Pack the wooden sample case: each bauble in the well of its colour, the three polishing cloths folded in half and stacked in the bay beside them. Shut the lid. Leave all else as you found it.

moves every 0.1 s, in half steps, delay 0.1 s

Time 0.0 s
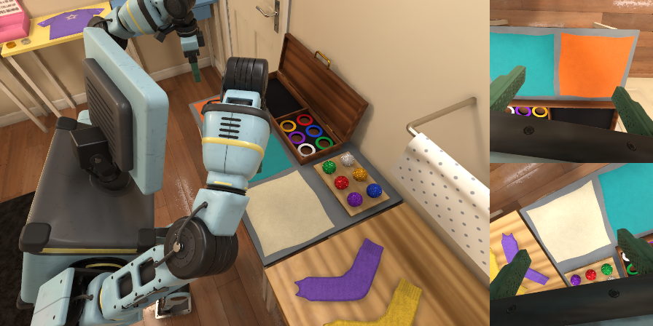C553 R501626353501600500478500598110e481608288 L454629446500600500479500598110e384603460

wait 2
R499500502502500501500
R496502507505500504500
R494502510509500505500
R490502515510502506500
R487502518514502509500e502500491
R483502523517502511500e503500487
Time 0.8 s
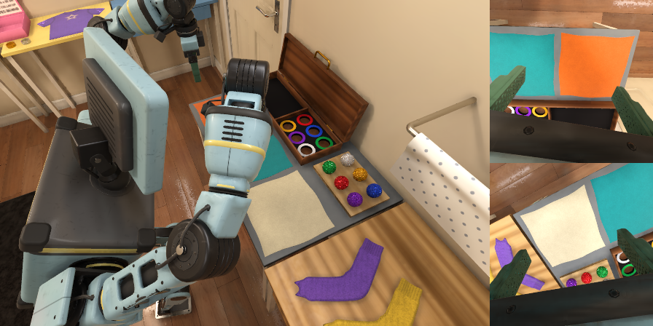C553 R500627356497600507479492597110e482609287 L454629446500600500479500598110e384603460

R481498526520504514500e506506487
R477496530523504517500e507508485
R473492532526506519500e510510482
R470488532527506523500e510512479
R466482534529508527500e510512479
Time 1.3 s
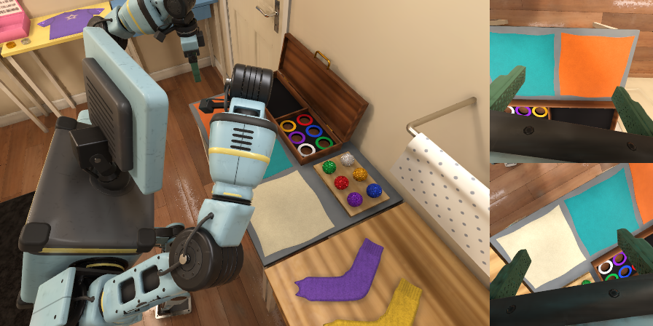C553 R493626364482594529486469594110e484611283 L454629446500600500479500598110e384603460

R463474534531510531500e511512478
R460466535531512534500e512514476
R463456531532514540500e512516476
R463448529532514546500e510516472
R467438524532516548500e512518471
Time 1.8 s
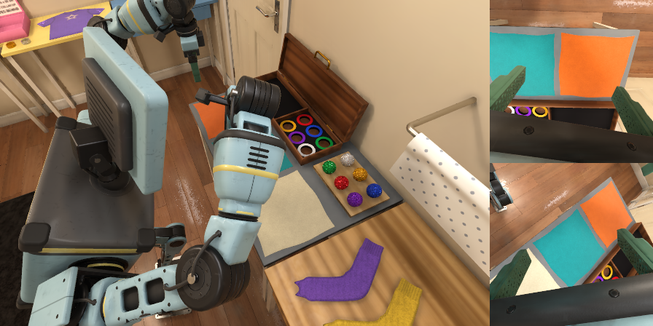C553 R483616373459571557511442581110e487614276 L454629446500600500478500598110e384603460

R470428519531516553500e512520471
R477422512529516559500e512522471
R488416505527518564500e512522468
R498410499524518568500e510522469
R511406493523518572500e508526465
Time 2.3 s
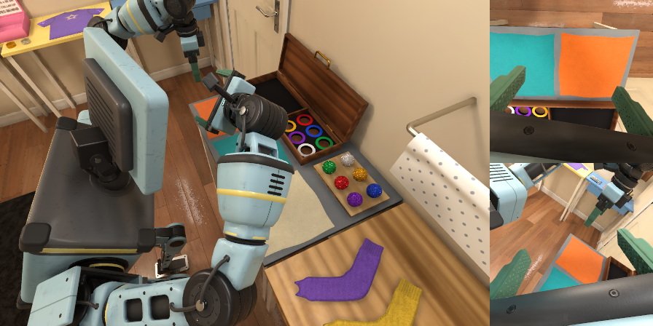C553 R477595377444524579556442558110e489619268 L454629446500600500479500598110e384603460

R524410487522518576500e508528462
R539414478518518581500e507526461
R553422471514516583500e505526463
R566434469513514584500e504526464
R578450467512512588500e503526463
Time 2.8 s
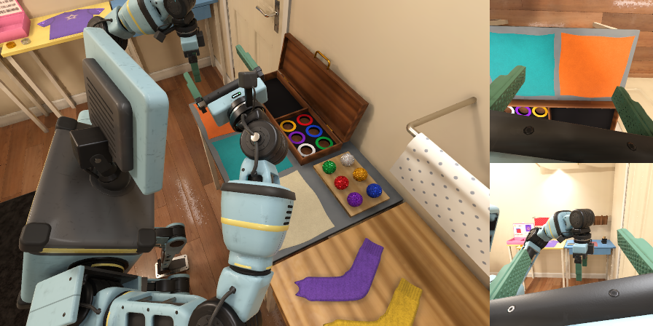C553 R486571371460472587592492540110e491626258 L454629446500600500479500598110e384603460

R586468463508512590500e501526462
R588484461504514585500
R585502465502516578500
R581520469499518575500
R577538468495518574500
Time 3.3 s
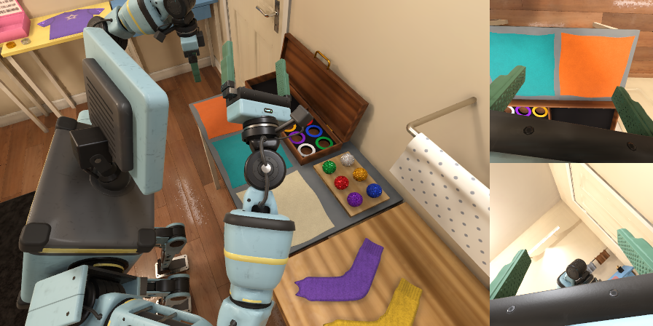C553 R510567361505452588574561529110e490632248 L454629446500600500479500598110e384603460

R571554466493516573500e491514464
R562570464492516572500e493518468
R553588466487516571500e490516465
R539596463486518569500e489510470
R526604459482518568500e487510468
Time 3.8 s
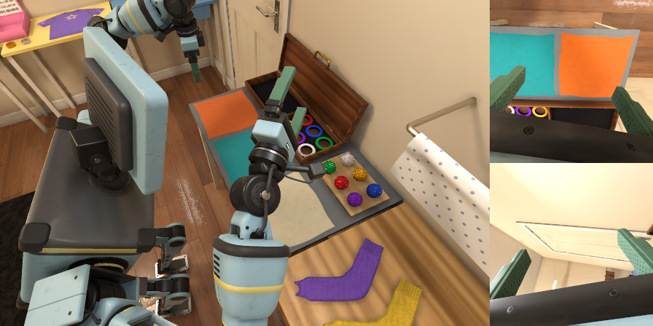C553 R527585352546478586519597515110e488636238 L454629446500600500478500598110e384603460

R512610458480516567500e486508467
R499618455477516564500e486508470
R486618451475516560500e486510470
R474616447474514559500e485508471
R464610443473514556500e485506474
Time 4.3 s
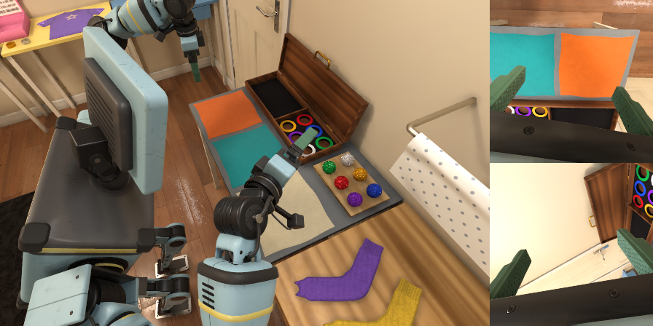C553 R527617339557528577460591497110e484639229 L454629446500600500479500598110e384603460

R455604438472514552500e487512476
R448598435470514548500
R443590434468512544500
R439578433468510541500
R438570431469510539500e489508482
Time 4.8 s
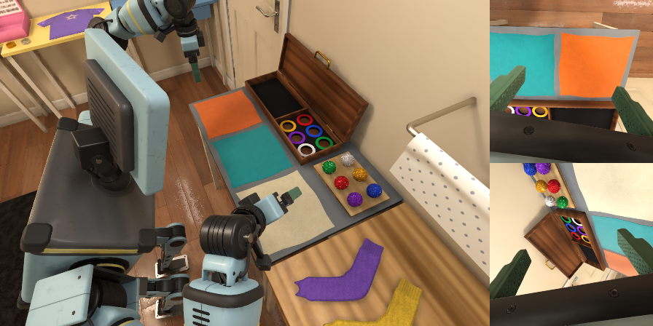C553 R514644321543570556422560484110e479641222 L454629446500600500479500598110e384604460

R438562431470508535500e490512487
R439554433469508531500
R442544435468506528500
R447534439471506525500
R450530442473504522500
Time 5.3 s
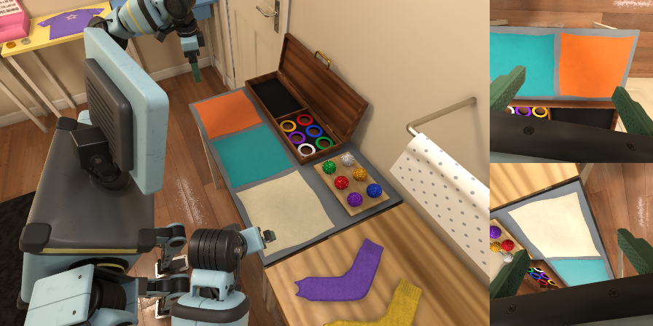C553 R497660302521593530407528478110e476643217 L454629446500600500479500598110e384603460

R454524446476504519500e493510489
R460518451479504516500
R465514457480502514500
R471510463482500511500
R476506469487500510500
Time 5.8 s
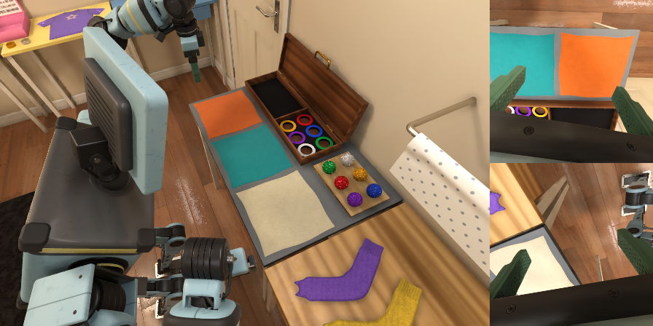C553 R485666288506599509403508478110e473644214 L454629446500600500479500598110e384603460

R479506475488500508500
R486504480489500507500
R490502487
R495500493497502503500
hold
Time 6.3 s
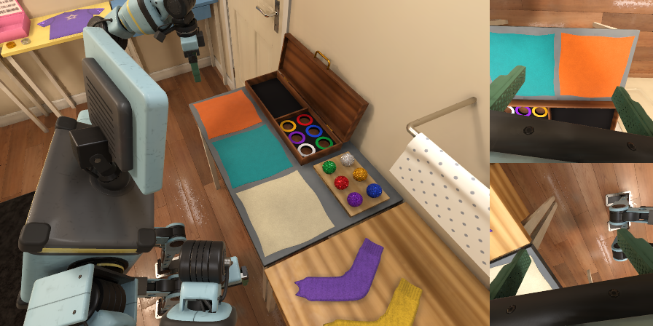C553 R481667283500600500403500478110e472644213 L454629446500600500479500598110e384603460

R500500500500500500500
hold
hold
hold
L499500502500498500500
L499502504500496497500
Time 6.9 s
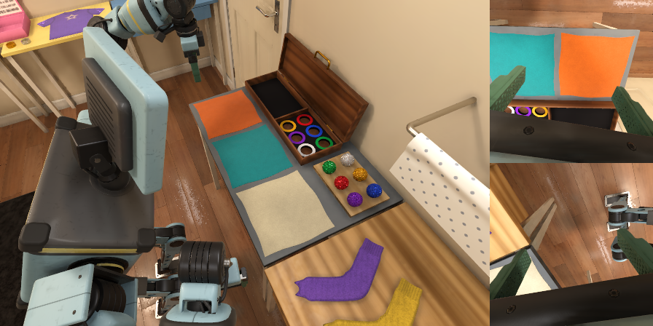C553 R481667282500600500402500478110e472644213 L454629446500600500478500598110e384603460

L499504507498492496500
L499506510497488495500
L500506513496484492500
L500508516495480488500e477516509
L499510517493478486500e471518510
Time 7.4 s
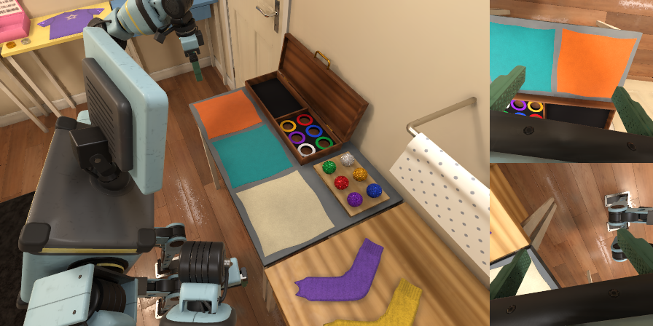C553 R481667282500600500402500478110e472644213 L453630448506600498468504595110e380607462

L499512520490474487500e471524512
L502514520489472485500e471530515
L504516519487470484500e472536518
L506516518486468483500e472540518
L509520518483466480500e472544518
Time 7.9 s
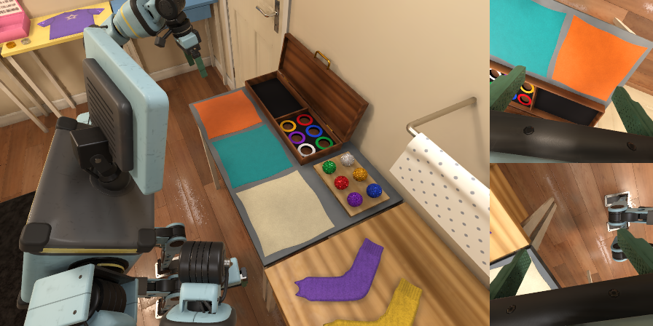C553 R481667282500600500402500478110e472644213 L454634454522597492445519581110e372615467

L512522513480464480500e473550519
L519522508476464479500e482554521
L524520502473466480500e485558521
L528520498470468480500e492560519
L533518489466470482500e497562519
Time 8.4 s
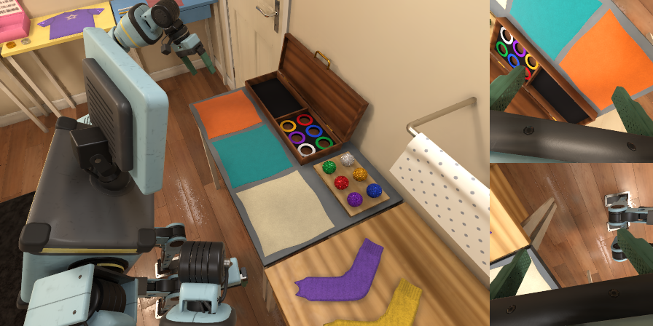C553 R481667282500600500402500478110e472644213 L459640456545587482429547552110e367631472

L537510481463470482500e506562518
L538494477461472480500e510562516
L537474479459474481500e515554513
L532456477455476482500e519546511
L531448476453478484500e525540511
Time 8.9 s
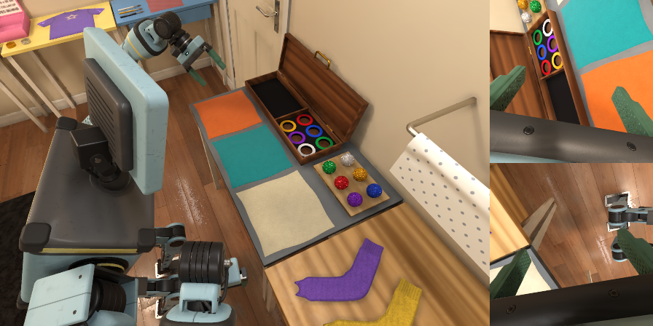C553 R481667282500600500402500478110e472644213 L469638451566567467431572509110e370646476

L530442471453480484500e532538509
L530438465452484486500e536536507
L528432461452490488500
Re503506503 L526426457452494488500e549520507
L524430450455498491500e539502504
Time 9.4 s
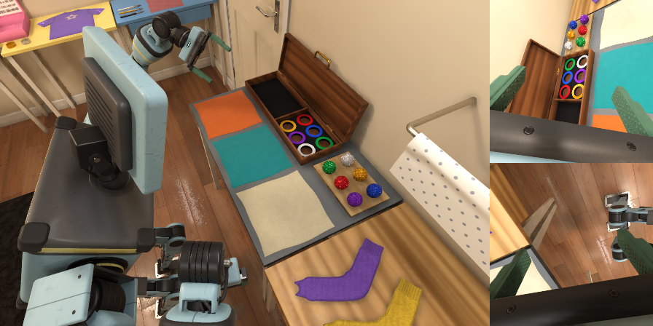C553 R481667282500600500402500478110e472644213 L476621442579539453442574466110e382655478

L528454440469506497500e557506501
L542508428497522503500e581514498
L554556417523534507500e591508491
L553574409537538505500e598502483
L543572403544540503500e599490476
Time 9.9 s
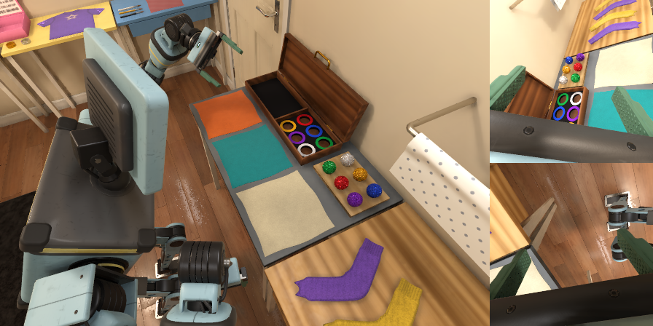C553 R481667282500600500402500478110e473645213 L488621422568538438435571472110e404657476

L533570402547542503500e595484471
L525566406547540503500e589476466
L517564409548540502500e582470462
L510558417547540500500e575464458
R500500500 L505554426547538500500e565458458
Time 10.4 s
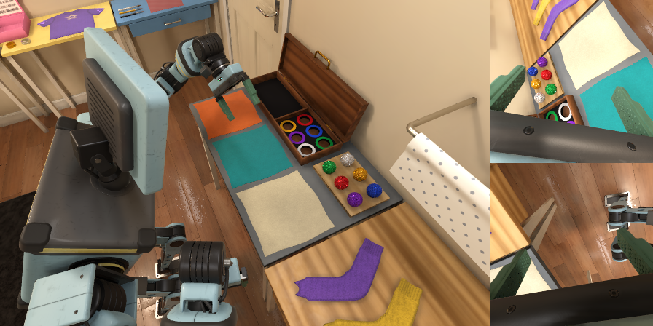C553 R481667282500600500402500478110e473645213 L495640396542568440434568531110e429650467

L500550435548536499500e559456455
L498546443545536499500e556460453
L498542453544532501500e550462450
L497538463543530499500e541456451
L496532473541528498500e532458456
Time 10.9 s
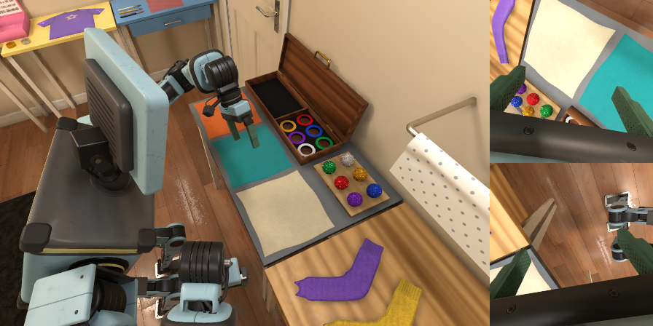C553 R481667282500600500402500478110e473645213 L496653381525590465452543577110e443638454

L497528479538524498500e526462459
L496522483534520500500e525466458
L498518487531518500500e520472464
L498516493526516501500e514472468
L498510496523512501500e510474472
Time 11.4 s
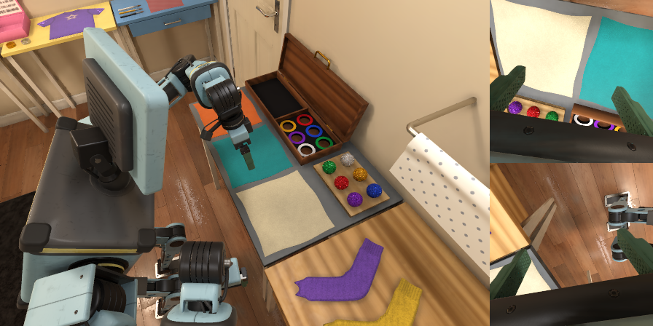C553 R481667282500600500402500478110e473645213 L495660376521597492471514595110e449629444

L498508499518510500500e508482478
L500506497514508499500
L498504499510504501500
L500502500504502501500
hold
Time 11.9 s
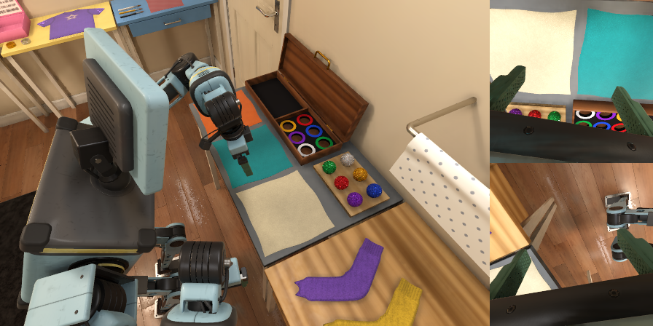C553 R481667282500600500402500478110e473645213 L495662375520598505478500597110e451626440

hold
hold
B502499501
B511496505
B525490512
B538485519
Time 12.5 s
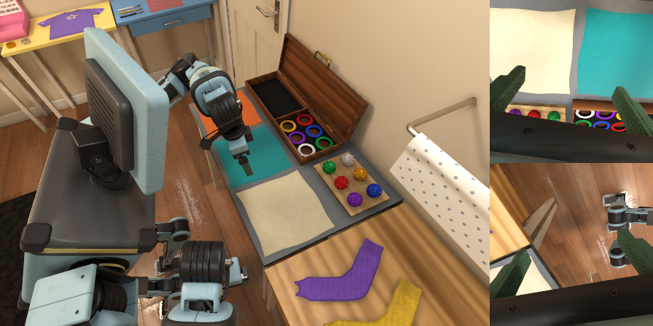C553 R484666283501600500403501477110e480645214 L497661376520598505477500597110e454626440

B546482522
B548481522
B542483520
B531488515
B516494508
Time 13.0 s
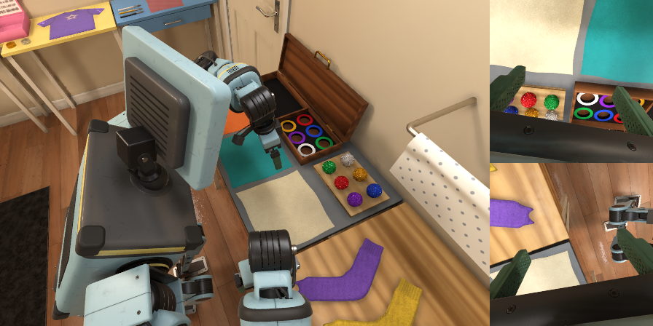C553 R514667288500600500405500469110e513645219 L519662382519598506469500595110e470626442

hold
B499501500
B500500501
B502499501
B504498502
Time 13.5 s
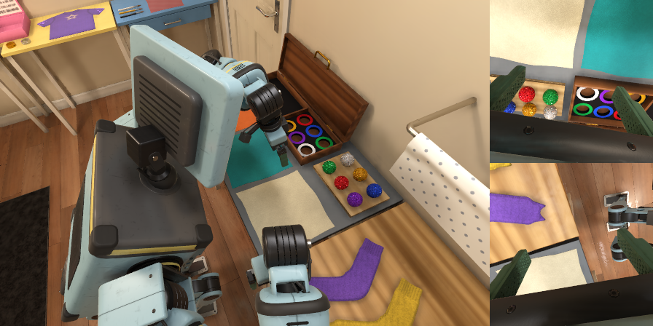C553 R516667289500600500405500468110e515645220 L521662383520598506468500595110e471626443

B505498502
B505498503
B506497503
B507497503
B507497503
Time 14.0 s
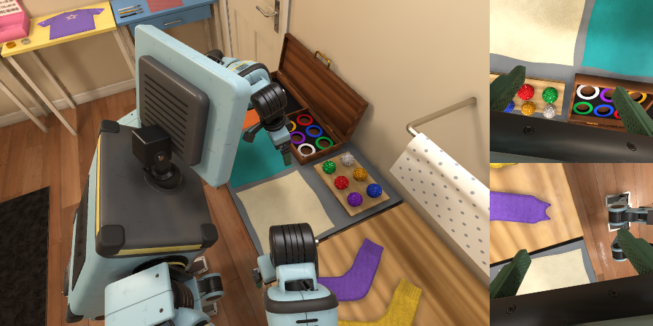C553 R519667290500600500405500468110e520645221 L523662384519598506467500595110e473626443

L500500500 B508497504
B508497504
B508497504
B509496504
B510496504
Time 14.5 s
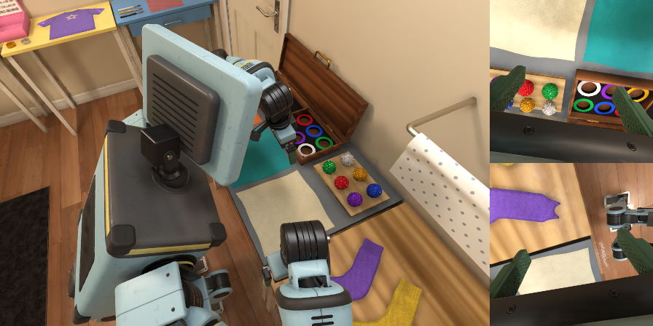C553 R525667291500600500406500466110e526645222 L527662385519598507466500594110e476626444

B510496505
B509496505
B509496505
B510496505
B510496505
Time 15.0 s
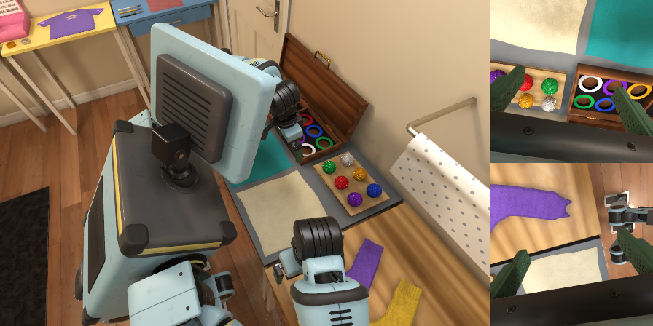C553 R531667293500600500407500464110e534645224 L532662387519598507464500593110e479626444

B510496504
B509496504
B509496504
B509497504
B508497504
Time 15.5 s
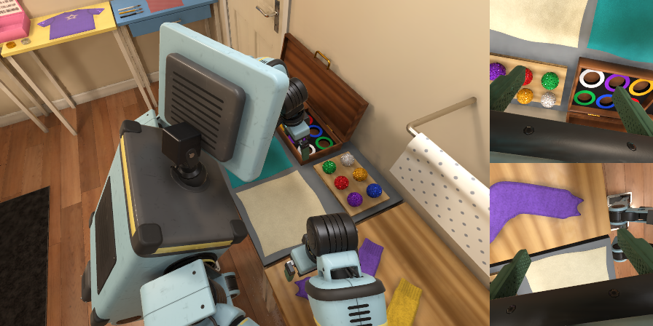C553 R537667295500600500407500463110e541645226 L536662389519598507463500593110e483626445

B508497504
B507497504
B507497504
B506497503
B505498502
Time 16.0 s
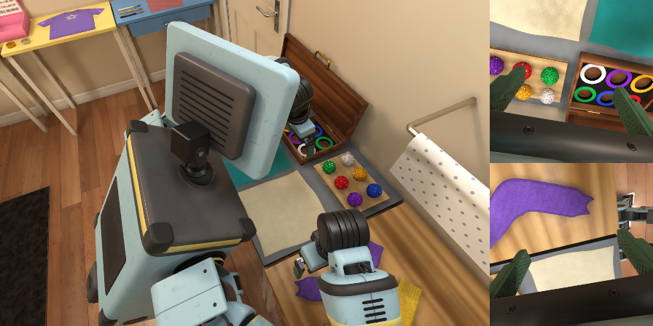C553 R542667296500600500408500461110e547645227 L540662390519598508461500592110e486626446

B505498502
B504499502
B503499502
hold
B501499501
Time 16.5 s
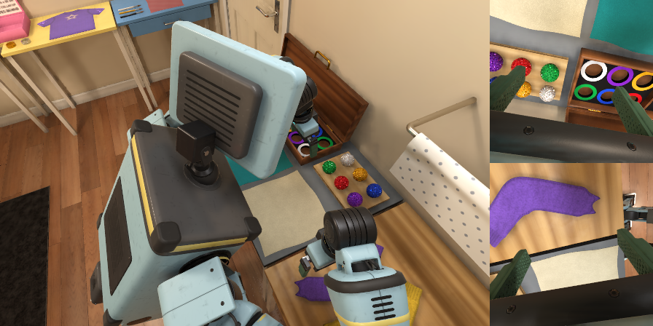C553 R545667297500600500408500461110e550645228 L542662391519598508461500592110e487626446

hold
hold
hold
hold
hold
hold
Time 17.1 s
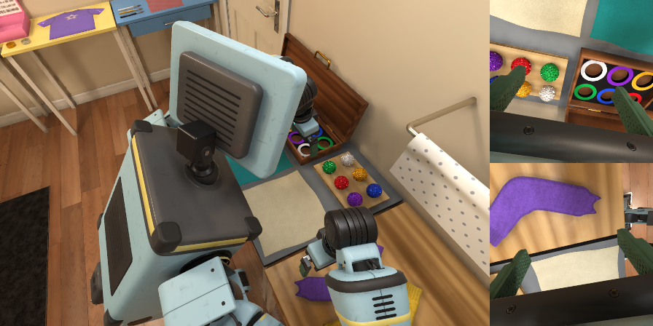C553 R545667297500600500408500461110e550645228 L542662391519598508461500592110e487626446

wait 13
L506506500500506500500
L513514500500512500491
L524524502500520500500
L533532502502526501493
L537538500500530503500
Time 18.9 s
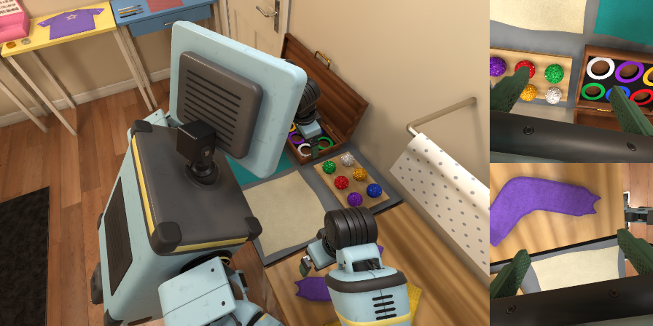C553 R545667297500600500408500461110e550645228 L547667391519598505474500597094e489630446

L537538500499532502493
L537538503500532500500
L538538501500532500494
L537538500500532500500
L537538500500532500493
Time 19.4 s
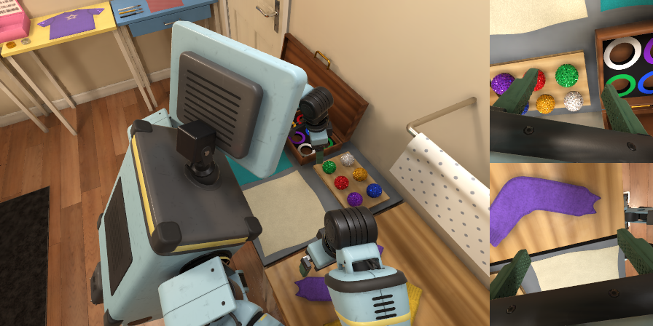C553 R545667297500600500408500461110e550645228 L557677392519598499505500600081e493639445

L537538503502532501500
L536538501500530500495e512516489
L531532500500526500500e513514488
L526526501500522500500
L517520501500516500500
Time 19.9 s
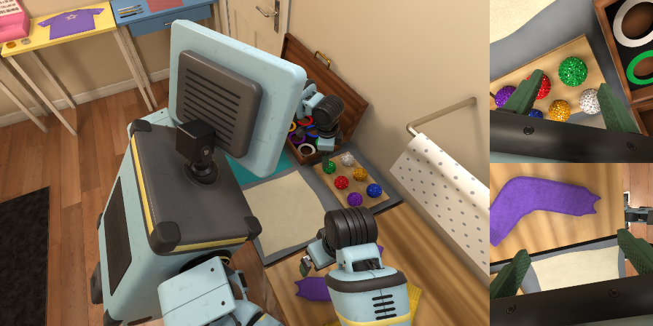C553 R545667297500600500408500461110e550645228 L566687392516598495532500595069e497644441

L510506501500508500500
L503504500500504500500
hold
hold
hold
L503506500
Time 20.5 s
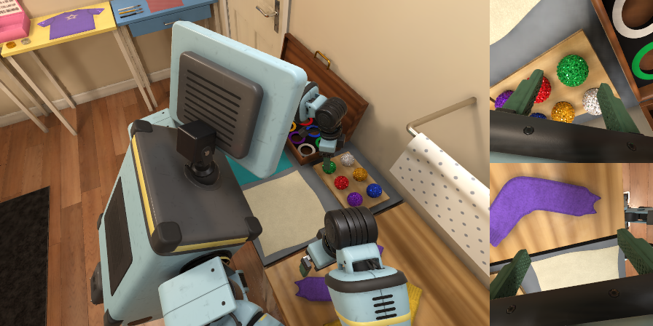C553 R545667297500600500408500461110e550645228 L568688392516598494536500593069e498645441

L503514500500498500497
L504524498
L507528498500500500500
L507532498
L507534498
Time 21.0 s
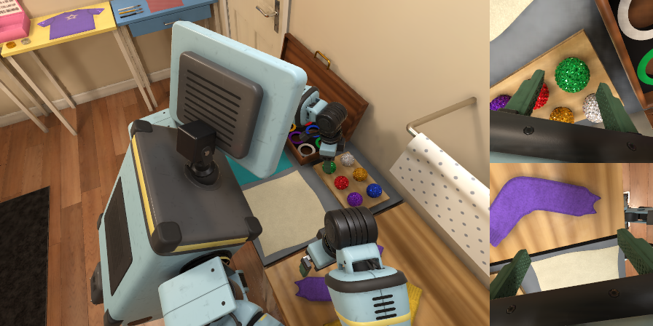C553 R545667297500600500408500461110e550645228 L569694392516598494535500594066e499649440

L507530498
L506526500
L503518500
L501510498
L501504498
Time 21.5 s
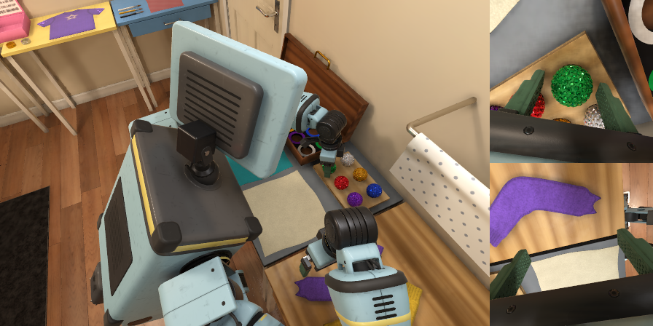C553 R545667297500600500408500461110e550645228 L571700391516598494535500594066e500652440

hold
hold
L500500500500500500497
hold
L500500500500500500497
hold
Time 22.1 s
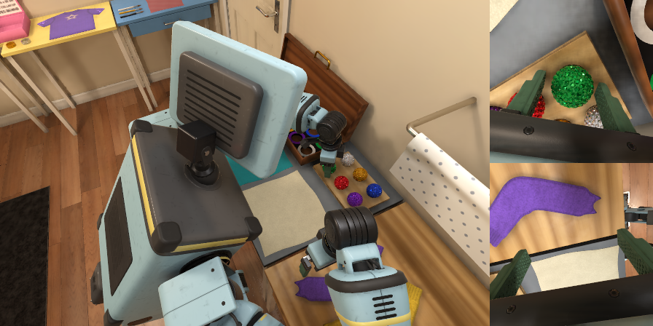C553 R545667297500600500408500461110e550645228 L571701391516598494535500594060e500652439

L500500500500500500497
hold
L500500500500500500497
hold
L500500500500500500497
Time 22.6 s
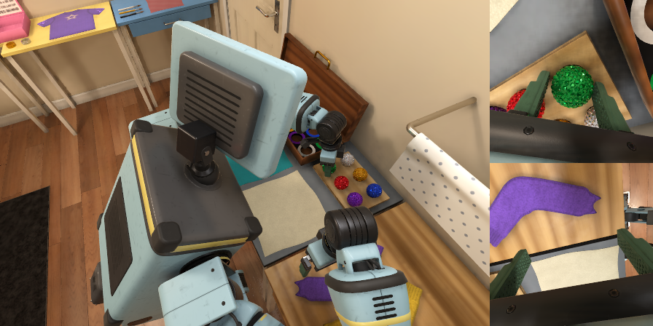C553 R545667297500600500408500461110e550645228 L571701391516598494535500594054e500652439

hold
L500500500500500500497
hold
L500500500500500500497
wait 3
L500492500
L500482500
L500466500e498476499
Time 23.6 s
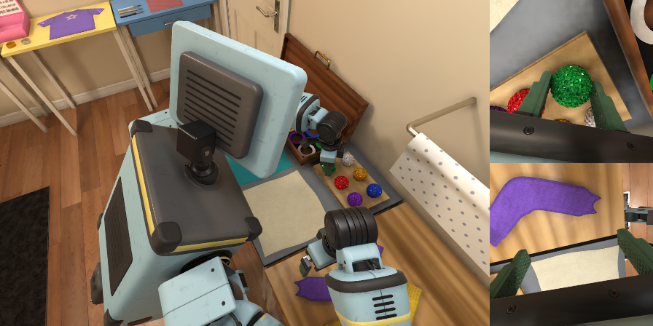C553 R545667297500600500408500461110e550645228 L571699391516598494535500594049e500651439

L500454503
L501442511
L501440524
L501458545500500503500
L503480565
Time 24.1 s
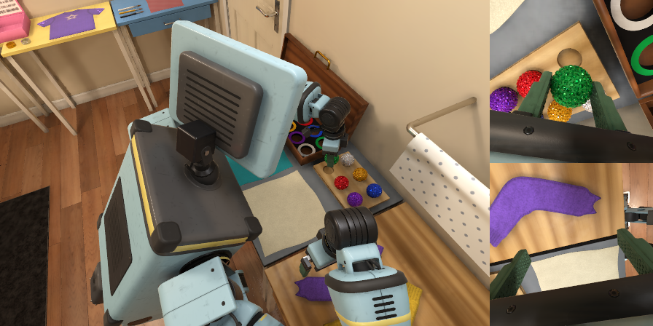C553 R545667297500600500408500461110e550645228 L571686395516598494536500593049e498644440

L503494574500500503500
L502498575e483498523
L502500575503500503500e483496520
L503504571e486500517
L502518557502500501500e487506515
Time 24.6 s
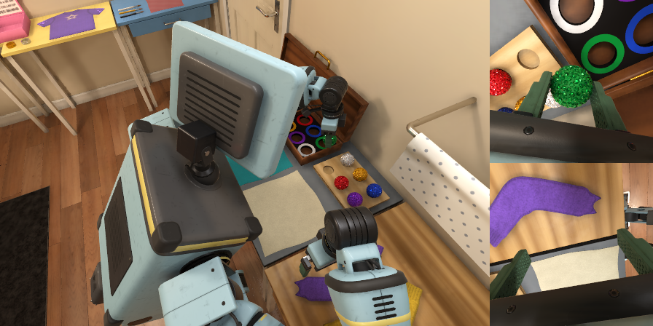C553 R545667297500600500408500461110e550645228 L571684415514599495536500593049e493644446

L502534541
L501540524
L501542508
L500538500
L498532499
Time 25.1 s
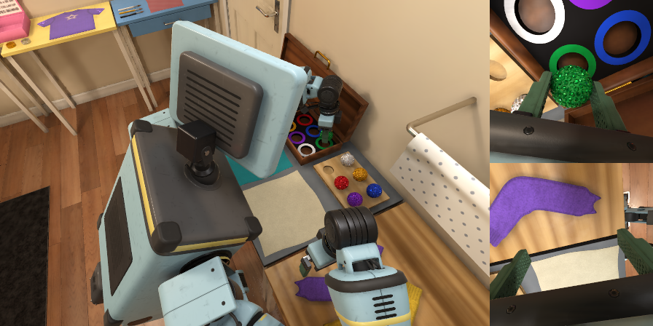C553 R545667297500600500408500461110e550645228 L572694423513599495536500593049e492650449

L500522500
L500514500
L500506500
hold
hold
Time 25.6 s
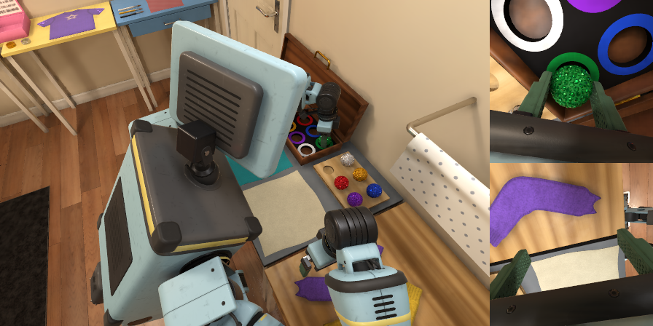C553 R545667297500600500408500461110e550645228 L572698423513599495536500593049e491651449

L500500500
L500502500
L500504500
L500506500
L500506500
L500508500499500502500
L500508500
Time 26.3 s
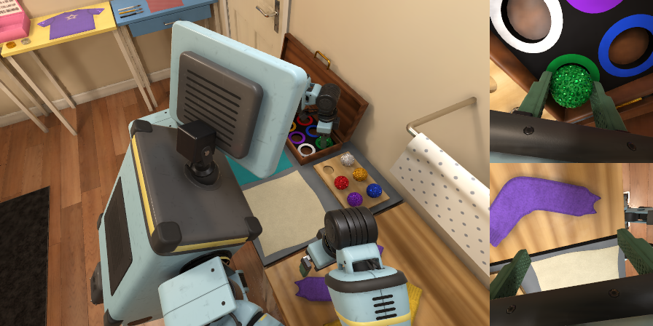C553 R545667297500600500408500461110e550645228 L572700423513599495536500593049e492652449

L501506498
L500500500
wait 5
L500500500500500500506
hold
hold
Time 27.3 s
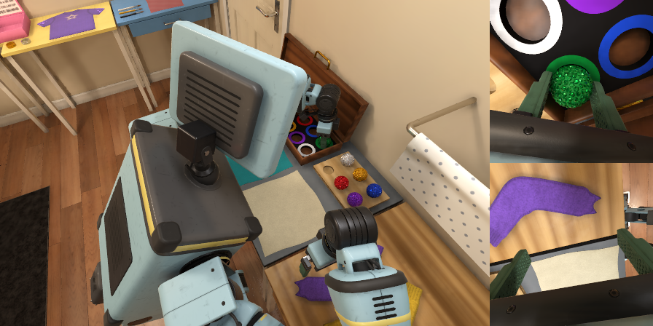C553 R545667297500600500408500461110e550645228 L572700423513599495536501593055e492653449

hold
hold
hold
hold
hold
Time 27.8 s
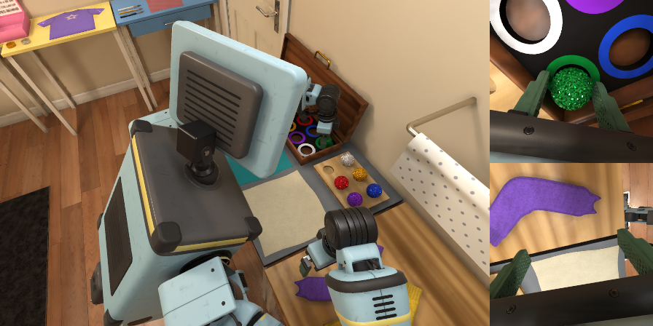C553 R545667297500600500408500461110e550645228 L572700423513599495536501593055e492653449

hold
hold
hold
hold
L500492500
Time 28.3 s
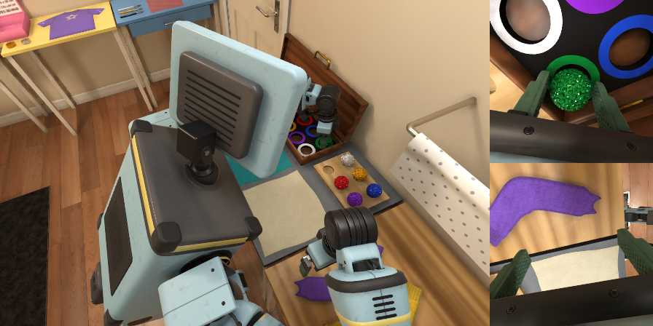C553 R545667297500600500408500461110e550645228 L572700423513599495536501593055e492653449

L500482500
L500464500
L501450498502500501503
L502436494
L501436483500500500500
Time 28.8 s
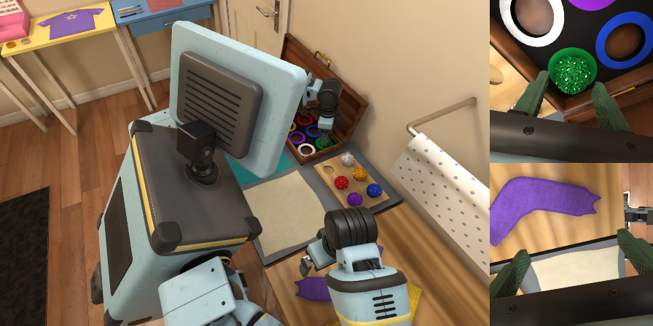C553 R545667297500600500408500461110e550645228 L572691423512599495536500593058e493648447

L504458459
L505484436500500497504e519484477
L506500424
L505504423
L506506421498500499500
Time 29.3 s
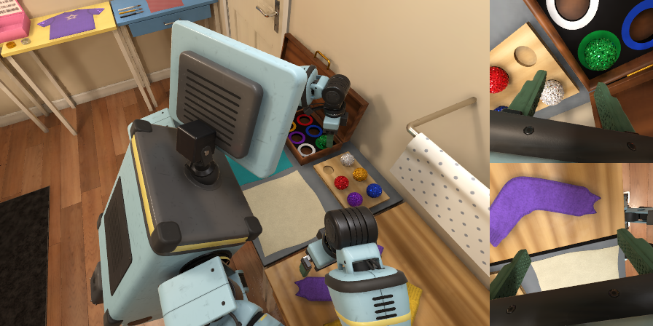C553 R545667297500600500408500461110e550645228 L573683408514599495536500593062e498644441

L506506421
L505506423498500499500
L506506424500500497504e524496463
L506508424e520494461
L505512429498500499500e520498461
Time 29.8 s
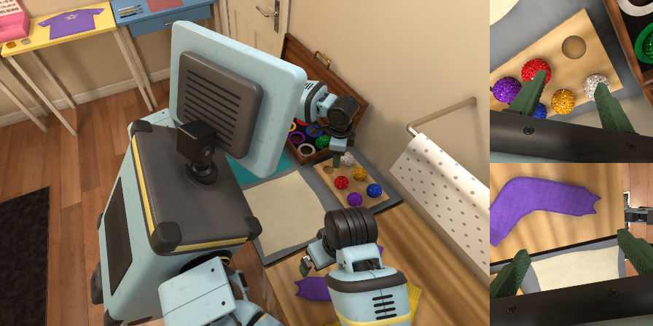C553 R545667297500600500408500461110e550645228 L575686387515599495536499593066e504644431

L508522444e516508469
L508540462
L510542479
L508542491
L505538497
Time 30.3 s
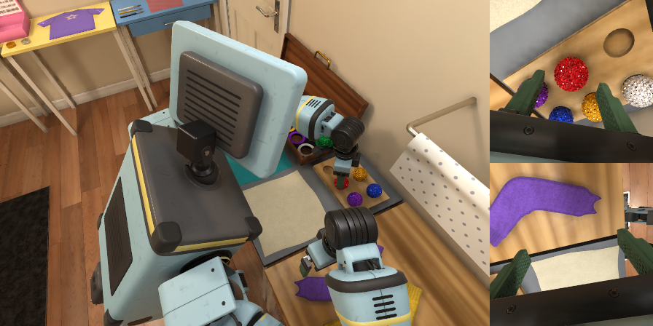C553 R545667297500600500408500461110e550645228 L577694375515599494535500594066e508649425

L504532498
L504524498
L501514498
L500506500
hold
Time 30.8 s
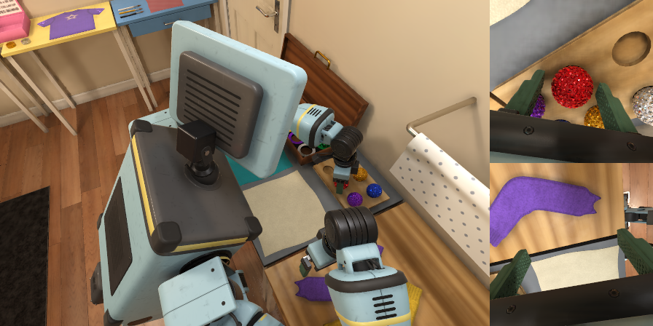C553 R545667297500600500408500461110e550645228 L578701375515599494536500593066e508652424

hold
hold
L500500500501500498497
hold
L500498500500500500497
hold
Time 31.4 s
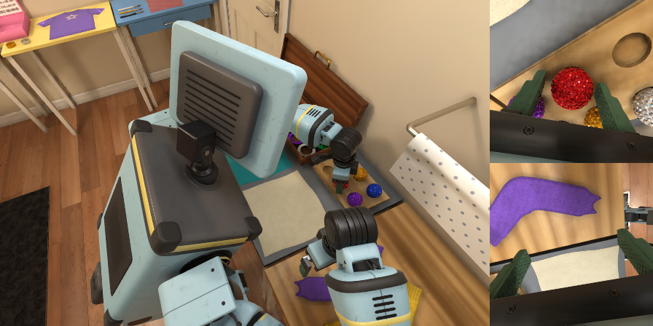C553 R545667297500600500408500461110e550645228 L578701375516599495536499593060e508652424

L501500498500500500497
hold
L500500500500500500497
hold
L500500500500500500497
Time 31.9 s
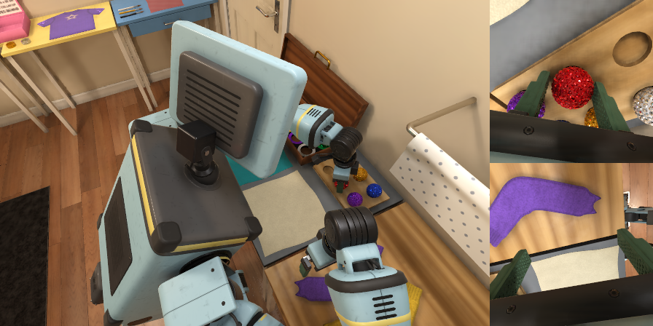C553 R545667297500600500408500461110e550645228 L578701375516599494536499593054e508652424

hold
L500500500500500500497
hold
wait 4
L500492500
L500482500
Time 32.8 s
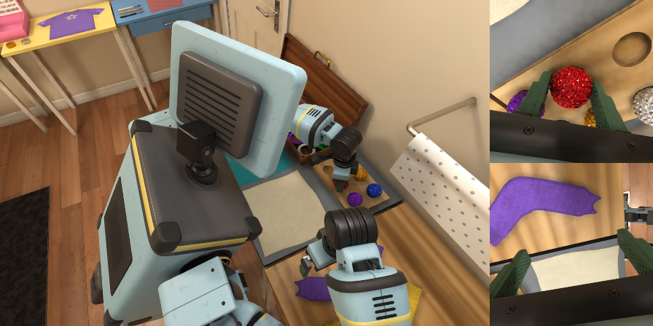C553 R545667297500600500408500461110e550645228 L578700375516599494536500593050e508652424

L500466500
L500452503
L498438512e496462502
L493434523e490460512
L488452548e480474533
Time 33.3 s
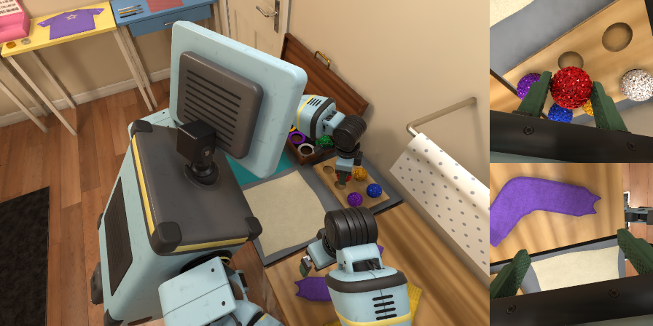C553 R545667297500600500408500461110e550645228 L577686377516599494536499593050e507644425

L483478570
L480494580500500503500
L478498581
L478498581
L479500584
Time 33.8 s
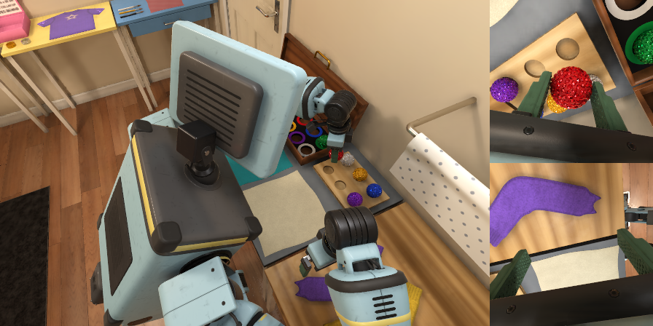C553 R545667297500600500408500461110e550645228 L572683398515599494536500593050e499644440

L480500583e463500547
L480500583500500503500e461498543
L478500581e465498538
L478500581
L480498583
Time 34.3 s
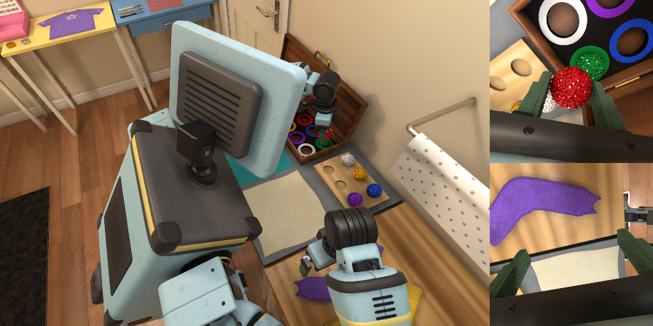C553 R545667297500600500408500461110e550645228 L566683421514599494536500593050e488645452

L480498583
L478500581500500503500
L478500581
L480500583502498501500
L480502580e473498519
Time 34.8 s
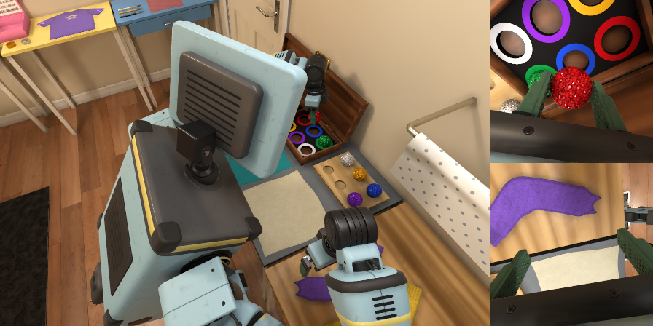C553 R545667297500600500408500461110e550645228 L560683444513599494535500594050e479646459

L482514571502500501500e476498516
L486528556
L490542533
L497548513
L500548503
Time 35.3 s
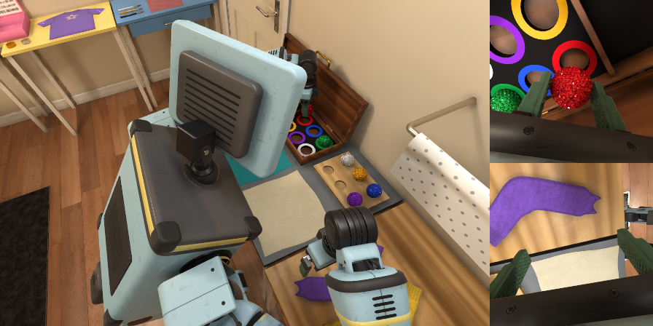C553 R545667297500600500408500461110e550645228 L556691456513599495535500594050e474650463

L500540500
L498532499
L500524500
L500516500
L500510500
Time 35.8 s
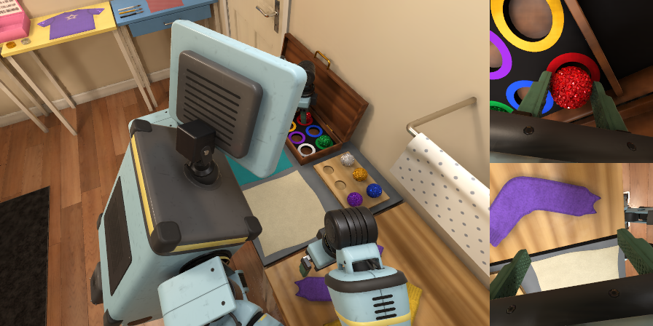C553 R545667297500600500408500461110e550645228 L556699456513599495535500594050e473654463

hold
hold
hold
L500500500500500500505
hold
hold
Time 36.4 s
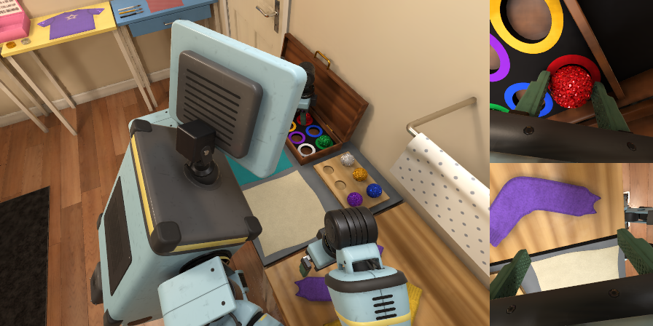C553 R545667297500600500408500461110e550645228 L556700456513599495535500594055e473654463

hold
hold
hold
hold
hold
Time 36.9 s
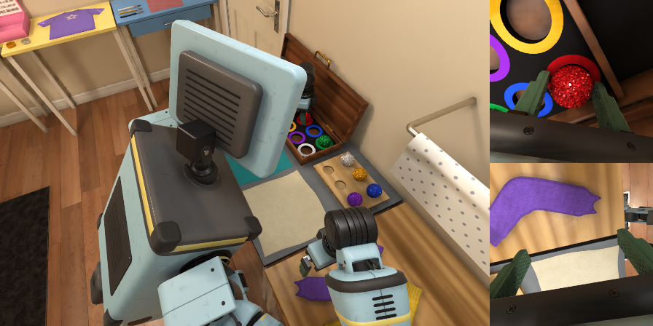C553 R545667297500600500408500461110e550645228 L556700456513599495535500594055e473654463

hold
hold
L500492500
L500482500
L500464500
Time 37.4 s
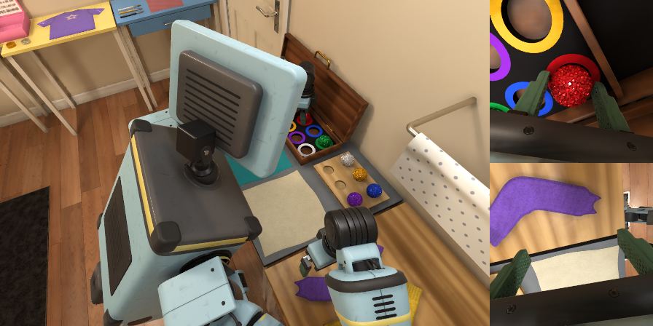C553 R545667297500600500408500461110e550645228 L556698456513599495535500594055e473653463

L501448498500500500503
L502436494e508464494
L504436485
L511456459498500499500
L517482436497500497500
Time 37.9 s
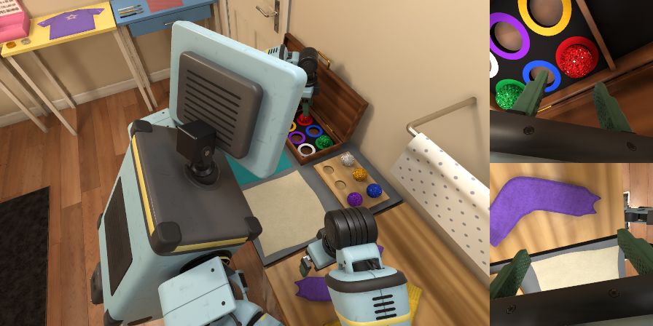C553 R545667297500600500408500461110e550645228 L558683452514599495535500594058e476646461

L519498425
L519502425500500497503
L519502425498500496500
L519502425498500496500e524492481
L519502422498500496500
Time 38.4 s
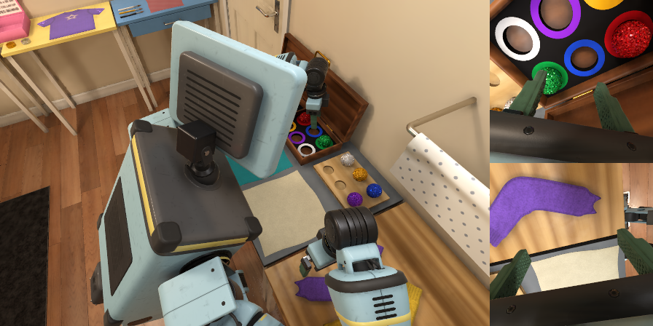C553 R545667297500600500408500461110e550645228 L563683431516598494535500594061e482646456

L519502422
L519504425500500497500
L520502427498500496500
L519502425
L519502422498502496503e531494466
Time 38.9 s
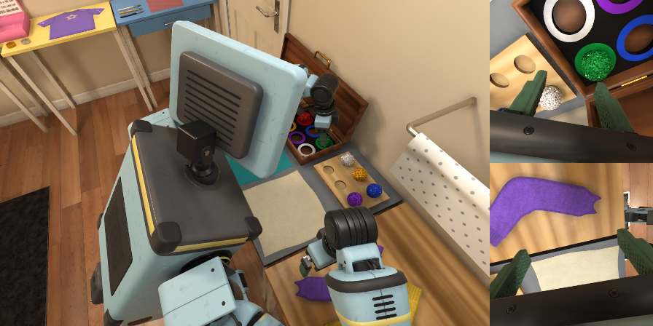C553 R545667297500600500408500461110e550645228 L569684410519598493535500594061e491646448

L519502425
L518502426500500497500
L519504425497500497500
L519502425498500496500
L519502425
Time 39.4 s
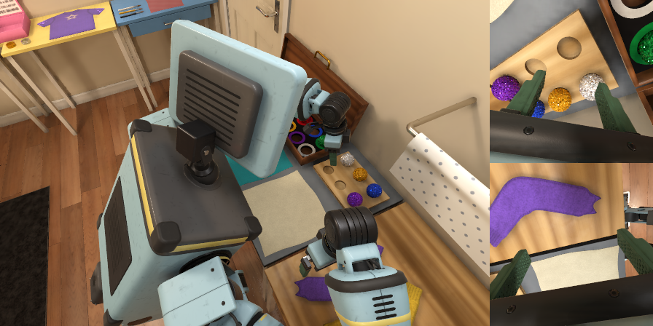C553 R545667297500600500408500461110e550645228 L574685389522597491536500593064e500646437

L518502423498500496500e531492451
L519502425e526492451
L519502425498500496503e527498447
L519504425e524498444
L520512430500500497500
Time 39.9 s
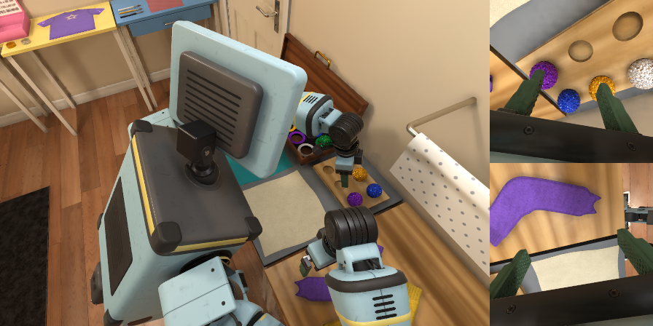C553 R545667297500600500408500461110e550645228 L580686368524597491536500593067e508645422

L519522443
L517536462498500499500
L515540479
L512540489
L511536493
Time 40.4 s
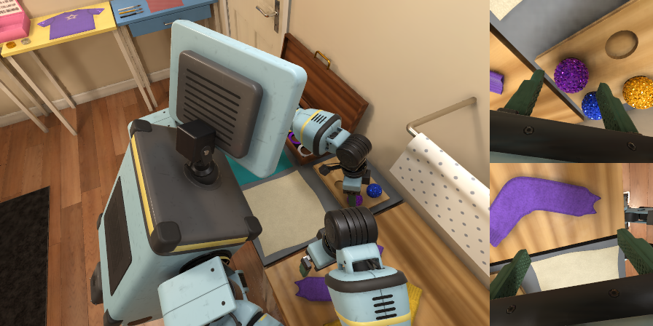C553 R545667297500600500408500461110e550645228 L584695358525596490535500594067e512649413

L508532496
L506524500
L504514498
L501506498
hold
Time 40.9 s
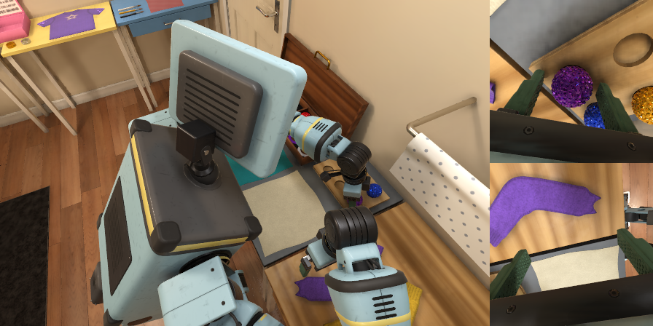C553 R545667297500600500408500461110e550645228 L586700358525596490536500593067e512653412

hold
L500500500500500500497
hold
hold
L500500500500500500497
hold
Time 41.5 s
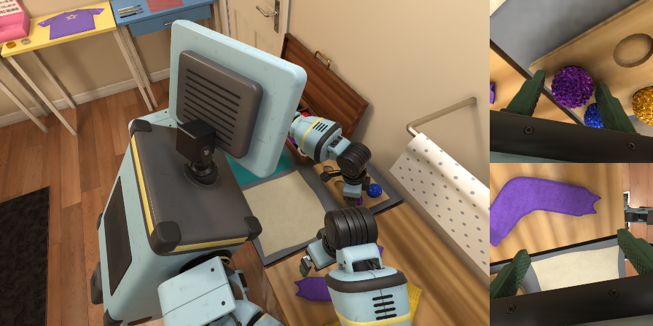C553 R545667297500600500408500461110e550645228 L586700358526596490536500593061e512653412

L500500500500500500497
hold
L500500500500500500497
hold
L500500500500500500497
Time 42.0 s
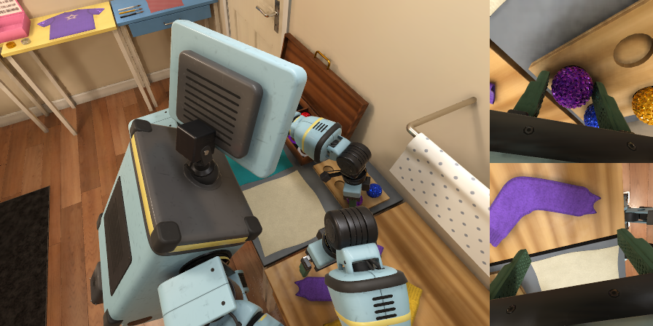C553 R545667297500600500408500461110e550645228 L586700358526596490536500593055e512653412

hold
L500500500500500500497
hold
L500500500500500500497
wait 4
L500492500
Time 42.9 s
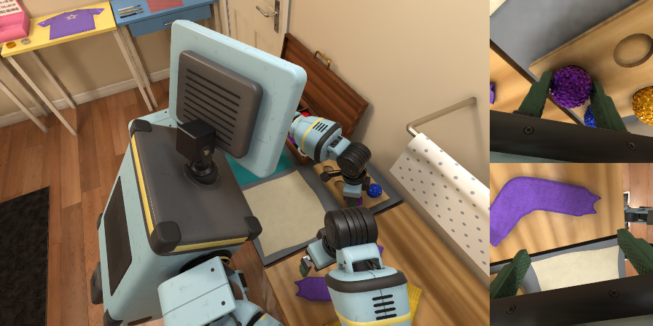C553 R545667297500600500408500461110e550645228 L586700358526596490536500593049e512653412

L500480500
L500462500
L499446502e498466499
L491434514e494456510
L484434531500500503500
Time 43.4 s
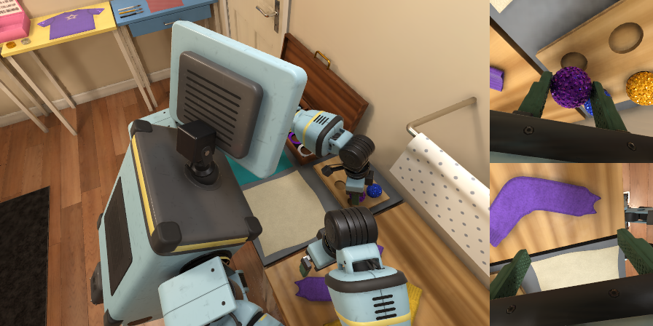C553 R545667297500600500408500461110e550645228 L585689359526596490536500593049e512646413

L473456553502500504500
L463486571502500507500
L458496580504500508500
L457500582504500508500
L458500580504500508500e467498564
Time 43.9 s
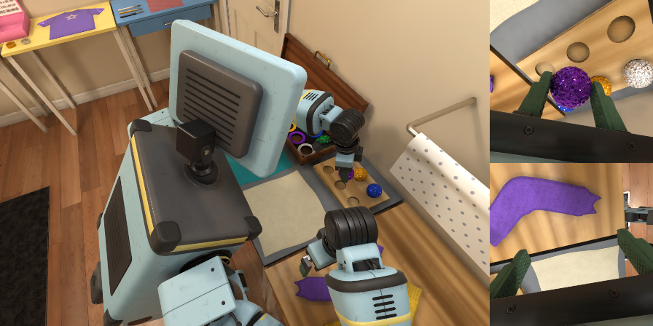C553 R545667297500600500408500461110e550645228 L575683378520598492536500593049e505644429

L458500580504500508500e464496561
L458500580504500508500e460500560
L457498579502500507500e461502556
L457500579502500507500e458498553
L458500580504500508500
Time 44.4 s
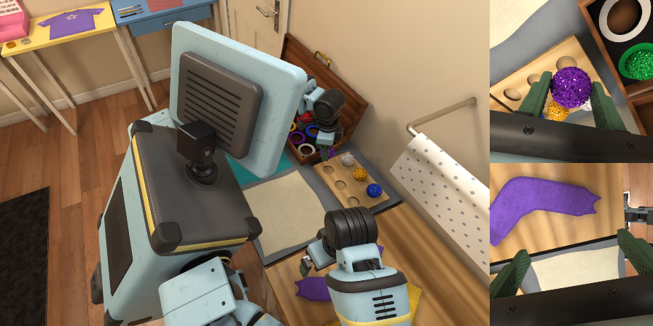C553 R545667297500600500408500461110e550645228 L563683400514599495536500593049e493643446

L458500580504500508500
L458500580504500508500
L458500580504500508500
L458500577502500507500
L459508573502500507500e456504533
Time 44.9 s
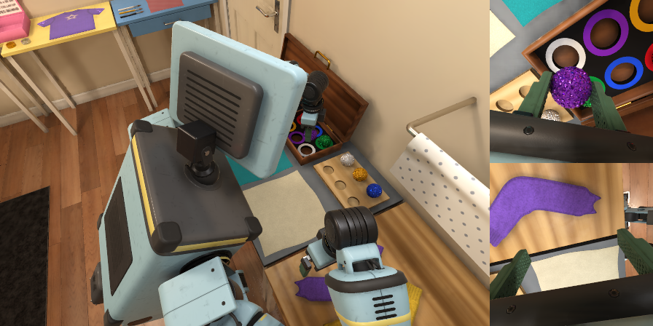C553 R545667297500600500408500461110e550645228 L551683422507600497536500593049e481645458

L466520565502500507500e461504527
L478538542
L489550519502500501500
L498552506
L500546503502500501500
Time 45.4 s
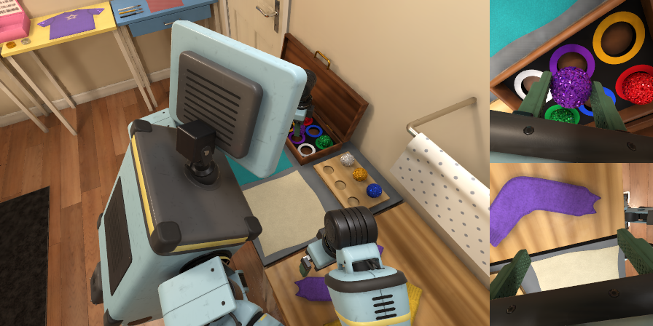C553 R545667297500600500408500461110e550645228 L546693432504600498536500593049e474650463

L500536500
L500526500
L500518500
L501512498
hold
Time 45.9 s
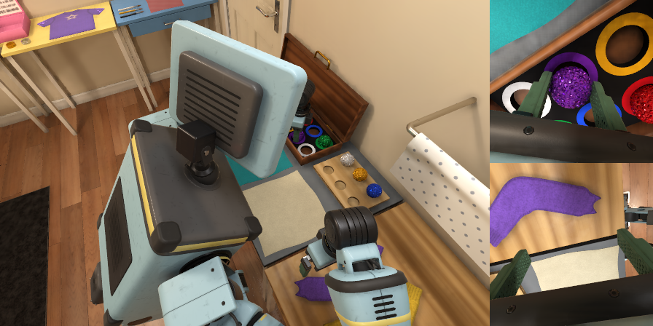C553 R545667297500600500408500461110e550645228 L545700432503600499536500593049e474653463

hold
hold
L500500500
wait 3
L502500501500500500507
hold
hold
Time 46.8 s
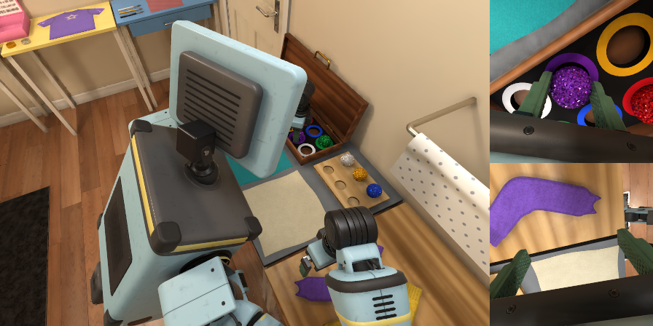C553 R545667297500600500408500461110e550645228 L546700432503600499536500593056e474653463

hold
hold
hold
hold
hold
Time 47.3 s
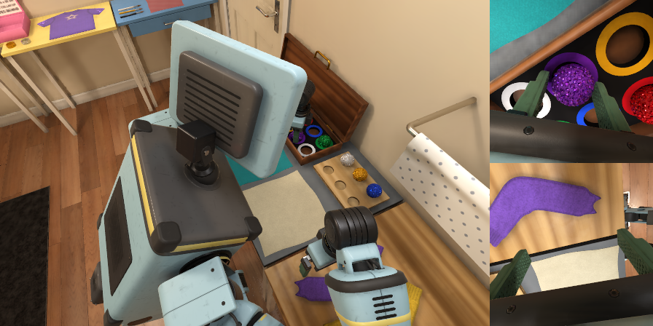C553 R545667297500600500408500461110e550645228 L546700432503600499536500593055e474653463

hold
hold
hold
hold
L498494499
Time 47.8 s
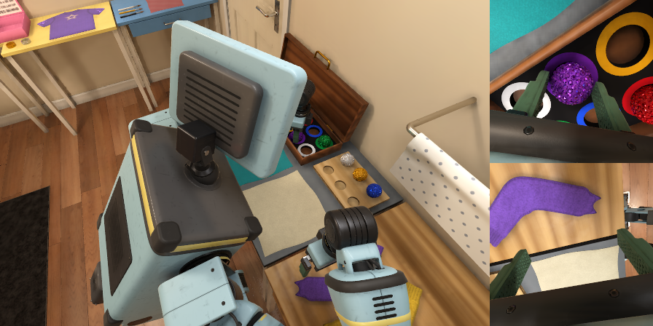C553 R545667297500600500408500461110e550645228 L546700432503600499536500593055e474653463

L498484499
L500464500
L501448498500500500503
L506436492
L516436487500498497504
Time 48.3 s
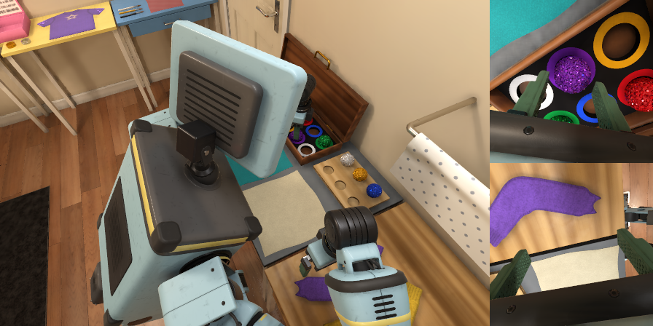C553 R545667297500600500408500461110e550645228 L546691431503600499536500593055e475648462

L535458472498498493500
L555488457496496492506e541488470
L563504451496496492500e545494465
L564506449496496492500e549500460
L563506451498496490500e548502459
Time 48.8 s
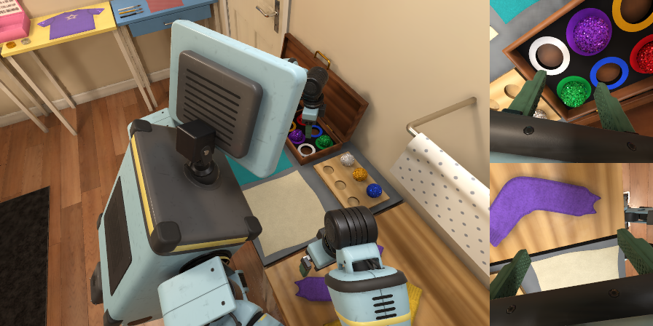C553 R545667297500600500408500461110e550645228 L558684421510599497533500594061e486646453

L563506451498496490503e543502458
L561506450498496490500e543502455
L562508448496496489500e542504454
L563508451496496489500
L560512454498496490500
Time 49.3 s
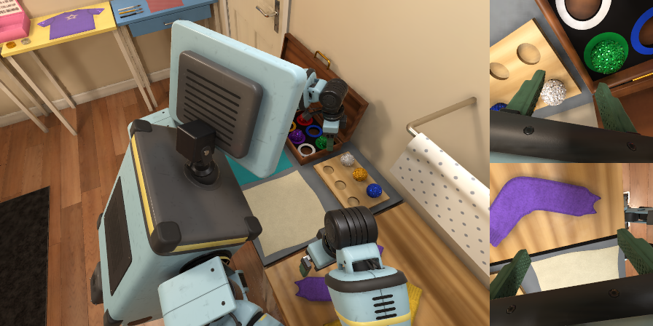C553 R545667297500600500408500461110e550645228 L576685408519598494529500596064e498646440

L549524463498498493500
L539536473498498496500
L526542485
L516542493500500497500
L510538498
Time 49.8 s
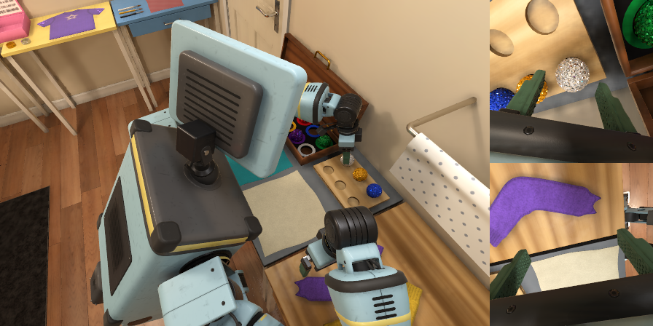C553 R545667297500600500408500461110e550645228 L587694400523597493527500596064e504652432

L507534498
L505524497
L504514498
hold
hold
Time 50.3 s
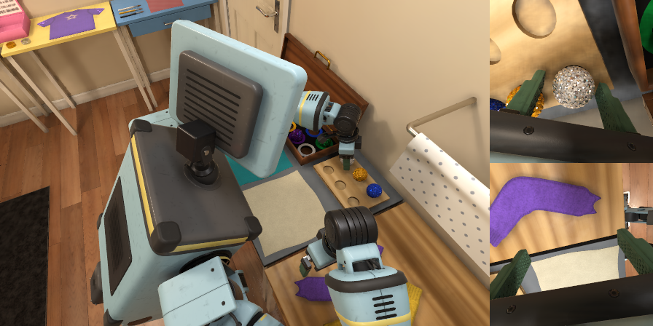C553 R545667297500600500408500461110e550645228 L589701399523597493527500596064e505655431

hold
L500500500500500500497
hold
L500500500500500500497
hold
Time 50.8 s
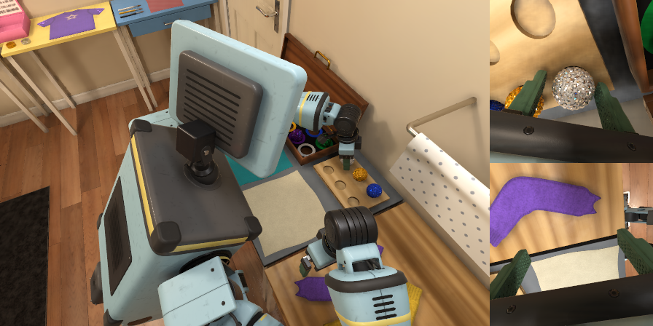C553 R545667297500600500408500461110e550645228 L589701399524597493527500596059e505655431

L500500500500500500497
hold
L500500500500500500497
hold
L500500500500500500497
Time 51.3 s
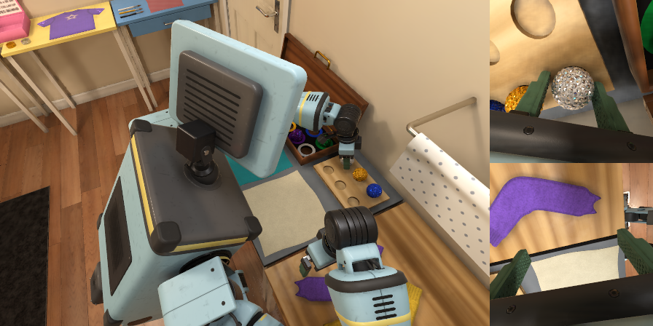C553 R545667297500600500408500461110e550645228 L589701399524597493527500596053e505655431

hold
L500500500500500500497
hold
hold
L500500500500500500497
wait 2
L498492499
L496482499e500484503
L496466499e497476503
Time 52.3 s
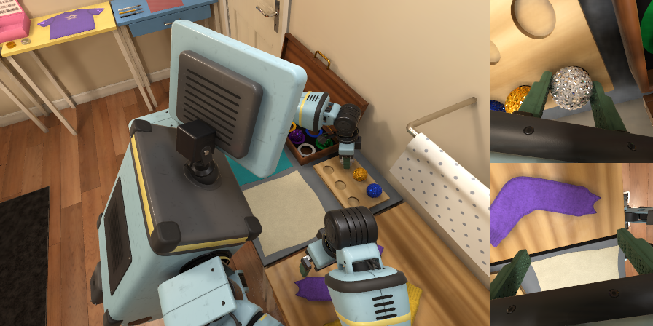C553 R545667297500600500408500461110e550645228 L589700399524597493528500596048e505653432

L491452498e497474503
L483440501500500503500e491468508
L472436505502502504500
L452450517502504507500
L433472530504504511500
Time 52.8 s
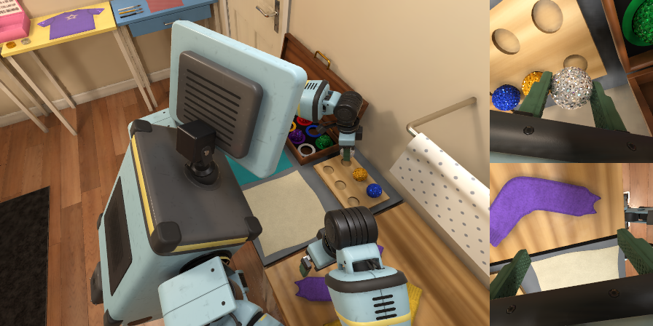C553 R545667297500600500408500461110e550645228 L583685400522597494529500596048e502646436

L425488539504504514500
L424494538504506514500
L422498539504506514500e459496549
L425502539504506514500e456492546
L433514533504506514500e462506539
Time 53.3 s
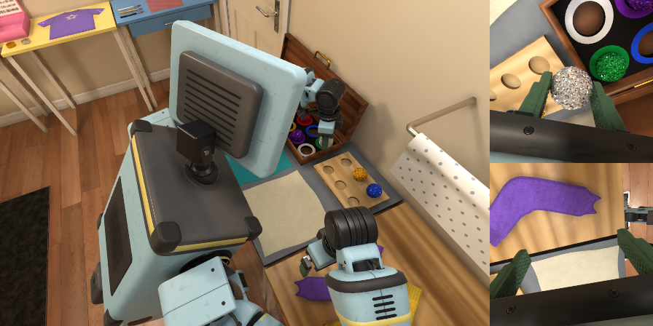C553 R545667297500600500408500461110e550645228 L562682410510599497533499594048e490644449

L446530527502504513500e473516529
L469544515e479520522
L486548507
L497546500
L500542500
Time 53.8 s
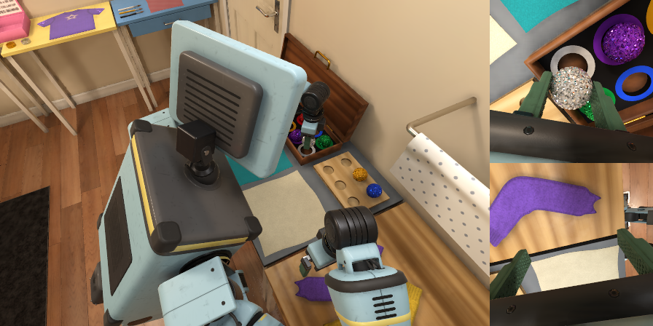C553 R545667297500600500408500461110e550645228 L552692415503600498535500594048e485650454

L502532501
L499524502
L500516500
L500510500
hold
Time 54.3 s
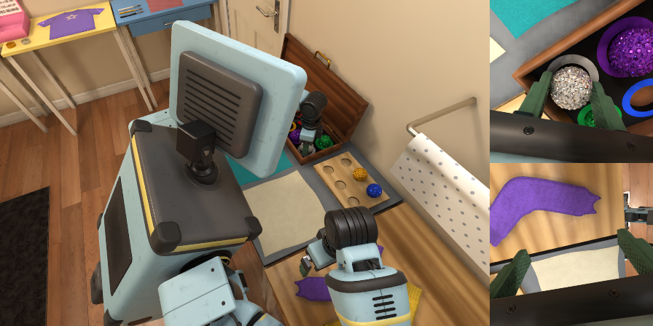C553 R545667297500600500408500461110e550645228 L552699415503600498535500594048e485653455

hold
hold
L501500498500500500507
hold
L500500500
hold
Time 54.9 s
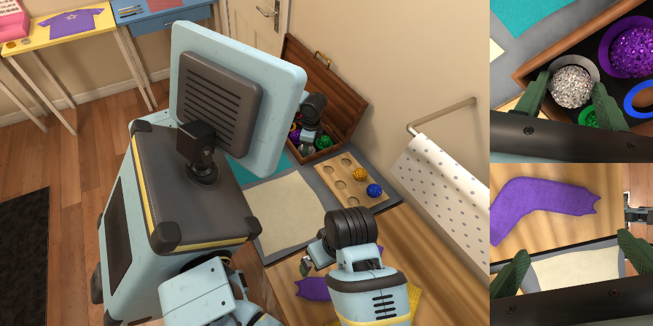C553 R545667297500600500408500461110e550645228 L553700414503600498535500594055e485653455

hold
hold
hold
hold
L500492500
L500482500
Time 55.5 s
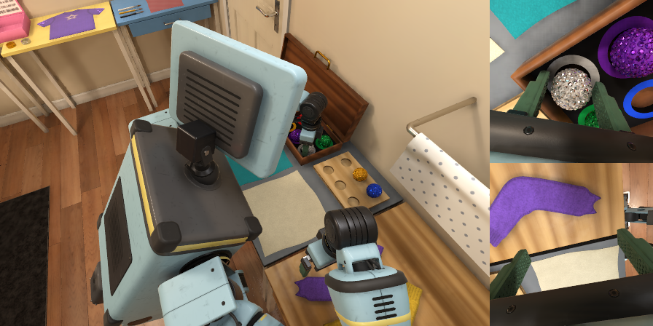C553 R545667297500600500408500461110e550645228 L552700415503600498535500594055e485653455

L500464500
L500450500500500500503
L505436497e509464489
L515434489500500497503e514462483
L535458472498498493500e525478474
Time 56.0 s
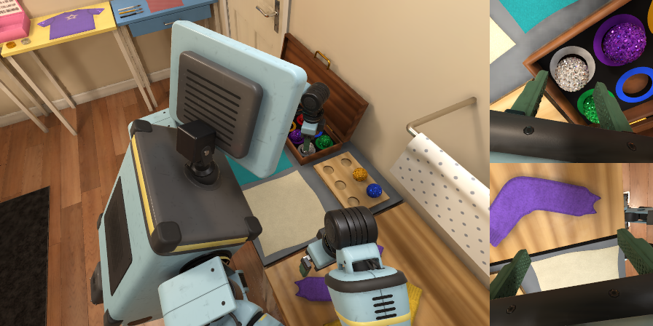C553 R545667297500600500408500461110e550645228 L553687414504600498535500594060e487645453

L553488456496496489500e534496466
L561506450496494486500e537502463
L562508448497494485503
L562506448497494485500
L564508449494494485500
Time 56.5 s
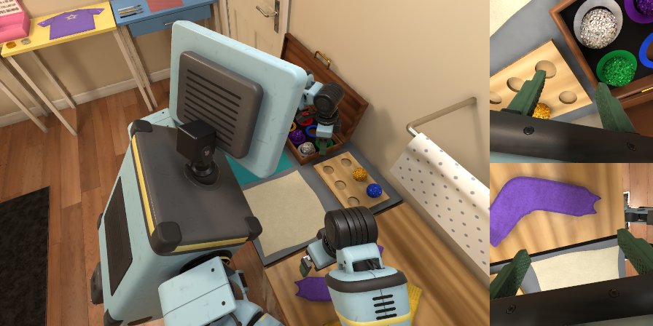C553 R545667297500600500408500461110e550645228 L568684402515599496531499595063e497645442

L564508449494494485500
L564508449494494485500
L561508450497496485500e530504452
L557514454496496486503e525502455
L549524463496496489500
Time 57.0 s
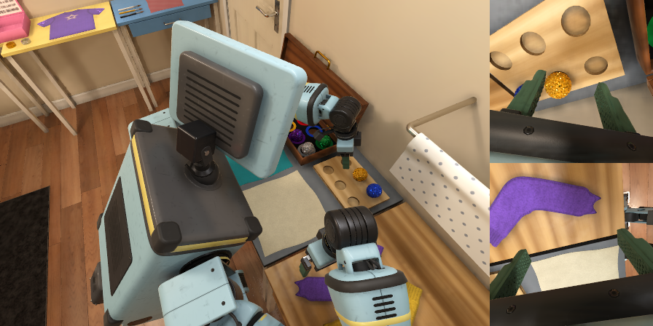C553 R545667297500600500408500461110e550645228 L586686388528596493526499596064e506647429

L539534475499496492500
L527540486
L521540494
L514538496
L510532498
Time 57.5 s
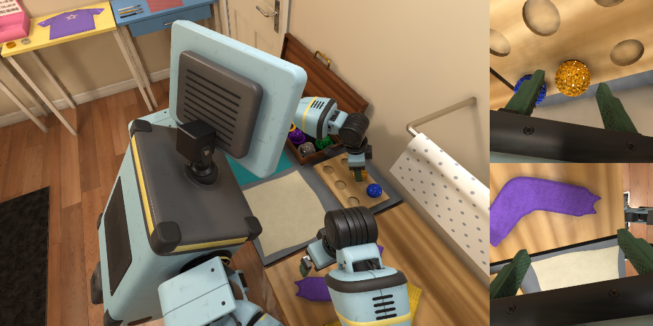C553 R545667297500600500408500461110e550645228 L595696383533594493524499597066e509653422

L507524498
L504514498
hold
hold
hold
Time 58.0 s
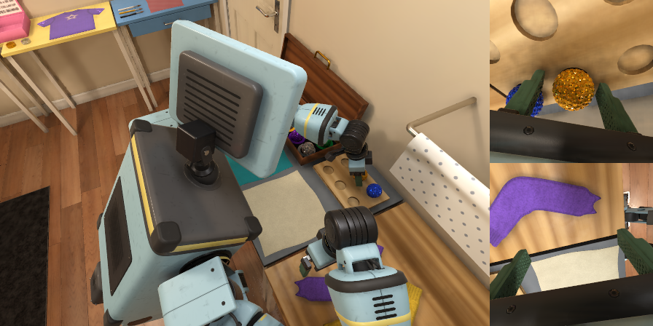C553 R545667297500600500408500461110e550645228 L596701382533594493524499597066e510655421

L502500501498500499497
hold
L500500500500500500497
hold
L500500500500500500497
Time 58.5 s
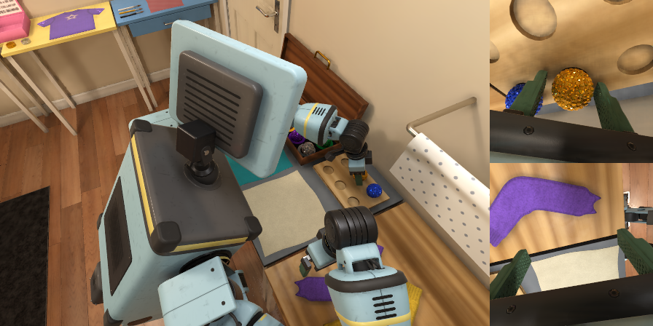C553 R545667297500600500408500461110e550645228 L596701383533594492524499597060e509655421

hold
L500500500500500500497
hold
L500500500500500500497
hold
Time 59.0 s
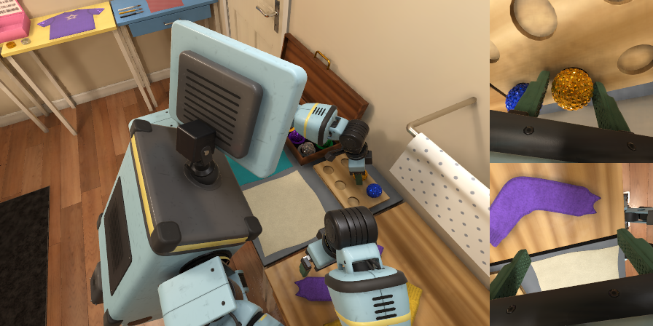C553 R545667297500600500408500461110e550645228 L596701383533594492524500597051e509655421

L500500500500500500497
hold
L500500500500500500497
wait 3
L498492499
L494482498
L490468497
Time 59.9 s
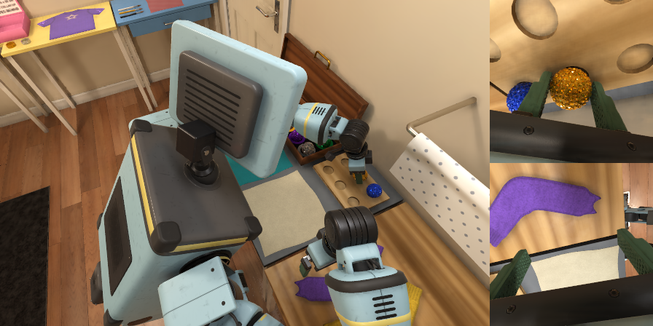C553 R545667297500600500408500461110e550645228 L596699382533594492524500597049e509654422

L487454497
L480438502
L471434510500502503500e486458522
L460452532502502507500
L450474552502502510500
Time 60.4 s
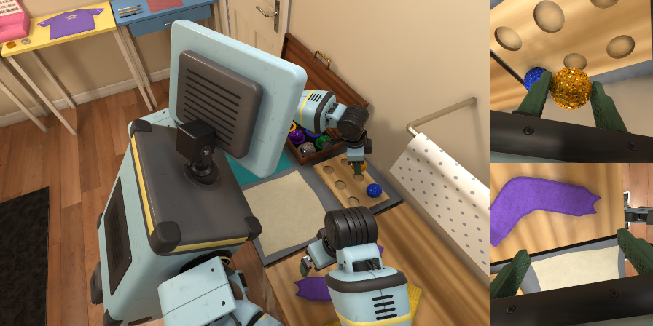C553 R545667297500600500408500461110e550645228 L589684385532595493525499597049e506646428

L446492564502504510500
L446498570502504510500
L447500568502504510500
L446500567502504510500e459498554
L445500568502504510500e455496553
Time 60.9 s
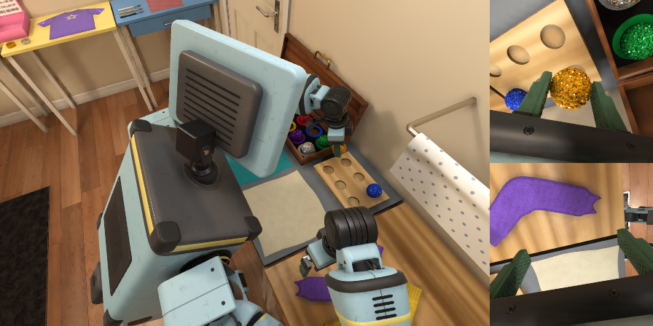C553 R545667297500600500408500461110e550645228 L573683403523597494528499596049e495646444

L447498568502504510500e453498549
L447498568504504508500
L447500568504504508500
L446498570502502510500
L446498570502502510500
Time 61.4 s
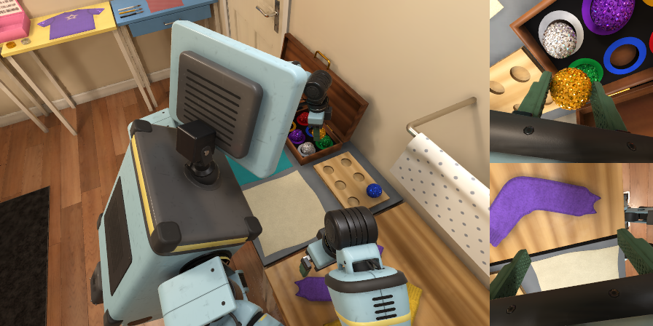C553 R545667297500600500408500461110e550645228 L558683422515599496532499595049e482646457

L446500567502504510500e454494532
L447500568504504511500
L447498568502504510500
L447502565502502510500
L452512559504502508500
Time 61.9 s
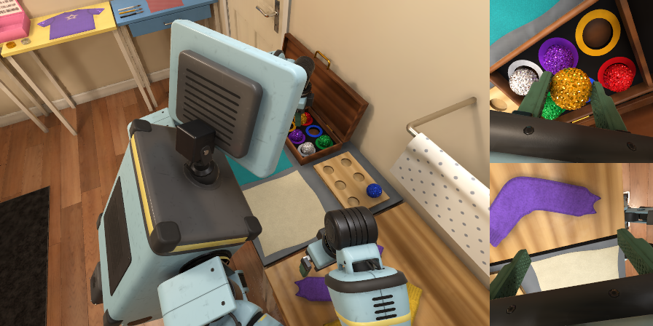C553 R545667297500600500408500461110e550645228 L543683441506600497535500594049e469647465

L461526549502502507500
L477540530502502504500
L491550514
L497548503
L500542500e495512503
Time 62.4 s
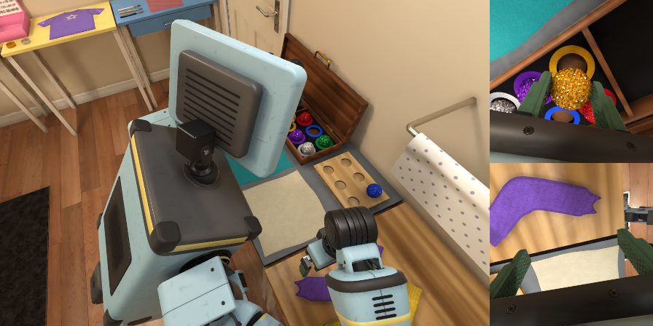C553 R545667297500600500408500461110e550645228 L538693448503600499536500593049e463652468

L500532500e499506502
L500524500
L501516498500500500500
L498512499
hold
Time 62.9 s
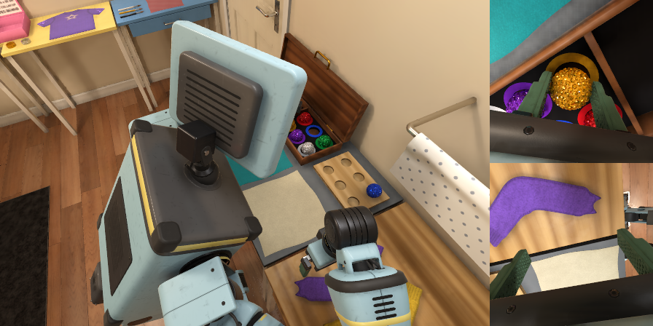C553 R545667297500600500408500461110e550645228 L538700448503600499536500593049e462654468

hold
hold
L502500501500500500506
hold
hold
hold
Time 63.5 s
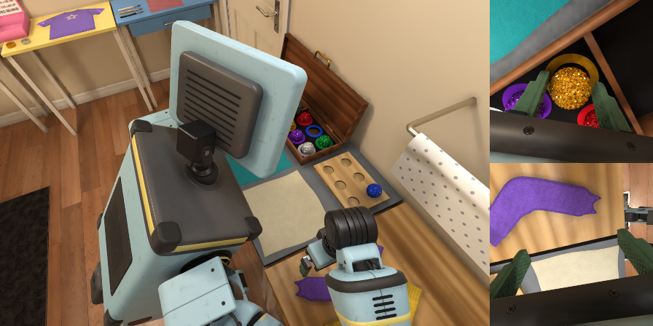C553 R545667297500600500408500461110e550645228 L538700448503600499536500593055e462654468

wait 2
L498492499
L498480499
L501464498
L503450497500500500503
L502438494
L509434486498498499503
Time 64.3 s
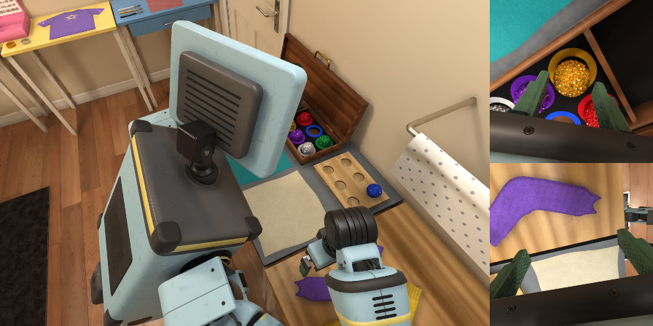C553 R545667297500600500408500461110e550645228 L538691448503600499536500593058e464650468

L526456467498498496500e524478487
L540484447498498493500e537486481
L547500438498496490500e538494480
L547504435496496489500
L546504437496496489500
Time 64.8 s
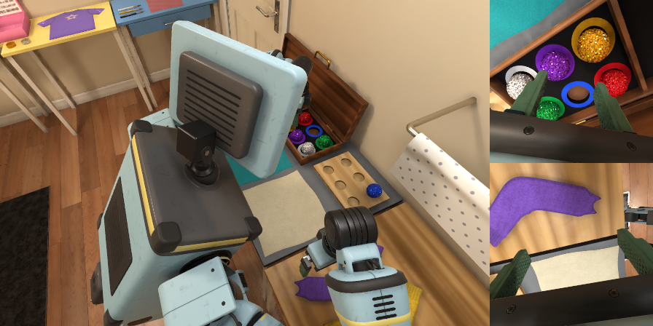C553 R545667297500600500408500461110e550645228 L547683436509600497534500594059e473646463

L546506437498496490503
L547504435498496490500
L547504435498498490500
L546504437496498489500e539496470
L546504437496496489500
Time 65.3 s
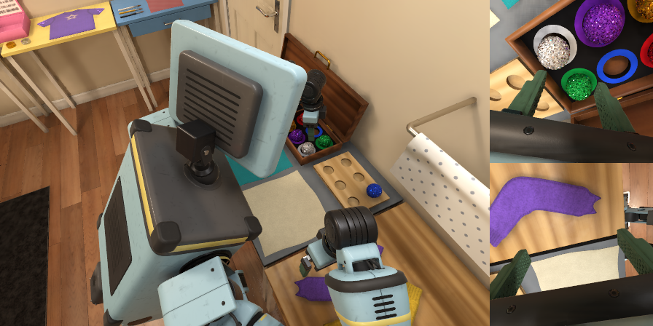C553 R545667297500600500408500461110e550645228 L560684418518598495531499595062e485647455

L546504437498496490500
L547504435496496492500
L547504435496496489500
L546504437496496489503
L546502437496498489500e537498456
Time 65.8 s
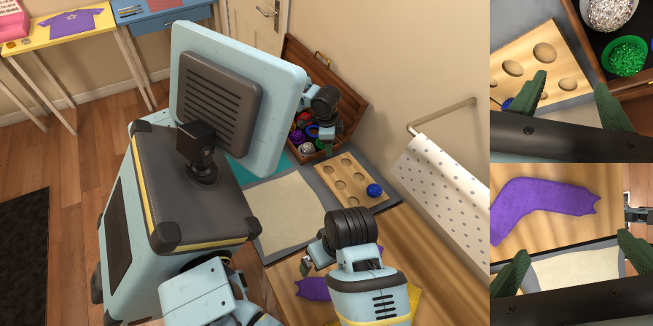C553 R545667297500600500408500461110e550645228 L573685400528596493527499596062e496648444

L546502437498498490500e533496455
L546502437498496490500e534500450
L546504437496496489500e531502451
L546504437496496489500
L546504437498496490500
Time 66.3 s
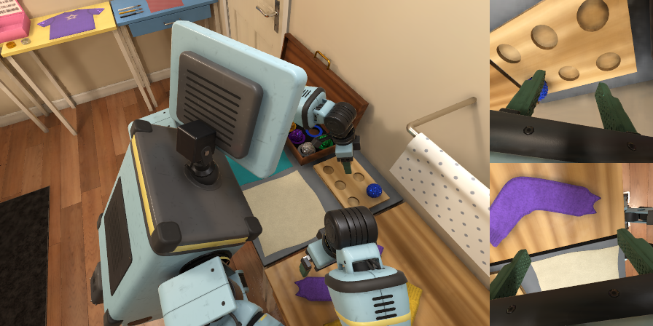C553 R545667297500600500408500461110e550645228 L586686383536593491524500597065e505648430

L545506438498496490500
L545510444498498490500
L540520455498498493500
L533532470500498494500
L527538484
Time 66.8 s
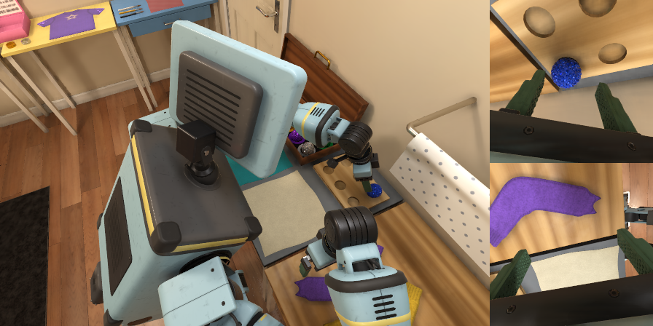C553 R545667297500600500408500461110e550645228 L598690368543590491521500598065e512652415

L522538492
L518534494e507512480
L514528496e506508484
L510520498
L506514500
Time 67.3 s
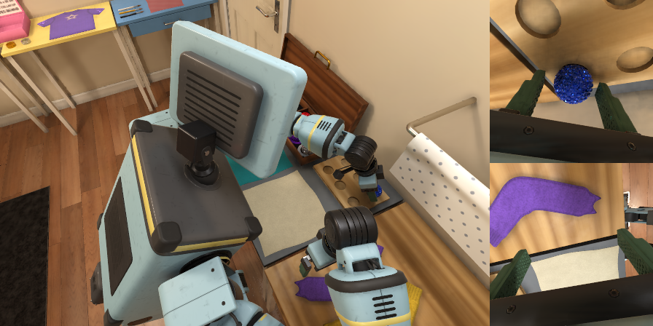C553 R545667297500600500408500461110e550645228 L604699366544589491521500598065e513655410

hold
hold
hold
L502500501500500500497
hold
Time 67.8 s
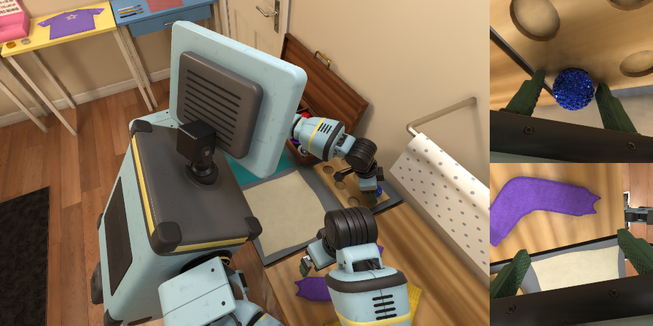C553 R545667297500600500408500461110e550645228 L604700366544589491520500598062e513656409

L500500500500500500497
hold
L500500500500500500497
hold
L500500500500500500497
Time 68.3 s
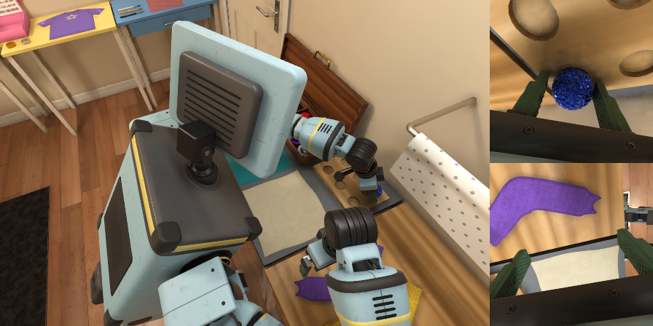C553 R545667297500600500408500461110e550645228 L604700366544589491521500598056e513656409

hold
L500500500500500500497
hold
L500500497500500500497
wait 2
L500500500
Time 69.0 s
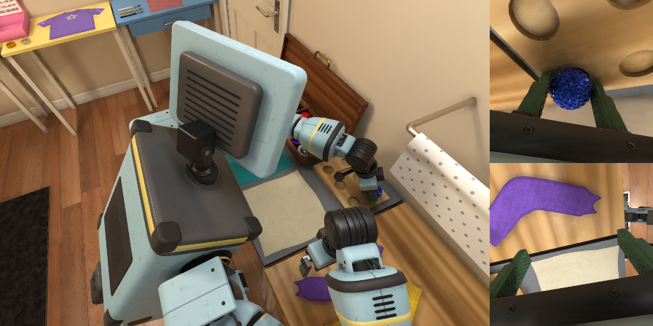C553 R545667297500600500408500461110e550645228 L604700366544589491520499598050e513656409

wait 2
L498492499
L494484498
L488468495
L482454493
L474440496
L466436506499500502500
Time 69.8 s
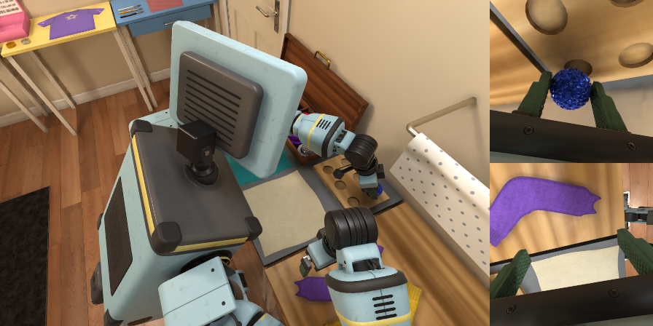C553 R545667297500600500408500461110e550645228 L601692364544589491521499598050e512651412

L461450530499502504500e485472545
L459472557502504507500e478482560
L459488570502504507500e470488569
L459496576501504508500
L461500577501504508500
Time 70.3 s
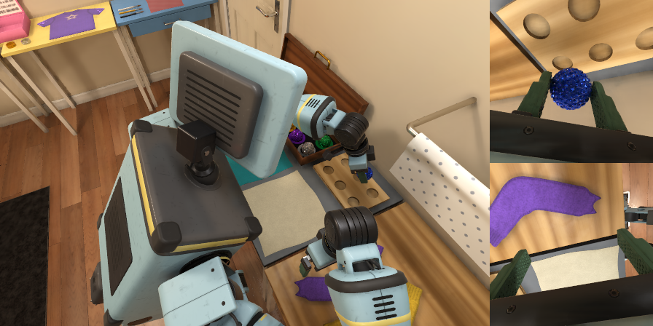C553 R545667297500600500408500461110e550645228 L590682377541591491523500597050e506646429

L461502577502504507500
L462500576502504507500
L459498576501502508500
L461498577501502508500e459496552
L464500577502504507500
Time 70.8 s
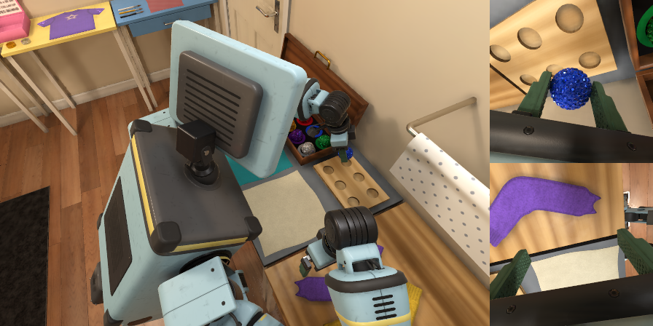C553 R545667297500600500408500461110e550645228 L578682398534594490526501597050e495647445

L468500578502504507500
L471502580502502507500
L476500582502502507500
L476500582502502507500
L476502582502502507500e465498528
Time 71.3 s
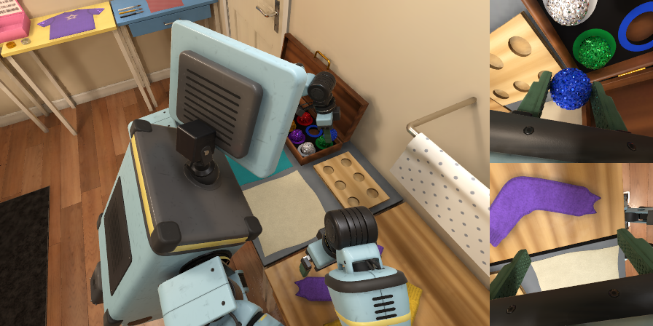C553 R545667297500600500408500461110e550645228 L570682420528596491529501596050e485649455

L477504580503502505500e472496524
L480514570503502505500e476504519
L485528558502502504500e479512516
L490542536e484518513
L496548515
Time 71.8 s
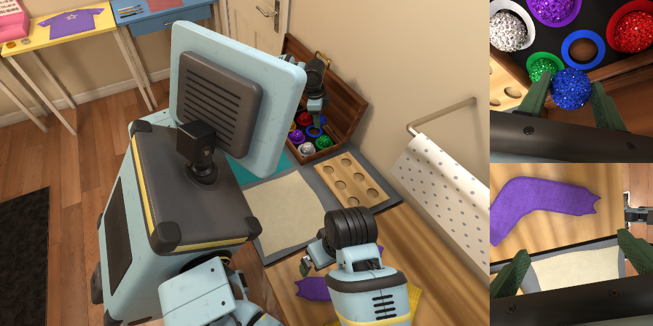C553 R545667297500600500408500461110e550645228 L565687439523597492531500595050e478651460

L499548502
L500542500
L500534500
L500524500
L500516500
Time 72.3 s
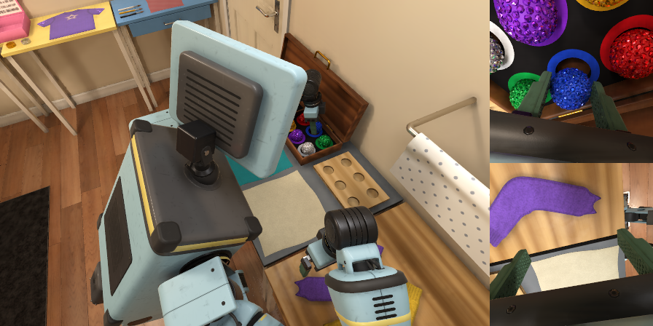C553 R545667297500600500408500461110e550645228 L564698440523597492531500595050e477656461

L500510500
hold
L500504500
hold
hold
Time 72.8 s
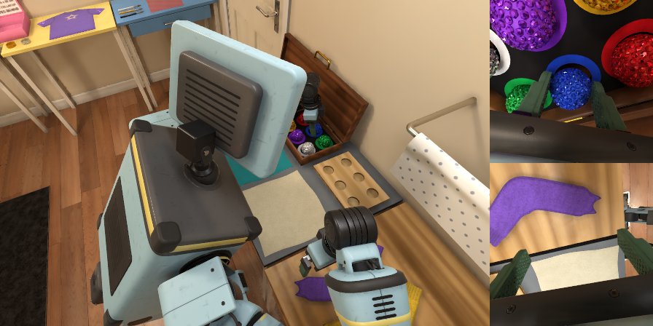C553 R545667297500600500408500461110e550645228 L564700440523597492531500595050e477656461

L501502498500500500506
hold
hold
hold
hold
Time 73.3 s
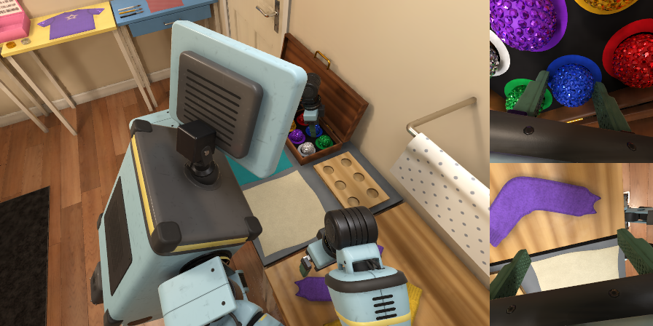C553 R545667297500600500408500461110e550645228 L564700439523597492531500595056e477657461

hold
hold
hold
hold
hold
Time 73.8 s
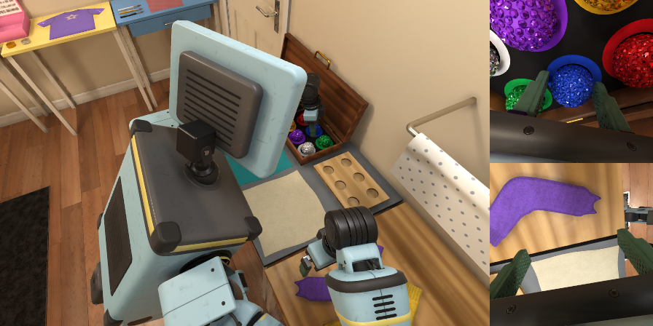C553 R545667297500600500408500461110e550645228 L564700439523597492531500595056e477657461

L499492502
L497482500
L494466498
R499502502500500500493e497494497 L491450495
R497504503e495490496 L484438491
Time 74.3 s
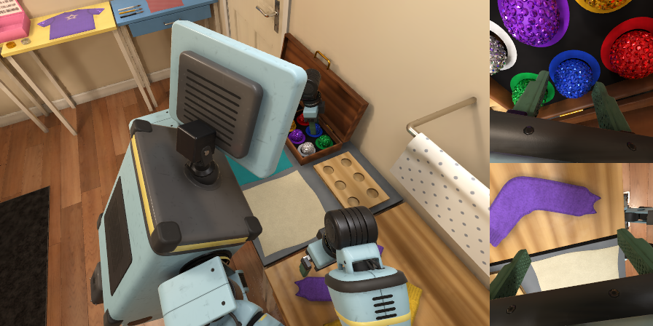C553 R545667297500600500408500461110e550644228 L563693439523597492531500595056e477653461

R498506506500500500485e498488499 L476434485500502503500e488466505
R496510515e500486503 L466446472502508504500
R493514523500500500477e505484512 L462460455502514504497
R493518530e513492522 L458482444503520505500
R492520535500500500492e516494527 L458496438505524507500
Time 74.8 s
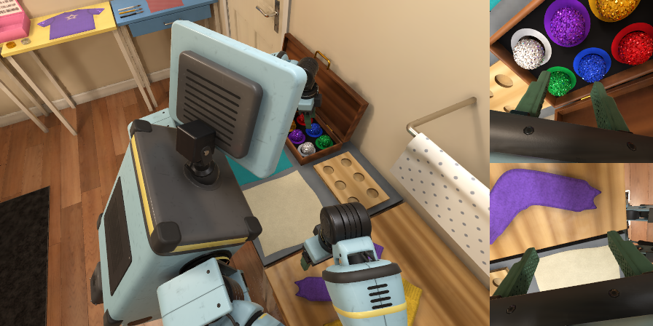C553 R544670302500600500408500461087e551641230 L554680429520598492540499592053e474647462

R492520535e518498528 L458502435505524507500
R491518532500500500493 L457500433505524507496
R491518532 L457502433505524507500
R492518535500498500492 L458502435505526507500
R492518535 L458502435504526508500
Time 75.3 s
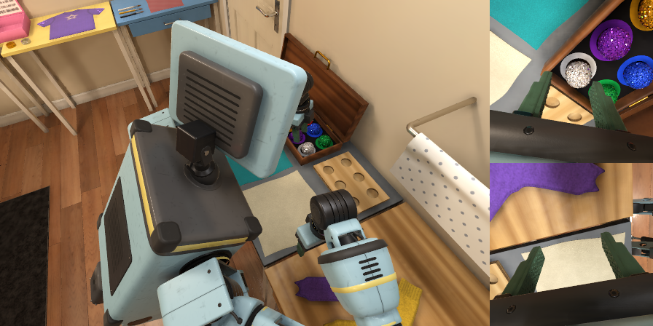C553 R541676312500600499408499460065e556641239 L542681411512599494561498580049e477646460

R493518533501500498493 L458502435504524508497
R493520533 L457502433505524507500e524488481
R490520533500500500492 L459500434505524507500e527486478
R490518533 L458502435505524507500e528490476
R492518535500498500494 L458502435505524507497e533492470
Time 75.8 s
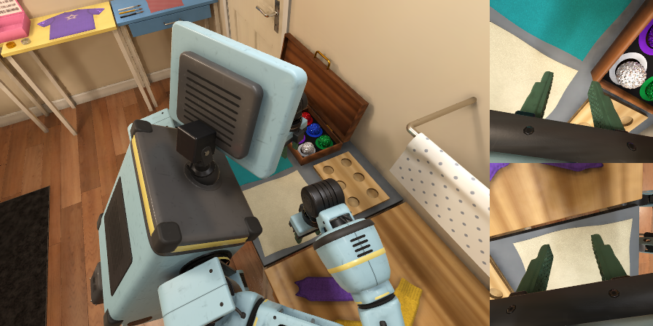C553 R539681321500600499408500460050e560642249 L530681393505600497578498563046e484644455

R493520533 L459504437505524507500e532492472
R491522532 L459508440505524507500e531492469
R493522530 L460518451502522504500
R494522526 L469526463500518503500
R493522520 L474530475500512503500
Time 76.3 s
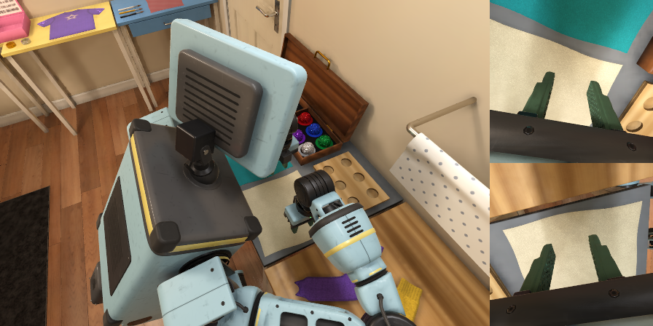C553 R537687330500600499409500459044e563644259 L520685378500600500589500545043e491643448

R496514517 L481522482500510500500
R497510510 L488514487
R498506506 L492510494500504500500
L497506497
hold
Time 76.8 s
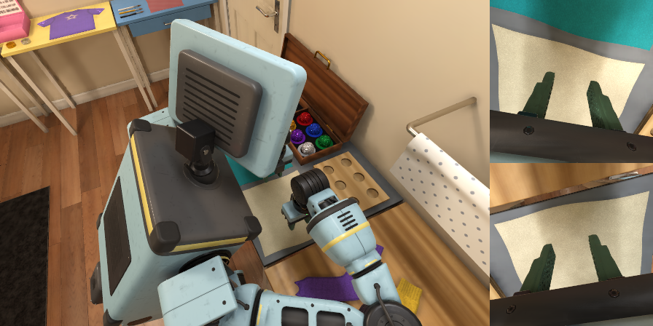C553 R536689333500600500409500459044e563645262 L517689375500600500592500540043e493645447

hold
R501508498 L498506499
R501518498 L498516499
R501528498 L500528500
R503536497 L501536498
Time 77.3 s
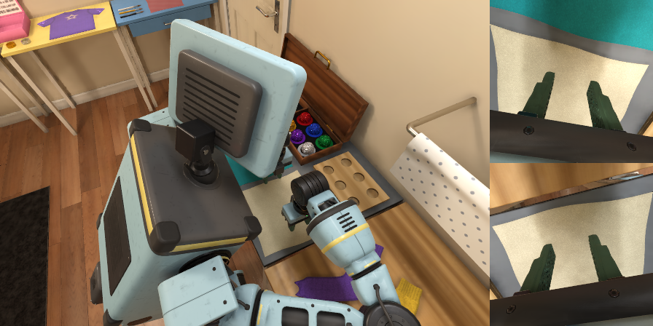C553 R536693332500600499409500459044e563647261 L516693375499600500591500540043e493648447

R503540497 L501540498498498499500
R501540496 L500542497
R501536496 L498538499
R503532497503500500500 L498530499
R503524497 L500522500
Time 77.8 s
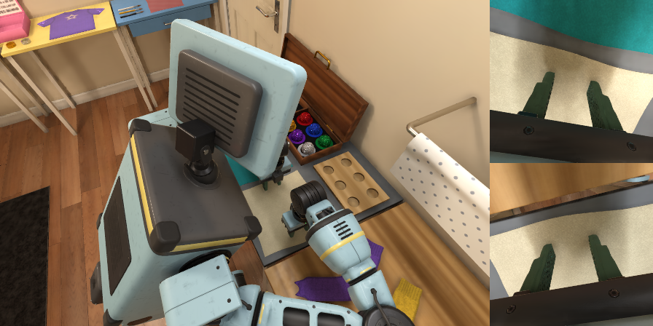C553 R537703331500600500409500459044e563653259 L516703375500600500591500541043e493654448

R501512498500500500500 L501514498e500500503
R500506500e502496501 L500506500
hold
R500498500
hold
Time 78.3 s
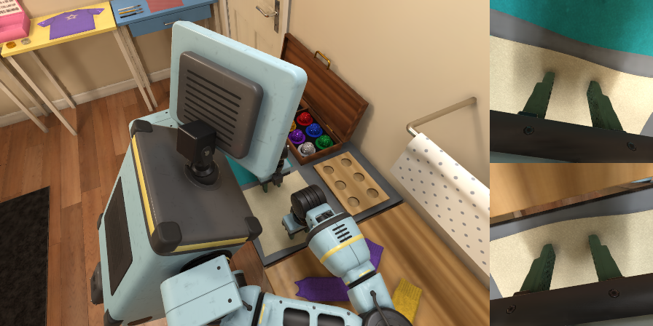C553 R537705331500600500409500459044e563654259 L516705375500600500591500541043e493654448

R500500500
R500502500 L500502500
R500504500 L500504500
R500506500 L500506500
R500506500 L500506500
R500506500 L500506500
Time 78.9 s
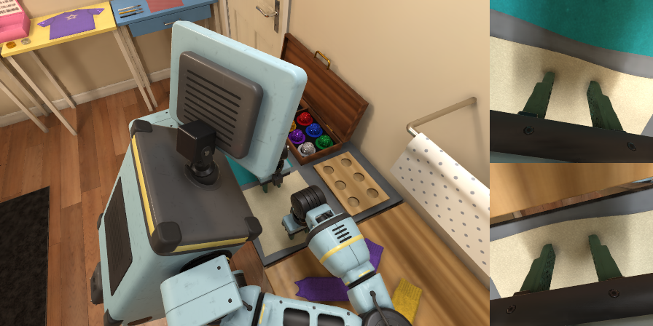C553 R537706331500600500409500459044e563654259 L516706375500600500591500541043e493655448

R500506500500500500497 L500506500
hold
hold
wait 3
R498504499499500502494 L500506500500500500493
hold
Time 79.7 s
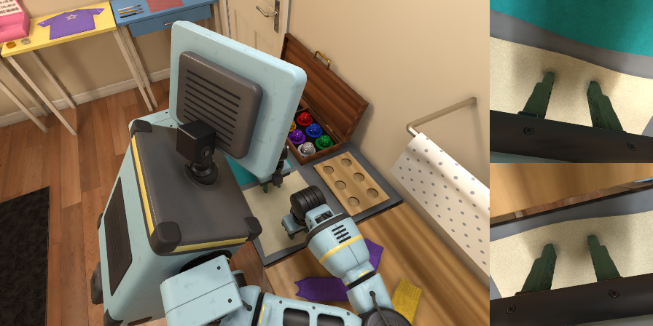C553 R537706331501600501409501459041e563654259 L516706375500600500591500541043e493655448

hold
R500506500 L500506500499500502504
hold
L500504500
hold
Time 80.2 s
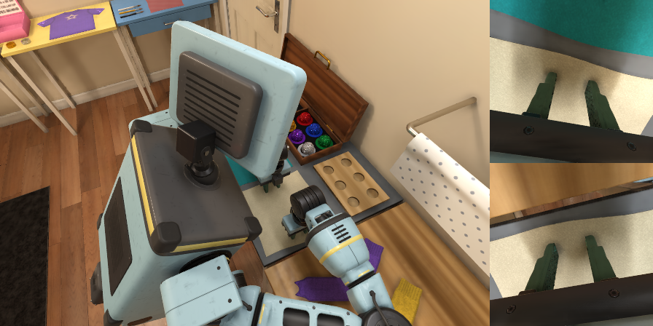C553 R537706331501600500409501459036e563654259 L517706375500600500591500541037e493655448

R498504499 L498506499
hold
hold
R498506499
hold
hold
hold
hold
hold
R498504499 L498504499
hold
R498506499 L498506499
hold
hold
hold
hold
hold
hold
hold
R498504499
hold
R498506499
L498504499
hold
L500506500
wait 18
R498504499500500503494 L498504499500500500492
hold
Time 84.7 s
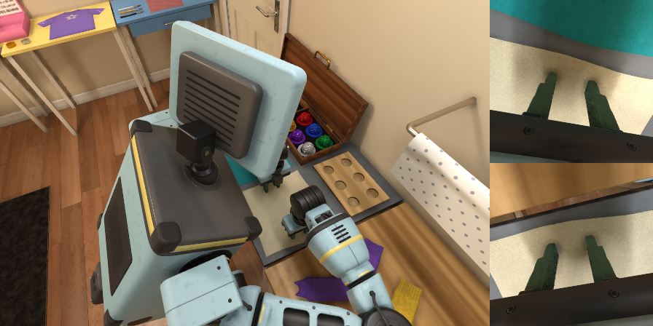C553 R537706331501600500409501459036e563654259 L517706375500600500591500541035e493655448

R498506499 L500506500
hold
R498506499499500502493 L500506500499500502494
hold
hold
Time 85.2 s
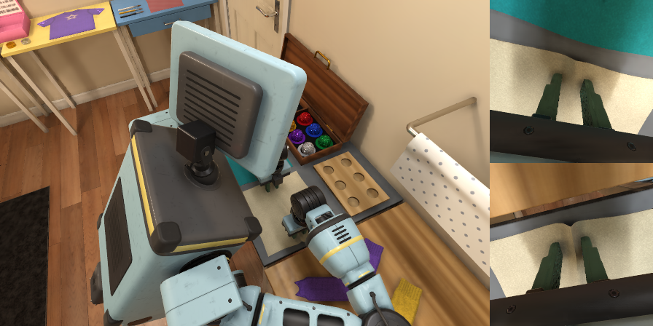C553 R537706331500600501409501459025e563654259 L517706375500600499591500541025e493655448

L498506499
R498506499499500502493 L498506499500500500493
hold
hold
R498504499
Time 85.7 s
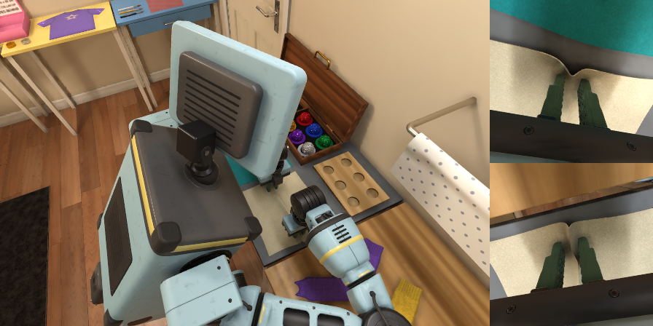C553 R537706331500600500409501459019e563654259 L517706375501600500591500541018e493655448

R498504499499500502493 L498506499499500502493
R498506499
L500504500
L500506500
R498506499500500500494 L500506500500500500494
R498506499500500500494 L500506500500500500494
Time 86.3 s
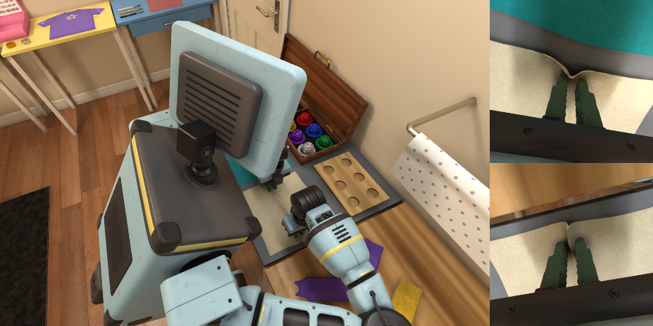C553 R537706331501600500409501460005e563654259 L517706375500600499591500541004e493655448

L500506500
hold
R500504500
hold
R502506501499500502495
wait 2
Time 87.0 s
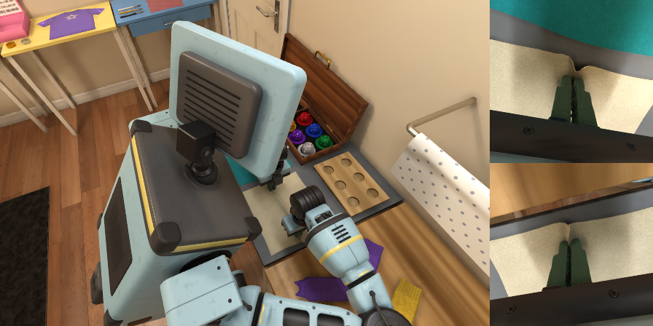C553 R537706331500600500409500460002e564654259 L517706374500600500591500541004e493655448

R502504501
hold
hold
R502506501
hold
hold
R502504501
hold
hold
hold
R502506501
hold
hold
R502504501
hold
hold
hold
R502506501
hold
hold
R502504501
hold
hold
hold
R502506501
hold
hold
R502504501
hold
hold
hold
R502506501
hold
hold
R502504501
L500508500
hold
L500506500
R502506501
hold
hold
R502504501
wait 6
R502498501 L500500500
R502492501503498500500 L500492500
R500484500 L500484500502500501495
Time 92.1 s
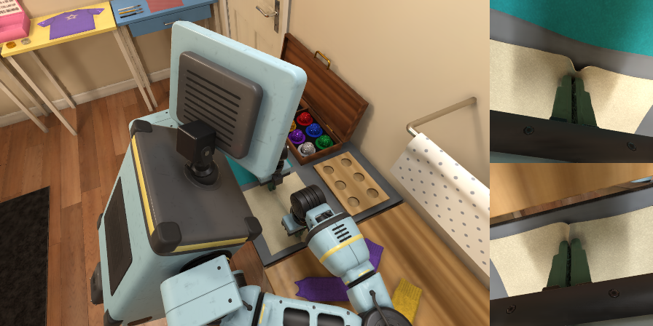C553 R537705331500600500409500459002e563654259 L517705375500600499591500541002e493655448

R498480499500500500500 L500480500
R500478500 L500478500
R502482501 L500482500
hold
L500498500
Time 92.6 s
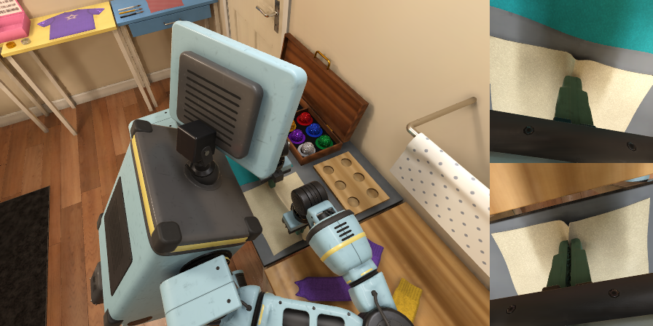C553 R537701331500600501409500459002e563652259 L517701374500600500591500541000e493652447

R500500500
hold
L500500500500500500540
L500502500500500500540
L500502500500500500540
L500500500500500500528
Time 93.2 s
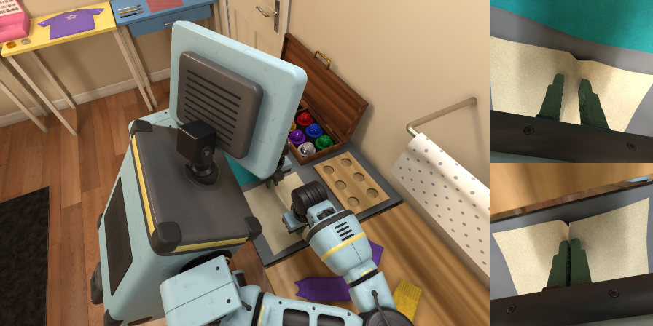C553 R537701331500600501409500459002e563652259 L517701374500600500591500541035e493652447

hold
hold
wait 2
L500506500
L500512500
L500518500
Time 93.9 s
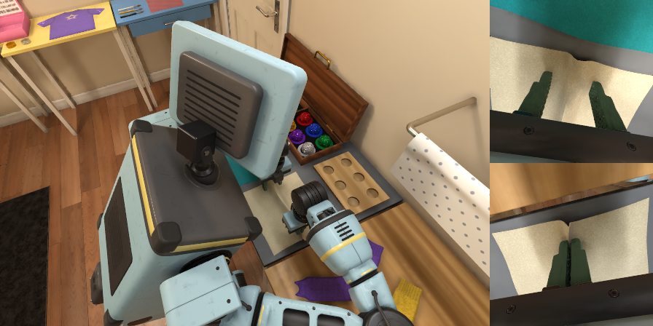C553 R537701331500600501409500459002e563652259 L517702374500600500591500541048e493653447

L500520500
L500514500
L502508501
L502506501
hold
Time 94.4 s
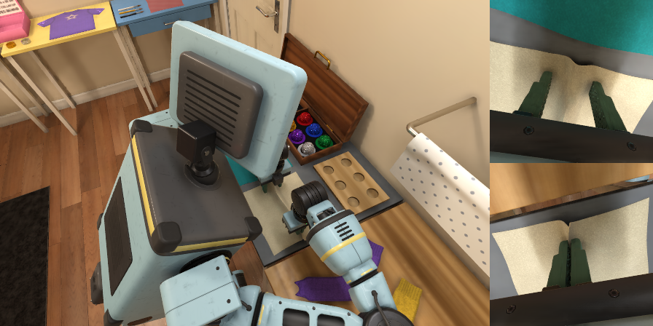C553 R537701331500600501409500459002e563652259 L517705375500600500591500541048e493655447

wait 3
L500502500
L500506500
L498506499
L498506499
hold
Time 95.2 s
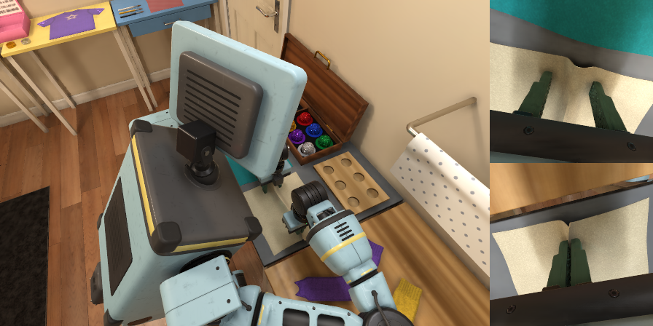C553 R537701331500600501409500459002e563652259 L517706375500600500591500541048e493655447

L500506500500502500490
L500506500500502500490
L500506500499500502490
hold
L499506502498500499497
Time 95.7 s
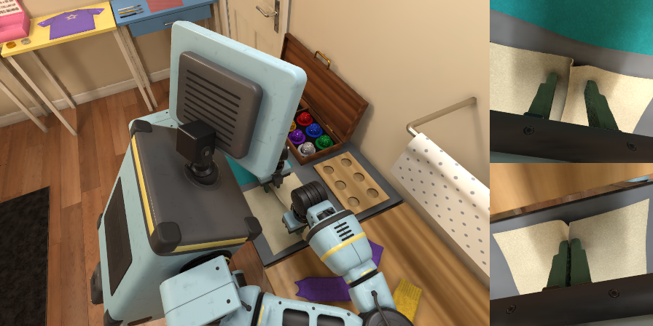C553 R537701331500600501409500459002e563652259 L517706375500600500591500541035e493656447

hold
hold
hold
L499504502502500501490
L499506502502500501490
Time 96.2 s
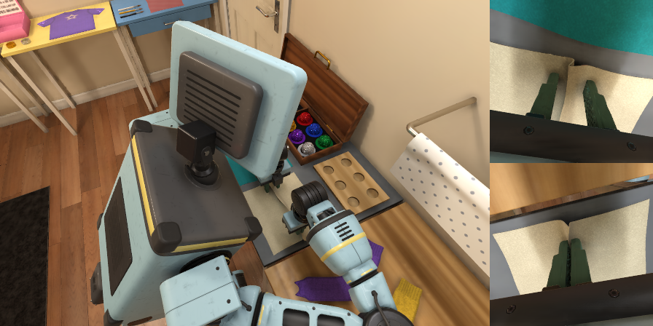C553 R537701331500600501409500459002e563652259 L517706375500600500591500541023e493656448

L500506500500500500492
hold
hold
hold
L500504500499500502492
L500506500499500502492
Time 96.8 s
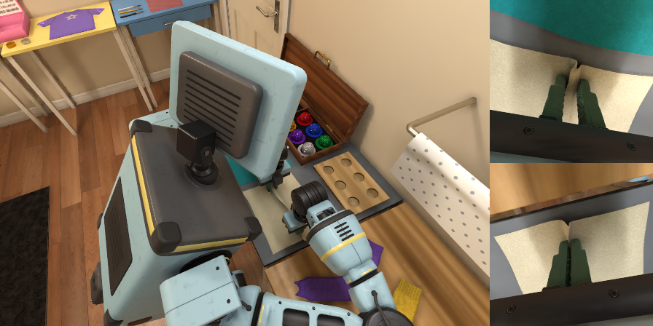C553 R537701331500600501409500459002e563652259 L517706375500600500591500541010e493656448

L500506500500500500495
hold
hold
hold
L500504500
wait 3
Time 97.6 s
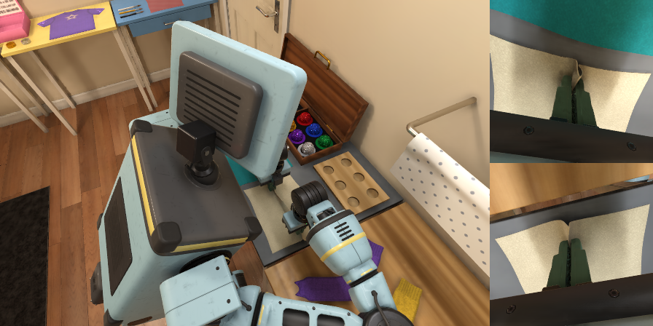C553 R537701331500600501409500459002e563652259 L517706375500600500591500541003e493656448

R500496500 L500498500
R500490500 L500490500
R500484500 L502482501
R500482500 L502476501
R500480500 L500474500
R500478500 L500472500
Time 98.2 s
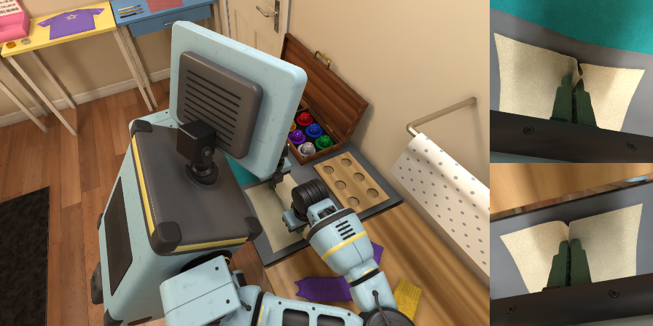C553 R537697331500600501409500459002e563650259 L517702375500600500591500541003e493653448

R503474500 L502470501
R503472500 L502468501
R502468501 L503464500
R503462503 L503462500
R503460503 L503460503
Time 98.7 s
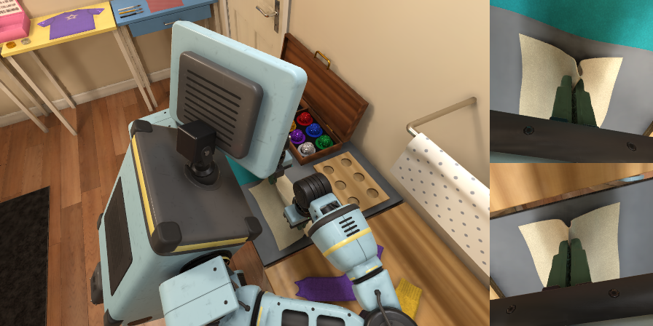C553 R537689331500600501409500459002e563645260 L517693375500600500591500541003e493648447

R503460503 L503460503
R504460501 L504460501
R504460501e495472503 L504458501e501488498
R503460500 L504460501e497472497
R502458501 L503460503502500501500e497460495
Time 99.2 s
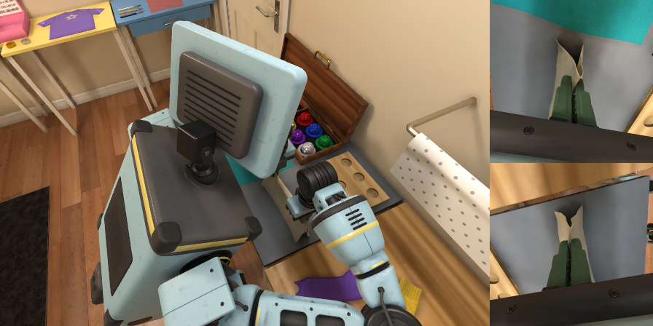C553 R538678332500600501409500459002e562638260 L518681375500600500591500541003e493642446

R503458503e499486502 L504458501e493456496
R503462503e498484509 L503462500e488454495
R504464501e495478506 L504464501e490462497
R503468503e492470501 L502468501
R502480501e491472495 L502478501
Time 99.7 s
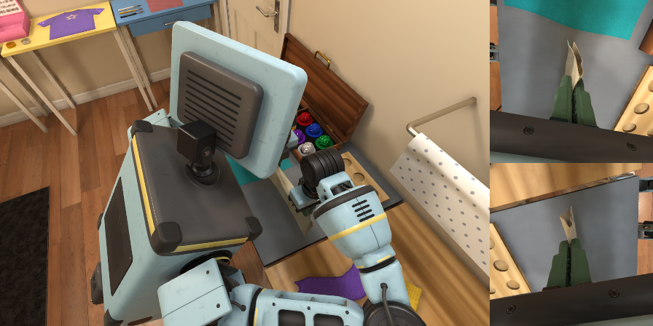C553 R539667332500600501409500459002e561632261 L519671376500600500591500541003e491632445

R503488500e493480496 L502488501
Re496490499
R500498500 L500498500
hold
hold
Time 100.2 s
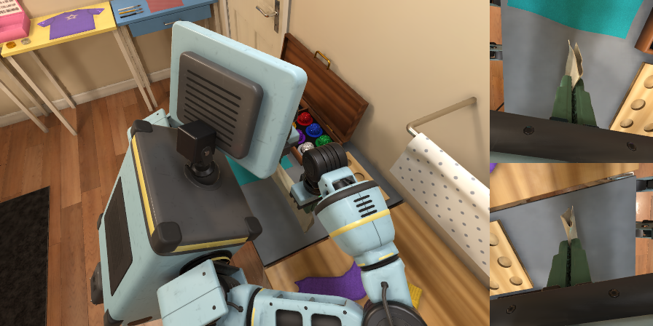C553 R539664332500600501409500459002e560630261 L519668376500600500591500541003e490631445

hold
hold
hold
hold
hold
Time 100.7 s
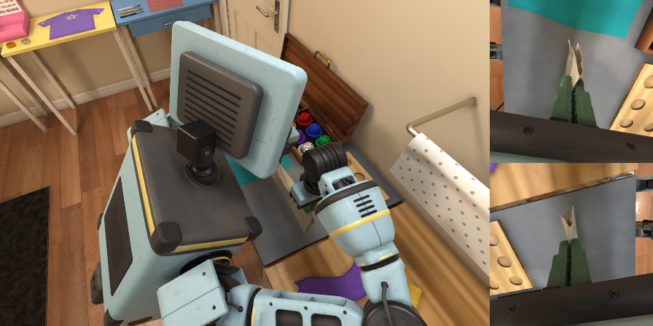C553 R539664332500600501409500459002e560630261 L519668376500600500591500541003e490631445

hold
hold
hold
hold
hold
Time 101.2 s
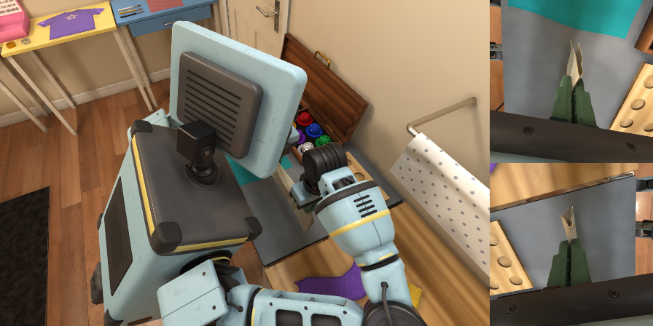C553 R539664332500600501409500459002e560630261 L519668376500600500591500541003e490631445

hold
hold
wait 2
B500502500
B500505500
B500509500
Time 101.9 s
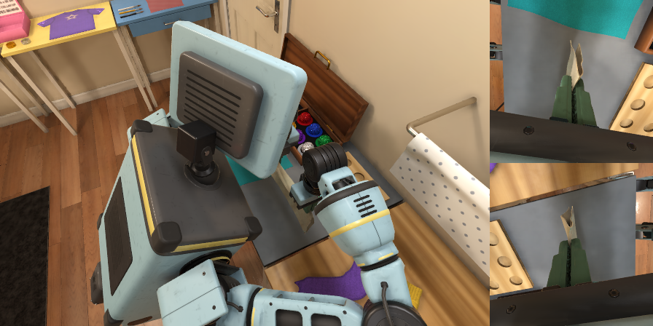C553 R539664333500600501409500459002e559630262 L519668376500600500591500541003e490631446

B499513500
B499516500
B499518501
B499521501
B499525501
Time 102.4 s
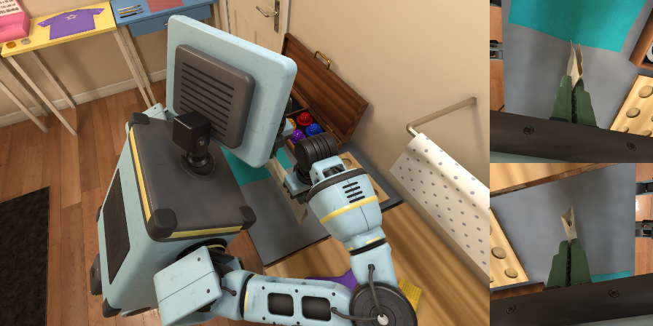C553 R535664341500600501409500459002e555630270 L515668385500600500591500541003e486631454

B499527500
R499500502 B499529500
B499531501
B499534501
B499535501
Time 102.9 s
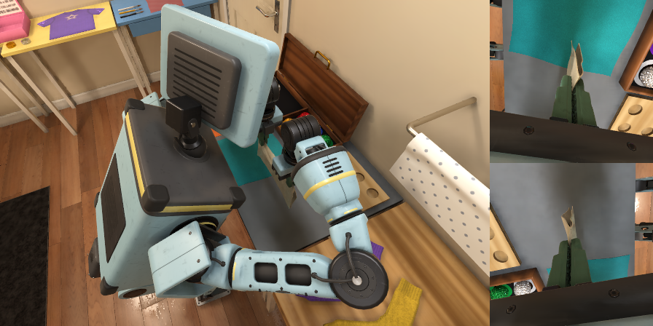C553 R528664357500600501409500459002e548630285 L507668400500600500591500541003e478631469

B499536500
B499537501
B499538501
B498538501
L500500500 B498538500
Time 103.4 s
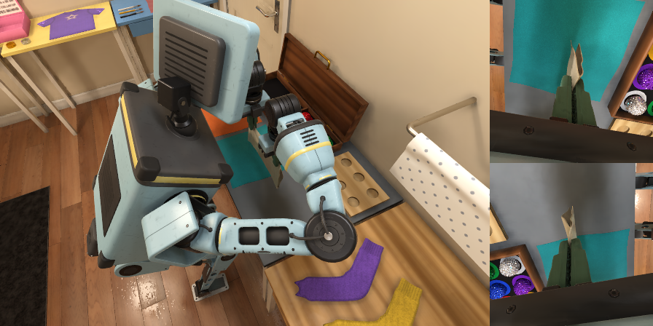C553 R519664376500600501409500458002e540630304 L498668419500600500591500541003e469631488

B499538501
B499537501
B499536501
B499535500
B498534500
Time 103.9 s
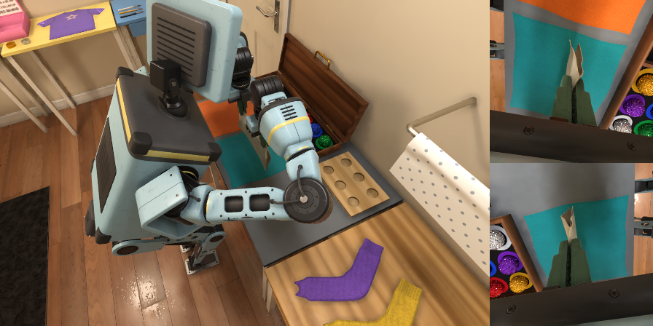C553 R510664395500600501409500458002e531630323 L489668438500600500591500542003e460631507

B498532501
B499529501
B499527501
B499525500
B499522500
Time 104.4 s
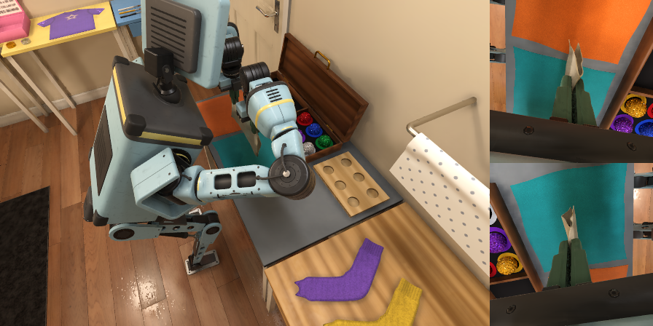C553 R503664409500600500409500458002e524630338 L482668453500600500591500542003e453631521

B500519500
B500516501
B500512501
B499509500
B499506500
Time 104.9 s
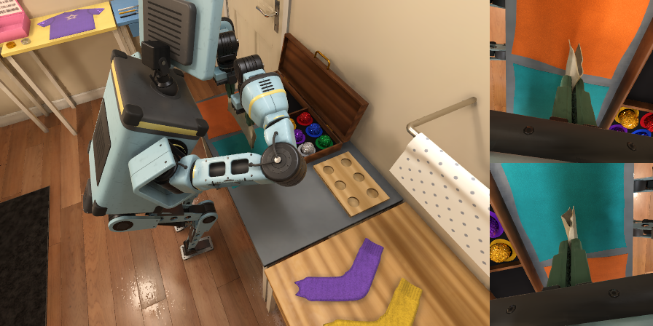C553 R499664417500600500409500458002e520630345 L478668460500600500591500542003e449631529

hold
hold
hold
hold
hold
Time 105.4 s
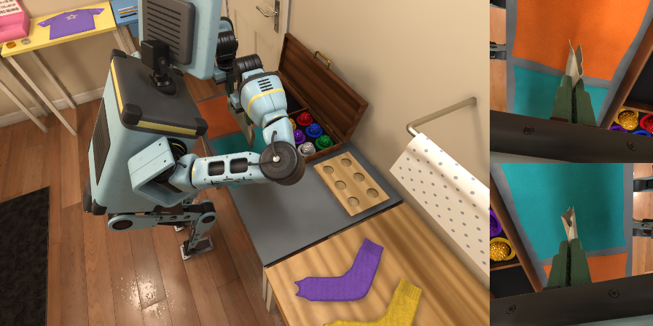C553 R499664417500600501409500458002e520630346 L478668460500600500591500542003e449631529

hold
hold
hold
hold
hold
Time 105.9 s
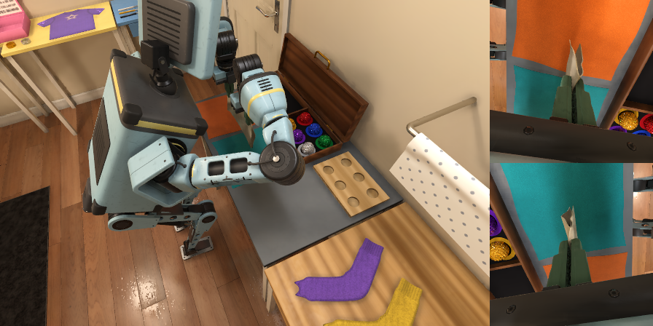C553 R499664417500600501409500458002e520630346 L478668460500600500591500542003e449631529

hold
hold
hold
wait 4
R502500504 L502500504
R504500511501500498500 L504500511501500498500
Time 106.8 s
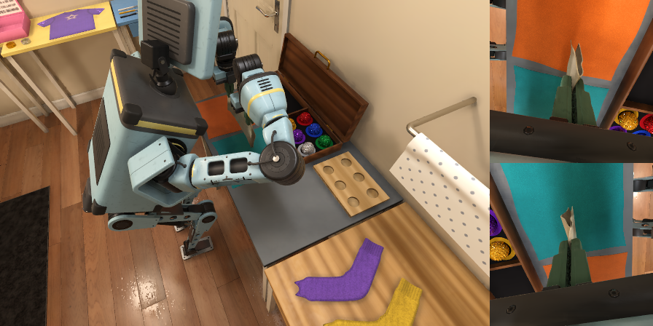C553 R499664417500600501409500458002e520630346 L478668461500600500591500542003e448631529

R506500521501500496500 L506500521
R510500529501500496500 L510500529501500496500
R513498540502500494500 L513500540502500494500
R515498550504500493500 L515500550504500493500
R517500557504500493500 L517498557505500491500
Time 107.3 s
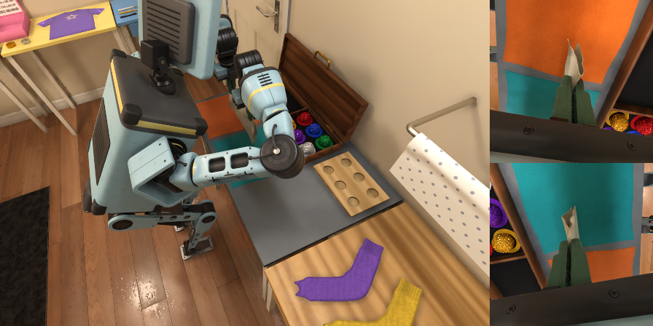C553 R502664425504600502409504458002e521628354 L481668468503600502591496542003e444633534

R521500559504500493500 L518498560505500491500
R521498559505502491500 L519500561505500491500
R519498561505502491500e494488545 L519500561505502491500
R519498561505500491500 L519498561505502491500
R519498561503500490500 L521498559504500493500e467504524
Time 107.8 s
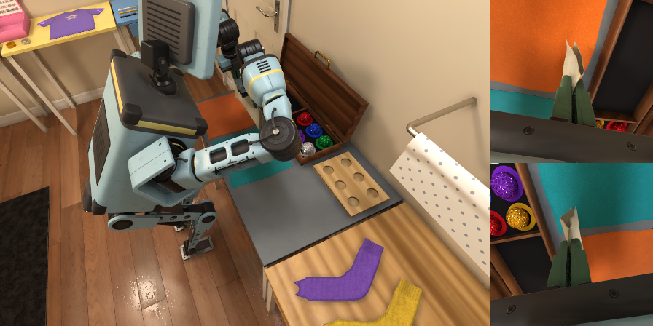C553 R507664442511599505410512459002e520626368 L486668485511599506591487541003e435636542

R521498559503500490500 L521498559502500491500
R523498559505500491500 L521498559503500490500
R527500557506500490500 L526500556506500490500
R532500556508500488500 L533500554506500490500
R540500549506500487500 L540502549505500488500
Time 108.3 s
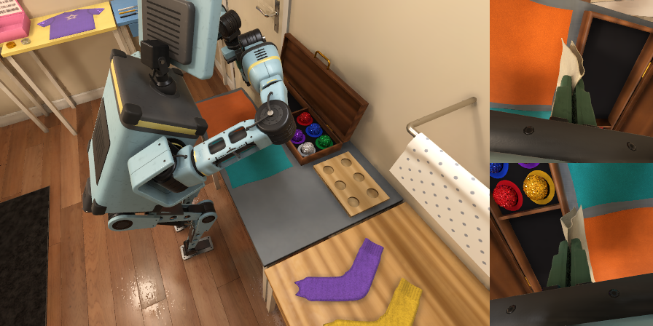C553 R513663458520598509411522460002e517626381 L492667501520598509589478540003e428638547

R546500544506502487500e491498526 L545502546506500487500
R550500540506502487500e492498522 L551502538507500485500
R555500534507500485500e496502515 L554500532507500485500
R559502529507498485500e497502513 L558500528507500485500
R559502526507500485500 L559502526507500485500
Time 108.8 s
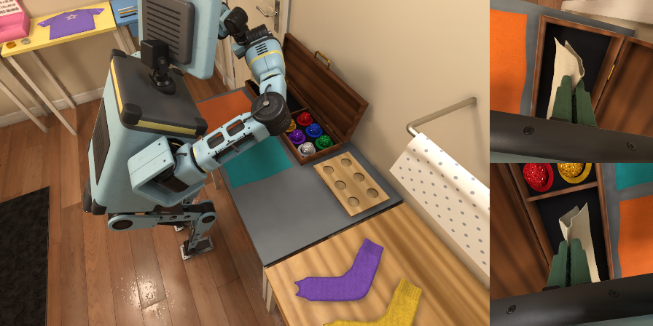C553 R527663470532594514414535462002e515626387 L506668513532594515586465538003e429640547

R557504525507500485500 L557506525506500487500
R553508524506500487500 L554508522506500487500
R547512522506500490500 L549512520505500488500e512502495
R541516519504500493500 L541518519502500491500
R537520515502500494500 L535520514502500494500
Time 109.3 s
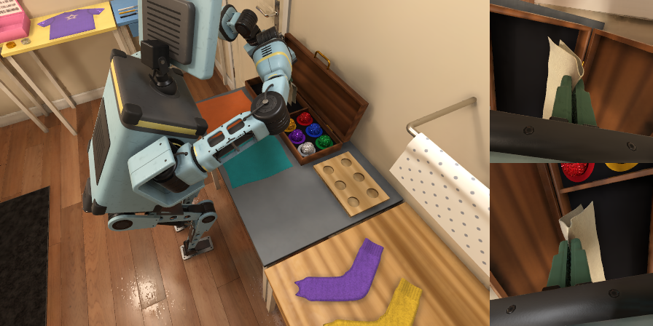C553 R542666476542589519419546464002e515630390 L521670519542589519581454536003e433642545

R531522513 L529522512502500494500
R525524511503500497500 L525522511
R521522510 L521520510
R516518509500500497500 L516518509501500498500
R513514506 L513514506
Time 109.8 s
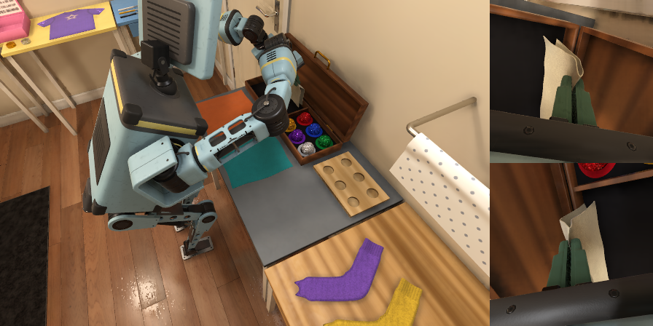C553 R549672479545587520420549465002e515634393 L528676522545587520580451536003e436645544

R510508503501500498500 L510510503
R506504502 L506506502
hold
hold
R500500500
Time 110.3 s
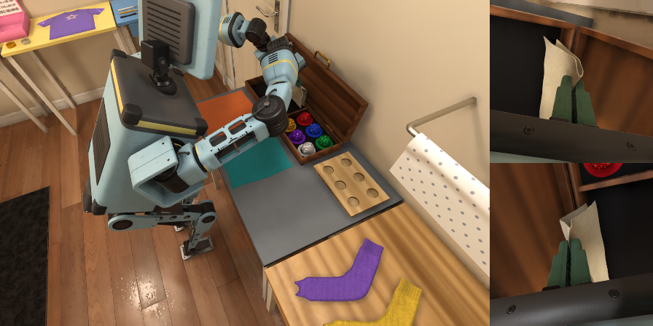C553 R551673480546587520421550465002e515635394 L530678523545587520579450535003e437646543

hold
hold
hold
hold
hold
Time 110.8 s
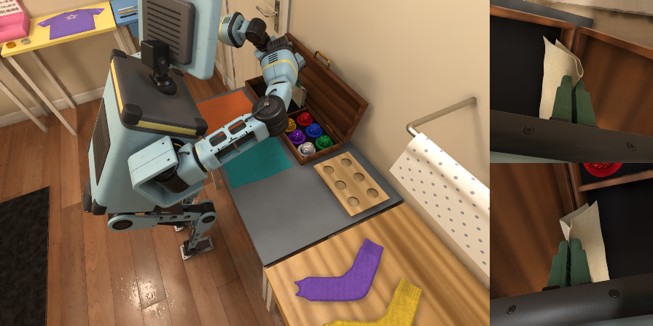C553 R551673480546587520421550465002e515635394 L530678523545587520579450535003e437646543

hold
hold
hold
hold
hold
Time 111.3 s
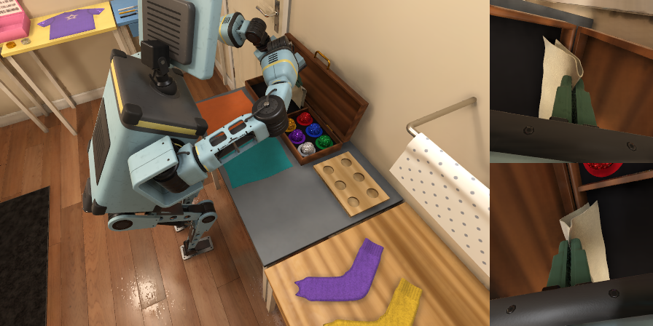C553 R551673480546587520421550465002e515635394 L530678523545587520579450535003e437646543

hold
R502504501 L502504501
R503508503 L506508502
R506514505e498500506 L507514504
R506518505 L506518505
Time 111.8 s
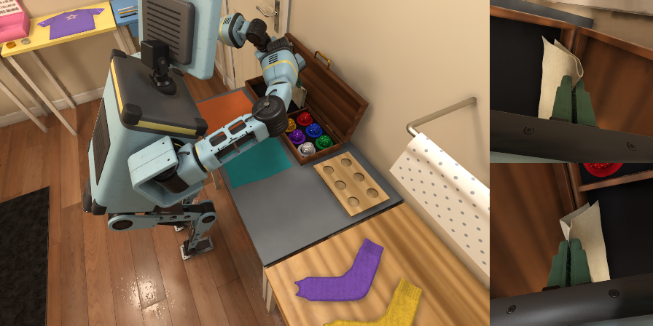C553 R552675481545587520421550465002e515635394 L531680524545587520579451536003e437647543

R496520499 L499518502
R485520493499500502500 L490514497
R479518490 L482514493499500502500
R478518489500500503500 L479514490
R478518489499500504500 L479514490497502503500
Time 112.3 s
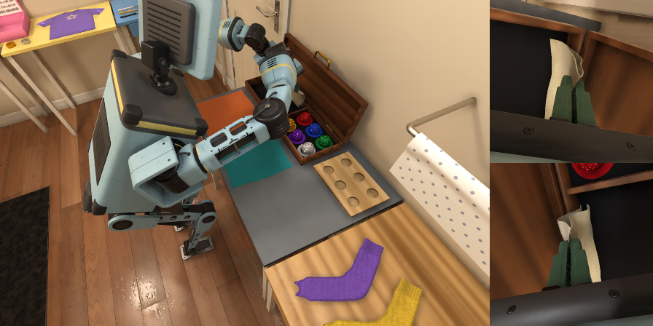C553 R548680479545587520420549464002e516637392 L528684523545587520580451536003e435649545

R478518489 L481514492
R478518489497500503500 L482514493500500503500
R479520490 L482516493500500503500e490498505
R479520490499500502500 L484516491497500503500
R478520492500500503500 L484516491
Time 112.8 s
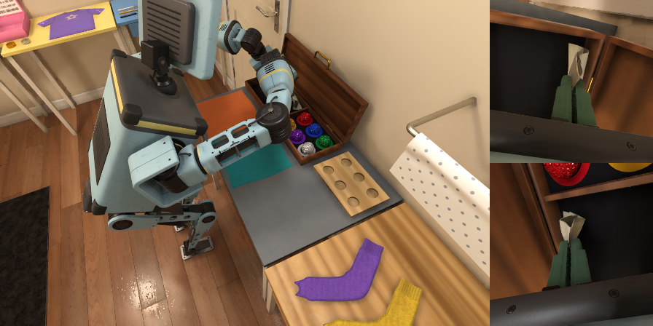C553 R542685477542589519419546464002e518638389 L523688520543589519581454536003e433650546

R479522490499500504500 L482520493500500503500
R481522492 L482518493500500503500
R481520492499500502500 L482518493497500503500
R481520492497500503500 L482518493497500503500
R481520492 L485516493
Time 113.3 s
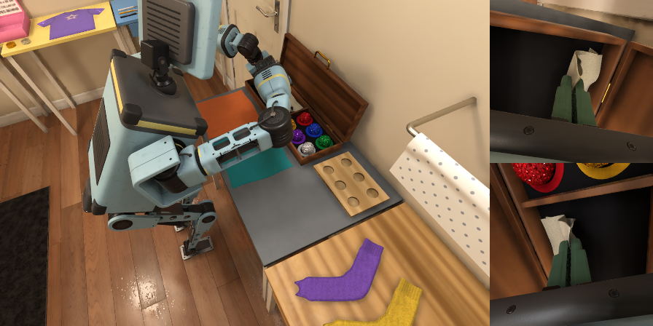C553 R537691474540590518418544463002e519641388 L518693518540590517582456537003e430652548

R481520492499500504500 L485516493499500504500
R481518492499500504500 L485516493
R484518491497500503500 L487514494499500504500
R487518494497500503500 L488514495499500504500
R487516494499500504500e501502498 L488514495497500503500
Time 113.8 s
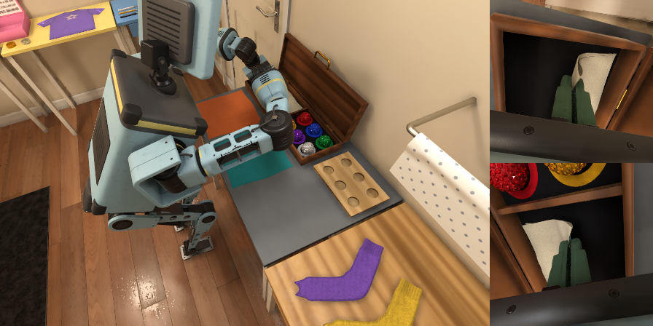C553 R532697472537591517417541463002e520643387 L514697517537591517584459537003e429654548

R485516493499500504500e501502498 L488514495497500503500
R487516494499500504500e501504498 L488512495499500504500
R488514495499500504500 L488512495499500504500
R488514495497500503500 L491514495499500504500
R491510495497500503500 L494510498
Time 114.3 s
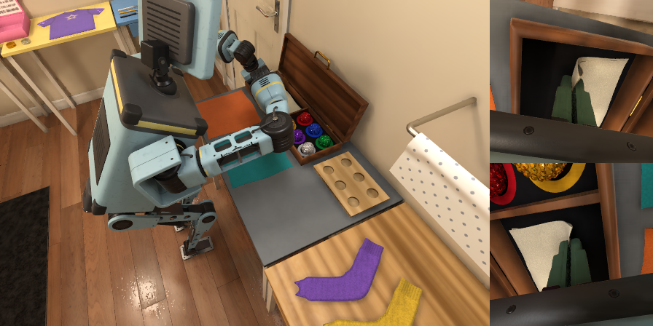C553 R528701470534593515415537462002e520644386 L511701515534593515585463538003e429656549

R494506498 L496504499499500502500
L497502500
hold
R500500500 L500500500
hold
R500500500500500500514 L500500500500500500514
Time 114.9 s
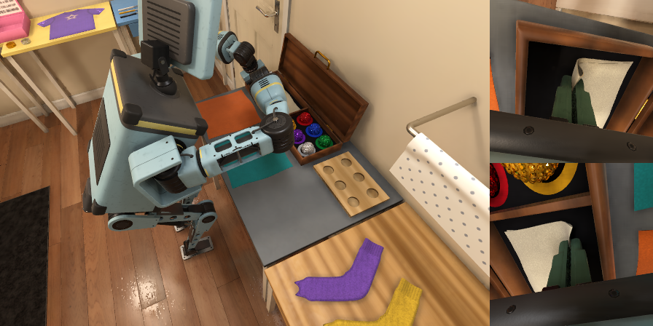C553 R528702470533593515415536462002e520645386 L511702515533593515585464538003e428656549

R500500500500500500511 L500500500500500500510
hold
hold
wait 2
R498494499 L497494497
R496488499 L493488496
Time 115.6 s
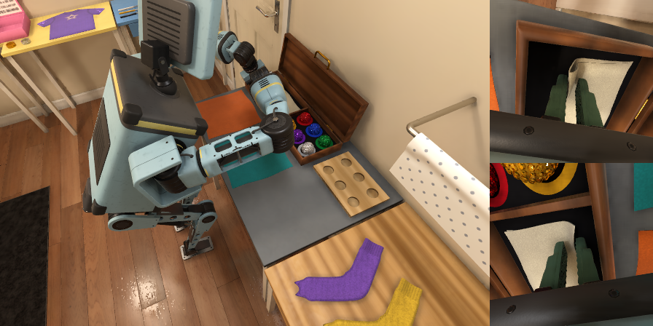C553 R528702470533593515415536462013e520645386 L510702515533593515585464538013e428656549

R494482498 L488482495
R494480498 L487480494
R495476496 L487476494499500502500
R493474496499500502500 L487472494
R488468495499500504500 L485466493499500504500e497476500
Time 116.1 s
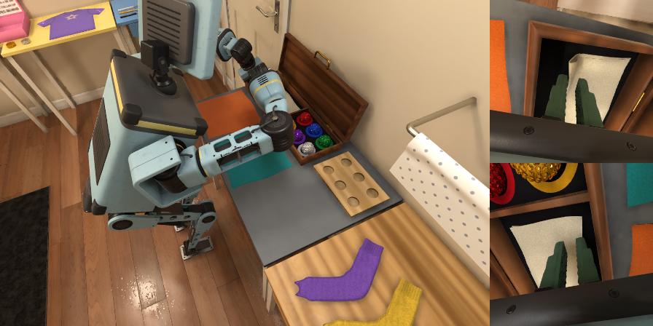C553 R526696469533593515415536462013e520642385 L507696514533593514585464538013e427653550

R485462496498500506503 L482462493498500506503
R484456491496500507500 L482456490496500507500
R482456487496500507500 L480456486496500507500
R481458473496500507500 L481458473496500507500
R480466459495500509506 L479468456497500510506
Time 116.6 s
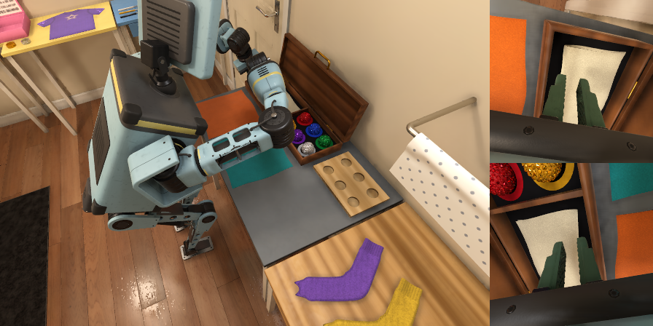C553 R522685467527595512413530461016e520636383 L502685510527595512587470539016e427647549

R484484442495500509500e509486452 L482482440497500510500
R486500430497500510504 L486500430497500510504
R488508424495500509500 L487508426495500509500e540492474
R487508423495500509503 L487508423496500507504e539488473
R488508424496500507500 L487508423496500507500
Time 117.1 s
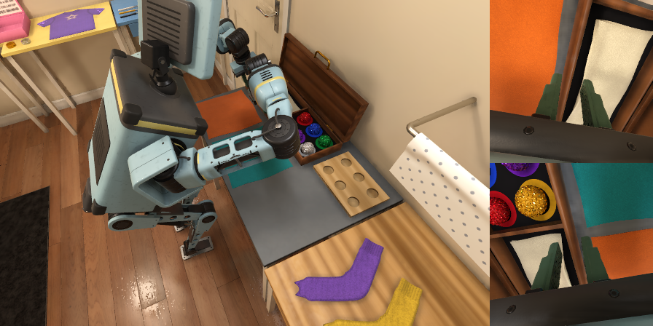C553 R517683449519598509411521460029e523636367 L498683493519598508589479540030e437644542

R488510424496500507504 L487510423496500507504
R488512424495500509500 L487512423496500507500
R488508424495500509504 L488508424496500507504
R488508424496500507500 L487508423495500509500
R488510424496500507504 L487508423496500507504
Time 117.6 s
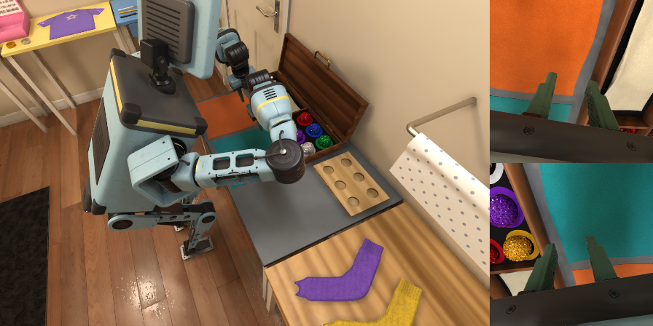C553 R514685428512599506410513459037e523639348 L494685471512599506591487540038e450644532

R488510424495502509500 L487510423496500507500e541494451
R488508424495502509504e483506430 L488510424496500507504
R488508427496500507500e480506428 L487508426496500507500
R489508430496498507503e477508431 L488506427496500507500
R489508436496500507500e478514437 L489506436496500507500
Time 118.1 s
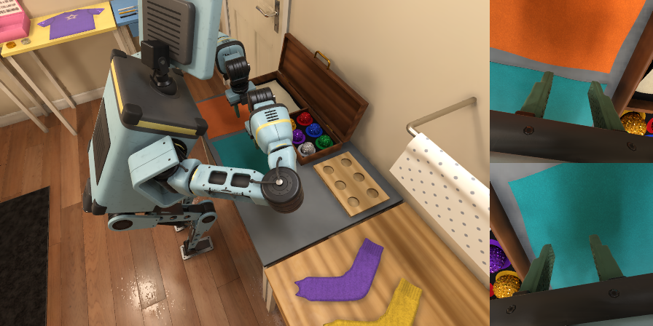C553 R511688407505600502409506460048e518642328 L491688450505600503591495541046e461643518

R490506444498500506500e477512444 L490506444496500505504
R492504457498500506500 L492506457496500505500
R494504466 L493504465
R498504477 L497502476499500502500
R499502486499500502503 L499502486499500502500
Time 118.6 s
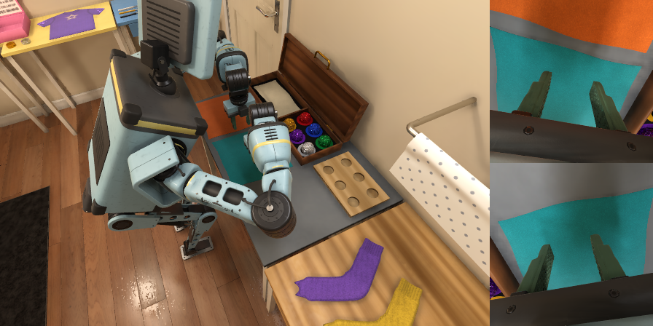C553 R509689394500600501409501459048e513645317 L488689437500600500591499541050e466644509

hold
hold
hold
hold
hold
R500506500 L500508500
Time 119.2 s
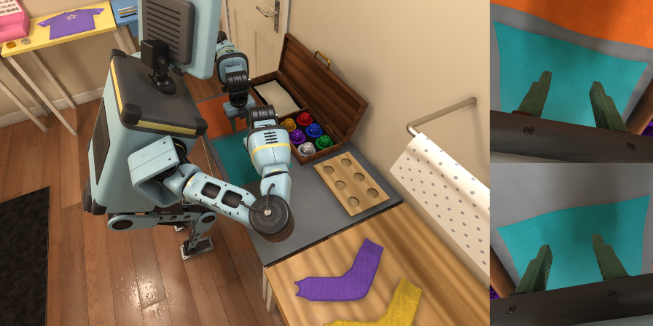C553 R509689393500600500409500459051e513645317 L488689436500600500591500541050e466644509

R500516500 L500516500500500500503
R501528498 L500528500
R501536498 L502536501
R501540498 L500540503
R500540500500500500503 L500542503
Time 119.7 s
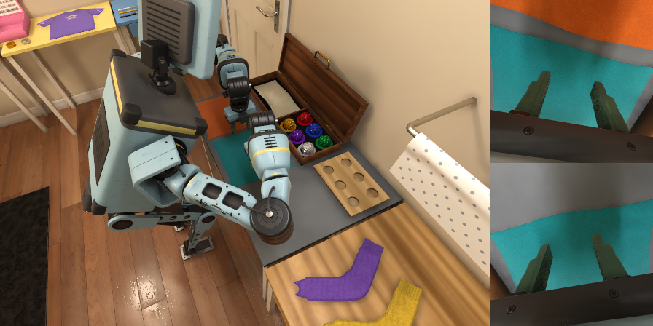C553 R509697393500600500409500459051e513649316 L488697436500600500591500541053e466649510

R500538500 L502538501
R501532498 L502532501
R501520498 L502522501
R500512500 L500514500
hold
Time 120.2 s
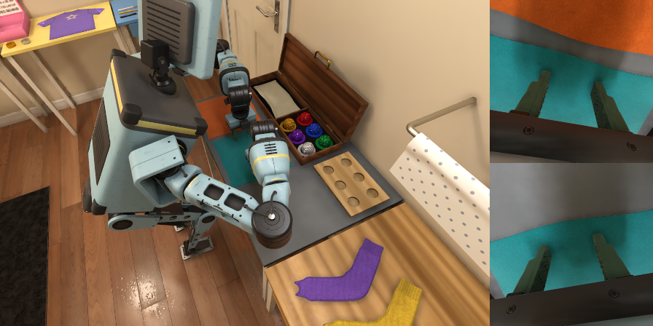C553 R509705392500600500409500459054e513652316 L489705437500600500591500541053e466653510

R500502500
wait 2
L500502500
R500504500 L500504500
R500506500 L500506500
R498506499 L500506500
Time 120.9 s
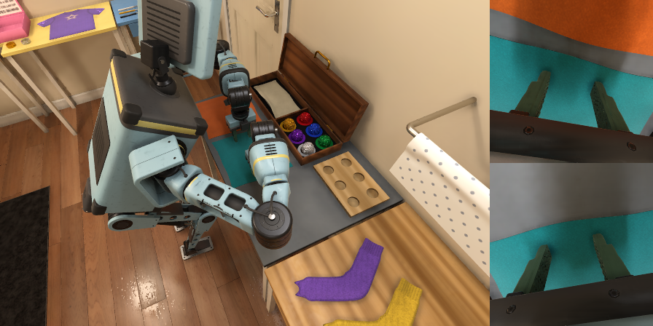C553 R509706392500600500409500459054e513653316 L489706437500600500591500541053e466654510

R498504499 L500506500
R500504500 L500506500
R500506500
R500506500500500500497
R498506499500500500490 L500506500500500500490
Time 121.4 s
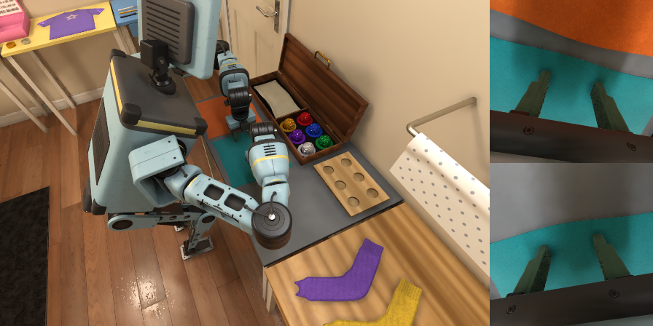C553 R509706392501600500409501459053e513653316 L489706437500600500591500541053e466654510

R498506499499500502490 L500506500500500500490
R498506499499500502490 L500506500500500500490
L502506501500500500492
R498504499
hold
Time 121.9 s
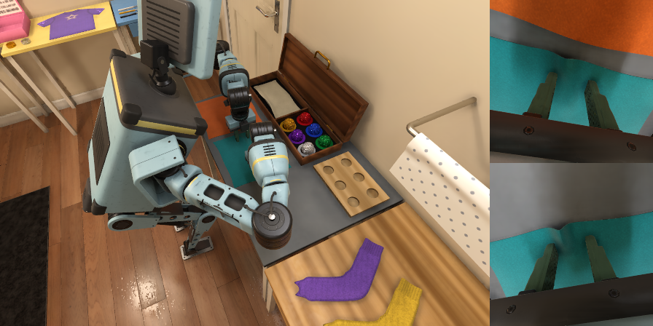C553 R509706392501600500409501459036e513653316 L489706437500600500591500541036e466654510

R498506499499500502490 L502506501500500500490
R498506499499500502490 L502506501500500500490
R498506499500500503490 L499506502502500501490
hold
L502506501500500500500
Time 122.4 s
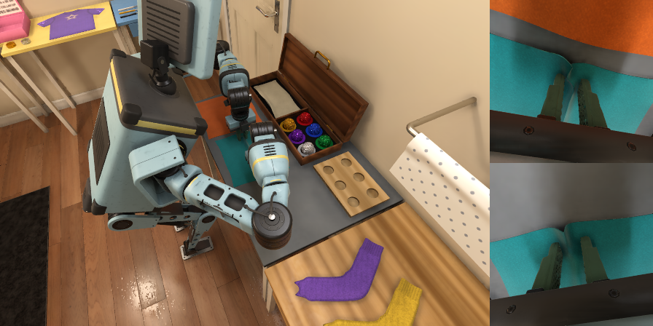C553 R509706393501600501409501459018e513653315 L489706437500600500591500541019e466654510

hold
R497506497499500502491 L500506500500500500491
R497506497499500502491 L500506500500500500491
R498506499 L499506502500500500495
L500506503500500500495
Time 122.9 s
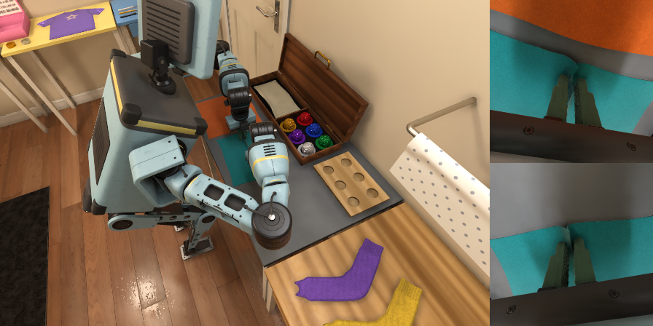C553 R509706393501600501409501459009e513653316 L489706437500600500591500541004e466654510

L502506501
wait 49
R498504499
R498502499 L502504501
R498500499499500502495 L502502501
L502500501
hold
R500498500
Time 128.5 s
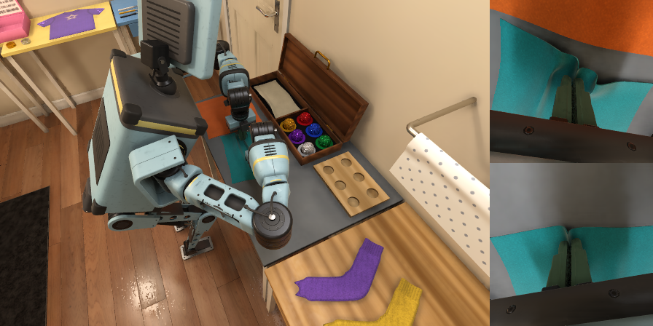C553 R509706392500600500409500459003e513653316 L489706437500600500591500541003e466654510

hold
R500500500
R500502500500500500490
hold
hold
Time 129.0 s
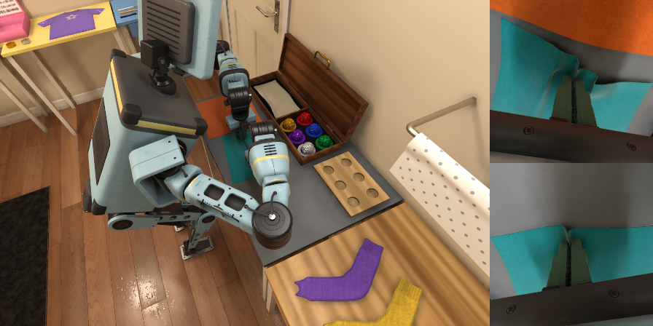C553 R509706393500600500409500459002e513653316 L489706437500600500591500541003e466654510

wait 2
R500494500 L500494500
R500488500 L500488500
R501484498 L500486500
R501482498 L499484502
R500482500 L499482502
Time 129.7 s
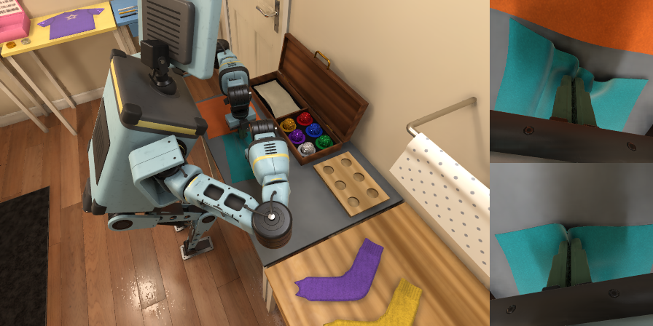C553 R509703392500600500409500459002e513652316 L489703437500600500591500541003e466652510

R500484500 L500482500
R500484500 L500484500
R500482500 L500484500
R502482501 L500482500
R500482500 L500482500
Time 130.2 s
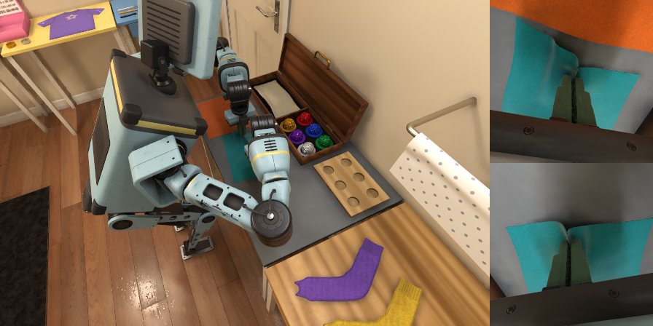C553 R509698392500600500409500459002e513650316 L489698437500600500591500541003e466650510

R500484500 L500484500
R500484500 L500484500
R500486500 L500484500
R500488500 L500488500
hold
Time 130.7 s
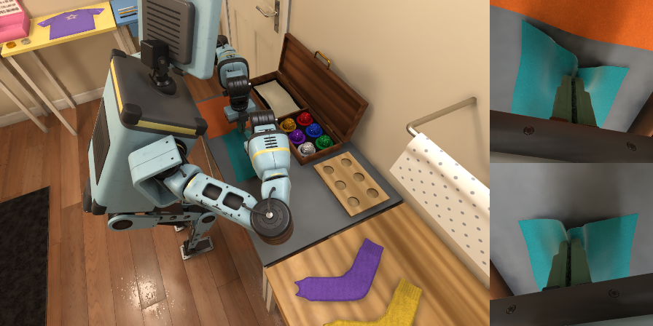C553 R509693392500600500409500459002e513648316 L489694437500600500591500541003e466648510

hold
hold
R500492500500498500500 L502492501
R503482500 L502482501
R503472500 L502470501
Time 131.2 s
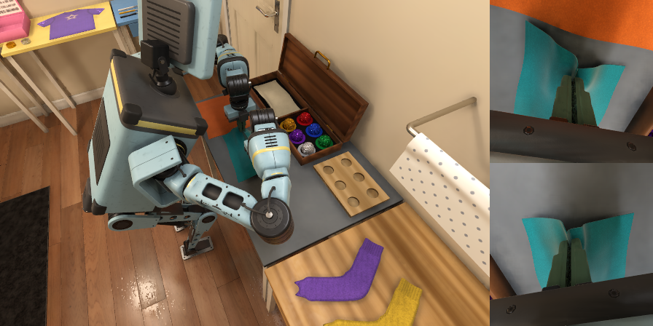C553 R509691392500600500409500459002e513647316 L489692437500600500591500541003e466647509

R503464503 L502464501
R503460503 L503462503502500501500
R504462501e499478507 L504460501
R504462501e498474506 L504460501
R503462500e499480507 L502462501e497472497
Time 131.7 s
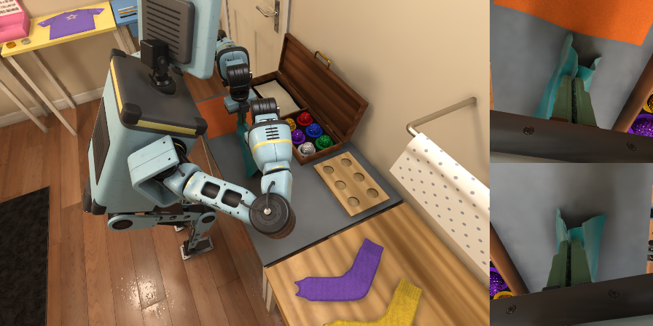C553 R510681393500600500409500459002e513642318 L490681437500600500591500541003e466641508

R502462501 L503462503e490458499
R503460503 L504458501e487450500
R504462501498500499500 L504460501e490460497
R504462501 L504462501499500502500
R503464503 L503464503
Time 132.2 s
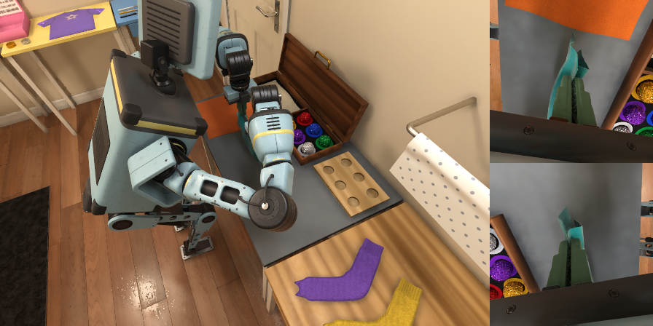C553 R511670393500600500409500459002e513637320 L491670438499600500591500541003e463631507

R503466503 L502468501
R502476501 L502476501
R501486498 L502486501
R501494498 L500494500
R500498500 L500498500
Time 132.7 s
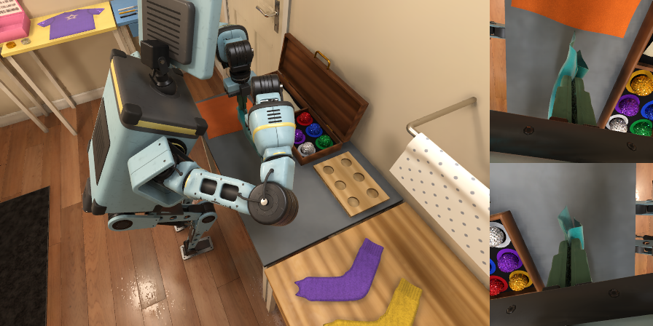C553 R511664393500600500409500459002e513635321 L491664438499600500591501541003e463628507

hold
hold
hold
hold
hold
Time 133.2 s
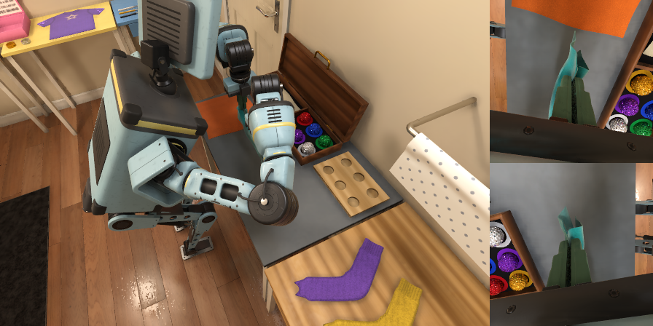C553 R511664394500600500409500459002e514635321 L491664438499600500591501541003e463628507

hold
hold
hold
hold
hold
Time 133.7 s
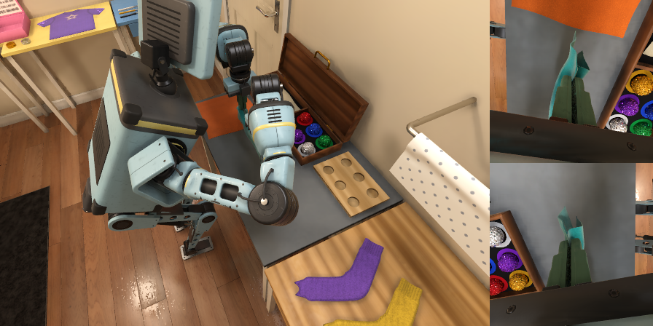C553 R511664394500600500409500459002e514635321 L491664438499600500591501541003e463628507

hold
hold
hold
hold
hold
R498504499 L498504499
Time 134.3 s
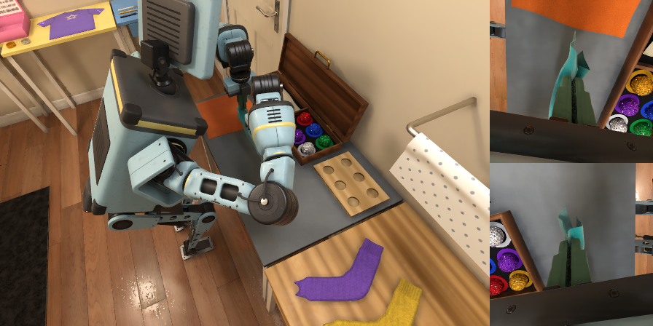C553 R511664394500600500409500459002e514635321 L491664438499600500591501541003e463628507

R497508497 L494508498
R493514496 L488516495
R488520495 L485522493
R485524493 L484528491
R484528491 L481532492
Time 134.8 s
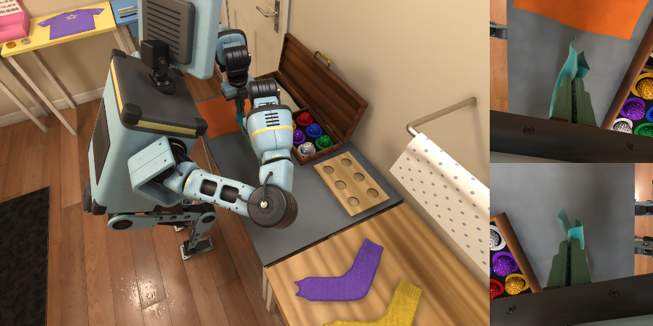C553 R509669392501600500409500459002e513637319 L488669436499600500591501541003e463631507

R484528491 L480532493
R484528494 L481532492
R488528495500500503500 L485532493
R494530498e496508492 L490532497e502512504
R504528501499500504500 L502530501499500502500e500510506
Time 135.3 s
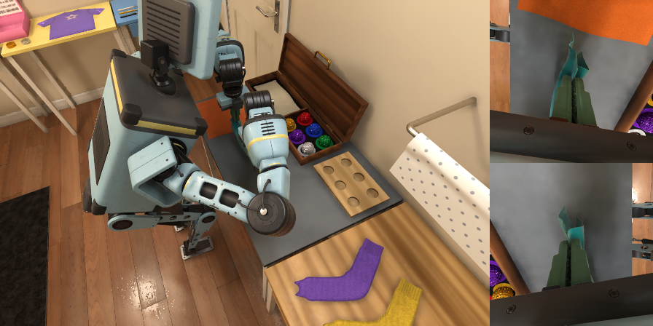C553 R505677391499600500409499459002e512640317 L484679434499600500591501541003e464635508

R513524506 L512524505499500504500
R519522508497500503500 L518520507498500506500
R521520510496500505500 L518520510
R521518510499500504500 L518518510497500503500
R519520508499500504500 L519518508499500504500
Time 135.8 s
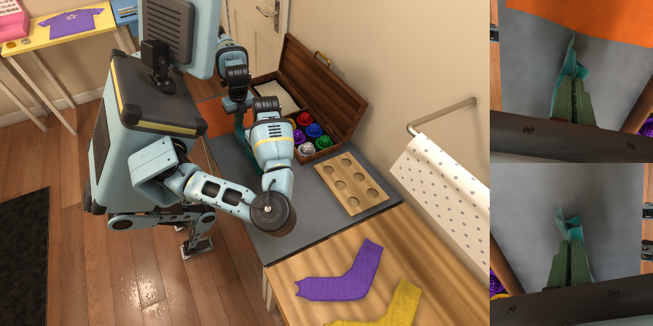C553 R510683393495600498409495459002e514643319 L488684436496600498591505541003e465639509

R519520508499500504500 L519518508499500504500
R519520508496500505500 L519518508498500506500
R519520508496500505500 L516520509498500506500
R519520508499500504500 L516520509498500506500
R519520508499500504500 L519518508
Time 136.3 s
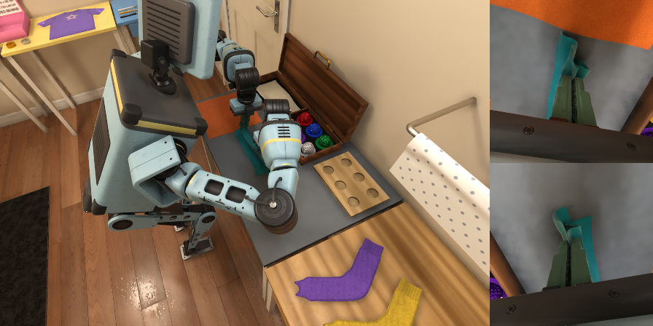C553 R515689395490599496409489459002e516646322 L493690439490599496591511541003e465644510

R519520508498500506500 L518518507499500504500
R519520508498500506500 L518518507498500506500
R519520508497500503500 L518520507498500506500
R519518508497500503500 L516518509498500506500
R518518507498500506500 L516518509496500505500
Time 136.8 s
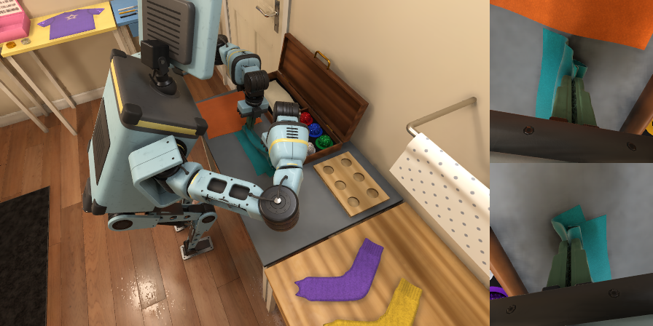C553 R521694398486599493410484459002e518649326 L498695441485599494590516540003e466649509

R518518507498500506500 L515516507497500503500
R516516506498500506500 L515514507499500504500
R513514506 L516514506499500504500
R513514506497500503500 L513514506499500504500
R515514507496500505500e505498512 L513512506499500504500
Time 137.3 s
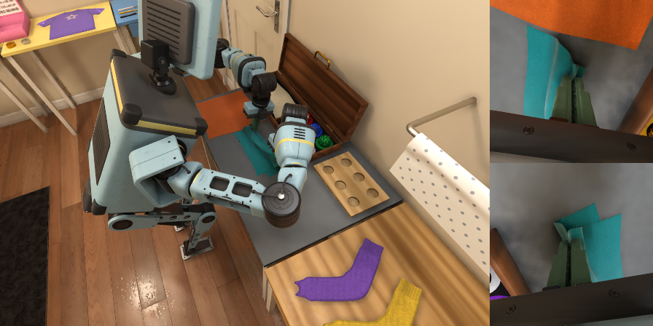C553 R525699400481598491411479460002e520651330 L502699443481598492589521540003e467652508

R515512507498500506500 L513512506498500506500
R515512507499500504500 L513512506
R513514506499500504500 L513512506497500503500
R513512506497500503500 L512512505497500503500
R512510505497500503500 L510512506499500504500e502502494
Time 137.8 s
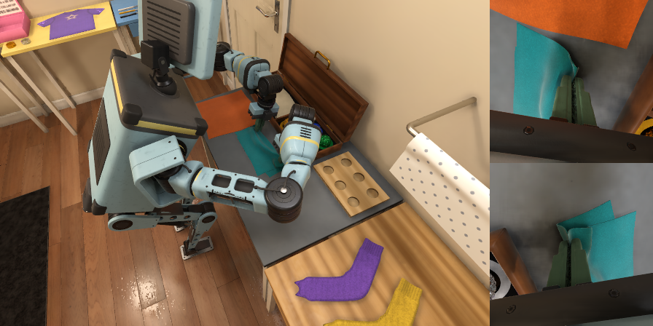C553 R529702402476597489412474460002e521652334 L506702444477597490588525539003e467655507

R509508502 L507508504e502498494
R504506501 L504504501499500502500
R502504501
R502502501499500502500
hold
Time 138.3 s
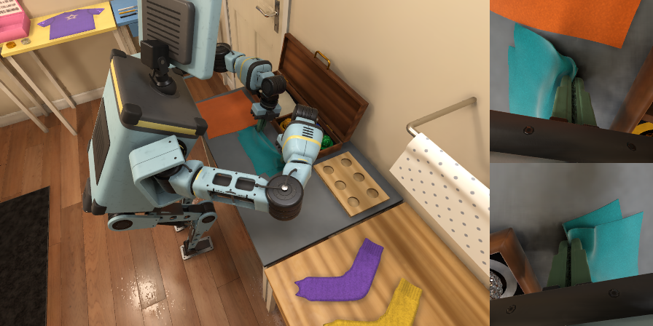C553 R530703402475596488412473461002e522653335 L507703445475596489588527539003e468655506

hold
R498502499502500501514
R498502499502500501511
hold
hold
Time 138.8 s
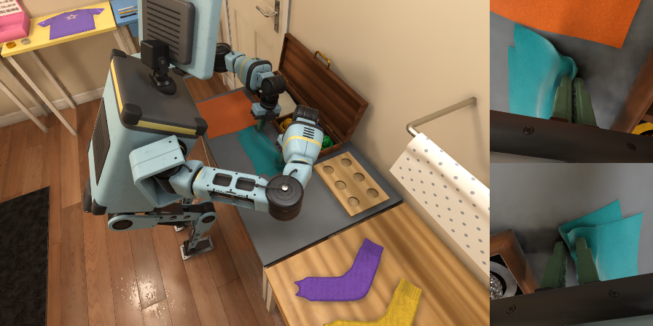C553 R530703402474596489413472461014e522653335 L507703445475596489588527539003e468655506

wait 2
R503492503500500497500
R506486502
R506480502501500496500
R506478502502500494510
R503476503506500490500
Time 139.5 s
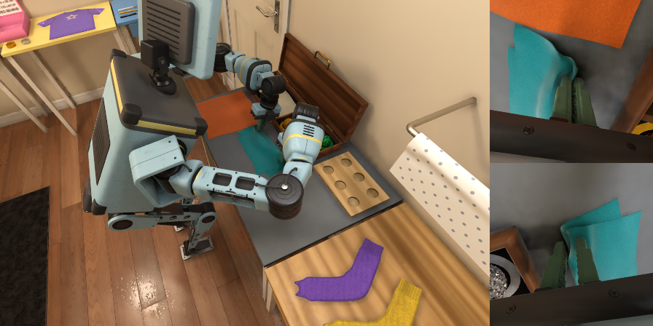C553 R531700402477597489412475460013e522651335 L507703445475596489588527539003e468655506

R499476502509500484528
R494480500509500477500
R490484499511500475513
R491488498510500479500
R494492498507500485500
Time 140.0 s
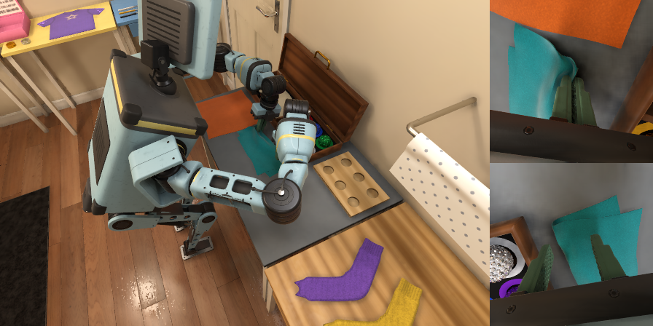C553 R530694403496600498409495459050e519649328 L507703445475596489588527539003e468655506

hold
hold
hold
R500508503500500500497
R502514504500500500494
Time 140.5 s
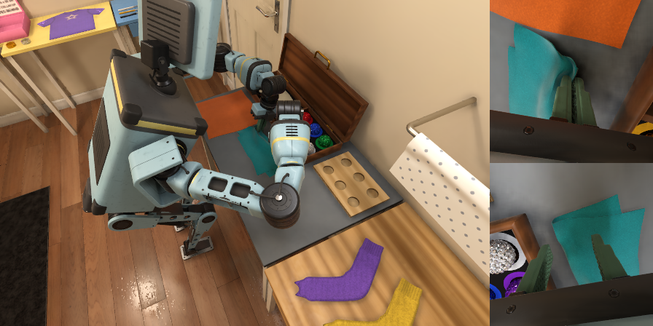C553 R529694403500600500409500459050e519649327 L507703445475596489588527539003e468655506

R505518504
R505522504500502500497
R503524505e502502504
R503524505
R505522504
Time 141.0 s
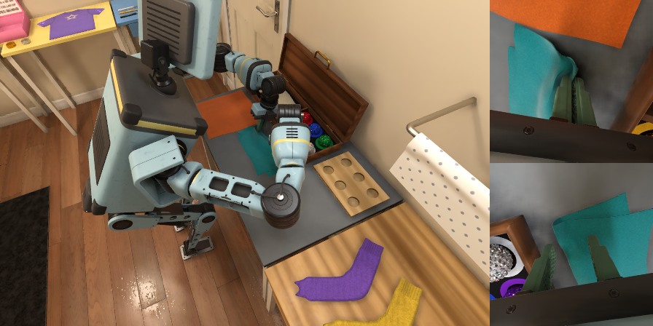C553 R530700404500600500408500460041e519650328 L507703445475596489588527539003e468655506

R502522501
R500518500
R500512500
R500506500
hold
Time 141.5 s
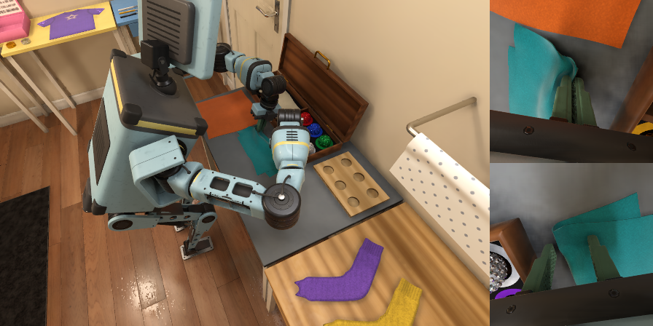C553 R531704404500600500408500460041e519652328 L507703445475596489588527539003e468655506

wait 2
R500502500
R500504500
R500504500
R500504500
R500504500
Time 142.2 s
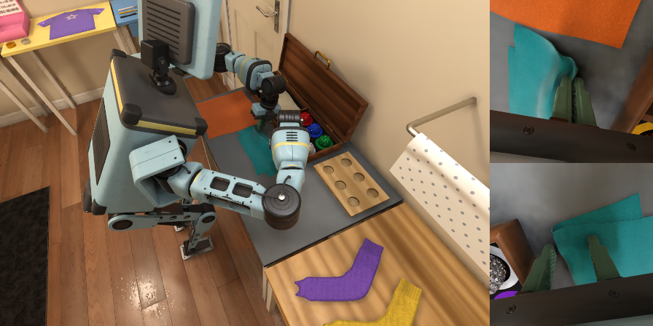C553 R531705404500600500408500460041e519653328 L507703445475596489588527539003e468655506

R500504500
R500506500
R500504500500500500492
R504504501
R507504504500500500490
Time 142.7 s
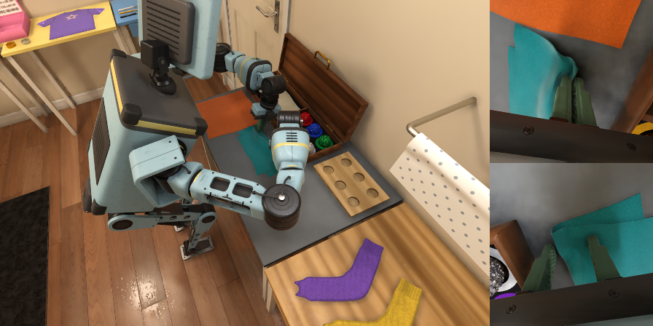C553 R531706404500600500408500460034e519653328 L507703445475596489588527539003e468655506

R510504503
R510504503500500500492
R510504503
R509504505501500498492
R509504505
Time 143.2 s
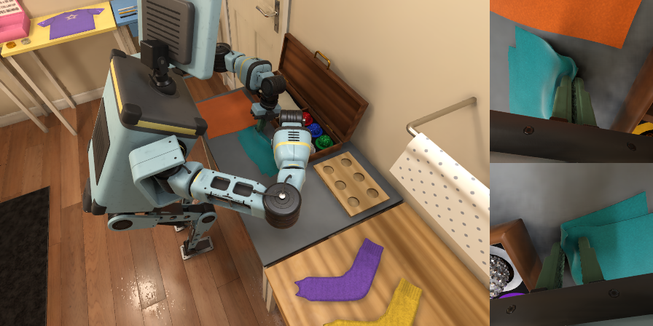C553 R533706405499600500408499460014e520653330 L507703445475596489588527539003e468655506

R512504505500500500494
R512504505500500500494
R510504503
hold
hold
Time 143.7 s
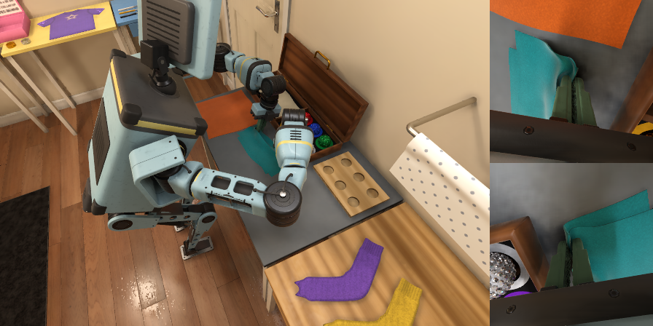C553 R534706406499600500408499460005e520653331 L507703445475596489588527539003e468655506

R504504501
L502502501
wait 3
R502500501
hold
R504500501
R503498500
hold
R500500500501500498495
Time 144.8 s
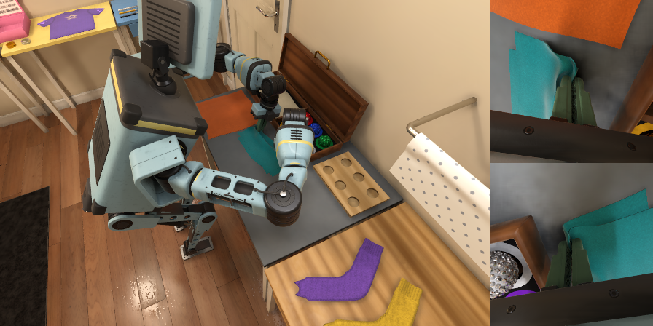C553 R535705406499600500408499460004e520653331 L507703445475596489588527539003e468655507

hold
hold
hold
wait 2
R500496500 L500496500501500498500
R498492499 L498492499
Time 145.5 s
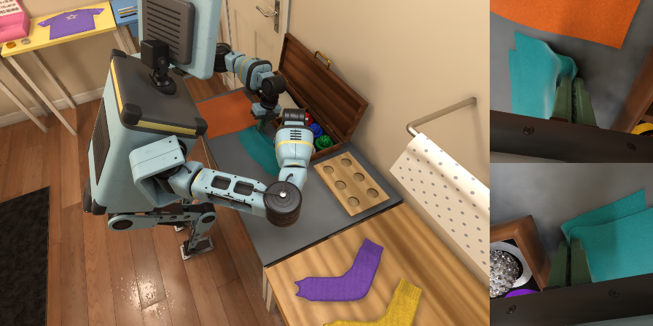C553 R535705406500600500408500460003e520653330 L507703445475596489588527539003e468655507

R495486496 L498484499502500494500
R493480496497498500500 L498478499504500493500
R491476495 L496476499504500493500
R491476495 L496476499504500493500
R493476496 L498474499504500493500
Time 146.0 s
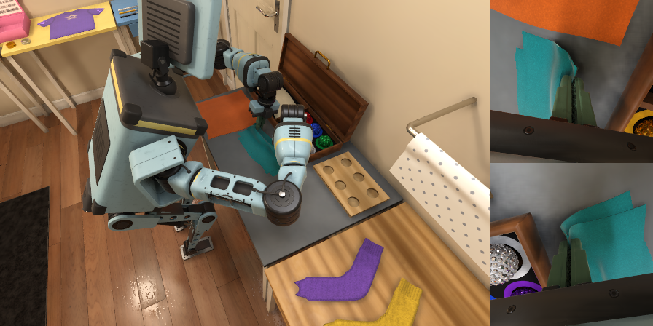C553 R533700405500600499409500459003e520651330 L506698445482598492589520540003e467651507

R491474495 L498472499504500493500
R491472495 L497472500504500493500
R491470498 L496470499504500493500
R493468496 L498468499502500494500
R493466496 L498464499502500494500
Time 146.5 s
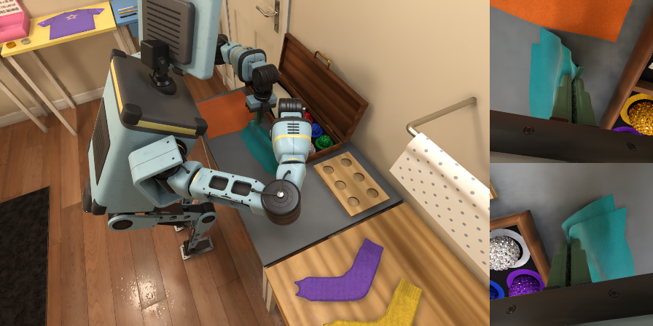C553 R530691404500600499409500459003e519648329 L505689444488599495591513541003e466645508

R493464496 L498462499502500494500e494468500
R493462496 L498464499501500496500
R494464498e498476499 L498464499501500496500
R494464498 L498464499501500496500
R491464498 L498462499504500495500
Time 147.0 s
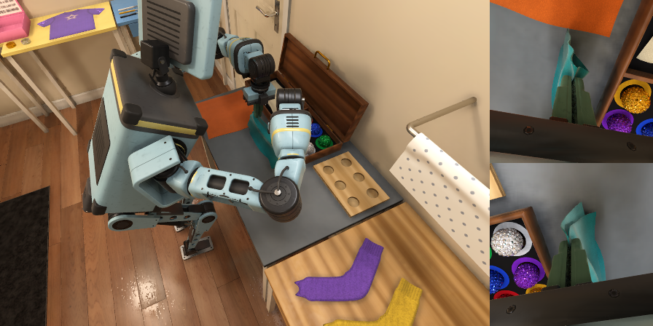C553 R528681403500600499409500459003e519642329 L505679444493600497591507541003e465638508

R493464496 L498462499504500495500
R493464496 L498462499501500496500
R494464498 L500466500501500496500
R494468498 L499468502501500496500
R494470498 L498470499503500497500
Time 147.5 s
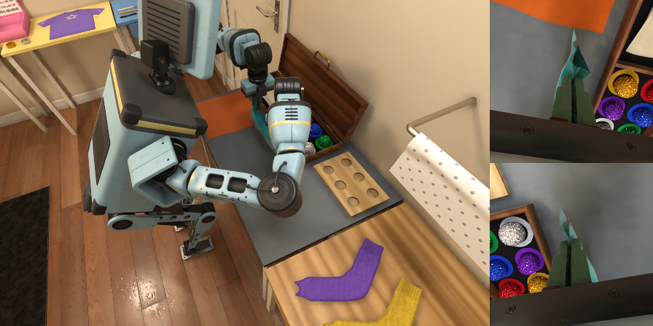C553 R526671402500600499409500459003e518639329 L505669444498600499591503541003e464633506

R494476498 L498476499503500497500
R497482497 L498482499
R498488499 L500488500
R500492500 L500494500501500498500
L500498500
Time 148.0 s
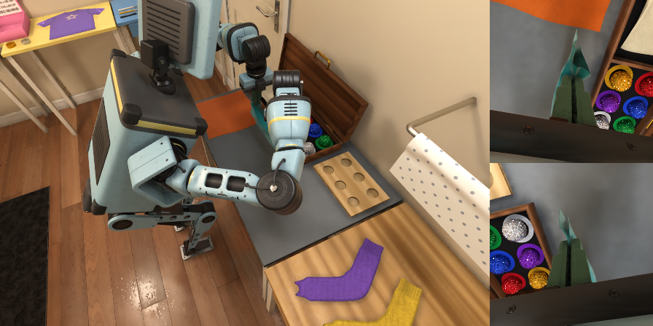C553 R526667402500600499409500459003e518637330 L504665444500600500591500541003e464630505

hold
hold
hold
hold
hold
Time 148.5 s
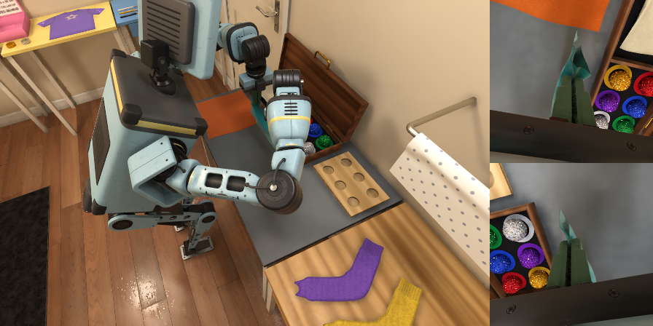C553 R526667402500600499409500459003e518637330 L504664444500600501591500541003e464630505

hold
hold
hold
hold
hold
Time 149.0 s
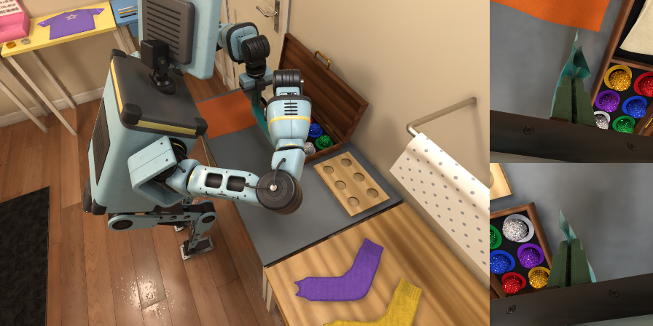C553 R526667402500600499409500459003e518637330 L504665444500600501591500541003e464630505

hold
hold
R499500504 L499498504
R498500512501500498500 L498498512
R498498521 L499498523500500497500
R497496531501500496500 L498500533501500496500e484498531
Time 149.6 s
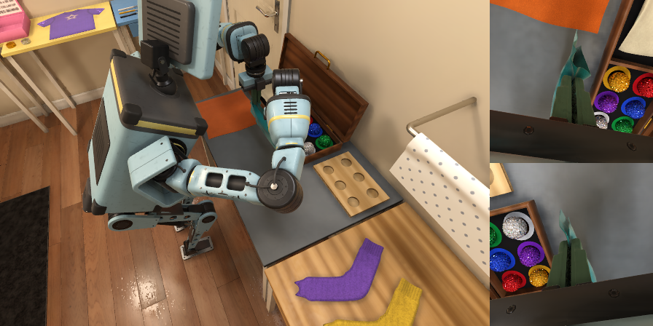C553 R525667404501600500409500459003e518636332 L504664446501600501591499541003e463630508

R495496543502500494500e507484532 L497498544501500496500e480494536
R494496553502500494500 L494496553502500494500
R494496560502500494500 L495496561502500494500
R493496564504500493500 L496498567502500494500e466494550
R493494567505500494500 L496498567504500493500e456478549
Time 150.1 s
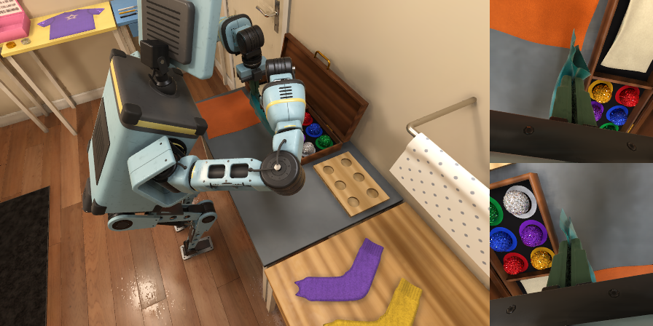C553 R524665419506600502409507459003e521633344 L503664461506600502591494541003e456629520

R493494567504500493500 L493496567504500493500e457486548
R493496567504500493500 L494496569504500493500e463498544
R496498567505500491500 L497498568504500493500
R497500568505500491500 L498500567504500493500
R497500568505500491500 L497502568504500493500
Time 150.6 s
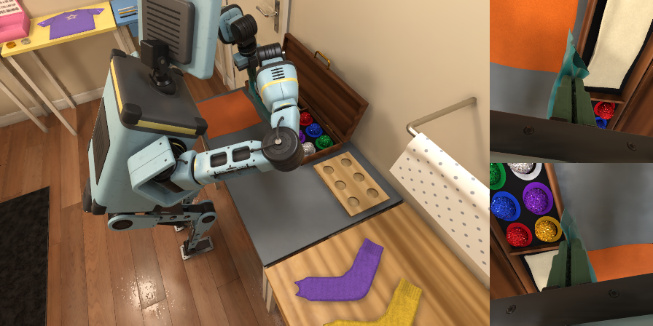C553 R522664438513599506410515459003e521630361 L501663480513599506590485540003e444629532

R497500568505500491500e493490554 L497502568504500493500
R498502567505500491500e489484553 L498500567505500491500
R500502568505500491500e488488555 L500500568505500491500
R503502568503500490500e488496555 L503502568505500491500
R513502566505500488500 L514504567505500488500
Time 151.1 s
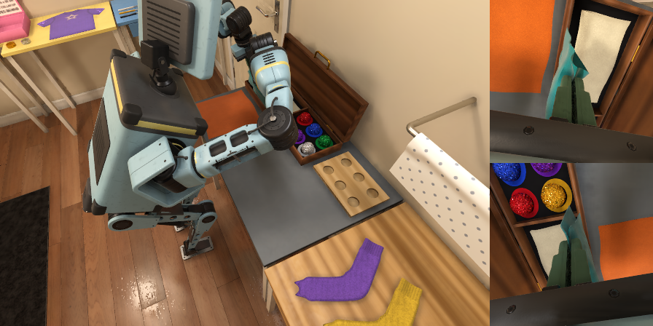C553 R522665457522597509411524460003e518627377 L501663499521597509589477539003e434632542

R524504562507500485500 L525504563506500487500
R540506552509500484500 L540504555507500485500
R552506544509500484500 L552506544509500484500e496508505
R561506536509500484500 L560506535508500481500e506508500
R562508529508500481500 L560506528507500482500e518516494
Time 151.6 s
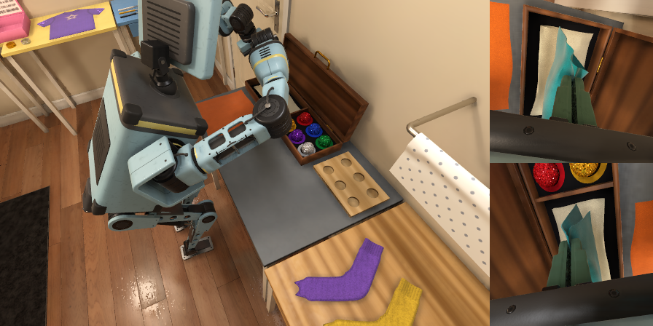C553 R533666471535592515416538462003e516629387 L513665513536592515584461537003e431635545

R557510525507500485500 L557512522507500485500e519516493
R550516521505500488500 L551516520506500490500
R543518518505500491500 L541518519504500493500
R534518516 L534520516502500494500
R529520512501500496500 L529520512501500496500
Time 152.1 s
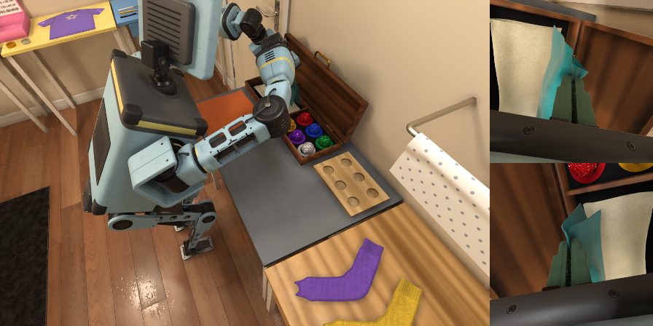C553 R546670477544588519420548464003e516633390 L526669519543588519580452535003e436640543

R525518511501500496500 L525518511501500496500
R522516508 L521516510
R516512509501500498500e497502503 L516512506
R510508506 L510508503501500498500
R506502502 L506504502
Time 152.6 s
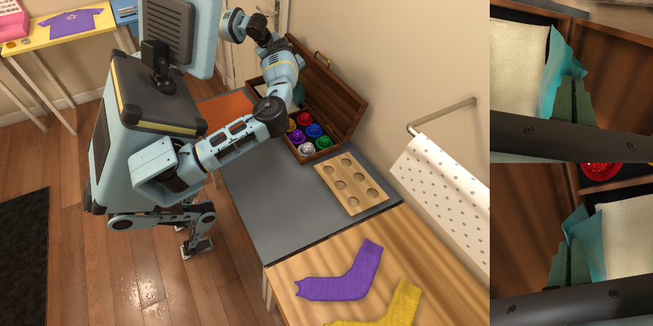C553 R552674479546587520421550465003e515635393 L531673521545587520580450535003e438642542

hold
hold
R500500500 L500500500
hold
hold
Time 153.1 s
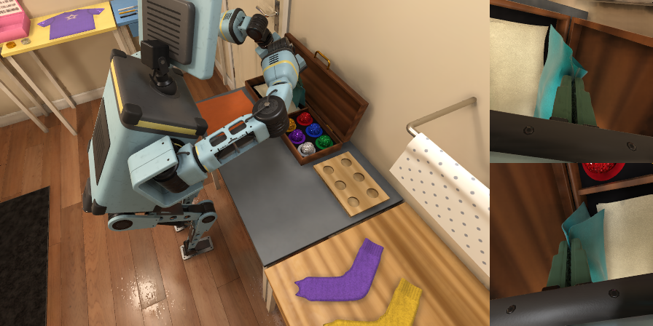C553 R552674479546587520421550465003e515635393 L531673521546587520579450535003e438642541

hold
hold
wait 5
R504502501 L502500501
R507504504 L503502503
R512508505501498498500 L505508504498498499500
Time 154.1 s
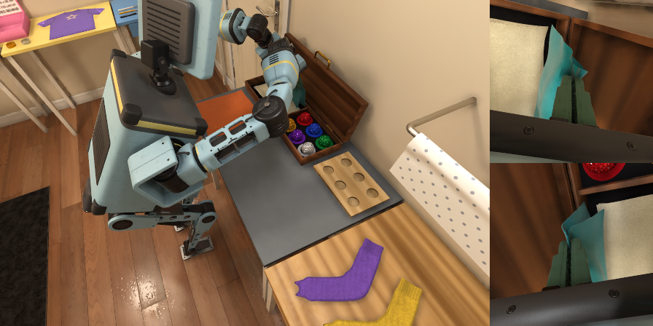C553 R553675479546587520421550465003e515635393 L532673521546587520579450535003e438642541

R510512503 L505512504
R504518501 L503516503500500500500
R496520499 L500520500
R487518494499500502500 L491520495499500502500
R481516492 L481518492
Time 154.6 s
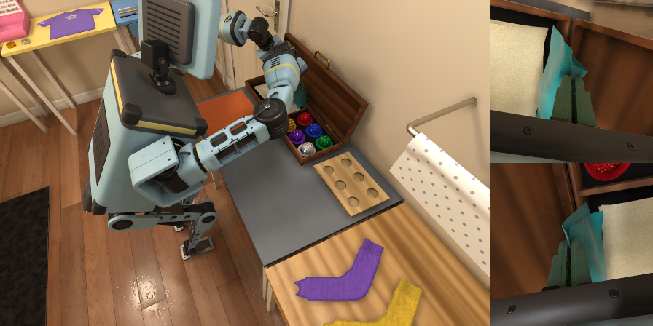C553 R553679480546586521421550464003e516638392 L532678522545587520579450536003e438644542

R478516489500500503500 L477516491500500503500
R478516489499500504500 L477514491500500503500
R478514489 L478514489499500502500
R477516491499500502500 L478516489497500503500
R477518491497500503500 L478518489e489498507
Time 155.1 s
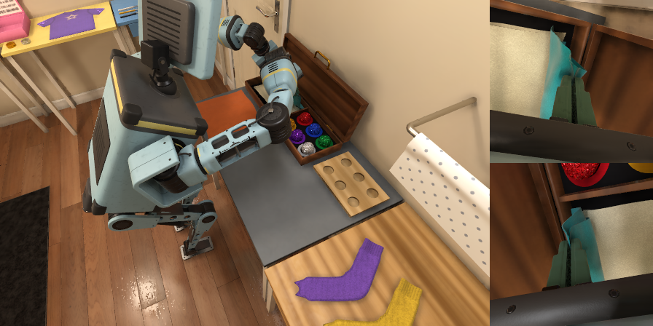C553 R547683477544588520420548464003e518639389 L526682519544588519580452536003e435646545

R479518490 L477520491499500504500
R481518492499500502500 L478520492
R481520492497500503500 L479520490
R481520492499500504500 L479520490499500502500
R481520492e503500490 L479522490497500503500
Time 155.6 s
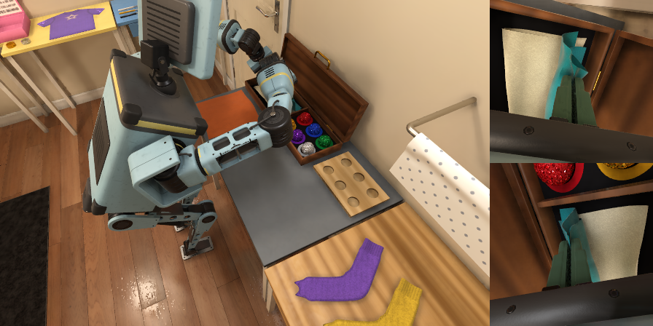C553 R542688475541589519419545463003e519641387 L520687516542589519581454537003e432648546

R481520492499500502500 L481522492497500503500
R482518490497500503500 L481520492499500504500
R482518490499500504500 L481518492499500504500
R484518491499500504500 L482518490499500504500
R484516494496500505500 L482518493499500504500
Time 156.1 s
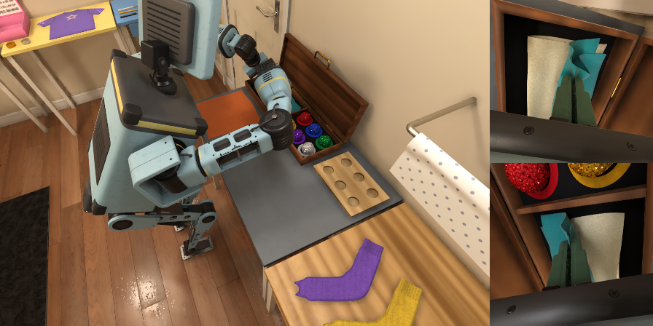C553 R536694472539590518418543463003e520642385 L514693514539591517583458537003e430650548

R484514494496500505500 L484516494498500506500
R484514494499500504500 L484516494496500505500
R486514491499500504500 L485514493497500503500
R487514494498500506500 L485514493499500504500
R488512495 L487512494498500506500
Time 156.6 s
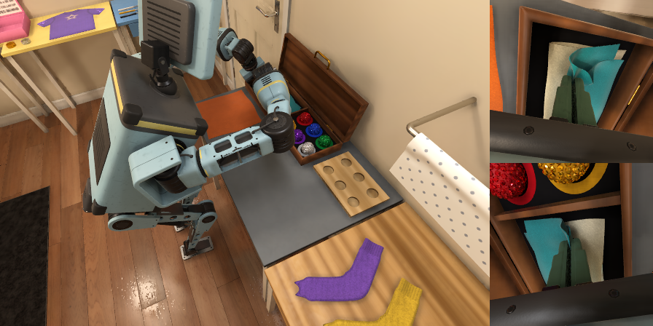C553 R532698470535592516416538462003e520644385 L510697512535592515584462538003e429652548

R490508497497500503500 L491510498
R494506498 L494506498
hold
hold
hold
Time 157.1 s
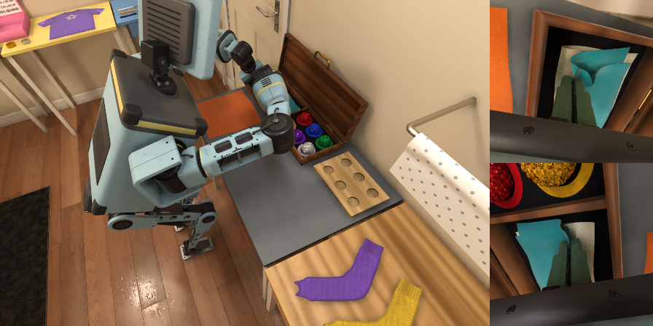C553 R531699470533593515415536461003e521645385 L508699511533593514585464539003e428652549

hold
R500500500500500500515 L500500500500500500510
R500500500500500500510
hold
hold
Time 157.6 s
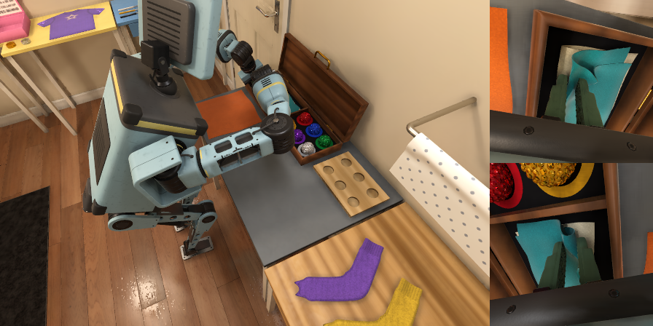C553 R531699470533593515415536461013e521645385 L508699511533593514585464539013e428652549

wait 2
R497494497 L498494499
R493486496 L496488499
R490482494 L493482496
R488480495 L493480496502502501500
R487476494500502503500 L493476496500502503500e497482500
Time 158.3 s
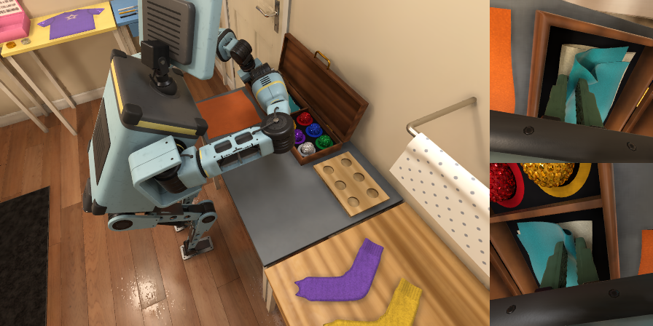C553 R529696469533593515415536461013e521643384 L507696510533593514585464538013e428651549

R487472494 L491472495e498480499
R485466493497500503500 L487466494499500504500e498480499
R482462493498500506503 L482460493498500506503
R481458492496500507500 L482456493498500506500
R477456491496500507503 L478458492496500507503
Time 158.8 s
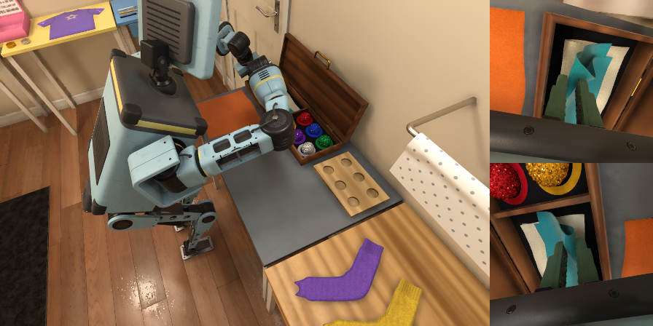C553 R524687467530595514413532462016e520638384 L503687509530595513587468538016e427645549

R463462487497500510500 L465462489495498512500
R450474484494500513506e494480500 L451472487494498513506
R439492482494500513500 L439492485494500513500e478494510
R427510480493500515505 L429512485496500515505e471498515
R425518481493500515500 L428518486494500513500e469502515
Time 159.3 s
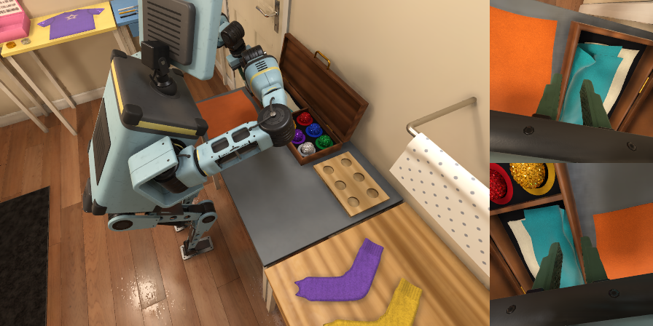C553 R511681463519598509411521460030e519634383 L491681505519598509589479540030e423643550

R426522482493500515505 L428522486493500515505e469506515
R427520480494500513500 L428522486493500515500
R430520480494500513504 L431520486493500515504
R436518483494500513500 L438518487494500513500
R444514486494500510500 L447516489495500512500
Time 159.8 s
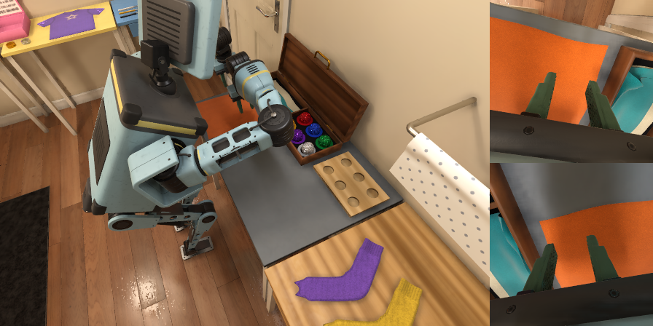C553 R491686457507600503409507460039e519638386 L471686501506600503591493541039e414645554

R457512489496500507500 L457512492497500510500
R468510491496500507503 L467508493498500506503
R478506495498500506500 L478506495499500504500
R485504496 L487504497
L493502499499500502500
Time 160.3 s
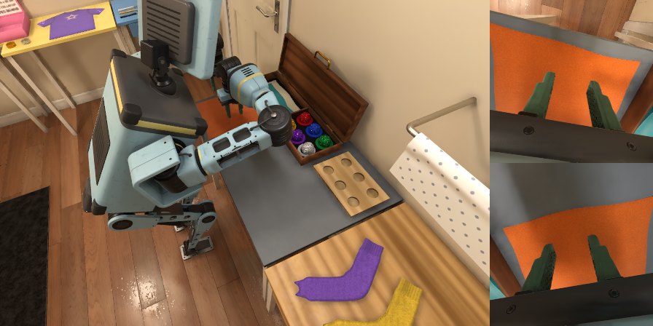C553 R482689455500600500409500460042e519639388 L461689499500600501591500541042e410647555

hold
hold
hold
R507498504 L507498504
R516496506501500498493 L516496506501500498493
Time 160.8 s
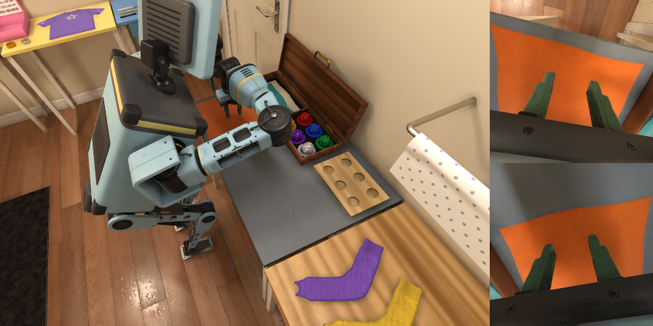C553 R481689455500600500409500459042e519640388 L461689499500600500591500541042e410647555

R532492509501500496500 L529494512501500496500
R547488513502500494487 L541490519502500494493
R560486519504500493500e499488492 L555486525504500493500e519488493
R570484523504500493493e499484492 L563484527505500491493
R573482522505500491500 L565482529505500491500
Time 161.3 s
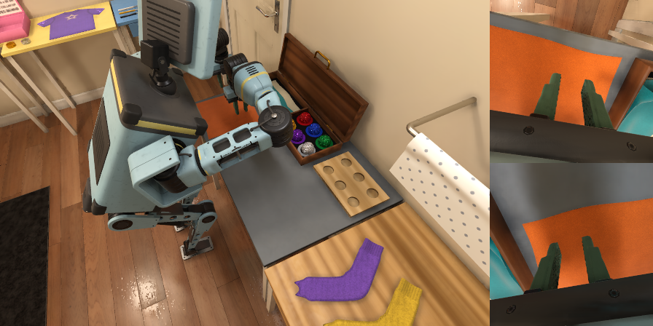C553 R493686459505600502409505459022e519637386 L472686504505600502591495541022e415645554

R573484522505500491493 L565484529503500490494
R574488524503500490500 L566488530503500490500
R573492525503500490496 L569492530505500491495
R572498524505500491500 L571496531505500491500
R572502524504500493497 L571502531505500491500e530494486
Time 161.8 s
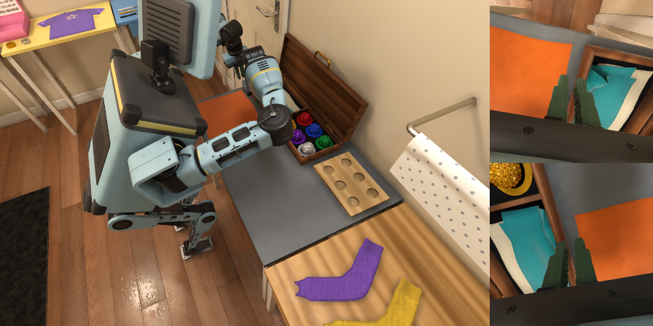C553 R514683465513599506410514460010e519637387 L491683513513599506590486540009e422645551

R569504524504500493500 L571506531504500493500
R567506526505500491495 L571506531502500491491
R564512523504500493500e496506515 L568512528502500491500
R560516522504500493500e494504516 L560516528504500493500
R544524516 L544526519504500495500
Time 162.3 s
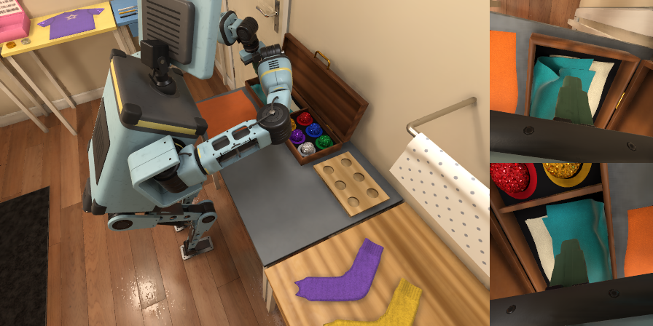C553 R533685471519598508411521460000e517639391 L510685521519598508589479540000e431646547

R528532510501500496500 L528534510503500497500
R513536506 L513538506
R505534504 L506536502500500497500
R502530501 L502534501
R500528500 L500530500
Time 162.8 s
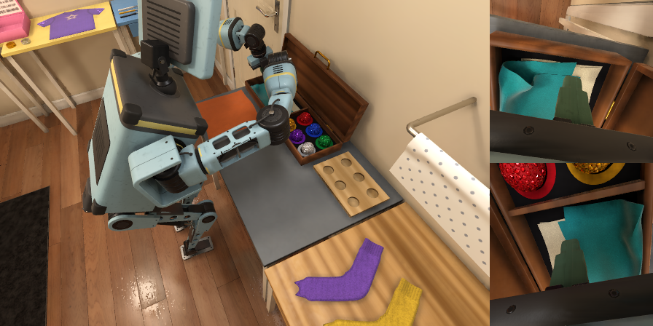C553 R538694474522597509411523460000e518644392 L516694524521597510589477540000e433651546

R500520500 L500520500
R500514500 L500514500
hold
hold
hold
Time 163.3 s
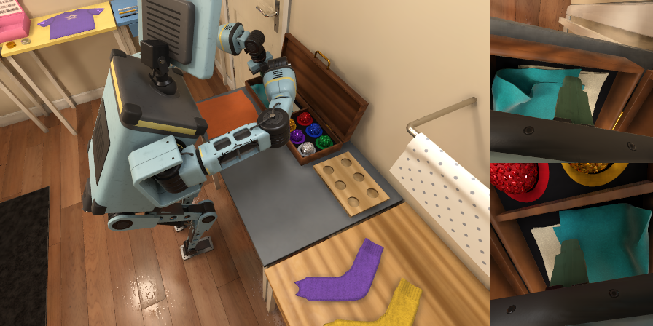C553 R538698474522597509411524460000e518646392 L516698524522597510589476540000e433652546

R500504500 L500504500
R500508500 L500508500
R500512500 L500512500
R500510500 L500510500
Le500494500
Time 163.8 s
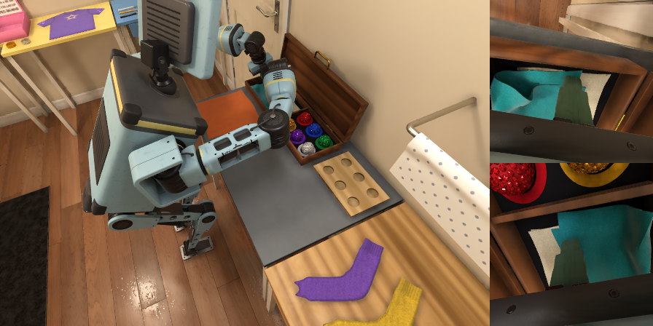C553 R538700474522597509411524460000e518647392 L516700524522597510589476540000e433653546

hold
L500500500
R500500500
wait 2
R500502500 L500502500
hold
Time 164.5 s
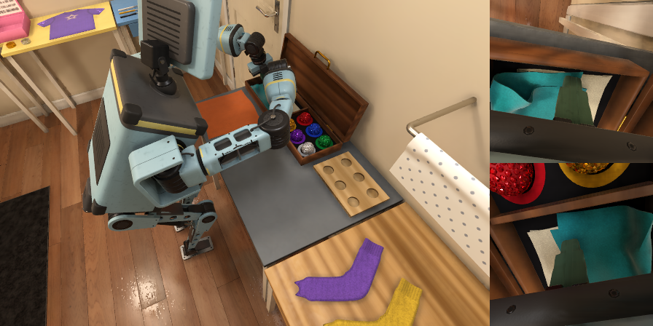C553 R538700474522597509411524460000e518648392 L516701524522597510589476540000e433652546

R502504501 L500502500
L500502500
R500502500
R500502500 L500502500
L502504501
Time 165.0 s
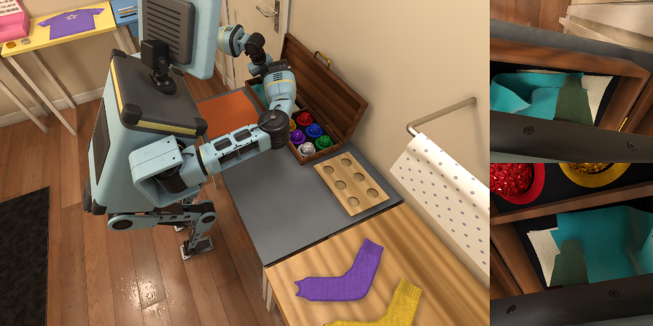C553 R539701474522597509411524460000e518648392 L516701524522597510589476540000e433653546

R500504500
R502504501
R504502501 L504502501
R505502504 L509504502
R506504505 L507504504
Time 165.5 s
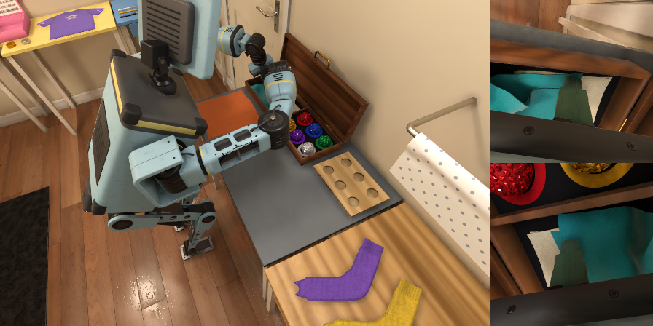C553 R539701474522597509411524461000e518649393 L517702524522597510589476540000e433653546

R506504505 L507502504
R506502505 L509502505
R506502505 L510502503
R509502505 L509502502
R507502504 L507502504
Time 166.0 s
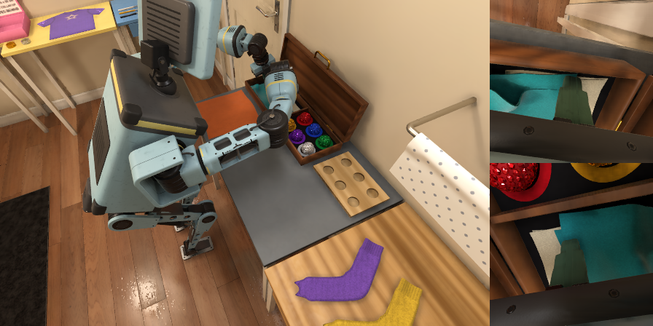C553 R541702476522597509411523460000e517649395 L519702525522597509589476540000e435653545

R503502503
hold
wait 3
R502502501 L502502501
R503502503 L504502501
R505500504 L506502502
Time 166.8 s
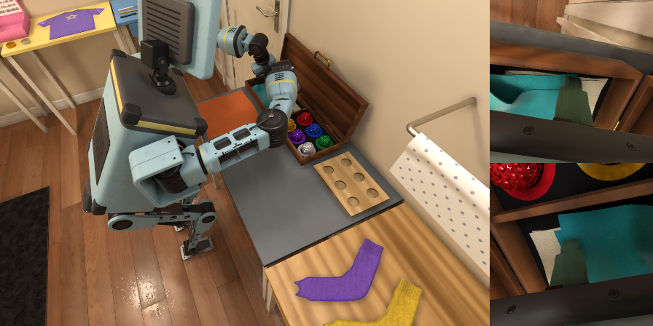C553 R542702476522597509411524460000e517650395 L520703526522597510589476540000e435654545

R505500504 L506500502
R505502504 L506500502
R506502505 L507502504
R506500505 L507502504
L504500501
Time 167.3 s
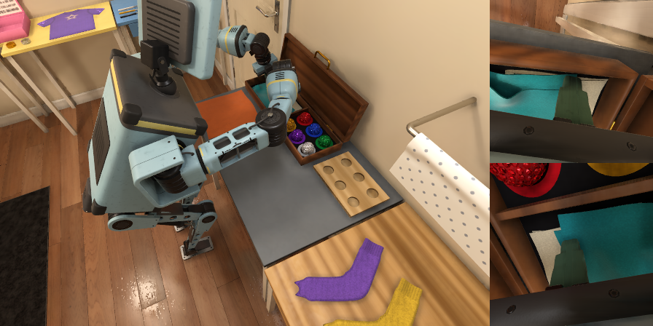C553 R543702477522597509411523460000e516650397 L522703526522597509589476540000e437654544

hold
hold
R500492500 L500492500
R498484499503500500500 L498484499
R497472497 L497472497
R495464496 L494462498
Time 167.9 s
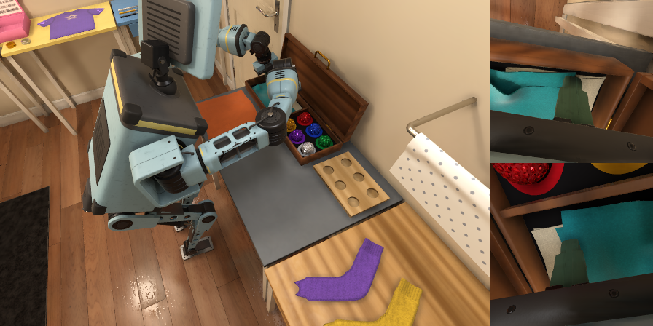C553 R543700477522597510411524461000e516648396 L521700526522597510589476540000e437652544

R491450495 L490448497
R482440493499498502514 L482442493500502503514
R466442487498498506507 L468444486498502506507
R451454480496500507500e502470486 L453452478496500507508e478474510
R437476475496500507500e505480478 L440474472498498509500e471482515
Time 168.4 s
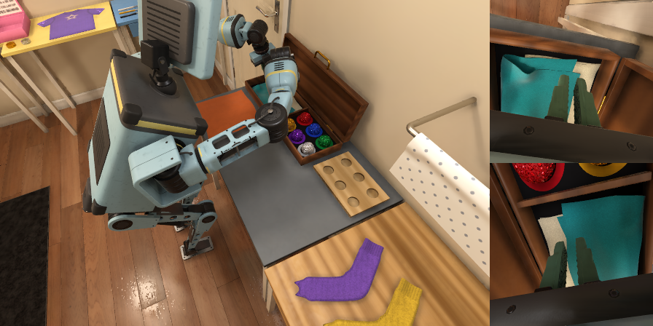C553 R537686475519598510411521460004e517641393 L516686524519598508590479539014e433646545

R428492473496500507511e508490478 L429492469498500509500e466494518
R427504472495500509500e508498481 L428502468496500507500e462500520
R425504474495500509516e506498484 L428504468496500507514
R425504474496500507500 L426504466495500509512
R427504472496500507506 L426504466495500509505
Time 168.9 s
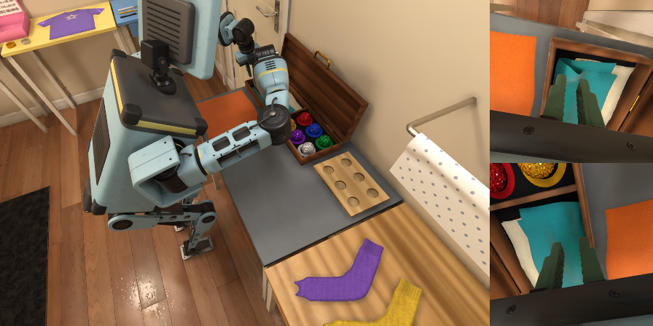C553 R517684467513599506410514459021e519639388 L496684515513599506591486540025e424645550

R427506472495500509500 L425506468496500507500
R425504474495500509507 L425504468496500507510
R425504474496500507500e501496496 L426504466495500509500
R425504474496500507505 L426504466495500509506
R428506473496500507500 L428506468496500507500e474494506
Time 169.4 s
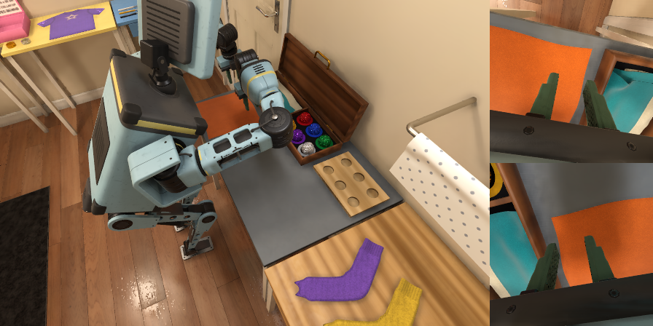C553 R497685460506600503409507459039e519639386 L476685506506600503591493540038e415646554

R431512476496500507503 L434512470496500507503
R446524480496500507500 L447524476496500507500
R462536486498500506500 L462536483498500506500
R478542492 L478542489
R490542497 L490542494
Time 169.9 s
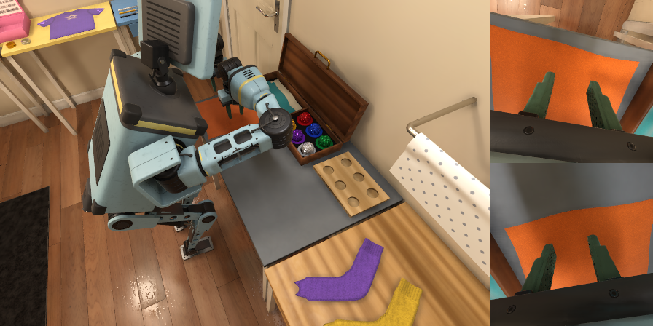C553 R482692454501600501409501459042e520644388 L461692499501600501592499540042e410649555

R496542499 L496542499
R499540502e502516501 L500540500
R500536500 L500538500
R500532500 L500534500
R500524500 L500524500
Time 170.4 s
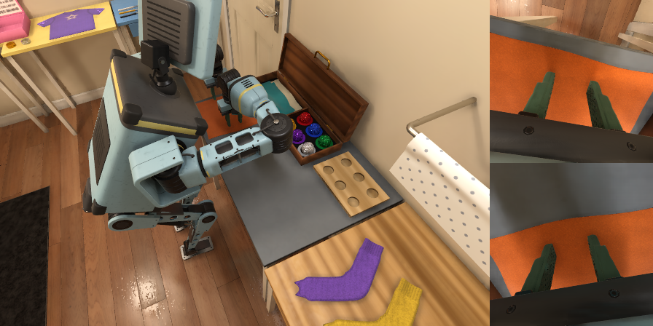C553 R481703454501600501409501459042e520649388 L460703499500600501591500540042e409654556

R500514500 L500514500
R500506500
hold
hold
R500502500 L502502501
R500504500 L502504501
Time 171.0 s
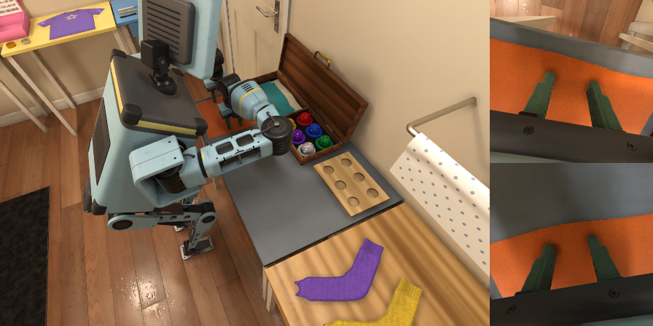C553 R481706454501600501409501459042e520650388 L460705499500600500592499540042e409655556

R500504500 L500504500
R500504500 L498504499
R500506500 L500506500
L500506500
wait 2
R500504500499500502490 L500506500500500500490
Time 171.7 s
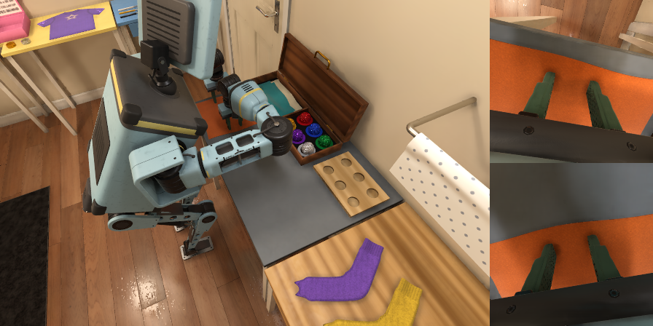C553 R481706454501600501409501459042e520651388 L460706499500600501592499540042e409655556

R500504500499500502490 L500504500500500500490
R500504500500500500490 L500504500500500500490
L500504500500500500496
R500506500500500500497
hold
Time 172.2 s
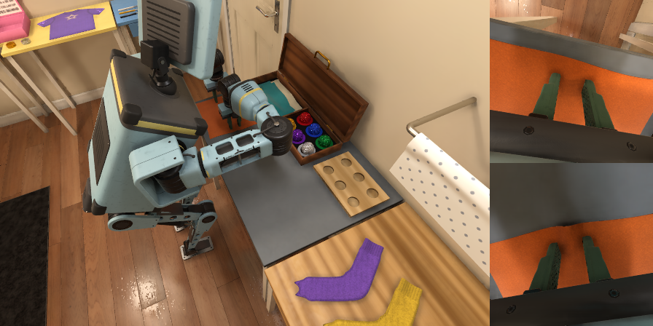C553 R481706454501600501409501459027e520651388 L460706499500600501591500540029e409655556

R500504500499500502490 L500506500500500500490
R500504500499500502490 L500506500500500500490
R503506500500500500496 L500504500500500500494
hold
hold
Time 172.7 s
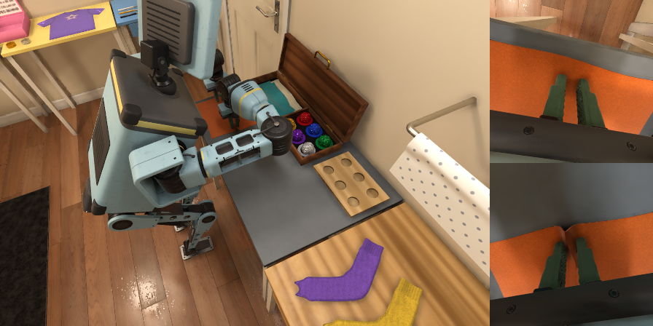C553 R481706454500600501409501459015e520651388 L460706499500600501591499540015e409655556

R503504500 L502506501
R503504500500500500493 L502506501500500500493
R503506500500500500493 L502504501500500500493
L502504501500500500495
hold
L500506500
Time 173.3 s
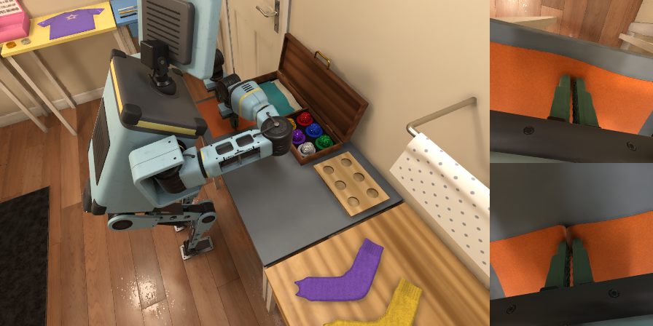C553 R481706454500600501409501459006e520651388 L460706499500600501591499540000e409655556

R501504498
R502504501500500500495
L500504500
R503506500
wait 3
R503498500 L500502500499500502500
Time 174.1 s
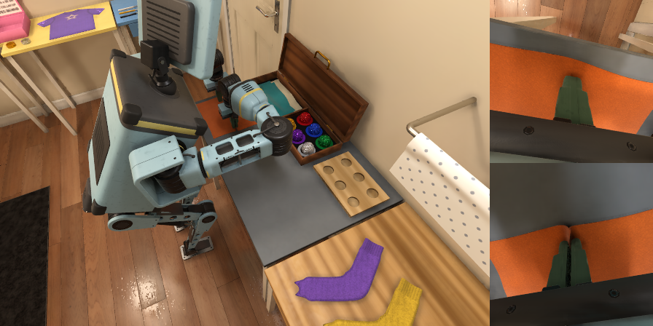C553 R481706454500600501409500459002e520651388 L460706499500600501591499540000e409655556

R503492500500502500500 L500498500499500502514
R500484500 L500494500497500500506
R498478499 L500490500497500500514
R500478500497500500500 L500490500
R500478500 L500490500500500500524
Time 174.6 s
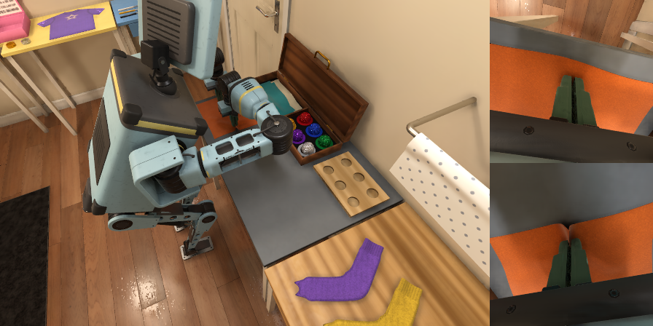C553 R481702454500600500409500459002e520649388 L460704499500600499591501540014e409655556

R500478500500500500500 L500490500
R500480500 L500492500500500500513
R500480500 L500492500
R500480500 L500492500500500500506
R500482500 L500494500
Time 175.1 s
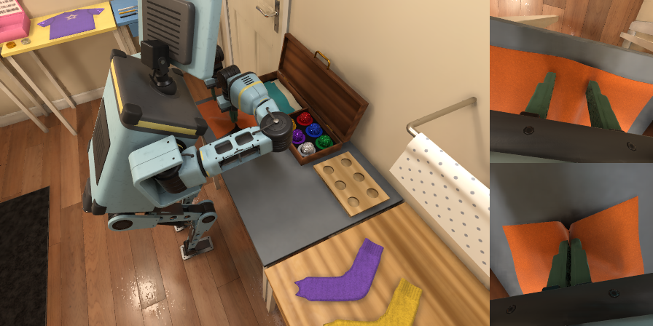C553 R481696454500600500409500459002e520646388 L460702499500600499591500540046e409654556

R500488500 L500496500
R500494500
hold
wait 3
L504500495
L506502490501498498497
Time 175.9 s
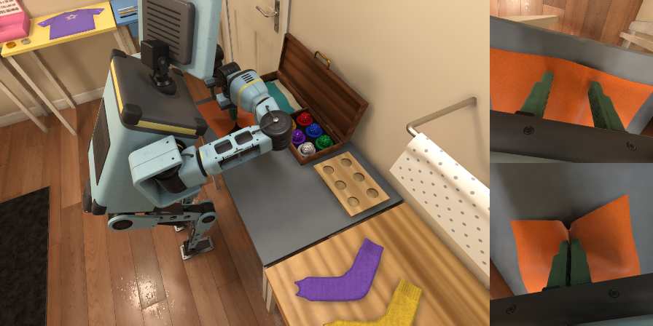C553 R481694454500600500409500459002e519645388 L460701499500600499591500540046e410653556

L508506488
L508510488
L504514493
L503516497
L501512498
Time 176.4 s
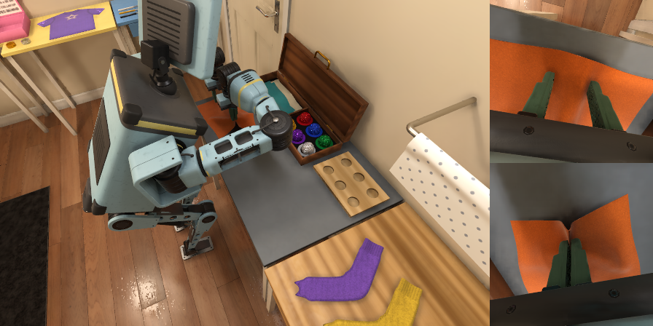C553 R481694454500600500409500459002e520645388 L462704496500600500591500541043e413655555

L500508500
L500506500
hold
L500500500
hold
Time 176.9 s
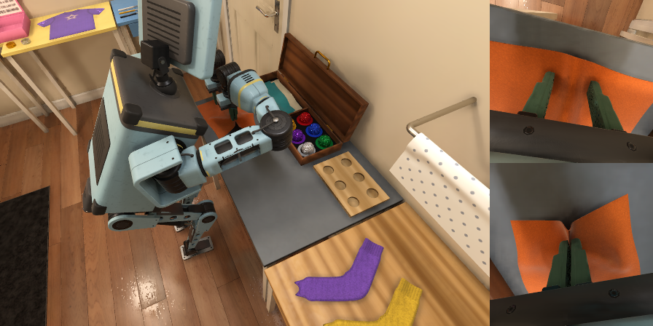C553 R481694454500600500409500459002e520645388 L462705496500600500591500541043e413655555

hold
L500502500
L500506500
L500508500
L500506500
L500508500
hold
L500506500
L500506500500500500493
hold
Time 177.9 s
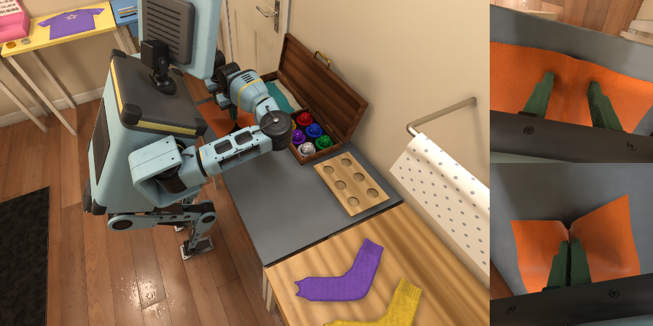C553 R481694454500600500409500459002e520645388 L462706496500600500591500541042e413656555

hold
hold
L500506500500500500493
hold
L500506500500500500493
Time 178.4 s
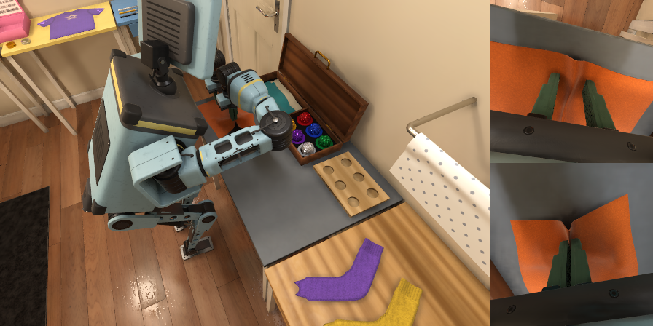C553 R481694454500600500409500459002e520645388 L462706496500600500591500541031e413656555

hold
hold
hold
L499506502500500500493
hold
hold
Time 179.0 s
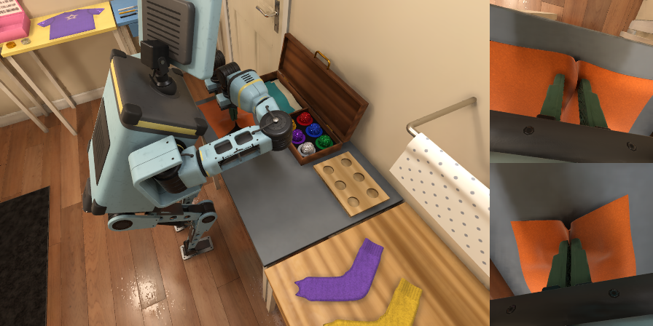C553 R481694454500600500409500459002e520645388 L462706496500600500591499541019e413656555

hold
L502504501500500500493
hold
L500506500
hold
L500506500500500500494
L500506500500500500494
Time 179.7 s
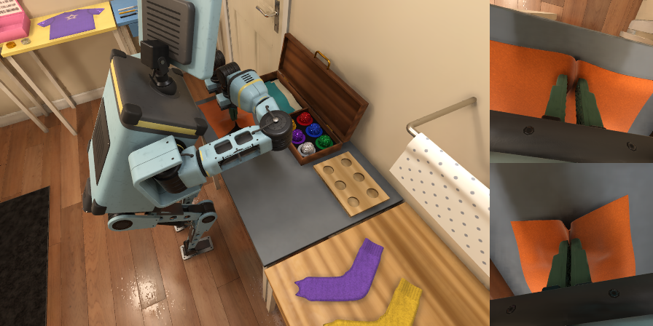C553 R481694454500600500409500459002e520645388 L462706496501600500591499541004e413656555

hold
hold
L499504502
hold
L500506500499500502495
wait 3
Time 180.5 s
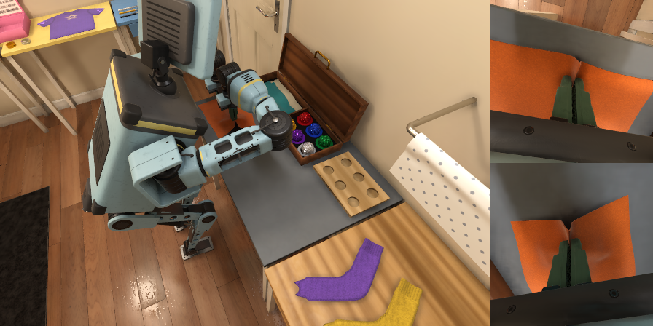C553 R481694454500600500409500459002e519645388 L462706496500600500591500541002e413656555

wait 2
R502498501 L500500500
R502496501 L499494502
R500492500 L499484502
R498490499 L500476500
R501488498 L500474500
R501488498 L502474501
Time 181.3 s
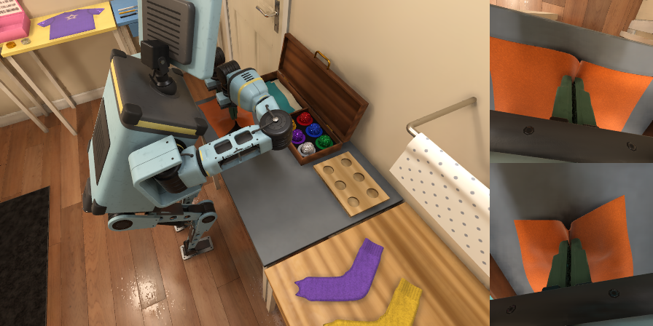C553 R481692454500600500409500459002e519644388 L462702496500600500591500541002e413654555

R500488500 L500472503
R500486500 L499472502
R501484498 L500470500
R503482500 L502466501
R503478500e498480496 L500464500
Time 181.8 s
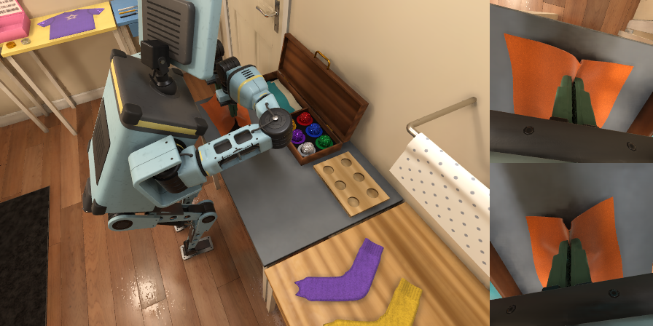C553 R482688454500600500409500459002e519642388 L462693496500600500591500541002e413650555

R502474501 L500464500
R502468501501500498500 L502460501501500498500e501478498
R504464501 L502458501e500472497
R504462501 L500456500
R504462501 L502456501501500498500
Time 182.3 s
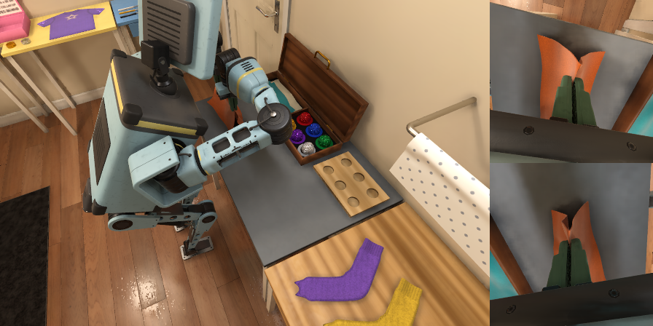C553 R482678454501600501409501459002e518635387 L462682497501600500591499541002e414644554

R503462503500500497500 L502456501
R506460502 L502456501
R510460503501500498500 L506454502501500498500
R516462506503500497500 L515456504501500496500
R529466509502500494500 L528460508502500494500
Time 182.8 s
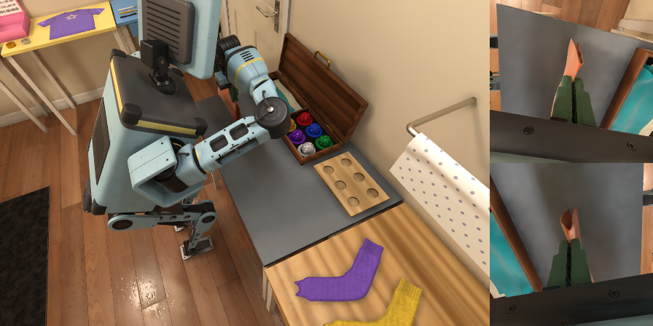C553 R485668455503600501409503460002e516630387 L464669497503600501591496541002e415639552

R541470514503500490500 L538468514504500493500
R552482516505500488500 L551480517505500488500
R560492519505500488500 L558490518505500488500e518492491
R563498519506500490500 L563498519506500490500
R563498519508500488500 L564500520506500487500
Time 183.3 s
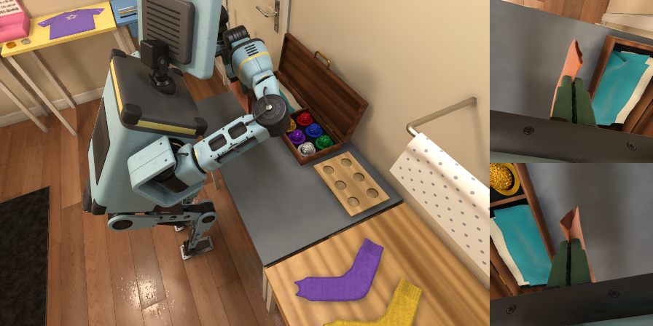C553 R499663459512599505409513460002e516628386 L478664502512599506590487541002e421637550

R564500520506500487500e500494494 L564500520506500487500
R563500522506500487500 L561500520506500487500
R562500523506500487500 L560500522506500487500
R562502523506500487500 L562500523506500487500
R560502525506500487500 L563504525507500485500e512502495
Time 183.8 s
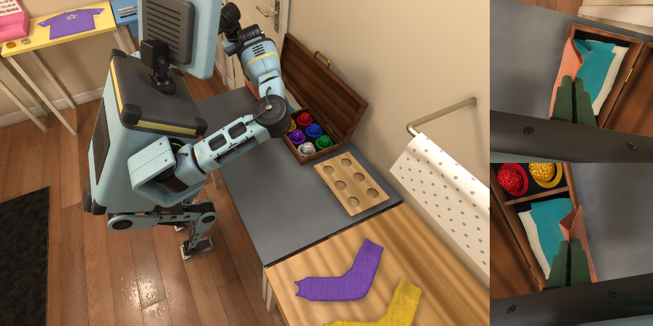C553 R517663465524597511412526461002e516629386 L495664508523597511588474539002e427638548

R560504525507500485500 L562504526506500484500e510500495
R559504526507500485500 L559502526506500484500
R560504528507500485500e498502509 L559504526507500485500
R559504526506500484500e497500510 L559506526507500485500
R557506525507500485500e498504512 L559506523507500485500
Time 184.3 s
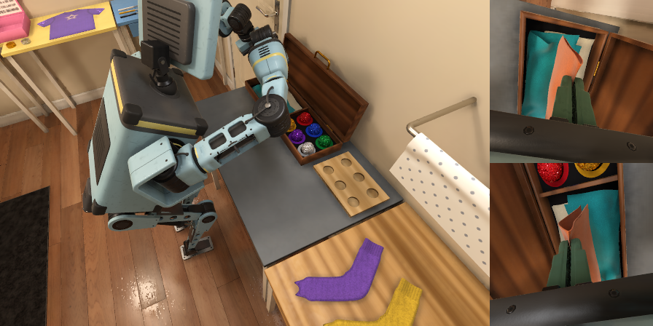C553 R533664473537592516416540463002e516630389 L512665515536592517584460537002e431639546

R553510524505500488500 L554508522505500488500
R549512520505500491500 L547512522503500490500
R540514518504500493500 L540516518504500493500
R534516516502500494500 L534516516502500494500
R530518515 L531516513501500496500
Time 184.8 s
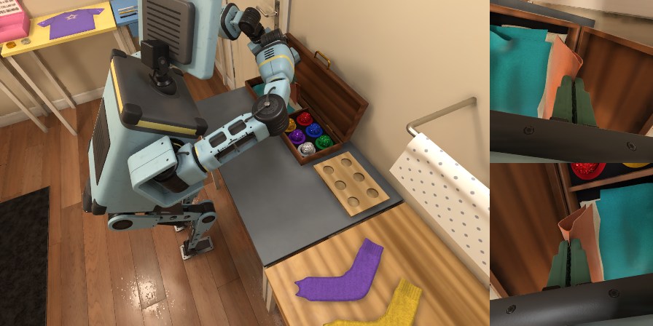C553 R546667478544588519420548464002e515633392 L525668521544588520580452536002e435642544

R527516512503500497500 L525518511
R521514510 L522514508503500497500
R518510507 L516510509
R512506505501500498500 L510508506
R506504502 L506504502
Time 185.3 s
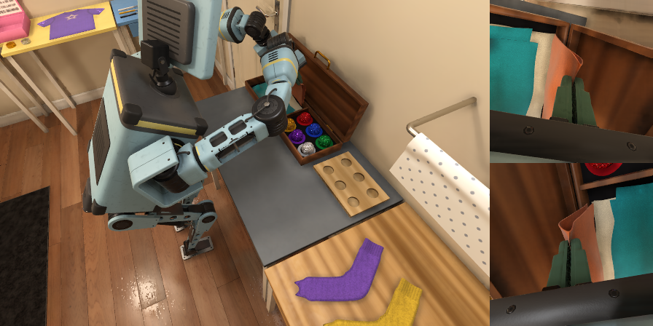C553 R552671481545587520421550465002e515636395 L530672523545587521579450535002e437644543

R502502501 L503502500
hold
L500500500
R500500500
hold
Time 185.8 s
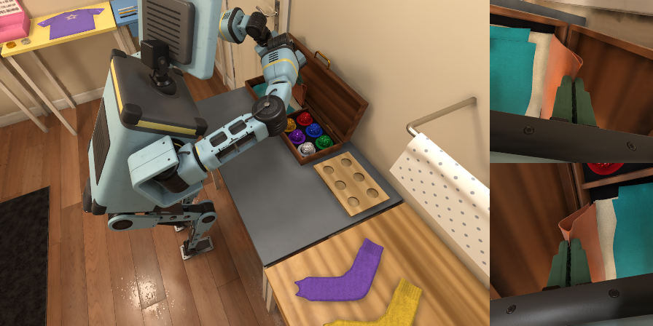C553 R552671481545587520421550465002e515636395 L530672524545587521579450535002e438644542

hold
hold
hold
hold
hold
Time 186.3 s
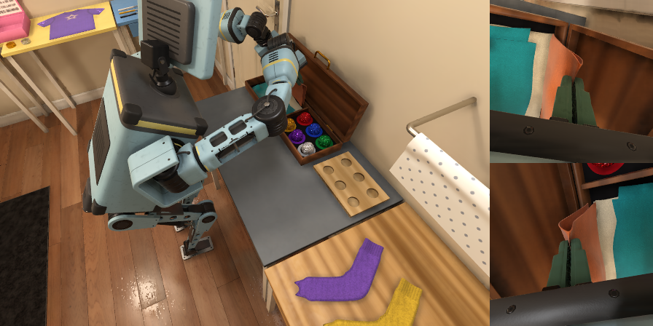C553 R552671481545587520421550465002e515636395 L530672523545587521579450535002e438644542

R500504500 L500504500
R500510500 L500508500
R500516500 L500514500500500497500
R498520499 L498516499
R494522498498498499500 L494518498
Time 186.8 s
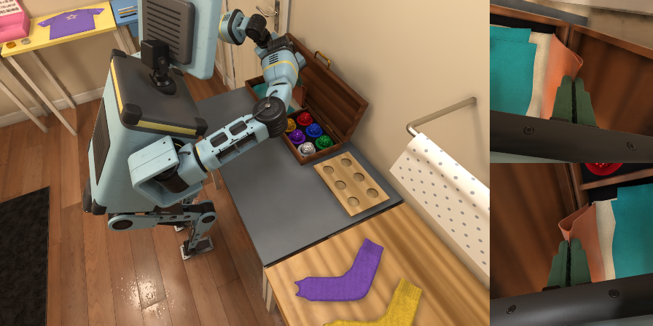C553 R552674481545587520421550465002e515638394 L530675523546586521579449535002e437646543

R488524495e506502492 L490520497499500502500
R482522493499500502500 L485522493
R481520492499500504500 L481520492499500504500
R479522490499500504500 L479520490
R479520490499500504500 L479520490497500503500
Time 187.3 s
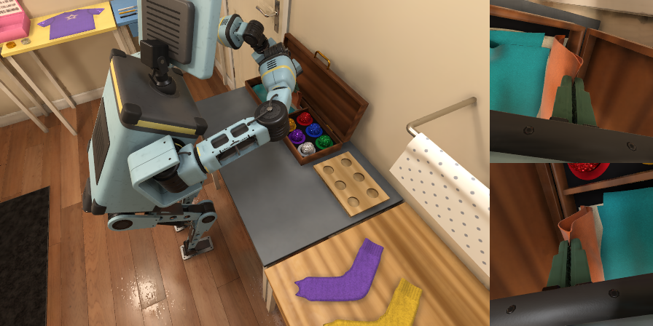C553 R547680479544588520420548464002e517639392 L526681521544587520580452536002e435648545

R478520489 L478520492
R479520490499500502500 L479520490499500502500
R479520490497500503500 L479520490499500504500e489500507
R479522490 L481520492
R479522490499500502500 L481520492
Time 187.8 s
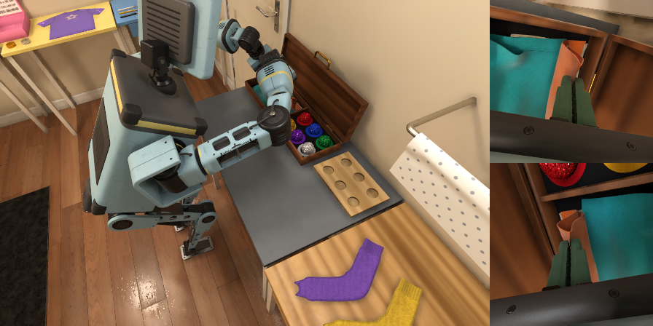C553 R541686476542589519419546463002e519642389 L520686519542589519581454536002e432649547

R479520490497500503500 L481522492499500502500
R479520490 L481520492499500504500
R481520492499500504500 L481520492499500504500
R481520492 L481520492497500503500
R481518492499500504500e502500494 L481518492497500503500
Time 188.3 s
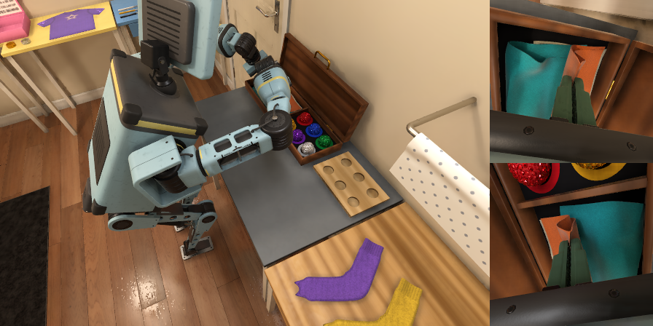C553 R536692474539590517418543463002e520645388 L515692516540590517582457537002e429652548

R481516492499500504500 L481516492499500504500
R484514491498500506500 L482516493498500506500
R484516491496500505500 L482514493498500506500
R484514491496500505500 L484514494498500506500
R484512494499500504500 L485514493
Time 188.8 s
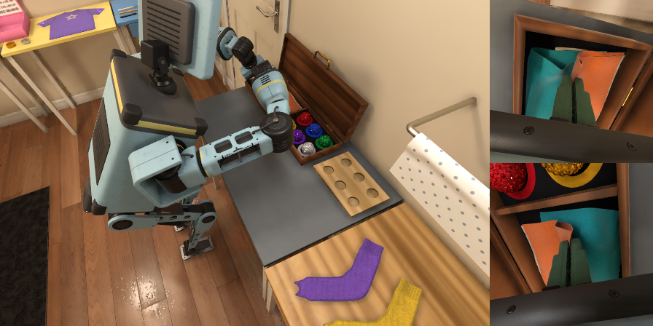C553 R531696471535592515416538462002e520645387 L510696514535592516584461538002e428654549

R487512494499500504500 L487512494499500504500
R490510494 L491508495
R494506498499500502500 L494504498499500502500
R497502500 L496502499
L498500499
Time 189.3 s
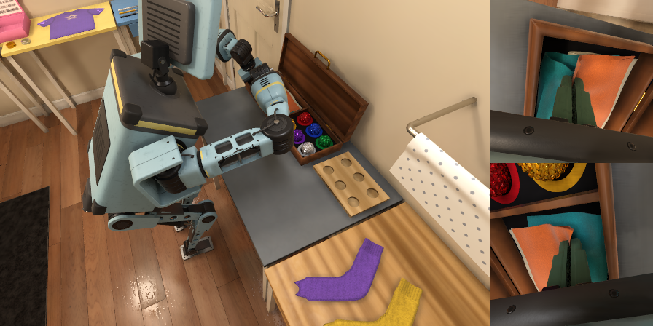C553 R528698470533593515415536462002e520647386 L508698513533593515585463538002e427655549

hold
hold
R500500500500500500517 L500500500500502500517
hold
hold
hold
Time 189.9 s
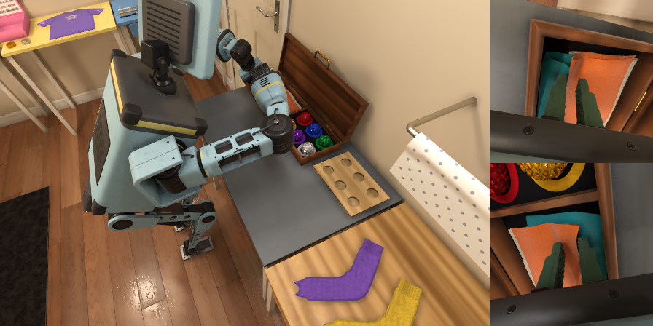C553 R528698470533593515415536462019e520647386 L508698513534593515585463537019e427655550

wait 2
R498494499 L500494500
R497486497 L498486499
R496480499 L494480498
R494476498 L493476496499498502500
R493474496 L494474498
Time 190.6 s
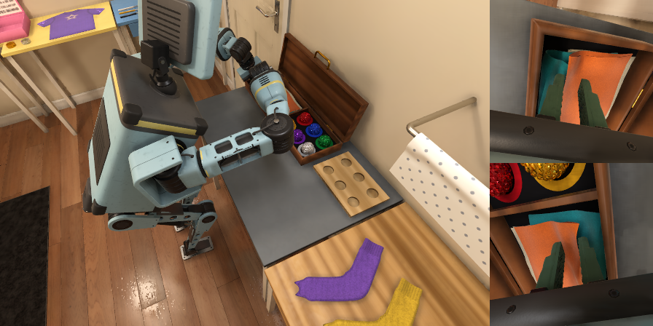C553 R528695470533593515415536462019e520645386 L507695513533593515585464538019e427653550

R494474498502500501503 L494474498500500500503e497480500
R494474498499500502503 L494474498
R493474496 L494474498
R493476499500500500500 L494476498
R494478498 L494478498
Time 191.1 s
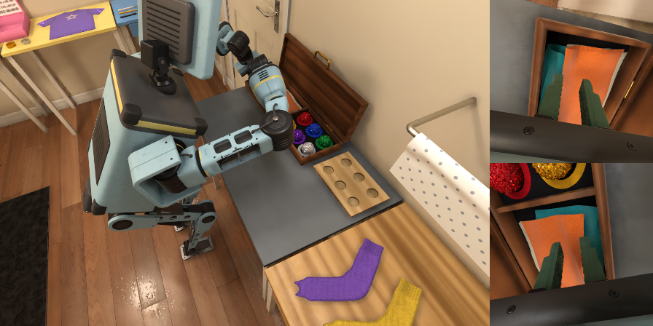C553 R526688469533593514415536461022e520641386 L505688512533593514585464538022e426649550

R497482497 L497482497
R498490499 L498488499
R500496500 L500496500500498503500
hold
L500500500500500500500
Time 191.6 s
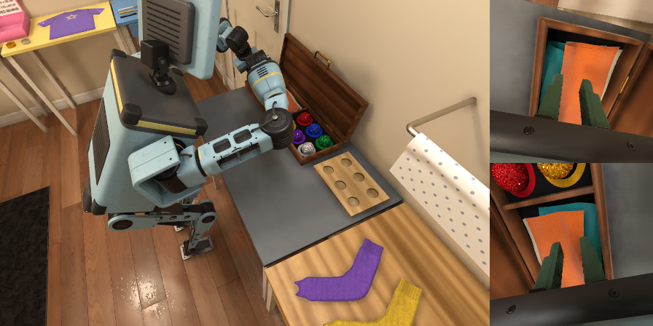C553 R525684469533593514415536462022e520640385 L504684512532594515585465539022e427648549

hold
L498500499
R502492501501502498500 L493498499
R504482501503502497500 L486494498499500502504
R512464502504500493500e495476496 L473488498497500503500
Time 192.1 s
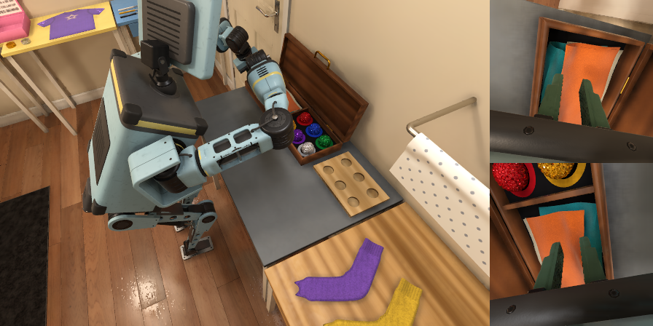C553 R525683469533593515415537462022e519639385 L503684512532594515585465539022e426647550

R517450501505500488500e494464492 L461486496499500504505
R519436503507500485500 L451482496498500506500
R522426505507500482500 L444478495496502507505
R525422505507500482500 L441478495496502507500
R523422504507500482500 L441478495496500507505
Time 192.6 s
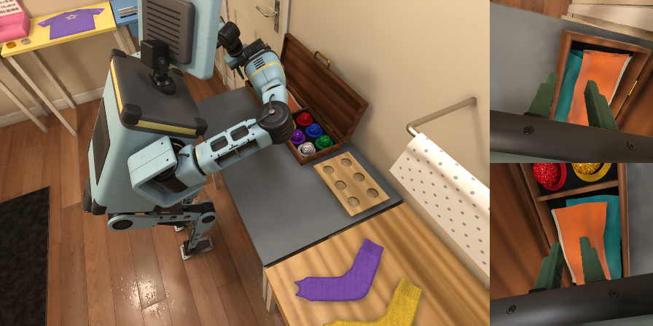C553 R530667470545587520420549465022e517629384 L491679510528595512587470539036e418645553

R530424505508500481500 L443480493498500509500
R535428508508500481500e494484498 L444480495498500509506e468486507
R545434512508500481500e488472498 L448484500496500507500
R554442517508500481500e486468501 L451488503496500507506
R560446519508500481500 L455490504495500509500
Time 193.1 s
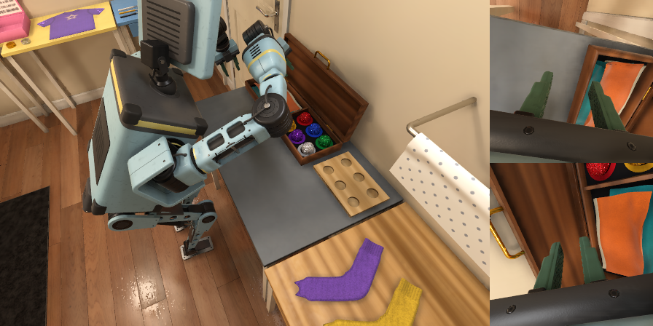C553 R541647472560576526431565469022e514621383 L475674509521597509589477539052e409643555

R564452520508500481500 L459492505495500509506
R565456519509500484500 L462494505498500509500
R561464518509500484500 L464494506498500509500
R551482517506500487500 L469496505496500507500
R544500516504500493500 L474498506498500506500
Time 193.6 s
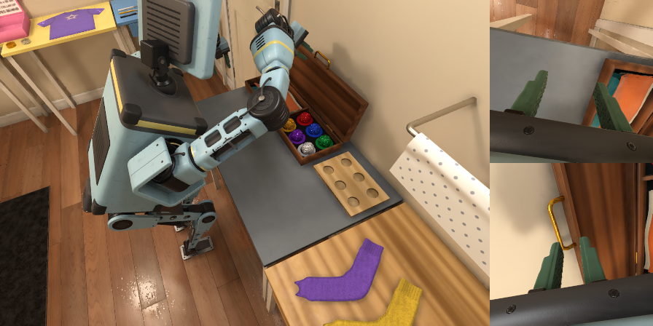C553 R557635477571563531442577475022e513621387 L464672510514599506590485540059e402643556

R535512514 L482500506498500506500
R525518511 L488500505
R518514507 L492500504
R510508503 L494500500499500502500
L497500500
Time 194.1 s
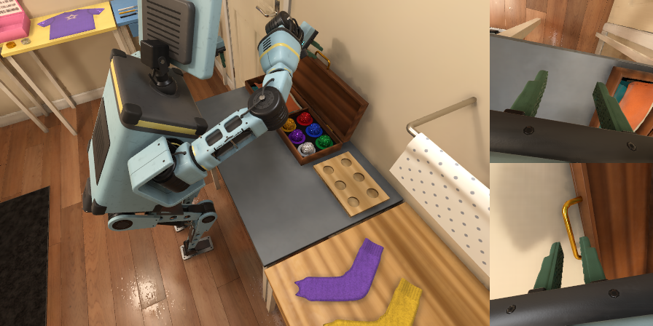C553 R565638480572562532443579475022e513624390 L460672512511599504591488540059e400644556

hold
hold
R500500500
R503504503
R507506504
R509508505e497500503
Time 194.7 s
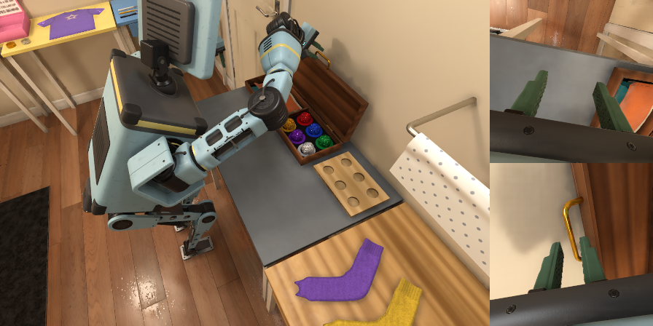C553 R566639481572562532443579475022e513625390 L460672512510599504591489540059e399644556

R509506505e496498502
R507506504498500499497 L500498500
R506506505
R506506505
R509506502
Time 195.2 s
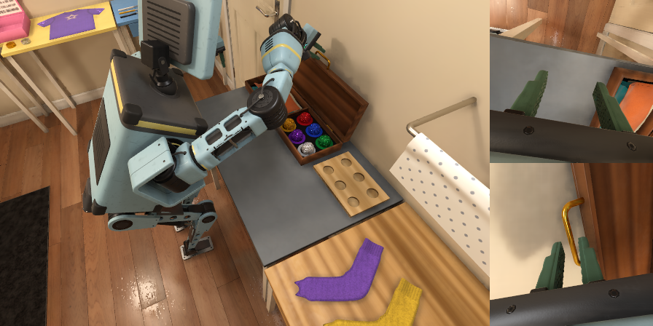C553 R568641482572562532444579475019e512625392 L460672512510599504591489540059e400644556

R510506503
R509508505
R507508504
R507506504501498498500
R507506504
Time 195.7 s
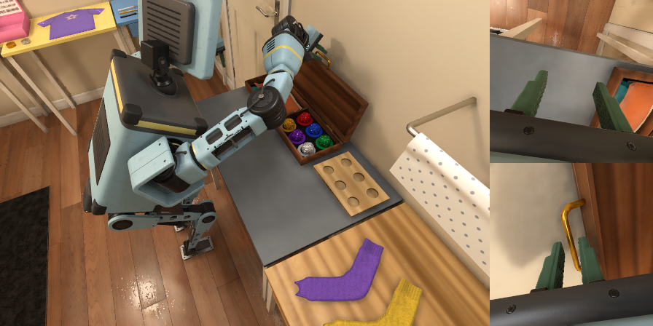C553 R570642483572562532444579475019e513627393 L460672512510599504591489540059e400644556

R507506504500500500500
R507506504
R507506504
R507506504
hold
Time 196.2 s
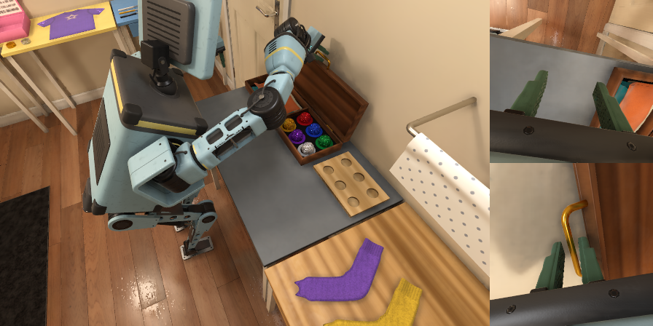C553 R572644484572561532444579475019e512628394 L460672512510599504591489540059e400644556

R502502501
hold
hold
R501500498500500500497
hold
hold
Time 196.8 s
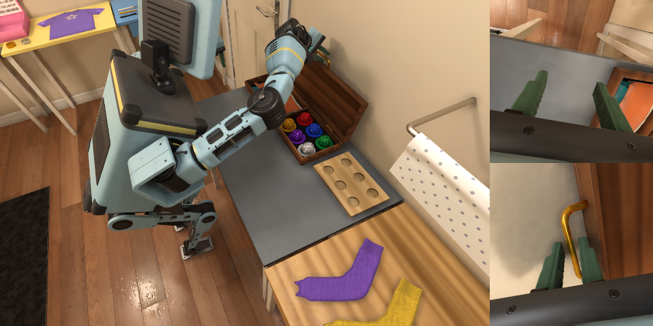C553 R573645484572561532444579475019e512628394 L460672512510599504591489540059e400644556

hold
hold
R500500500500500500497
hold
R500500500500500500497
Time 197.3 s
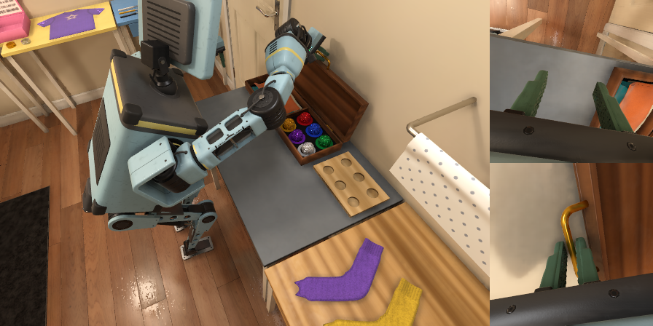C553 R573645484572561532444579475013e512628394 L460672512510599504591489540059e400644556

hold
R500498500500500500497
hold
hold
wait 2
R494496498
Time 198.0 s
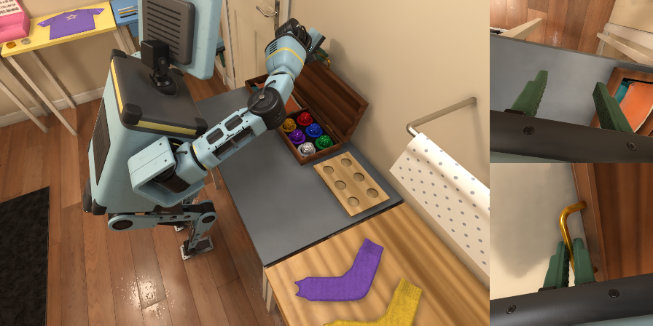C553 R573645484572562532444579475008e512628394 L460672512510599504591489540059e400644556

R487494494
R479494490
R475494489
R473494488499500502500
R473496488
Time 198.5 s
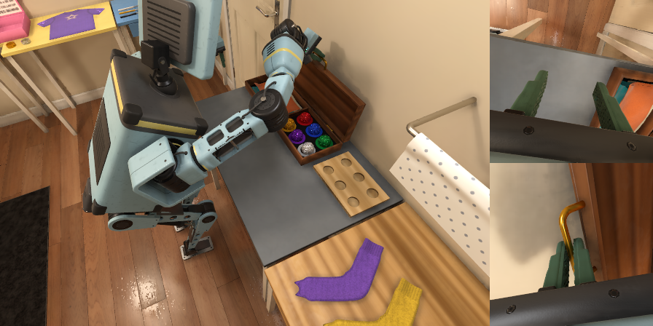C553 R568644482572562532443579475008e514627391 L460672512510599504591489540059e400644556

R472496487
R469498487
R469498487499500502500e501488483
R470500485e500484484
R470502485499498502500e503490484
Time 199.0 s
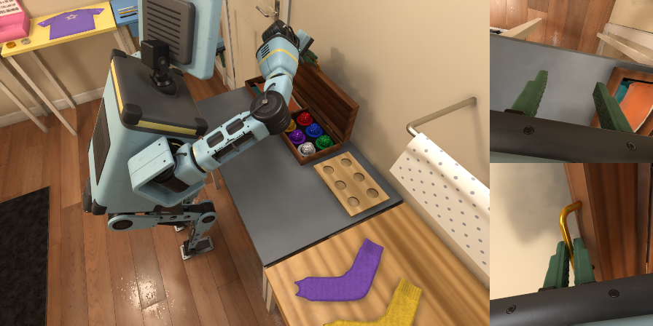C553 R560644478571562532443578475008e515625386 L460672512510599504591489540059e400644556

R470502485
R473504488499500502500
R478504489
R479504490496500502500
R484504491 L500500500
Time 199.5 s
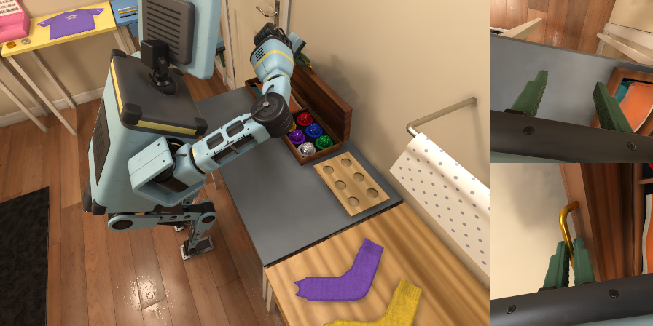C553 R553645475570563532442577474008e516624382 L460672512510599504591489540059e400644556

hold
hold
hold
R490504494499500502500
R481508489
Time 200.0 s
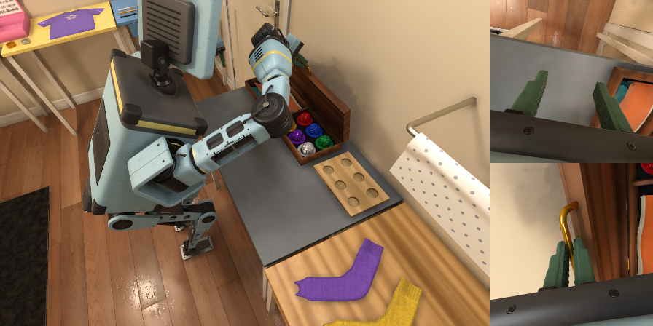C553 R551645474570564531441577474008e516624382 L460672512510599504591489540059e400644556

R475512486499500502500
R475512486
R472516487497500503500
R470518485
R469520484497500503500
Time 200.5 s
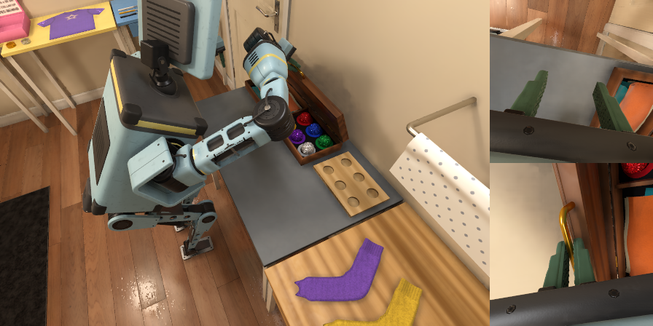C553 R543648471569565531441576474008e517624379 L460672512510599504591489540059e400644556

R467522483
R467524483497500503500e501496490
R467526483
R469526484
R469528484497500503500
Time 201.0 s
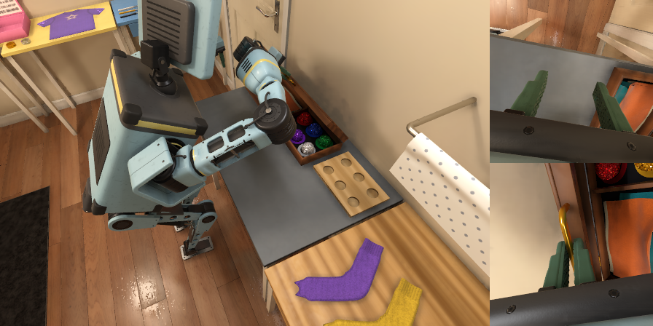C553 R534654467568566531440575473008e517624376 L460672512510599504591489540059e400644556

R470530485
R472530487
R476528488499500502500
R478528489497500503500
R479528490
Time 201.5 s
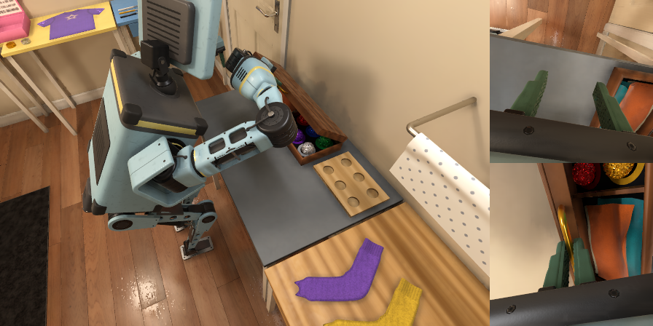C553 R526662463567568530438573472008e519627376 L460672512510599504591489540059e400644556

R482526490
R485522493499500502500
R490518494
R494512495
hold
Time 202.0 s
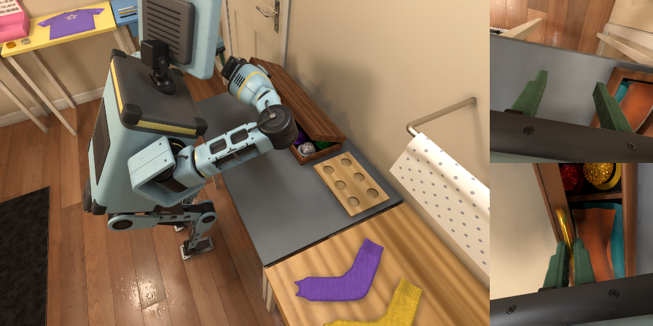C553 R523667462566569530438573472008e519629376 L460672512510599504591489540059e400644556

hold
hold
R498506499
R495512496500502503500
R491520495
R490522494e500504503
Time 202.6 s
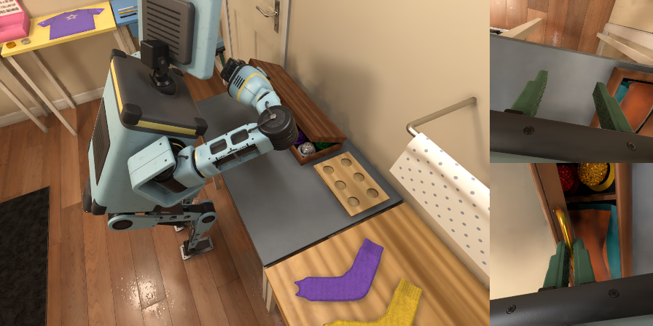C553 R521670461566569529437572472008e520630376 L460672512510599504591489540059e400644556

R490524494e500504503
R490526494499500502500e503510503
R490530494e504512501
R490530494500500503500
R491530495
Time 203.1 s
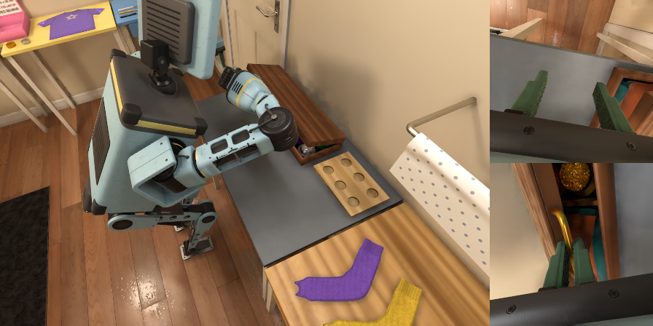C553 R518677459565570529436571471008e520633377 L460672512510599504591489540059e400644556

R493528496
R493528496
R493526496500502503500
R495522496
R497518497
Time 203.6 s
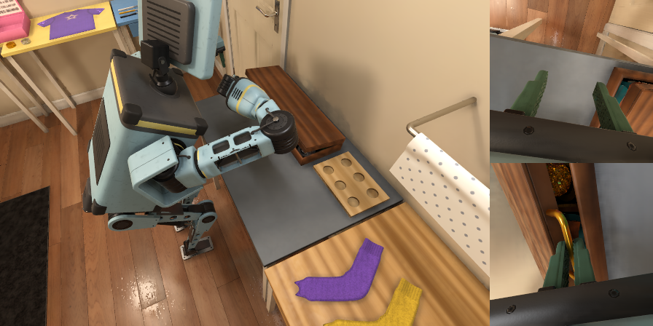C553 R516685459564571529435570471008e521636378 L460672512510599504591489540059e400644556

R498510499
hold
hold
R500502500
R500506500
R500508500
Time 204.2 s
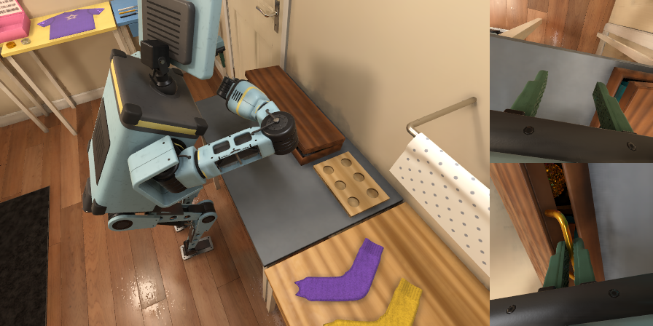C553 R515686458564571528435570471008e521638379 L460672512510599504591489540059e400644556

R500508500
R498508499
R498510499
R498512499
R498512499
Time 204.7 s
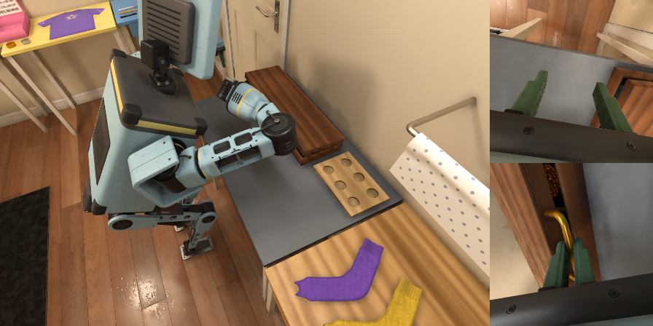C553 R515689458564571529435570471008e521639379 L460672512510599504591489540059e400644556

R498512499500500503500
R498512499
R500510500
R500510500
R500510500
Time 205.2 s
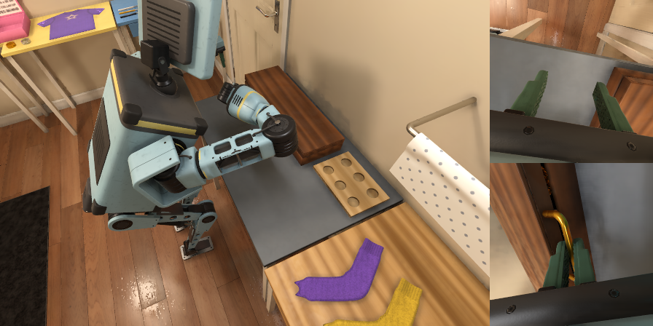C553 R515692458564572528434570471008e522641379 L460672512510599504591489540059e400644556

R500512500
R500512500
R500510500e500498500
R500500500500500500500e500500500
hold
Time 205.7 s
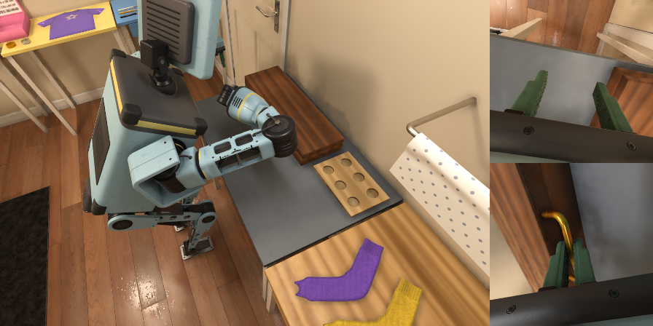C553 R515694458564571529435570471008e522642379 L460672512510599504591489540059e400644556

hold
hold
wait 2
R500500500502500501512
hold
hold
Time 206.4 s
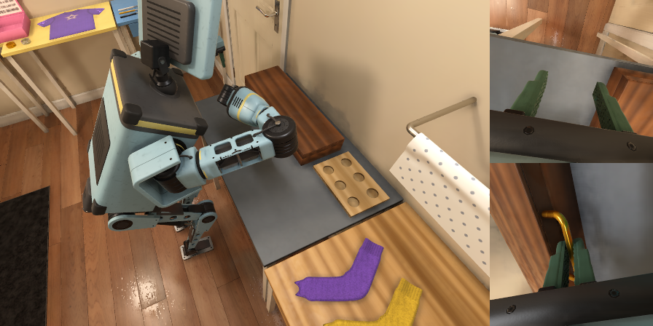C553 R515694458563572529435570471019e522642379 L460672512510599504591489540059e400644556

hold
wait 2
R497494497
R491488495
R485484493497500500500
R481480492497500500503
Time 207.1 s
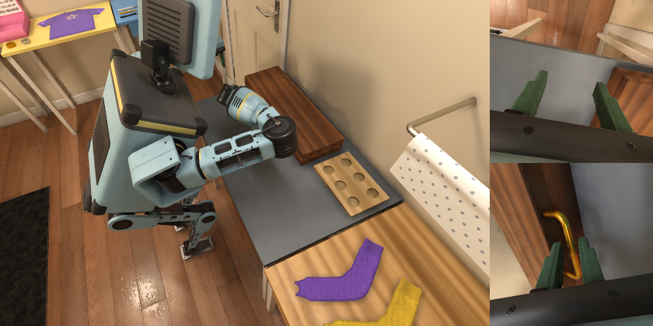C553 R513692457563572529434570471020e522641379 L460672512510599504591489540059e400644556

R479474490497500503500
R482468490496500507509
R486462488493502515500
R489456485491502523510
R490456481488500529500
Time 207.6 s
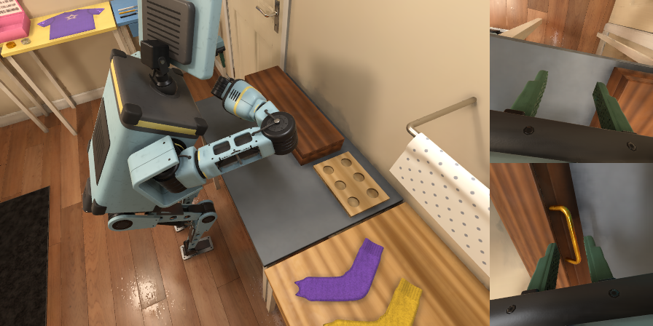C553 R508683454557578525428562468039e521636377 L460672512510599504591489540059e400644556

R491462474487500528514
R490470463487500528500
R486478454488500529513e505492457
R487482447488500529500
R489484448488500527508
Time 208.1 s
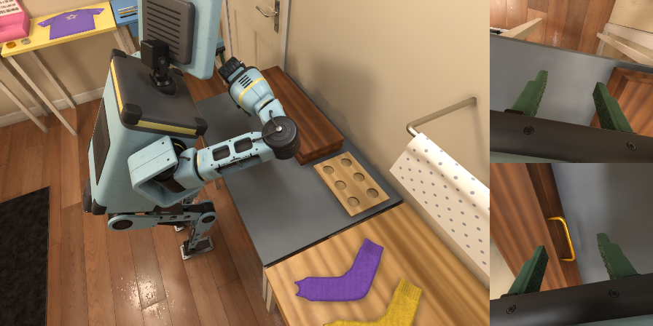C553 R505675444533593515415536462069e522634367 L460672512510599504591489540059e400644556

R489488457489500522500
R492490467490500518503
R495492478494502513500
R497496485496502507500
hold
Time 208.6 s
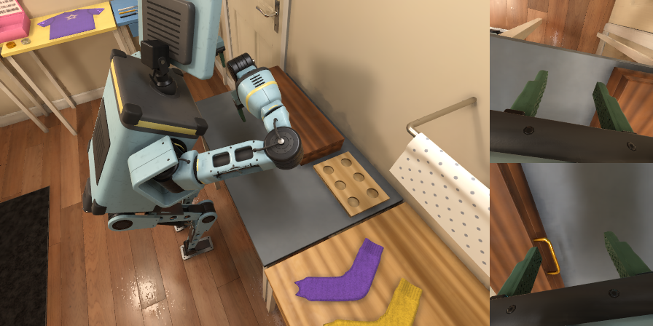C553 R503672435516598507410518460080e523635361 L460672512510599504591489540059e400644556

R498500499
hold
hold
hold
hold
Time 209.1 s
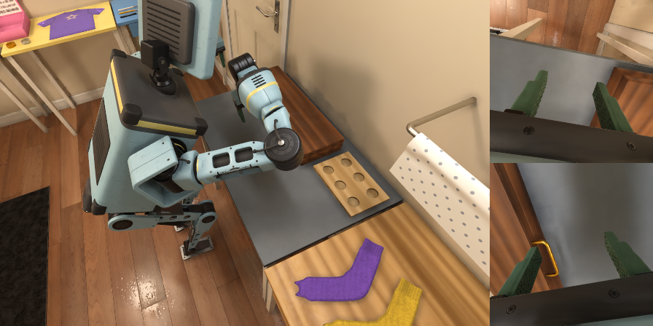C553 R503672434516599506410517460080e523635361 L460672512510599504591489540059e400644556

hold
hold
hold
hold
hold
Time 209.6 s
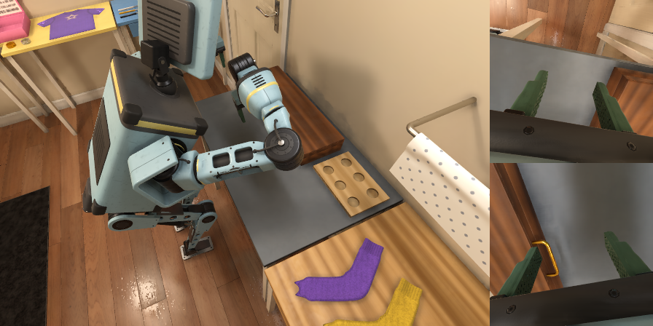C553 R503672434516599506410517460080e523635361 L460672512510599504591489540059e400644556

done
